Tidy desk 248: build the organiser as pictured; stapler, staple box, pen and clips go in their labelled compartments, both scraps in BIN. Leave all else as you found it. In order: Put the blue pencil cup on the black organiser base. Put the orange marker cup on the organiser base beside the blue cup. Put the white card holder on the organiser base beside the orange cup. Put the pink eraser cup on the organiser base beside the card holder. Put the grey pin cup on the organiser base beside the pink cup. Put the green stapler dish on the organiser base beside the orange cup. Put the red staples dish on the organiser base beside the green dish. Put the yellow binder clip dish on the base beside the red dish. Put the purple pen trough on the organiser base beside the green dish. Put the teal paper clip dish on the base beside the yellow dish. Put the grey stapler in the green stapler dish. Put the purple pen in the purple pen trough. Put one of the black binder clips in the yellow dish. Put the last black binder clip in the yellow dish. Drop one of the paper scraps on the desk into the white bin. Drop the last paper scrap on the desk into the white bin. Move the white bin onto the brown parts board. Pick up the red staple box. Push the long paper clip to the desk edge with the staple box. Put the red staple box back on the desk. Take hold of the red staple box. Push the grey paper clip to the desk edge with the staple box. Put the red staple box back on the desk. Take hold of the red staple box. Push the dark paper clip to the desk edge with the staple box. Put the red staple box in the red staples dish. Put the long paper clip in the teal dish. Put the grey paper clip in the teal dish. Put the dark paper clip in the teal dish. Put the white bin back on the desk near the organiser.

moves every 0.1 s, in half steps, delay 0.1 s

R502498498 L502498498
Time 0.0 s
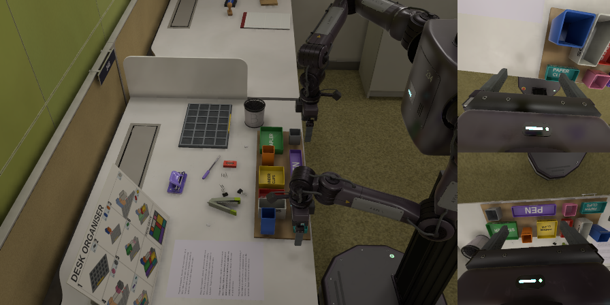C543 R564746543500600500495500400110e600650600 L546777458500600500505500600110e631728425

L504498487500498502500
L507498473499494506500
L514498448498490512500
L520496423498486518500
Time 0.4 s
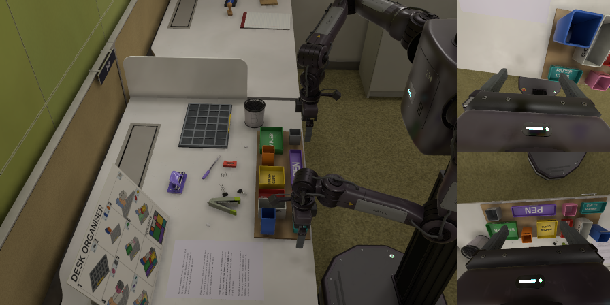C543 R563746543500600499495500400110e600650600 L548776452495600499501501600110e636728422

L524494406499484522500
L525494398497482525500
L525494394497480525500
L525494394497480525500
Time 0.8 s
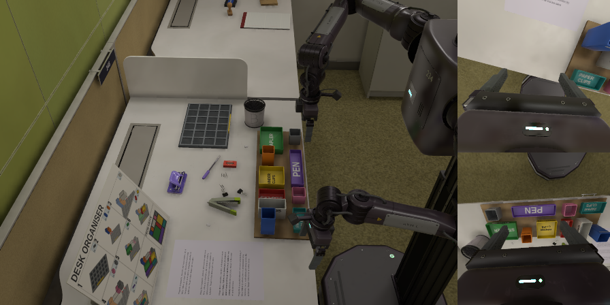C543 R564745543500600500495500400110e600650600 L553775430478597496487501599110e654725414

L526494400495480525500
L524494404497480525500
L520494421496484519500
L515496446498490512500
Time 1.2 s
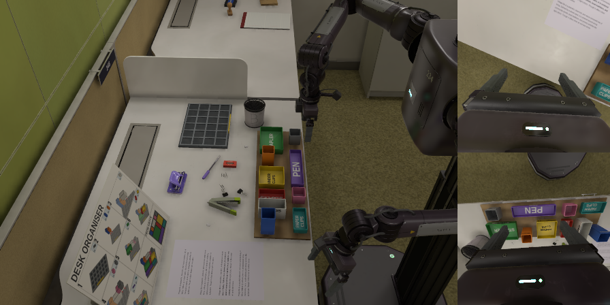C543 R564746543500600500495500400110e600650600 L558774410463592489473500596110e669719421

L508498467499494508500
hold
hold
hold
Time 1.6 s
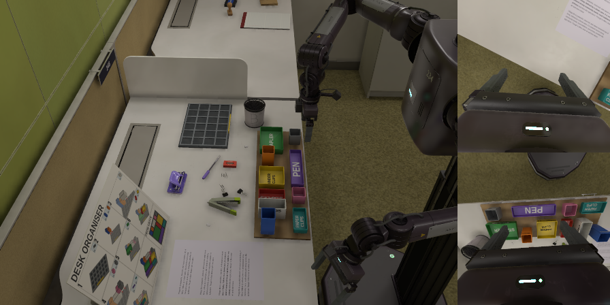C543 R563746543500600500495500400110e600650600 L558774406460591488470500595110e671719424

hold
hold
L502498500
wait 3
B500498503
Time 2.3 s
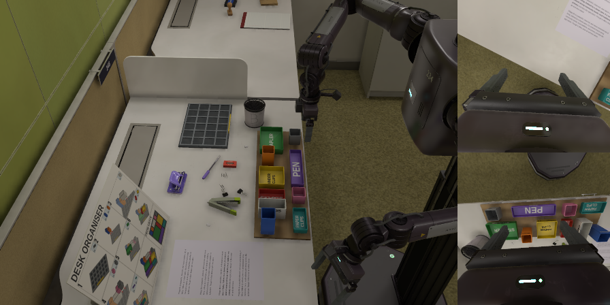C543 R564746543500600500495500400110e600650600 L558773406460591488470500595110e671719424

B500491511
B501482523
B501473535
B502465545
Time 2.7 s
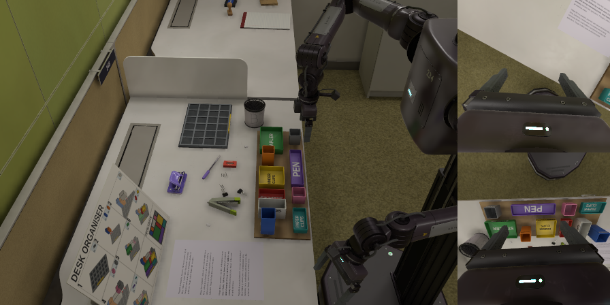C543 R561745542500600500500500400110e592650604 L562774406460591486466499594110e674719432

B503458553
L502498502 B503452561
B503448567
B505444572
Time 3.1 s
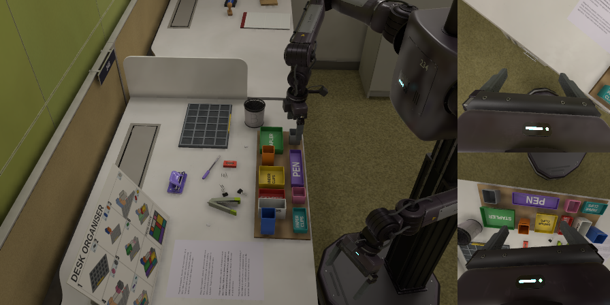C543 R550746545500600500517500401110e570650611 L576773411463591479450500587110e682719457

B505441575
B505440577
B505441576
B505443574
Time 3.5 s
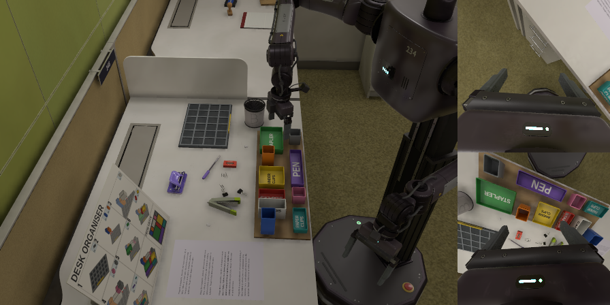C543 R536746546500600500540500408110e539650613 L592773421469591471431500573110e684719490

B504446570
B504450564
B503456557
B502463548
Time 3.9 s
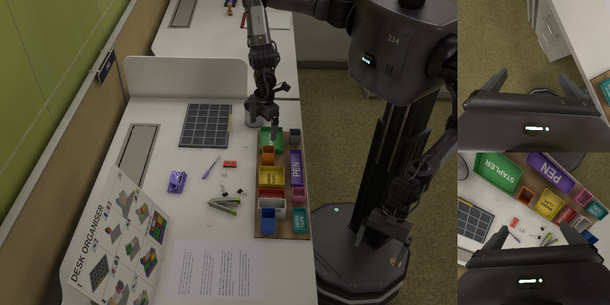C543 R523746543501600500558500418110e513650610 L603773432476591465418500557110e680719518

B502470539
B501478528
B500487517
hold
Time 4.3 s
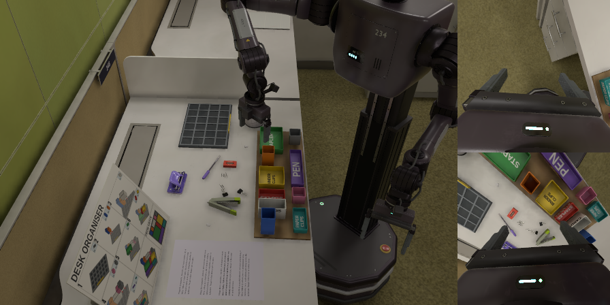C543 R516746540501600500566499425110e502650606 L608773439480591463412500547110e676719531

hold
hold
hold
hold
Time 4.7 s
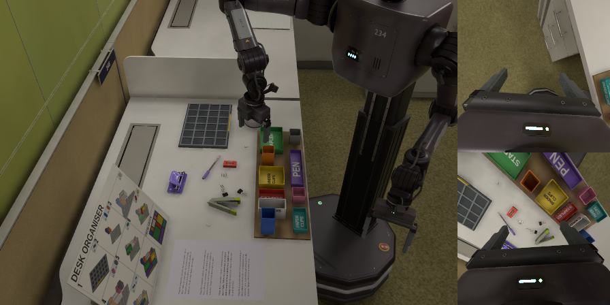C543 R517745539500600500567500426110e502650606 L609774439480591463412499547110e676719531

hold
hold
hold
hold
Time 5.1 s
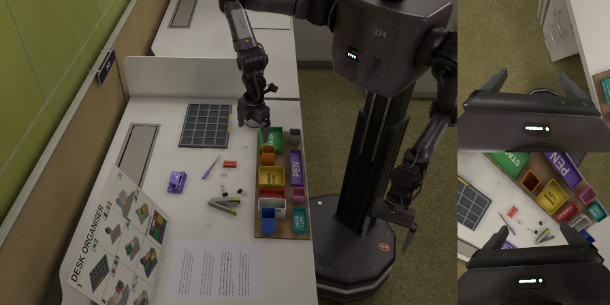C543 R516746540501600500567500426110e502650606 L609773439480591463412500547110e676719531

R502498498
R499502494500498500500
R494506485502494500500
R491508473502488500500
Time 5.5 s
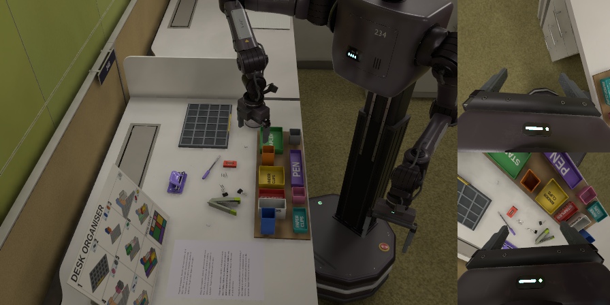C543 R516746539501600500568500426110e501650604 L609773439480591463412500547110e676719531

R487512459502484502500
R487516447504482501500
R488516437504478499500
R489518427502474500500
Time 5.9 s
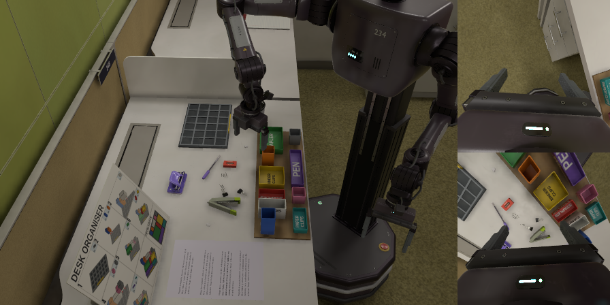C543 R513749529500600503577502436110e500651590 L609773439480591463412500547110e676719531

R496520418502472502500
R501520411502472502500
R511518408500470500500e522504400
R518516405498470500500e528508404
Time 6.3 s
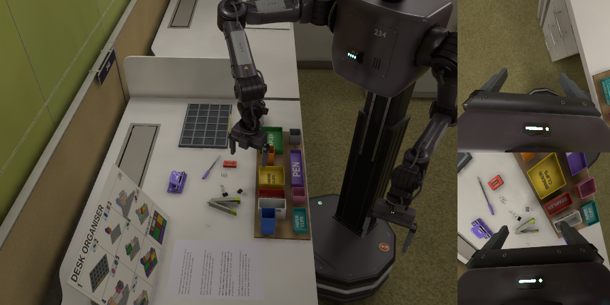C543 R512754510500600505589503454110e503653569 L609773439480591463412500547110e676718531

R522514404496470501500e533514407
R531514411496472499500
R534512419496474499500
R535508427496476501500
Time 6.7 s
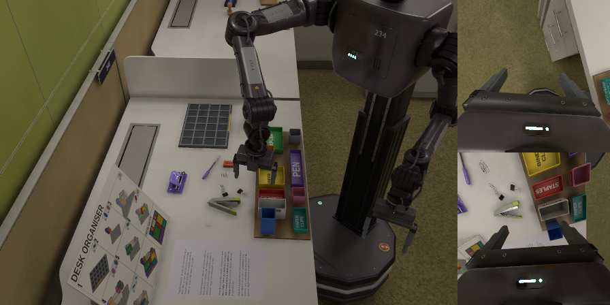C543 R517758489500600503597501475110e511656551 L609774439480591463412500547110e676719531

R533504439496480501500
R530502452496484499500
R522502467496490501500
R514500482498494500500
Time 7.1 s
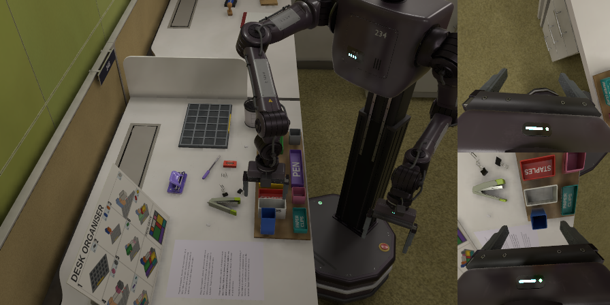C543 R524759476500600501599500489110e518658542 L609774439480591463412500547110e676719531

hold
R500498502
hold
R500498502
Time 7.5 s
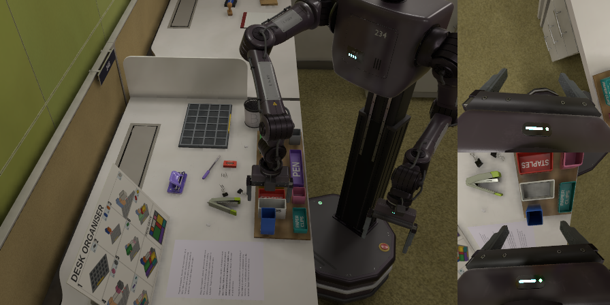C543 R525759474500600500600500491110e519658541 L609774439480591463412500547110e676719531

hold
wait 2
R501498506
hold
hold
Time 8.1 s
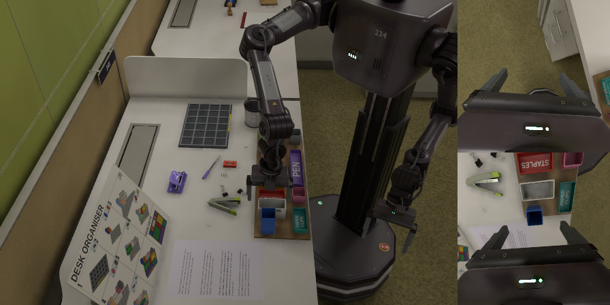C543 R525759474500600500600500491110e518658541 L609774439480591463412500547110e676719531

hold
R502512502500500500460
R502528500500498500460
R504548498500498500460
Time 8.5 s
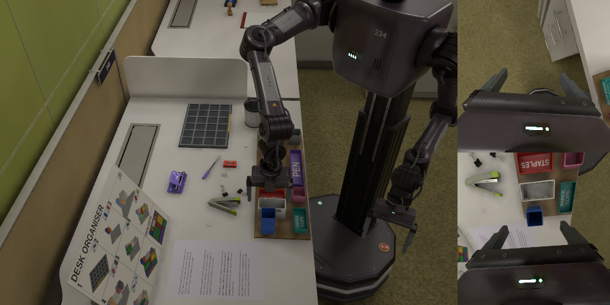C543 R525762474500600500600500491110e519660540 L609774439480591463412499547110e676719531

R503564496
R504564498498500500460
R502556500
R500544502
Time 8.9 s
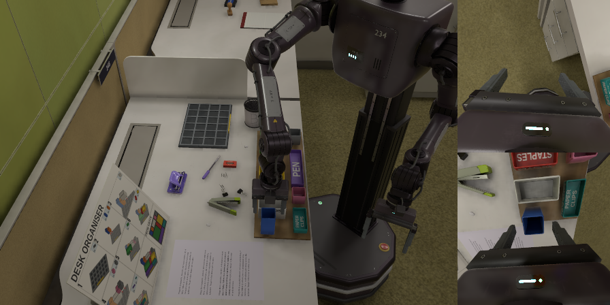C543 R526776473500600500600500491066e524669537 L609774439480591463412500547110e676719531

R501532504
R500516502
hold
hold
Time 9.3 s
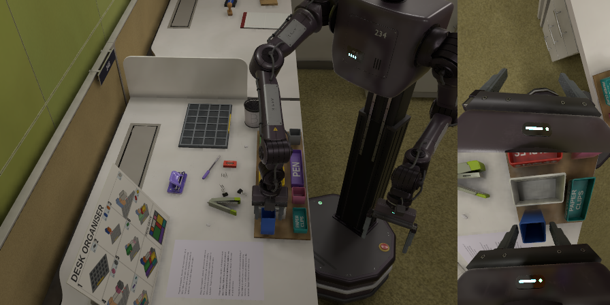C543 R526781473500600500600500492066e526672537 L609774439480591463412500547110e676719531

R501498504500500500460
R501498504500500500460
R500498502500500500460
hold
R501498504500500500460
R501498504500500500490
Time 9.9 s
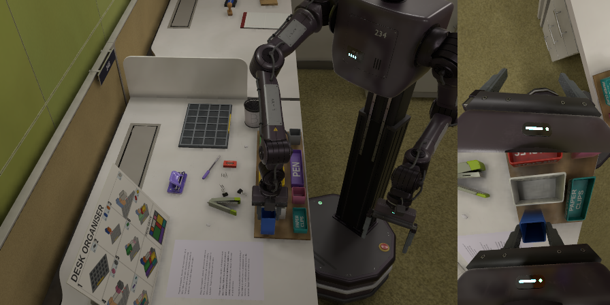C543 R526781473500600500600500492046e526672536 L609774439480591463412499547110e676719531

R500496502500500500490
R500482502500500500490
R500464502
R501442504e481462508
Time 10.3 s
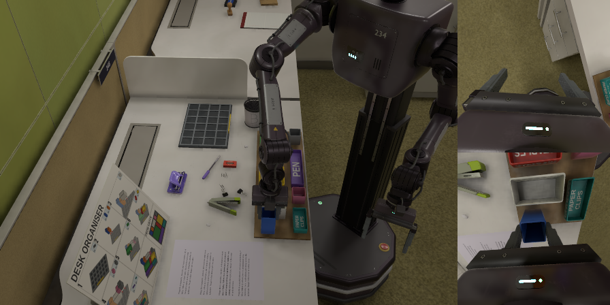C543 R526778473500600500600500492046e524670537 L609774439480591463412499547110e676719531

R499428506e477454511
R490426519e470452520
R480434537500500500500
R463456561
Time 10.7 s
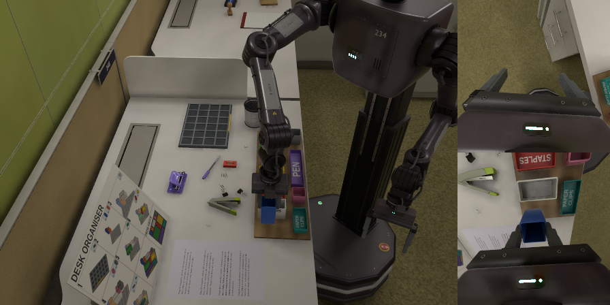C543 R524763475500600500600500492046e517659543 L609774439480591463412499547110e676718531

R450478581
R445492592
R445496592e459486578
R445500592e467482577
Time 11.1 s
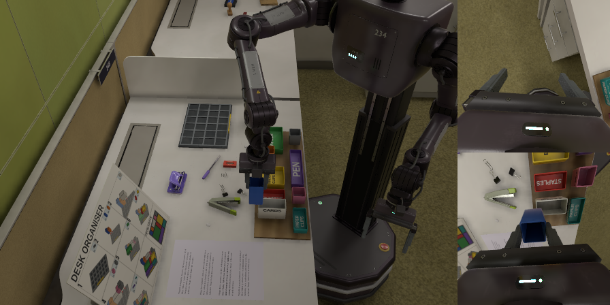C543 R513759493500600500600500491046e506655561 L609774439480591463412500547110e676718531

R445502590
R445506592
R445508592
R445508590
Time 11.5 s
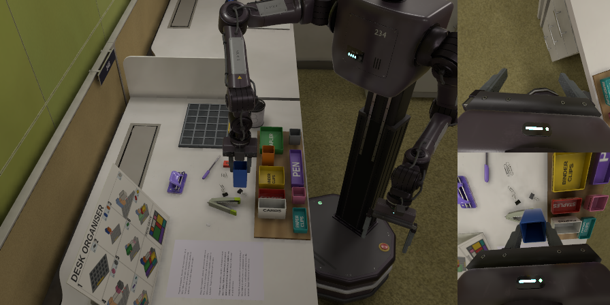C543 R501760513500600500600500492046e501653580 L609773439480591463412500547110e676718531

R445508590e493494571
R445508590e496490567
R447508589
R447508589
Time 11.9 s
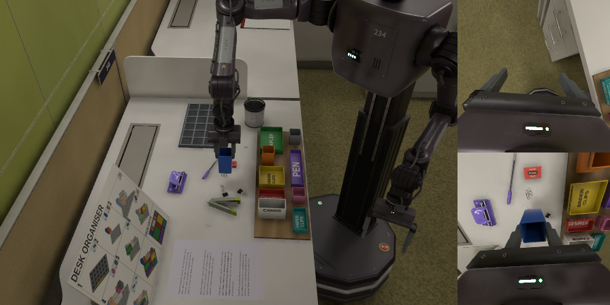C543 R488762533500600500600500492046e500652596 L609773439480591463412500547110e676718531

R445508590
R445508588
R447508589e511512553
R447508589
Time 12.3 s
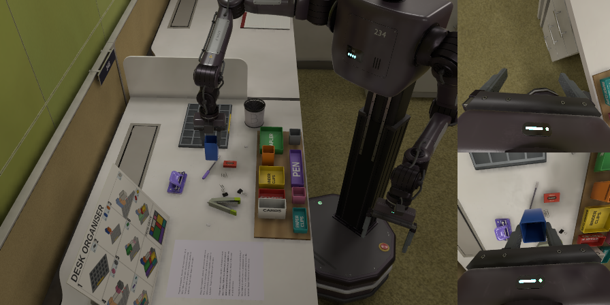C543 R475765553500600500600500492046e503653610 L609773439480591463412500547110e676719531

R447508589
R447508589
R447508589502502502500
R447508587
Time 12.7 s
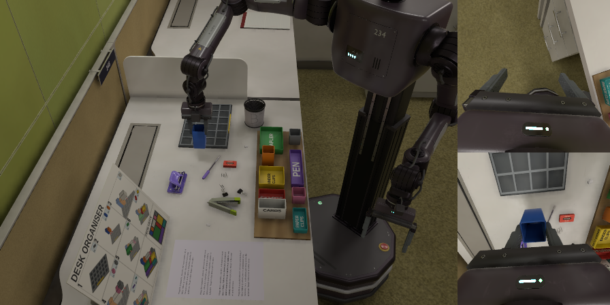C543 R463767573500600500600500491046e505655618 L609773439480591463412500547110e676719531

R450510583
R460518568500500500500
R472526548
R485532526e496530486
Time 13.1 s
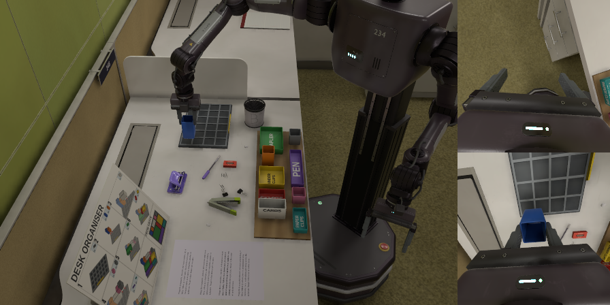C543 R452771589500600500600500491046e506658618 L609773439480591463412500547110e676719531

R495530511
R501516504
R502502500
hold
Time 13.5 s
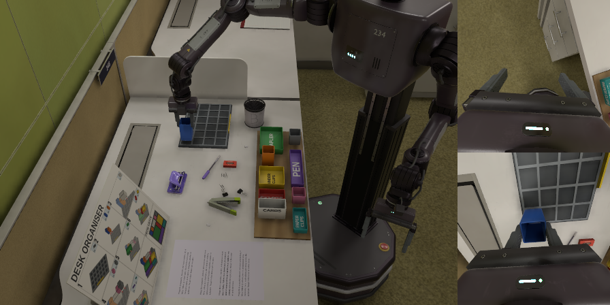C543 R450776592500600500600500491046e505661617 L609773439480591463412500547110e676719531

hold
hold
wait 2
R504496498
hold
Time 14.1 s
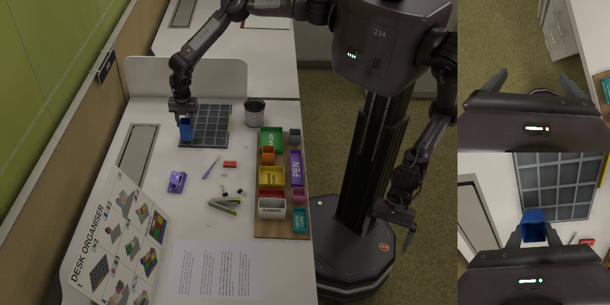C543 R451777592500600500600500491046e505661617 L609773439480591463412500547110e676719531

hold
hold
R500500500502500498500
R500502500503500496500
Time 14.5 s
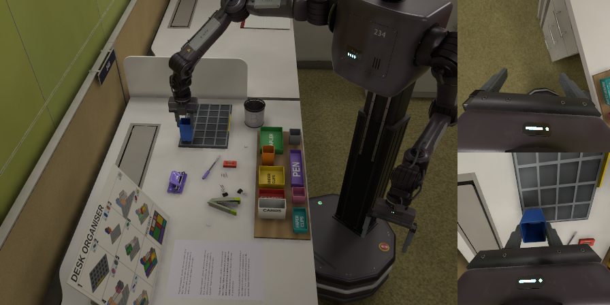C543 R451777592501600501600499491046e505662616 L609773439480591463412500547110e676719531

R500502498503498496500
R500504500503498496500
R502506500
R502508500
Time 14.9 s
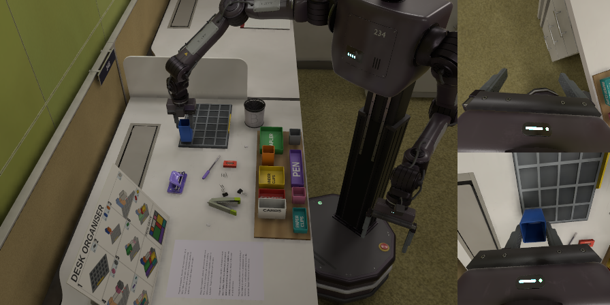C543 R450778592504600503600496492046e504663611 L609773439480591463412500547110e676719531

R502508500
R502506500
R499502496
R497502494
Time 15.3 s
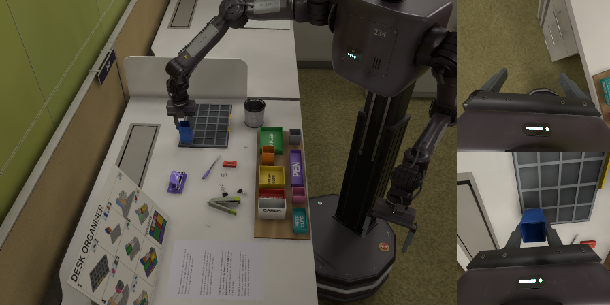C543 R450780591504600503600496491046e504665610 L609773439480591463412500547110e676719531

R497504494498500502500
R500502498497500504500
R504502503497500506500
R504504503495500507500
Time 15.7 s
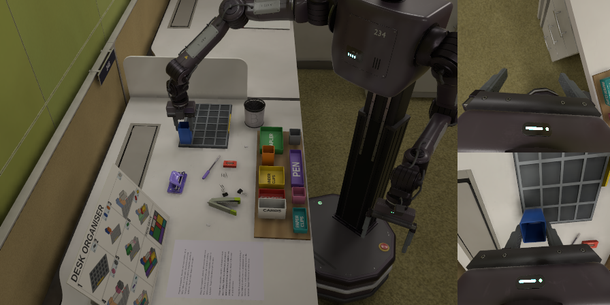C543 R449781591502600501600498491046e504665611 L609773439480591463412500547110e676719531

R504504503
hold
R504504501
hold
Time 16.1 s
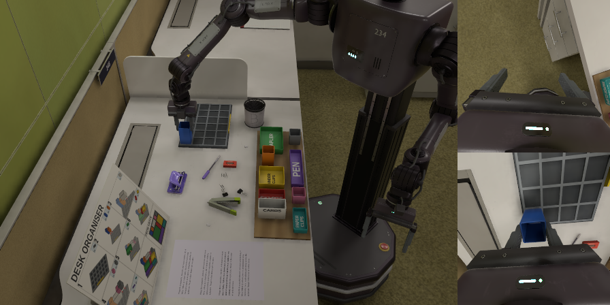C543 R450781591500600500600500492046e505664613 L609773439480591463412500547110e676719531

hold
R502504502500500500510
R504504501500500500509
hold
hold
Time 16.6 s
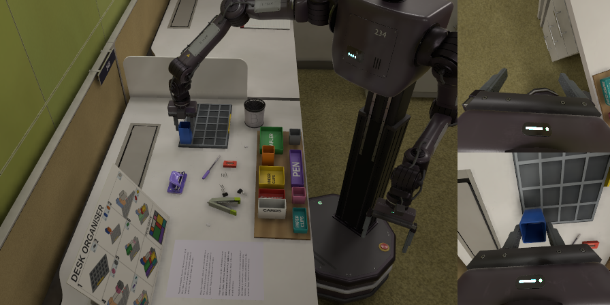C543 R450782591500600500600500492056e505665613 L609773439480591463412500547110e676719531

R502494500
R502480500
R504464499
R504446499
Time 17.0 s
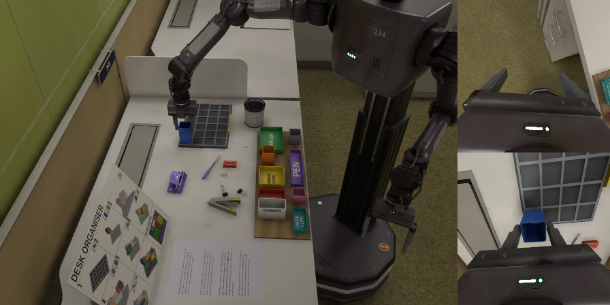C543 R450778591500600500600500491055e505663615 L609773439480591463412500547110e676719531

R508436499
R531444488
R556462477500500500511
R577482468
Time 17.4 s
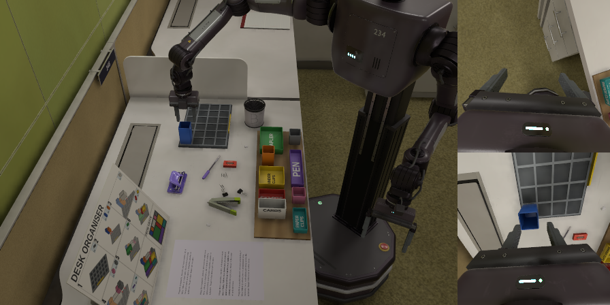C543 R456767589500600499600500492055e508657624 L609773439480591463412500547110e676719531

R592498462
R597504457
R597506457e505496511
R598506459
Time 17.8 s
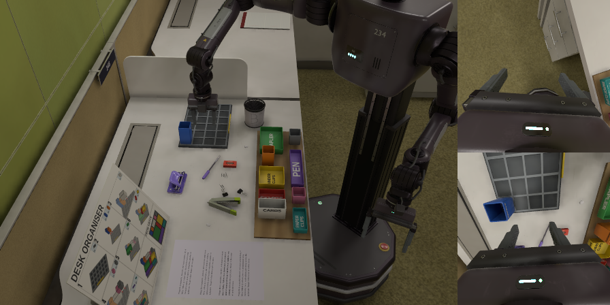C543 R476767580500600500600500491066e512656630 L609773439480591463412500547110e676719531

R595506458
R598508459
R597506457
R600506459
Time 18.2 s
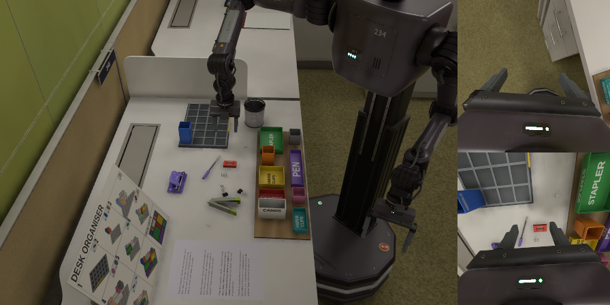C543 R497769570500600500600500491066e512657630 L609773439480591463412500547110e676719531

R598506459
R597506457e479510460
R597506457e476512451
R590504460e475512447
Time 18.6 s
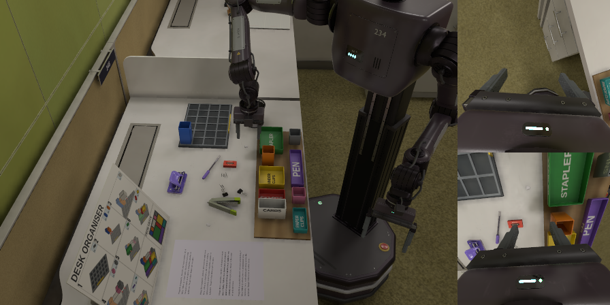C543 R519771561500600500600500491066e508660622 L609773439480591463412500547110e676719531

R585504467e481520444
R563502474e486518453
R542502483
R521500491
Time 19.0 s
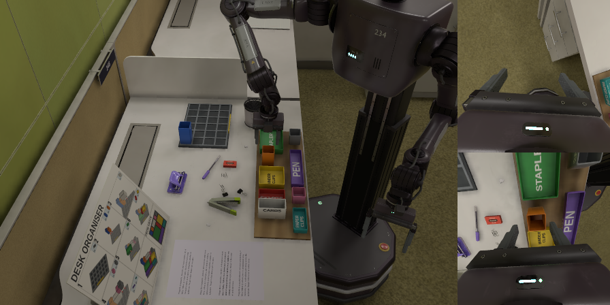C543 R533772555500600500600500491066e504663612 L609773439480591463412500547110e676719531

hold
hold
hold
hold
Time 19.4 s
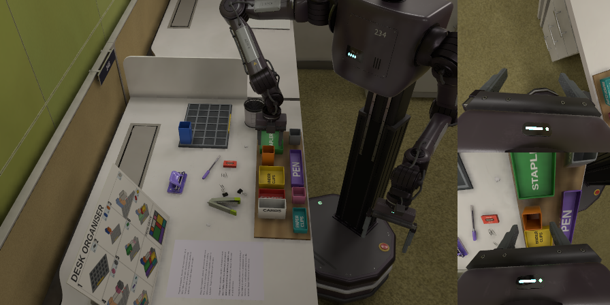C543 R533772555500600500600500491066e504664612 L609773439480591463412500547110e676719531

hold
R500500500
hold
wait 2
R502512502
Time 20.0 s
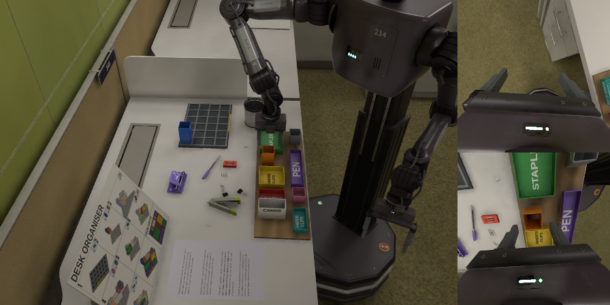C543 R533772555500600500600500491066e504664612 L609773439480591463412500547110e676719531

R500528502
R498540502
R500546500
R502540500
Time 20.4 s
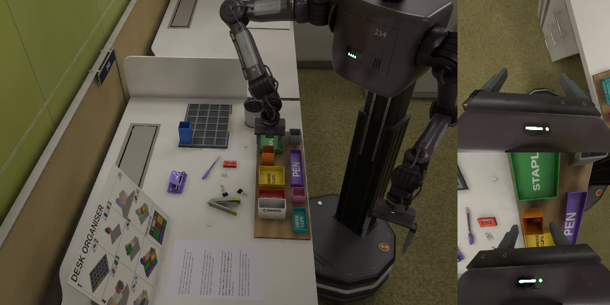C543 R533780555500600500600500491066e504667609 L609773439480591463412500547110e676719531

R502530502
R502516502
hold
hold
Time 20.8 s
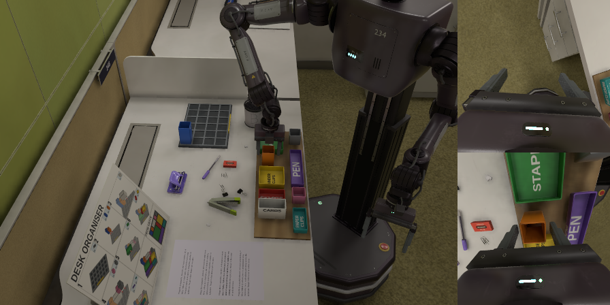C543 R533785555500600500600500491066e504670608 L609773439480591463412500547110e676719531

R502498500500500500460
R502498500500500500460
R502498500500500500460
hold
R502500502500500502460
R502500502500500502490
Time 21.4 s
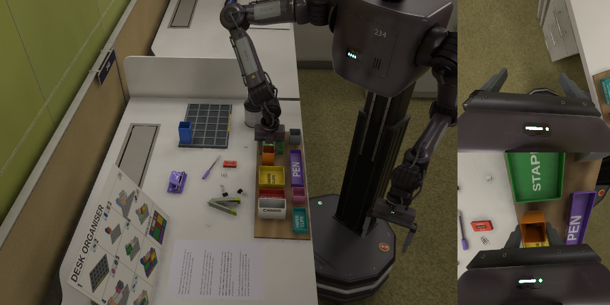C543 R533785555500600500600500491046e504670608 L609773439480591463412500547110e676719531

R500498502500500500490
R498484502500500500490
R493466505500500500500e498476512
R472452518
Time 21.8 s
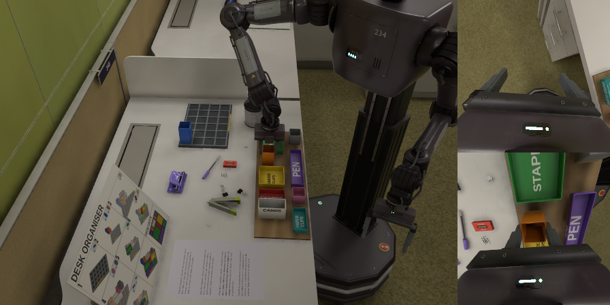C543 R532782555500600500600500492046e504667610 L609773439480591463412500547110e676719531

R448448533
R431454545
R418464551
R412472553
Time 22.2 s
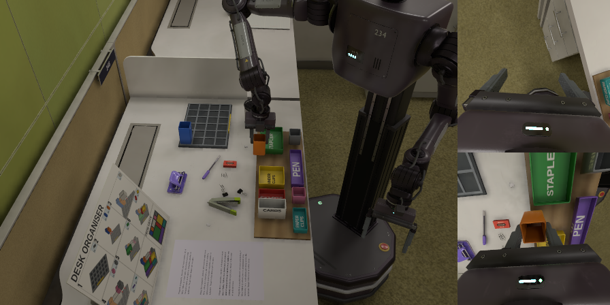C543 R520772563500600500600500492046e509659625 L609773439480591463412500547110e676719531

R412474553
R414472553
R414472551
R414472553
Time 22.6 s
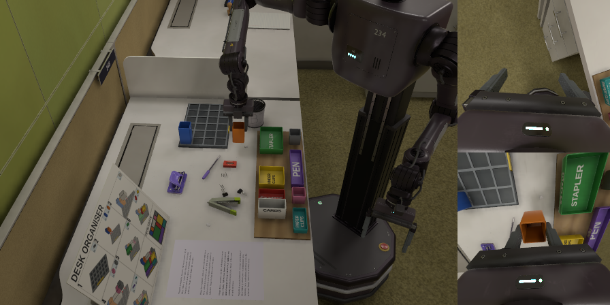C543 R499766575500600500600500492046e516656636 L609773439480591463412500547110e676719531

R414472551
R414474553
R414472553
R414472551
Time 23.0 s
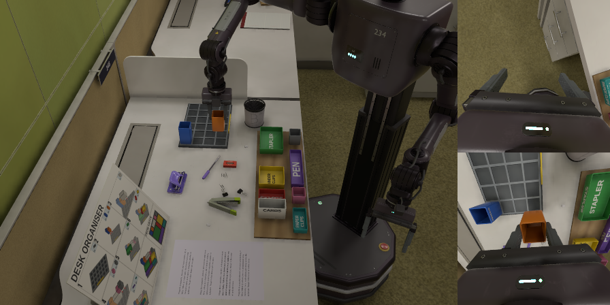C543 R480761587500600499600500492046e518655639 L609773439480591463412500547110e676719531

R414472551
R416472551
R421474548e478492472 Le502500498
R436484538
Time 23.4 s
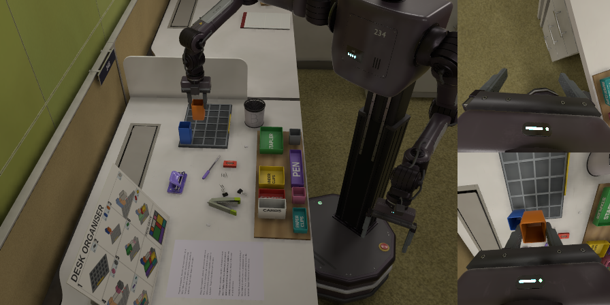C543 R460755599501600499600499491046e515654635 L609773439480591463412500547110e676719531

R451496528502500502500
R478518519
R493528507
R500532502
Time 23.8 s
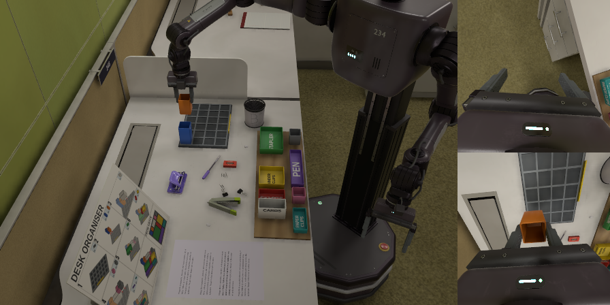C543 R451757604501600500600500492046e512655630 L609773439480591463412500547110e676719531

R502534502
R504534499
R504534499
R502534500
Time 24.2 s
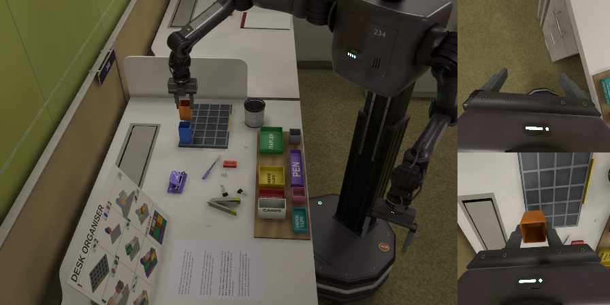C543 R451765604500600500600500492046e510657628 L609773439480591463412500547110e676719531

R502532500
R504532499
R504534499
R502534500
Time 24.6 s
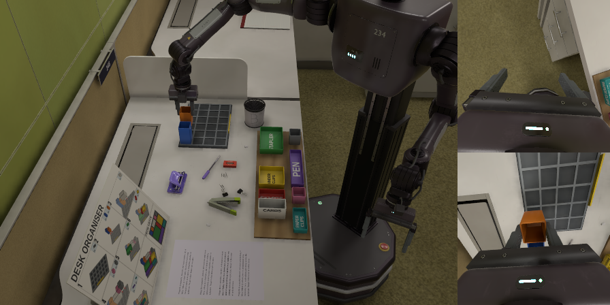C543 R451773604500600500600500492046e509660624 L609773439480591463412500547110e676719531

R502532500
R504530499
R504526499
R502512500
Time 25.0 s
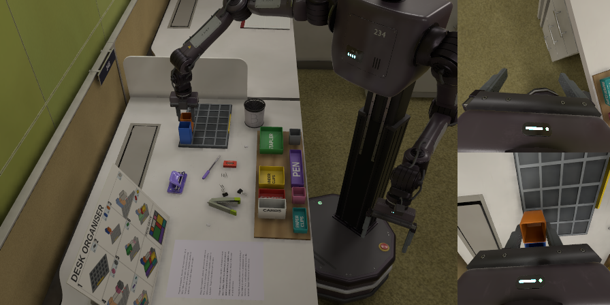C543 R451781604500600500600500492046e507664620 L609773439480591463412500547110e676719531

hold
hold
R504498501
hold
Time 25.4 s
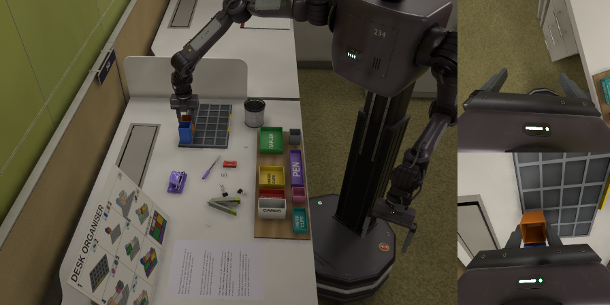C543 R451782604500600500600500492046e507664620 L609773439480591463412500547110e676719531

R502504498499500496500
R501508496499500494500
R504508498499500496500
R504506498
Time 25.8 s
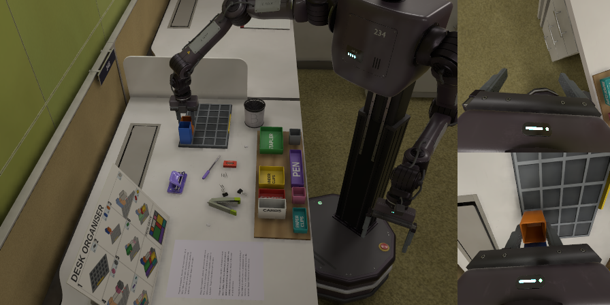C543 R451784603503600500600497492046e506666617 L609773439480591463412500547110e676719531

R502502498
R503500496
R501498496
R499500496
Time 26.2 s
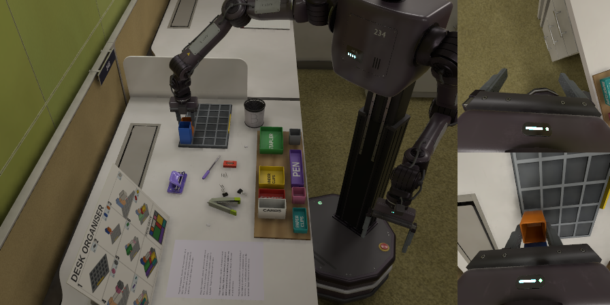C543 R451784603503600500600497491046e506667616 L609773439480591463412500547110e676719531

R500502498499500504500
R502504498499500506500
R502504500
R502504500501500504500
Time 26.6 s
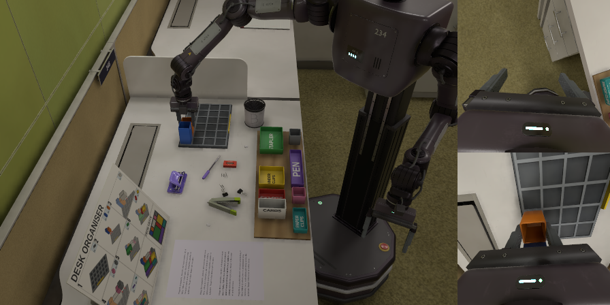C543 R451784603501600500600499491046e507667617 L609773439480591463412500547110e676719531

hold
R502504500
hold
hold
R502506500500500500510
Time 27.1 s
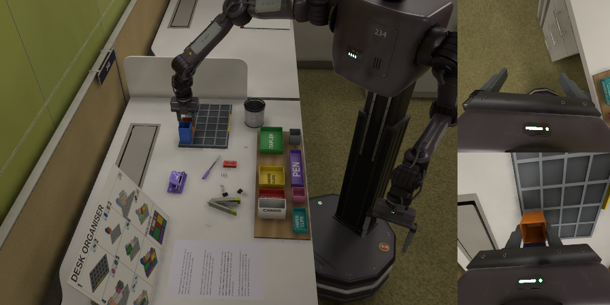C543 R451784603500600500600500492046e507666618 L609773439480591463412500547110e676719530

R502506500500500500509
hold
hold
hold
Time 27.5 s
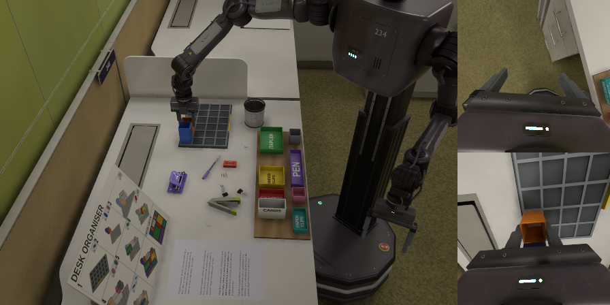C543 R451784603500600500600500492047e507667618 L609773439480591463412500547110e676719530

hold
R502486500
R504468499
R504452501e504468518
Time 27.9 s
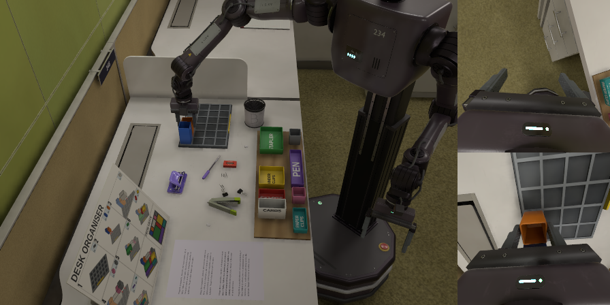C543 R451784603500600500600500492055e507665620 L609773439480591463412500547110e676719531

R502438500
R509434491500496500500
R521442475500490500500
R534458453500480500509
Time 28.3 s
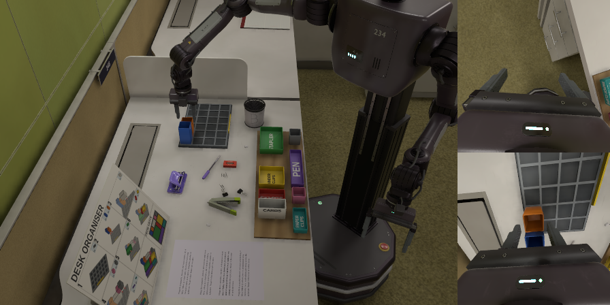C543 R452771602500600500600500494055e510658626 L609773439480591463412500547110e676719531

R550478431500472500500
R560490418500466500500
R564496413500464500500
R566502413500466500500
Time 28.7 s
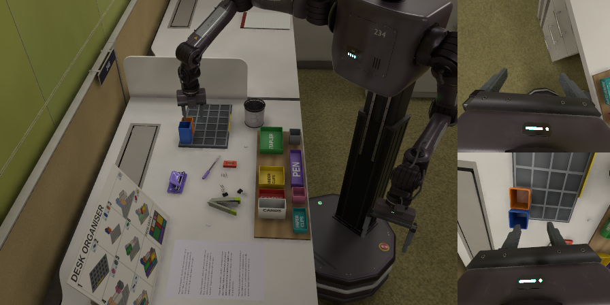C543 R463767586499600500599501516058e510657627 L609773439480591463412500547110e676719531

R566506413500468500500e482500466
R564506413500468498500
R564504413500466500500
R566506413500466500500
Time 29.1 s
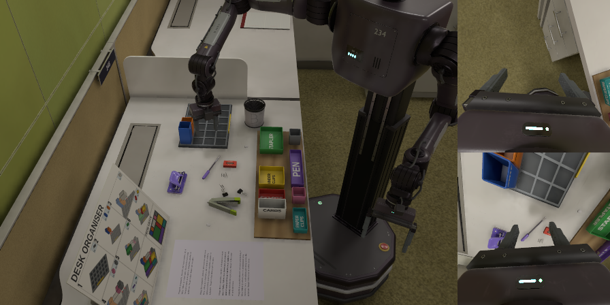C543 R477768567500600500591500541064e506657619 L609773439480591463412500547110e676718531

R564506413500466500500
R564508413500464500500e479506432
R564506413500466500500e480502424
R564506413500466500500
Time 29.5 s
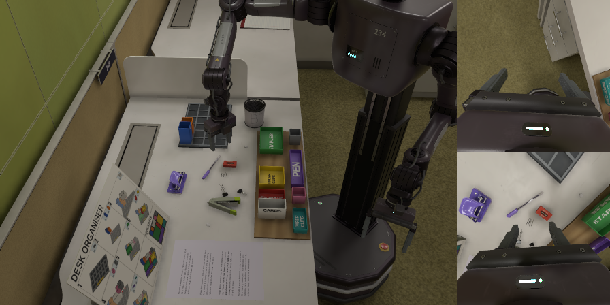C543 R490770547500600500577500564064e502659605 L609773439480591463412500547110e676719531

R564506413500466500500
R564506413500466500500
R564506415498466500500
R564508415498466500500
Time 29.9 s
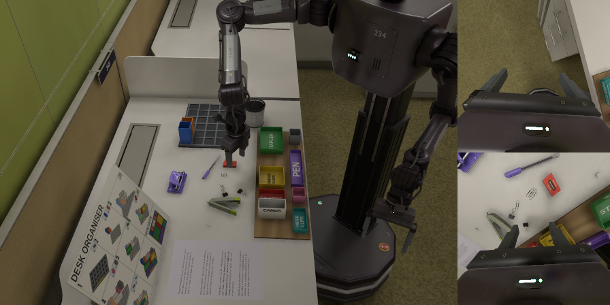C543 R504772528500600500558500582064e501662587 L609773439480591463412500547110e676719531

R564506413500466500500e514510403
R564506413500464500500e521508399
R564508413500466500500e528510404
R562508418500468500500
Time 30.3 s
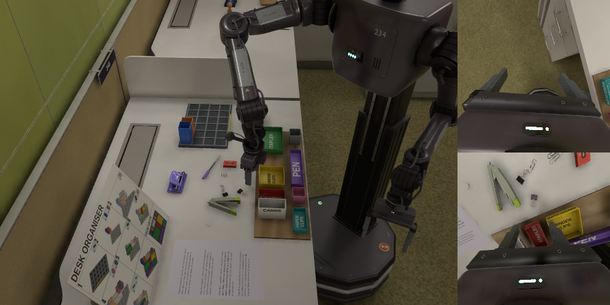C543 R518774508500600500534500594064e505664566 L609774439480591463412500547110e676719531

R558504420498468500500
R548504435498474500500
R535502455500482500500
R519500475500488500500
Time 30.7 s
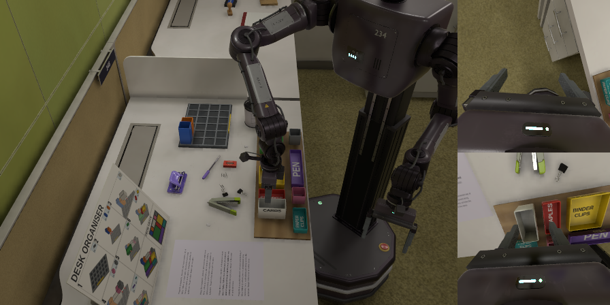C543 R529776492500600500513500599064e512666551 L609774439480591463412500547110e676719531

R507500493
R502500502
hold
hold
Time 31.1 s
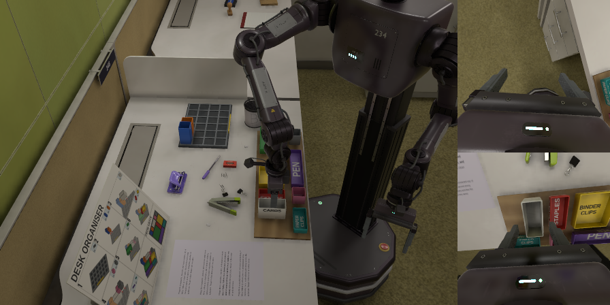C543 R531776490500600500509500600064e513667550 L609774439480591463412500547110e676719531

hold
hold
R498498502
R499498504
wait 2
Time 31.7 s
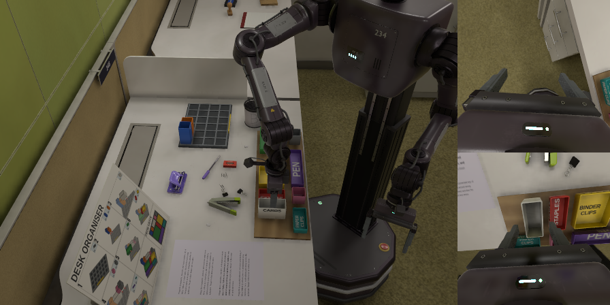C543 R531776490500600500509500600064e513667550 L609774439480591463412500547110e676719531

hold
R500510500
R500524500
R500538502
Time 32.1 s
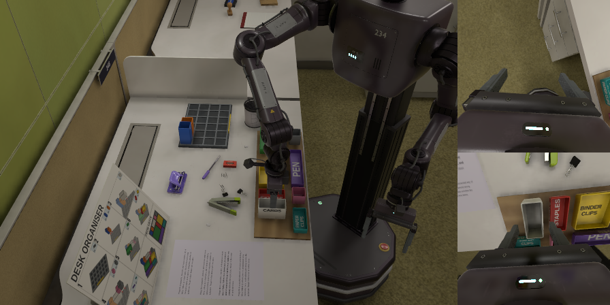C543 R531778490500600500509500600064e514668549 L609774439480591463412500547110e676719531

R498544500
R500540502
R500528502
R500514502
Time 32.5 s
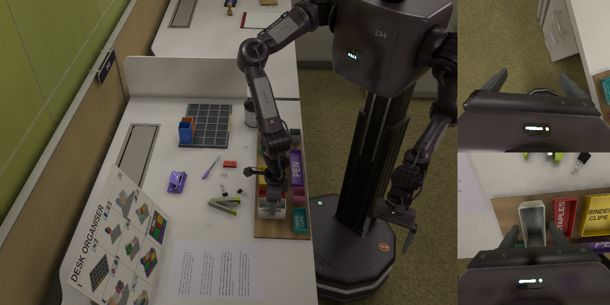C543 R530787490500600500509500600064e516674548 L609774439480591463412500547110e676719531

hold
hold
R500498502498500500460
R500498502500500498460
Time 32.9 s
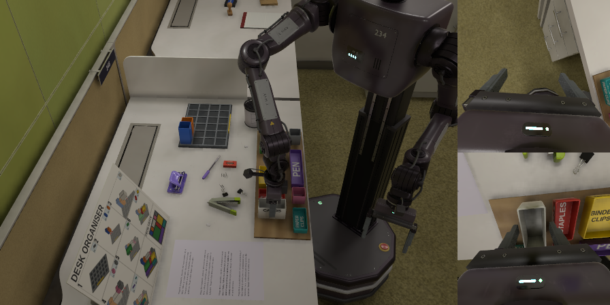C543 R531788490500600500509500600064e516674548 L609774439480591463412500547110e676719531

R500498502500500500460
hold
hold
R500498502500500500460
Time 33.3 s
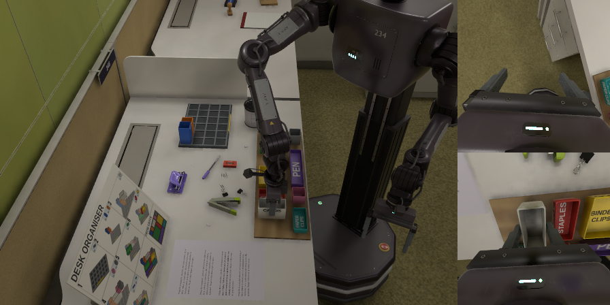C543 R531788490500600500509500600047e516674548 L609774439480591463412500547110e676719531

R500498502500500500490
R500498502500500500490
R500496502500500500490
R502480502
R500462502e489470505
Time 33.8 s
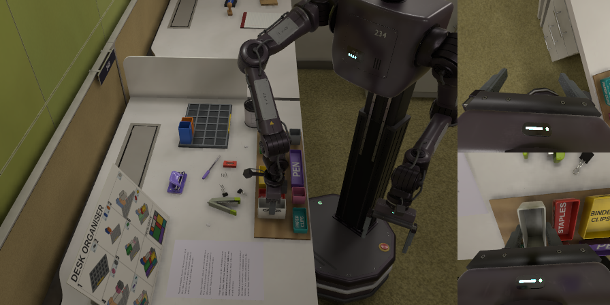C543 R531786490500600500509500600046e516673548 L609774439480591463412500547110e676719531

R493444511500502500500
R487434526500506500500
R473446554500516498500
R455466578500528498500
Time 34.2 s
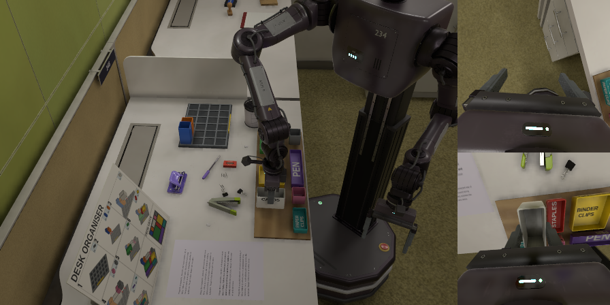C543 R527774496500600500515500599046e509665556 L609774439480591463412499547110e676719531

R445478592500532500500
R444482596500532500500e467480593
R446484596500532500500
R448484595502532500500
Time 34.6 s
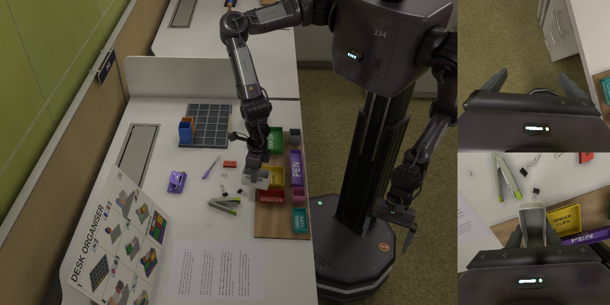C543 R515770516500600499539501592046e501661578 L609773439480591463412500547110e676718531

R448484595502532500500
R447484593500532500500
R447484593500530500500e505484590
R445484594500530500500e511482587 Le499504496
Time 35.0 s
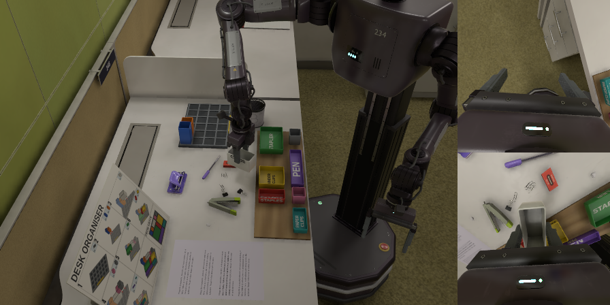C543 R503766537500600500560500580046e501658600 L609773439480591463412500547110e676718531

R445484594500532500500e517484587
R450484595502532500500
R447482593502532500500
R447484593500532500500
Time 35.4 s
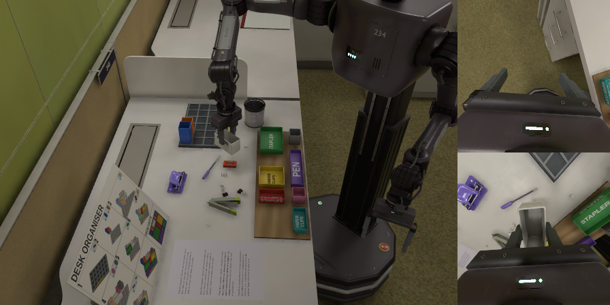C543 R490763558500600500578500562046e506655619 L609773439480591463412500547110e676719531

R447484593500532500500
R447484593500532500500
R447482593502532502500
R447484593502530502500
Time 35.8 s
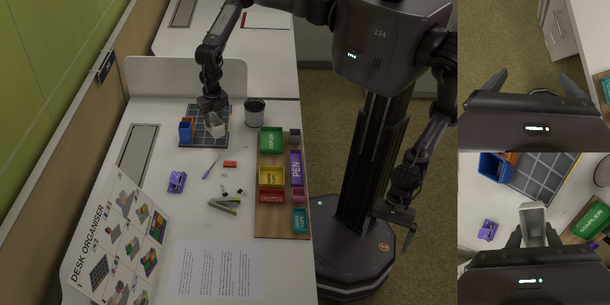C543 R478760579500600500591500541046e514655633 L609773439480591463412500547110e676719531

R447484591500530500500
R447484593500532500500
R447486593502530500500
R447492593502530502500
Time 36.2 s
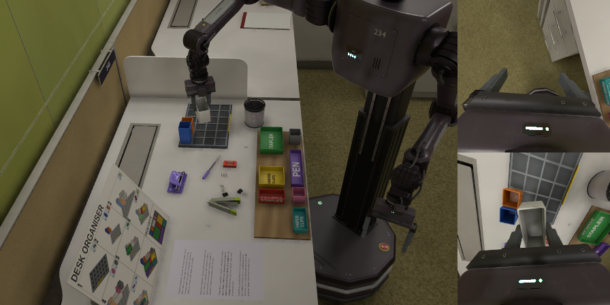C543 R465757600501600500598499519046e518655639 L609773439480591463412500547110e676719531

R449500591500532502500
R451508587500532502500
R460514570500526500500
R474520548500518500500
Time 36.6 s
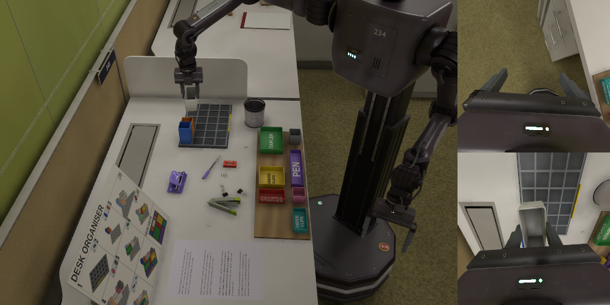C543 R455759619501600499600499496046e517655638 L609773439480591463412500547110e676719531

R487526526502510502500e484502482
R497532510e483500480
R500532502e485504480
R504534499e488510481
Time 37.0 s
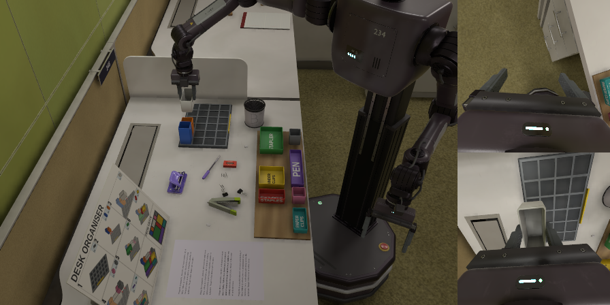C543 R452766622500600500600500491046e514656634 L609773439480591463412500547110e676719531

R504534499
R504534499
R502534500
R502534500
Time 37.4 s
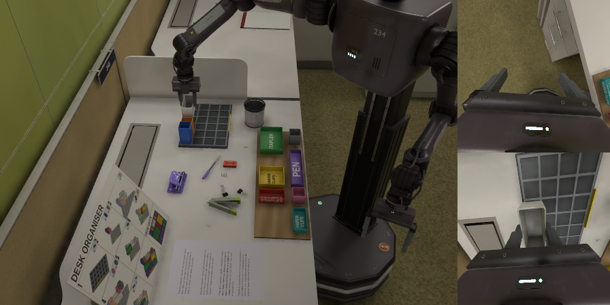C543 R452775622500600500600500491046e512659630 L609773439480591463412500547110e676719531

R504534499
R504534499
R502532500
R502526500
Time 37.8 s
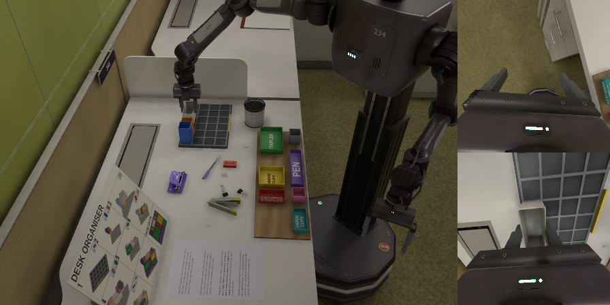C543 R452783622500600500600500491046e510663626 L609773439480591463412500547110e676719531

R504514499
hold
hold
hold
R502496500
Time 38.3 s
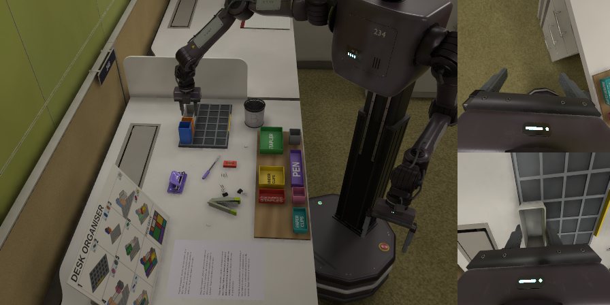C543 R453785622500600500600500491046e510664625 L609773439480591463412500547110e676719531

hold
R502498498500500498500
R501498496499500494500
R501498496499500494500
R503500496
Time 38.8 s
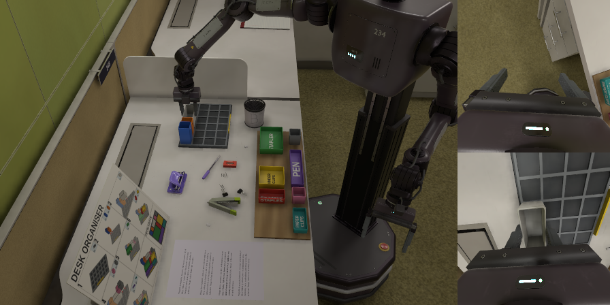C543 R452785622503600499600497491046e509666622 L609773439480591463412500547110e676719531

R504504499
R504506499
R502504498
R501500496
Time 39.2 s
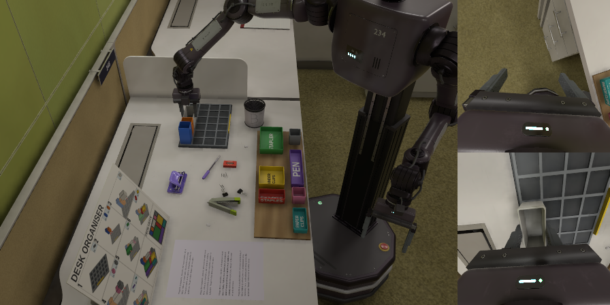C543 R452787621504600499600496491046e508667621 L609773439480591463412500547110e676719531

R501498494
R499498496
R499500496499500504500
R500502498499500506500
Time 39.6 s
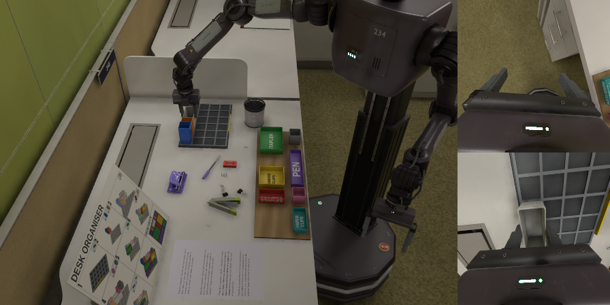C543 R452787621503600500600497491046e508667621 L609773439480591463412500547110e676719531

R502502498
R502502500501500504500
hold
R502502500
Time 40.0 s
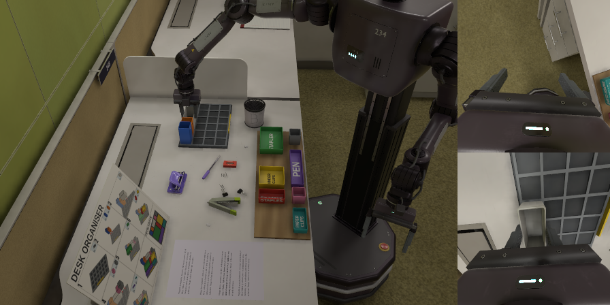C543 R452788621500600500600500491046e509667623 L609773439480591463412500547110e676719531

hold
hold
R502502500500500500510
R502502500500500500509
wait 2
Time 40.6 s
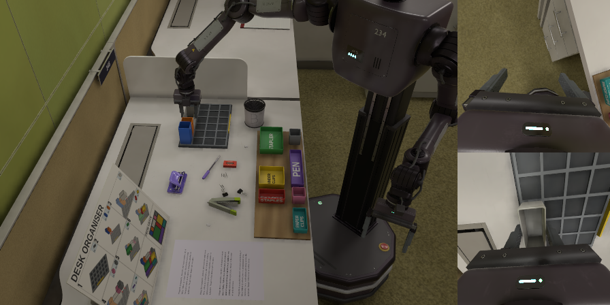C543 R452788621500600500600500491055e509667622 L609773439480591463412500547110e676719531

hold
hold
R504488499
R502472500
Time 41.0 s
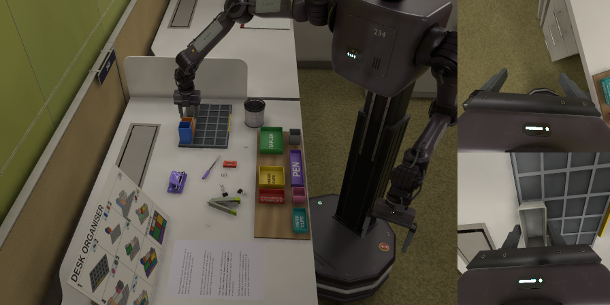C543 R452787621500600500600500491055e509666623 L609773439480591463412500547110e676719531

R502454500
R506438497
R518436484
R537448461
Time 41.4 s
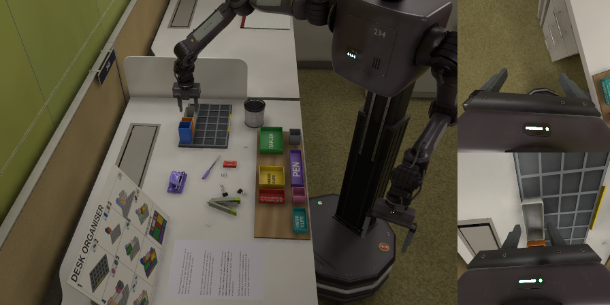C543 R453776619500600500600500491055e512659630 L609773439480591463412500547110e676719531

R555466441500500500505
R568480429
R573490422
R575494420
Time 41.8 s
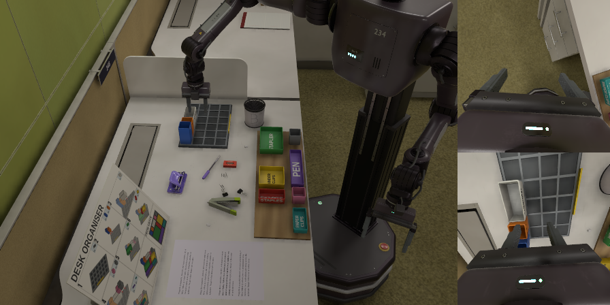C543 R467771604500600500600500491060e517656637 L609773439480591463412500547110e676719531

R575500422
R575504420
R574504418
R575504420
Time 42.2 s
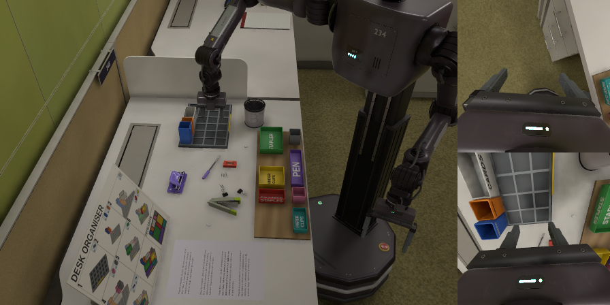C543 R483771587500600500600500491060e516657636 L609773439480591463412500547110e676719531

R575506422
R575506420e473508461
R575506420e469510449
R573506420e469512445
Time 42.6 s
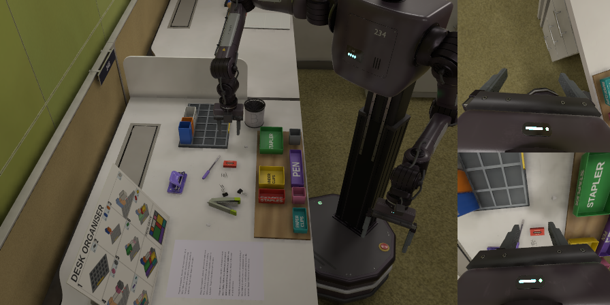C543 R499773569500600500600500491060e510659627 L609773439480591463412500547110e676719531

R575506422e470516437
R575504422e471518431
R575506420498500500500e474520421
R573506422e479524416
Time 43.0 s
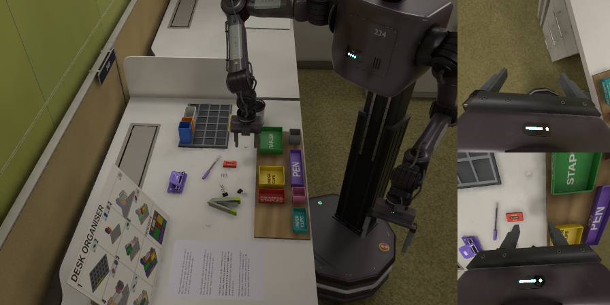C543 R515775551500600500600500491060e504663612 L609773439480591463412500547110e676719531

R575506422
R575506420
R573506420
R573506420
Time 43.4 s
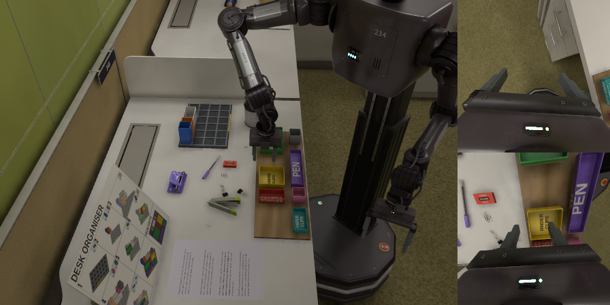C543 R531777533500600500600500491060e502671591 L609773439480591463412500547110e676719531

R573506422e515526397
R573504422e523524398
R571504424e530526405
R568506429e535524413
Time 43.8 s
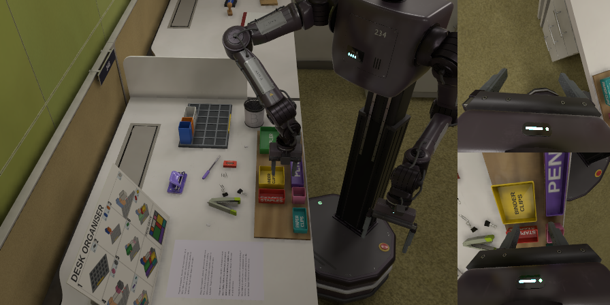C543 R547778516500600500600500491060e507677569 L609774439480591463412500547110e676719531

R557504440
R541502459
R523500477
hold
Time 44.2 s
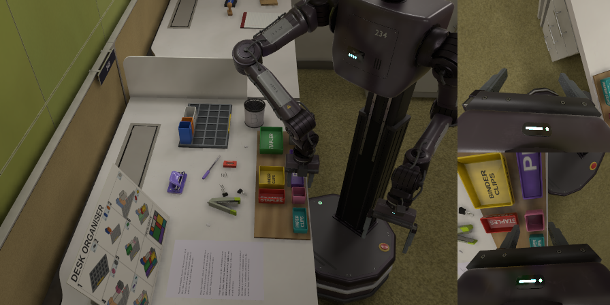C543 R556779506500600500600500491060e513680557 L609774439480591463412499547110e676719531

hold
hold
R500500502
hold
R500502502
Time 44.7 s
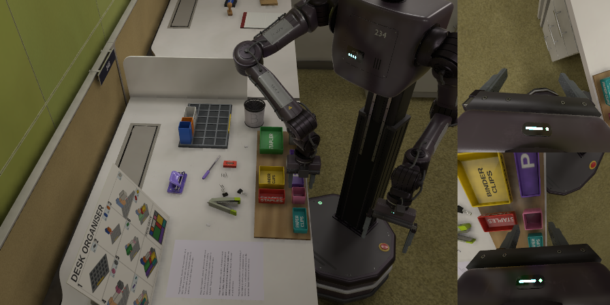C543 R556779505500600500600500491060e513680557 L609774439480591463412500547110e676719531

R500512502
R499524504
R499536504
R500546502
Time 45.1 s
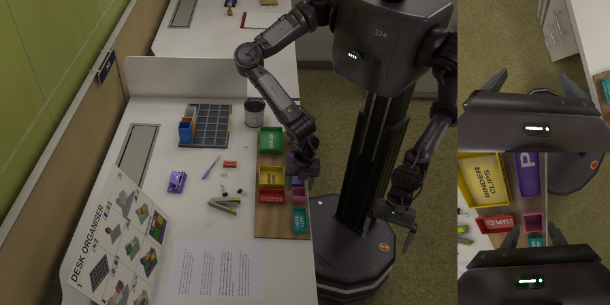C543 R556784506500600500600500491060e514683557 L609774439480591463412500547110e676719531

R500542502
R500530502
R500514502
R501504504
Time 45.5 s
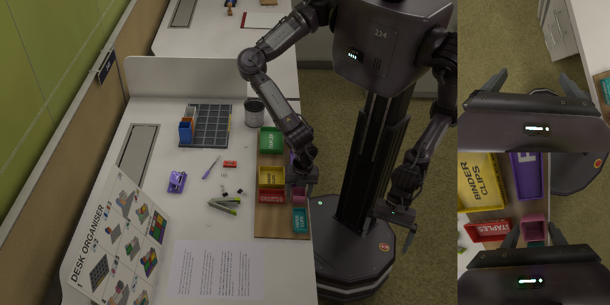C543 R556791506500600500600500491060e516686557 L609774439480591463412500547110e676719531

hold
R500498502500500500460
R500498502500500500460
R500498500500500500460
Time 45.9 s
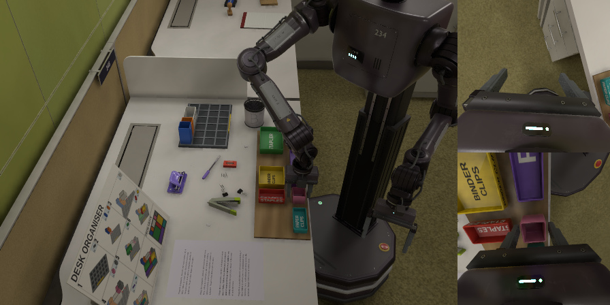C543 R556791506500600500600500491055e516686557 L609774439480591463412500547110e676719531

R500498502500500500460
R502498502500500500490
R502498502500500500490
R500496502500500500490
R500482502e494486499
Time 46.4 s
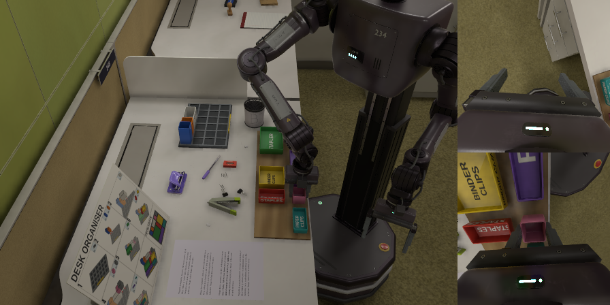C543 R556791506500600500600500491046e516686557 L609774439480591463412500547110e676719531

R497464504e486478504
R486448520e474472521
R473440540e463464541
R455454562e458464566
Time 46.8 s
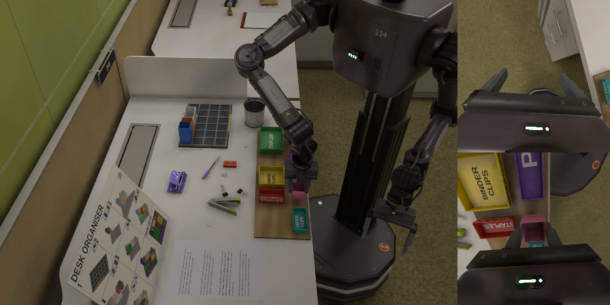C543 R554782508500600500600500491046e511680562 L609774439480591463412499547110e676719531

R442474580e459470588
R435488589e464470599
R435492591e473470602
R436490587e481468605
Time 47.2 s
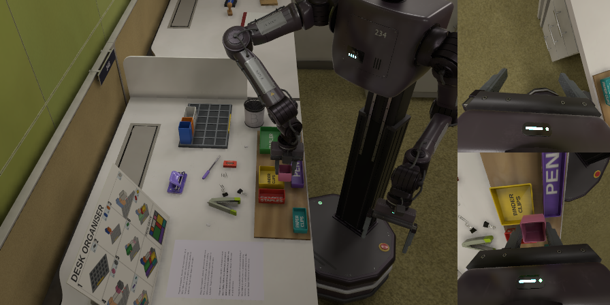C543 R541777526500600500600500491046e503673583 L609773439480591463412500547110e676719531

R436490587e491468606
R435490589e501466603
R436490587
R436490587
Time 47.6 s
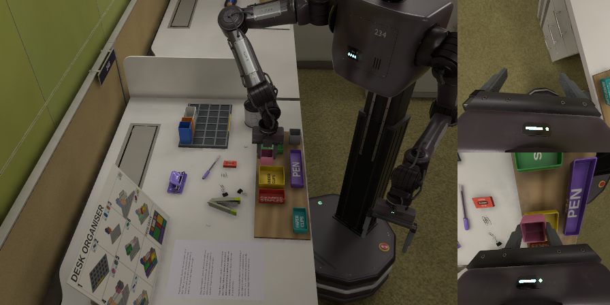C543 R526775545500600500600500491046e503666607 L609774439480591463412500547110e676719531

R437490589
R436490587
R436490587
R436490585
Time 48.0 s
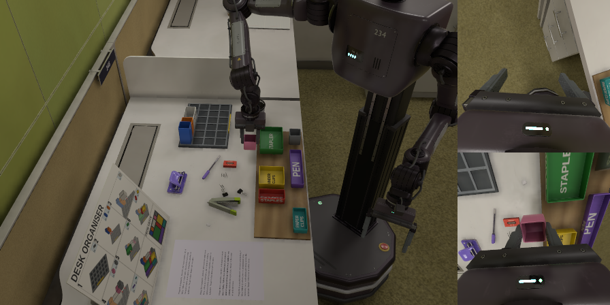C543 R511773565500600500600500491046e511660628 L609773439480591463412500547110e676719531

R436490585
R436490587
R436490587
R436490587
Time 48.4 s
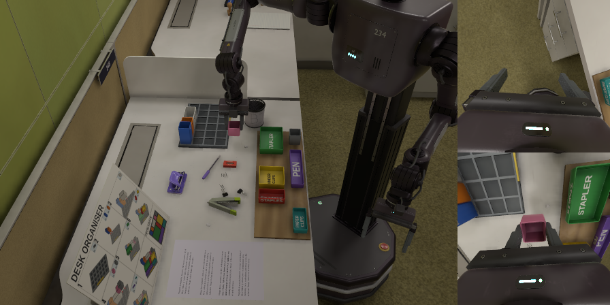C543 R497771584500600500600500491046e520656640 L609773439480591463412500547110e676719531

R438490586
R438488586
R436488587
R436488585
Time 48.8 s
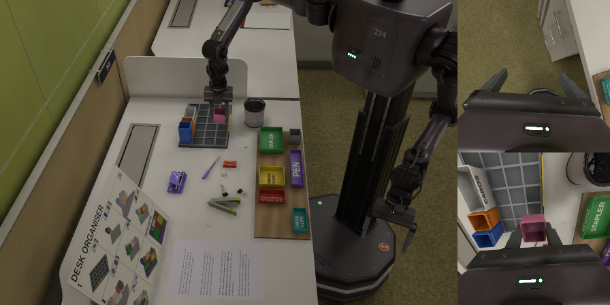C543 R482769604500600500600500491046e525655646 L609773439480591463412500547110e676719531

R436490587
R436490587502500500500
R436490585
R438494584
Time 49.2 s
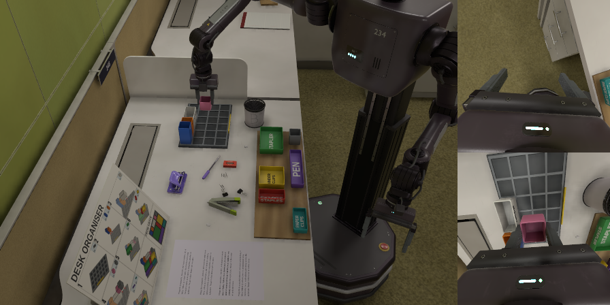C543 R467767623501600500600499491046e523655644 L609773439480591463412500547110e676719531

R443496578
R455502562
R471514542e472508469
R485524524
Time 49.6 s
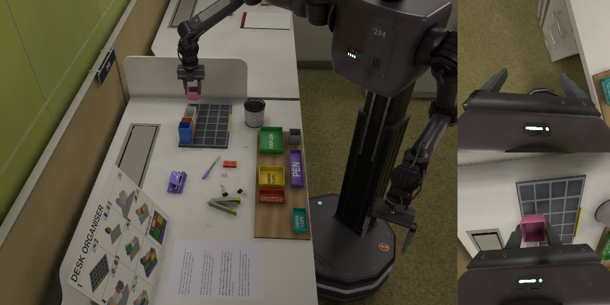C543 R456768638501600500600499491046e518657638 L609773439480591463412500547110e676719531

R493528509
R504534503
R504534499
R504536499
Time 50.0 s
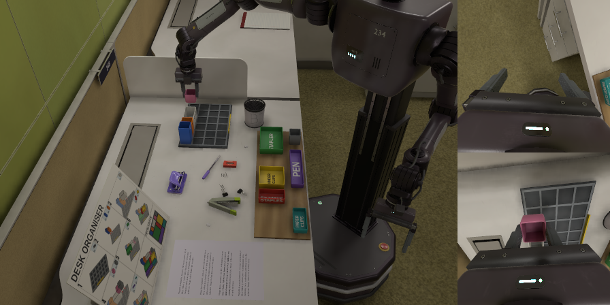C543 R454775640501600500600500491046e514660634 L609773439480591463412500547110e676719531

R502536500
R502534500
R504532499
R504530499
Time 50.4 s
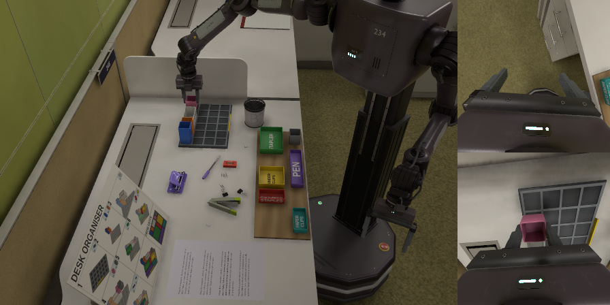C543 R454784641501600500600499491046e512666629 L609773439480591463412500547110e676719531

R502526500
R504514499
R504502499
hold
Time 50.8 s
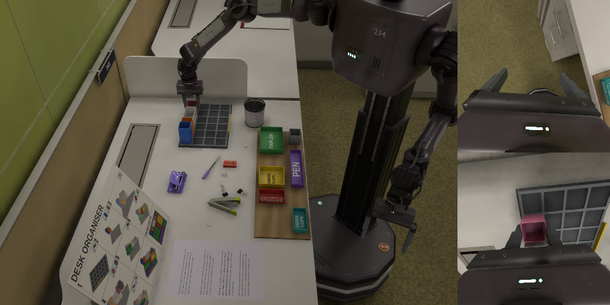C543 R454789640501600500600500491046e512669627 L609773439480591463412500547110e676719531

hold
hold
hold
R504496498
hold
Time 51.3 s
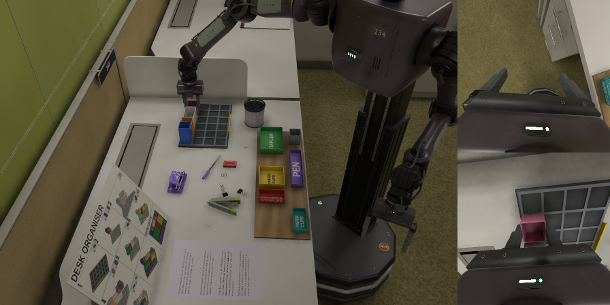C543 R454789640500600500600500491046e512668627 L609773439480591463412500547110e676719531

hold
hold
R502500498499500496500
R501504496499500494500
R501506496
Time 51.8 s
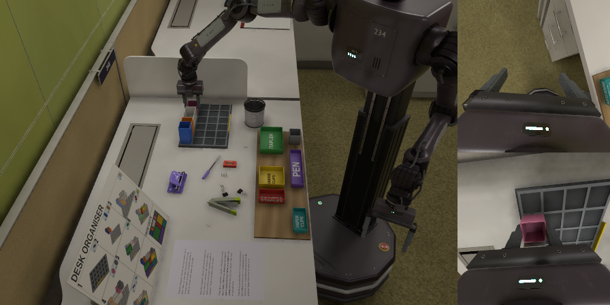C543 R454789640502600500600498491046e511670625 L609773439480591463412500547110e676719531

R501506496
R504502498
R503500496
R501498496
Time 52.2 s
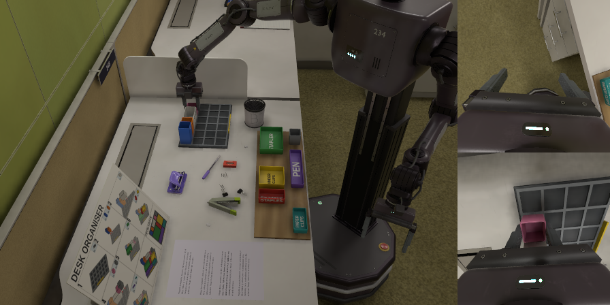C543 R454791639503600500600497491046e511671624 L609773439480591463412500547110e676719531

R499500496
R499502496499500504500
R500502498499500506500
R502502500
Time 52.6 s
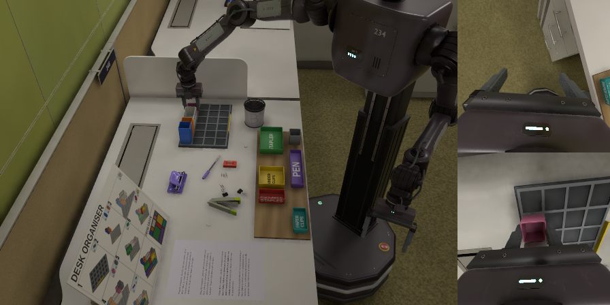C543 R454791639501600500600499491046e511671625 L609773439480591463412500547110e676719531

R502502500
R502502500500500502500
hold
hold
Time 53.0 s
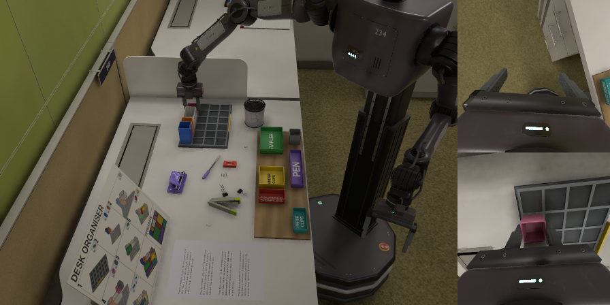C543 R454791639500600500600500491046e512671625 L609773439480591463412500547110e676719530

R502502500500500500510
R502502500500500500509
hold
hold
hold
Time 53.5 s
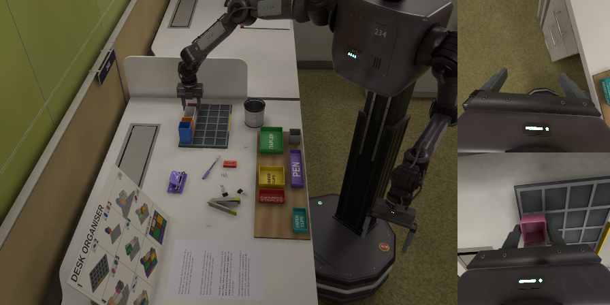C543 R454792639500600500600500491056e511672625 L609773439480591463412500547110e676719530

hold
R504492499
R504480499
R504464499
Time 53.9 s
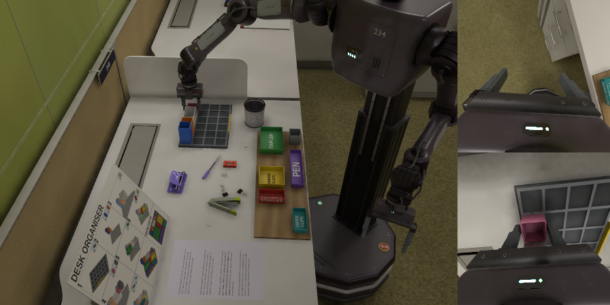C543 R454790639500600500600500491055e512670626 L609773439480591463412500547110e676719531

R502444500
R506432499500498500500
R521436491500484500500
R540448481500468500505
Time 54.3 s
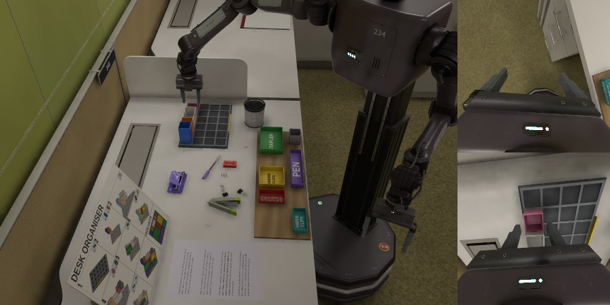C543 R455778638500600500600500496055e515660635 L609773439480591463412500547110e676719531

R563464470500452500500
R582478461500436498500
R589482458500430498500
R587482457498430500500e552486542
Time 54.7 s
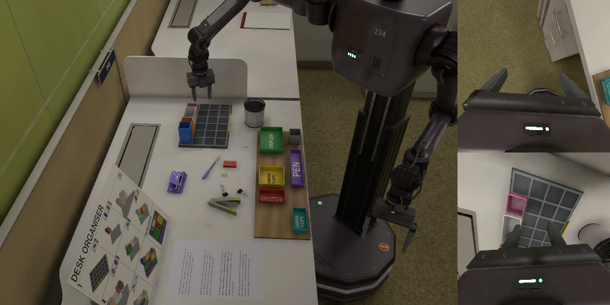C543 R471772631500600500592500540060e527654647 L609773439480591463412500547110e676719531

R589484456500432500500e551488536
R589484456500432500500e544492531
R591484456500432498500
R593486456500434498500
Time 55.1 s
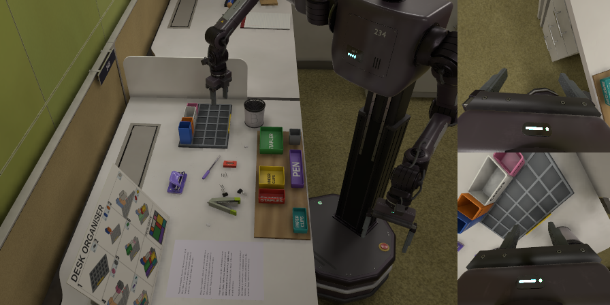C543 R491768621500600500559500581060e537651655 L609773439480591463412500547110e676719531

R582490461500434500500
R570494467498432500500
R568498467498430498500e513494506
R574502464500430498500e506496503
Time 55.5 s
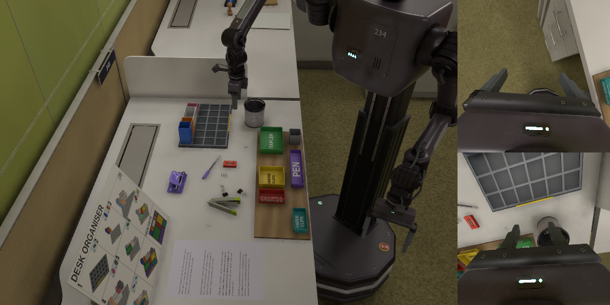C543 R507767613500600500510500600060e542648657 L609773439480591463412500547110e676719530

R584502459500434500500e504492501
R593502456500436500500e498492498
R593502456500434500500e494498497
R589504456500432500500
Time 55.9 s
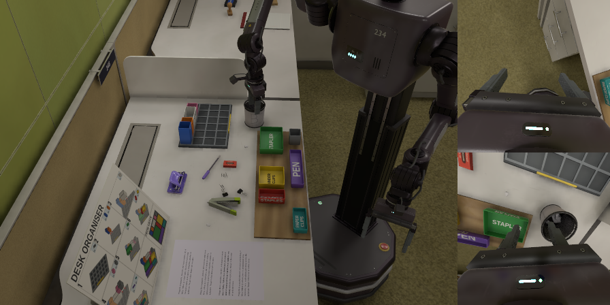C543 R527768603500600500459500591060e541648657 L609773439480591463412500547110e676719530

R588508459500430500500
R588510459500430500500
R586514459500430500500
R588520459500430500500
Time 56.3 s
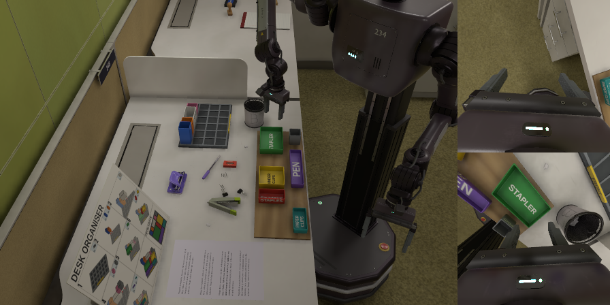C543 R545771594499600500418499557060e531651651 L609773439480591463412500547110e676719530

R584522461500434498500
R576524464500440498500
R559520472498454500500e464552454
R540512481498470500500e482538470
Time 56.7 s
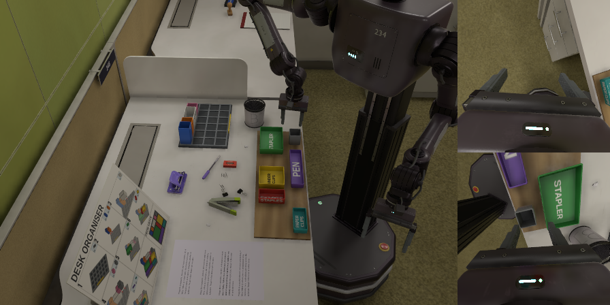C543 R561776586500600500401500516060e519663639 L609773439480591463412500547110e676719530

R521506491500486500500e492522485
R506500497500496500500e498506496
R502498502
hold
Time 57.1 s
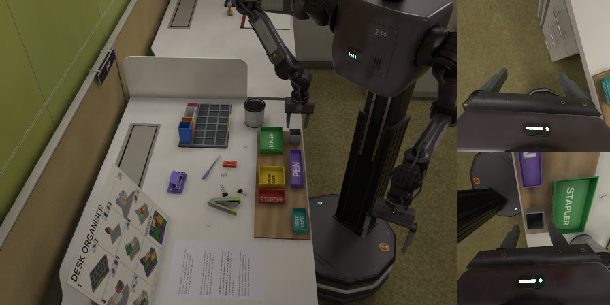C543 R564777585500600500400500509060e518666637 L609773439480591463412500547110e676719530

hold
R502500500
R500506500
R498518500
R498532500
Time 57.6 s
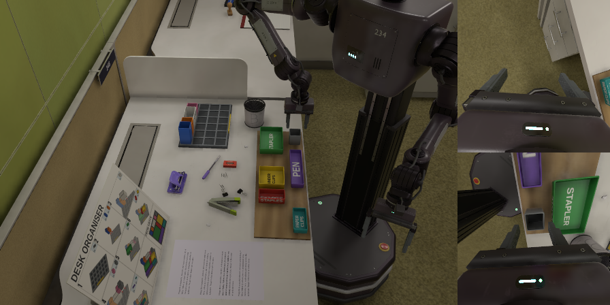C543 R563779585500600500400500509060e518667636 L609773439480591463412500547110e676719530

R498542500
R500542500
R502536500
R502522500
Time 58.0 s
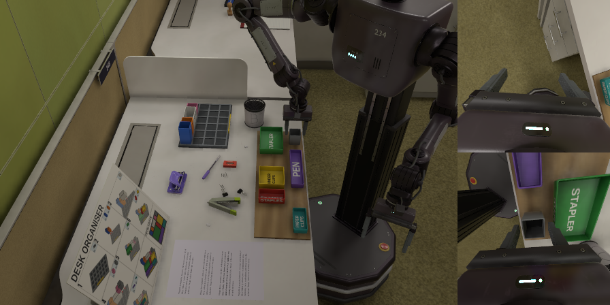C543 R563788585500600500400500509060e516673632 L609773439480591463412500547110e676719530

R502508500
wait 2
R502498500500500500460
R502498500500500500460
R502500500500500500460
hold
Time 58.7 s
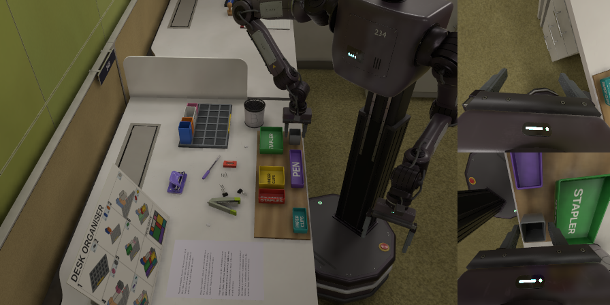C543 R563789585500600500400500509060e516673631 L609773439480591463412500547110e676719530

hold
R502498502500500500460
R502498502500500500490
R504498499498500500490
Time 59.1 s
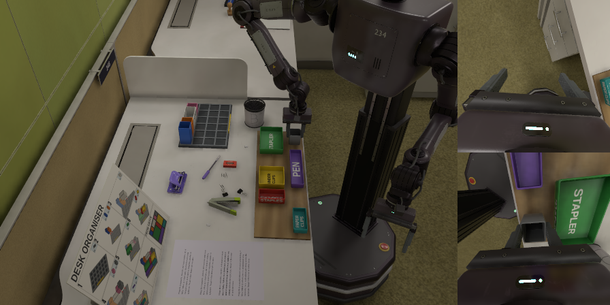C543 R563789585500600500400500509046e516673631 L609773439480591463412500547110e676719530

R502490500498500500490
R500476502
R495454505
R483432512
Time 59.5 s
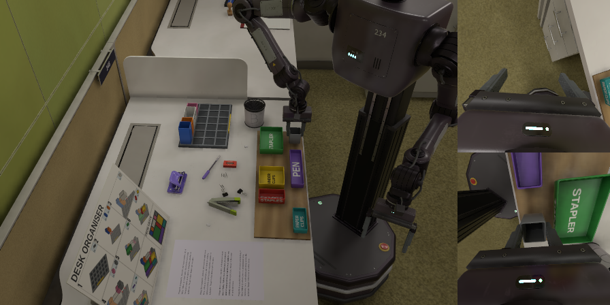C543 R562785585500600499400501509046e517669635 L609773439480591463412500547110e676719530

R468422520
R454422532
R441430540502500502500
R429440545
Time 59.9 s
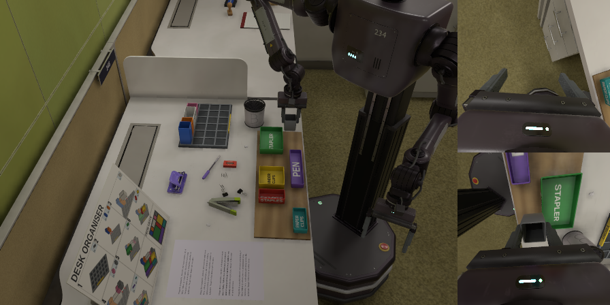C543 R554768591500600499400500509046e531650651 L609773439480591463412500547110e676719530

R422456550e587440547
R416470553
R414482553500500500500
R414490555
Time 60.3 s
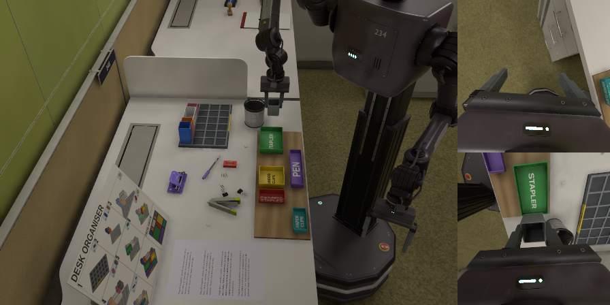C543 R536760602500600500400500509046e546639658 L609773439480591463412500547110e676719530

R412494555e519494508
R412494555e508502503
R414496555e498504500
R414496555e492508497
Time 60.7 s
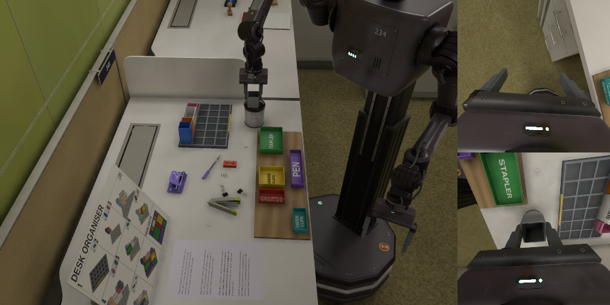C543 R516759614500600499400500509046e548639659 L609773439480591463412500547110e676719530

R414498553e483510494
R414502555e475514491
R412506555e466516488
R414512553e458524483
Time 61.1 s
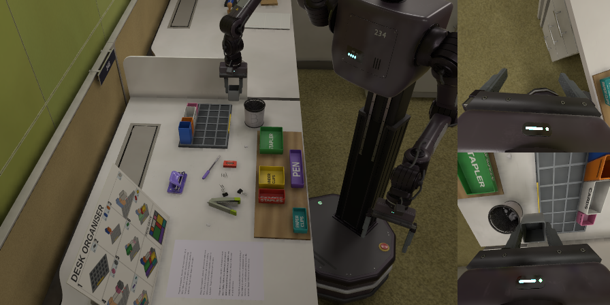C543 R496759627500600499400500509046e543642657 L609773439480591463412500547110e676719530

R414516553
R414516555
R416516555
R416516553
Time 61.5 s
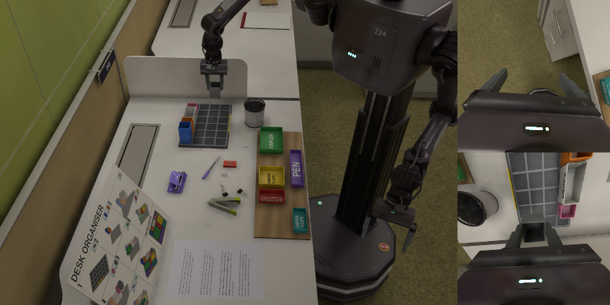C543 R476763639500600499400500509046e532648651 L609773439480591463412500547110e676719530

R420516552502500502500
R425516548
R442518538
R465522525
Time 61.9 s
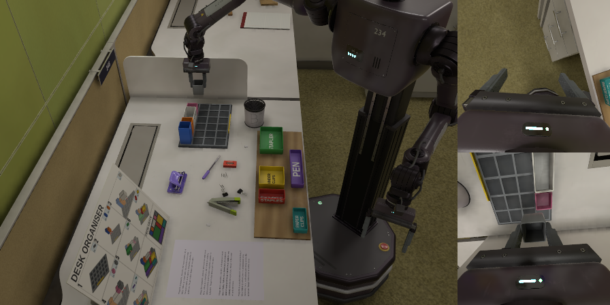C543 R459767650500600499400500509046e521657642 L609773439480591463412500547110e676718531

R486528514
R497532506
R500532502
R502532500
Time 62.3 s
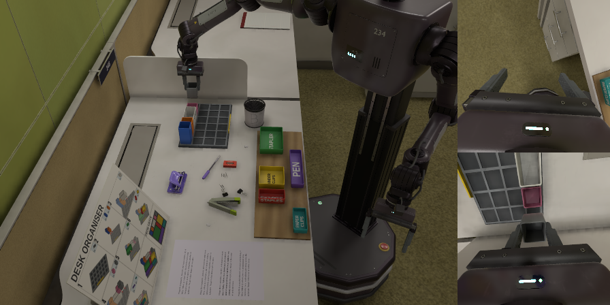C543 R455774652500600500400500509046e517663636 L609773439480591463412500547110e676718531

R504534499
R504534499
R502530500
R502528500
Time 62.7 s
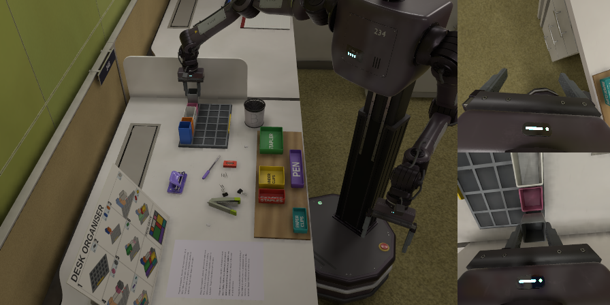C543 R455782652500600500400500509046e515669632 L609773439480591463412500547110e676718531

R504520499
hold
hold
R502496500
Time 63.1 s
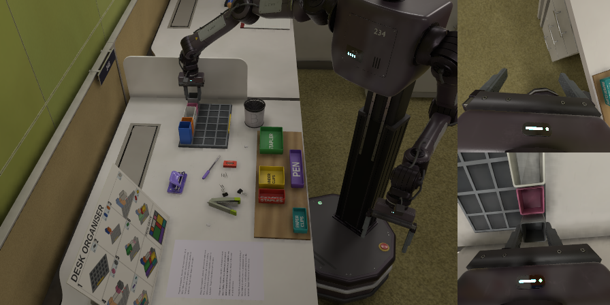C543 R455786652500600500400500509046e515671631 L609773439480591463412500547110e676718531

hold
hold
R503496496499498496500
R503496492499496492500
R503498494
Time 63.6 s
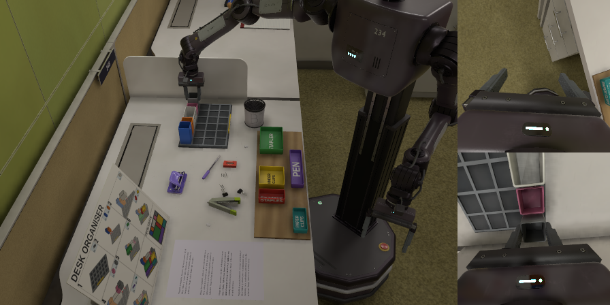C543 R455786652502600500400502508046e514674628 L609773439480591463412500547110e676718531

R501502496
R504504499
R506506499
R504502498500500500500
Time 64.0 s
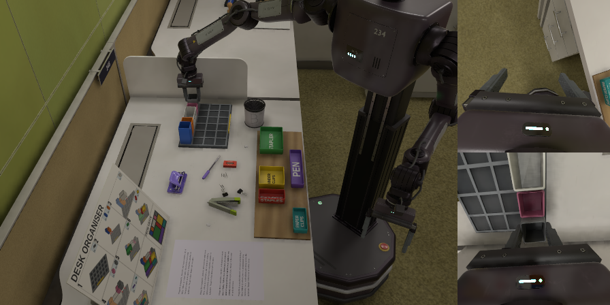C543 R455787651503600500400503507046e513675626 L609773439480591463412500547110e676718531

R501500494
R499498494
R499500496500500502500
R502502498499500504500
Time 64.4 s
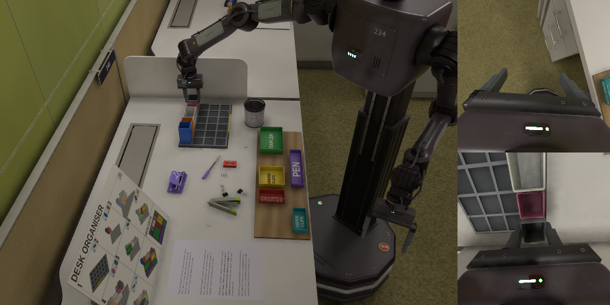C543 R454788651504600500400504507046e513676625 L609773439480591463412500547110e676718531

R504504498499500506500
R504504499
R504504499
hold
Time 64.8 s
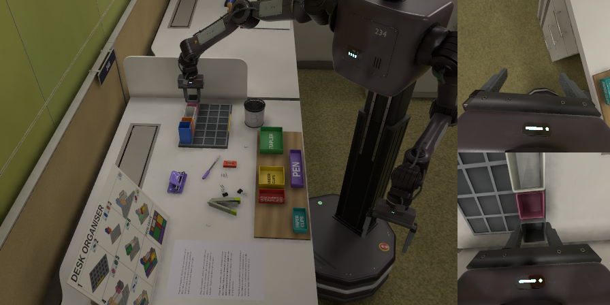C543 R455788651501600500400501508046e514675627 L609773439480591463412500547110e676718530

hold
hold
hold
R502500498500500502510
R502500498500500502509
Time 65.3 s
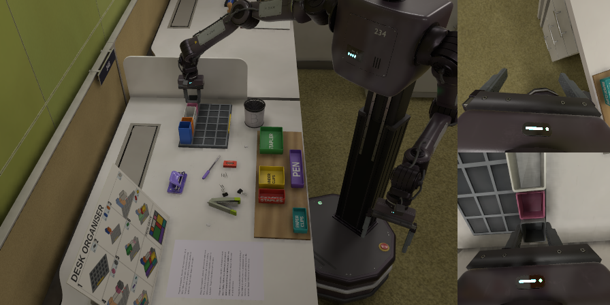C543 R455789651501600500400501508046e514675628 L609773439480591463412500547110e676718531

hold
hold
hold
hold
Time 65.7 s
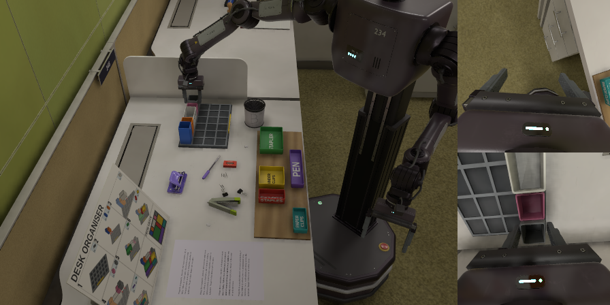C543 R454789650500600500400500507055e514675628 L609773439480591463412500547110e676718531

R506486501
R504472499
R504456499
R506440497
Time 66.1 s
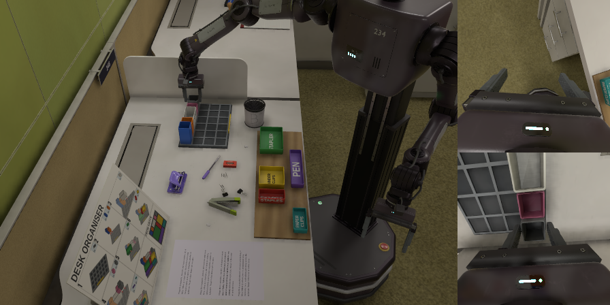C543 R455785650500600500400500507055e515669632 L609773439480591463412500547110e676718531

R512438480
R522454453
R533474429500500500461
R542488414
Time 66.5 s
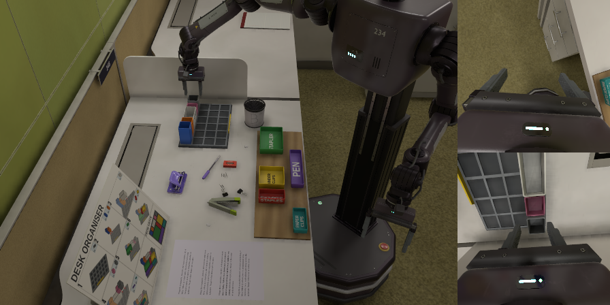C543 R458774643500600500400500508055e519659640 L609773439480591463412500547110e676718531

R549496409
R553500411
R557502412
R562504418
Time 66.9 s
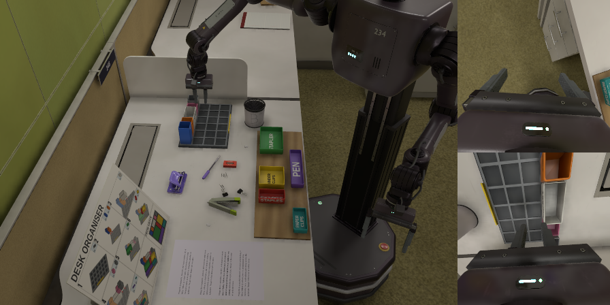C543 R468774624500600500400500508017e522656643 L609773439480591463412500547110e676718531

R569506421
R573506424
R578506430
R583506435
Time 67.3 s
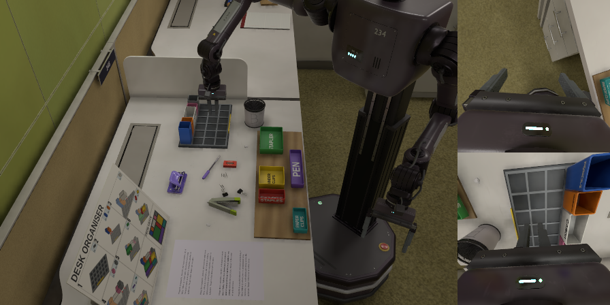C543 R483776606500600500400500508016e523655644 L609773439480591463412500547110e676718531

R587506441
R590506446
R593506452
R598506459
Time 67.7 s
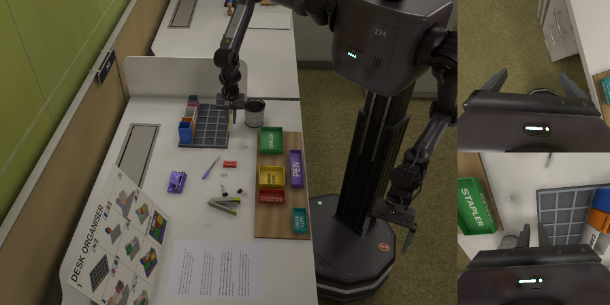C543 R502777593500600500400500508016e522656643 L609773439480591463412500547110e676718531

R598506465498502500500
R601506471
R602506479
R603508483
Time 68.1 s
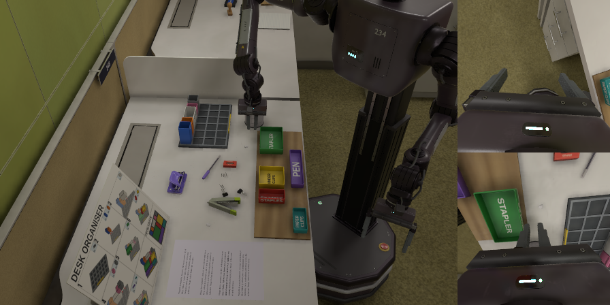C543 R524779586500600500400500509016e521659642 L609773439480591463412500547110e676718530

R601508487
R596508492e488524481
R580508496
R554506495
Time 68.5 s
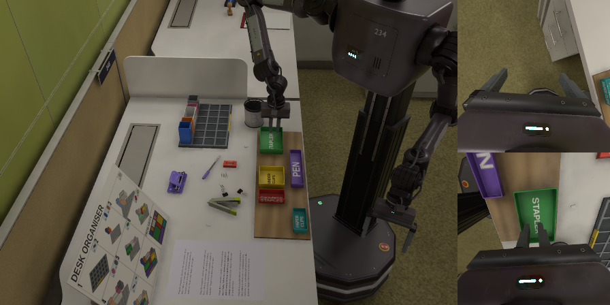C543 R545781584500600500400500509016e519664638 L609773439480591463412500547110e676719530

R536504499
R516500500
hold
hold
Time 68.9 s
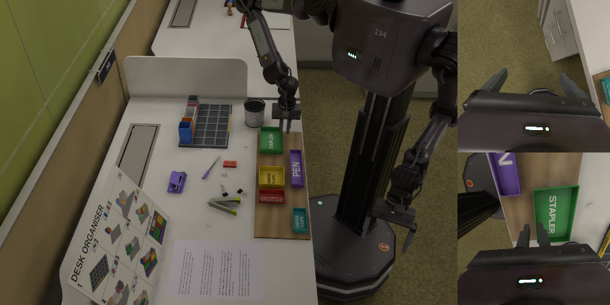C543 R551782583500600500400500509016e518666637 L609773439480591463412500547110e676719530

hold
hold
R500500500
R500502500
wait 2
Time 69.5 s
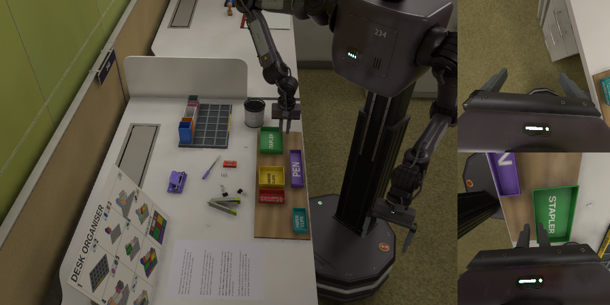C543 R551782583500600500400500509016e518666637 L609773439480591463412500547110e676719530

hold
R502510502
R500522502
R500534502
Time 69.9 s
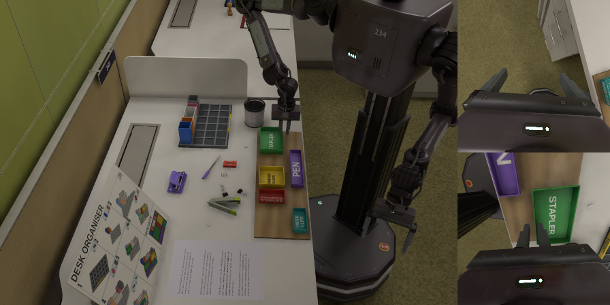C543 R551785583500600500400500508016e518668636 L609773439480591463412500547110e676719530

R500540500
R500536500
R502526502
R502512500
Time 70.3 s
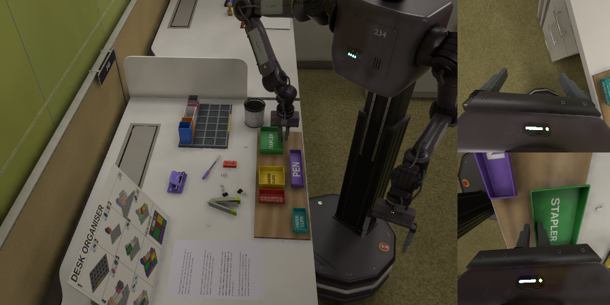C543 R550793583500600500400500509016e517672633 L609773439480591463412500547110e676719530

R502502500
hold
R502498500500500500484
hold
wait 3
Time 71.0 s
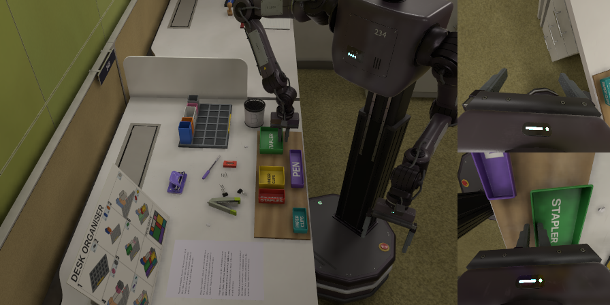C543 R550793583500600500400500508015e517673633 L609773439480591463412500547110e676719530

hold
R502496502
R502482502
R502464500
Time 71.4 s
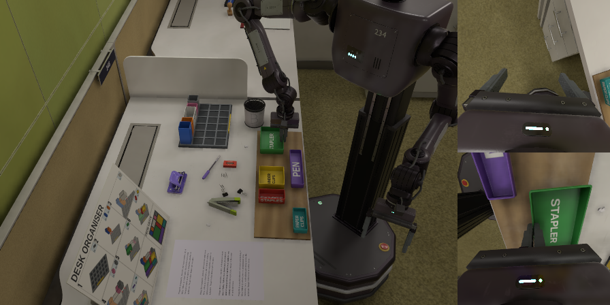C543 R550792584500600500400500508002e517672634 L609773439480591463412500547110e676719530

R502442500
R502424500
R502416500
R498418500
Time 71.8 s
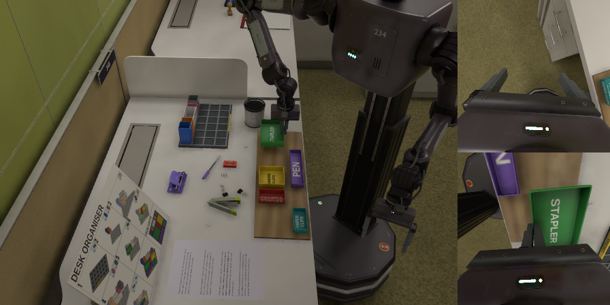C543 R550779584500600499400500509002e520662640 L609773439480591463412500547110e676719530

R484424504
R465436508
R434464518
R408492524
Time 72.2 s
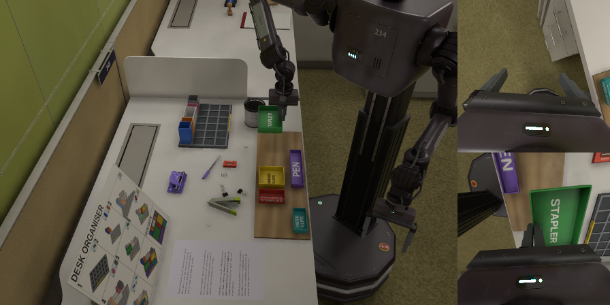C543 R544763585500600499400500508002e527652647 L609773439480591463412500547110e676719530

R398504525
R397504527
R397504527
R396504525
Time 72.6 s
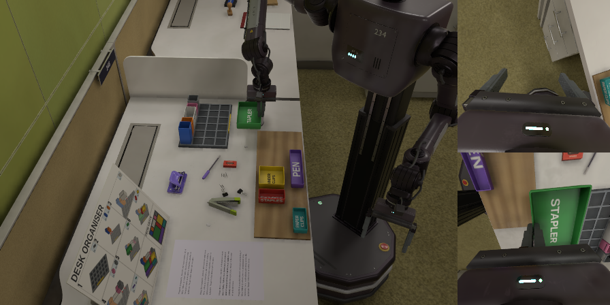C543 R521764591501600500400501509002e529649649 L609773439480591463412500547110e676719530

R396504525
R397504527
R399506527502500502500
R404512524
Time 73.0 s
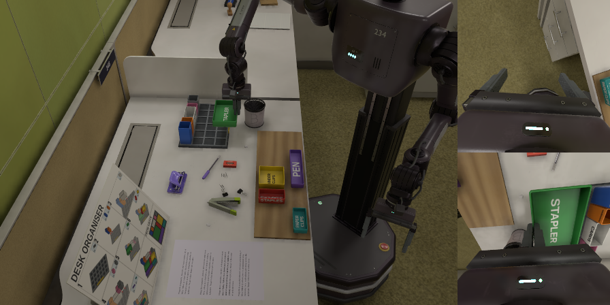C543 R498766597501600500400501509002e526651647 L609773439480591463412500547110e676719530

R426526517
R451540512
R473550507
R489556505
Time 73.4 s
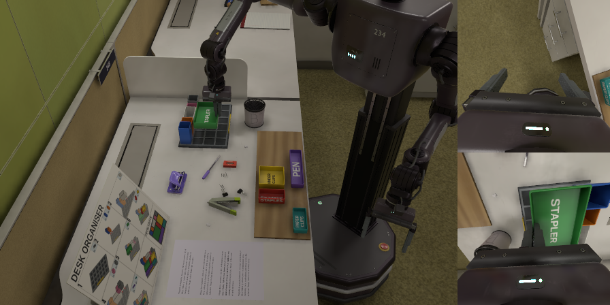C543 R482773600501600500400501509002e521657642 L609773439480591463412500547110e676719531

R498558502
R502556502
R502548500e483522476
R502538500
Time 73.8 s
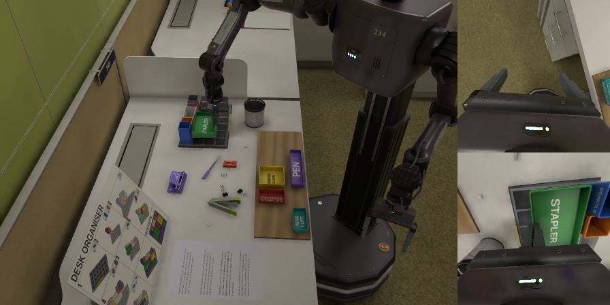C543 R481787601501600501400501508002e517663636 L609773439480591463412500547110e676719531

R500518500
R506504501
hold
hold
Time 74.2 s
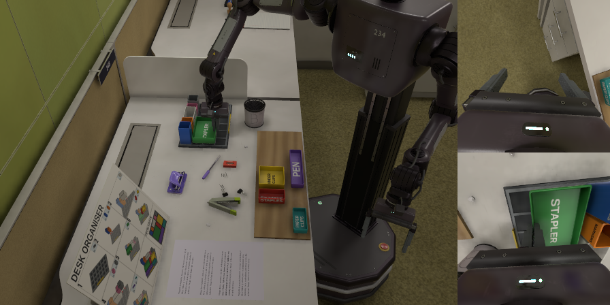C543 R481791601500600500400500508002e516664635 L609773439480591463412500547110e676719531

hold
hold
R500496500502500498500
R500496502
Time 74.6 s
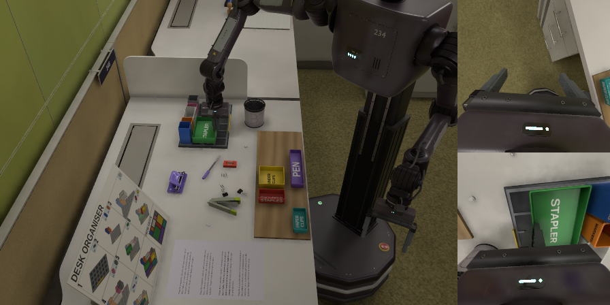C543 R481790601501600501400501508002e516665635 L609773439480591463412500547110e676719531

R500496502503500496500
R500496502503500496500
R500498500
R500502500
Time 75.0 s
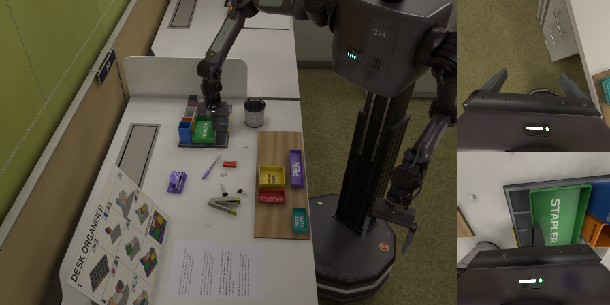C543 R481790601504600503400504509002e515665634 L609773439480591463412500547110e676719531

R502504500
R502504500
R500504498
R498502496
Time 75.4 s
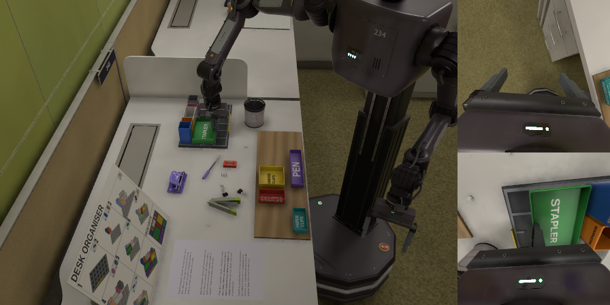C543 R480792601503600502400503508002e515666633 L609773439480591463412500547110e676719531

R498502496
R499504496498500502500
R500508498497500506500
R502510500497500506500
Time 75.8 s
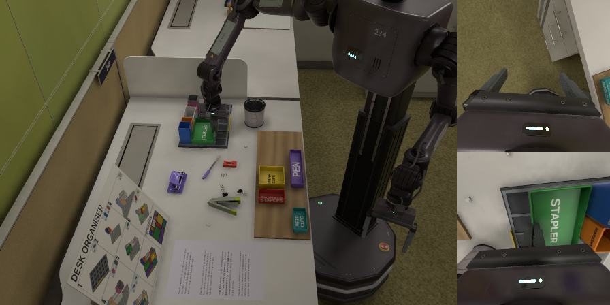C543 R480793601501600501400501508002e515666633 L609773439480591463412500547110e676719531

R502508502
R502508502500500500500
hold
hold
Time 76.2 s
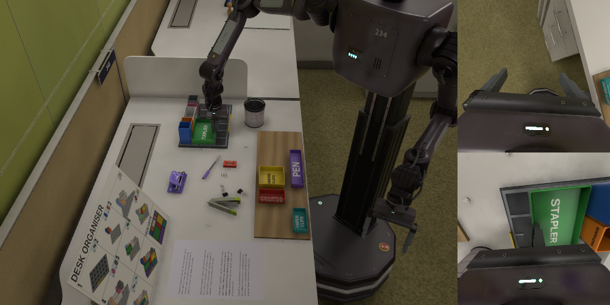C543 R480793601500600500400500509002e515666634 L609773439480591463412500547110e676719530

hold
R502508500500500500511
hold
hold
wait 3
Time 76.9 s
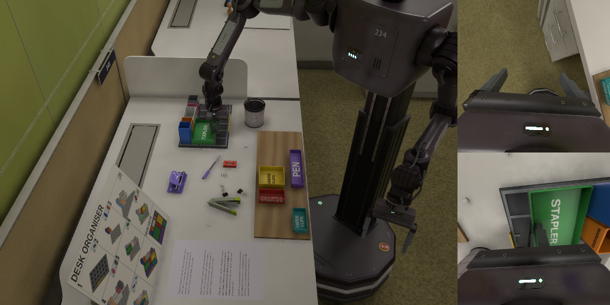C543 R480794601500600500400500509013e515667633 L609773439480591463412500547110e676719530

R504488501
R506472501
R511454491
R519442473
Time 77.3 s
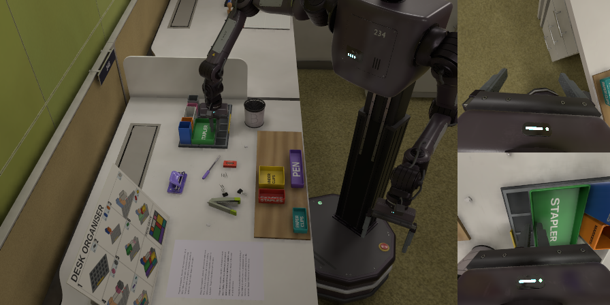C543 R481789600500600500400500508013e517664636 L609773439480591463412500547110e676719531

R532448452
R549472429
R558490414500500500503
R561498412
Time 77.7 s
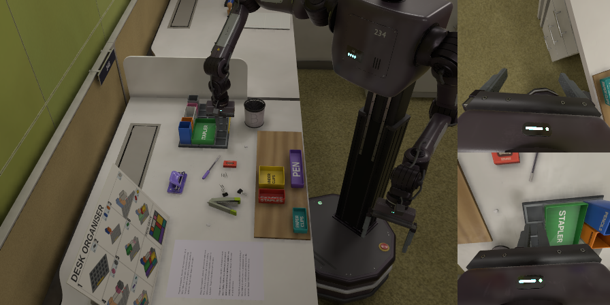C543 R490782586500600500400500509013e516663635 L609773439480591463412500547110e676719531

R561500412
R561500412
R562498414e475528447
R561498412
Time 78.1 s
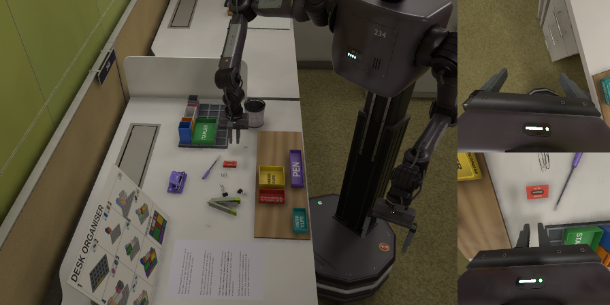C543 R503782566500600500400500509016e511669626 L609773439480591463412500547110e676719531

R561498412
R561498412
R559498412
R562500414500502500500
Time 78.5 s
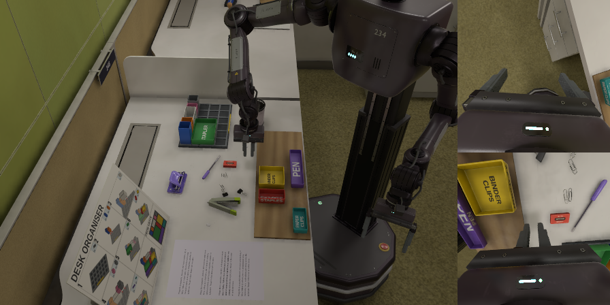C543 R516782546500600500400500509016e507677611 L609773439480591463412500547110e676719531

R562500414
R561498412
R559498412e504526405
R560498414
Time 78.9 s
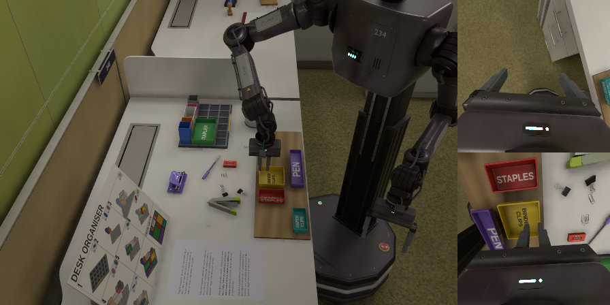C543 R530782527500600500400500510016e507685591 L609773439480591463412500547110e676718531

R558498416
R556498420
R548498433
R532498454
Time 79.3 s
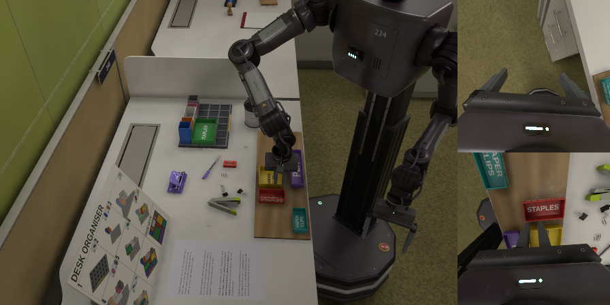C543 R541782509500600500400500510016e512689572 L609774439480591463412500547110e676718531

R519500475
hold
hold
R500498502
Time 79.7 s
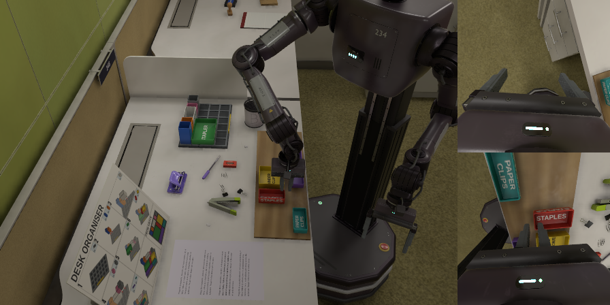C543 R544782506500600500400500510016e514690569 L609773439480591463412500547110e676718531

hold
R500504502
R500516502498498500500
R501528504
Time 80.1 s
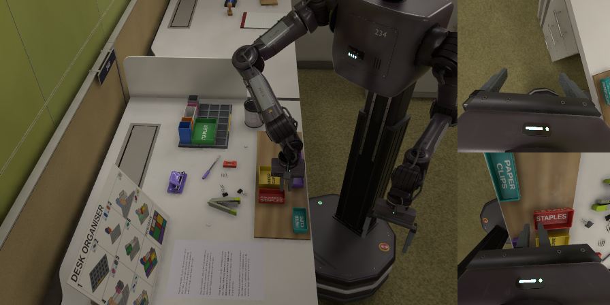C543 R544784506500600500400500509016e514691569 L609774439480591463412500547110e676718531

R501538504500498500500
R500540502
R502532502
R500520502
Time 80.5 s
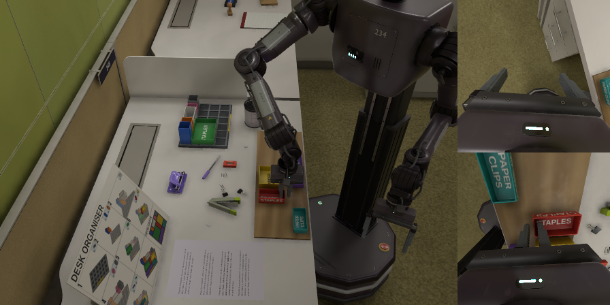C543 R544792506500600500400500508016e516694569 L609774439480591463412500547110e676718531

hold
hold
R502498502498500500484
hold
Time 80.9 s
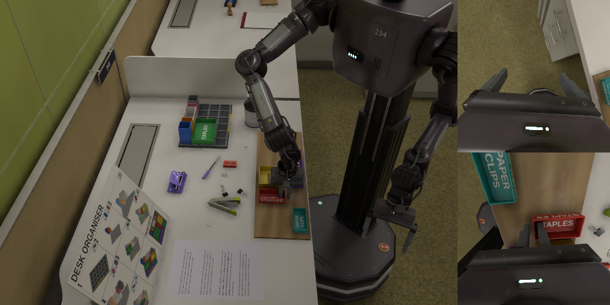C543 R544793506500600499400500508016e516694569 L609773439480591463412500547110e676718531

R500500502
hold
hold
hold
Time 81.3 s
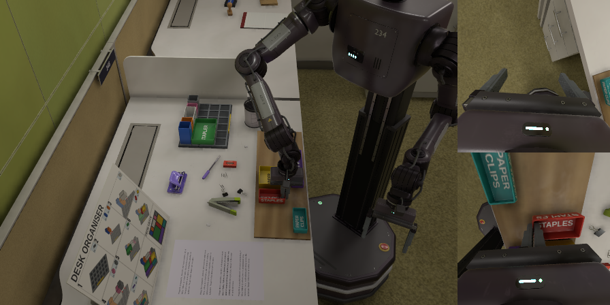C543 R544793506500600499400500508002e516694569 L609774439480591463412500547110e676718531

R500496502
R500482502
R501464504
R492448517
R482438536
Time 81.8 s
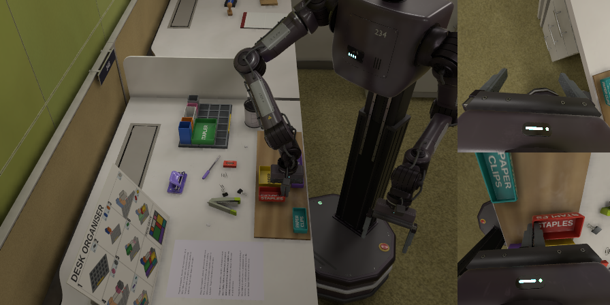C543 R543788507500600499400500508002e513691571 L609774439480591463412500547110e676718531

R470454564502500500500
R458474586
R454488595
R454492597
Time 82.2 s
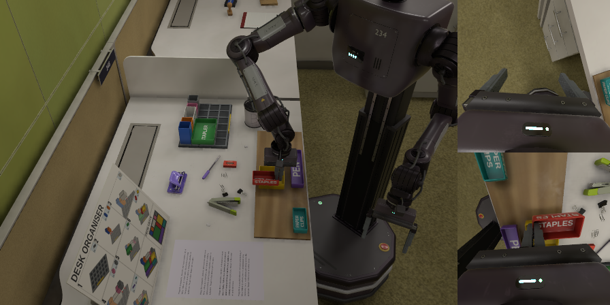C543 R536779522500600499400500508002e507685589 L609774439480591463412500547110e676718531

R456492596
R455492594
R454492595
R454492595
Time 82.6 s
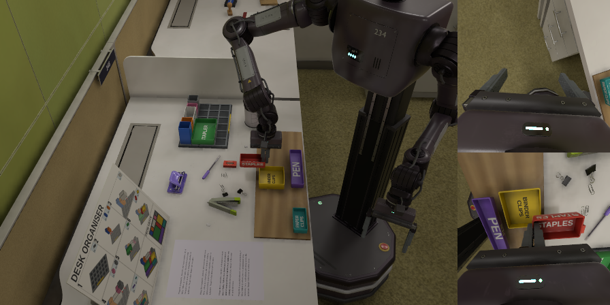C543 R525778543500600500400500508002e507677611 L609773439480591463412500547110e676718531

R455492594
R455492594
R455492592
R455492592
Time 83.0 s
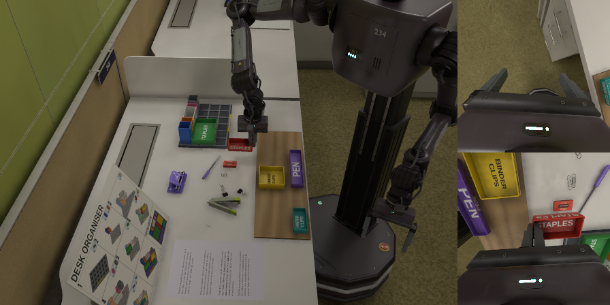C543 R515776564500600499400500508002e513667630 L609773439480591463412500547110e676718531

R454490595
R454490595
R455490592
R455492592
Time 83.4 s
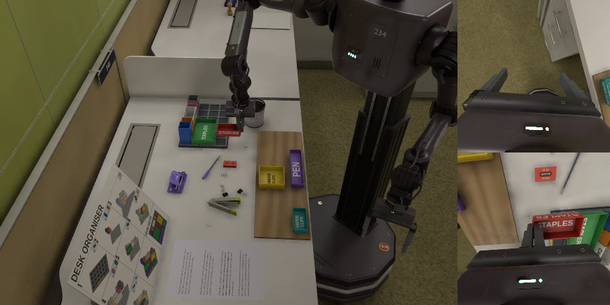C543 R504775585500600499400500508002e521657642 L609773439480591463412500547110e676718531

R455492592
R455490592
R455490594
R455492592e520484518
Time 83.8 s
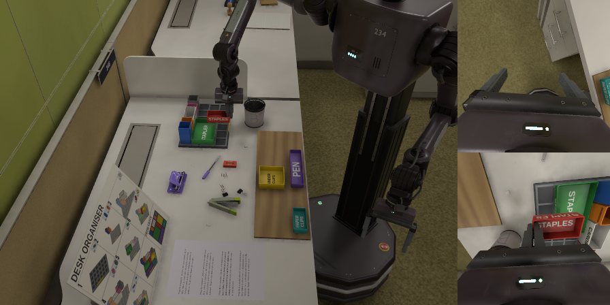C543 R493773606500600499400500508002e527650648 L609773439480591463412500547110e676719531

R458496586e516496514
R465502573e507500505
R476518551
R490532530
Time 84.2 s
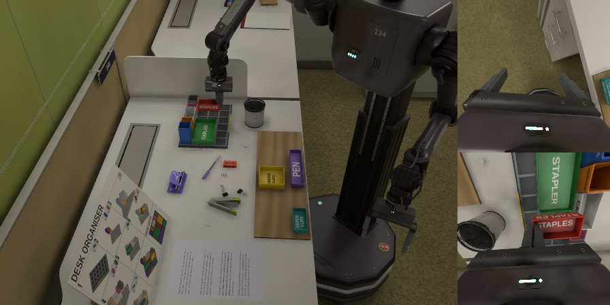C543 R484773623500600499400500508002e529650649 L609773439480591463412500547110e676719530

R498540512
R500542502
R502542500
R502540498
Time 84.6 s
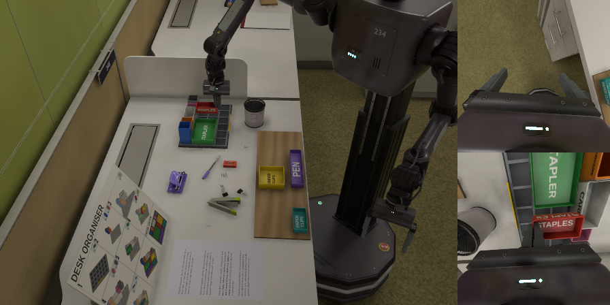C543 R483783626500600499400500508002e524654645 L609773439480591463412500547110e676719531

R504538499
R502532500
R502516500
hold
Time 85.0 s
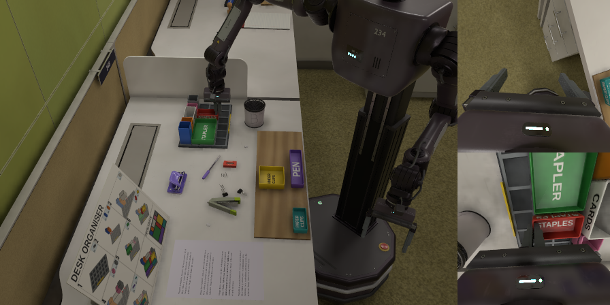C543 R483791626500600499400500508002e522659642 L609773439480591463412500547110e676719531

hold
hold
R502498500
R502498500502502500500
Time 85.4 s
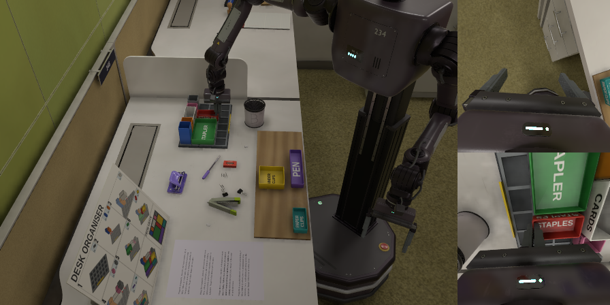C543 R483791626500600499400500508002e522658642 L609773439480591463412500547110e676719531

R502496498504502498500
R499494496505500495500
R500492498505502495500
R502496498504502498500
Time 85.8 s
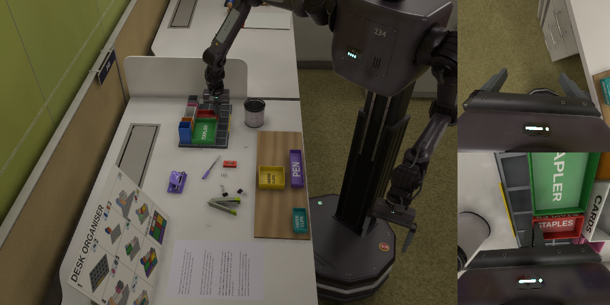C543 R483791625503600503400503510002e521659641 L609773439480591463412500547110e676719531

R504502499
R504504499
R502506500
R500504498
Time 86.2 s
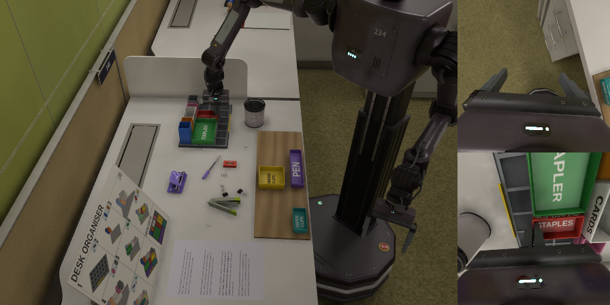C543 R483792625503600503401503510002e520660640 L609773439480591463412500547110e676718531

R498502496
R498502496
R498504496498500500500
R502504498497500504500
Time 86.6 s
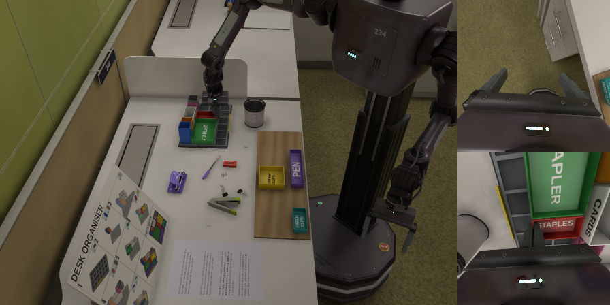C543 R482793624503600503400503509002e519661640 L609773439480591463412500547110e676719531

R504506499495500507500
R504506501
R504506501498500500500
hold
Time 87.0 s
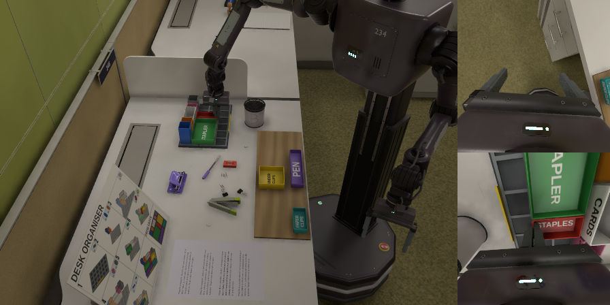C543 R482793624500600500400500510002e520660641 L609773439480591463412500547110e676718530

hold
hold
R504506501502500500511
hold
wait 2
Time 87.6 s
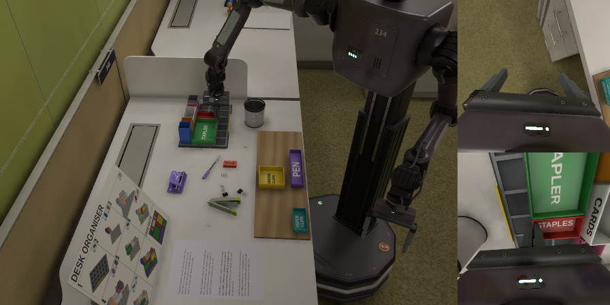C543 R482793625499600500400499510006e520660641 L609773439480591463412500547110e676719530

hold
R502498502500500500500
R504486499
R504470499
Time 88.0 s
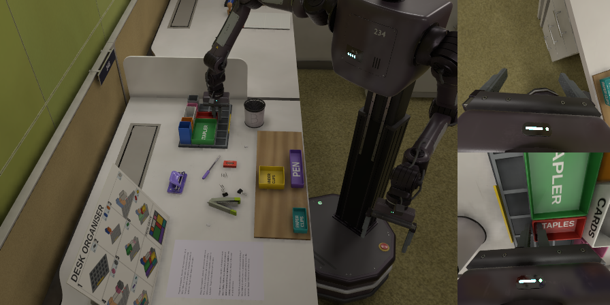C543 R483794625500600500400500509013e520660641 L609773439480591463412500547110e676719531

R505454489
R510440468
R517446441
R526472416
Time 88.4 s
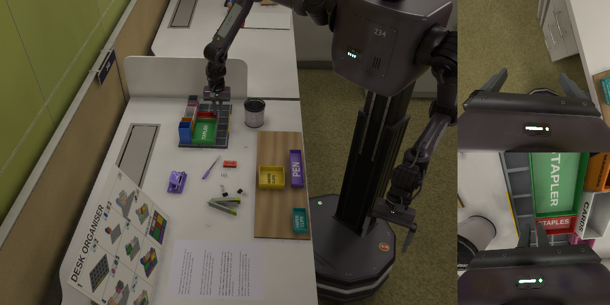C543 R484783618500600500400500510013e524655645 L609773439480591463412500547110e676719531

R532494399500500500503
R535500395
R540498398
R546498399
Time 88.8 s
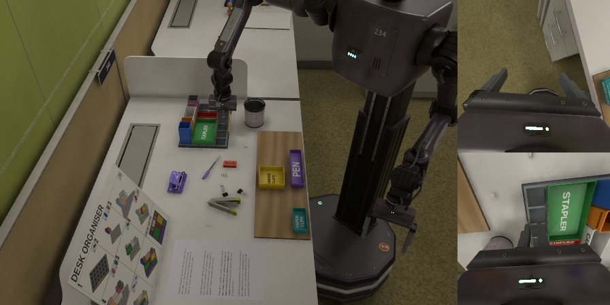C543 R491782595500600500400500510014e520659640 L609773439480591463412500547110e676719530

R550498401
R552498405
R557498406
R561498408e471532445
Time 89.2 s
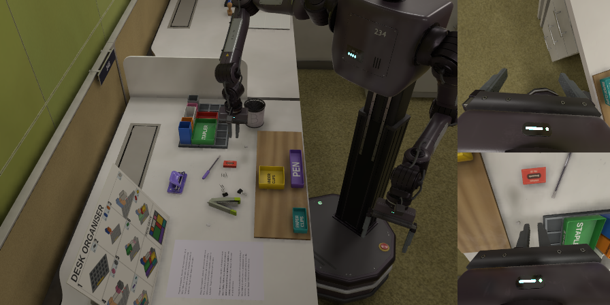C543 R503782574500600500400500510016e514666632 L609773439480591463412500547110e676718531

R563498411e472532441
R568498415e476536437
R572500418
R575498420
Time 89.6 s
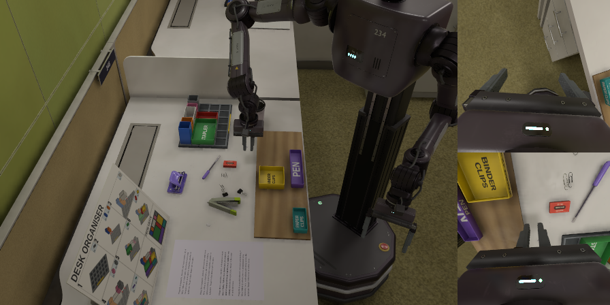C543 R517782554500600500400500510016e509674618 L609773439480591463412500547110e676719531

R579498423
R581500427
R582500431
R579502436
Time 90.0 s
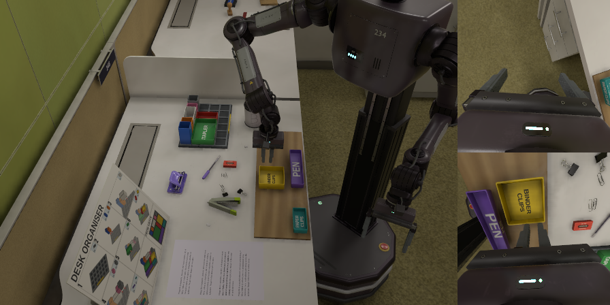C543 R535782538500600500400500510016e507684600 L609773439480591463412500547110e676719531

R566502447
R550502463
R530502480
hold
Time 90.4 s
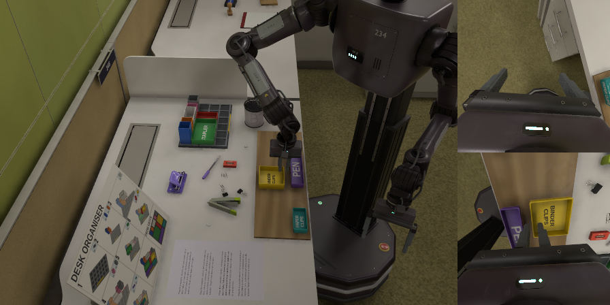C543 R546783529500600501400500510016e509689589 L609774439480591463412500547110e676719531

hold
hold
hold
hold
R502508502
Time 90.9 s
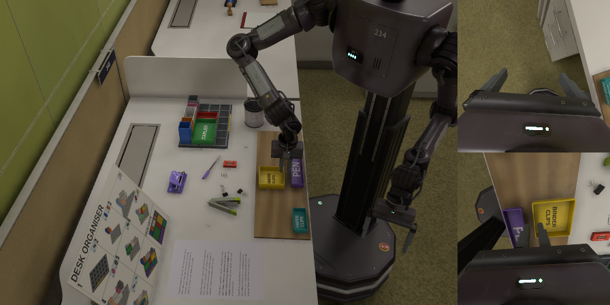C543 R546783529500600500400500510016e509689589 L609773439480591463412500547110e676719531

R502520502
R501534504498498500500
R501540504
R501536504
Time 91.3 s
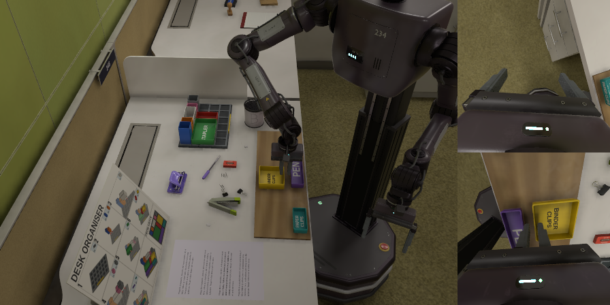C543 R546788529500600500400500509016e511692589 L609773439480591463412500547110e676719531

R500524500
R502512500
hold
hold
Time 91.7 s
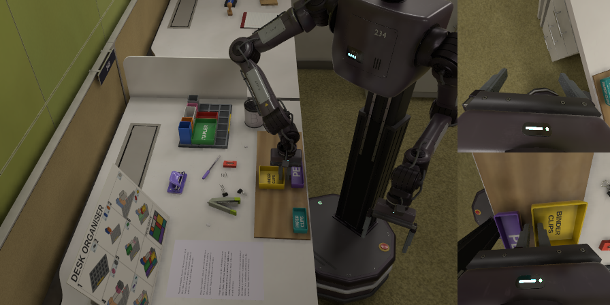C543 R546793529500600500400500509016e512693589 L609773439480591463412500547110e676719531

R500498502500500500484
hold
hold
hold
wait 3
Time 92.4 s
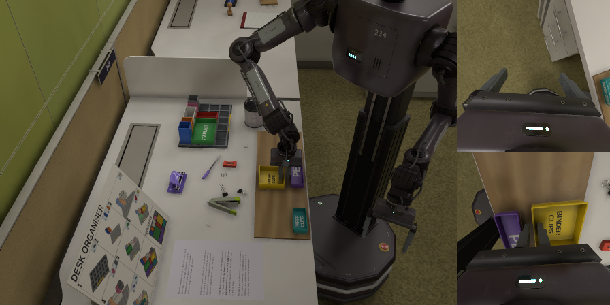C543 R546793529500600500400500509008e512693589 L609773439480591463412500547110e676719531

hold
R502496502
R500482502
R493466507
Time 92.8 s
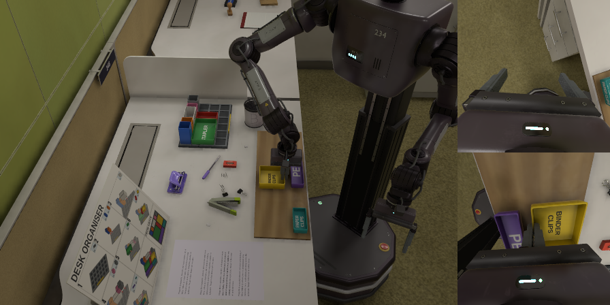C543 R546792530500600500400500509002e511692589 L609773439480591463412500547110e676719531

R473458526
R451456546
R436468565
R427482576e490446582
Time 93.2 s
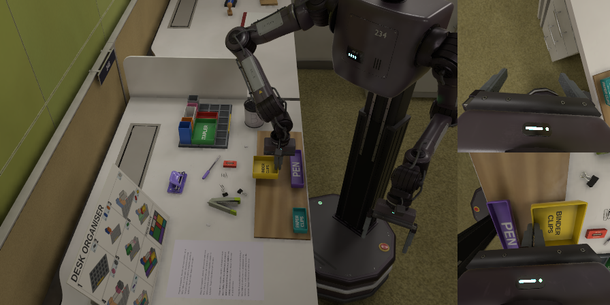C543 R536783539500600500400500509002e508684602 L609774439480591463412500547110e676719531

R425486580
R430486581
R434488583
R436488585
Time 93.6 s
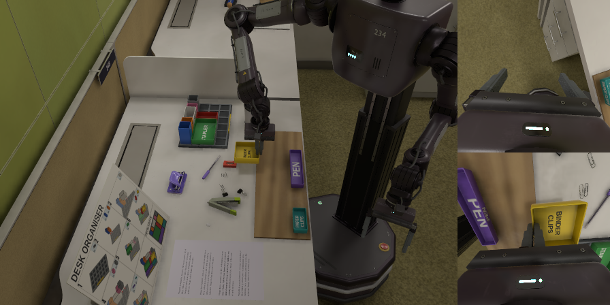C543 R520781557500600499400500509002e509673621 L609773439480591463412500547110e676719531

R439488588
R441486592
R445486594
R449488593
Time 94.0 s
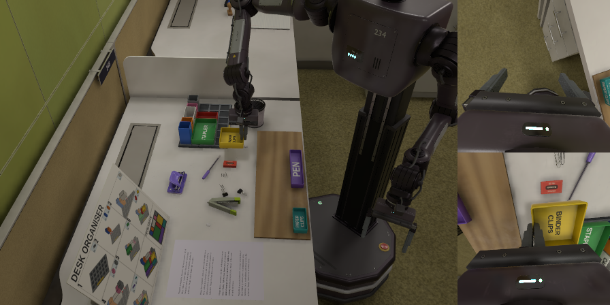C543 R506778577500600499400500509002e516663636 L609773439480591463412500547110e676719531

R454488597
R456486598502500500500
R460486600
R464486601
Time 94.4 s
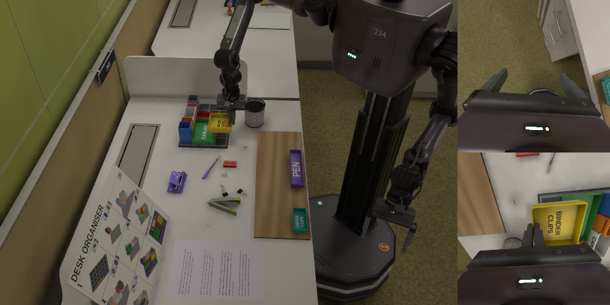C543 R496776599501600500400501509002e524654645 L609773439480591463412500547110e676719531

R469486603
R473486602
R475486604
R479488603e524484517
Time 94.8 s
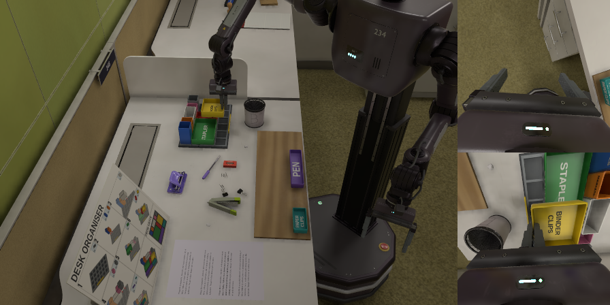C543 R489773622500600500400500508002e530648650 L609773439480591463412500547110e676719531

R483492601e520490514
R485498591e511492507
R492512566e498500498
R497528539e487512492
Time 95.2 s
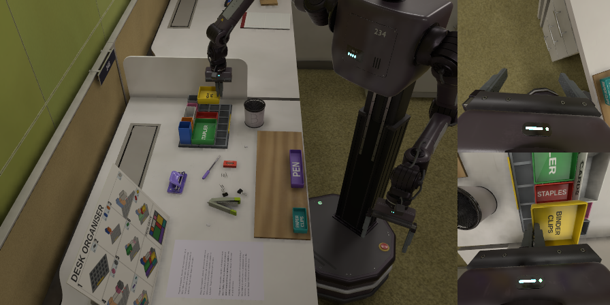C543 R485774641500600500400500509002e533646652 L609773439480591463412500547110e676719531

R500538516
R501542506
R502544500
R502544500
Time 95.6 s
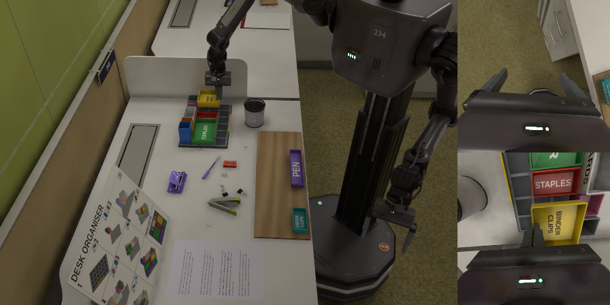C543 R485783644500600500400500509002e528651648 L609773439480591463412500547110e676719531

R504540499
R502532500
R504516501
R502502500
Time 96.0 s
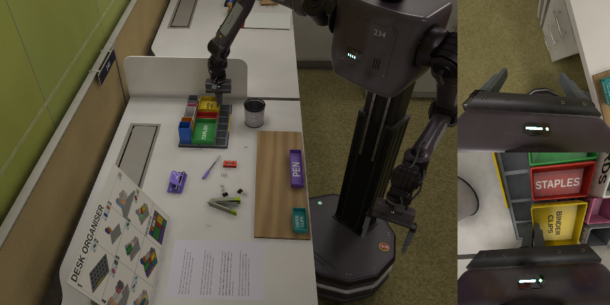C543 R485791644500600500400500509002e524656645 L609773439480591463412500547110e676719531

hold
hold
hold
R502496498502500498500
R499494496504500498500
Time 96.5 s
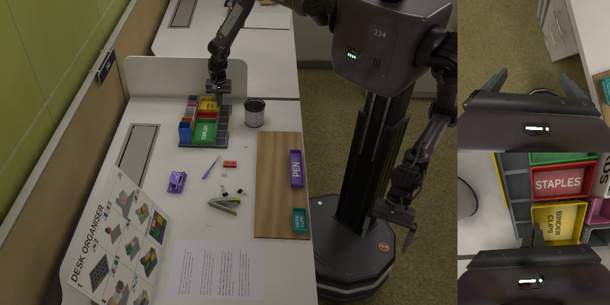C543 R485791644501600500400501509002e524656645 L609773439480591463412500547110e676719531

R499494494504500498500
R501496496503500496500
R502500498
R502502500
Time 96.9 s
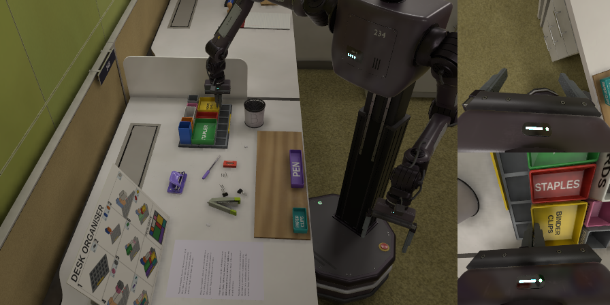C543 R484790643504600503400503509002e523657644 L609773439480591463412500547110e676719531

R502504500
R502506500
R500504498
R499500496
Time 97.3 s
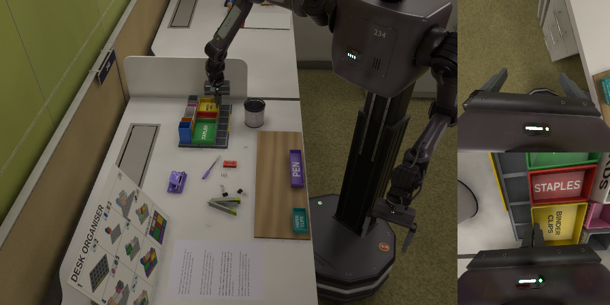C543 R484792642503600502400503509002e523658644 L609773439480591463412500547110e676719531

R498502496500500500500
R498504496498500502500
R502506498497500504500
R502510500495500507500
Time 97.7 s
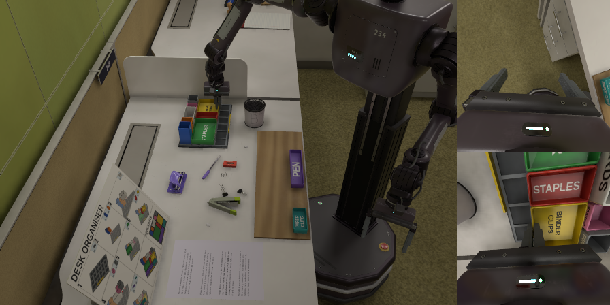C543 R484793642502600502400502509002e523659644 L609773439480591463412500547110e676719531

R502508500
R504506499
hold
hold
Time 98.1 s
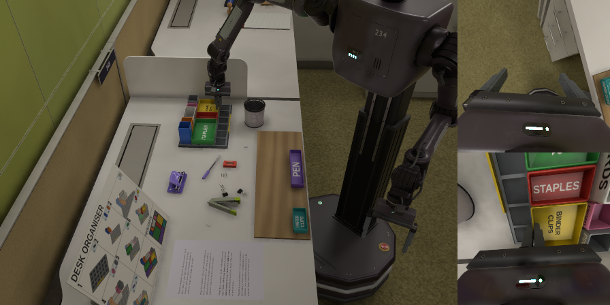C543 R484793642499600499400499509002e523658644 L609773439480591463412500547110e676719530

hold
R504508499500500500511
hold
hold
hold
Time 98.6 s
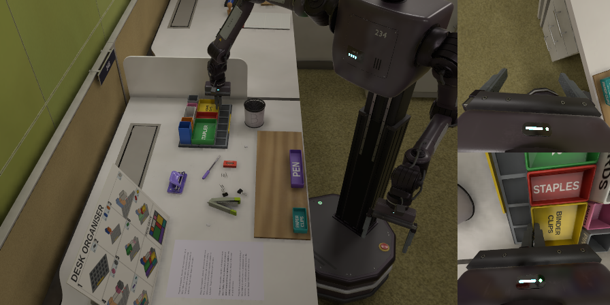C543 R484793642499600499400499509002e523658644 L609773439480591463412500547110e676719530

hold
hold
R504486498
R503468496
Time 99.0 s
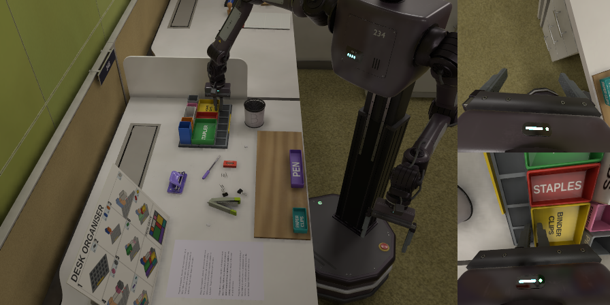C543 R484794642500600499400500509013e523658644 L609773439480591463412500547110e676719531

R503456479
R506454449
R508462420
R512480404
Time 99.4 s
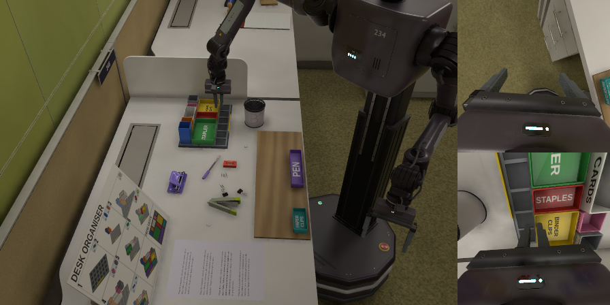C543 R485785632499600499400499509013e526653647 L609773439480591463412500547110e676719531

R515494393502500500503
R521498393
R527498394
R531498395
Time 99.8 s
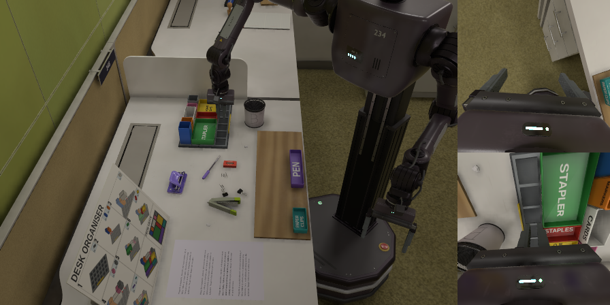C543 R489784608500600500400500509013e522657643 L609773439480591463412500547110e676719531

R538498398e472522469
R544498400
R548496399498500500500
R557498406
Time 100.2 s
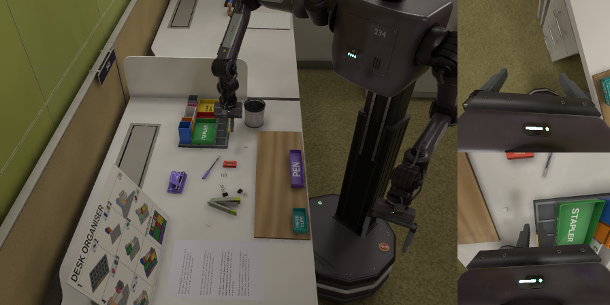C543 R498784586500600500400500509016e517662636 L609773439480591463412500547110e676719531

R559496410
R566496413
R570498417e473528447
R577498422
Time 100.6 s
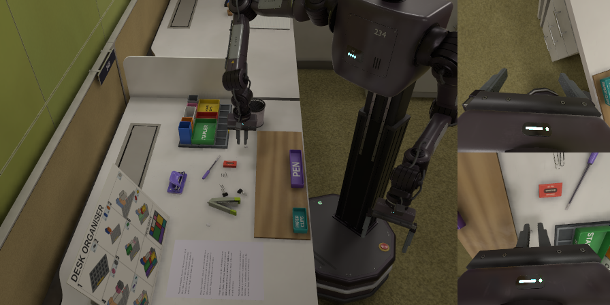C543 R512784566500600500400500509016e511669626 L609773439480591463412500547110e676719531

R581496425
R586498431
R589498436
R593498442
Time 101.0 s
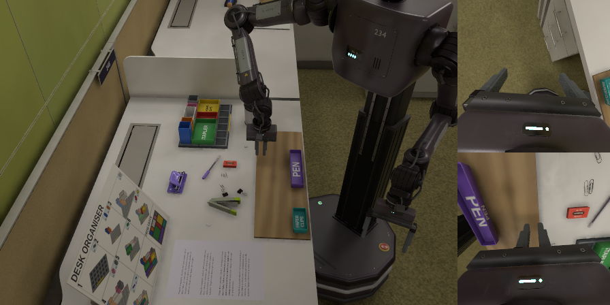C543 R530783550500600500400500509016e508678612 L609773439480591463412500547110e676719531

R596498448
R599500451
R599500455
R594502460
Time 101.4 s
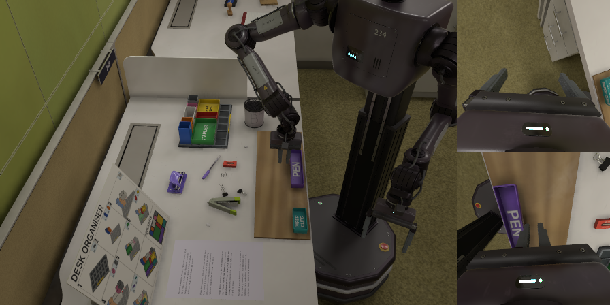C543 R551783539500600500400500509016e509688595 L609773439480591463412500547110e676719531

R579502468
R558502481
R533500490
R514500498
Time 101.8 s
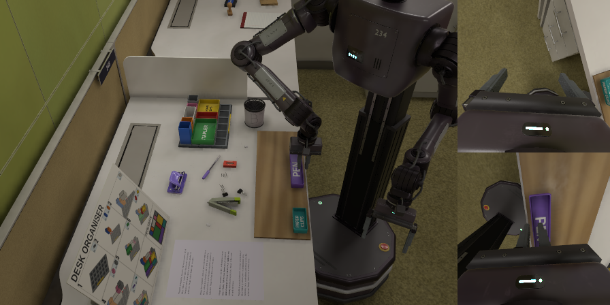C543 R564784534500600500400500509016e513695584 L609774439480591463412500547110e676719531

hold
hold
hold
hold
R500508502
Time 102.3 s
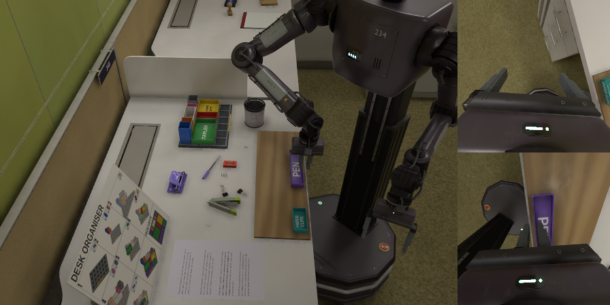C543 R565784534500600500400500509016e513695584 L609773439480591463412500547110e676719531

R498520502
R499532504
R499538504
R500534502
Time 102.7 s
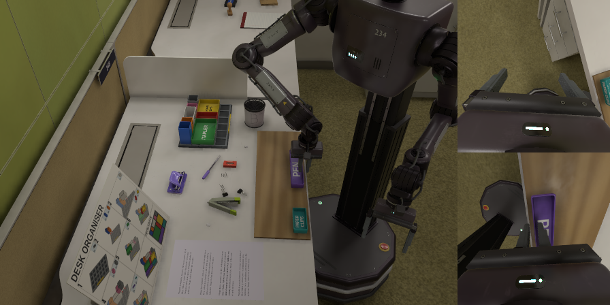C543 R564790534500600500400500509016e515697585 L609773439480591463412500547110e676719531

R500524502
R500512500
hold
hold
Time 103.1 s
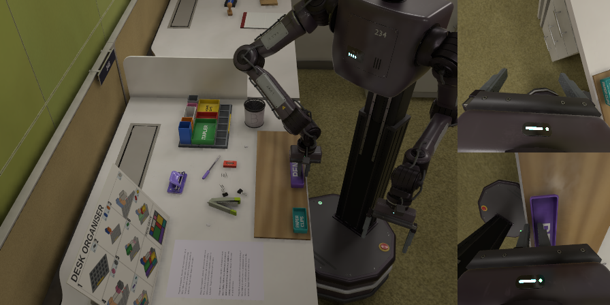C543 R564794534500600500400500509016e515698585 L609773439480591463412500547110e676719531

R502498502498500500484
hold
hold
hold
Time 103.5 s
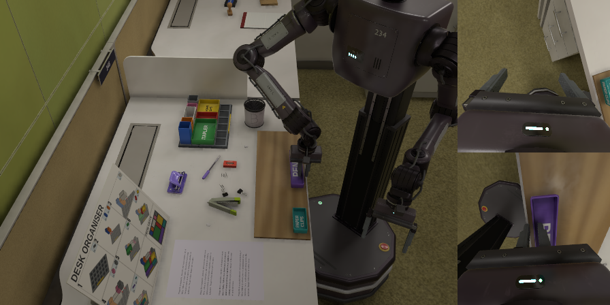C543 R564794534500600499400500509014e515698585 L609773439480591463412500547110e676719531

hold
hold
R500496502
R498484500
R492468499e487482496
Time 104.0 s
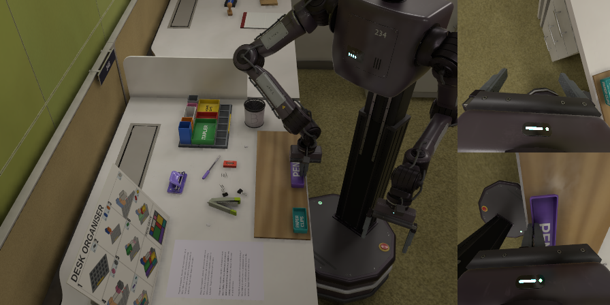C543 R564793534500600499400500509002e515697586 L609774439480591463412500547110e676719531

R466460500
R438460502
R416474505
R402490508
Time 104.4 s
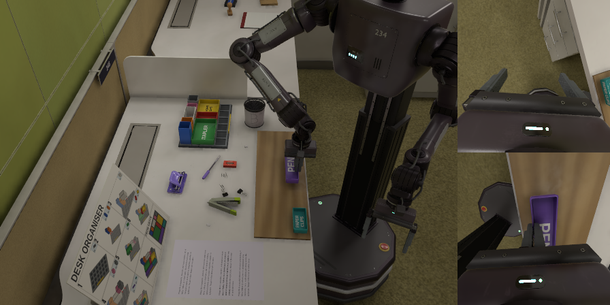C543 R554785534500600499400500509002e509689591 L609774439480591463412500547110e676719531

R397496513
R400496519
R403494528
R404494538
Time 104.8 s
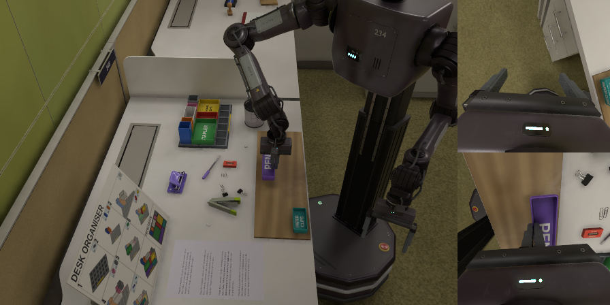C543 R531784537500600499400500509002e507681602 L609773439480591463412500547110e676719531

R410494550
R415496559502500500500
R424496570
R433496577
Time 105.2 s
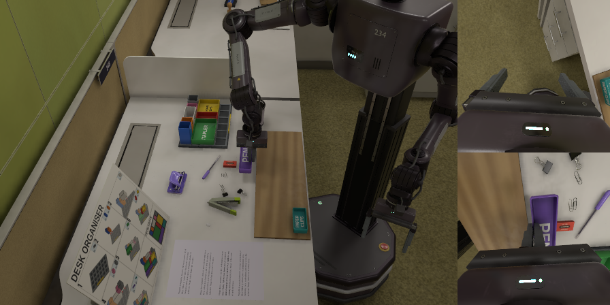C543 R511784549500600500400500509002e507674614 L609773439480591463412500547110e676719531

R442494586
R451494591
R462496596
R472496598
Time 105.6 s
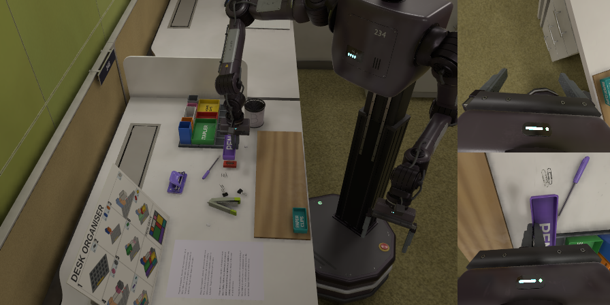C543 R498783568500600500400500509002e512667628 L609773439480591463412500547110e676719531

R479494601
R486498599
R493512586
R494524563
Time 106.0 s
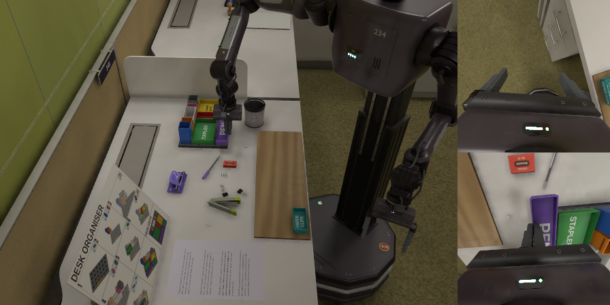C543 R494783591500600500400500509002e518661639 L609773439480591463412500547110e676719531

R497530537
R500530514
R502518504
hold
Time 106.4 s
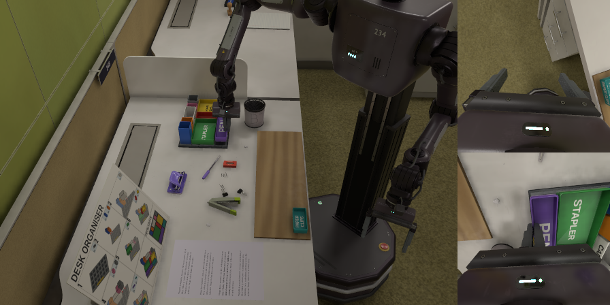C543 R493790597500600500400500509002e518662638 L609773439480591463412500547110e676719531

R504498499
hold
hold
hold
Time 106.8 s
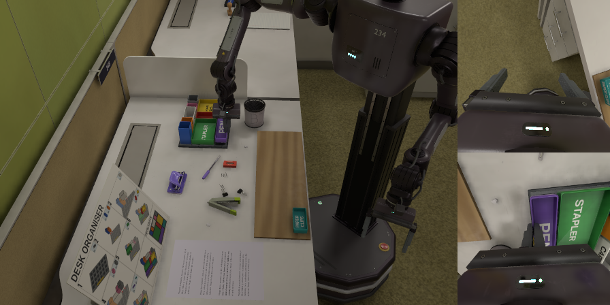C543 R493790598500600500400500509002e518662638 L609773439480591463412500547110e676719531

R500500500502500498500
R500502500503500496500
R498502498505500495500
R498502500506500497500
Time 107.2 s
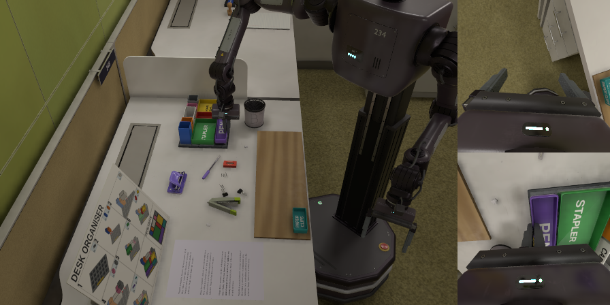C543 R492791598503600502400503509002e517664636 L609773439480591463412500547110e676719531

R500504498
R502504500
R502504502
R502506500
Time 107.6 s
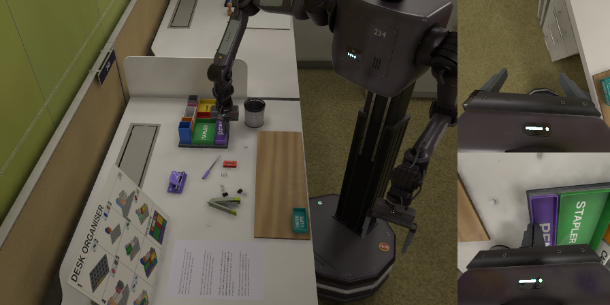C543 R492792597503600503400503509002e516665635 L609773439480591463412500547110e676719531

R499504496
R499500496
R498502496500500500500
R498504496498500502500
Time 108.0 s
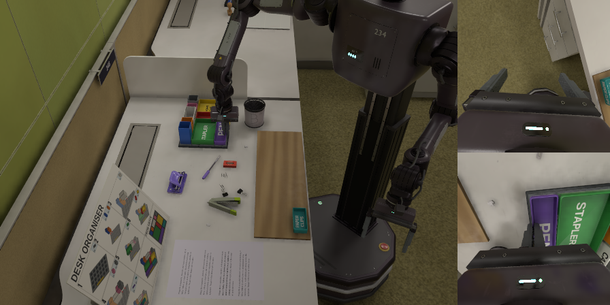C543 R492793597503600503400503509002e516666634 L609773439480591463412500547110e676719531

R499508496497500504500
R500510498497500506500
R500508498
R502508498500500500500
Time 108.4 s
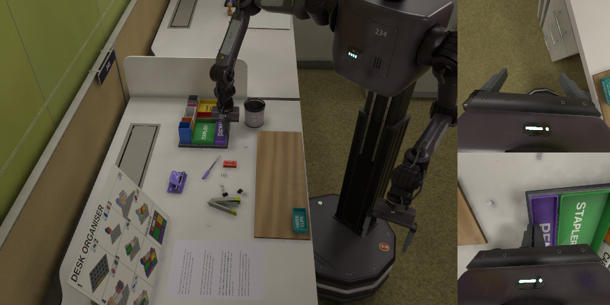C543 R492794597500600500400500508002e517665635 L609773439480591463412500547110e676719530

hold
hold
hold
R502508498500500500511
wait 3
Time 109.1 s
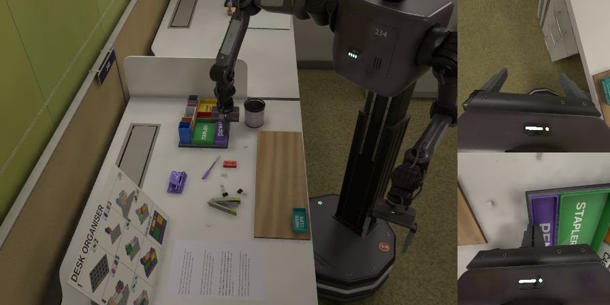C543 R492794597500600500400500508006e517665635 L609773439480591463412500547110e676719530

hold
hold
R504488499
R504472498
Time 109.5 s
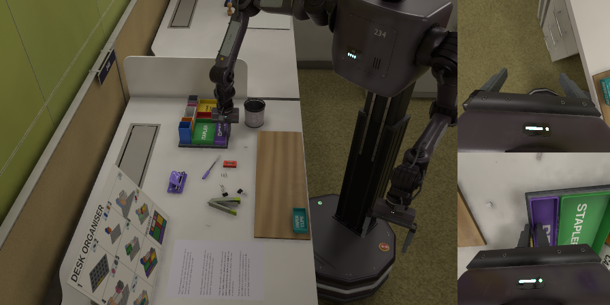C543 R492794597500600500400500508013e517665635 L609773439480591463412500547110e676719531

R513460478
R530454450
R543462428
R551480413e480516470
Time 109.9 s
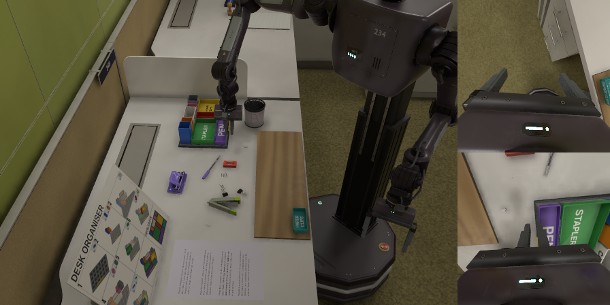C543 R497786587500600500400500509013e517663636 L609773439480591463412500547110e676719531

R556494404500500500503e472526453
R556496404e471530445
R557498406
R557498406
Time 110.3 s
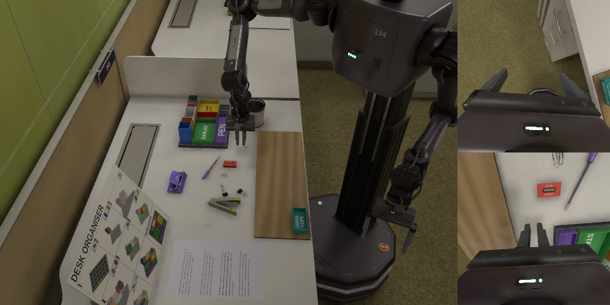C543 R509785566500600500400500509013e511669625 L609773439480591463412500547110e676719530

R558496404
R558496404
R556498404
R556498404
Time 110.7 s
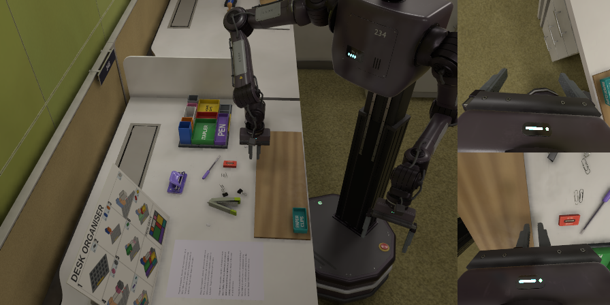C543 R522785545500600500400500509016e507678608 L609773439480591463412500547110e676719531

R556498404
R559498406
R557496406
R557496406e519522395
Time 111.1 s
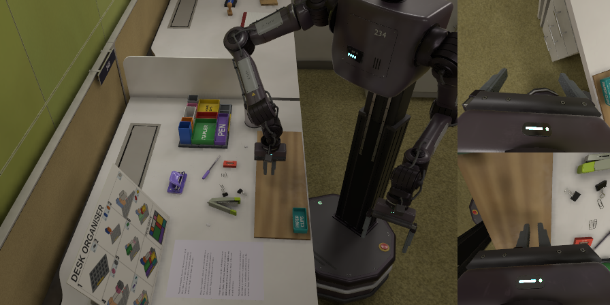C543 R534784523500600500400500509016e508686586 L609773439480591463412500547110e676719531

R556498404
R557498406
R557498406
R555496406
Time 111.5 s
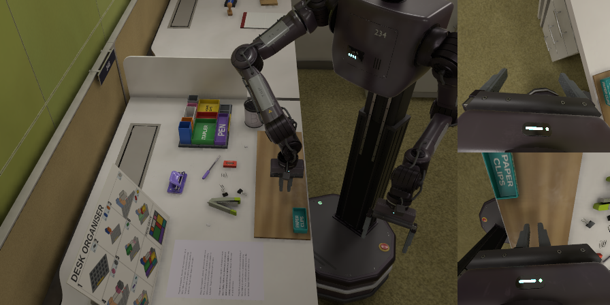C543 R546784502500600500400500509016e515690564 L609773439480591463412500547110e676719531

R555496408
R553498413
R543498428
R530498450
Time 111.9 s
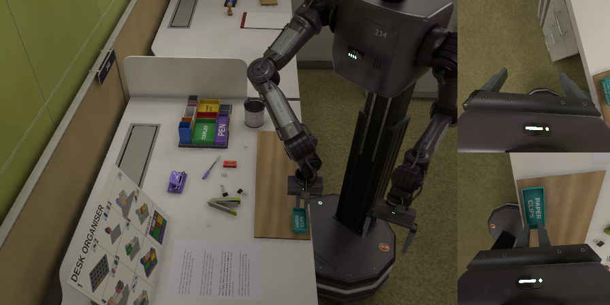C543 R557784482500600500400500509016e528691545 L609774439480591463412500547110e677719531

R517498474
R505498493
R500498502
hold
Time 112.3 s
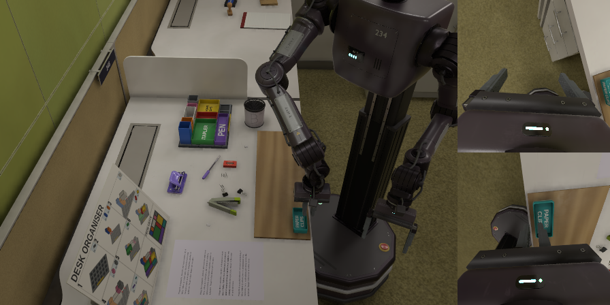C543 R560784479500600500400500509016e531690542 L609774439480591463412500547110e677718531

hold
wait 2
R499498504
hold
hold
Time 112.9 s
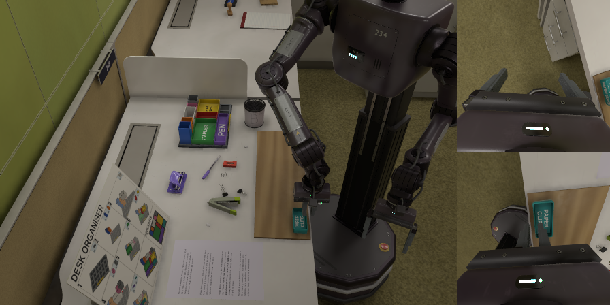C543 R560784479500600500400500509016e531690542 L609774439480591463412499547110e676719531

hold
R501508504
R501520504
R501532504
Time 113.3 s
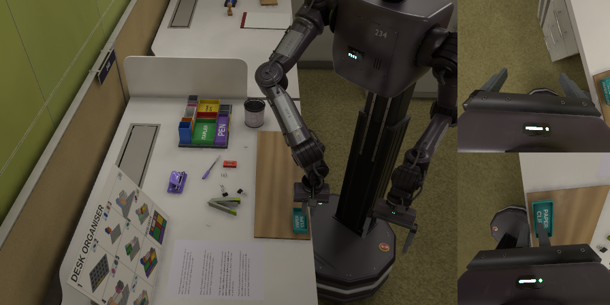C543 R559786479500600500400500509016e531691542 L609774439480591463412499547110e676719531

R499538504
R499534504
R501524504
R500512502
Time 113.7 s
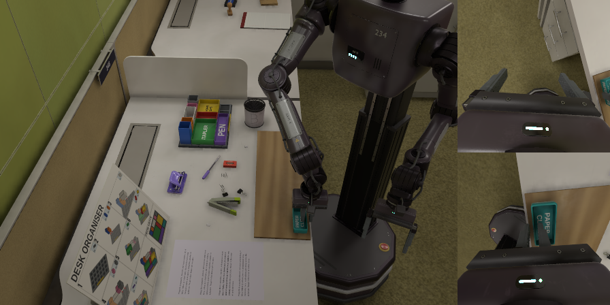C543 R559794479500600500400500509016e534694542 L609774439480591463412499547110e676719531

R500502502
hold
R500498502500500502484
hold
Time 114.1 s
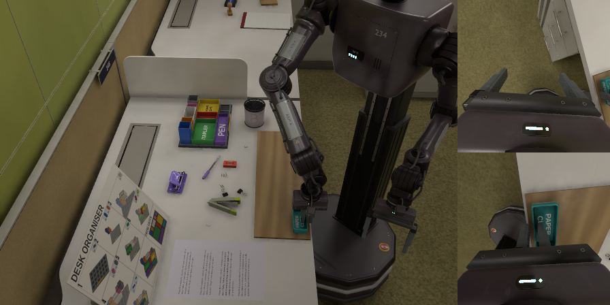C543 R559794479500600500400500509016e535694542 L609774439480591463412499547110e676719531

hold
hold
hold
hold
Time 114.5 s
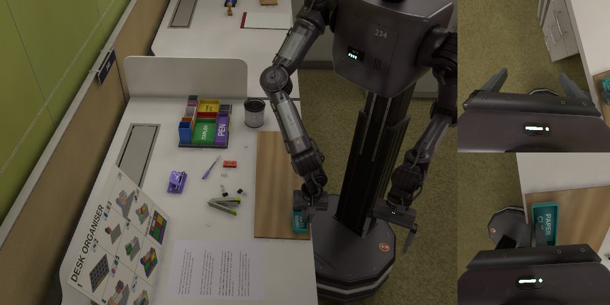C543 R559794479500600500400499509002e535694542 L609774439480591463412499547110e676719531

R499496504
R497482506
R489466509
R467460526
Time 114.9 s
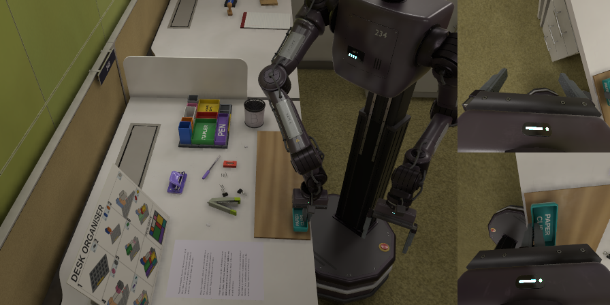C543 R558790480499600500400499508002e532692543 L609774439480591463412499547110e676719531

R443460545
R425472560
R418486567
R416492571
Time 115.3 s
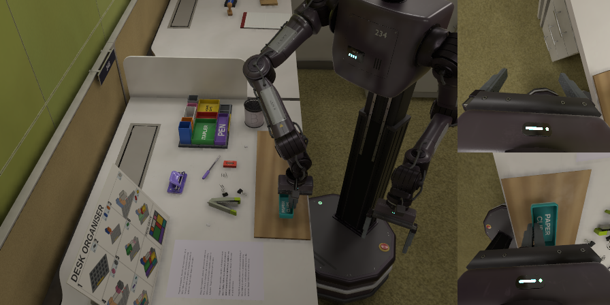C543 R543784492500600500400500509002e519689556 L609774439480591463412500547110e676719531

R419494573
R423494576
R425494578
R428494582
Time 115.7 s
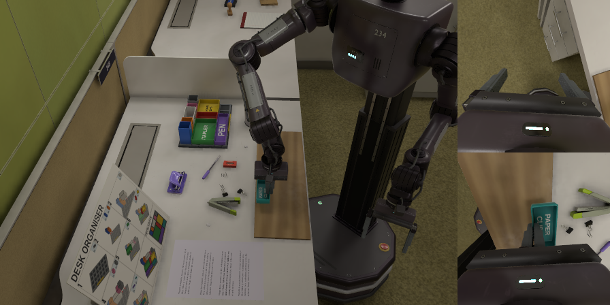C543 R525783508500600500400500509002e509685574 L609774439480591463412500547110e676719531

R432494585
R436494587
R439494588
R443494592
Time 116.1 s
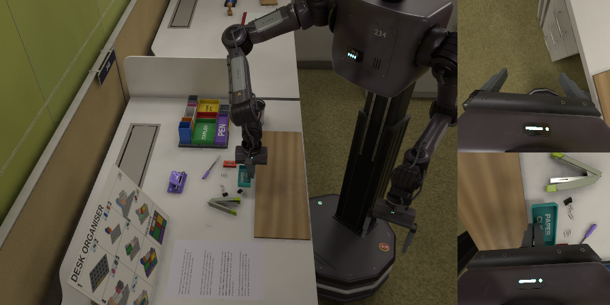C543 R510782527500600500400500508002e505679593 L609773439480591463412500547110e676719531

R448494595
R454494599
R458492600
R463492604
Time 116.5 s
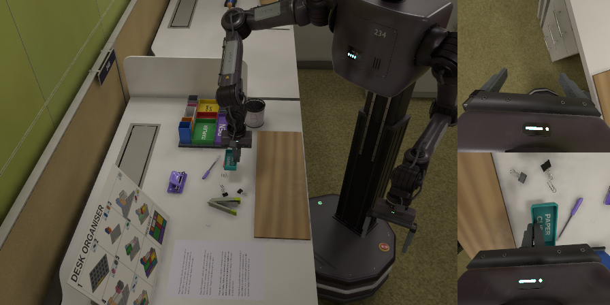C543 R499781549500600500400500508002e506673612 L609773439480591463412500547110e676719531

R469494603
R475494604
R477494606
R483494607
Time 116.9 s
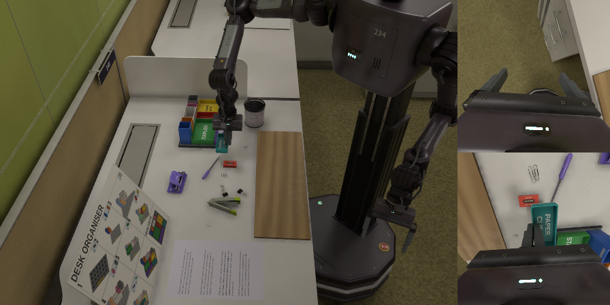C543 R493780572500600500400500508002e512666629 L609773439480591463412500547110e676719531

R489494606
R493494606
R497496607
R502496609
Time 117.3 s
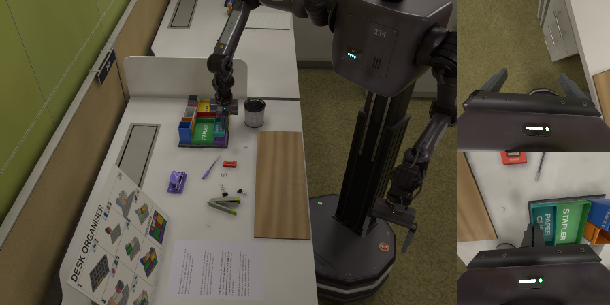C543 R490779596500600500400500508002e521658641 L609773439480591463412500547110e676719531

R508496608
R512496607
R514496607
R518496607e536476528
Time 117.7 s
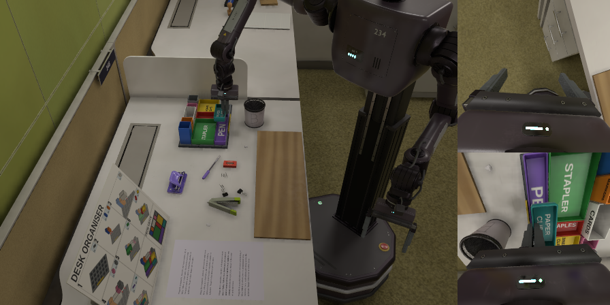C543 R492779621499600500400500508002e529650649 L609773439480591463412500547110e676719531

R519498604e533476522
R517506587500500500500e515488510
R516516566
R509528539
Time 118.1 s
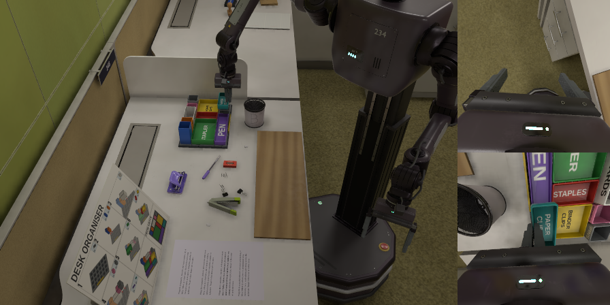C543 R496781640500600500400500508002e533646652 L609773439480591463412500547110e676719530

R506538519
R503538506
R502532502
R504518499
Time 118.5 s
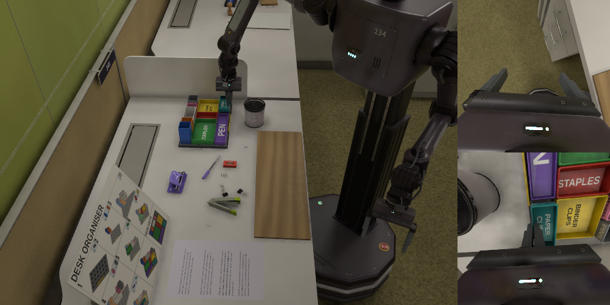C543 R496789643500600500400500508002e528651649 L609773439480591463412500547110e676719530

hold
hold
hold
hold
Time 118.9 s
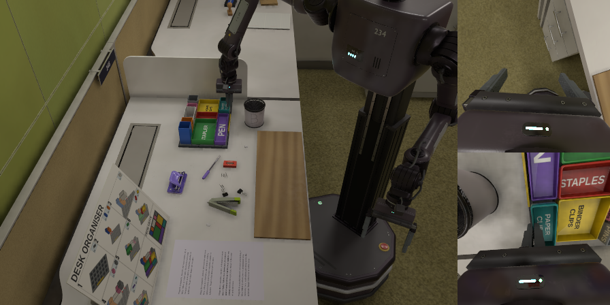C543 R496790642500600500400500508002e528652649 L609773439480591463412500547110e676719531

hold
hold
R504496498
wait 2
R502498500
hold
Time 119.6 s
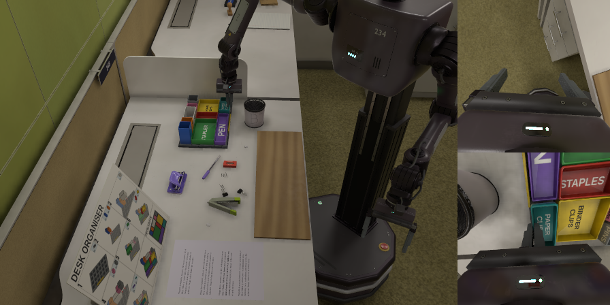C543 R496790642500600500400500508002e528651649 L609773439480591463412500547110e676719530

R502500500502500498500
R502502500
R500502498503500496500
R500502498505500495500
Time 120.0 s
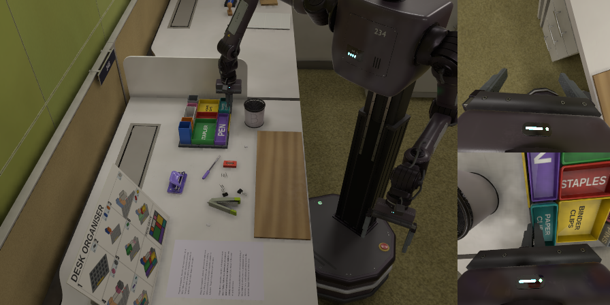C543 R496790642502600501400502508002e527653648 L609773439480591463412500547110e676719530

R500504498503500496500
R502508500
R504510501
R504508501
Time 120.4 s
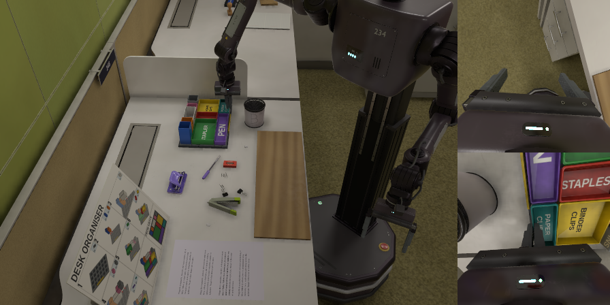C543 R496792642504600503400504508002e525655646 L609773439480591463412500547110e676719530

R502504498
R498500496
R498502496500500502500
R497502494499500504500
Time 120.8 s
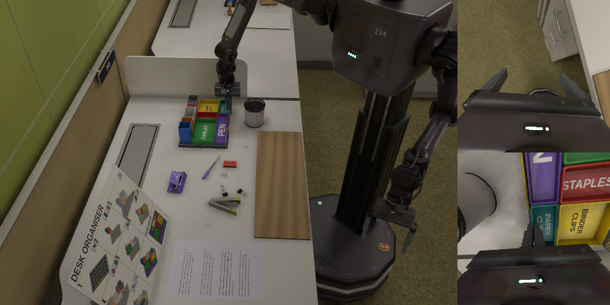C543 R496793641504600503400504508002e525655646 L609773439480591463412500547110e676719530

R499504496497500504500
R500506498495500505500
R500508500497500504500
R502506500
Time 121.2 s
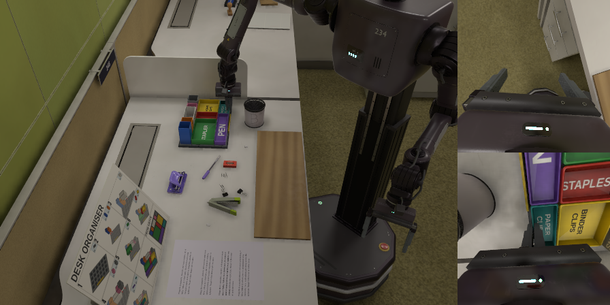C543 R496794642500600500400500509002e525655646 L609773439480591463412500547110e676719530

hold
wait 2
R502506500500500500511
hold
hold
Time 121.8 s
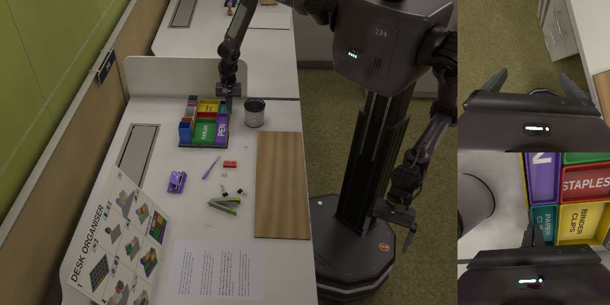C543 R496794642500600500400500509002e525655646 L609773439480591463412500547110e676719530

hold
hold
hold
R502490498
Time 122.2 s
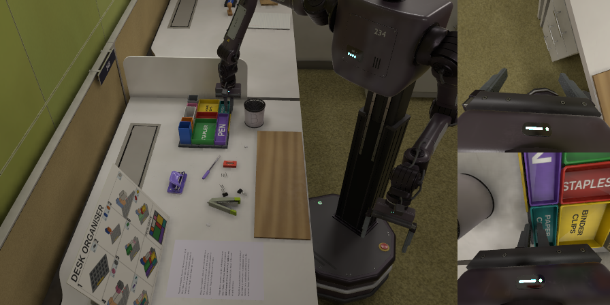C543 R495795641500600500400500508013e525655646 L609773439480591463412500547110e676719530

R503474496
R503460475500510500500
R503454445500528500500
R501462415500540500500
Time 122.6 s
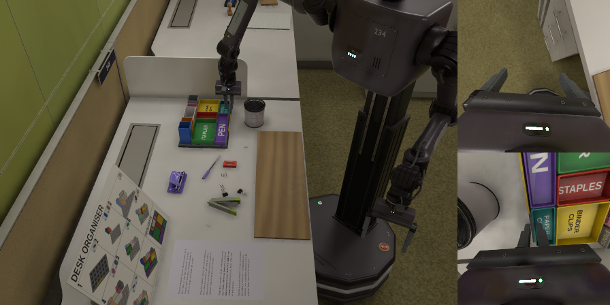C543 R496788635500600500402500518013e528651649 L609773439480591463412500547110e676719530

R502482401500546500500
R502496391500550500504
R502500389500550500500
R502500391500550500500
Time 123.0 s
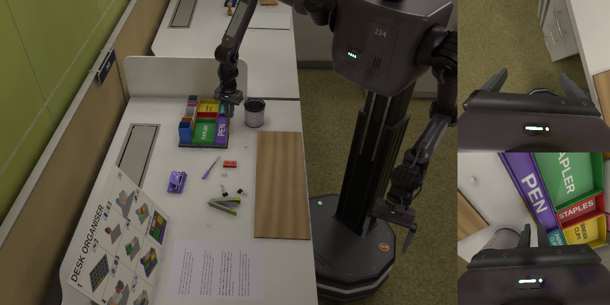C543 R495786612500600500415500553013e524655645 L609773439480591463412500547110e676719530

R505500393500552500500
R504500391500552500500
R504500391500550500500
R502500391500550502500e460536439
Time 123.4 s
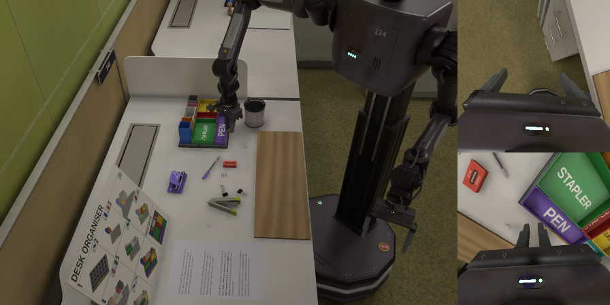C543 R496786588501600500442501581017e516663636 L609773439480591463412500547110e676719530

R502500391500552502500
R502498391500552500500
R504500391500550500500
R502500391500550500500
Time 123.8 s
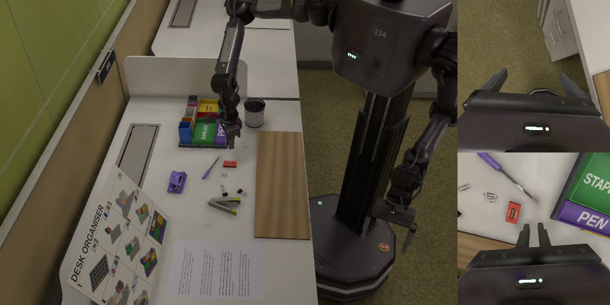C543 R496786563500600500477500597017e509671620 L609773439480591463412500547110e676719531

R505500393500552500500
R504500391500552500500
R504500391500550500500
R503498395500550502500
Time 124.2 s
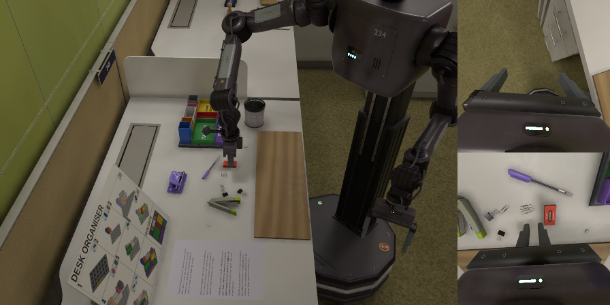C543 R496787539501600500516500599017e506679602 L609773439480591463412500547110e676719531

R503498399500548502500e502524407
R503500415500540500500e506516419
R503498441500528500500
R502498467500516502500
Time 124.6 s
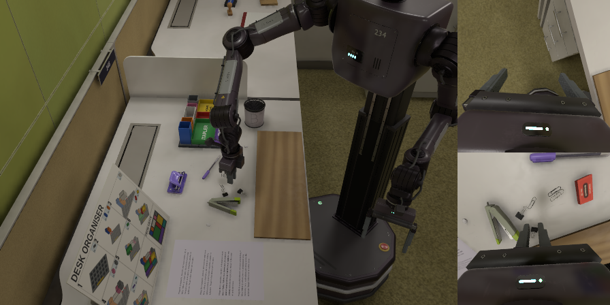C543 R496787520501600500545499589017e507683585 L609774439480591463412500547110e676718531

R500498488
hold
hold
hold
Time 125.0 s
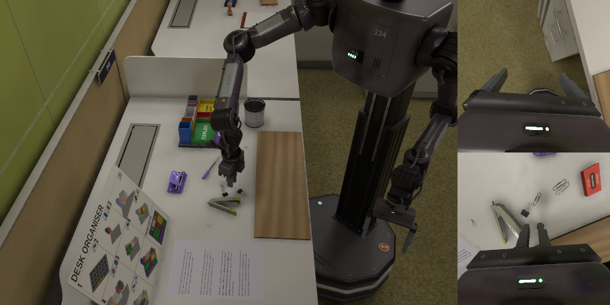C543 R496787518500600500547500588017e507683583 L609773439480591463412500547110e676718531

hold
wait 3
B503503500
B513511500
B526520500
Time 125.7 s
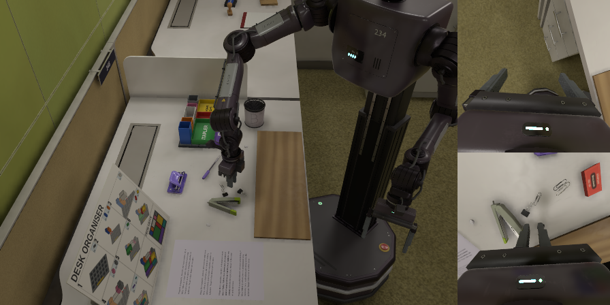C543 R496786517500600500547500588017e507683580 L609773438480590462412500547110e676718528

R501502492 B534527500
B535529500
B530525500
B520516500
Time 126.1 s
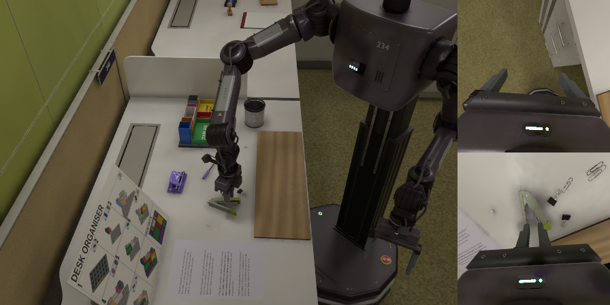C543 R493787496500600501547499588017e504683562 L605774416480591464412499547110e673719509

hold
hold
hold
hold
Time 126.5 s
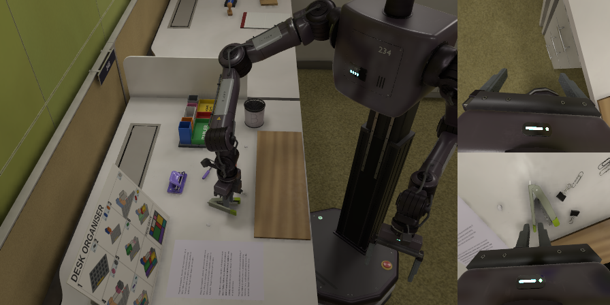C543 R493787497500600500548500588017e503683561 L606773417480591463412500547110e673718508

hold
hold
hold
hold
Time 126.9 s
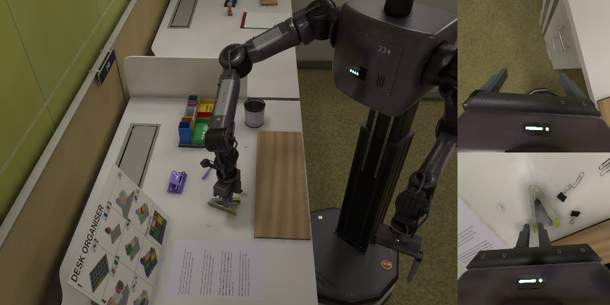C543 R492787495500600501547500588017e503683560 L605774415480591463412500547110e673719507

hold
hold
R500510500
R502524500
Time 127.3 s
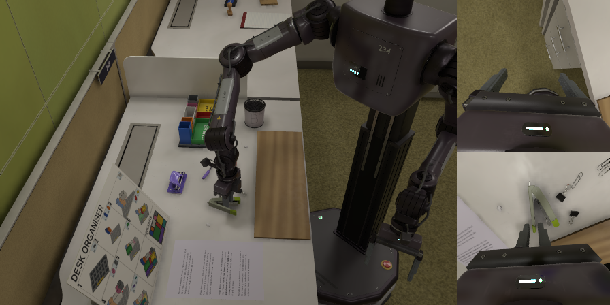C543 R492788495500600500547500588017e503684560 L605773416480591463412500547110e673718507

R502534504
R502538504
R502536504
R502526502
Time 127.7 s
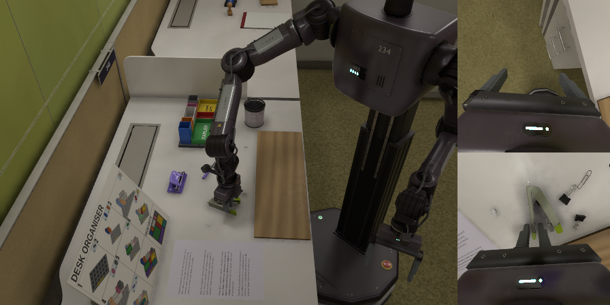C543 R492796496500600500547500588017e505687557 L605773416480591463412500547110e673718507

R502514502
hold
hold
R500498500500500500493
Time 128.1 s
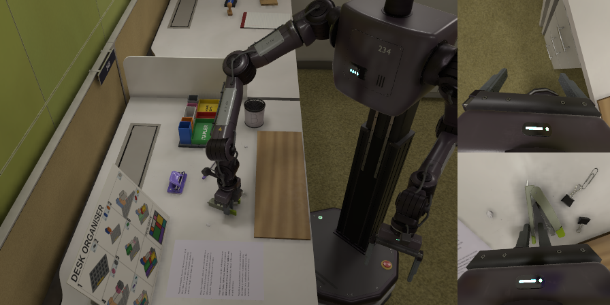C543 R493798496500600500547500588017e506688557 L605773416480591463412500547110e673718507

hold
hold
hold
R502498502498500500497
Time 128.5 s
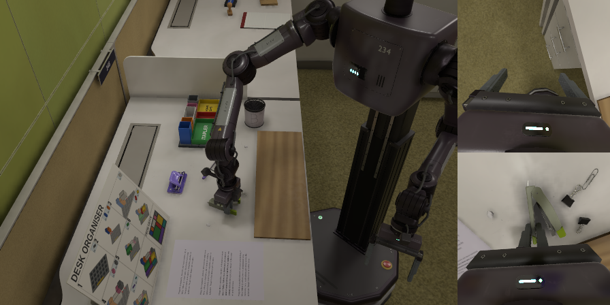C543 R492798496500600500547500588010e506688557 L605773416480591463412500547110e673718507

hold
R502496502
R501482504500500500497
R497466508500502500500
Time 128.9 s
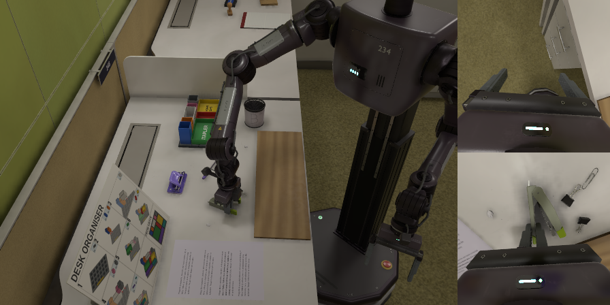C543 R492797496500600500547500588008e505688558 L605773416480591463412500547110e673718507

R493456527500510500500
R490454550500520500500
R481462573500528500500
R475472588500534500500
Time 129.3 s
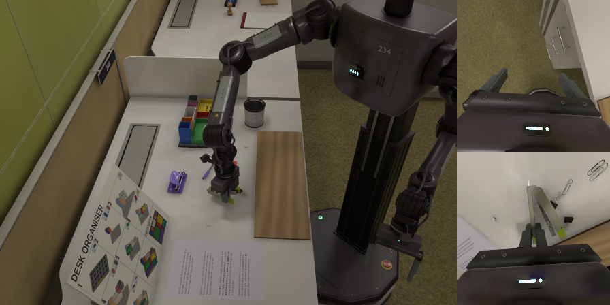C543 R489788506500600499559501581008e503683570 L605773416480591463412500547110e673718507

R474478596502536500500
R474480594500536500500
R476482594500536500500
R476482594500536500500
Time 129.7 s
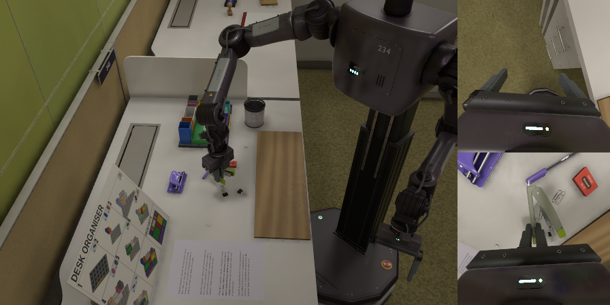C543 R483783527499600500579500561008e504678589 L605773416480591463412500547110e673719507

R475482592500534500500
R474482594500534500500
R476482594500536498500
R476480594500536500500
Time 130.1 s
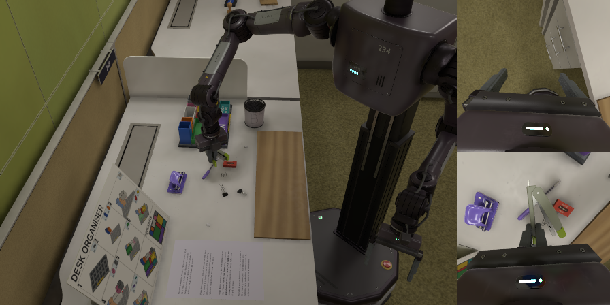C543 R477780548500600499593500537008e508671603 L605773416480591463412500547110e673719507

R476480594502536500500
R473480592500536500500
R474482594500536500500
R476482596500536500500
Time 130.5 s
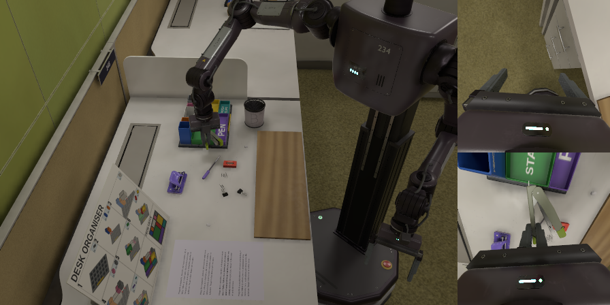C543 R471776569500600500599500510008e513663613 L605773416480591463412500547110e672719507

R476482594500536500500
R475484590502534500500
R479494575502532500500
R483506561500530502500
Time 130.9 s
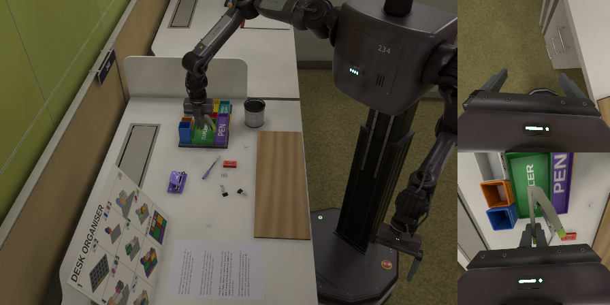C543 R465773588500600500599500483008e516658617 L605773416480591463412500547110e672719507

R490522546500520502500
R494532531500508500500
R498540518
R499546510
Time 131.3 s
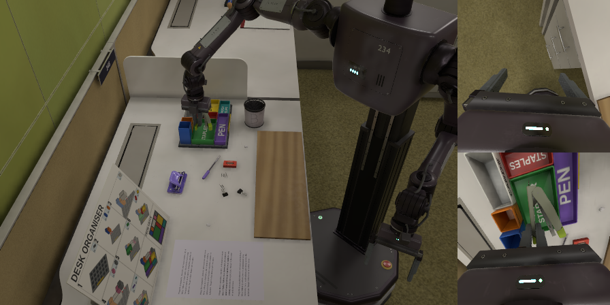C543 R463781596500600500597499474008e515661616 L605773416480591463412500547110e672719507

R501548504
R504546499e487526477
R504540499
R500532498
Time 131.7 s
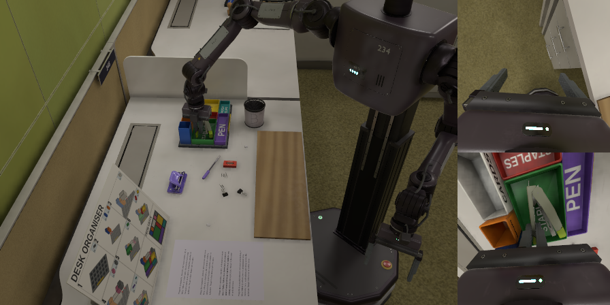C543 R463791596500600500597500475008e513668611 L605773416480591463412500547110e672719507

R504518501
hold
hold
hold
hold
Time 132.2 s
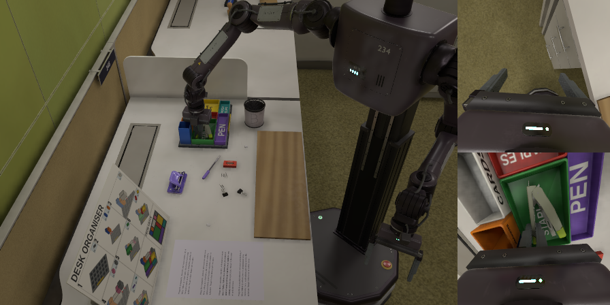C543 R463794596500600500597500475008e513669610 L605773416480591463412500547110e672719507

hold
R502498498
hold
hold
hold
R504498499500500500507
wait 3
R502488500
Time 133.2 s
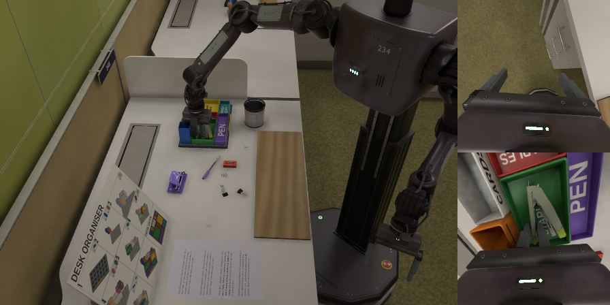C543 R463794596500600500597500475015e513669610 L605773416480591463412500547110e672719507

R502472500
R502448498
R504422498
R511420476500504502500
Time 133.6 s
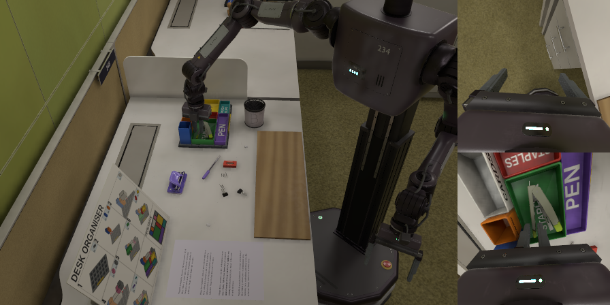C543 R463783596500600500597500474015e515662615 L605773416480591463412500547110e672719507

R521442443500508500500
R528476416500510500500
R532512405500512500500
R534532403500512498509
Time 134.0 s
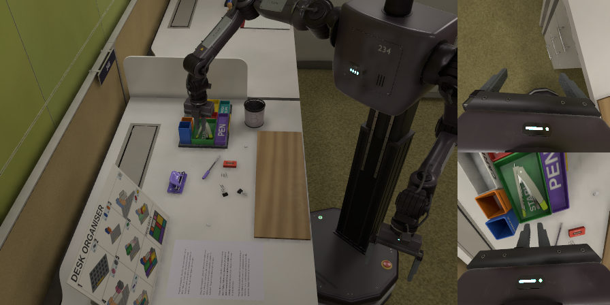C543 R468777580500600500594500467015e515661615 L605773416480591463412500547110e672719507

R532538405500512500500
R533536407500512500500
R533534411500512500500
R527528428500510500500e483530458
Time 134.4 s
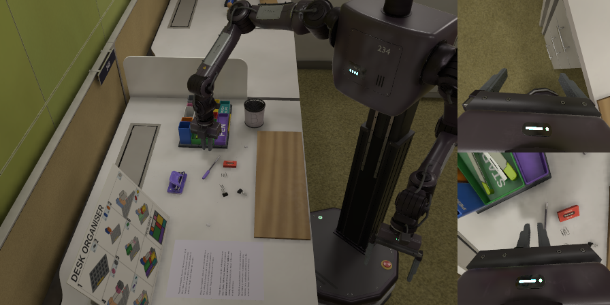C543 R475786559500600500591500458024e510671606 L605773416480591463412500547110e672719507

R520518447500506500500
R510508468498504502500
hold
R504500501500500500500
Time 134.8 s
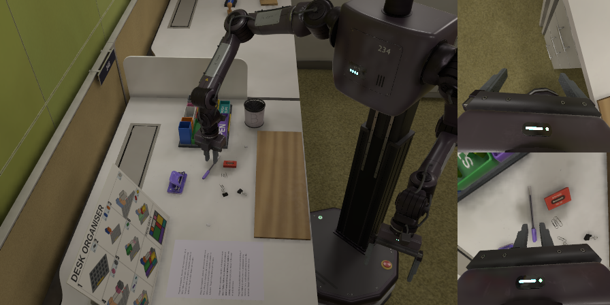C543 R477789551500600500589500455024e508674602 L605773416480591463412500547110e673718507

hold
hold
R500506500
R500518500
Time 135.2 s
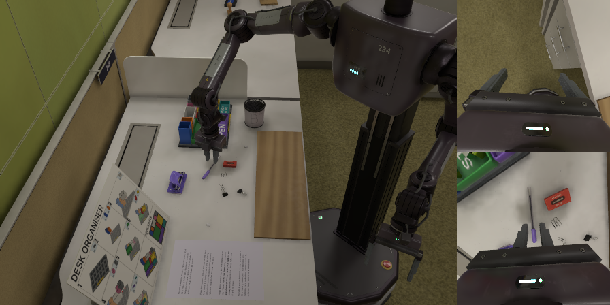C543 R477790552500600500590500455024e508674601 L605773416480591463412500547110e673719507

R500530502
R498536502
R500532502
R502524500
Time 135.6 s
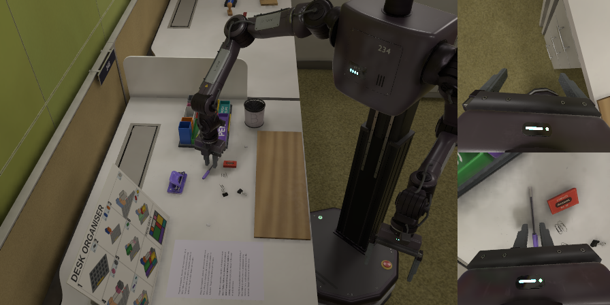C543 R477797552500600500590500455024e508678598 L605773416480591463412500547110e673719507

R502512500
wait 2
R502496500500500500497
hold
R502498500
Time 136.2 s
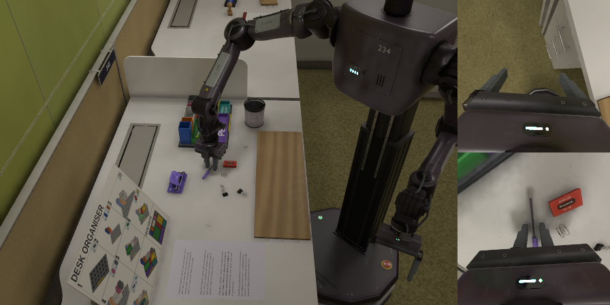C543 R477799552500600500590500455024e508679597 L605773416480591463412500547110e673719507

hold
R502498500500500500497
hold
R502498500500500500497
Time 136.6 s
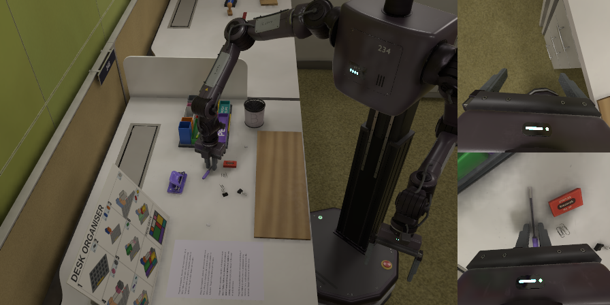C543 R477799552500600500590500455018e508679597 L605773416480591463412500547110e673719507

hold
R502498500500500500497
hold
R502498500500500502497
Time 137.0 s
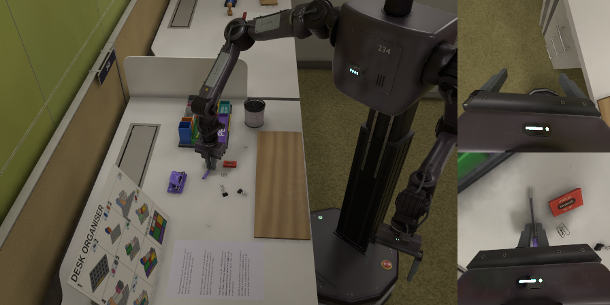C543 R477799552501600500590499455012e508679597 L605773416480591463412500547110e673719507

hold
R504498499500500500497
hold
R502496500
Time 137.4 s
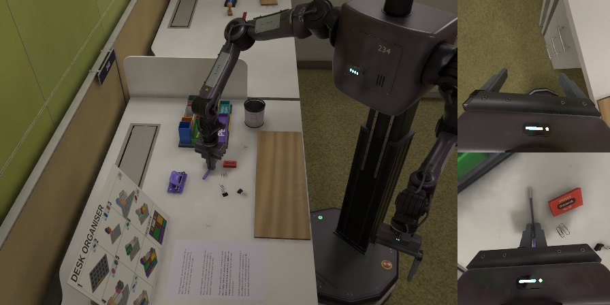C543 R477799552500600500590500455007e508679597 L605773416480591463412500547110e673719507

R502482502
R503468508500498500500
R505454526500494500500
R512446547500490500500
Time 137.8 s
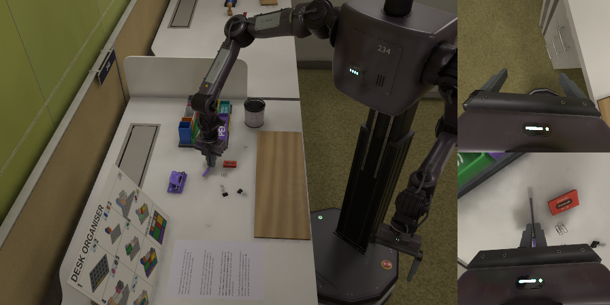C543 R477793554500600500590500457007e509675602 L605773416480591463412500547110e673719507

R517454570500486500500
R519472590500482500500
R520484596500480500500
R522488598500478500500
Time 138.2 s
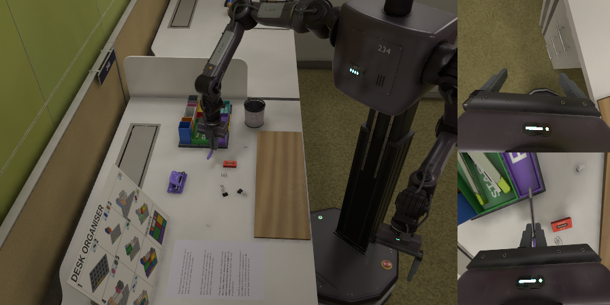C543 R481786573500600500595500469007e514664614 L605773416480591463412500547110e673719507

R522492596500478500500
R520498596500482500500
R520504592500484500500
R519512586500484500500
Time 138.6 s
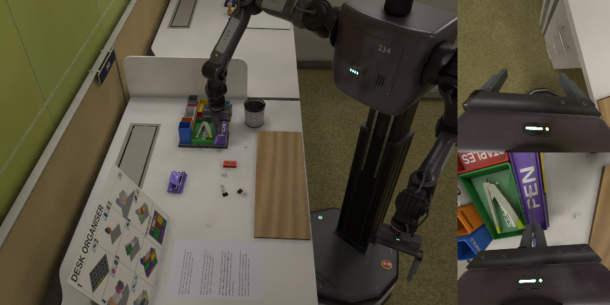C543 R485786594500600500599500484007e520655621 L605773416480591463412500547110e672719507

R514522567500486500500
R511532541500490500500
R507534521
R505528509
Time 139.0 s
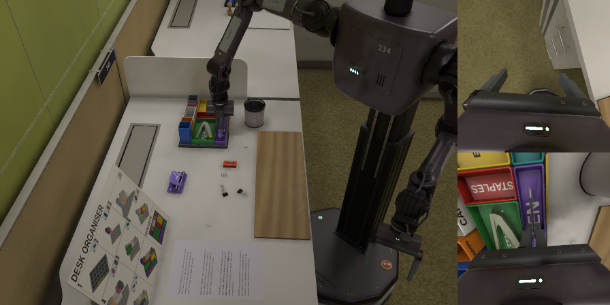C543 R487792604500600500600500492007e520657621 L605773416480591463412500547110e672719507

R502516504
hold
hold
R502498500500500500509
hold
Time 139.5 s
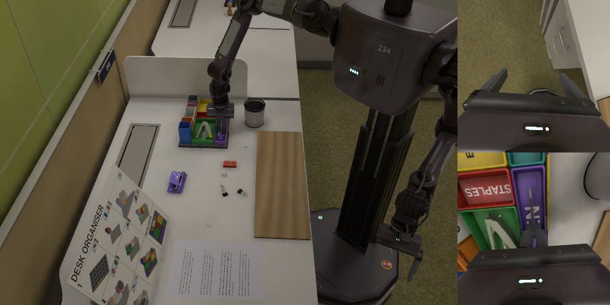C543 R487795605500600500600500492007e519658620 L605773416480591463412500547110e672719507

hold
hold
hold
hold
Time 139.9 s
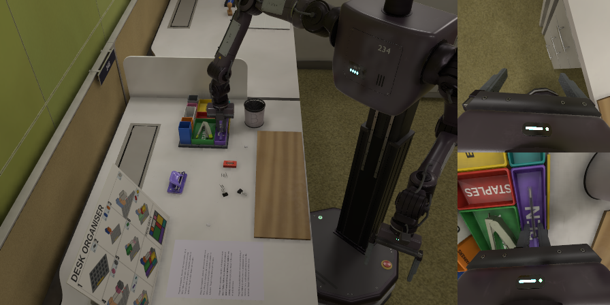C543 R487795605500600500600500492016e519658620 L605773416480591463412500547110e672719507

R502496500
R502482498
R503468492
R504458469500496500500
R505454441500490500500
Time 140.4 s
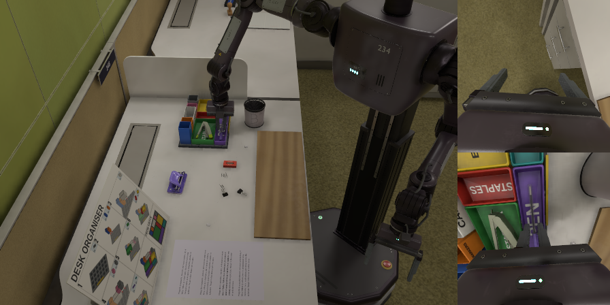C543 R487789602500600500600500493016e520654622 L605773416480591463412500547110e672719507

R506470419500486500500
R506488404500484500519
R505498397500484500500
R505502399500484500500
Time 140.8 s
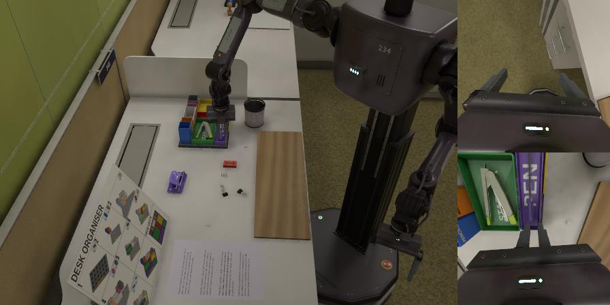C543 R488785582500600500600500505016e518658619 L605773416480591463412500547110e672719507

R505504399500486500500
R507504398500486500500e470544455
R505502399500484500500e469540449
R505502399500484500500
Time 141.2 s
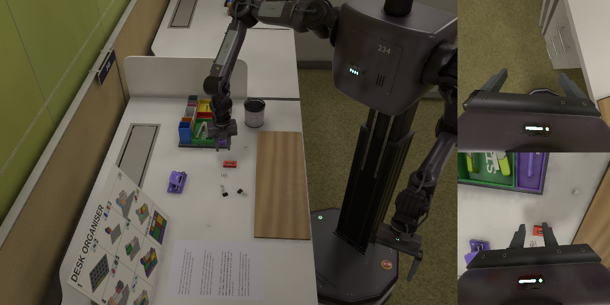C543 R488786559500600500599500516035e512667610 L605773416480591463412500547110e672719507

R508506400500484500500
R508506400500484502500
R505504399500486502500
R505504399500486500500
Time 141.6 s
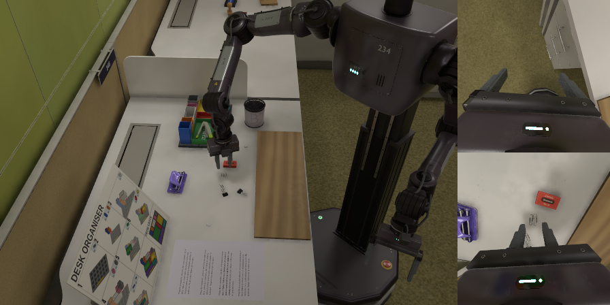C543 R489788537500600500596500528035e507677596 L605773416480591463412500547110e673718507

R506502404500484500500
R507502414500486500500
R504502437500490500500
R505502461500494500500
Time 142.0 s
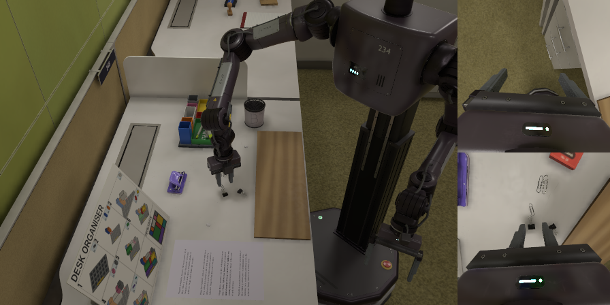C543 R490789518501600501593499538035e504683581 L605774416480591463412500547110e673718507

R504498481
R501498496
hold
hold
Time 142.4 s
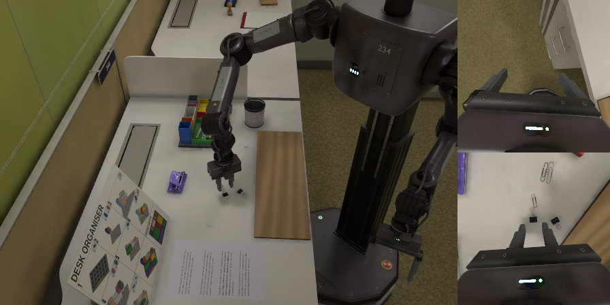C543 R490789516501600500592499538035e504684579 L605773416480591463412500547110e673718507

hold
R502498500
R502504500
R502512500e499500492
R500524502500502502500
R498534502
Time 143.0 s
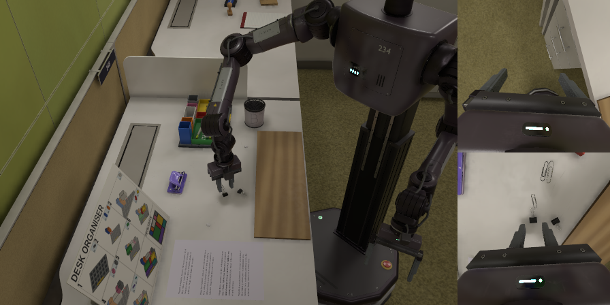C543 R490791515500600500592500538035e504684578 L605773416480591463412500547110e673718507

R502538502
R502528502
R502516500498502502500
R502506500
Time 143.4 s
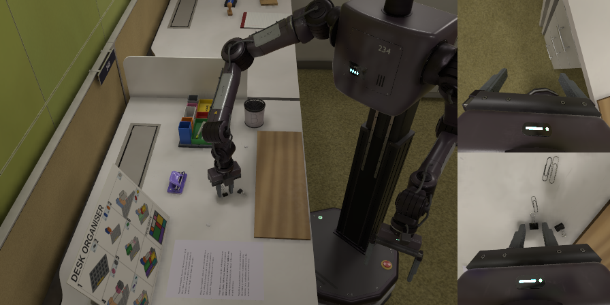C543 R490798516500600500593500537035e506687576 L605773416480591463412500547110e673718507

R502500502500500500500
hold
R500498500500500500496
hold
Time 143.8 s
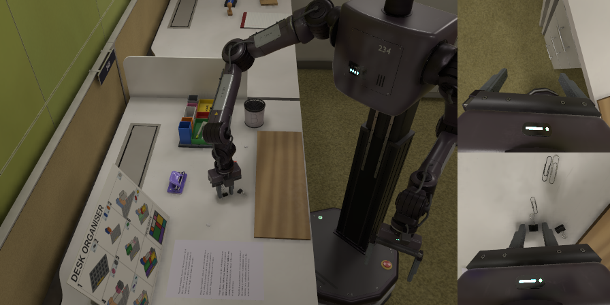C543 R490799516500600500593500537035e506688576 L605773416480591463412500547110e673718507

hold
hold
R504498499500500500496
hold
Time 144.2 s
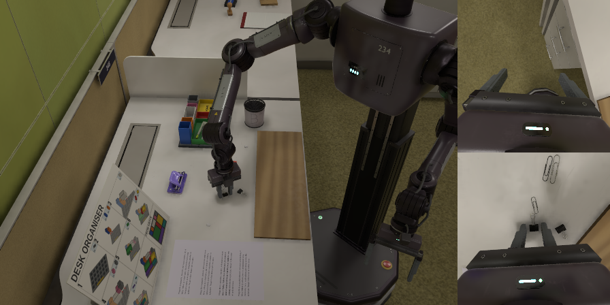C543 R490799516500600500593500537027e506688576 L605773416480591463412500547110e673718507

R502498500500500500496
hold
R502498500500500500496
hold
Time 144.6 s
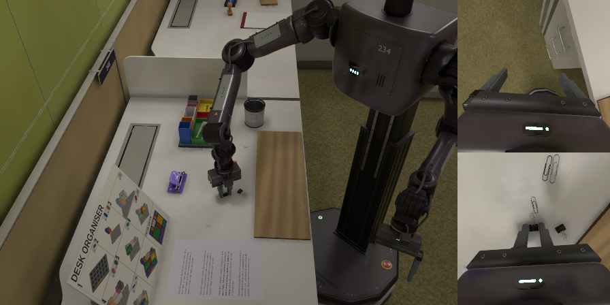C543 R490799516500600500593500537019e506688576 L605773416480591463412500547110e673718507

R502498502500500500496
hold
R500490502
R501474504
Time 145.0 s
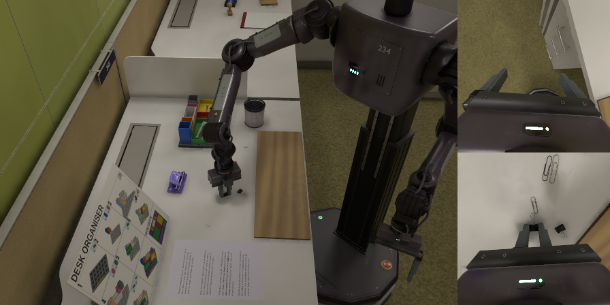C543 R490799516500600500593500537019e506687576 L605773416480591463412500547110e673718507

R499460522500496502500
R495454553500486500500
R490460580500480500500
R488476596500476500500
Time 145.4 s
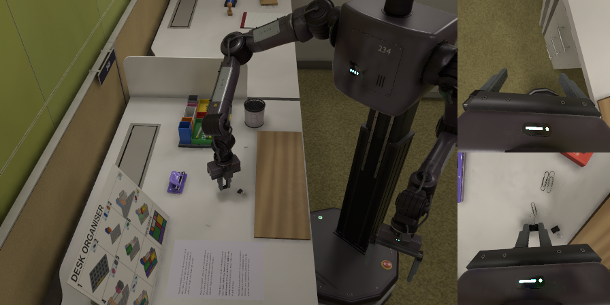C543 R488790524499600500590501543019e505680587 L605774416480591463412500547110e673718507

R487488604500474498500
R487490604500476498500
R487490604500476500500
R487490604500474500500
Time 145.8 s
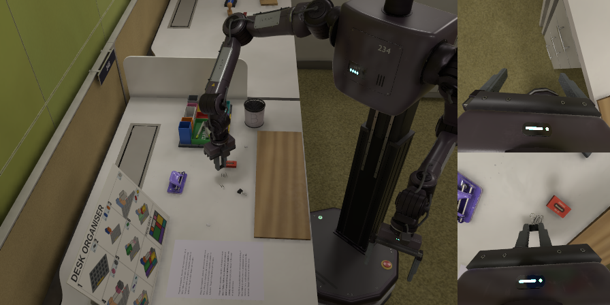C543 R485787547500600500580500559019e509671603 L605773416480591463412500547110e673718507

R487492604500474500500
R485492605500476500500
R485492605500476500500
R487492604500474502500
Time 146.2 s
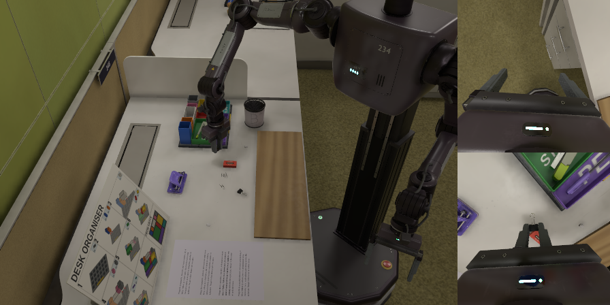C543 R482786570500600500567500574019e514663614 L605773416480591463412500547110e672718507

R487494604500474502500
R485496605500476500500
R487498604500476500500
R487498604500474500500
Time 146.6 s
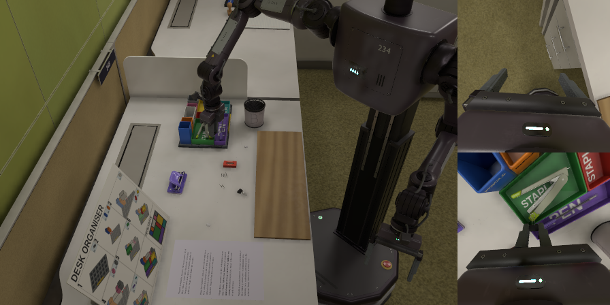C543 R478785594500600500552500586019e519657620 L605773416480591463412500547110e672718507

R485498607500474500500
R485498605500474502500
R487496604500474502500
R487496604500476500500
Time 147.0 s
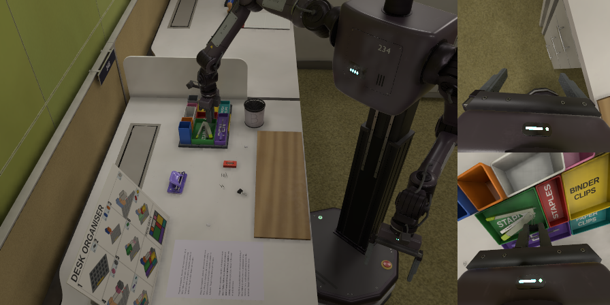C543 R475785617499600500533501594019e520655622 L605773416480591463412500547110e672718507

R487500604502476500500
R487506600502476502500
R489516586500478502500
R494528561500484500500
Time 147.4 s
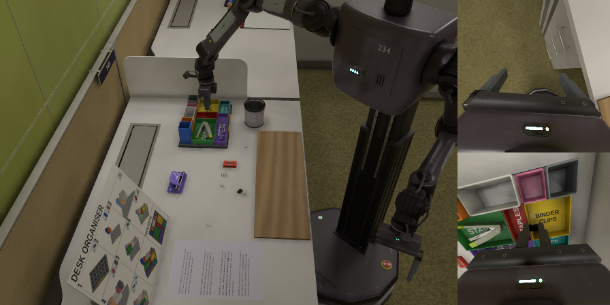C543 R471786640499600500515500599019e519660620 L605773416480591463412500547110e672719507

R497534537500490500500
R498534518
R503524508
R504510501
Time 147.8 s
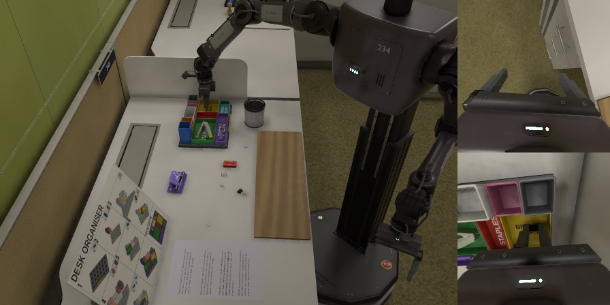C543 R470794647500600499508501600019e518669616 L605773416480591463412500547110e672719507

hold
hold
hold
R502498498500500500510
R502498498500500500507
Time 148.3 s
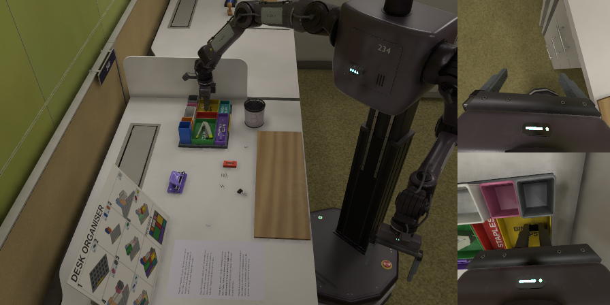C543 R470795647500600500509500600019e518670616 L605773416480591463412500547110e672719507

hold
hold
R504488499
R503472496
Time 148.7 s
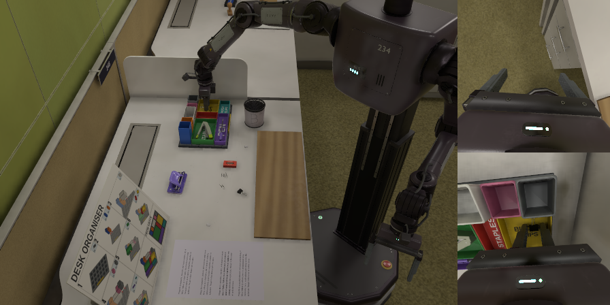C543 R470794647500600499508501600026e518669616 L605773416480591463412500547110e672719507

R507460479500502500500
R518454447500506500500
R524460422500510500500
R526478406500512500500
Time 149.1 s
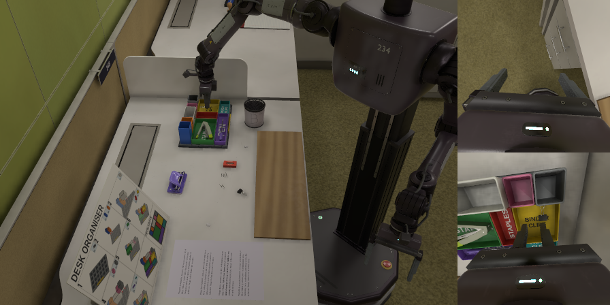C543 R473785637499600500513500599026e520656621 L605773416480591463412500547110e672719507

R529494397500512500508
R529500396500512500500
R529500396500512500500
R531498393500512500500
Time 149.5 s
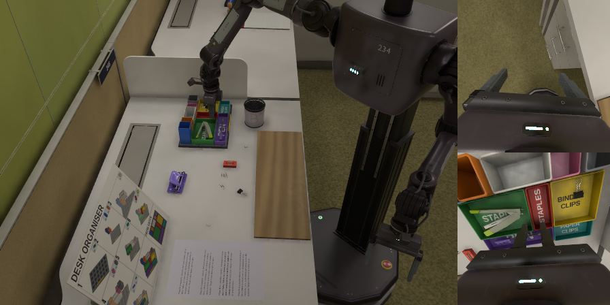C543 R479785614499600500522500598034e521653622 L605773416480591463412500547110e672719507

R531498395498512500500
R531500395498512500500
R529502396500512500500
R529502397500512500500
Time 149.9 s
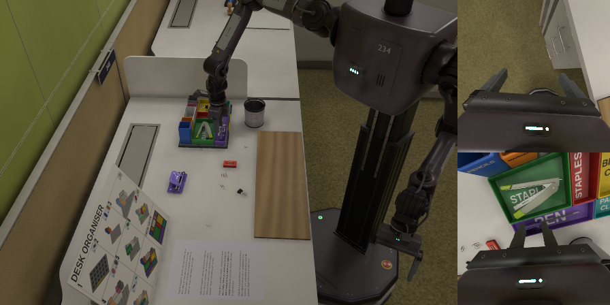C543 R485785590499600500531500595034e519656621 L605773416480591463412500547110e672718507

R529502396500512500500
R531504395500512498500
R531504397500512500500
R529502396500512500500
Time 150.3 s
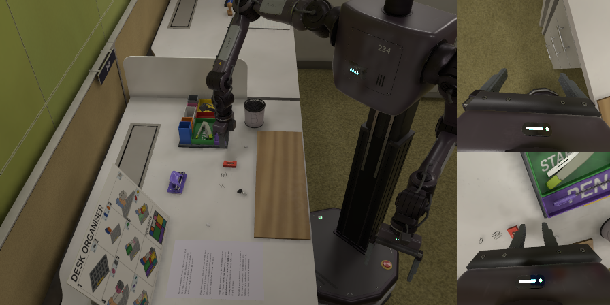C543 R491786567499600500540500592034e515664615 L605773416480591463412500547110e672718507

R529504396500512500500e472542451
R529504396500512500500
R529504396500512500500
R531504397500512500500
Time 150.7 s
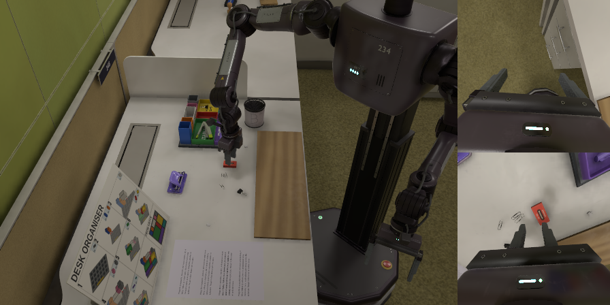C543 R497788544500600500549500587034e509674603 L605773416480591463412500547110e673719507

R530504399500512500500
R528504404498512500500
R524502420500508502500
R517500443500506502500
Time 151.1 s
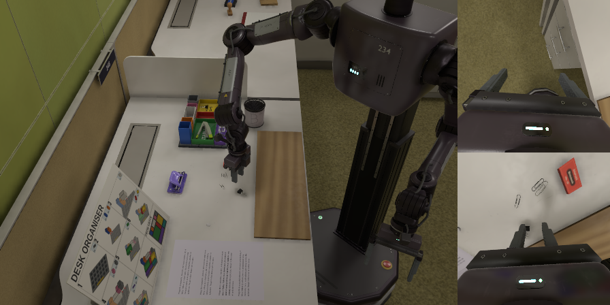C543 R503789523500600500556500583034e506683588 L605773416480591463412500547110e673718507

R510500466
hold
hold
R502498502
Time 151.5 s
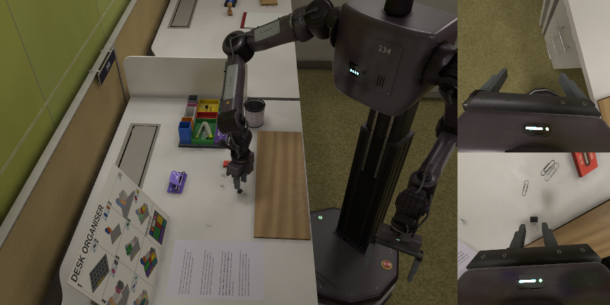C543 R504789519499600500557500582034e506685585 L605773416480591463412500547110e673718507

hold
R502504500500502500500
R502514500500504500500
R500526502500506498500
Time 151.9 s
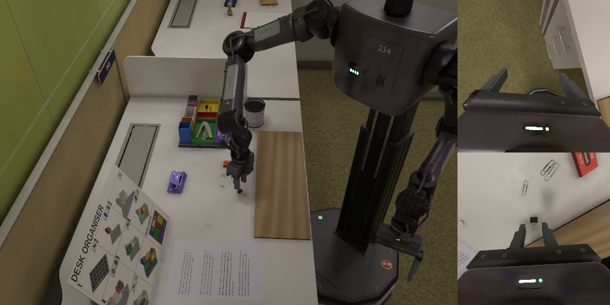C543 R504790519499600500558500581034e507686585 L605773416480591463412500547110e673718507

R501536504500508498500
R500536502500508500500
R502528502
R500516500
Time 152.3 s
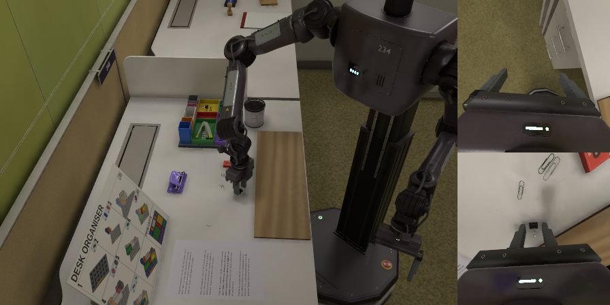C543 R504798519500600500562500578034e508689583 L605773416480591463412500547110e673718507

R502506500
hold
hold
R502498500500500500496
hold
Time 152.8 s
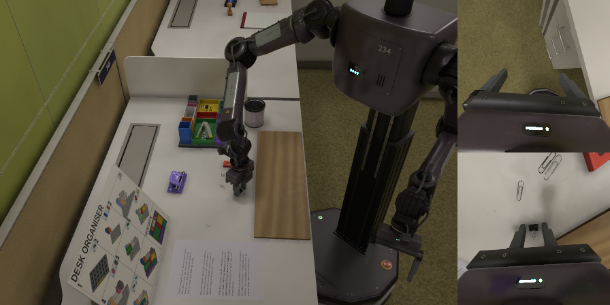C543 R504799519500600500562500578034e508690582 L605773416480591463412500547110e673718507

hold
R500498502500500500496
hold
R502498500500500500496
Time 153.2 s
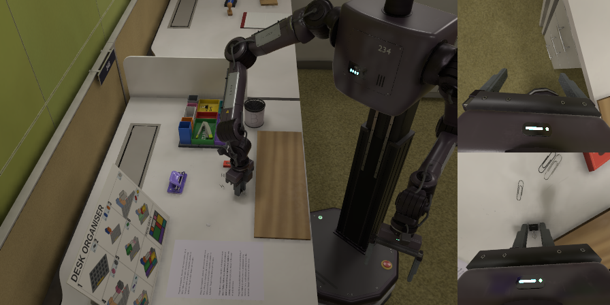C543 R504799519500600500562500578026e508689583 L605773416480591463412500547110e673718507

hold
R502498500500500500496
hold
R502498502500500500496
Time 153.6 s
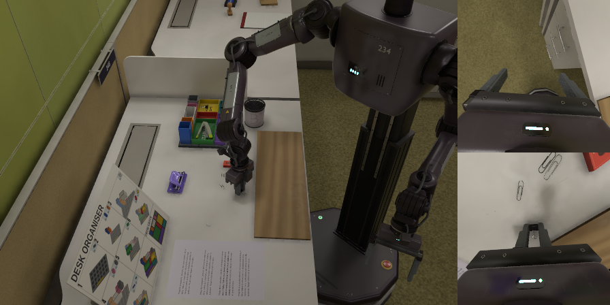C543 R504799519501600500562499578019e508690582 L605773416480591463412500547110e673718507

hold
hold
R500490502
R501474504
R495462523500498502500
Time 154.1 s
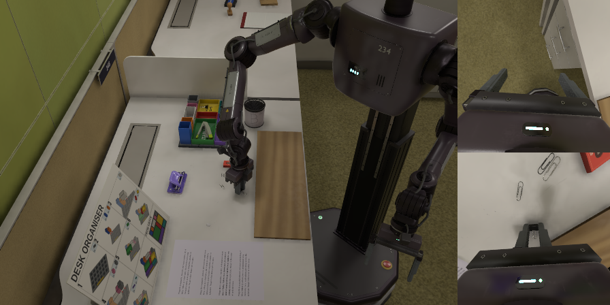C543 R504796520501600500562499578019e508688584 L605773416480591463412500547110e673718507

R488454552500492500500
R484460579500488500500
R480474595500486500500
R477486604500486500500
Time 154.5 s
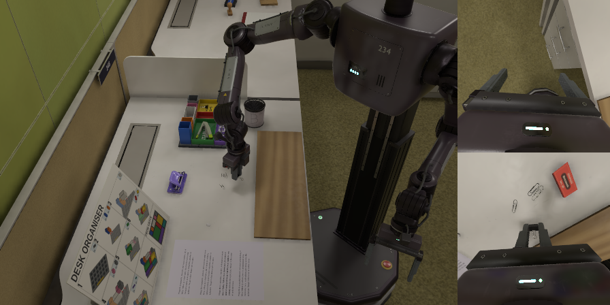C543 R500788536500600500555500583019e508679598 L605773416480591463412500547110e673718507

R477490604500486500500
R477492604500486498500
R477490604500486498500
R477490604500486500500
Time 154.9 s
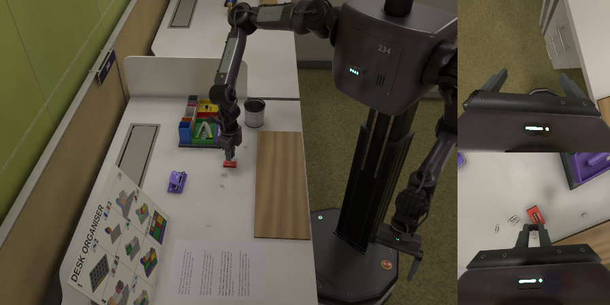C543 R494787559501600500546499589019e513668611 L605773416480591463412500547110e673719507

R477490604500486502500
R477488604500486502500
R477490604500486500500
R477490604500486500500
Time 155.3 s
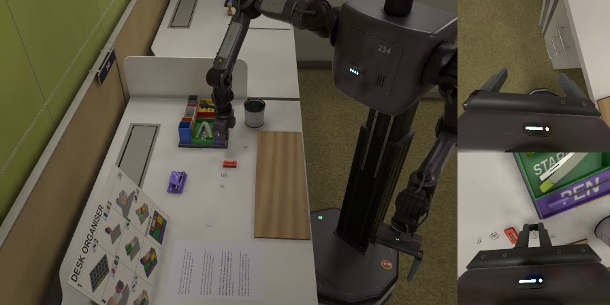C543 R488785582500600500536500593019e518657619 L605773416480591463412500547110e672719507

R477492604500486500500
R477492604500486500500
R477494604500486500500
R477494606500486502500
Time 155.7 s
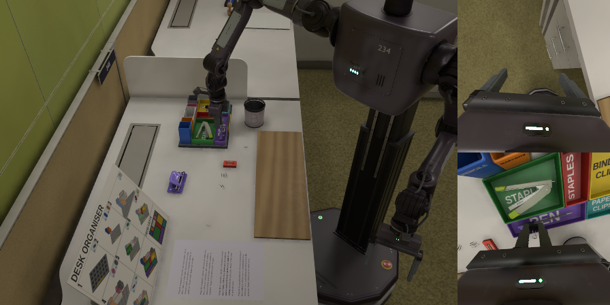C543 R483783605501600500525500597019e521652623 L605773416480591463412500547110e672719507

R477496606500484502500
R479496603500484500500
R478498600500486500500
R481504587500488500500
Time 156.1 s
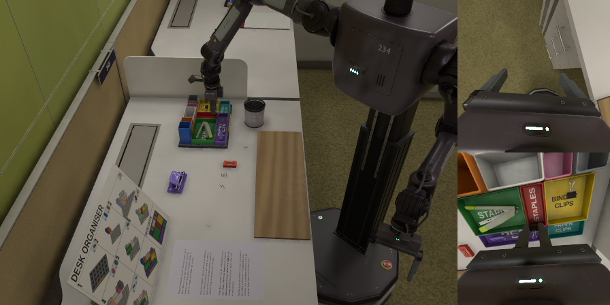C543 R477783629501600500514500599019e522651623 L605773416480591463412500547110e672719507

R486516566500490500500
R491528543502494502500
R497536523
R499536510
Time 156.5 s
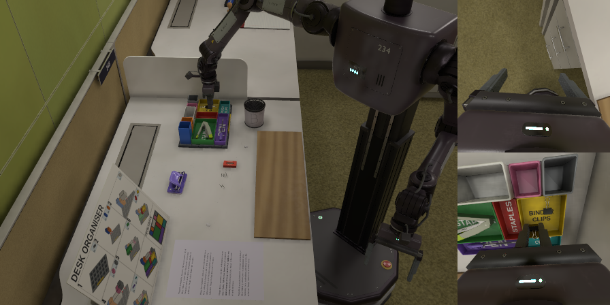C543 R475789639500600500509500600019e520659620 L605773416480591463412500547110e672719507

R502534504500500500500
R502524502
R502510500
hold
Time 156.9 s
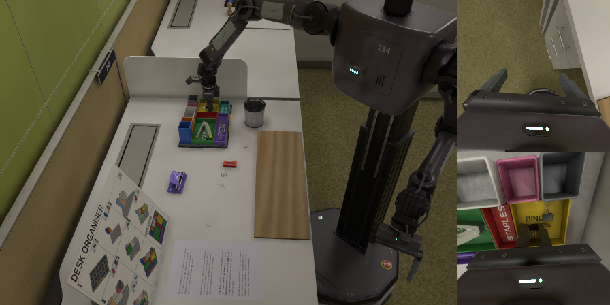C543 R475795640501600500509500600019e519664619 L605773416480591463412500547110e672719507

hold
R502498500500500500510
R502498500500500500507
hold
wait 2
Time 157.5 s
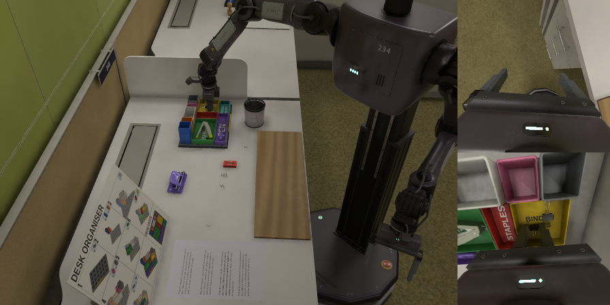C543 R475795640501600500509500600027e519665619 L605773416480591463412500547110e672719507

hold
R504488499
R504472499
R511456489500502500500
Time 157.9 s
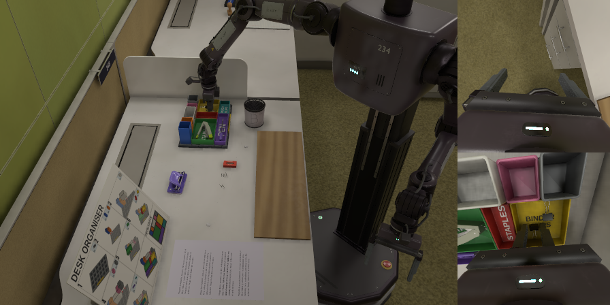C543 R475793640501600500509500600026e519662620 L605773416480591463412500547110e672719507

R522442469500508500500
R538450447500514500500
R553476425500520500500
R561498412500524500505
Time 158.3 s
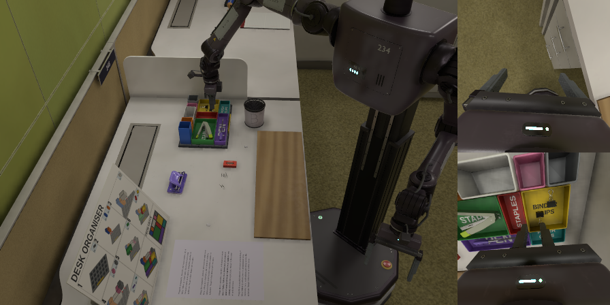C543 R480783631500600500516500599026e522649623 L605773416480591463412500547110e672719507

R563506407498524500500
R561508410498524500500
R561510410500524500500
R563512409500522500500
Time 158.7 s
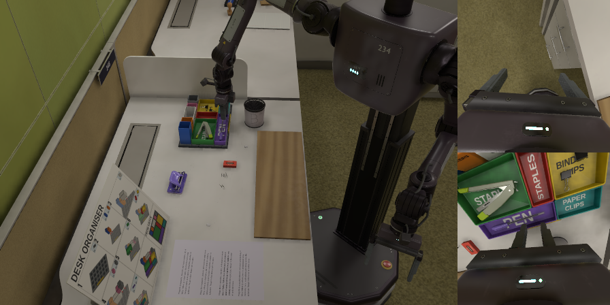C543 R494785611500600500535500594031e523647624 L605773416480591463412500547110e672719507

R565512409500522500500
R562510414500522500500
R558510416500522500500
R548508431500518500500
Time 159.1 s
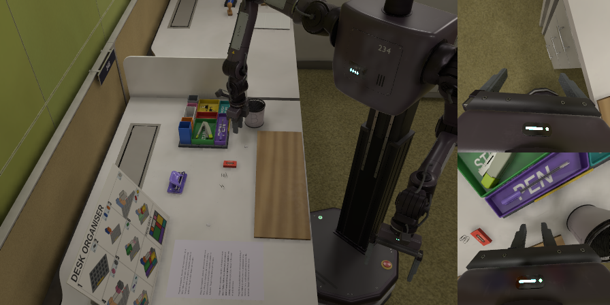C543 R507788591500600500550500586031e521652622 L605773416480591463412500547110e672719507

R536506451500512500500
R523504471498506500500
R511500489
hold
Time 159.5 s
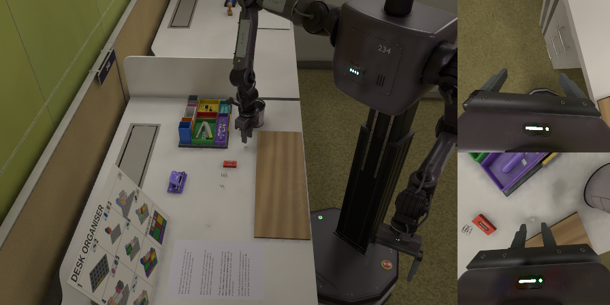C543 R514789582500600500557500582031e520655621 L605773416480591463412500547110e672719507

R502498500500500500500
hold
R500504500
R498514502
R497524504
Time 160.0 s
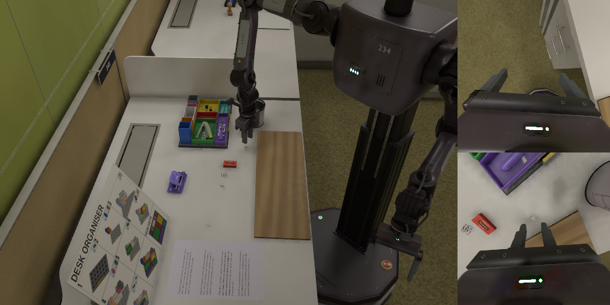C543 R513790581500600500557500582031e520656621 L605773416480591463412500547110e672719507

R495536505
R494538503
R498528502
R500516500
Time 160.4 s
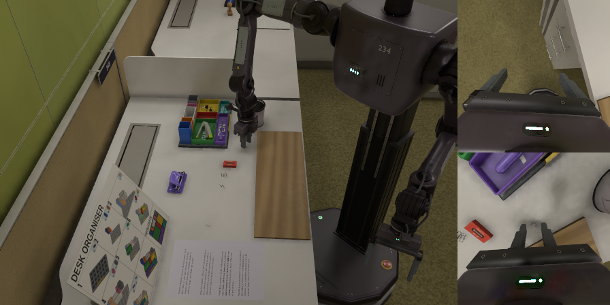C543 R512798582500600500557500582031e518662619 L605773416480591463412500547110e672719507

R502506500
hold
R504498499502500500497
R502498500
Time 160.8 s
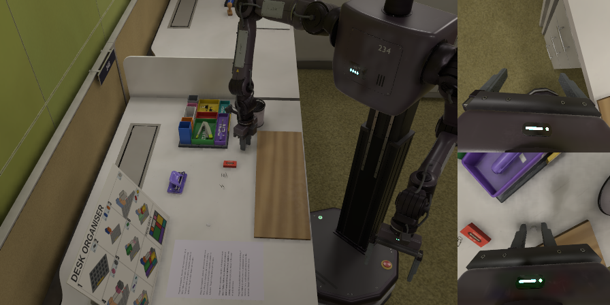C543 R512799582500600500557500582031e518663618 L605773416480591463412500547110e672719507

hold
hold
R502498500500500500497
R502498500500500500497
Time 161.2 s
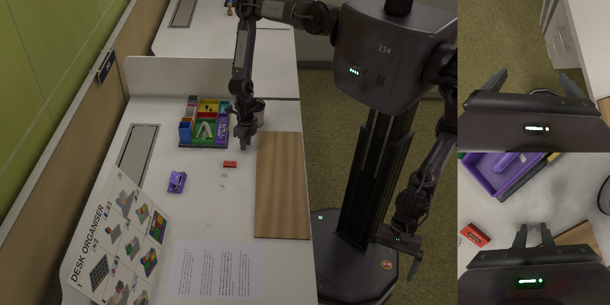C543 R512799582501600501557499582027e518663618 L605773416480591463412500547110e672719507

R502498500500500502497
R502498500500500502497
R504498501500500500497
R502498500500500500497
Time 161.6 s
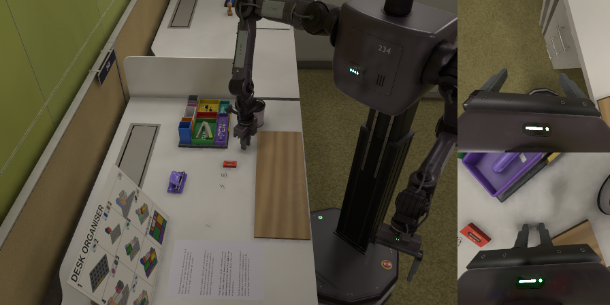C543 R512799582500600501557499582021e518663618 L605773416480591463412500547110e672719507

R502498500500500500497
R502500500498500500497
R502500500500500500497
R502498500500500500497
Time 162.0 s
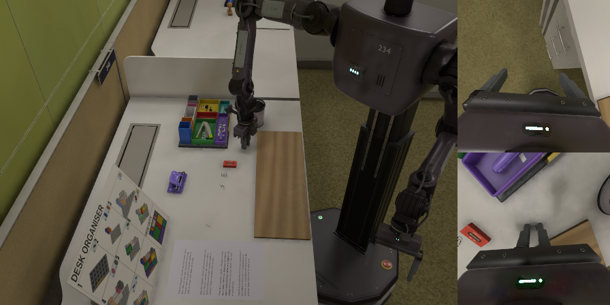C543 R512799582500600500557500582015e518663618 L605773416480591463412500547110e672719507

R502498500500500500497
R502498502500500500497
R502498500
R502498500500500500497
R504496499
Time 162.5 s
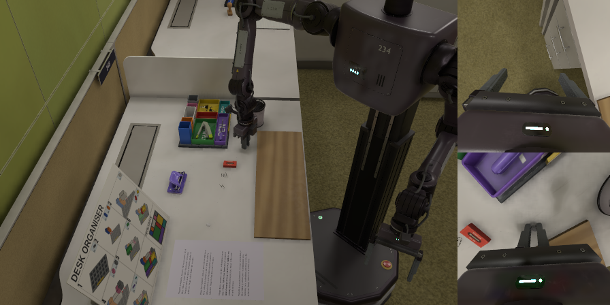C543 R512799583501600500557499582012e518663618 L605773416480591463412500547110e672719507

R502482500
R503464506
R507442523500492502500
R515426538500484500500
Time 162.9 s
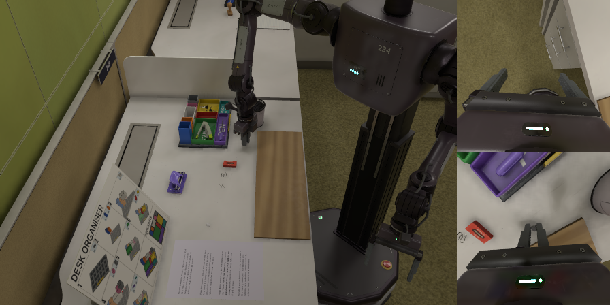C543 R512792585500600500555500584012e520656621 L605773416480591463412500547110e672719507

R519420556500480500500e534412526
R521424570500476500500e543410525
R524432578500474500500
R527442583500472500500
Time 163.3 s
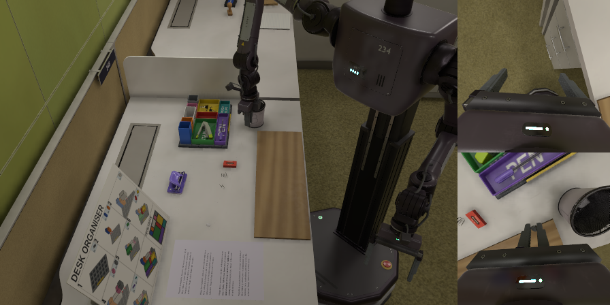C543 R516775599500600501539500592012e529636626 L605773416480591463412500547110e672719507

R527462583500468498500
R524480580500466498500
R519500568500470500500
R515516557500474500500
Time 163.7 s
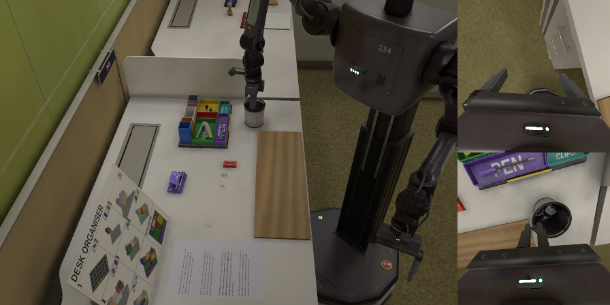C543 R521770616500600501516499599012e532626625 L605773416480591463412500547110e672719507

R513528537500484500500
R509534523
R508538513
R504540503
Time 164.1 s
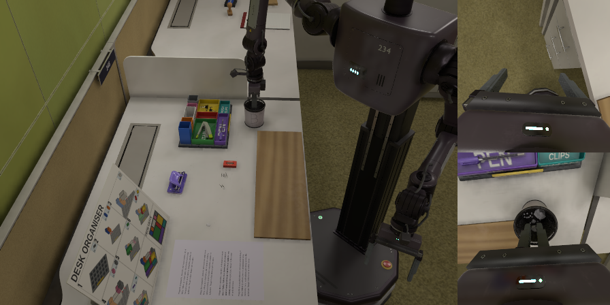C543 R523778623501600500509500600012e529633625 L605773416480591463412500547110e672719507

R502542502
R502542500
R502538500
R502530500
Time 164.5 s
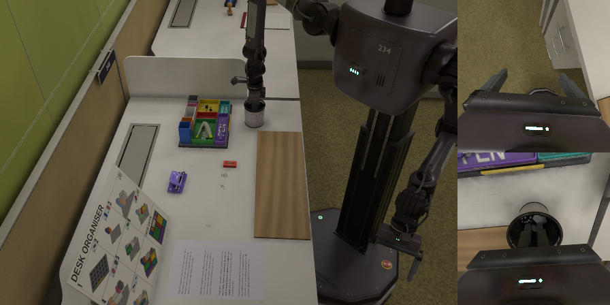C543 R523787623501600501509499600012e525642625 L605773416480591463412500547110e672719507

R502516500
hold
hold
R502498500500500500512
hold
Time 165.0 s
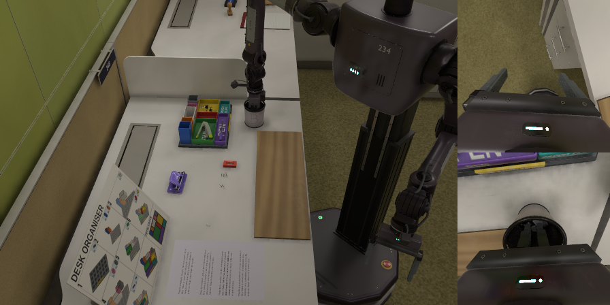C543 R523790623501600501509499600012e525644625 L605773416480591463412500547110e672719507

hold
hold
R504496499
R504482499
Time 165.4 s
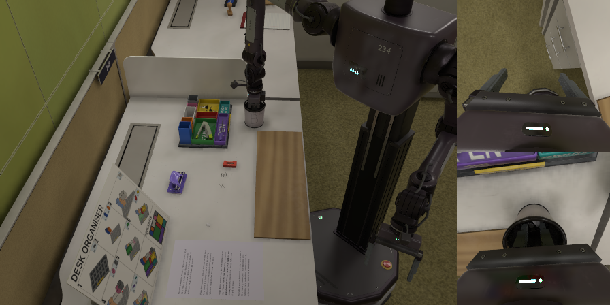C543 R523789623501600501509499600024e525644625 L605773416480591463412500547110e672719507

R502462500
R502442500
R502430498e533434506
R501426494
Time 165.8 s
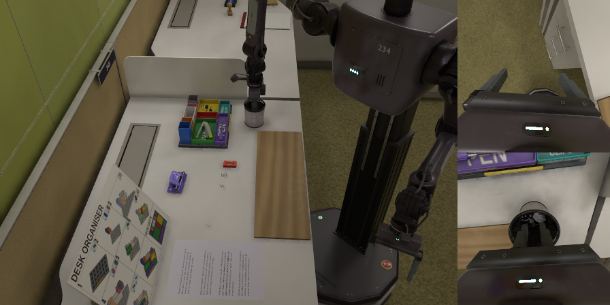C543 R523778623501600501509499600024e529633625 L605773416480591463412500547110e672719507

R498432482498500500506
R486450453498504500500
R474472421500510500500
R470490403500512500500
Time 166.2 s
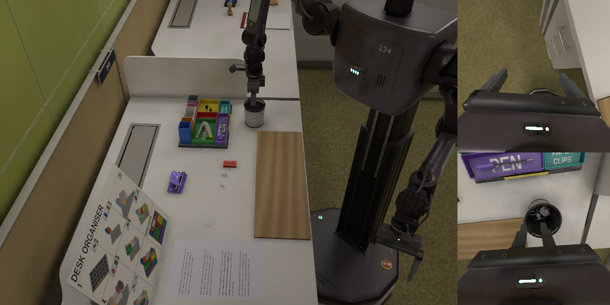C543 R520767613500600500513500599030e534624625 L605773416480591463412500547110e672719507

R467502397500512500500
R467510395500510500500
R469516395500510500500
R469518397500510500500
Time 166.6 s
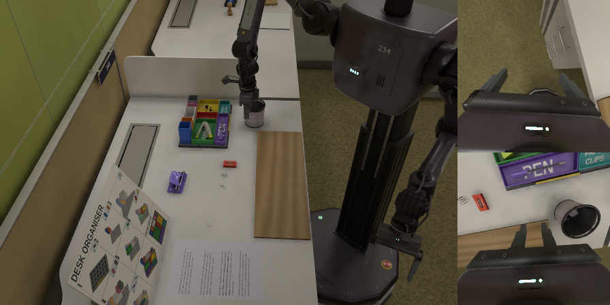C543 R512769590500600500521500598030e528635625 L605773416480591463412500547110e672719507

R469518397500510500500
R467518397500512502500
R469518397500512502500
R469518395500510500500
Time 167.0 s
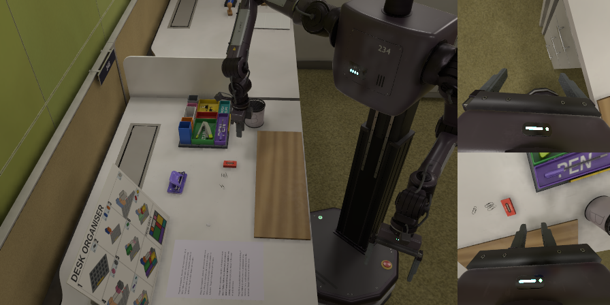C543 R504773567500600500530500596030e519654621 L605773416480591463412500547110e672719507

R469518395500510500500
R469518397500510500500e463582434
R469518399500510500500
R469516397500512502500
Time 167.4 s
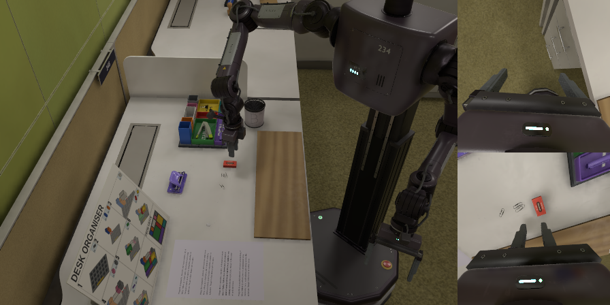C543 R497778544501600500537500593030e511673607 L605773416480591463412500547110e673719507

R471518397500512502500
R469518397500510502500
R469518397500510500500
R467516397500510500500
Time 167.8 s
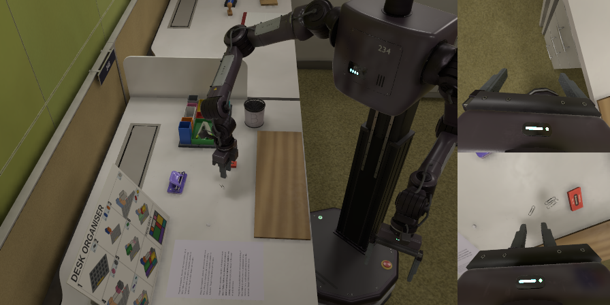C543 R489782520501600500545499589030e507686586 L605773416480591463412500547110e673718507

R469516397500510502500
R469518399500512502500
R469518399500512502500
R470516403500510502500
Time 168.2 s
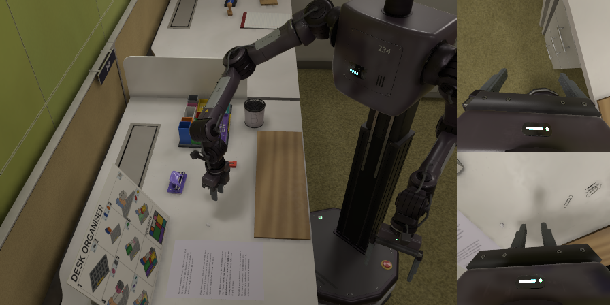C543 R482787498501600501553499585030e507691561 L605773416480591463412500547110e673718507

R473514413500508502500
R480510434500508502500
R486506455
R492502481498502502500
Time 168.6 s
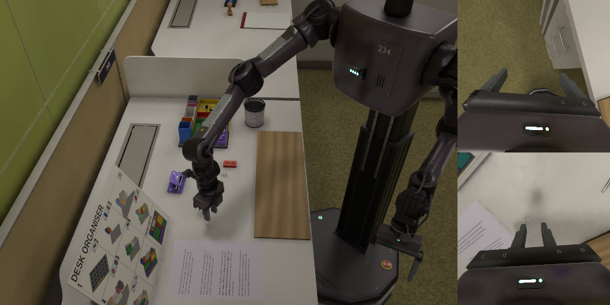C543 R477789482501600501557499582030e512690539 L605774416480591463412500547110e673718507

R498500496
hold
hold
hold
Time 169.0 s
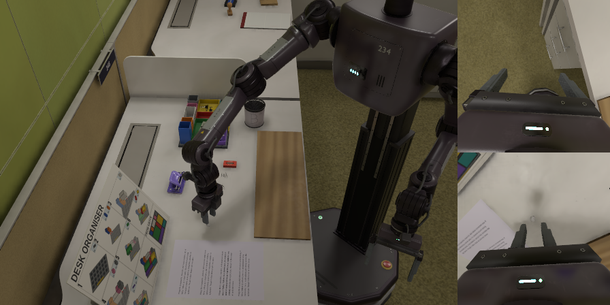C543 R476790481500600500557500582030e512690538 L605773416480591463412500547110e673718507

hold
R496516502
R491532505
R492530503
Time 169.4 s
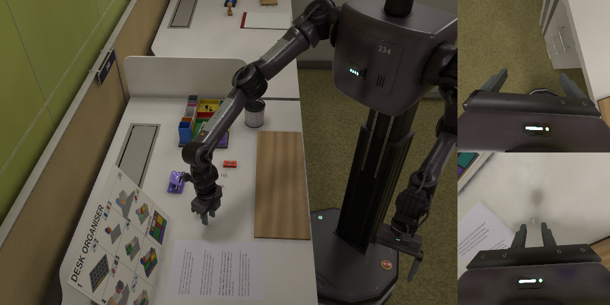C543 R475794481500600500557500582030e515690534 L605773416480591463412500547110e673718507

R492522499498500502500e534498449
R496520501e527500462
R507518509502500500500e516502480
R509506509
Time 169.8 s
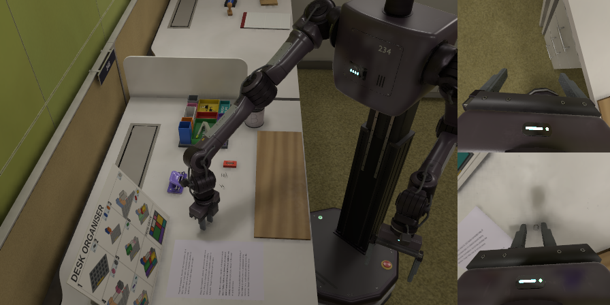C543 R474799481500600500557500582030e520690526 L605774416480591463412500547110e673718507

R505498505500500500500
R502496504500500500497
hold
hold
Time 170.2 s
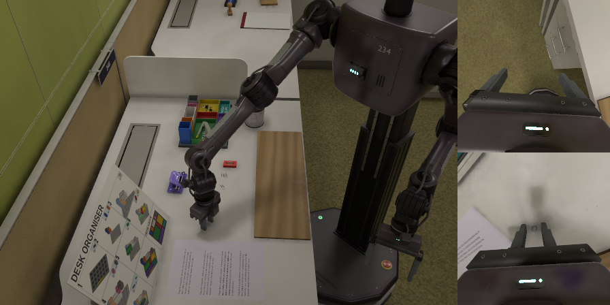C543 R474799482500600501557499582030e521690526 L605773416480591463412500547110e673718507

hold
R504496503498500500497
hold
R503498506500500500497
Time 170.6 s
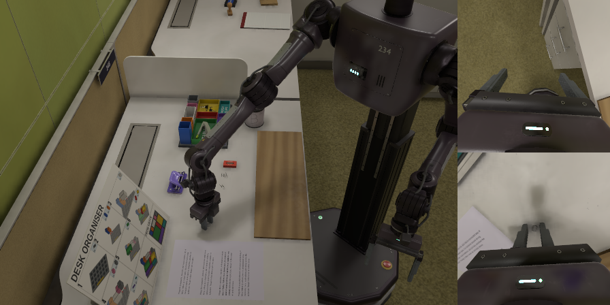C543 R474799481500600500557500582024e520690526 L605773416480591463412500547110e673718507

hold
R504496503500500500497
hold
R504496503500500500497
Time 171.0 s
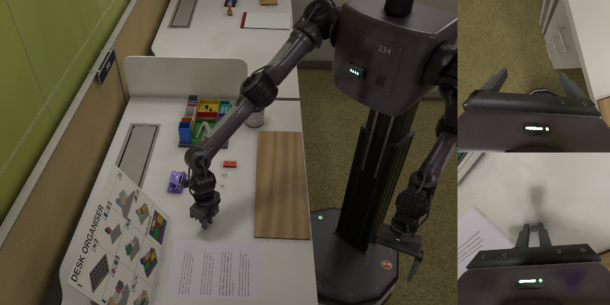C543 R474799482500600500557500582018e520690526 L605773416480591463412500547110e673718507

hold
R504496501500500500497
hold
R504496503500500502497
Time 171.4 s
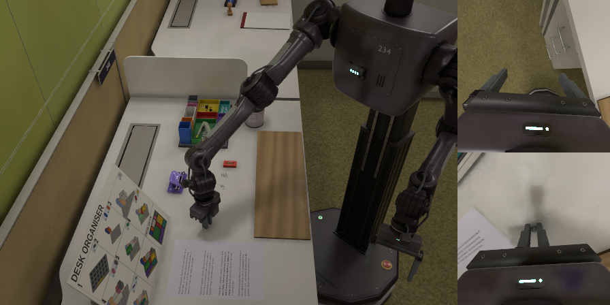C543 R474799481501600500557499582013e521690526 L605773416480591463412500547110e673718507

hold
R503496506500500500497
R501482504498500500500e485506524
R505468505e467510555
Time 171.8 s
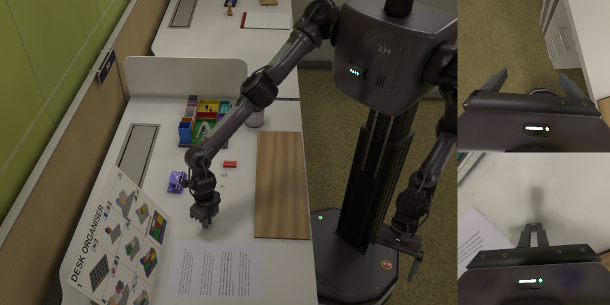C543 R473798481500600500557500582012e519691528 L605774416480591463412500547110e673718507

R513466525500498498500e462514579
R517464540500496498500
R518464544500494500500
R523468554500494500500
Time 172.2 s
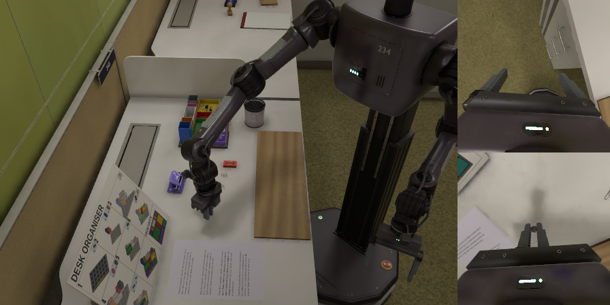C543 R476790489500600500555500583012e511694548 L605773416480591463412500547110e673718507

R532472575500492500500
R534476594500490500500
R537480600500488498500
R537482600500488498500
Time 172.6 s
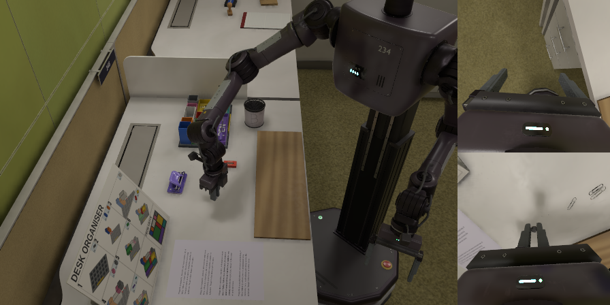C543 R483785508500600500549500587012e509694573 L605773416480591463412500547110e673718507

R537482598500490498500
R537480598500490498500
R537480598500488500500
R537482598500488500497
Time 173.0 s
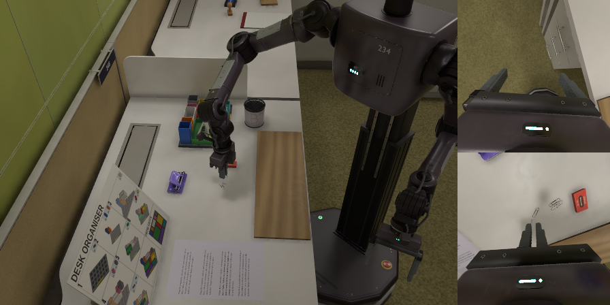C543 R491781530500600500542500591008e511686596 L605773416480591463412500547110e673718507

R533484587500490498500
R518490546
R505496511
R502500498500500500497
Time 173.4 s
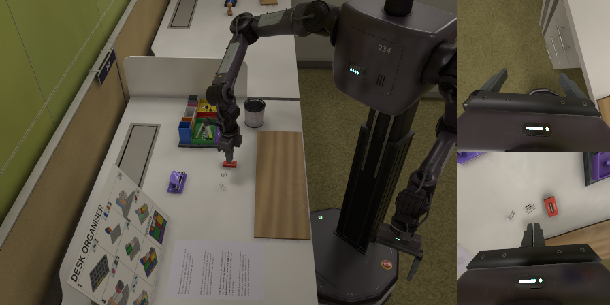C543 R495779542500600500538500593001e513679606 L605773416480591463412500547110e672719507

hold
hold
hold
R499504490500504500530
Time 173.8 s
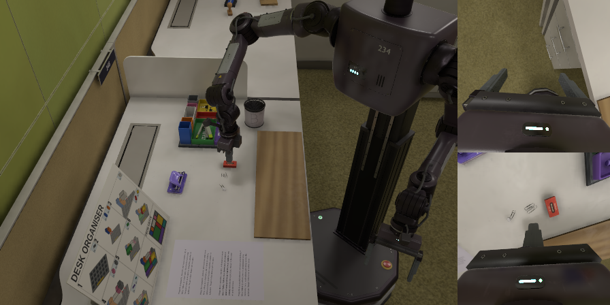C543 R495779541500600500538500593000e513679606 L605773416480591463412500547110e673718507

R495510476500508500500
R489518459500514500500
R483526448500518502500
R483528444500520502500
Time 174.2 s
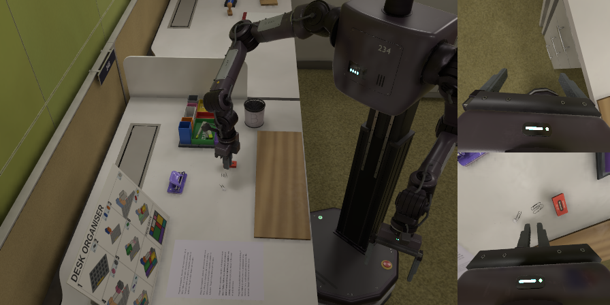C543 R492784533500600500547500588028e512686599 L605773416480591463412500547110e673719507

R485526443500520500500
R489520457500514500500
R494512472500510502500
R498506488
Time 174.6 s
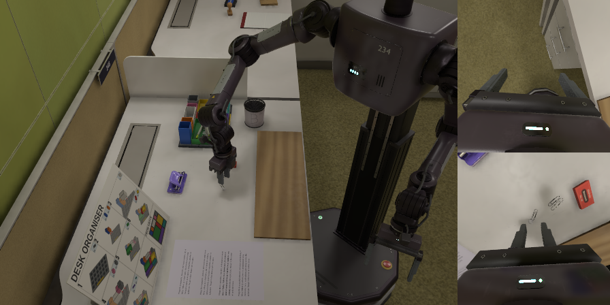C543 R489789524500600500557500582030e512692589 L605773416480591463412500547110e673718507

hold
hold
hold
R502498500
R502508498
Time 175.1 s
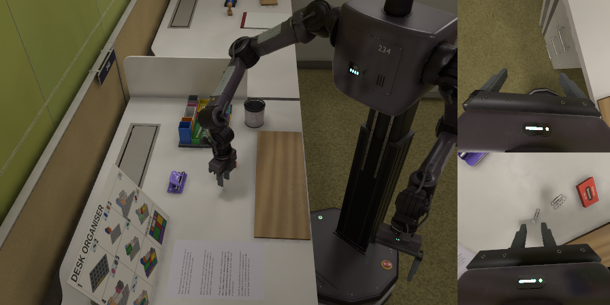C543 R489789523500600500557500582030e512692588 L605773416480591463412500547110e673718507

R499526496
R500540498
R502544498
R502532500500500500500
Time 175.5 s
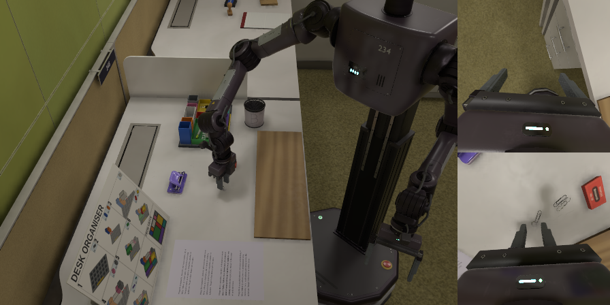C543 R488796523500600500557500582030e513696585 L605773416480591463412500547110e673718507

R502512500
hold
hold
R502498500500500500497
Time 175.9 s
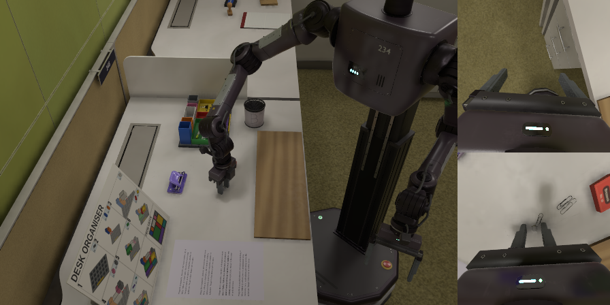C543 R488799522500600500557500582030e513696585 L605773416480591463412500547110e673718507

hold
hold
R502498500500500500497
hold
R502498502500500500497
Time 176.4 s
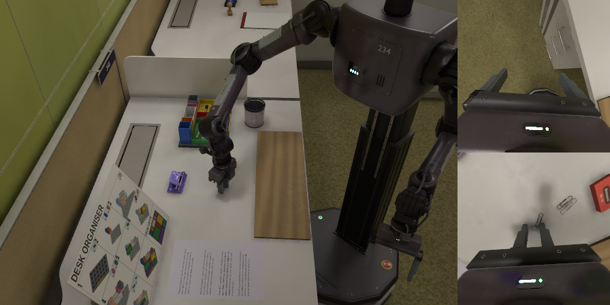C543 R488799522500600500557500582024e513696584 L605773416480591463412500547110e673718507

hold
R502498500500500502497
R502498500
R502500502500500500497
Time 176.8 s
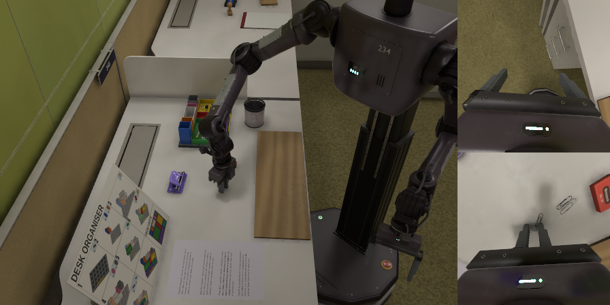C543 R488799522500600500557500582018e513696585 L605773416480591463412500547110e673718507

hold
R502498500500500500497
hold
R502498500500500500497
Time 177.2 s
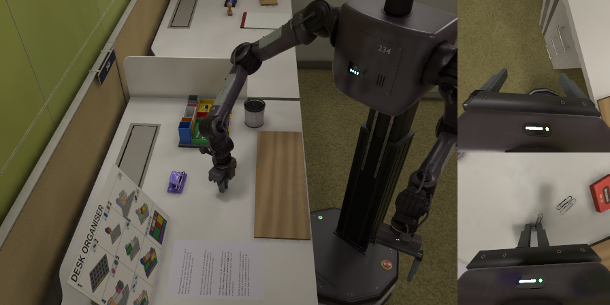C543 R488799522500600500557500582012e513696585 L605773416480591463412500547110e673718507

hold
hold
R502490502
R504476503
R508460519500498500500
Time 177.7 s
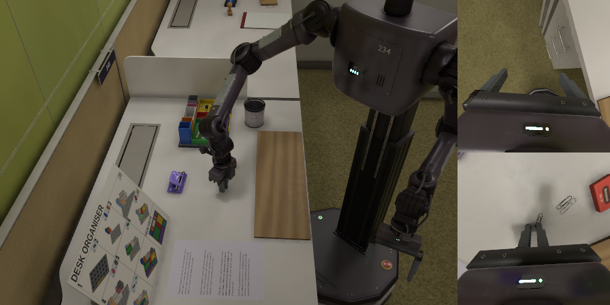C543 R488798523500600500557500582011e513695586 L605773416480591463412500547110e673718507

R517448542500494500500
R525448567500490500500
R531458585500486500500
R534470592500486500500
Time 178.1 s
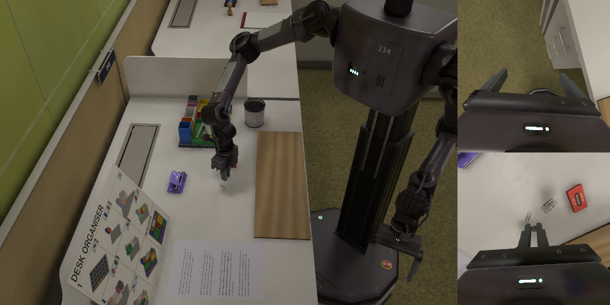C543 R492787534500600500552500585011e513686601 L605773416480591463412500547110e673718507

R534474594500486500500
R534474594500486498500
R534474594500486498500
R534474594500486500500
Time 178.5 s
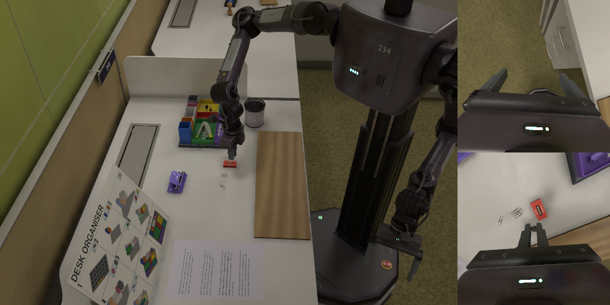C543 R499781555500600500543500590011e517668616 L605773416480591463412500547110e672719507

R536474596500486500500
R536474596500486500500
R534474594500486500500
R534474594500486500500
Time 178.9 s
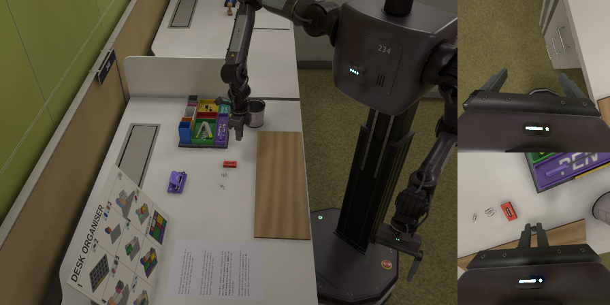C543 R507776576500600500532500595011e521645621 L605773416480591463412500547110e672719507

R534474594500486500500
R534474596500486500500e519426494
R534476596500486500500e519438494
R536482596500486500500e515454492
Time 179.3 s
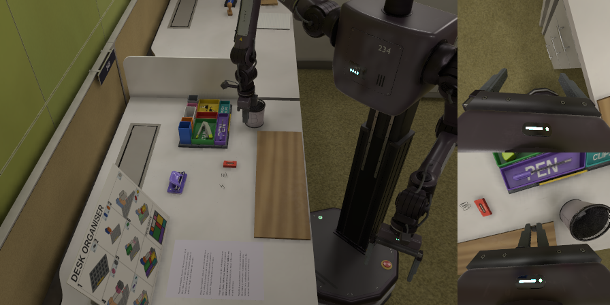C543 R514771598500600500522500598011e525628620 L605773416480591463412500547110e672719507

R536490596500486500500
R531502585500486500500
R525516567500488500500
R518528546500492500500
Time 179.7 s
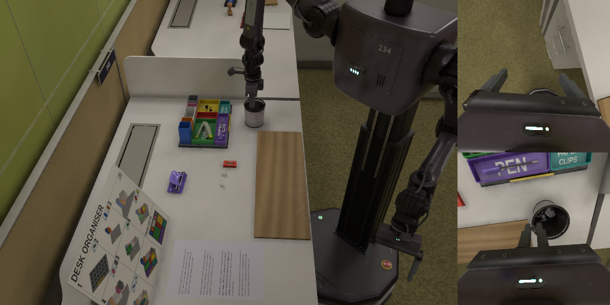C543 R521770617500600500511500599011e525625619 L605773416480591463412500547110e672719507

R513536527
R508538513
R503540506500500500500
R502540502
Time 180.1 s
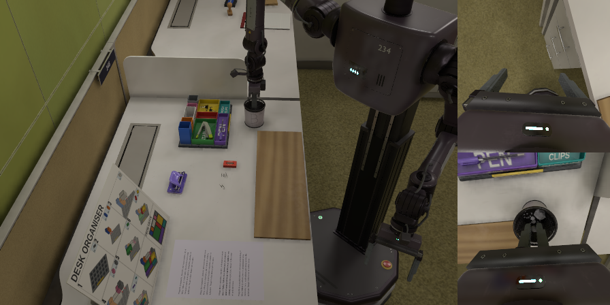C543 R523778623500600500509500600011e523634621 L605773416480591463412500547110e672719507

R504540499
R502538500
R502534500
R502524500
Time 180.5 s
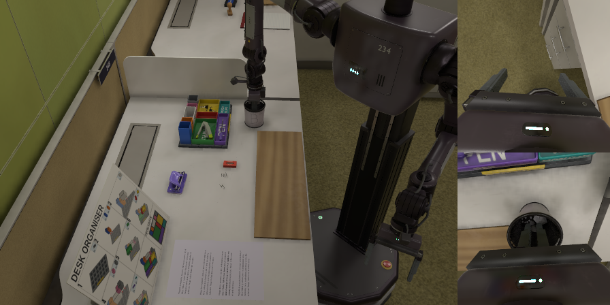C543 R523787623500600500509500600011e522643622 L605773416480591463412500547110e672719507

hold
hold
hold
R502498500500500500513
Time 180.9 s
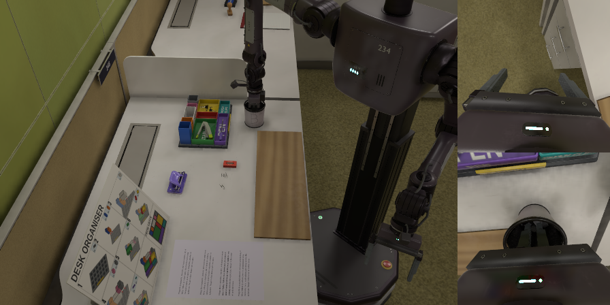C543 R523790623500600500509500600011e522644622 L605773416480591463412500547110e672719507

hold
hold
hold
hold
hold
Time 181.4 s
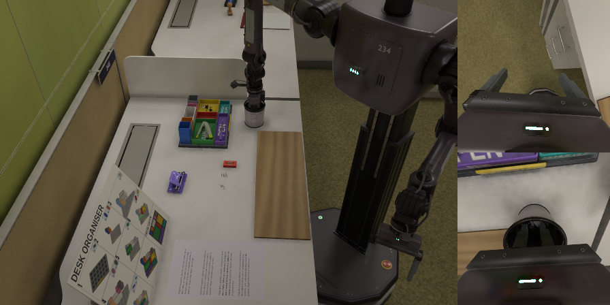C543 R523790623500600500509500600024e522644622 L605773416480591463412500547110e672719507

R504490499
R502472502
R502448502
R502426500
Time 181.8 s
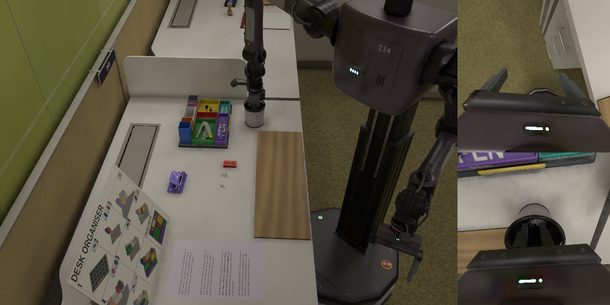C543 R523785623500600500509500600024e522638622 L605773416480591463412500547110e672719507

R504426498
R504442498
R502464500
hold
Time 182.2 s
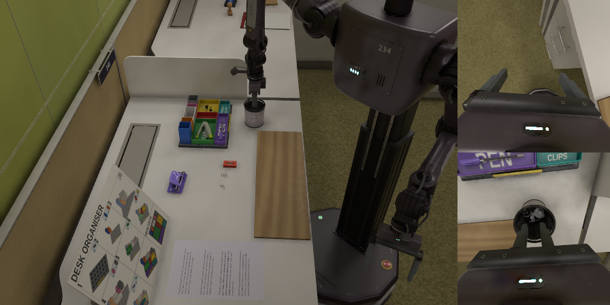C543 R523771623500600500509500600024e525626619 L605773416480591463412500547110e672719507

R502498500500500500540
R502500500500500500540
R502498500500500500540
R504498499500500500540
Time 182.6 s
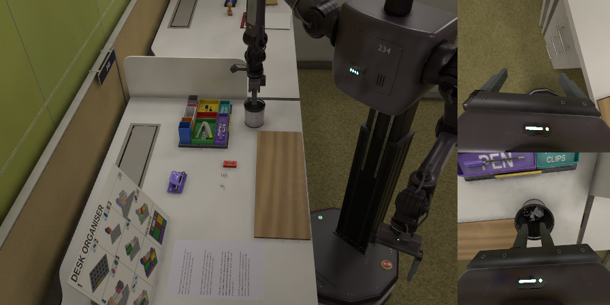C543 R523771623500600500508500600029e525625619 L605773416480591463412500547110e672719507

R504498499500500502540
R502498500500500502540
R502498500500500500540
R502498500500500500540
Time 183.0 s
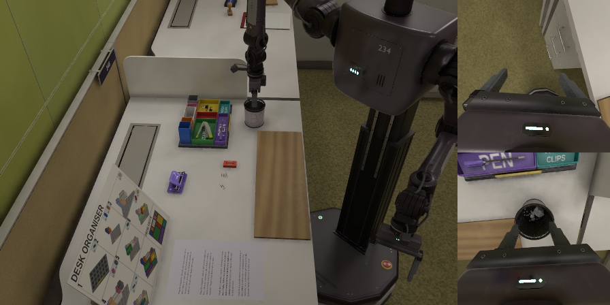C543 R523771623500600500508500600074e525625619 L605773416480591463412500547110e672719507

R502500500500500500529
hold
R502498500
hold
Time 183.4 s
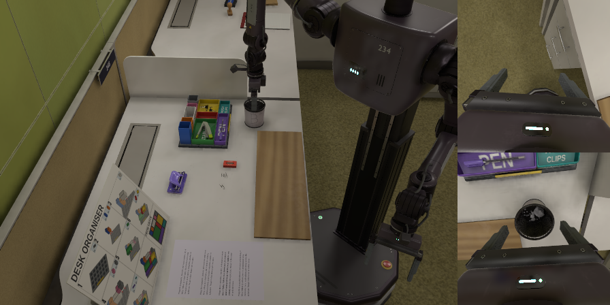C543 R523771623500600500508500600110e525625619 L605773416480591463412500547110e672719507

hold
hold
R504516501
R504534501
R504540501
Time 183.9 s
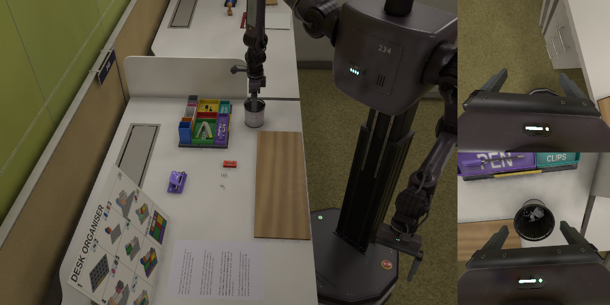C543 R523774623500600500508500600110e524629620 L605773416480591463412500547110e672719507

R502536500
R502522500
hold
hold
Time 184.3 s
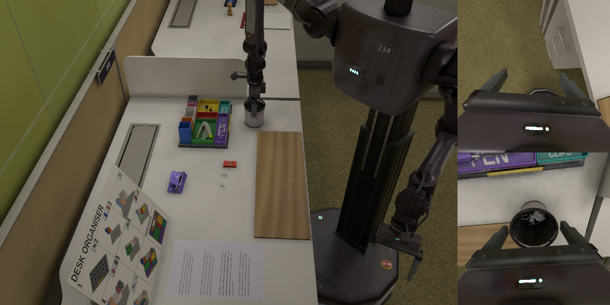C543 R523780623500600500508500600110e523635621 L605773416480591463412500547110e672719507

R504498499500500502496
R502498500
hold
hold
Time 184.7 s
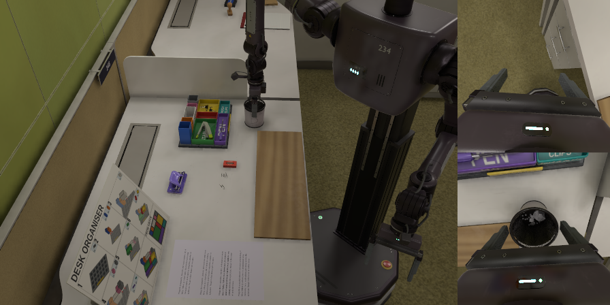C543 R523780623500600500508500600109e523634621 L605773416480591463412500547110e672719507

hold
R502498500500500500496
hold
R502498500500500500496
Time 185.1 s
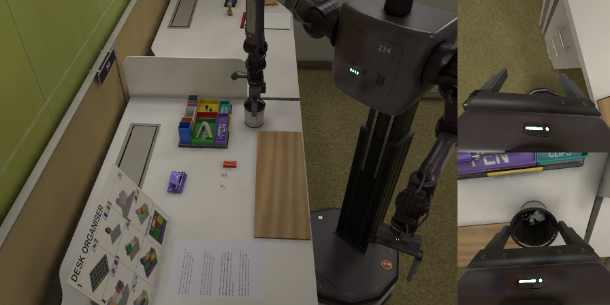C543 R523780623500600500508500600102e523634621 L605773416480591463412500547110e672719507

hold
R502500500500500500496
hold
R502498500500500500496
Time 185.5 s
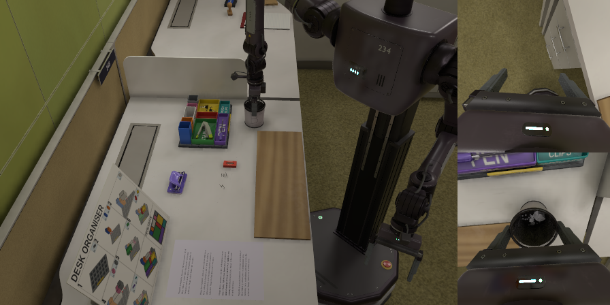C543 R523780623500600500508500600094e523635621 L605773416480591463412500547110e672719507

hold
R504498499500500500496
hold
R502498500500500500496
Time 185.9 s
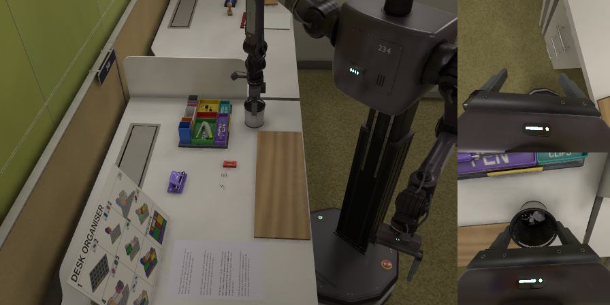C543 R523780623500600500508500600089e523634621 L605773416480591463412500547110e672719507

R502496500
R502484500
R505470495
R517468472
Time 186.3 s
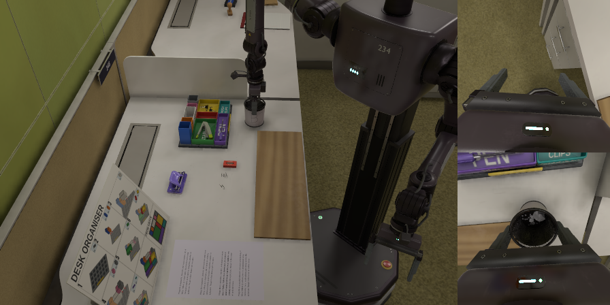C543 R523777623500600500508500600089e523631620 L605773416480591463412500547110e672719507

R533474441
R542484420
R547494411
R549500409
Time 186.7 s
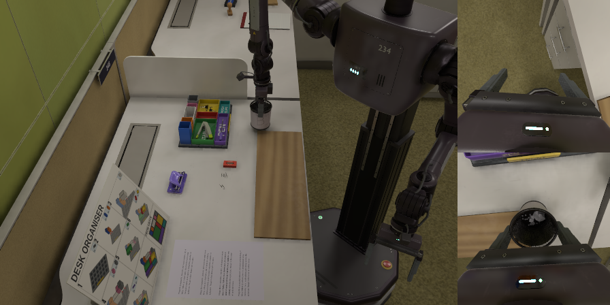C543 R532773606500600500508500600089e524629620 L605773416480591463412500547110e672719507

R549500409
R551498407
R549498407
R547498411
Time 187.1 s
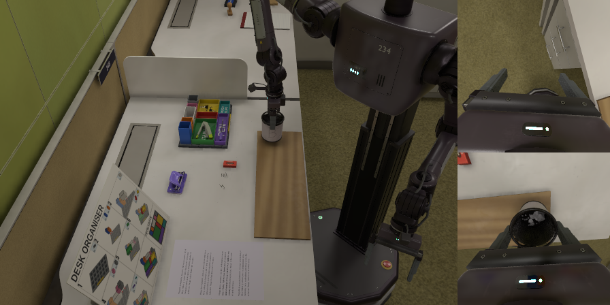C543 R542773586500600500509500600089e522638621 L605773416480591463412500547110e672719507

R546500416
R536504433
R526510452
R517518476
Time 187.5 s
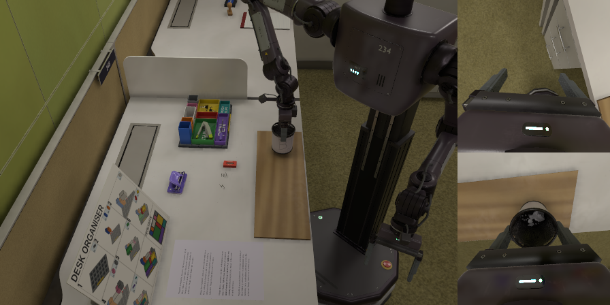C543 R549775571500600500509500600089e520653622 L605773416480591463412500547110e673719507

R507522493
R504514499
hold
hold
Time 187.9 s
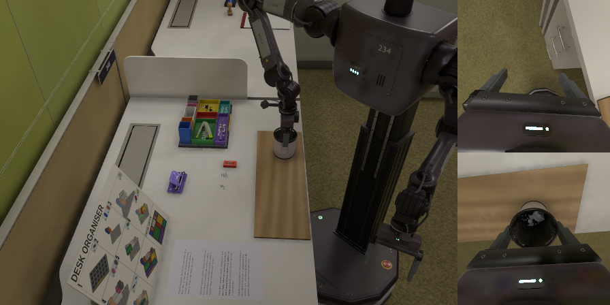C543 R550778570500600500509500600089e520657621 L605773416480591463412500547110e673719507

R502498500500500500519
hold
hold
hold
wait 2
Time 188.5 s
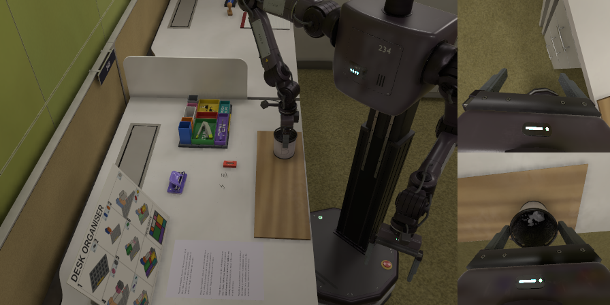C543 R550778570500600500509500600108e520657621 L605773416480591463412500547110e673719507

hold
R502486502
R500468500
R489454495500506502500
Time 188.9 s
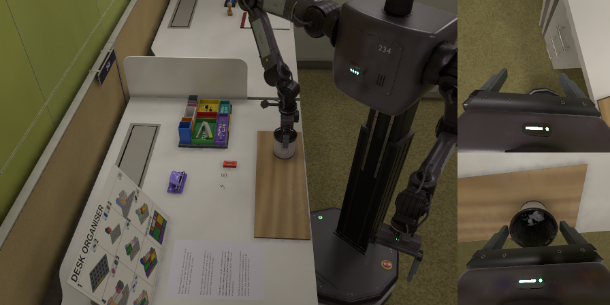C543 R550776570500600500509500600108e520653622 L605773416480591463412500547110e673719507

R477448493500514502500
R460460489500534500500
R445480483500556500460
R435496482500564500460
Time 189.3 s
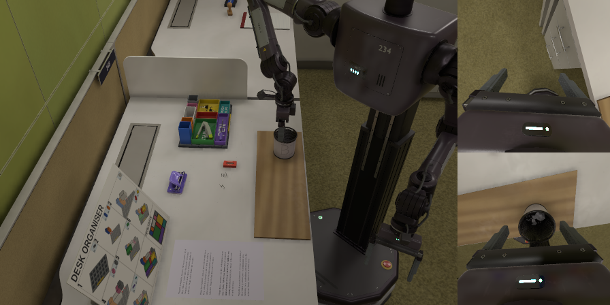C543 R543766568500600500528500596108e521646622 L605773416480591463412500547110e673719507

R429504481500566500460
R429512481500566500460
R431518479500566500500
R427526479500566502500
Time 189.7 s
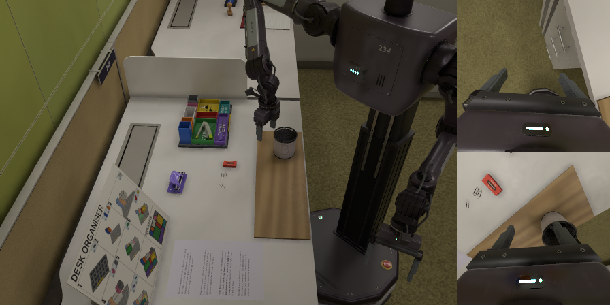C543 R527768564500600500571500570069e520652621 L605773416480591463412500547110e673719507

R423536478500564502500
R423548478500564500500
R425552477500564500500
R431550481500560502500
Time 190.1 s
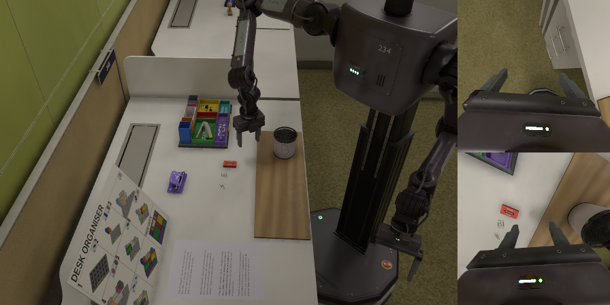C543 R509778559501600500596499527064e517665617 L605773416480591463412500547110e673719507

R439546481500554502500e489548473
R456534487500540502500e489532475
R471520492500526502500
R489508495500514502500
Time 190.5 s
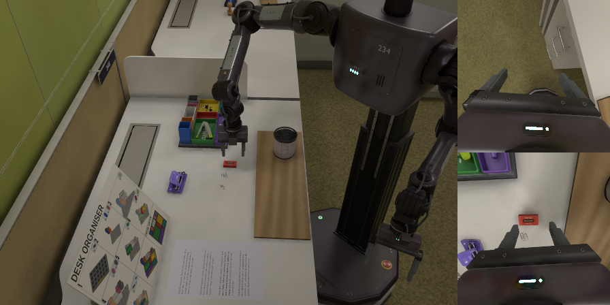C543 R497787555500600500600500491064e515673612 L605773416480591463412500547110e672718507

R500500498
hold
hold
R500508500500498500500
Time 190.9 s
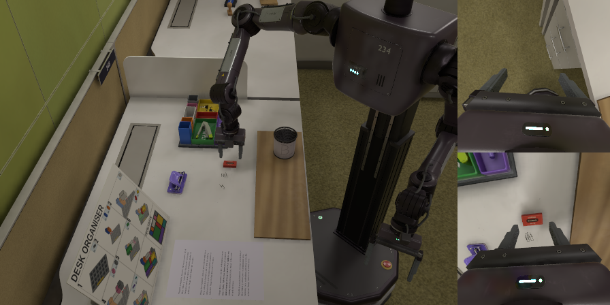C543 R496788555500600500599500487064e515673612 L605773416480591463412500547110e673718507

R498520502
R500532502500496500500
R500538502
R500532502498498500500
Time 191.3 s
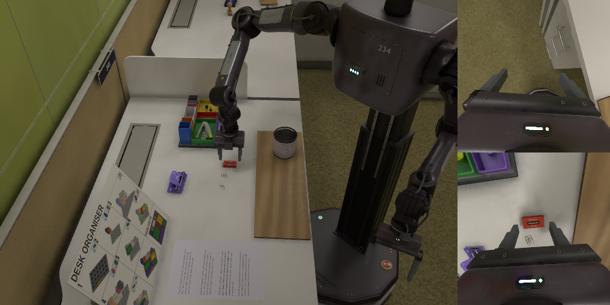C543 R495793555500600500599500489064e515677610 L605773416480591463412500547110e673718507

R502522500
R502510500500500500500
R502502500
hold
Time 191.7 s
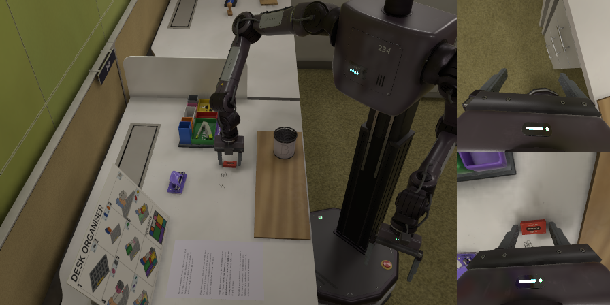C543 R495798556500600500599500490064e515679609 L605773416480591463412500547110e673718507

R502498500500500500495
hold
hold
hold
R502498500500500500495
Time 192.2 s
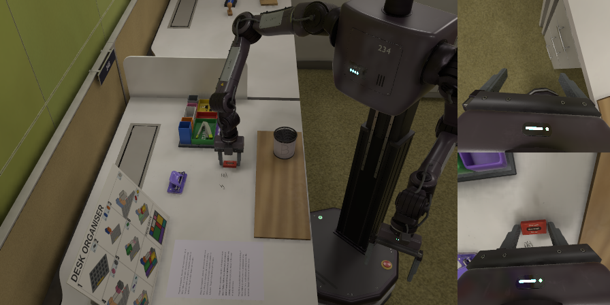C543 R495798556500600500599500490059e515679609 L605773416480591463412500547110e673718507

hold
R502498500500500500495
hold
R502498500500500502495
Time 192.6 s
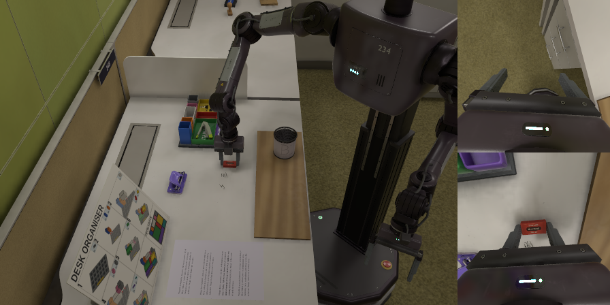C543 R495798556501600500599499490052e515679609 L605773416480591463412500547110e673718507

hold
R504496499
R503488494500498500500
R502478484500496500500
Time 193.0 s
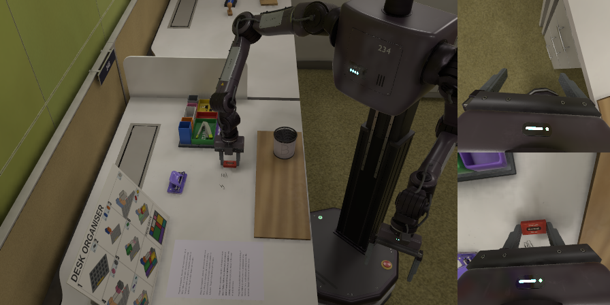C543 R495797555500600500600500490051e515679609 L605773416480591463412500547110e673718507

R505478457500492500500
R508484433500488500500
R506494421500486500500
R506500423500488500500
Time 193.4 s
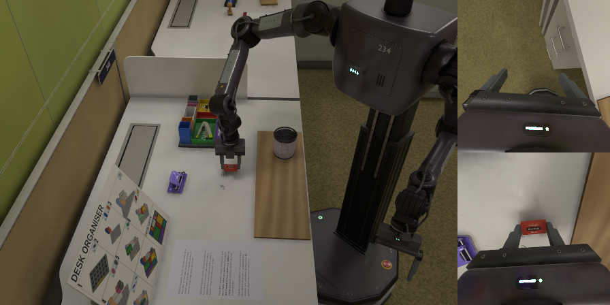C543 R496794542500600499600500498051e514684603 L605773416480591463412500547110e673718507

R507500441500490500500
R505500463500494502500
R504500483
R503498496500498500500
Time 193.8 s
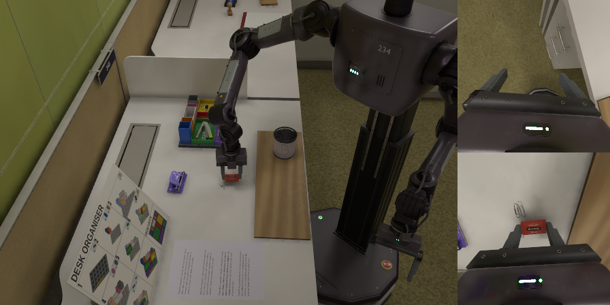C543 R497794533500600500600500503051e513688596 L605773416480591463412500547110e673718507

hold
hold
R500508502
R500514502
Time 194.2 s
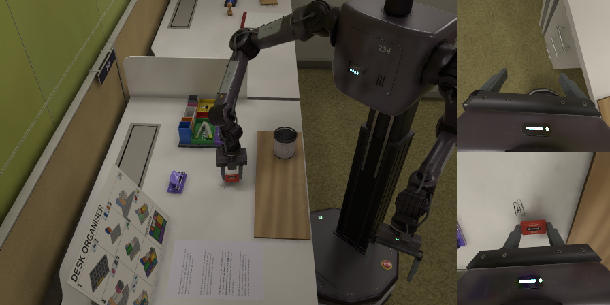C543 R496795533500600500600500504051e513689596 L605773416480591463412500547110e673718507

R502516502
R504514499
R502508500
hold
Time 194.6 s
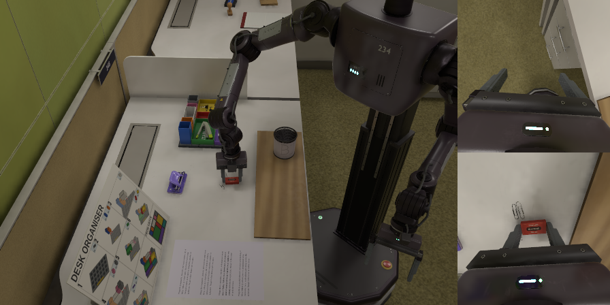C543 R496798533500600500600500504051e513690595 L605773416480591463412500547110e673718507

R501502504
R501502508
R502502512
R502502516
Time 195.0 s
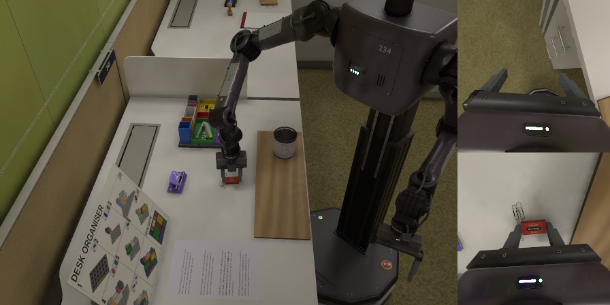C543 R496798534500600500600500504051e513690596 L605774416480591463412500547110e673718507

R501502524
R500502532
R501502536
R503502538
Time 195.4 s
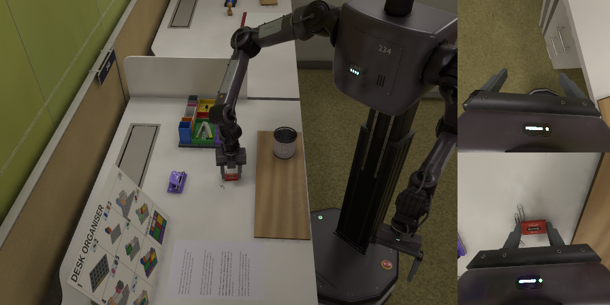C543 R496798539500600500600500504051e514687600 L605773416480591463412500547110e673718507

R501502538
R500502534
R501498522
R502492514
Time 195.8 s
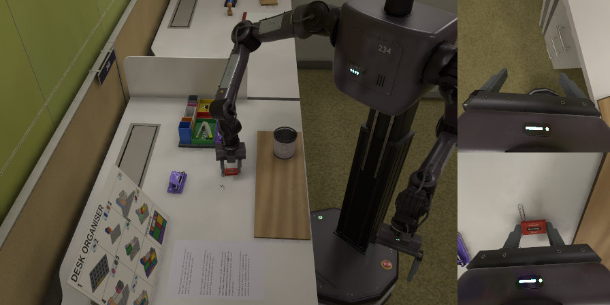C543 R496798546500600500600500504051e514684604 L605773416480591463412500547110e673718507

R502480504
R502474500
R502480500
hold
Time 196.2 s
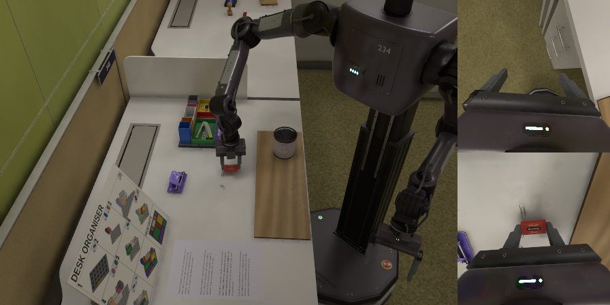C543 R496794547500600500600500504051e514682606 L605773416480591463412500547110e673718507

L502500500
hold
hold
R498490500502504502500
R496484502502510502500
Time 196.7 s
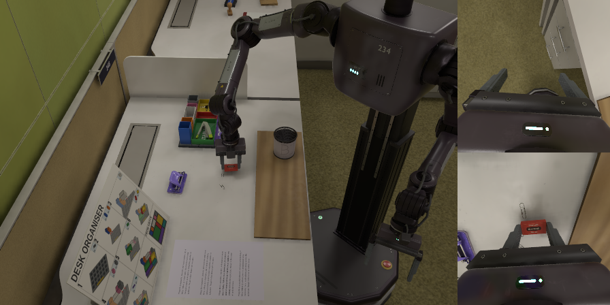C543 R496793547500600500600500503051e514681606 L605773416480591463412500547110e673719507

R495486505500528500500
R495492507500546500500
R493496507500556500500
R493498507500562500500
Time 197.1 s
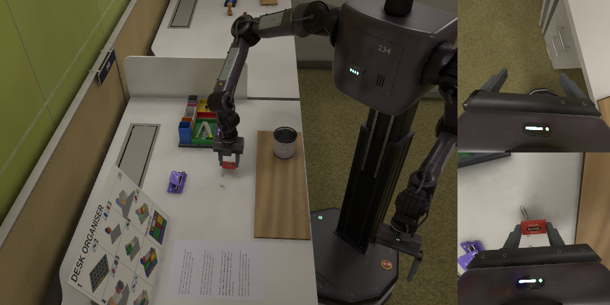C543 R494791548500600501596500472051e515681607 L605773416480591463412500547110e673718507

R491498505500564502500
R489500507500564502500
R487502510500564500500
R485504510500564500500e500500500
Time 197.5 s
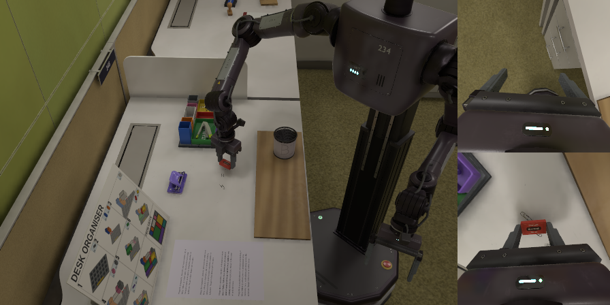C543 R491792550500600501571500430051e515682607 L605773416480591463412500547110e673718507

R485504510500564502500
R483504512500564502500
R485506512498558500500
R483506510498552500500
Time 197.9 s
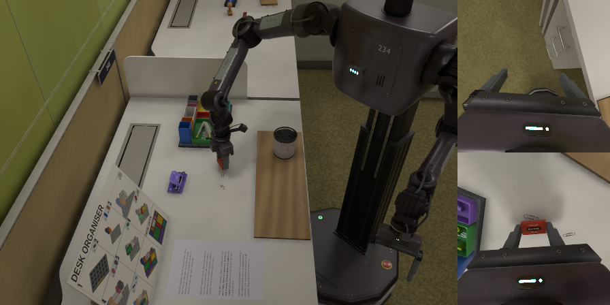C543 R487793552500600500530500405051e516682607 L605773416480591463412500547110e673718507

R489504509500540500500
R495502505500526502500
R498500502500512502500
hold
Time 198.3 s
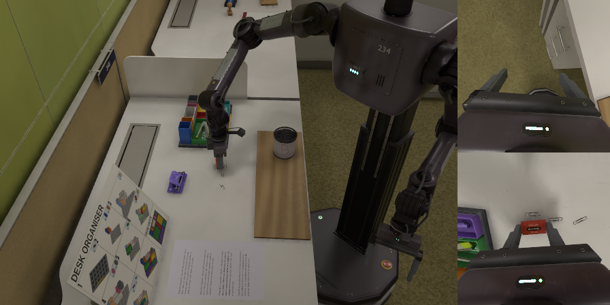C543 R485794554500600500509500400051e516683607 L605773416480591463412500547110e672718507

R502498500500500500500
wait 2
R502506500500504500500
R502512500500506500500
R502516502
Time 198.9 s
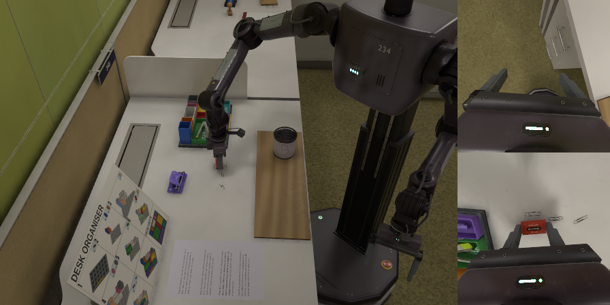C543 R485795554500600500507500400051e517685606 L605773416480591463412500547110e672718507

R502514502
R504508499
hold
R508500501
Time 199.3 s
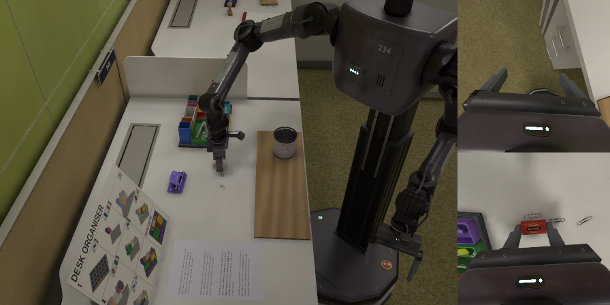C543 R485798554500600500506500400051e517686606 L605773416480591463412500547110e672718507

R512500500
R522500501
R533500502500498500500
R532500500500478500500
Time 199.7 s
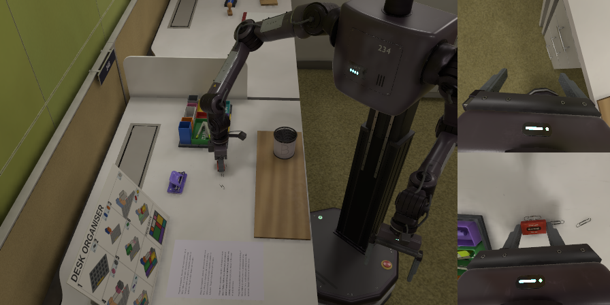C543 R487798554500600500506500400051e517685608 L605773416480591463412500547110e673718507

R528500498500458500500
R526500499500444500500
R528502498502438500500
R526500501502440500500
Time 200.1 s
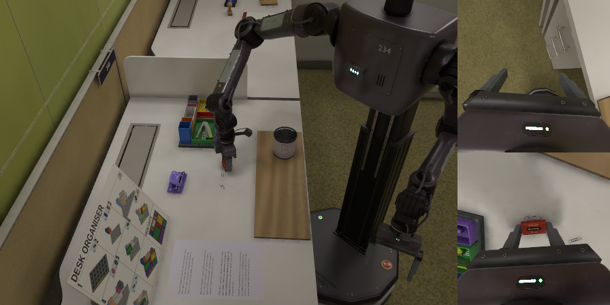C543 R493798553500600500539500408051e517683609 L605773416480591463412500547110e673718507

R527502507500446500500
R530500516500460500500
R537500524502470500500
R533500522500460500500
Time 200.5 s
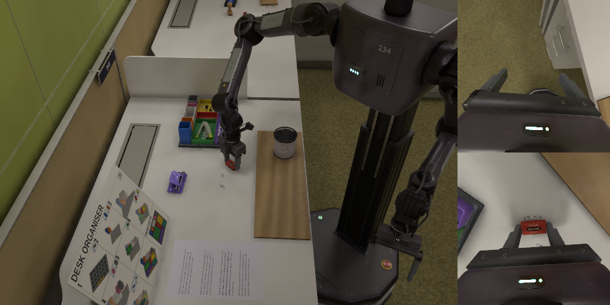C543 R499798555500600500569500428051e518680611 L605773416480591463412500547110e673718507

R526500515500444500500
R524500515500438500500
R520500516500438500500
R517500520500442498500
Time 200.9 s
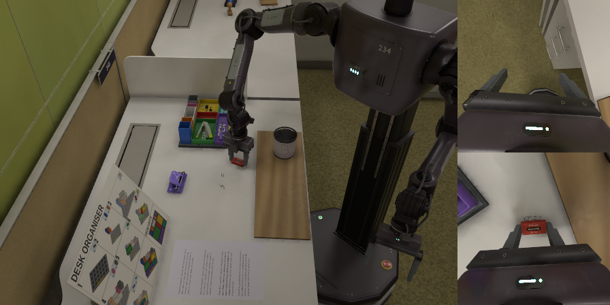C543 R505798559500600500593500462051e518677613 L605773416480591463412500547110e673718507

R515500524500450498500
R511500543500470500500
R508500560
R508500565
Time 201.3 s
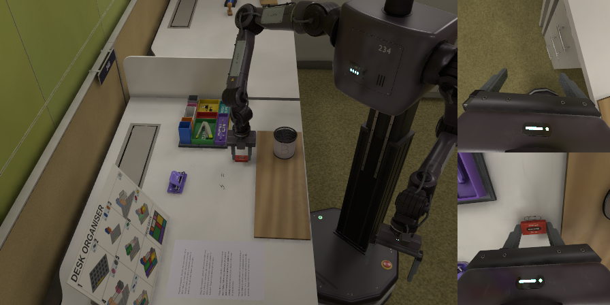C543 R507798567500600500600500492052e519671616 L605773416480591463412500547110e673718507

R509500569
R507500568
R507500568
R507500568
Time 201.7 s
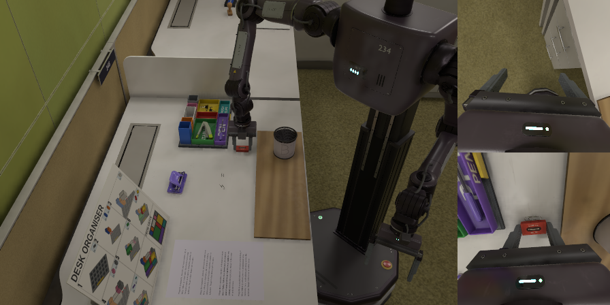C543 R508798582500600500600500492052e520663620 L605773416480591463412500547110e672719507

R506500566
R508498565
R509498567
R506498566
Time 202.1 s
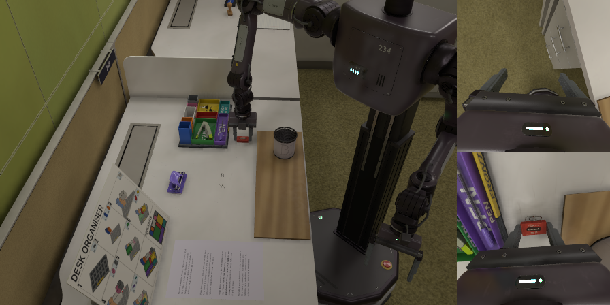C543 R510798597500600500600500491052e520657621 L605773416480591463412500547110e672719507

R506498564500502500500
R505498552500514500500
R501498538500530500500
R502500530500548500500
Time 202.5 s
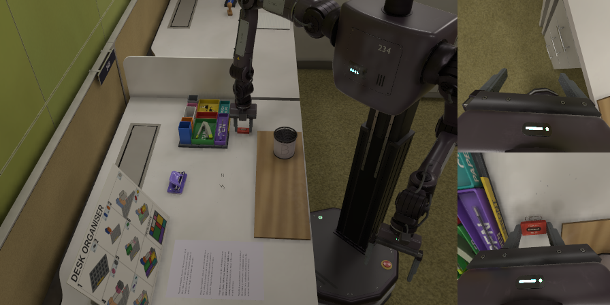C543 R510798609501600500599499484051e520654622 L605773416480591463412500547110e672719507

R501500526502560502500
R503498526502564500500
R505498526500564500500
R507500523500564502500
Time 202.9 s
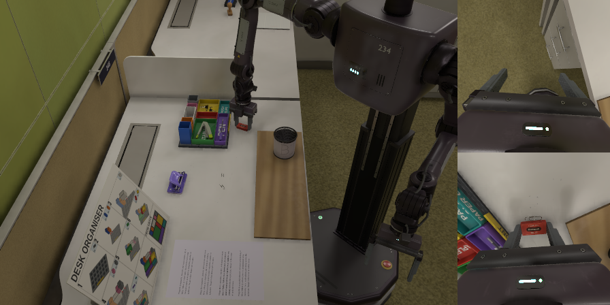C543 R510798615500600500581500442051e520654622 L605773416480591463412500547110e672719507

R511500523500564502500
R515498522500564500500
R518498518500560500500
R528498517500544500500
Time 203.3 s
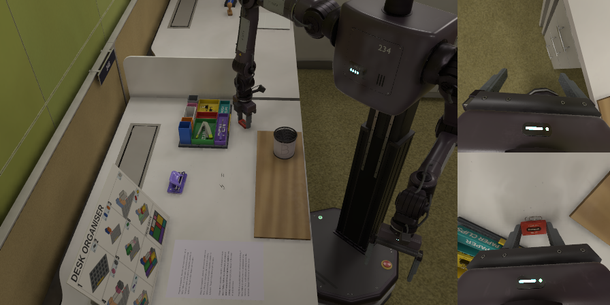C543 R513798620500600500544500410051e521653622 L605773416480591463412500547110e672719507

R540500515500528500500
R553498518500514500500
R565498518
R567500518
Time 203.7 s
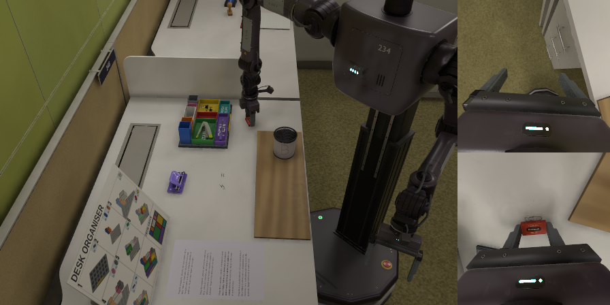C543 R522798624501600500527500404051e521653622 L605773416480591463412500547110e672719507

R567500518
R567498518
R567498518500500502500
R567498518
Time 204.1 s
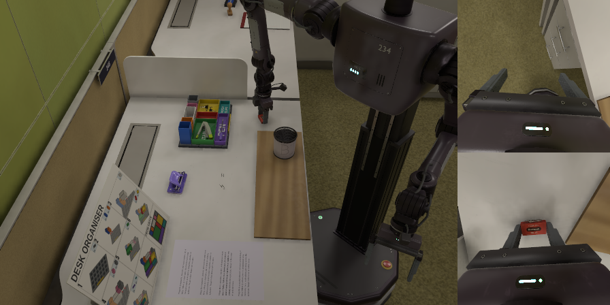C543 R536798628500600500527500404051e522655623 L605773416480591463412500547110e672719507

R567498516
R565500518
R563500518
R554498515
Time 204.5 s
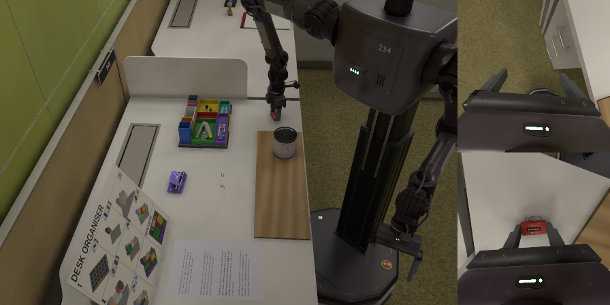C543 R551798632500600500527500404051e524659624 L605773416480591463412500547110e672719507

R544498511
R523498505
R508500501
hold
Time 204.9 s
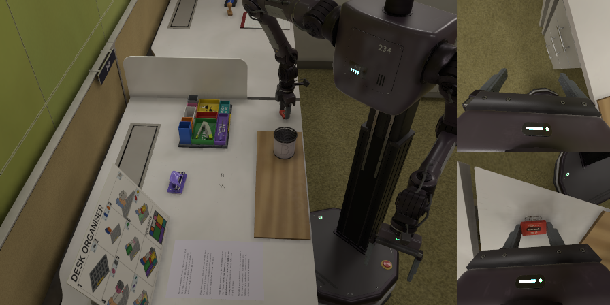C543 R558798634500600500527500404051e525662625 L605773416480591463412500547110e672719507

hold
hold
hold
R517498504
R531498508
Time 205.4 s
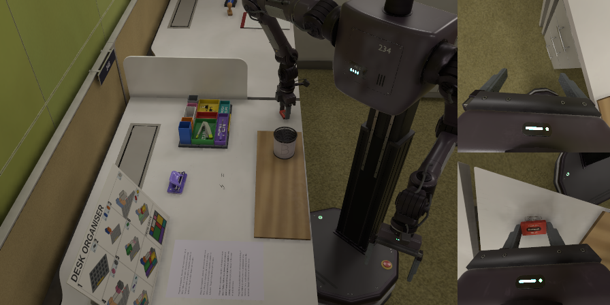C543 R558798634500600500527500404051e525662625 L605773416480591463412500547110e672719507

R535498510500494500500
R533498508500486500500
R529500504500472500500
R522500501500458500500
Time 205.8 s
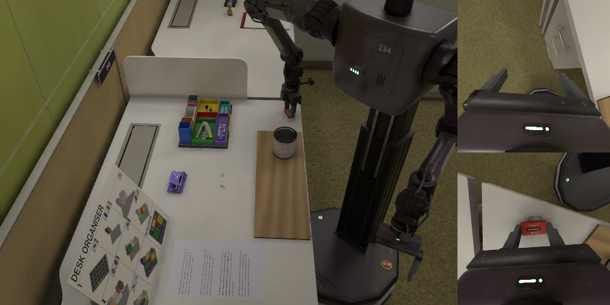C543 R566798636500600500535500406051e527665626 L605773416480591463412500547110e672719507

R520498499500450500500
R520498501500446500500e502514498
R521500505500446500500
R519500506500446500500
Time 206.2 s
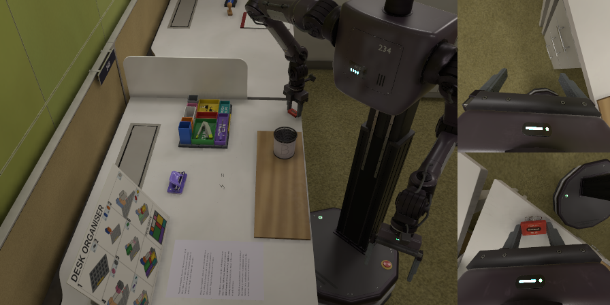C543 R570798636500600500568500426051e528668625 L605773416480591463412500547110e672719507

R521498509500446500500
R518498512500448500500
R518498514500448500500
R516500514500448500500
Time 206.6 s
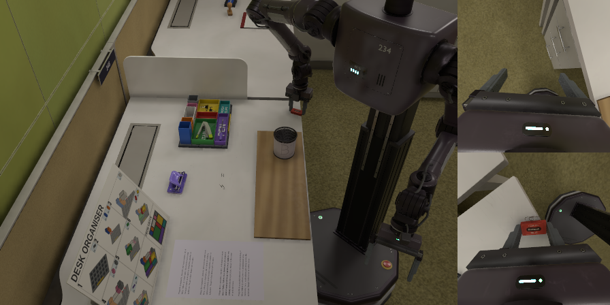C543 R574798639500600500592500460051e529670626 L605773416480591463412500547110e672719507

R514500514500454500500
R510498515500464500500
R507498523500480500500
R506500530
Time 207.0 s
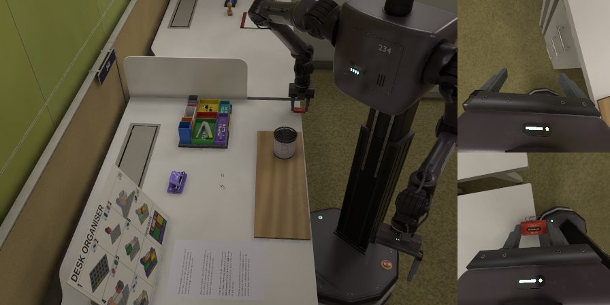C543 R576798642501600500600499490051e530672626 L605773416480591463412500547110e672719507

R503500520
hold
hold
hold
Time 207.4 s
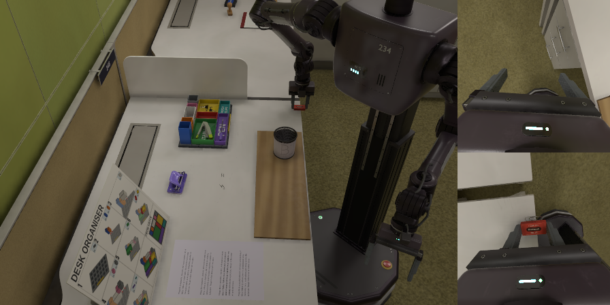C543 R577798646501600500600499491051e531672627 L605773416480591463412500547110e672719507

hold
hold
R500500498
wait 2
R499490494
R497478488
R487470477500504500500
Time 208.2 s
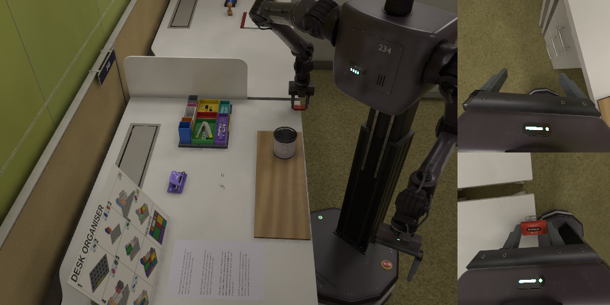C543 R576797645500600500600500491051e530670626 L605773416480591463412500547110e672719507

R473468461500510500500
R456476439500514500500
R442488421500516500500
R437494413500516500500
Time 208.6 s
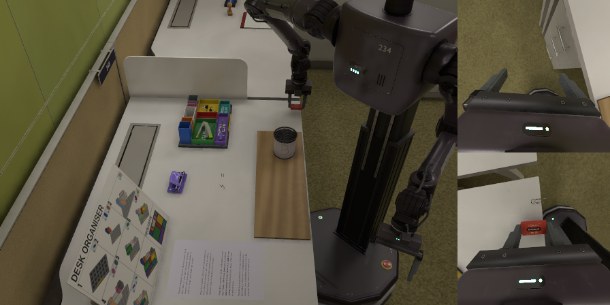C543 R568791635500600500599500483051e524660625 L605773416480591463412500547110e672719507

R435494414500518500500
R435494414500518500500
R437494415500518500500
R437494415500518500500
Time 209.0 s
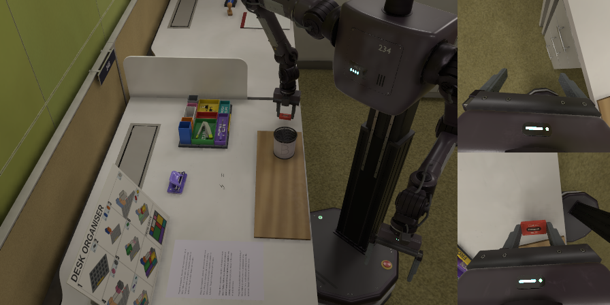C543 R553790615500600500595500470051e521651623 L605773416480591463412500547110e672719507

R435496416500518500500
R435498416500518500500
R435498416500520500500
R437498415500520500500
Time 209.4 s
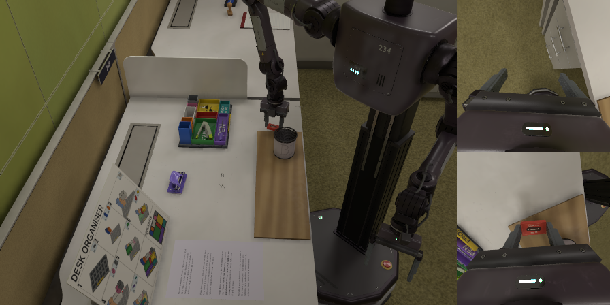C543 R538790597500600500590500456051e521650622 L605773416480591463412500547110e672719507

R437498413500518500500
R437500415500518500500
R437502415500518500500
R437504415500518500500
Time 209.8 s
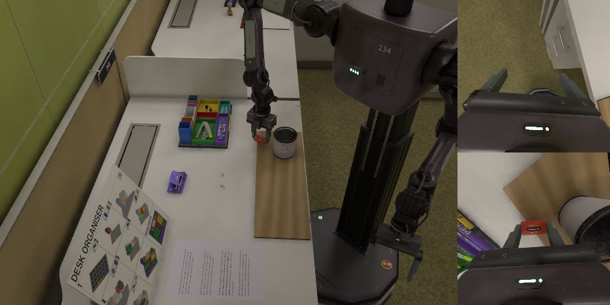C543 R524790577500600500582499443051e520659620 L605773416480591463412500547110e672719507

R437506415502518500500
R437506413502518502500e481566462
R437506415500518502500e478562452
R437506415500518500500
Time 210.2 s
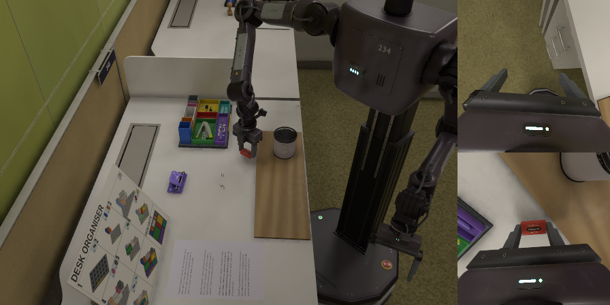C543 R509791558500600500574500432051e516673613 L605773416480591463412500547110e672719507

R437506415500518500500
R437506415500518502500
R437506417500518502500
R439504419500518500500
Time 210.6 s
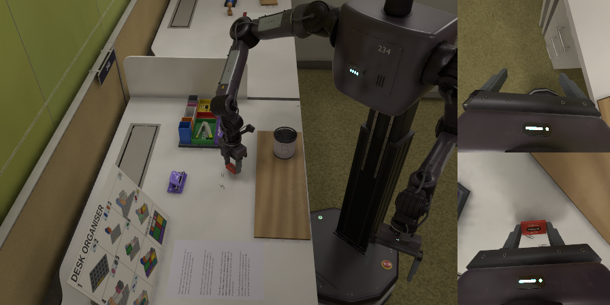C543 R494793540501600500563500423051e512686598 L605773416480591463412500547110e673719507

R446504426500516500500
R461504444500512502500
R473500463500508502500
R488498483
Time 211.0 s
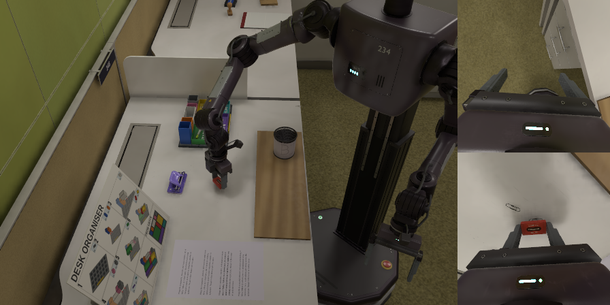C543 R483794525501600500554500416051e510692585 L605774416480591463412500547110e673719507

hold
hold
hold
hold
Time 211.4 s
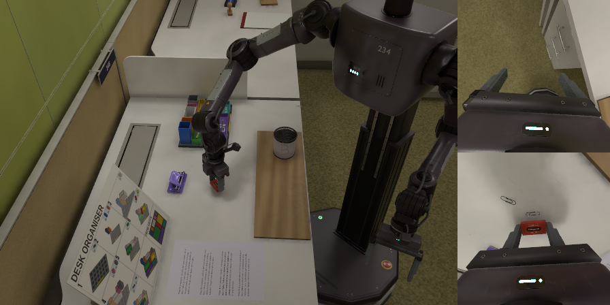C543 R482794524500600500554500416051e510692584 L605773416480591463412500547110e673719507

hold
R502498502
hold
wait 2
R504508499
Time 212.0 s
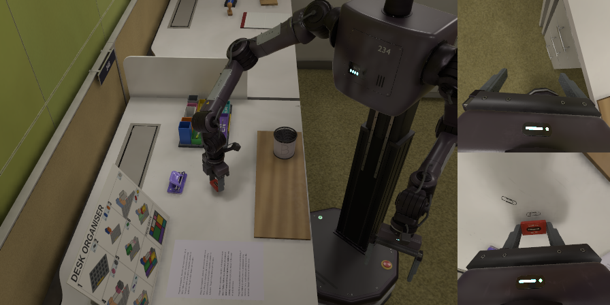C543 R482794524500600500554500416051e510692585 L605773416480591463412500547110e673719507

R506516499
R506516501
R504514501500500502510
R502508500500500502506
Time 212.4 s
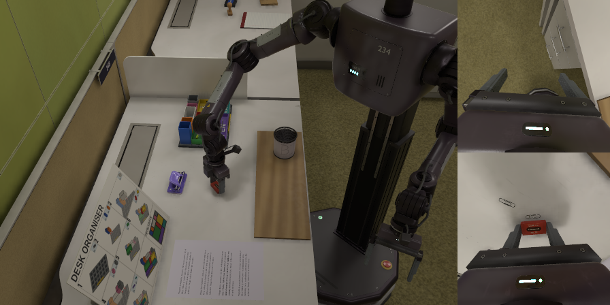C543 R483798524500600500554500416051e510693584 L605773416480591463412500547110e673719507

hold
hold
hold
hold
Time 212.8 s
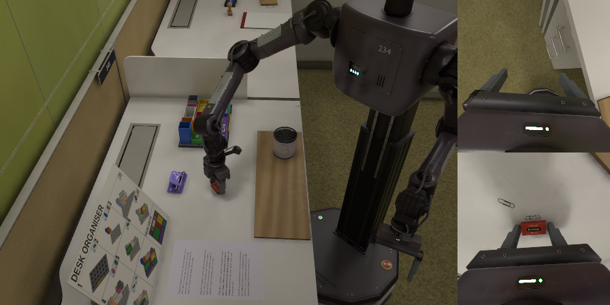C543 R483798524500600501554500416057e511694583 L605774416480591463412500547110e673719507

hold
R504494499
R502492500498500500495
hold
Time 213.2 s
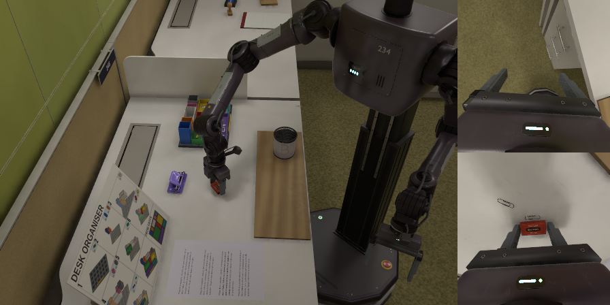C543 R483798524500600500554500416052e511693584 L605773416480591463412500547110e673719507

R502498500500500500495
R502498500
R502498502500500500495
R504500503
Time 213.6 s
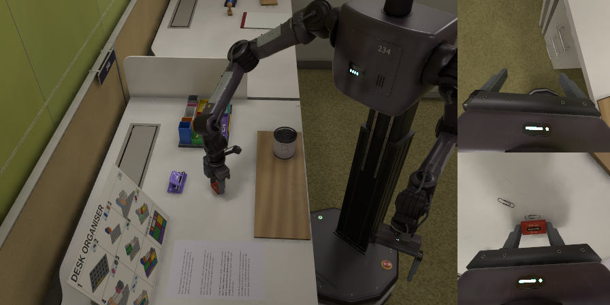C543 R483798524500600500554500416051e511693584 L605773416480591463412500547110e673719507

R508500503
R515500506
R520500512
R533500522
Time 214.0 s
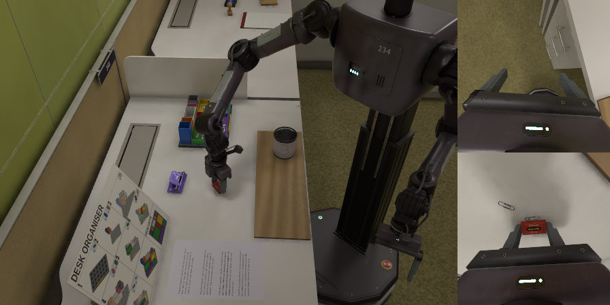C543 R485798525500600500554500416051e511693586 L605773416480591463412500547110e673719507

R546500528500498500500e504488532
R543500525500482500500
R536500518500464500500
R530500510500450500500
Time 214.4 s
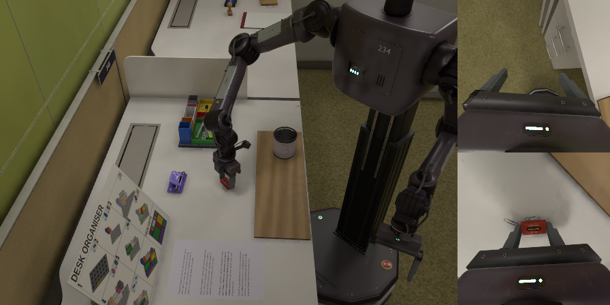C543 R494798530500600500565500424051e512690592 L605773416480591463412500547110e673719507

R526500511502440500500
R522500513502434500500
R520500516500436500500
R518500518500442500500
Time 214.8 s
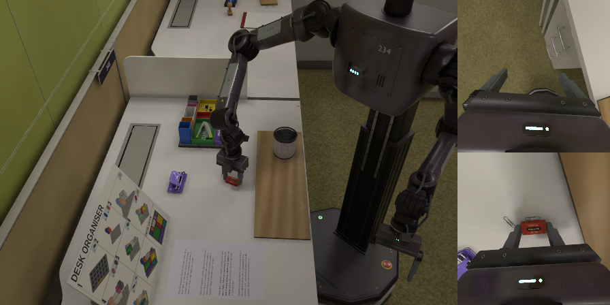C543 R498798533500600500593500462051e511688595 L605774416480591463412500547110e673719507

R517500524500448500500
R513500541500470500500
R512500559
R511500569
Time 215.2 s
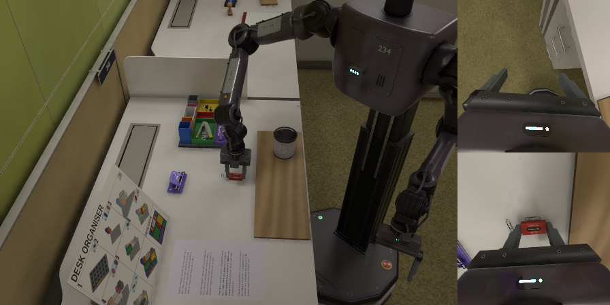C543 R501798542500600500599500486052e512683601 L605774416480591463412500547110e673719507

R511500569500500500500
R510500565
R510500565
R511500567
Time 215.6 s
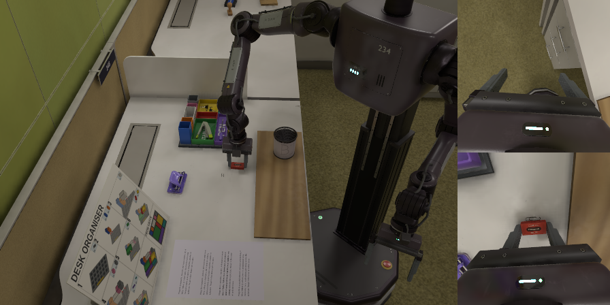C543 R503798557500600500599500486052e515676610 L605773416480591463412500547110e673719507

R513500567
R513500567
R513500567
R511500567
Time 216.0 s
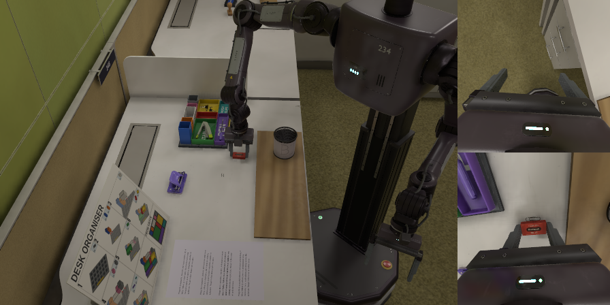C543 R505798572500600500599500486051e517668616 L605773416480591463412500547110e672719507

R510500565
R513500567
R513500567
R511500567
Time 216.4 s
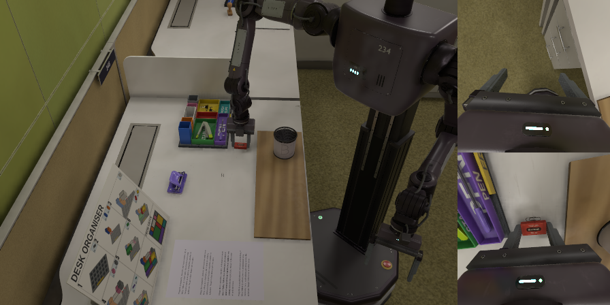C543 R507798587500600500599500486052e519662620 L605773416480591463412500547110e672719507

R511500567
R513498567
R510498565
R508498562500504500500
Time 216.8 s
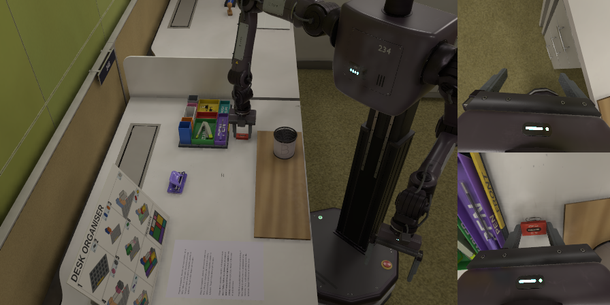C543 R509798602500600500599500486051e520657621 L605773416480591463412500547110e672719507

R509498555500510500500
R506498544500530500500
R502498528500550500500
R503500524500560500500
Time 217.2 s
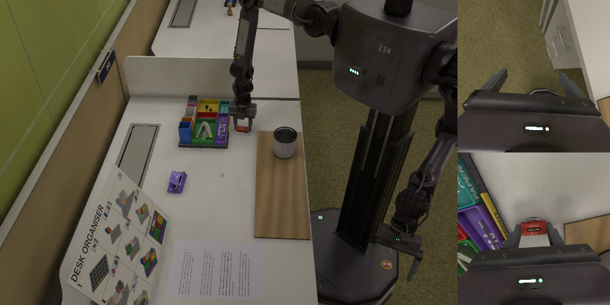C543 R510798611500600500594500465051e521654622 L605773416480591463412500547110e672719507

R505500524500564502500
R509498523500566500500
R509498523500566500500
R513500523500564500500
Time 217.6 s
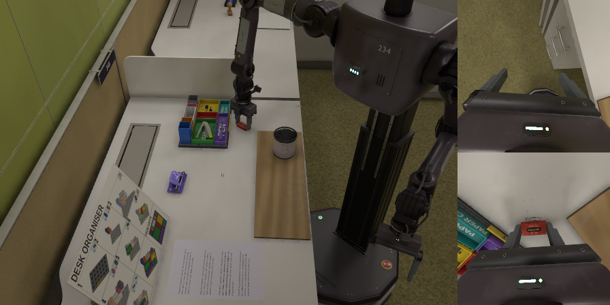C543 R511798616500600500565500424051e521654622 L605773416480591463412500547110e672719507

R515500520500564502500
R518500518500564500500
R522500515500560500500
R532500512500546500500
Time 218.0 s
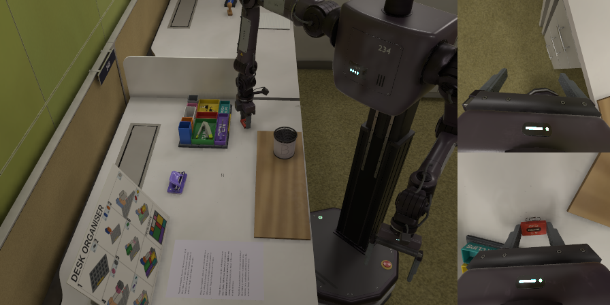C543 R515798620500600500522500402051e521653622 L605773416480591463412500547110e672719507

R545500508500528502500
R559500507500512502500
R565500506
R559500505
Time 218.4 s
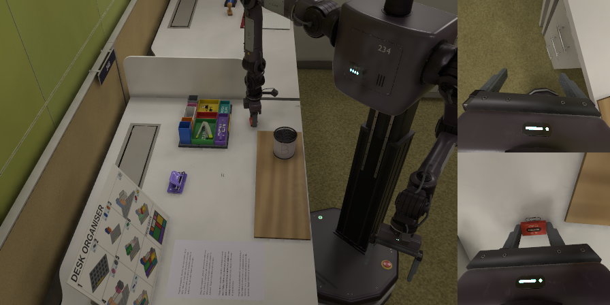C543 R526798622500600500509500400051e522653623 L605773416480591463412500547110e672719507

R543498503
R524498501
R508500499500500500500
hold
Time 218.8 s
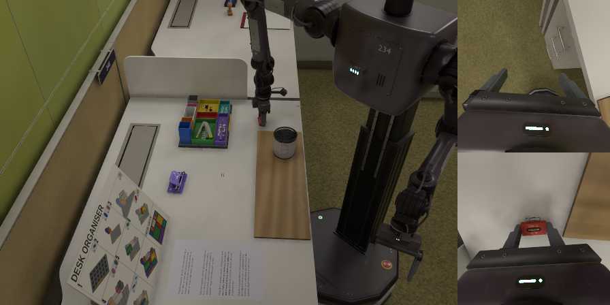C543 R532798623500600500509500400051e522654623 L605773416480591463412500547110e672719507

hold
R516498502
R533498504
R545500504
R549500504
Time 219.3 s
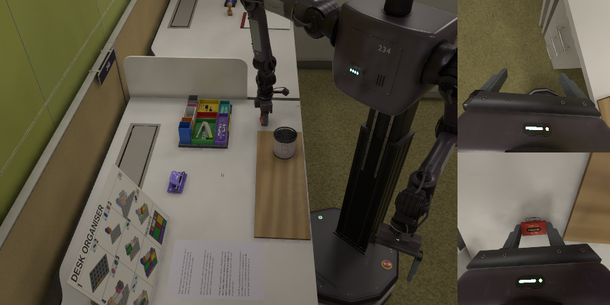C543 R536798623500600500509500400051e522655623 L605773416480591463412500547110e672719507

R551500504
R553500503
R551500504
R551500506
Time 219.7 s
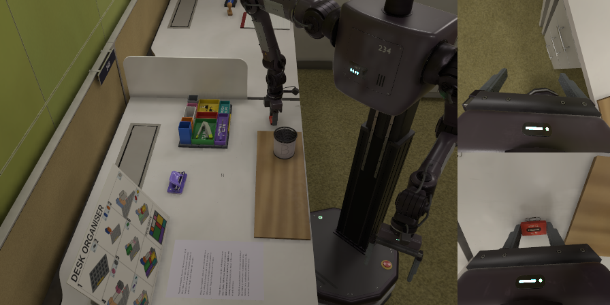C543 R547798624500600500509500400051e522658623 L605773416480591463412500547110e672719507

R551500506
R551500504
R549500504
R545500502500496500500
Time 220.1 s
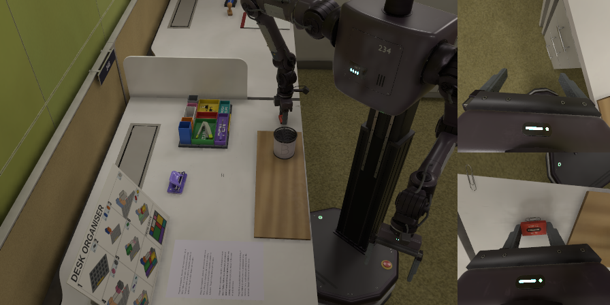C543 R558798625500600500509500400051e524662624 L605773416480591463412500547110e672719507

R536500499500480500500
R522500497500464500500
R520500497500454500500
R520500499500450500500e499514496
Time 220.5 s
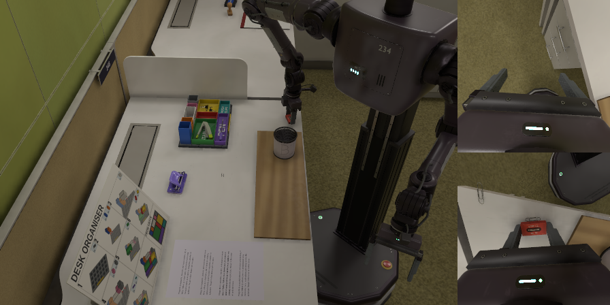C543 R564798625500600500528500404051e525665624 L605773416480591463412500547110e672719507

R522500501500448500500
R520500499500446500500
R523500503500446500500
R521500507500446500500
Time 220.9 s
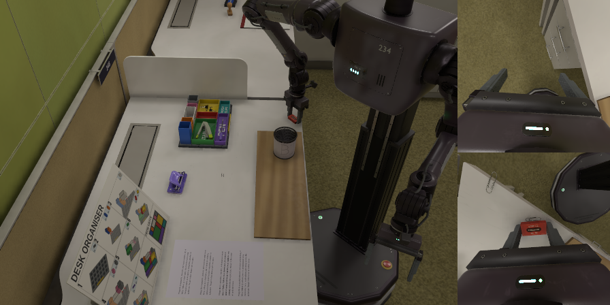C543 R569798625500600500564500423051e525668624 L605773416480591463412500547110e672719507

R519500510500446500500
R517500510500448500500
R518500512500448500500
R516500514500448500500
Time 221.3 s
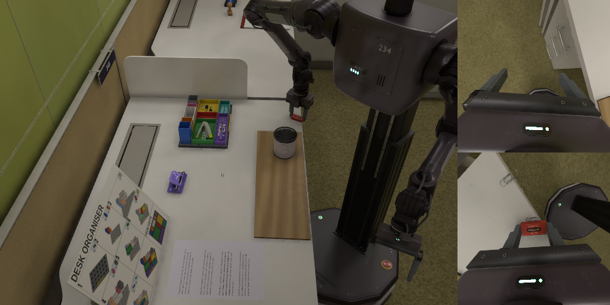C543 R573798627500600500589500455051e526670624 L605773416480591463412500547110e672719507

R514500514500450500500
R512500515500456500500
R508500519500474500500
R505500524502490500500
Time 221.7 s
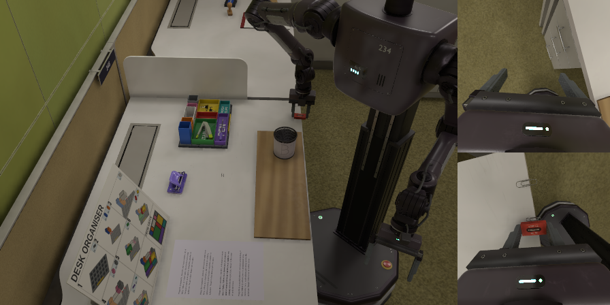C543 R575798631500600500599500489051e527672624 L605773416480591463412500547110e672719507

R504500516
R503500506500500500500
hold
hold
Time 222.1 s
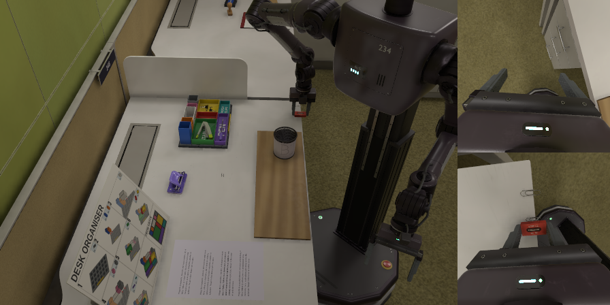C543 R576799634500600500600500491051e528672624 L605773416480591463412500547110e672719507

hold
hold
R501490496
R499478490500502500500
R487470477500510500500
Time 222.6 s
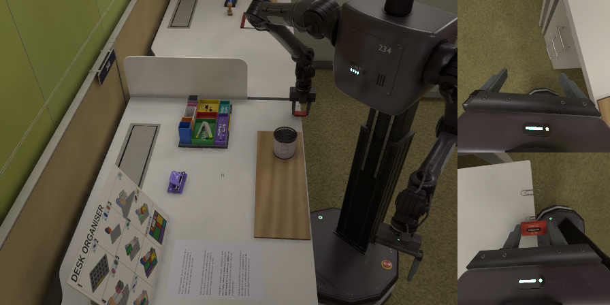C543 R576796633500600500600500490051e527670624 L605773416480591463412500547110e672719507

R469470466500518500500
R449478446500522500500
R431486430500526500500
R424490423500530500500
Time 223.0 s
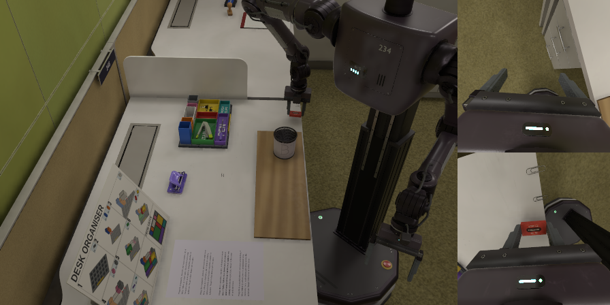C543 R565792622500600500597500474051e523659624 L605773416480591463412500547110e672719507

R424492423500532500500
R424494423500534500500
R423494421500534500500
R423494421500534500500
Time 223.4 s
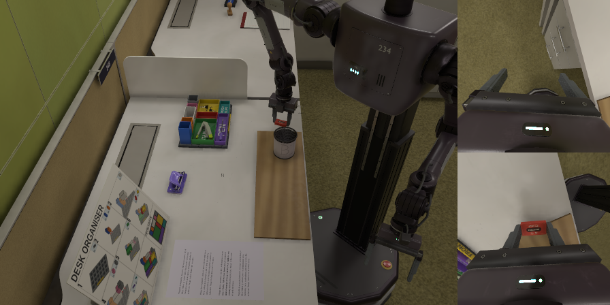C543 R547790604500600500587500450051e522651623 L605773416480591463412500547110e672719507

R424496423500534500500
R426498423500534500500
R426498423500536500500
R424500423500536500500
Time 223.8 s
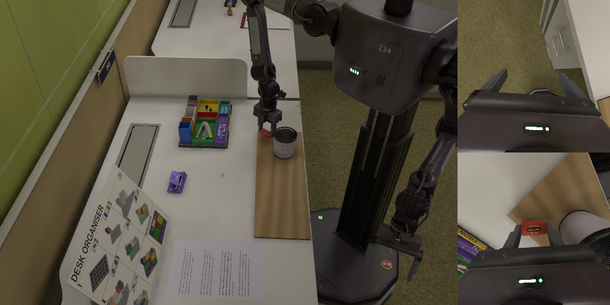C543 R530790587500600500570500429051e521653622 L605773416480591463412500547110e672719507

R424504423500534500500
R426506423500534500500
R426506425500532500500
R424506423500532500500e475552463
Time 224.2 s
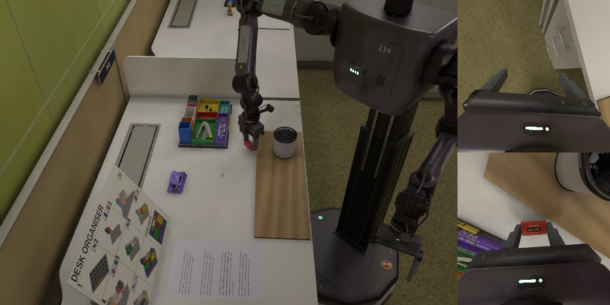C543 R512791570500600500550500413051e518663618 L605773416480591463412500547110e672719507

R424506423500534502500e472550453
R423506421500534502500
R428508424500534500500
R428508426500532500500
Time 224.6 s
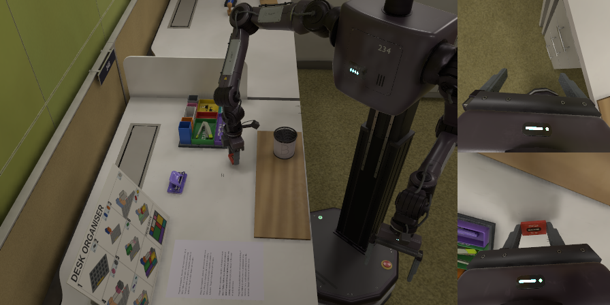C543 R495793553500600500525500403051e512674607 L605773416480591463412500547110e672718507

R433506432500530502500
R451502448500522502500
R470500468500514502500
R486500486
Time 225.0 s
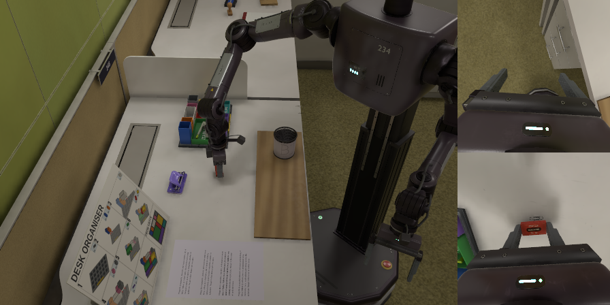C543 R483794541500600500508500400051e509682597 L605774416480591463412500547110e673718507

R498498496500502500500
hold
hold
R504508499
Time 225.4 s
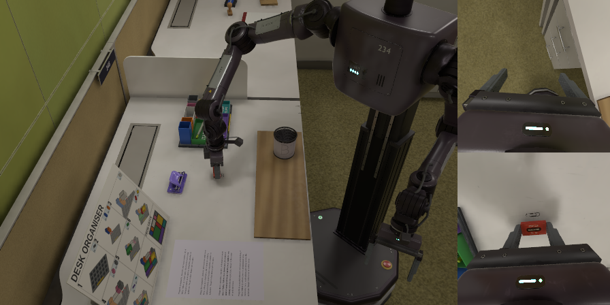C543 R482794541500600500507500400051e509682596 L605773416480591463412500547110e673718507

R504516499
R504518499
R502514500500500500510
R502508502500500500506
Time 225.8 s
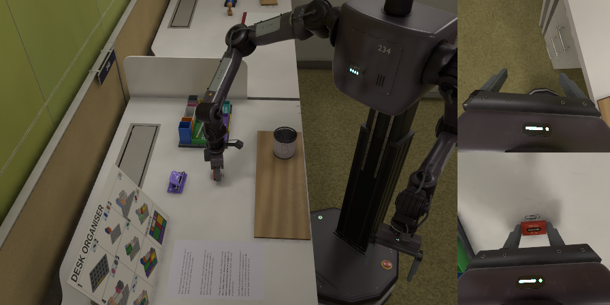C543 R483798541500600500507500400051e509684594 L605773416480591463412500547110e673718507

hold
hold
hold
hold
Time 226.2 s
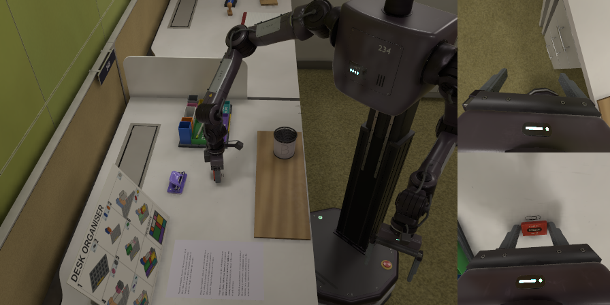C543 R483798541500600500507500400057e509684594 L605773416480591463412500547110e673718507

hold
R504494498
R502494500500500502495
R502494500
R502496500500500500495
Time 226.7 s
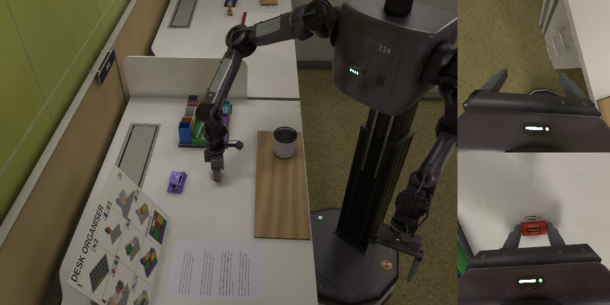C543 R483798541500600500507500400052e509684595 L605773416480591463412500547110e673718507

R502498500
R502498500500500500495
R506500501
R510500501
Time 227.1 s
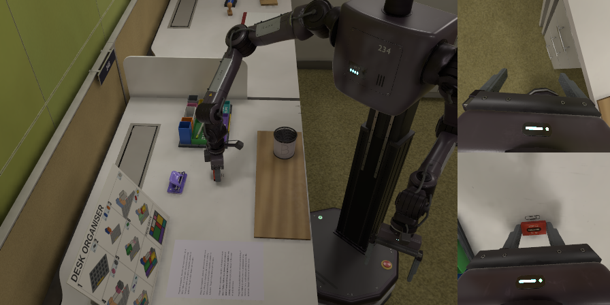C543 R483798541500600500507500400051e509684595 L605773416480591463412500547110e673718507

R518500502500496500500
R522500501500490500500
R524500499500472500500
R524500497500454500500
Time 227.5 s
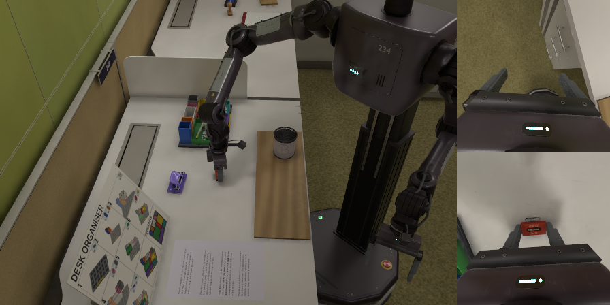C543 R486798541500600500513500401051e510683596 L605773416480591463412500547110e673718507

R524500499500442500500e494490499
R526500501500436500500e494488499
R527500505500436498500
R525500507500436500500
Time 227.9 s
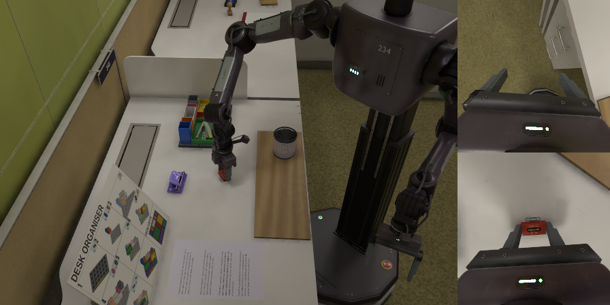C543 R491798541499600500555500417051e509681596 L605773416480591463412500547110e673718507

R525500509500436500500
R524500513500444498500
R526500529500464500500
R532502546500484500500
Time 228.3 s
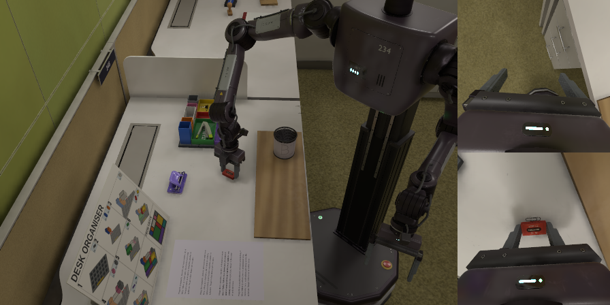C543 R496798543500600500585500448051e509679600 L605773416480591463412500547110e673718507

R535500556
R536500558500498498500
R528500545500484500500
R522500531500468500500
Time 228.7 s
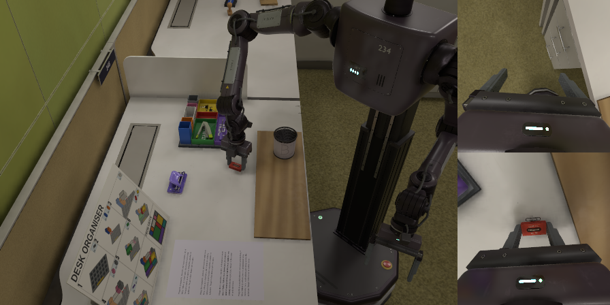C543 R503798555500600500589500454051e512674607 L605773416480591463412500547110e673718507

R519500524500454500500
R517500522500448500500
R512500533500462500500
R509500551500480500500
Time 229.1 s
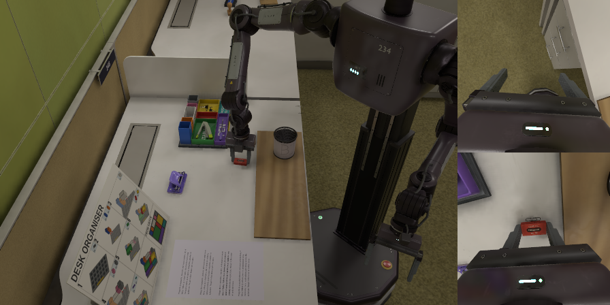C543 R506798560500600499599500486051e514671611 L605774416480591463412500547110e673718507

R508500562500492500500
R508500565
R509500567
R507500568
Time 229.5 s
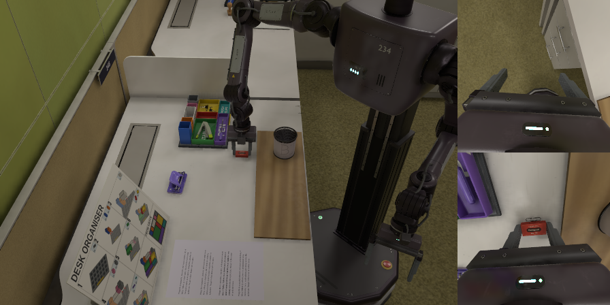C543 R508798574500600500600500492052e517665616 L605773416480591463412500547110e673718507

R507500568
R507500568
R506500566
R507500568
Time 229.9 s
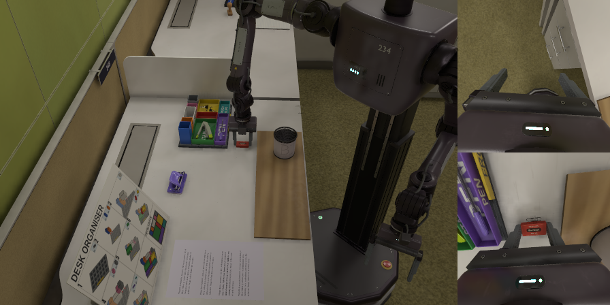C543 R509798589500600500600500492052e519659620 L605773416480591463412500547110e672718507

R509500567
R508500565500502500500
R505500556500512500500
R504500544500526500500
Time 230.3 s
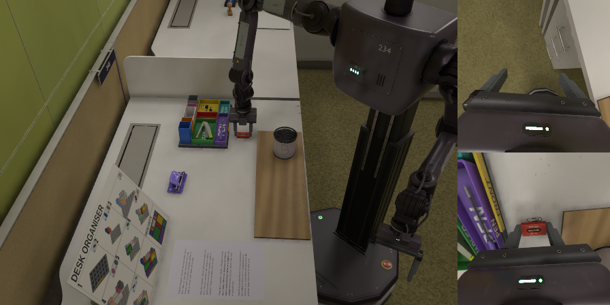C543 R510798604500600500599500490052e521656622 L605773416480591463412500547110e672718507

R500500532500544500500
R501500526500558502500
R503500524500564502500
R505500524500564500500
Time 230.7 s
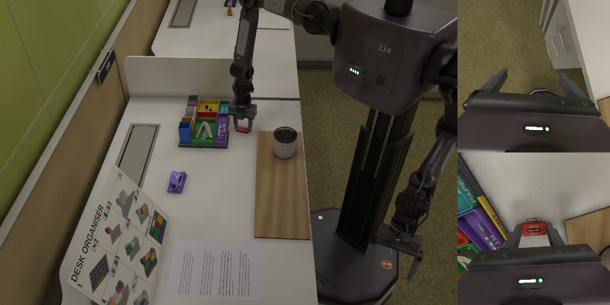C543 R510798611500600500589500455051e521654622 L605773416480591463412500547110e672718507

R509500523500564500500
R513500523500566500500
R515500520500566500500
R516500518500564500500
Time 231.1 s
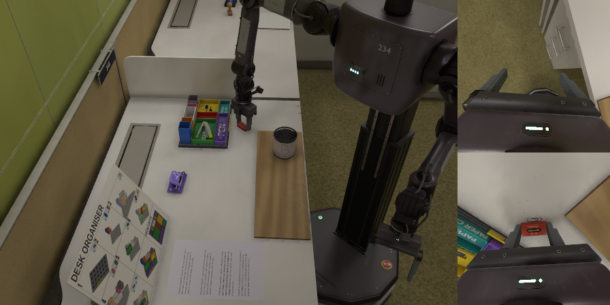C543 R512798616500600500557499418051e522654623 L605773416480591463412500547110e672718507

R520500516500564500500
R522500513500564500500
R522500511500562502500
R525500509500556500500
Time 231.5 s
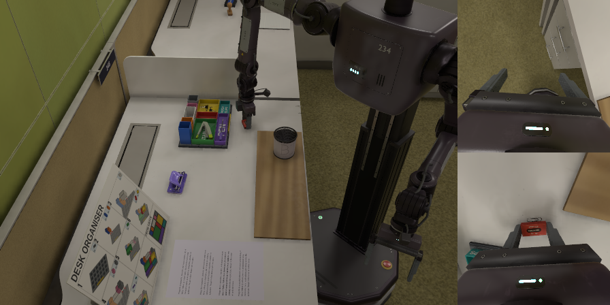C543 R516798619500600499511499401051e522653623 L605773416480591463412500547110e672718507

R543500503502534500500
R558500495
R558500493
R546500494500500500500
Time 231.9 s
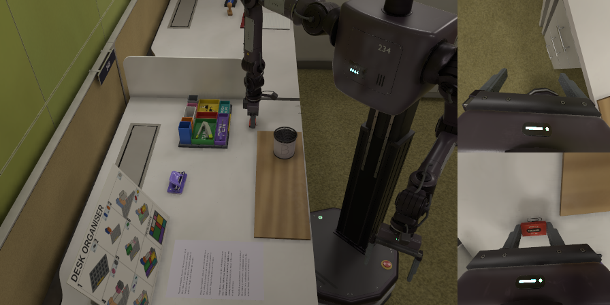C543 R525798620500600500489500401051e522653623 L605773416480591463412500547110e672719507

R526500497
R510500499
hold
hold
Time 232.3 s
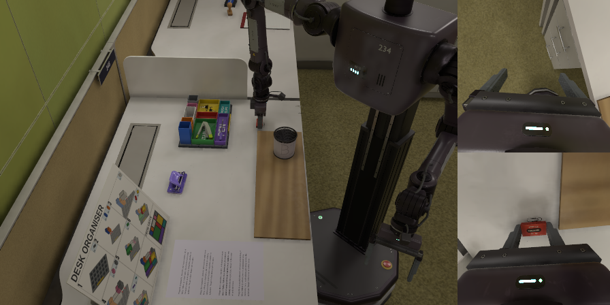C543 R529798619500600500489500401051e522653623 L605773416480591463412500547110e672719507

R516500498
R532500496
R544500494
R546500496
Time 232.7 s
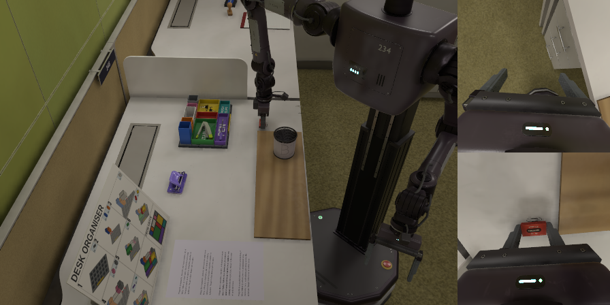C543 R535798618500600500489500401051e522654623 L605773416480591463412500547110e672719507

R550500496
R550500496
R552500493
R550500496
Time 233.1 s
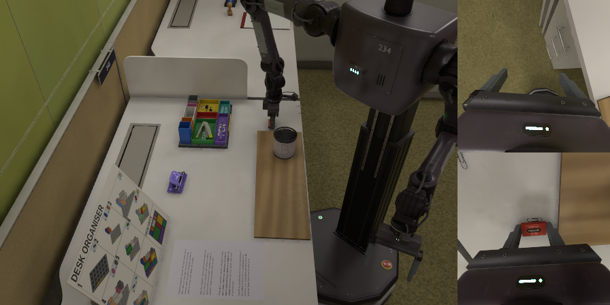C543 R545798617500600500489500401051e522657623 L605773416480591463412500547110e672719507

R550500494
R550500494
R548500496
R546500494500496500500
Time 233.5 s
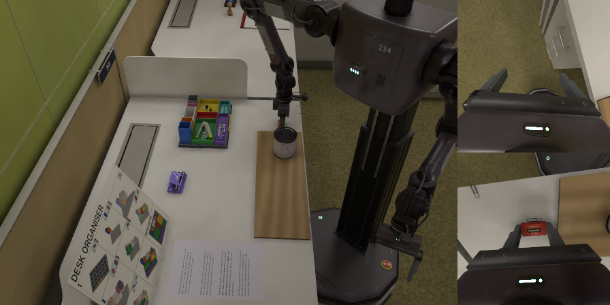C543 R556798616500600500489500401051e522661623 L605773416480591463412500547110e672718507

R534500496500482500500
R522500495500466500500
R515500494500456500500
R517500494500450500500
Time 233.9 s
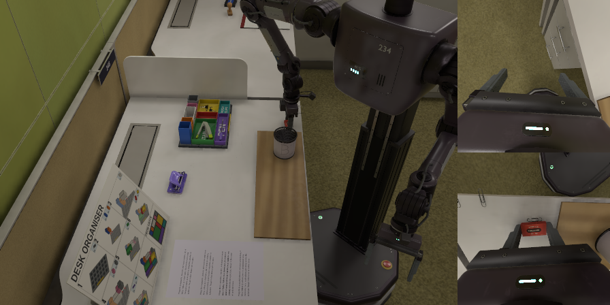C543 R561798615500600500512500401051e523664623 L605773416480591463412500547110e672718507

R522500495500448500500
R522500499500448500500
R522500501500448500500
R521500503500448500500
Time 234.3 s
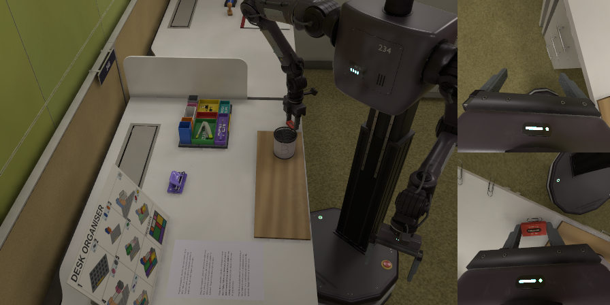C543 R566798615500600500550500413051e523666623 L605773416480591463412500547110e672718507

R521500503500448500500
R519500506500448500500
R519500508500450500500
R519500510500450500500
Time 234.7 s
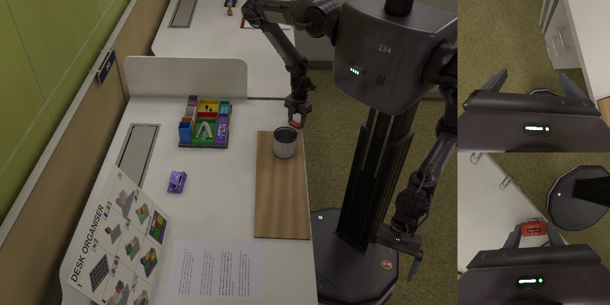C543 R570798616500600500580500440051e524669622 L605773416480591463412500547110e672718507

R518502512500448500500
R516502514500448500500e497512494
R514502514500450500500e499512496
R510502513500456500500e504504503
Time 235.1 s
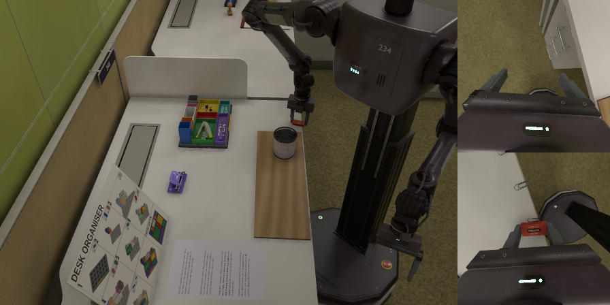C543 R573798619499600500597500475051e524671622 L605773416480591463412500547110e672718507

R508502515500470500500
R506502517500482500500
hold
hold
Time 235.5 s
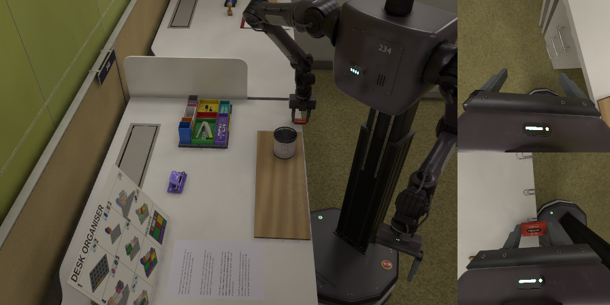C543 R574798621499600500600501492051e525671623 L605773416480591463412500547110e672718507

hold
R500490498
R497478494
R485460496
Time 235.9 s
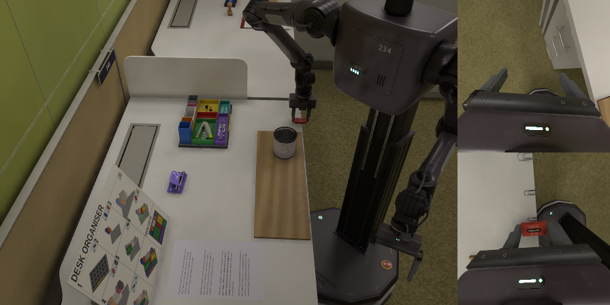C543 R574796621500600500600500491051e525669623 L605773416480591463412500547110e672719507

R466450498
R434460500
R408478504
R396488505
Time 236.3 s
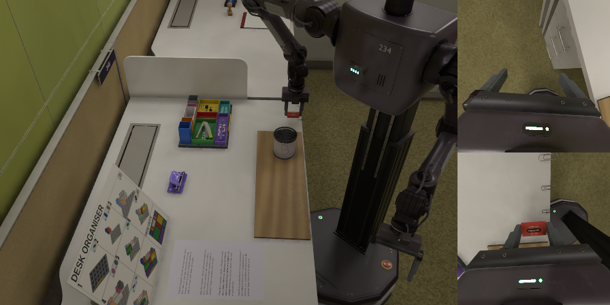C543 R560788622499600500600501491051e523653624 L605773416480591463412500547110e672718507

R392492506
R392492506
R394492505
R394492503
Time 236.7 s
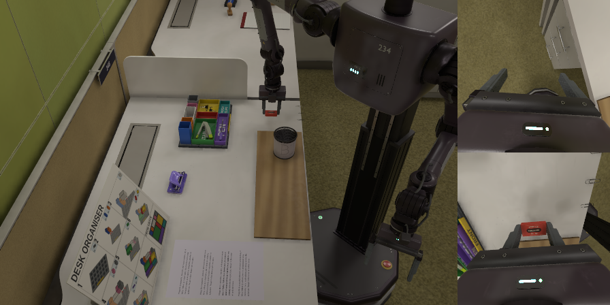C543 R535787623500600500600500491051e524642624 L605773416480591463412500547110e672718507

R394492503
R394492505
R394492505
R394492505
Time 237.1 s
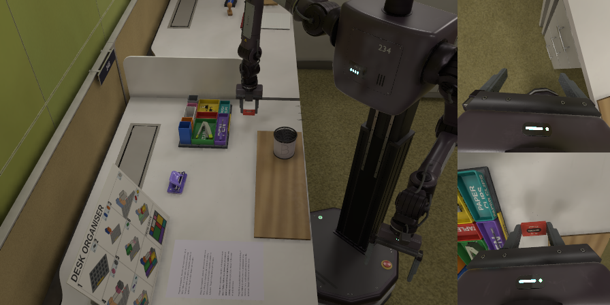C543 R511785624500600500600500491051e524641624 L605773416480591463412500547110e672719507

R396492505
R394494505
R394496505
R400502505
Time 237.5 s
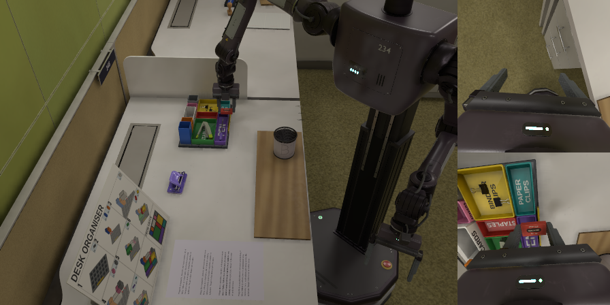C543 R487784625500600499600500491051e522647623 L605773416480591463412500547110e672719507

R412510503
R438524502
R464534501
R484538500502498502500
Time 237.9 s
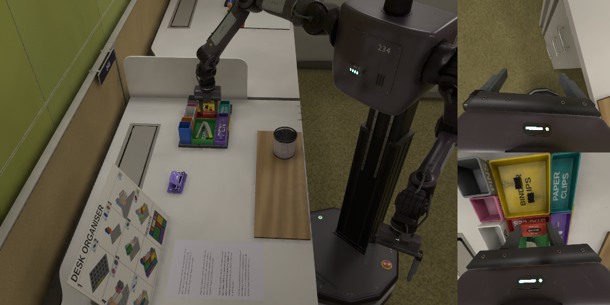C543 R472789626500600499600500491051e519659620 L605773416480591463412500547110e672718507

R494534501
R500518500
R502504500
hold
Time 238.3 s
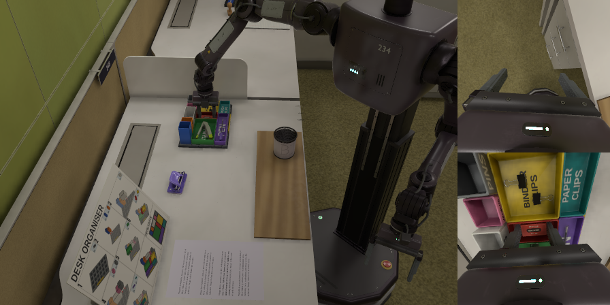C543 R471794626500600500600500492051e518664618 L605773416480591463412500547110e672718507

hold
R502500500500500500510
R502500500500500500508
hold
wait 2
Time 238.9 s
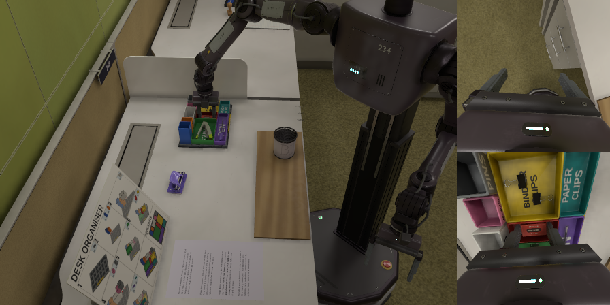C543 R471794626500600500600500492060e518665618 L605773416480591463412500547110e672718507

hold
R504494499
R504480499
R504462501
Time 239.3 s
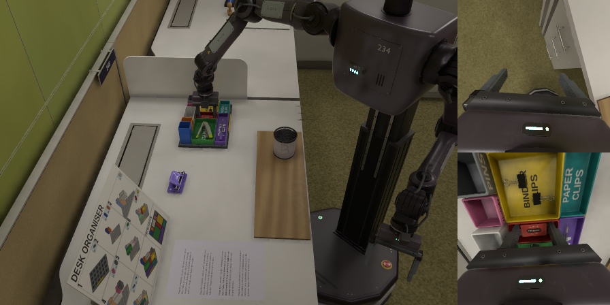C543 R471794626500600500600500492059e518663619 L605773416480591463412500547110e672718507

R512440502
R527428505500496500500
R548444510500484500500
R564474514498470498460
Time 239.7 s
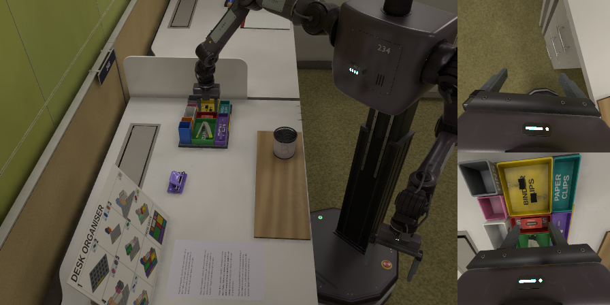C543 R475781627499600501600501495059e522648623 L605773416480591463412500547110e672718507

R577496516498464498460
R585508519500462500460e513476508
R589512519500462500500
R591512519500462500467
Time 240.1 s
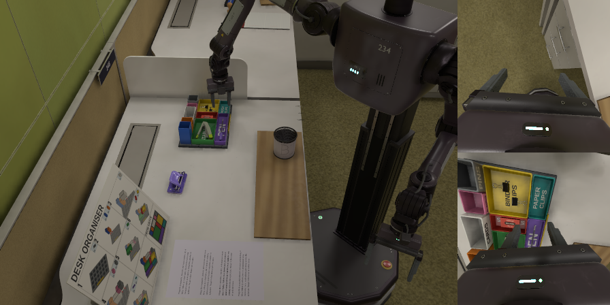C543 R492781631500600500597500522042e524641624 L605773416480591463412500547110e672718507

R593512520500464500500
R591514519500464500500
R589512521500462500500
R589512519500462500500
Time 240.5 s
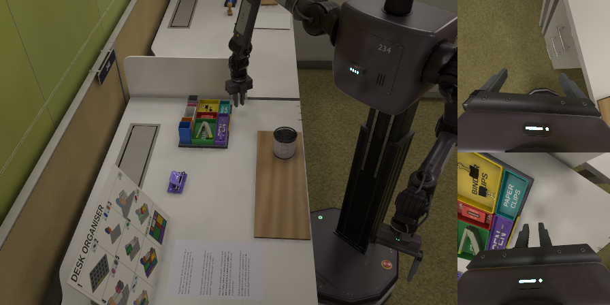C543 R512784635500600500587500549018e524640624 L605773416480591463412500547110e672718507

R589512519500464500500
R591514519498464500500
R591514519498462500500
R589512519500462500500
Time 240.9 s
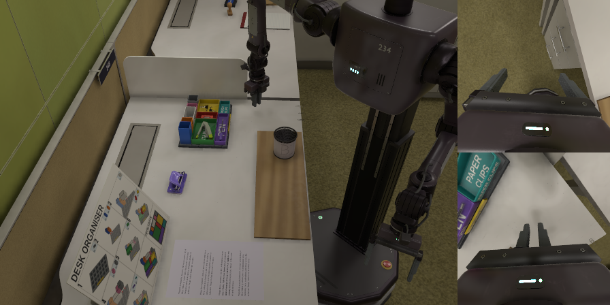C543 R531787639500600500569500572017e523645624 L605773416480591463412500547110e672718507

R589512519500464502500
R589512519500464502500
R589512521500464500500
R589514521500464500500
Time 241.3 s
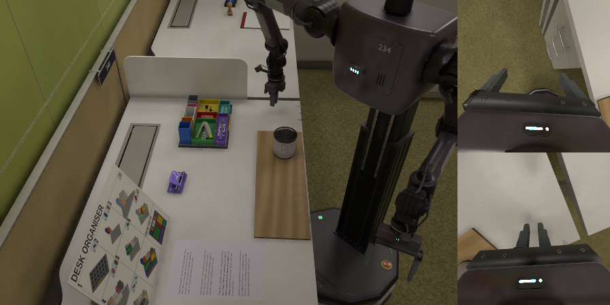C543 R551790644500600500546500589017e523655624 L605773416480591463412500547110e672718507

R591514519500462500500
R589512517500462500500
R585512517500466500500
R579512516500468500500
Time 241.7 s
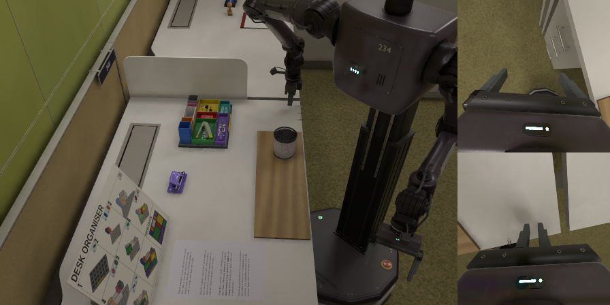C543 R570793648500600499519500598017e528670625 L605773416480591463412500547110e672718507

R560508513502476500500
R539504507502484502500
R519502504500492502500
hold
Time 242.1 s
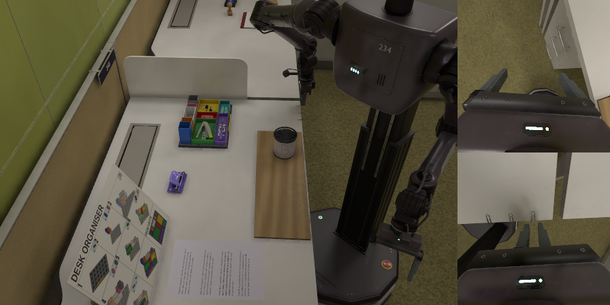C543 R582795650500600500502500600017e532677625 L605773416480591463412500547110e672718507

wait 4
R502498498
hold
hold
R500500498500506500500
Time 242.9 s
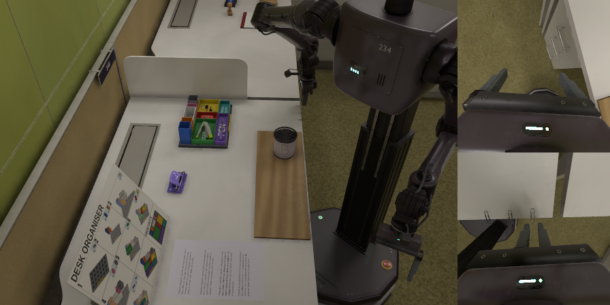C543 R582795650500600500502500600017e532677625 L605773416480591463412500547110e672718507

R500500498500512498500
R499500496502512498500
R498502496502512500500
R498510496
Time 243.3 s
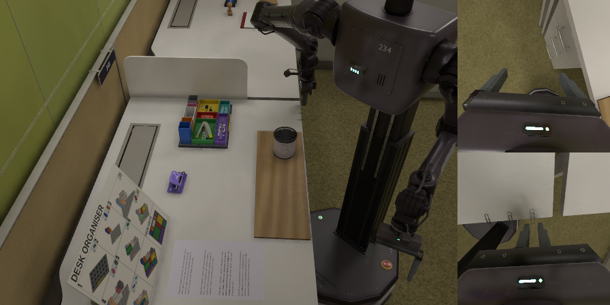C543 R582796650501600500510500600017e532676625 L605773416480591463412500547110e672718507

R499516496
R500518498
R502516500
R502510498
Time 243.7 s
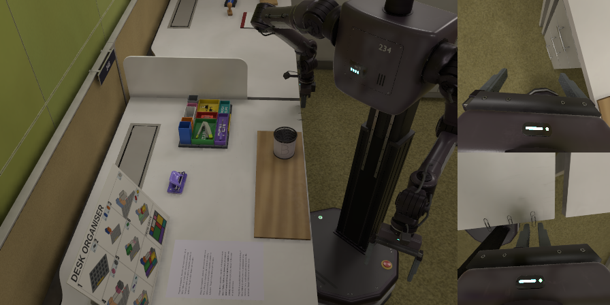C543 R581799650500600500512500599017e533679625 L605773416480591463412500547110e672718507

hold
hold
R502498500500500500497
R502498500500500500496
hold
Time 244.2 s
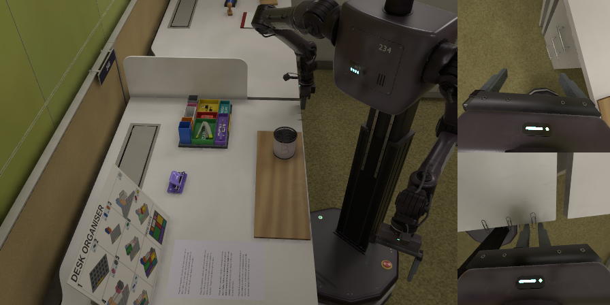C543 R581800650501600500512499599017e533679625 L605773416480591463412500547110e672718507

hold
R502498498500500500497
hold
R500500500500500500497
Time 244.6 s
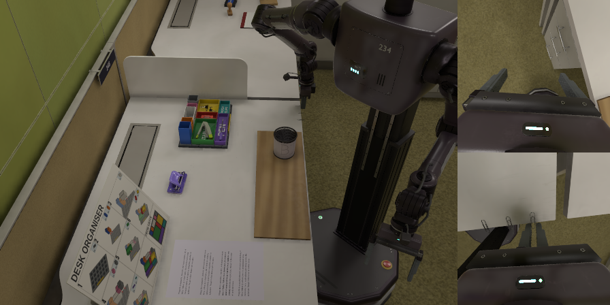C543 R581800649501600500512500599010e533679625 L605773416480591463412500547110e672718507

R500500500
R502496498
R502484498
R498472500
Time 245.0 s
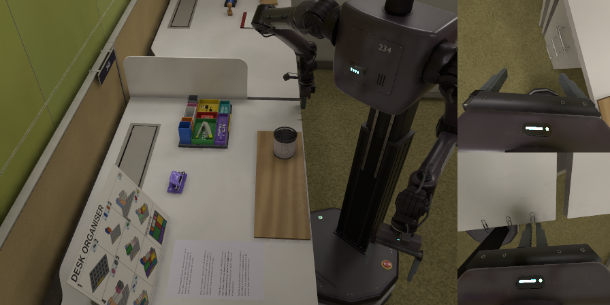C543 R581799649501600500512500599009e532678625 L605773416480591463412500547110e672718507

R490468499500490500500
R477472497500480500500
R451480494500472500500
R427484493498466500500
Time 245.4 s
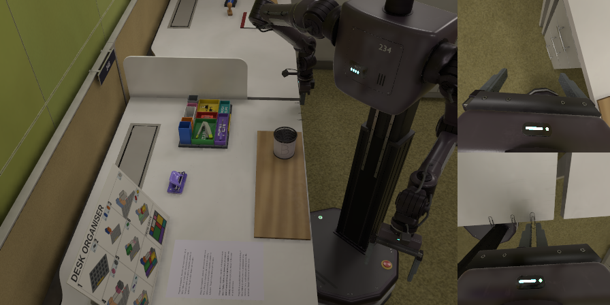C543 R577793649501600501502499600009e528670625 L605773416480591463412500547110e672718507

R418488492498464500500
R423490494500464500500
R427492493500464500500
R429492493500464500500
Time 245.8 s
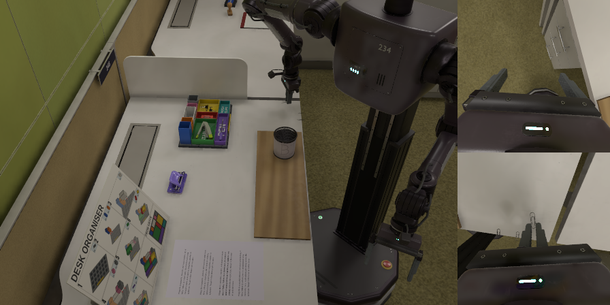C543 R559791648500600500474500597009e524658624 L605773416480591463412500547110e672718507

R429492493500464500500
R429492493500464500500
R431492495500464500500
R431492495500464500500
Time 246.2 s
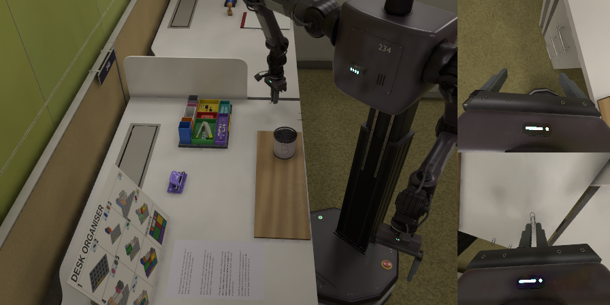C543 R543789647500600500448500586009e523650624 L605773416480591463412500547110e672718507

R429490493500464500500
R429490493500464500500
R429492495500462500500
R429492495500462500500
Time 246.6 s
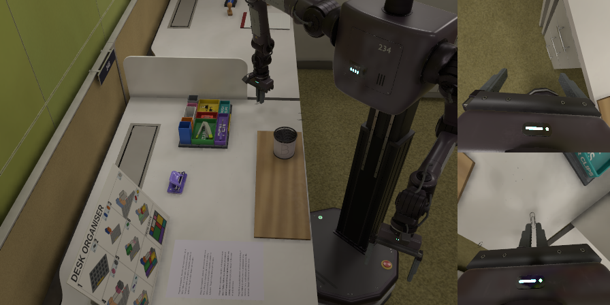C543 R527788645500600500426500567009e523645623 L605773416480591463412500547110e672718507

R431492495500464500500
R431492493500464500500
R429492493500464500500
R429492495500464500500
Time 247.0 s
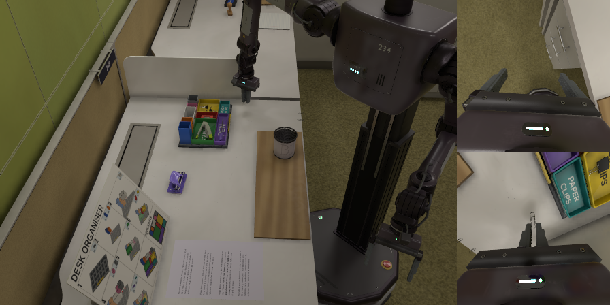C543 R511786644501600500410501544009e522644623 L605773416480591463412500547110e672718507

R433494494500464500500
R437498494500464500500
R451506494500468500500
R465516496502474502500
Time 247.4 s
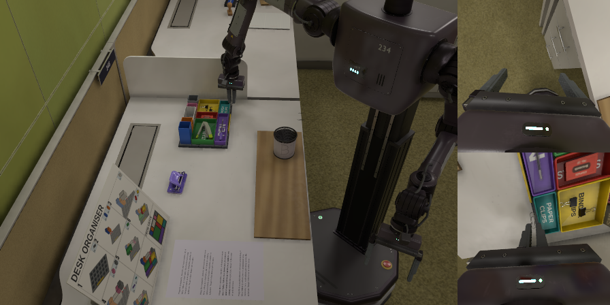C543 R496786643501600500402501517009e521647622 L605773416480591463412500547110e672718507

R476524501508486501500
R482528502512496498500
R490530501514500498500
R496528502512500500500
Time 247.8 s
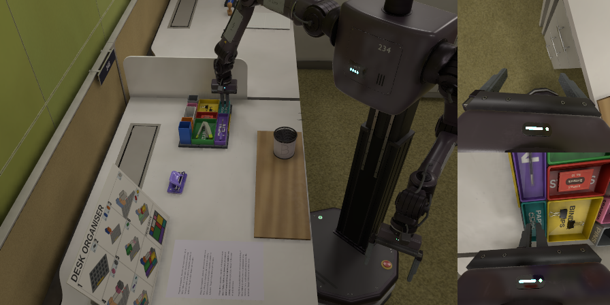C543 R490792643501600506400501508009e521655622 L605773416480591463412500547110e672718507

R500516502
hold
R504500499
hold
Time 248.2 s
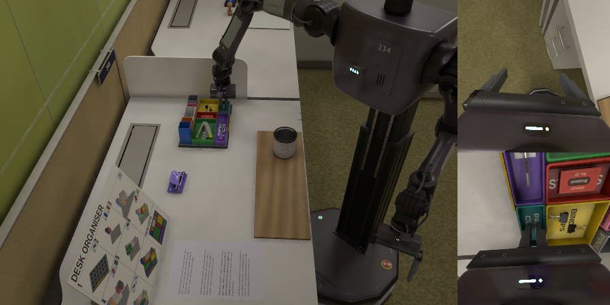C543 R490795643501599510400500508009e521657622 L605773416480591463412500547110e672718507

R504500499500500500505
hold
hold
hold
R504498499
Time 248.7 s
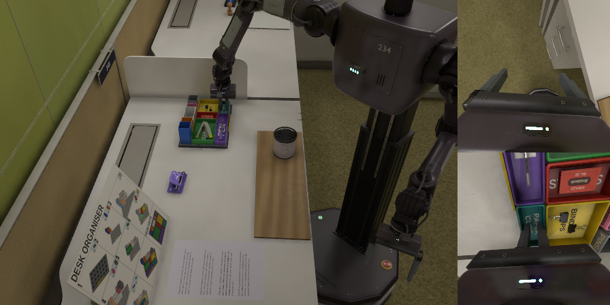C543 R490795643501599510400500508014e521657622 L605773416480591463412500547110e672718507

R504484499496500501500
R506466497492502501500
R524450495488512502500
R549448492484522502500
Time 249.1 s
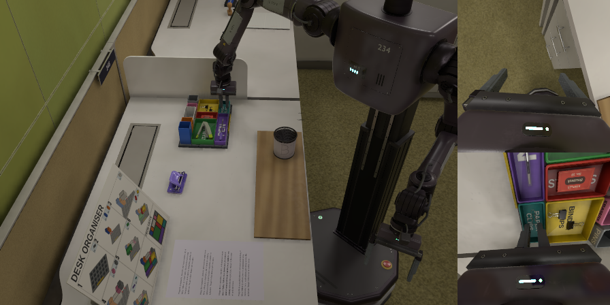C543 R492789643501600505401500512014e521650622 L605773416480591463412500547110e672718507

R578468494490536503500
R598496494496548501503
R606510495498552500500
R606512497500552500500
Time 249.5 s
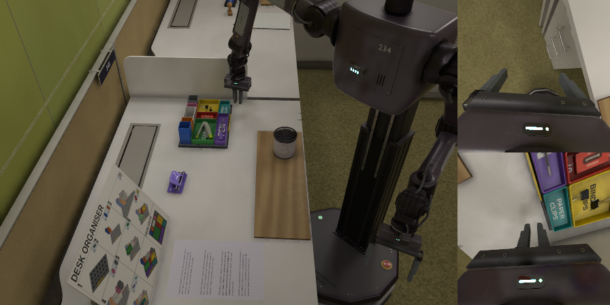C543 R512786641500600500410500544014e522643622 L605773416480591463412500547110e672718507

R606512495500552500500
R606512495500552500500
R608512494500550500500
R606514495500550502500
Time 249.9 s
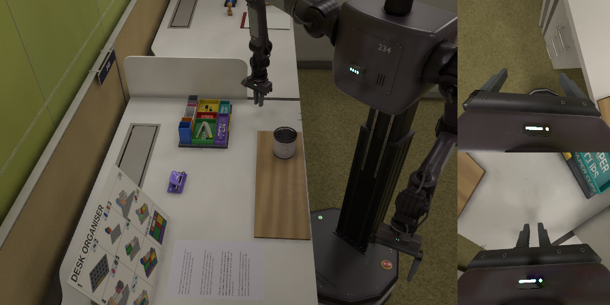C543 R535789640501600500434500575017e522647623 L605773416480591463412500547110e672718507

R606514495500552502500
R606512495500552500500
R606512495500550500500
R606512495500550500500
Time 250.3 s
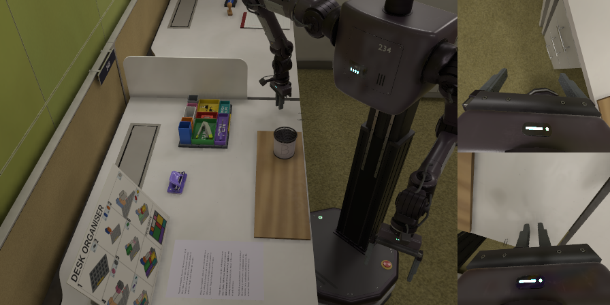C543 R558792639500600500468500595017e523658624 L605773416480591463412500547110e672718507

R600512495500548500500
R590510497500544502500e520566501
R570508497500534500500
R544506494500522500500
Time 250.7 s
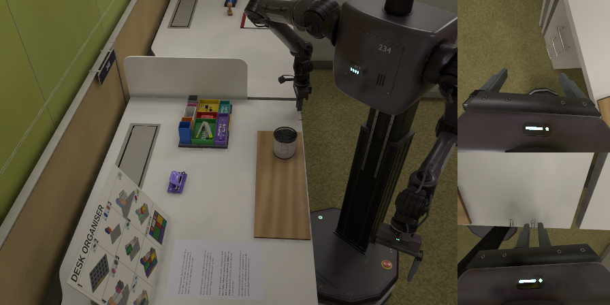C543 R577795638500600499501500600017e528671625 L605773416480591463412500547110e672718507

R524502499502510500500
hold
hold
hold
R500500498500504500500
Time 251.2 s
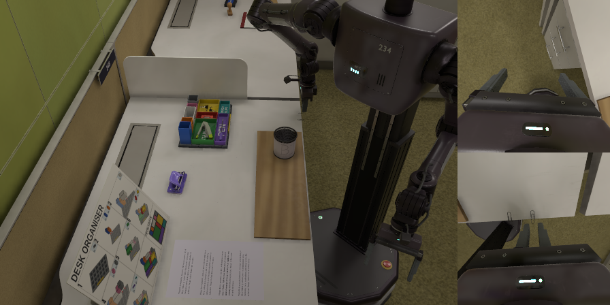C543 R580795638500600500506500600017e529673625 L605773416480591463412500547110e672718507

R500502498500510502500
R502508498500510502500
R501514496500506500500
R501518496
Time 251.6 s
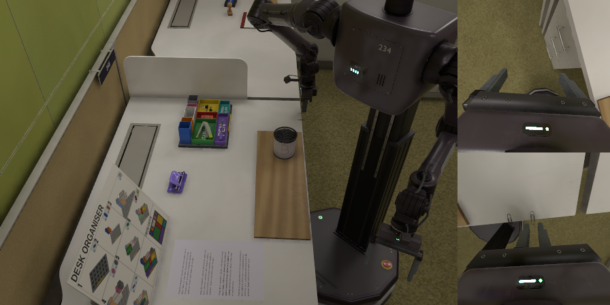C543 R580797638500600500511500599017e529674625 L605773416480591463412500547110e672718507

R502520498
R500512500
hold
R502500498
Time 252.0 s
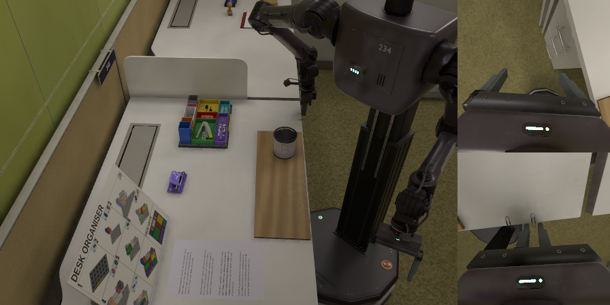C543 R580800638500600500512500599017e530676624 L605773416480591463412500547110e672718507

R502500498500500500497
hold
hold
R502498500500500500497
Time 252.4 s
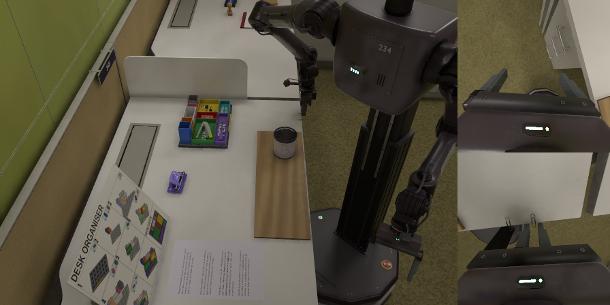C543 R580800637500600500512500599014e530676624 L605773416480591463412500547110e672718507

hold
R502498500500500500497
hold
R502500500500500500497
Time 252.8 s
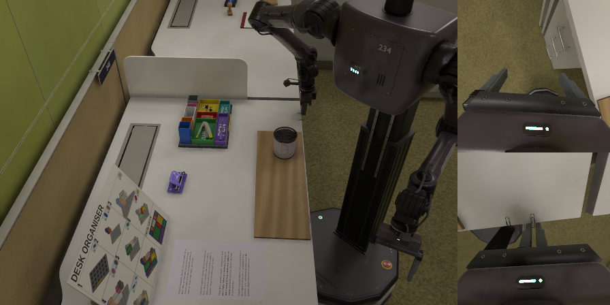C543 R580800637500600500512500599008e530676624 L605773416480591463412500547110e672718507

R502496500
R502484498
R500472500
R490470501500490502500
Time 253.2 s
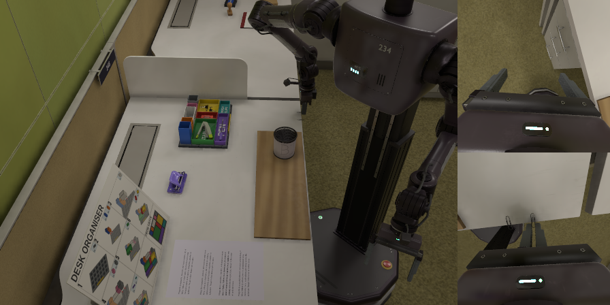C543 R580798637500600500512500599007e529674625 L605773416480591463412500547110e672718507

R476472501500480500500
R450478502500472500500
R428484503500466500500
R420488504500464500500
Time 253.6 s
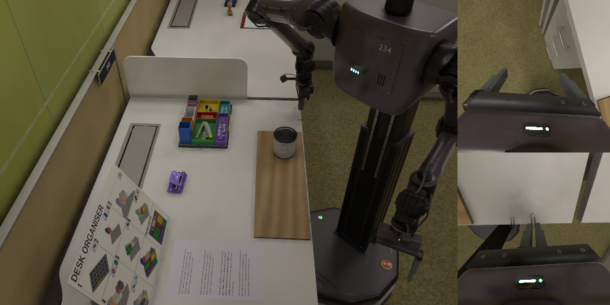C543 R572792638500600500495500600007e525664624 L605773416480591463412500547110e672718507

R424490506500464500500
R428492505500464500500
R430492505500464500500
R430490505500464500500
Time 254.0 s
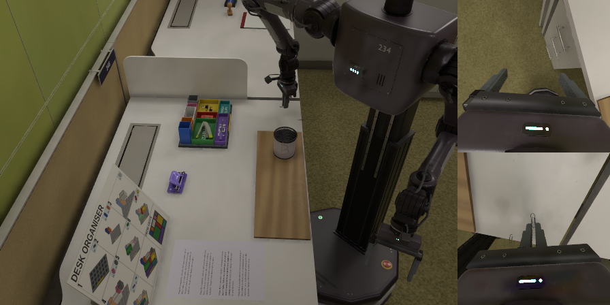C543 R555790639500600500467500594007e523654624 L605773416480591463412500547110e672718507

R430490505500464500500
R430492505500462500500
R430492505500462500500
R430492507500464500500
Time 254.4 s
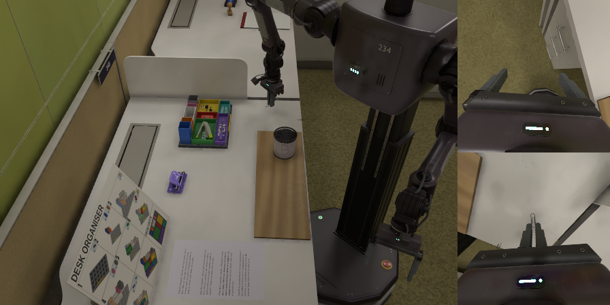C543 R539789641500600500442500581007e522647623 L605773416480591463412500547110e672718507

R430492505500464500500
R430490505500464500500
R430492505500464500500
R430492507500464500500
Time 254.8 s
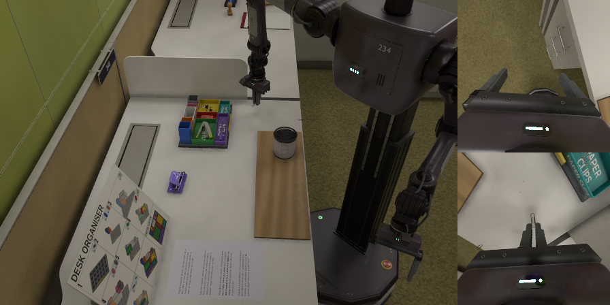C543 R523787642500600500421500562007e522644623 L605773416480591463412500547110e672718507

R430490507500464500500
R432490505500464502500
R432492505500464502500
R434496504500462500500
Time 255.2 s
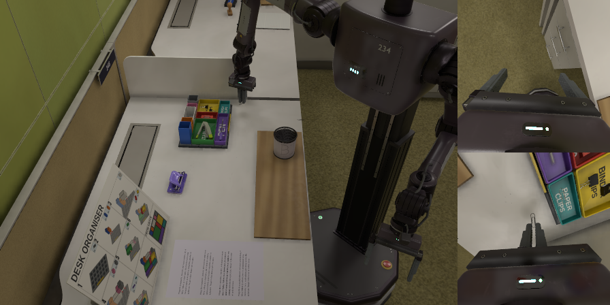C543 R507785643500600500407500537007e522644622 L605773416480591463412500547110e672718507

R438500504500464500500
R450506504502468500500
R464514505502474500500
R476522505508486499500
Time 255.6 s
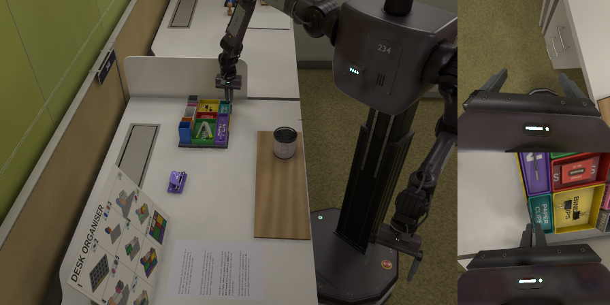C543 R494786644500600500401500512007e521649622 L605773416480591463412500547110e672718507

R484528504514496500500
R490530503514500500500
R496528502510500501500
R500516502506500501500
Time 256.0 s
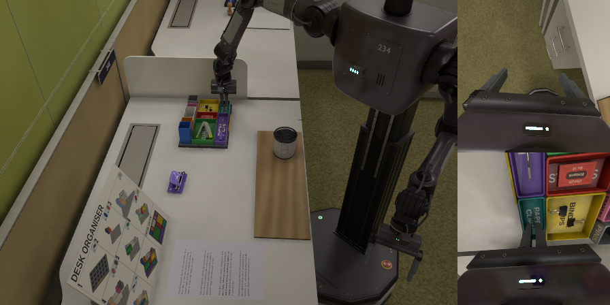C543 R490793645501600509400500508007e521656622 L605773416480591463412500547110e672718507

hold
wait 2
R502498500500500500507
hold
hold
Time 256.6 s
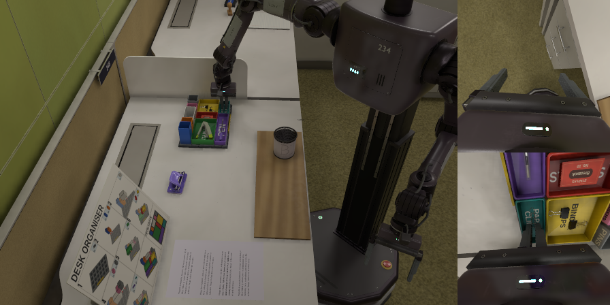C543 R490794646501599510400500508007e521657622 L605773416480591463412500547110e672718507

hold
hold
hold
R504490499498500500500
R504474498494500501500
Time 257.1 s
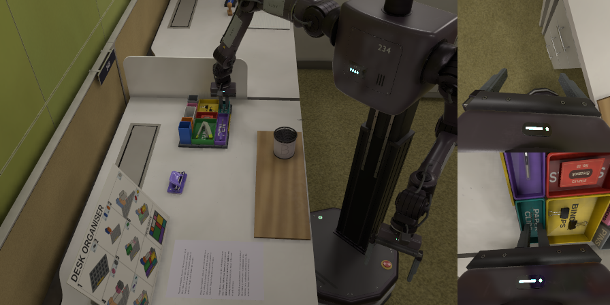C543 R490794645501599510400500508014e521656622 L605773416480591463412500547110e672718507

R515458494490506501500
R537446489486518502500
R562456484486530502500
R588484479492544501500e511464505
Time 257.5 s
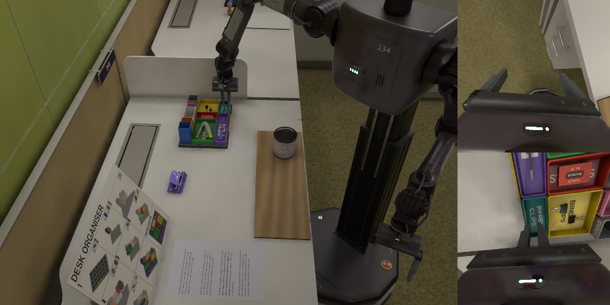C543 R495785644500600502401500517014e521644622 L605773416480591463412500547110e672718507

R602506477498552500503
R604512477498552502500
R606512478500552500500
R604514477500552500500
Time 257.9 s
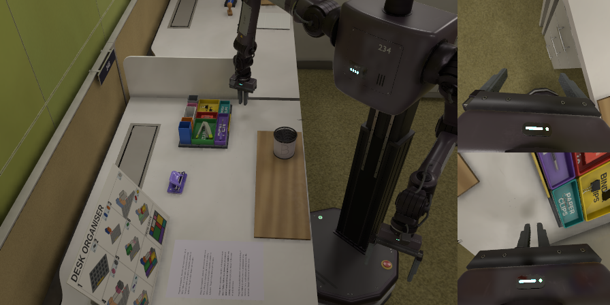C543 R517786639500600500415500553017e523643623 L605773416480591463412500547110e672718507

R604514477500552500500
R606514478500552500500
R606512478500552500500
R606512477500552500500
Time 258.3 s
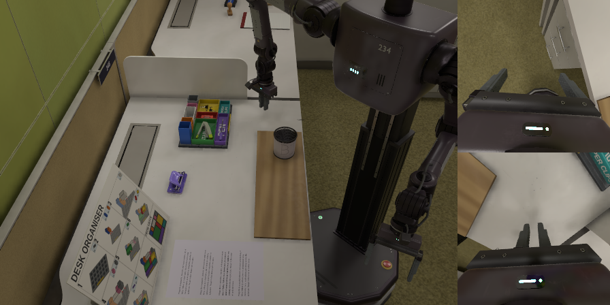C543 R540790634500600500443500582017e523648623 L605773416480591463412500547110e672718507

R604514477500552500500
R604514477500552500500
R602512479500550502500
R596512480500548502500
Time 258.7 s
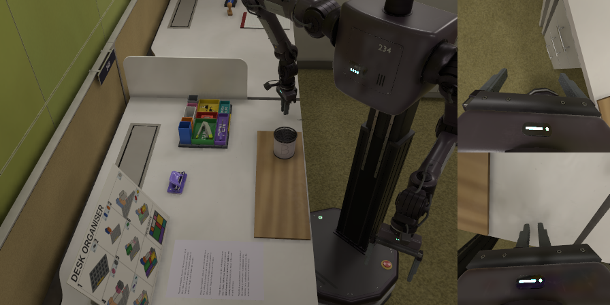C543 R563793629500600500480500598017e524661624 L605773416480591463412500547110e672718507

R580510482500540500500
R557506487500528500500
R533504492500516500500
hold
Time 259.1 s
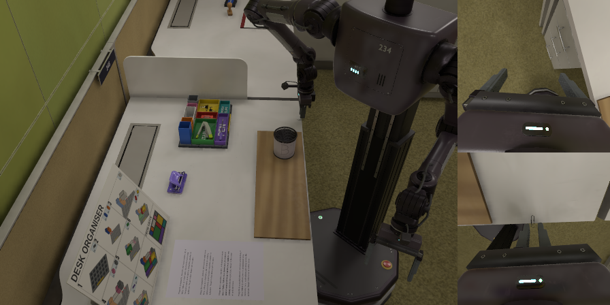C543 R578795625500600500507500600017e527671624 L605773416480591463412500547110e672718507

hold
hold
R502508498500500500500
R502518498500502500500
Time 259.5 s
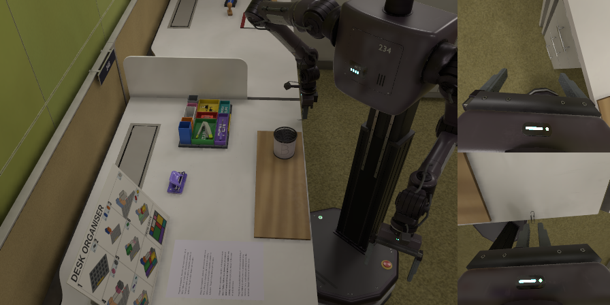C543 R579795625500600500508500600017e527671624 L605773416480591463412500547110e672718507

R500522498
R502520498
R502512498
hold
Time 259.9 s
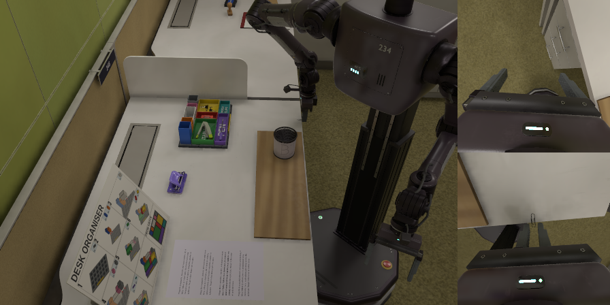C543 R579800625500600500509500600017e528674624 L605773416480591463412500547110e672718507

hold
R502498500500500500497
R502498500500500502496
hold
R502498500500500500500
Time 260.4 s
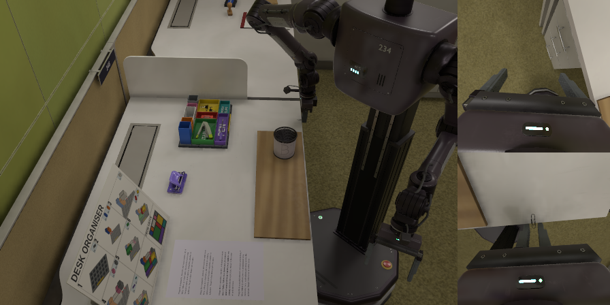C543 R579800625499600500509500600017e528675624 L605773416480591463412500547110e672718507

R502498500500500500497
hold
R502500500500500500497
hold
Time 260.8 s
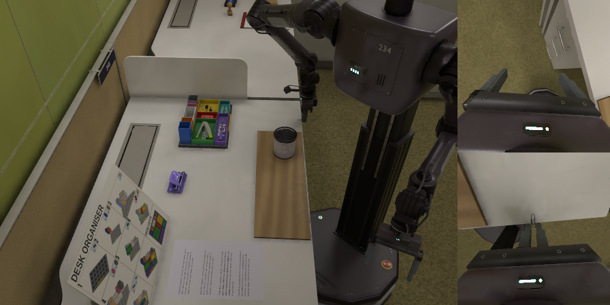C543 R579800625500600500509500600008e528675624 L605773416480591463412500547110e672718507

R502496500
R502486500
R500472500
R492468501500492500500
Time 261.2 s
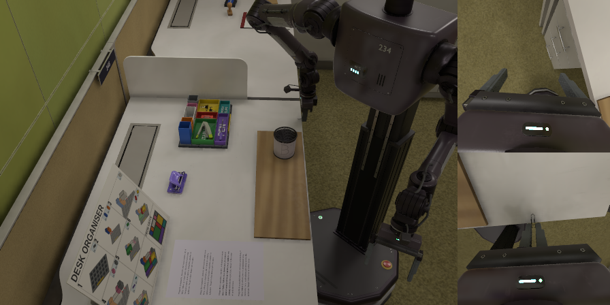C543 R579798625500600500509500600008e528672624 L605773416480591463412500547110e672718507

R478472505500480500500
R451478510500472500500
R429484515500468500500
R422488518500464500500
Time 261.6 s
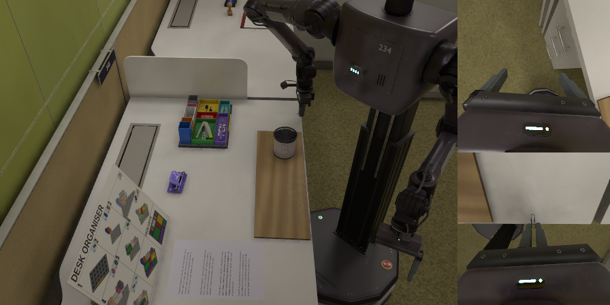C543 R571792627500600500493500600008e524662624 L605773416480591463412500547110e672718507

R424490518500464500500
R430492517500464500500
R432492517500464500500
R430492517500464500500
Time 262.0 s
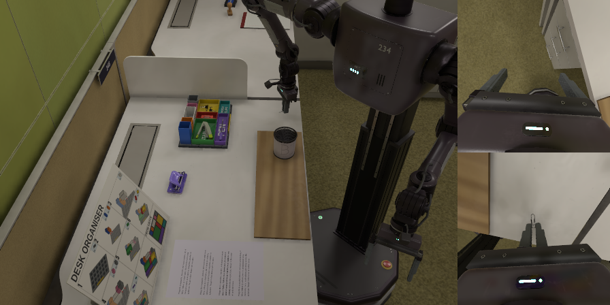C543 R554790631500600500465500594008e523652624 L605773416480591463412500547110e672718507

R430492517500464500500
R430490519500464500500
R432490517500464500500
R432492517500464500500
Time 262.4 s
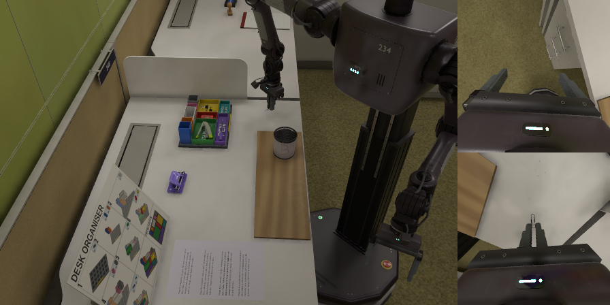C543 R538789635500600500440500580008e522646623 L605773416480591463412500547110e672718507

R432492517500464500500e506484503
R432492517500464500500
R432490517500464500500
R434490516500464500500
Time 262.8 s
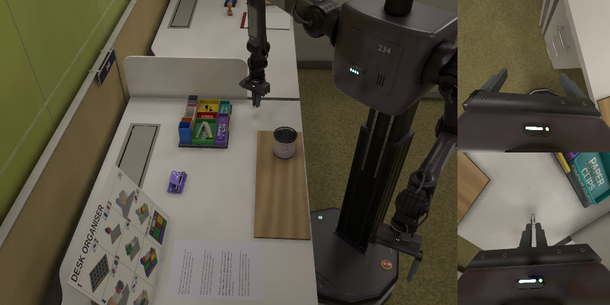C543 R522787639500600500420500561008e523643623 L605773416480591463412500547110e672719507

R432492517500464502500
R432492517500464502500
R432492517500464500500
R434494516500464500500
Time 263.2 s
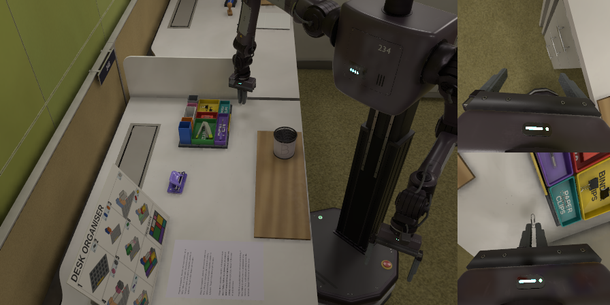C543 R507785643500600500407500536008e522644623 L605773416480591463412500547110e672719507

R439500516502466500500
R453506512502470500500
R467514508502476500500
R477522509508486501500
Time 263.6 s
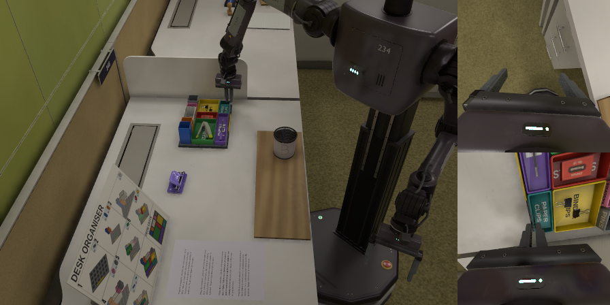C543 R494786646500600500401500512008e521649622 L605773416480591463412500547110e672719507

R485530508512496500500
R491530505514500500500
R496526502512500498500
R500516502
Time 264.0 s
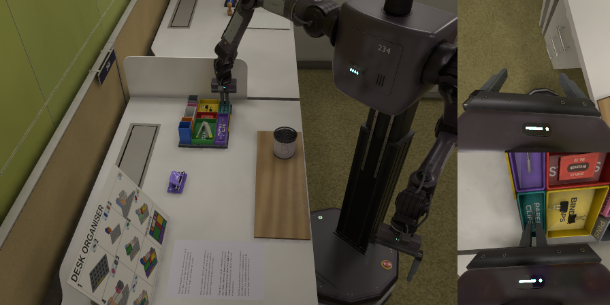C543 R491793647501600509400500508008e521657622 L605773416480591463412500547110e672719507

hold
hold
hold
hold
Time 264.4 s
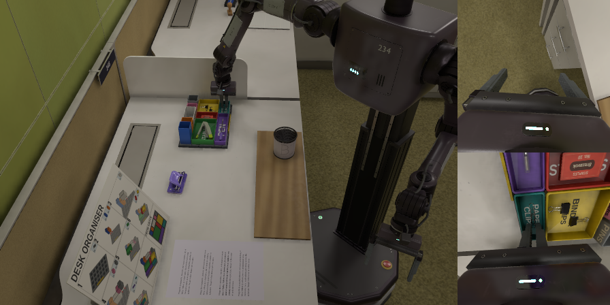C543 R490794648501599510400500508008e521657622 L605773416480591463412500547110e672719507

R504500499500500500506
hold
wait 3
R502498500
R502488498498500502500
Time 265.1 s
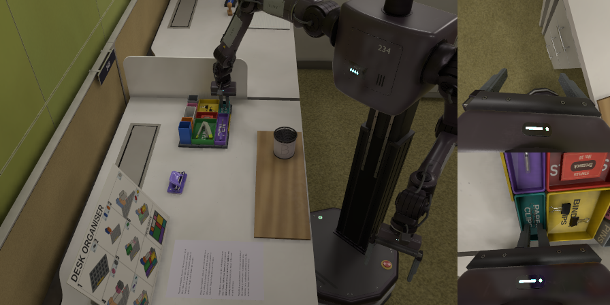C543 R491795648501599510400500508014e521658622 L605773416480591463412500547110e672719507

R503472496492500503500
R511456489488504502500
R521444473486512502500
R533448458488522502500
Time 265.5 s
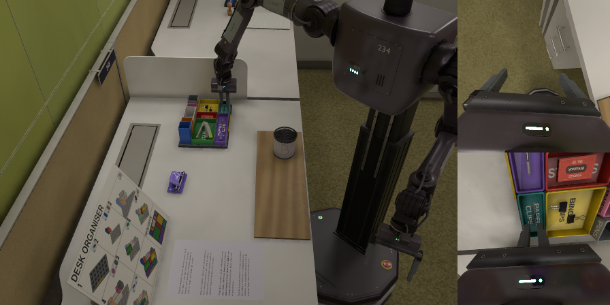C543 R492788645500600504401500510014e521648622 L605773416480591463412500547110e672719507

R542460448494532501500
R547472442498536500540
R549476437500538500540
R551478437500538500540
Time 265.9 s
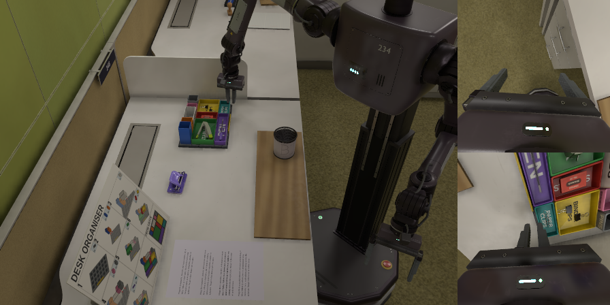C543 R501780634500600500406500534014e523637622 L605773416480591463412500547110e672719507

R552480437500538500540e515472504
R552480437500538500540e517476506
R552480435498536500540
R552480437498536500540
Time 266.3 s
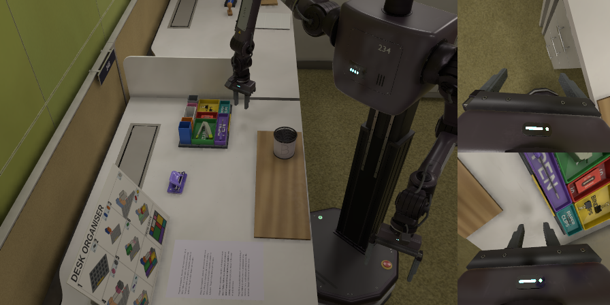C543 R512775619499600500420499560054e527631623 L605773416480591463412500547110e672719507

R551480437500538500540
R552480435500538500534
R552480435500536500500
R552482435500536500500
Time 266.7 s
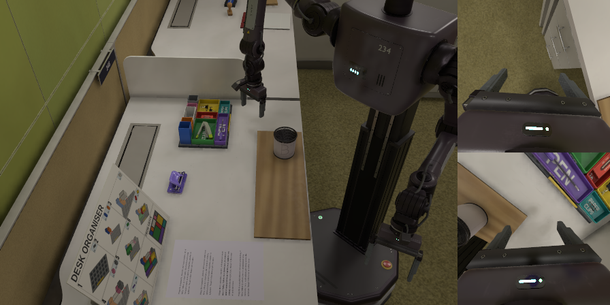C543 R523771605499600500441499581110e528628623 L605773416480591463412500547110e672719507

R552486435498538500500
R550490435498538500500
R552494437500538500500
R552496437500536500500
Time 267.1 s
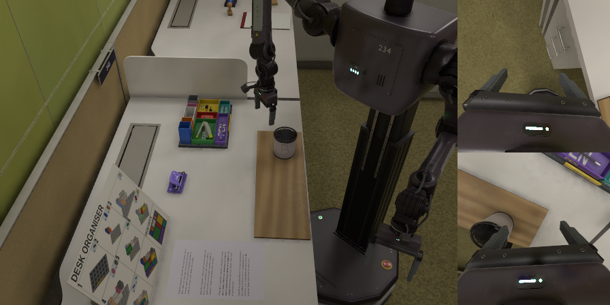C543 R534768591499600500467500594110e528631624 L605773416480591463412500547110e672719507

R550498435500536500500
R551500437500536500500
R549500441500536500500
R542500450500530500500
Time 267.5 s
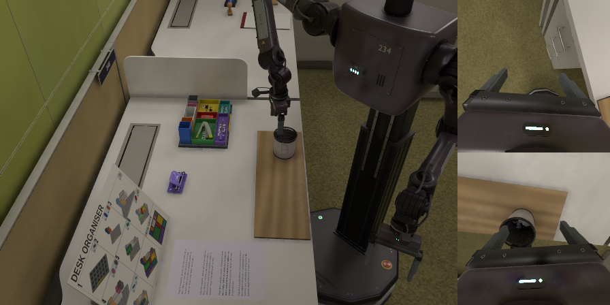C543 R545768577500600500494500600110e524643624 L605773416480591463412500547110e672719507

R530500464500520500500
R518500480500512500500
R509500493
hold
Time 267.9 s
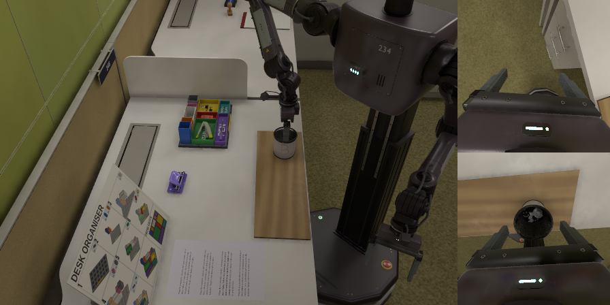C543 R550769570500600500508500600110e522649623 L605773416480591463412500547110e672719507

hold
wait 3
R502500502
hold
R504498501
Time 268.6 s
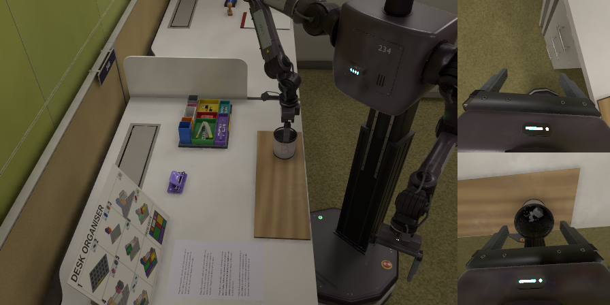C543 R550769570500600500508500600110e522649623 L605773416480591463412500547110e672719507

hold
hold
R502516500
R502534500
R502540500498500500500
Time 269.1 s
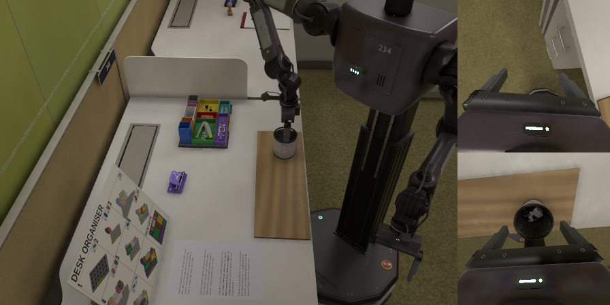C543 R550771570500600500508500600110e521652622 L605773416480591463412500547110e672719507

R502536500
R502522500
hold
hold
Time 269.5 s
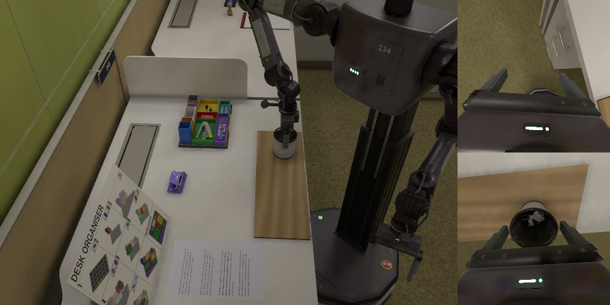C543 R550778570500600499508501600110e520656622 L605773416480591463412500547110e672719507

R504498499500500500496
hold
hold
hold
hold
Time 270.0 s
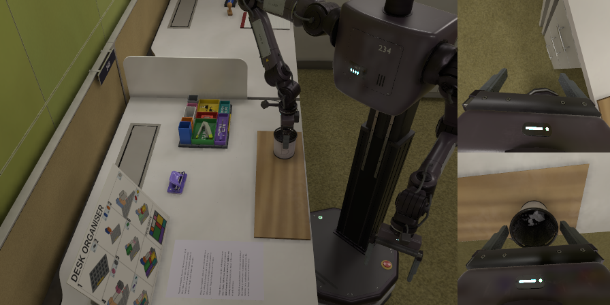C543 R550778570500600499508500600106e520656622 L605773416480591463412500547110e672719507

R502498502500500500496
hold
R502500500500500500496
hold
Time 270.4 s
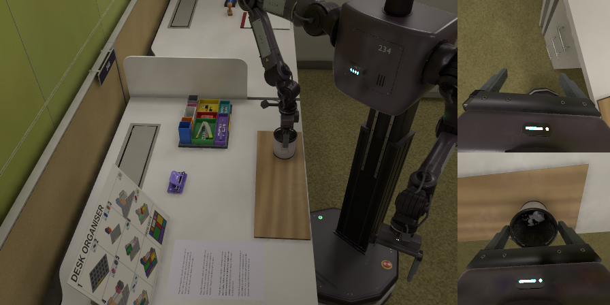C543 R550778570500600500508500600098e520656622 L605773416480591463412500547110e672719507

R502498500500500500496
hold
R504498499500500502496
hold
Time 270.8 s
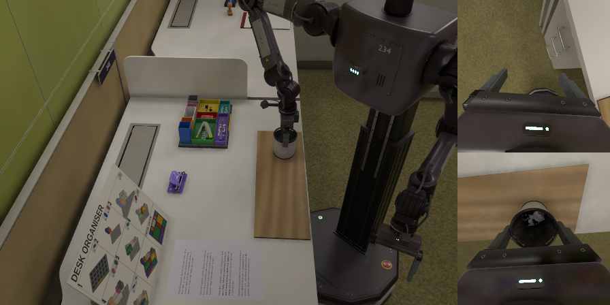C543 R550778570500600500508500600090e520656622 L605773416480591463412500547110e672719507

R502500500500500500496
hold
R502500502500500500496
R502498502
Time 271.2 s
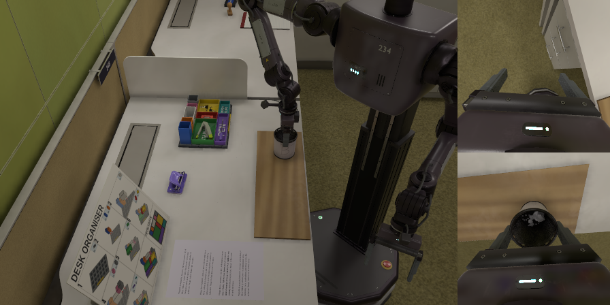C543 R550778570500600500508500600089e520656622 L605773416480591463412500547110e672719507

R501484504
R496470513
R481476541
R467490571
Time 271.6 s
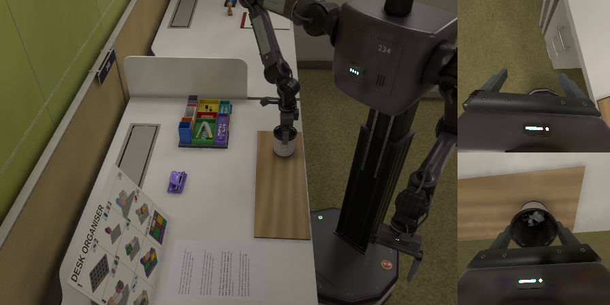C543 R549774572500600499508501600089e522648623 L605773416480591463412500547110e672719507

R459496590e525428509
R454498595
R452498595
R454498597
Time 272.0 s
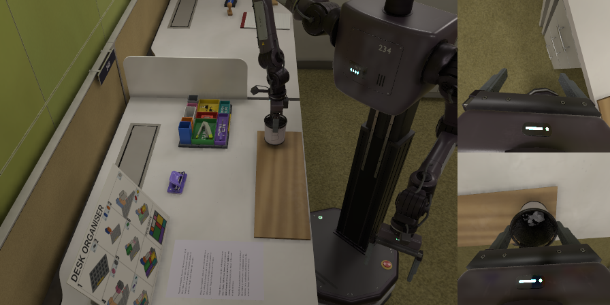C543 R539773592500600499508501600089e527634624 L605773416480591463412500547110e672719507

R454498595
R455500594
R459500588
R463500575
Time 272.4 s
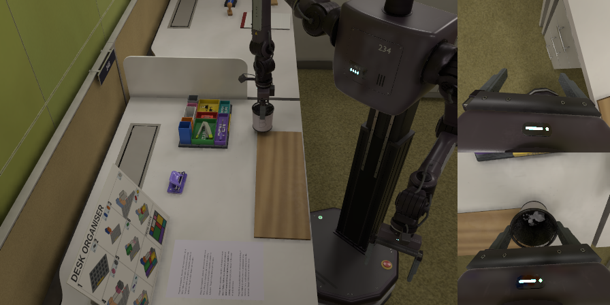C543 R528774613500600499508501600089e528629623 L605773416480591463412500547110e672719507

R476510551
R489522526
R497526508
R500524502
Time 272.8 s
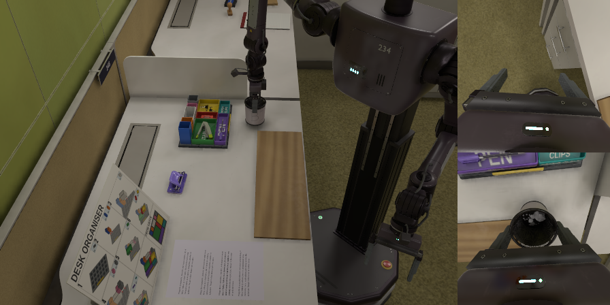C543 R523777623500600499508501600089e526632623 L605773416480591463412500547110e672719507

R504514499
hold
hold
hold
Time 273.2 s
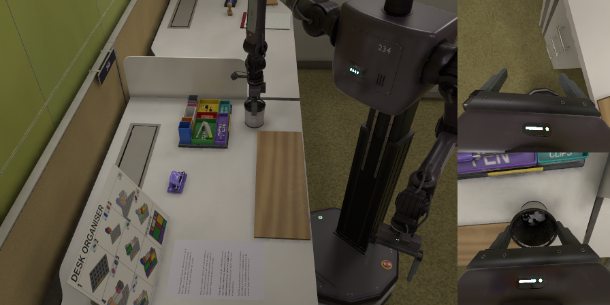C543 R523780623500600500508500600089e526634624 L605773416480591463412500547110e672719507

hold
R502502500500500500519
hold
hold
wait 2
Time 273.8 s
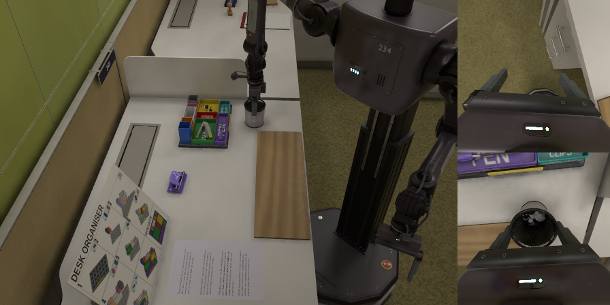C543 R523780623500600499508501600098e526635624 L605773416480591463412500547110e672719507

R502498500
R502488498
R500472498
R492452497
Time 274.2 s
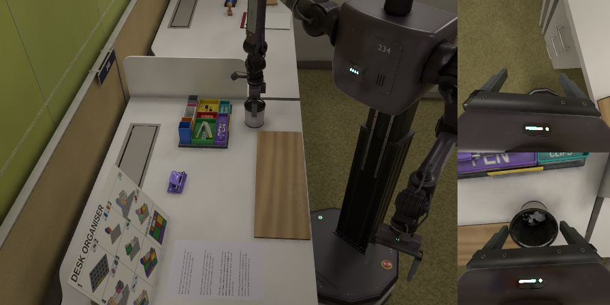C543 R523778623500600499508501600108e527632623 L605773416480591463412500547110e672719507

R475428495e530434494
R458414489e537426491
R446412485
R437416484
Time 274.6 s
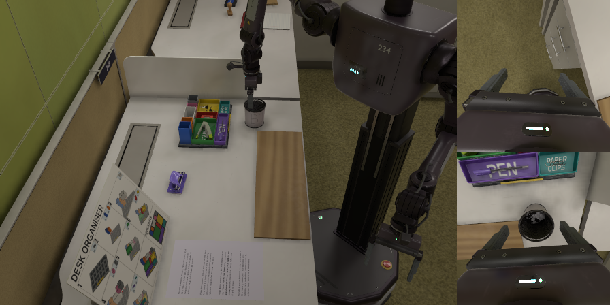C543 R516762621500600500508500600108e534617621 L605773416480591463412500547110e672719507

R435422484
R444434485
R458452489
R477470495
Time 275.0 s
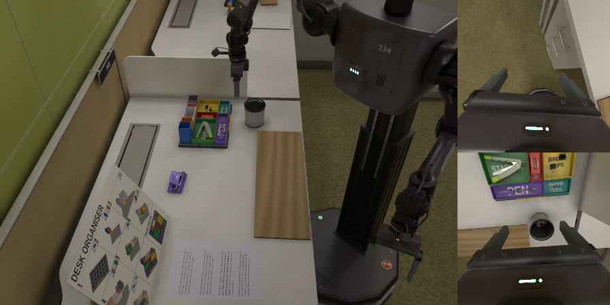C543 R502747618500600500508500600108e538609618 L605773416480591463412500547110e672719507

R492486499
R500496500
hold
hold
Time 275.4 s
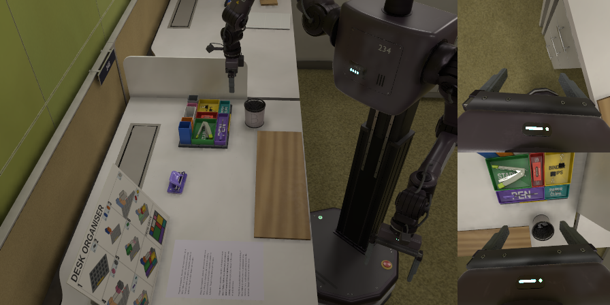C543 R500744617500600500508500600108e538608617 L605773416480591463412500547110e672719507

hold
hold
R504498499
hold
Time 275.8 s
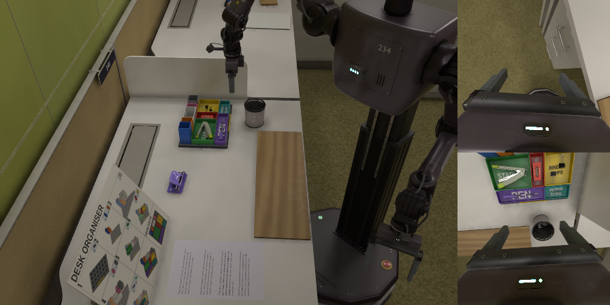C543 R500744617500600500508500600108e538608617 L605773416480591463412500547110e672719507

hold
hold
hold
hold
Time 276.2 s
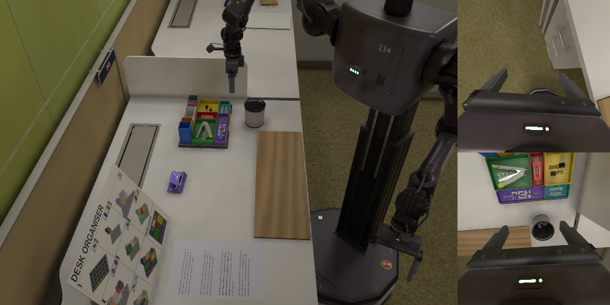C543 R500744617500600500508500600108e538608617 L605773416480591463412500547110e672719507

done
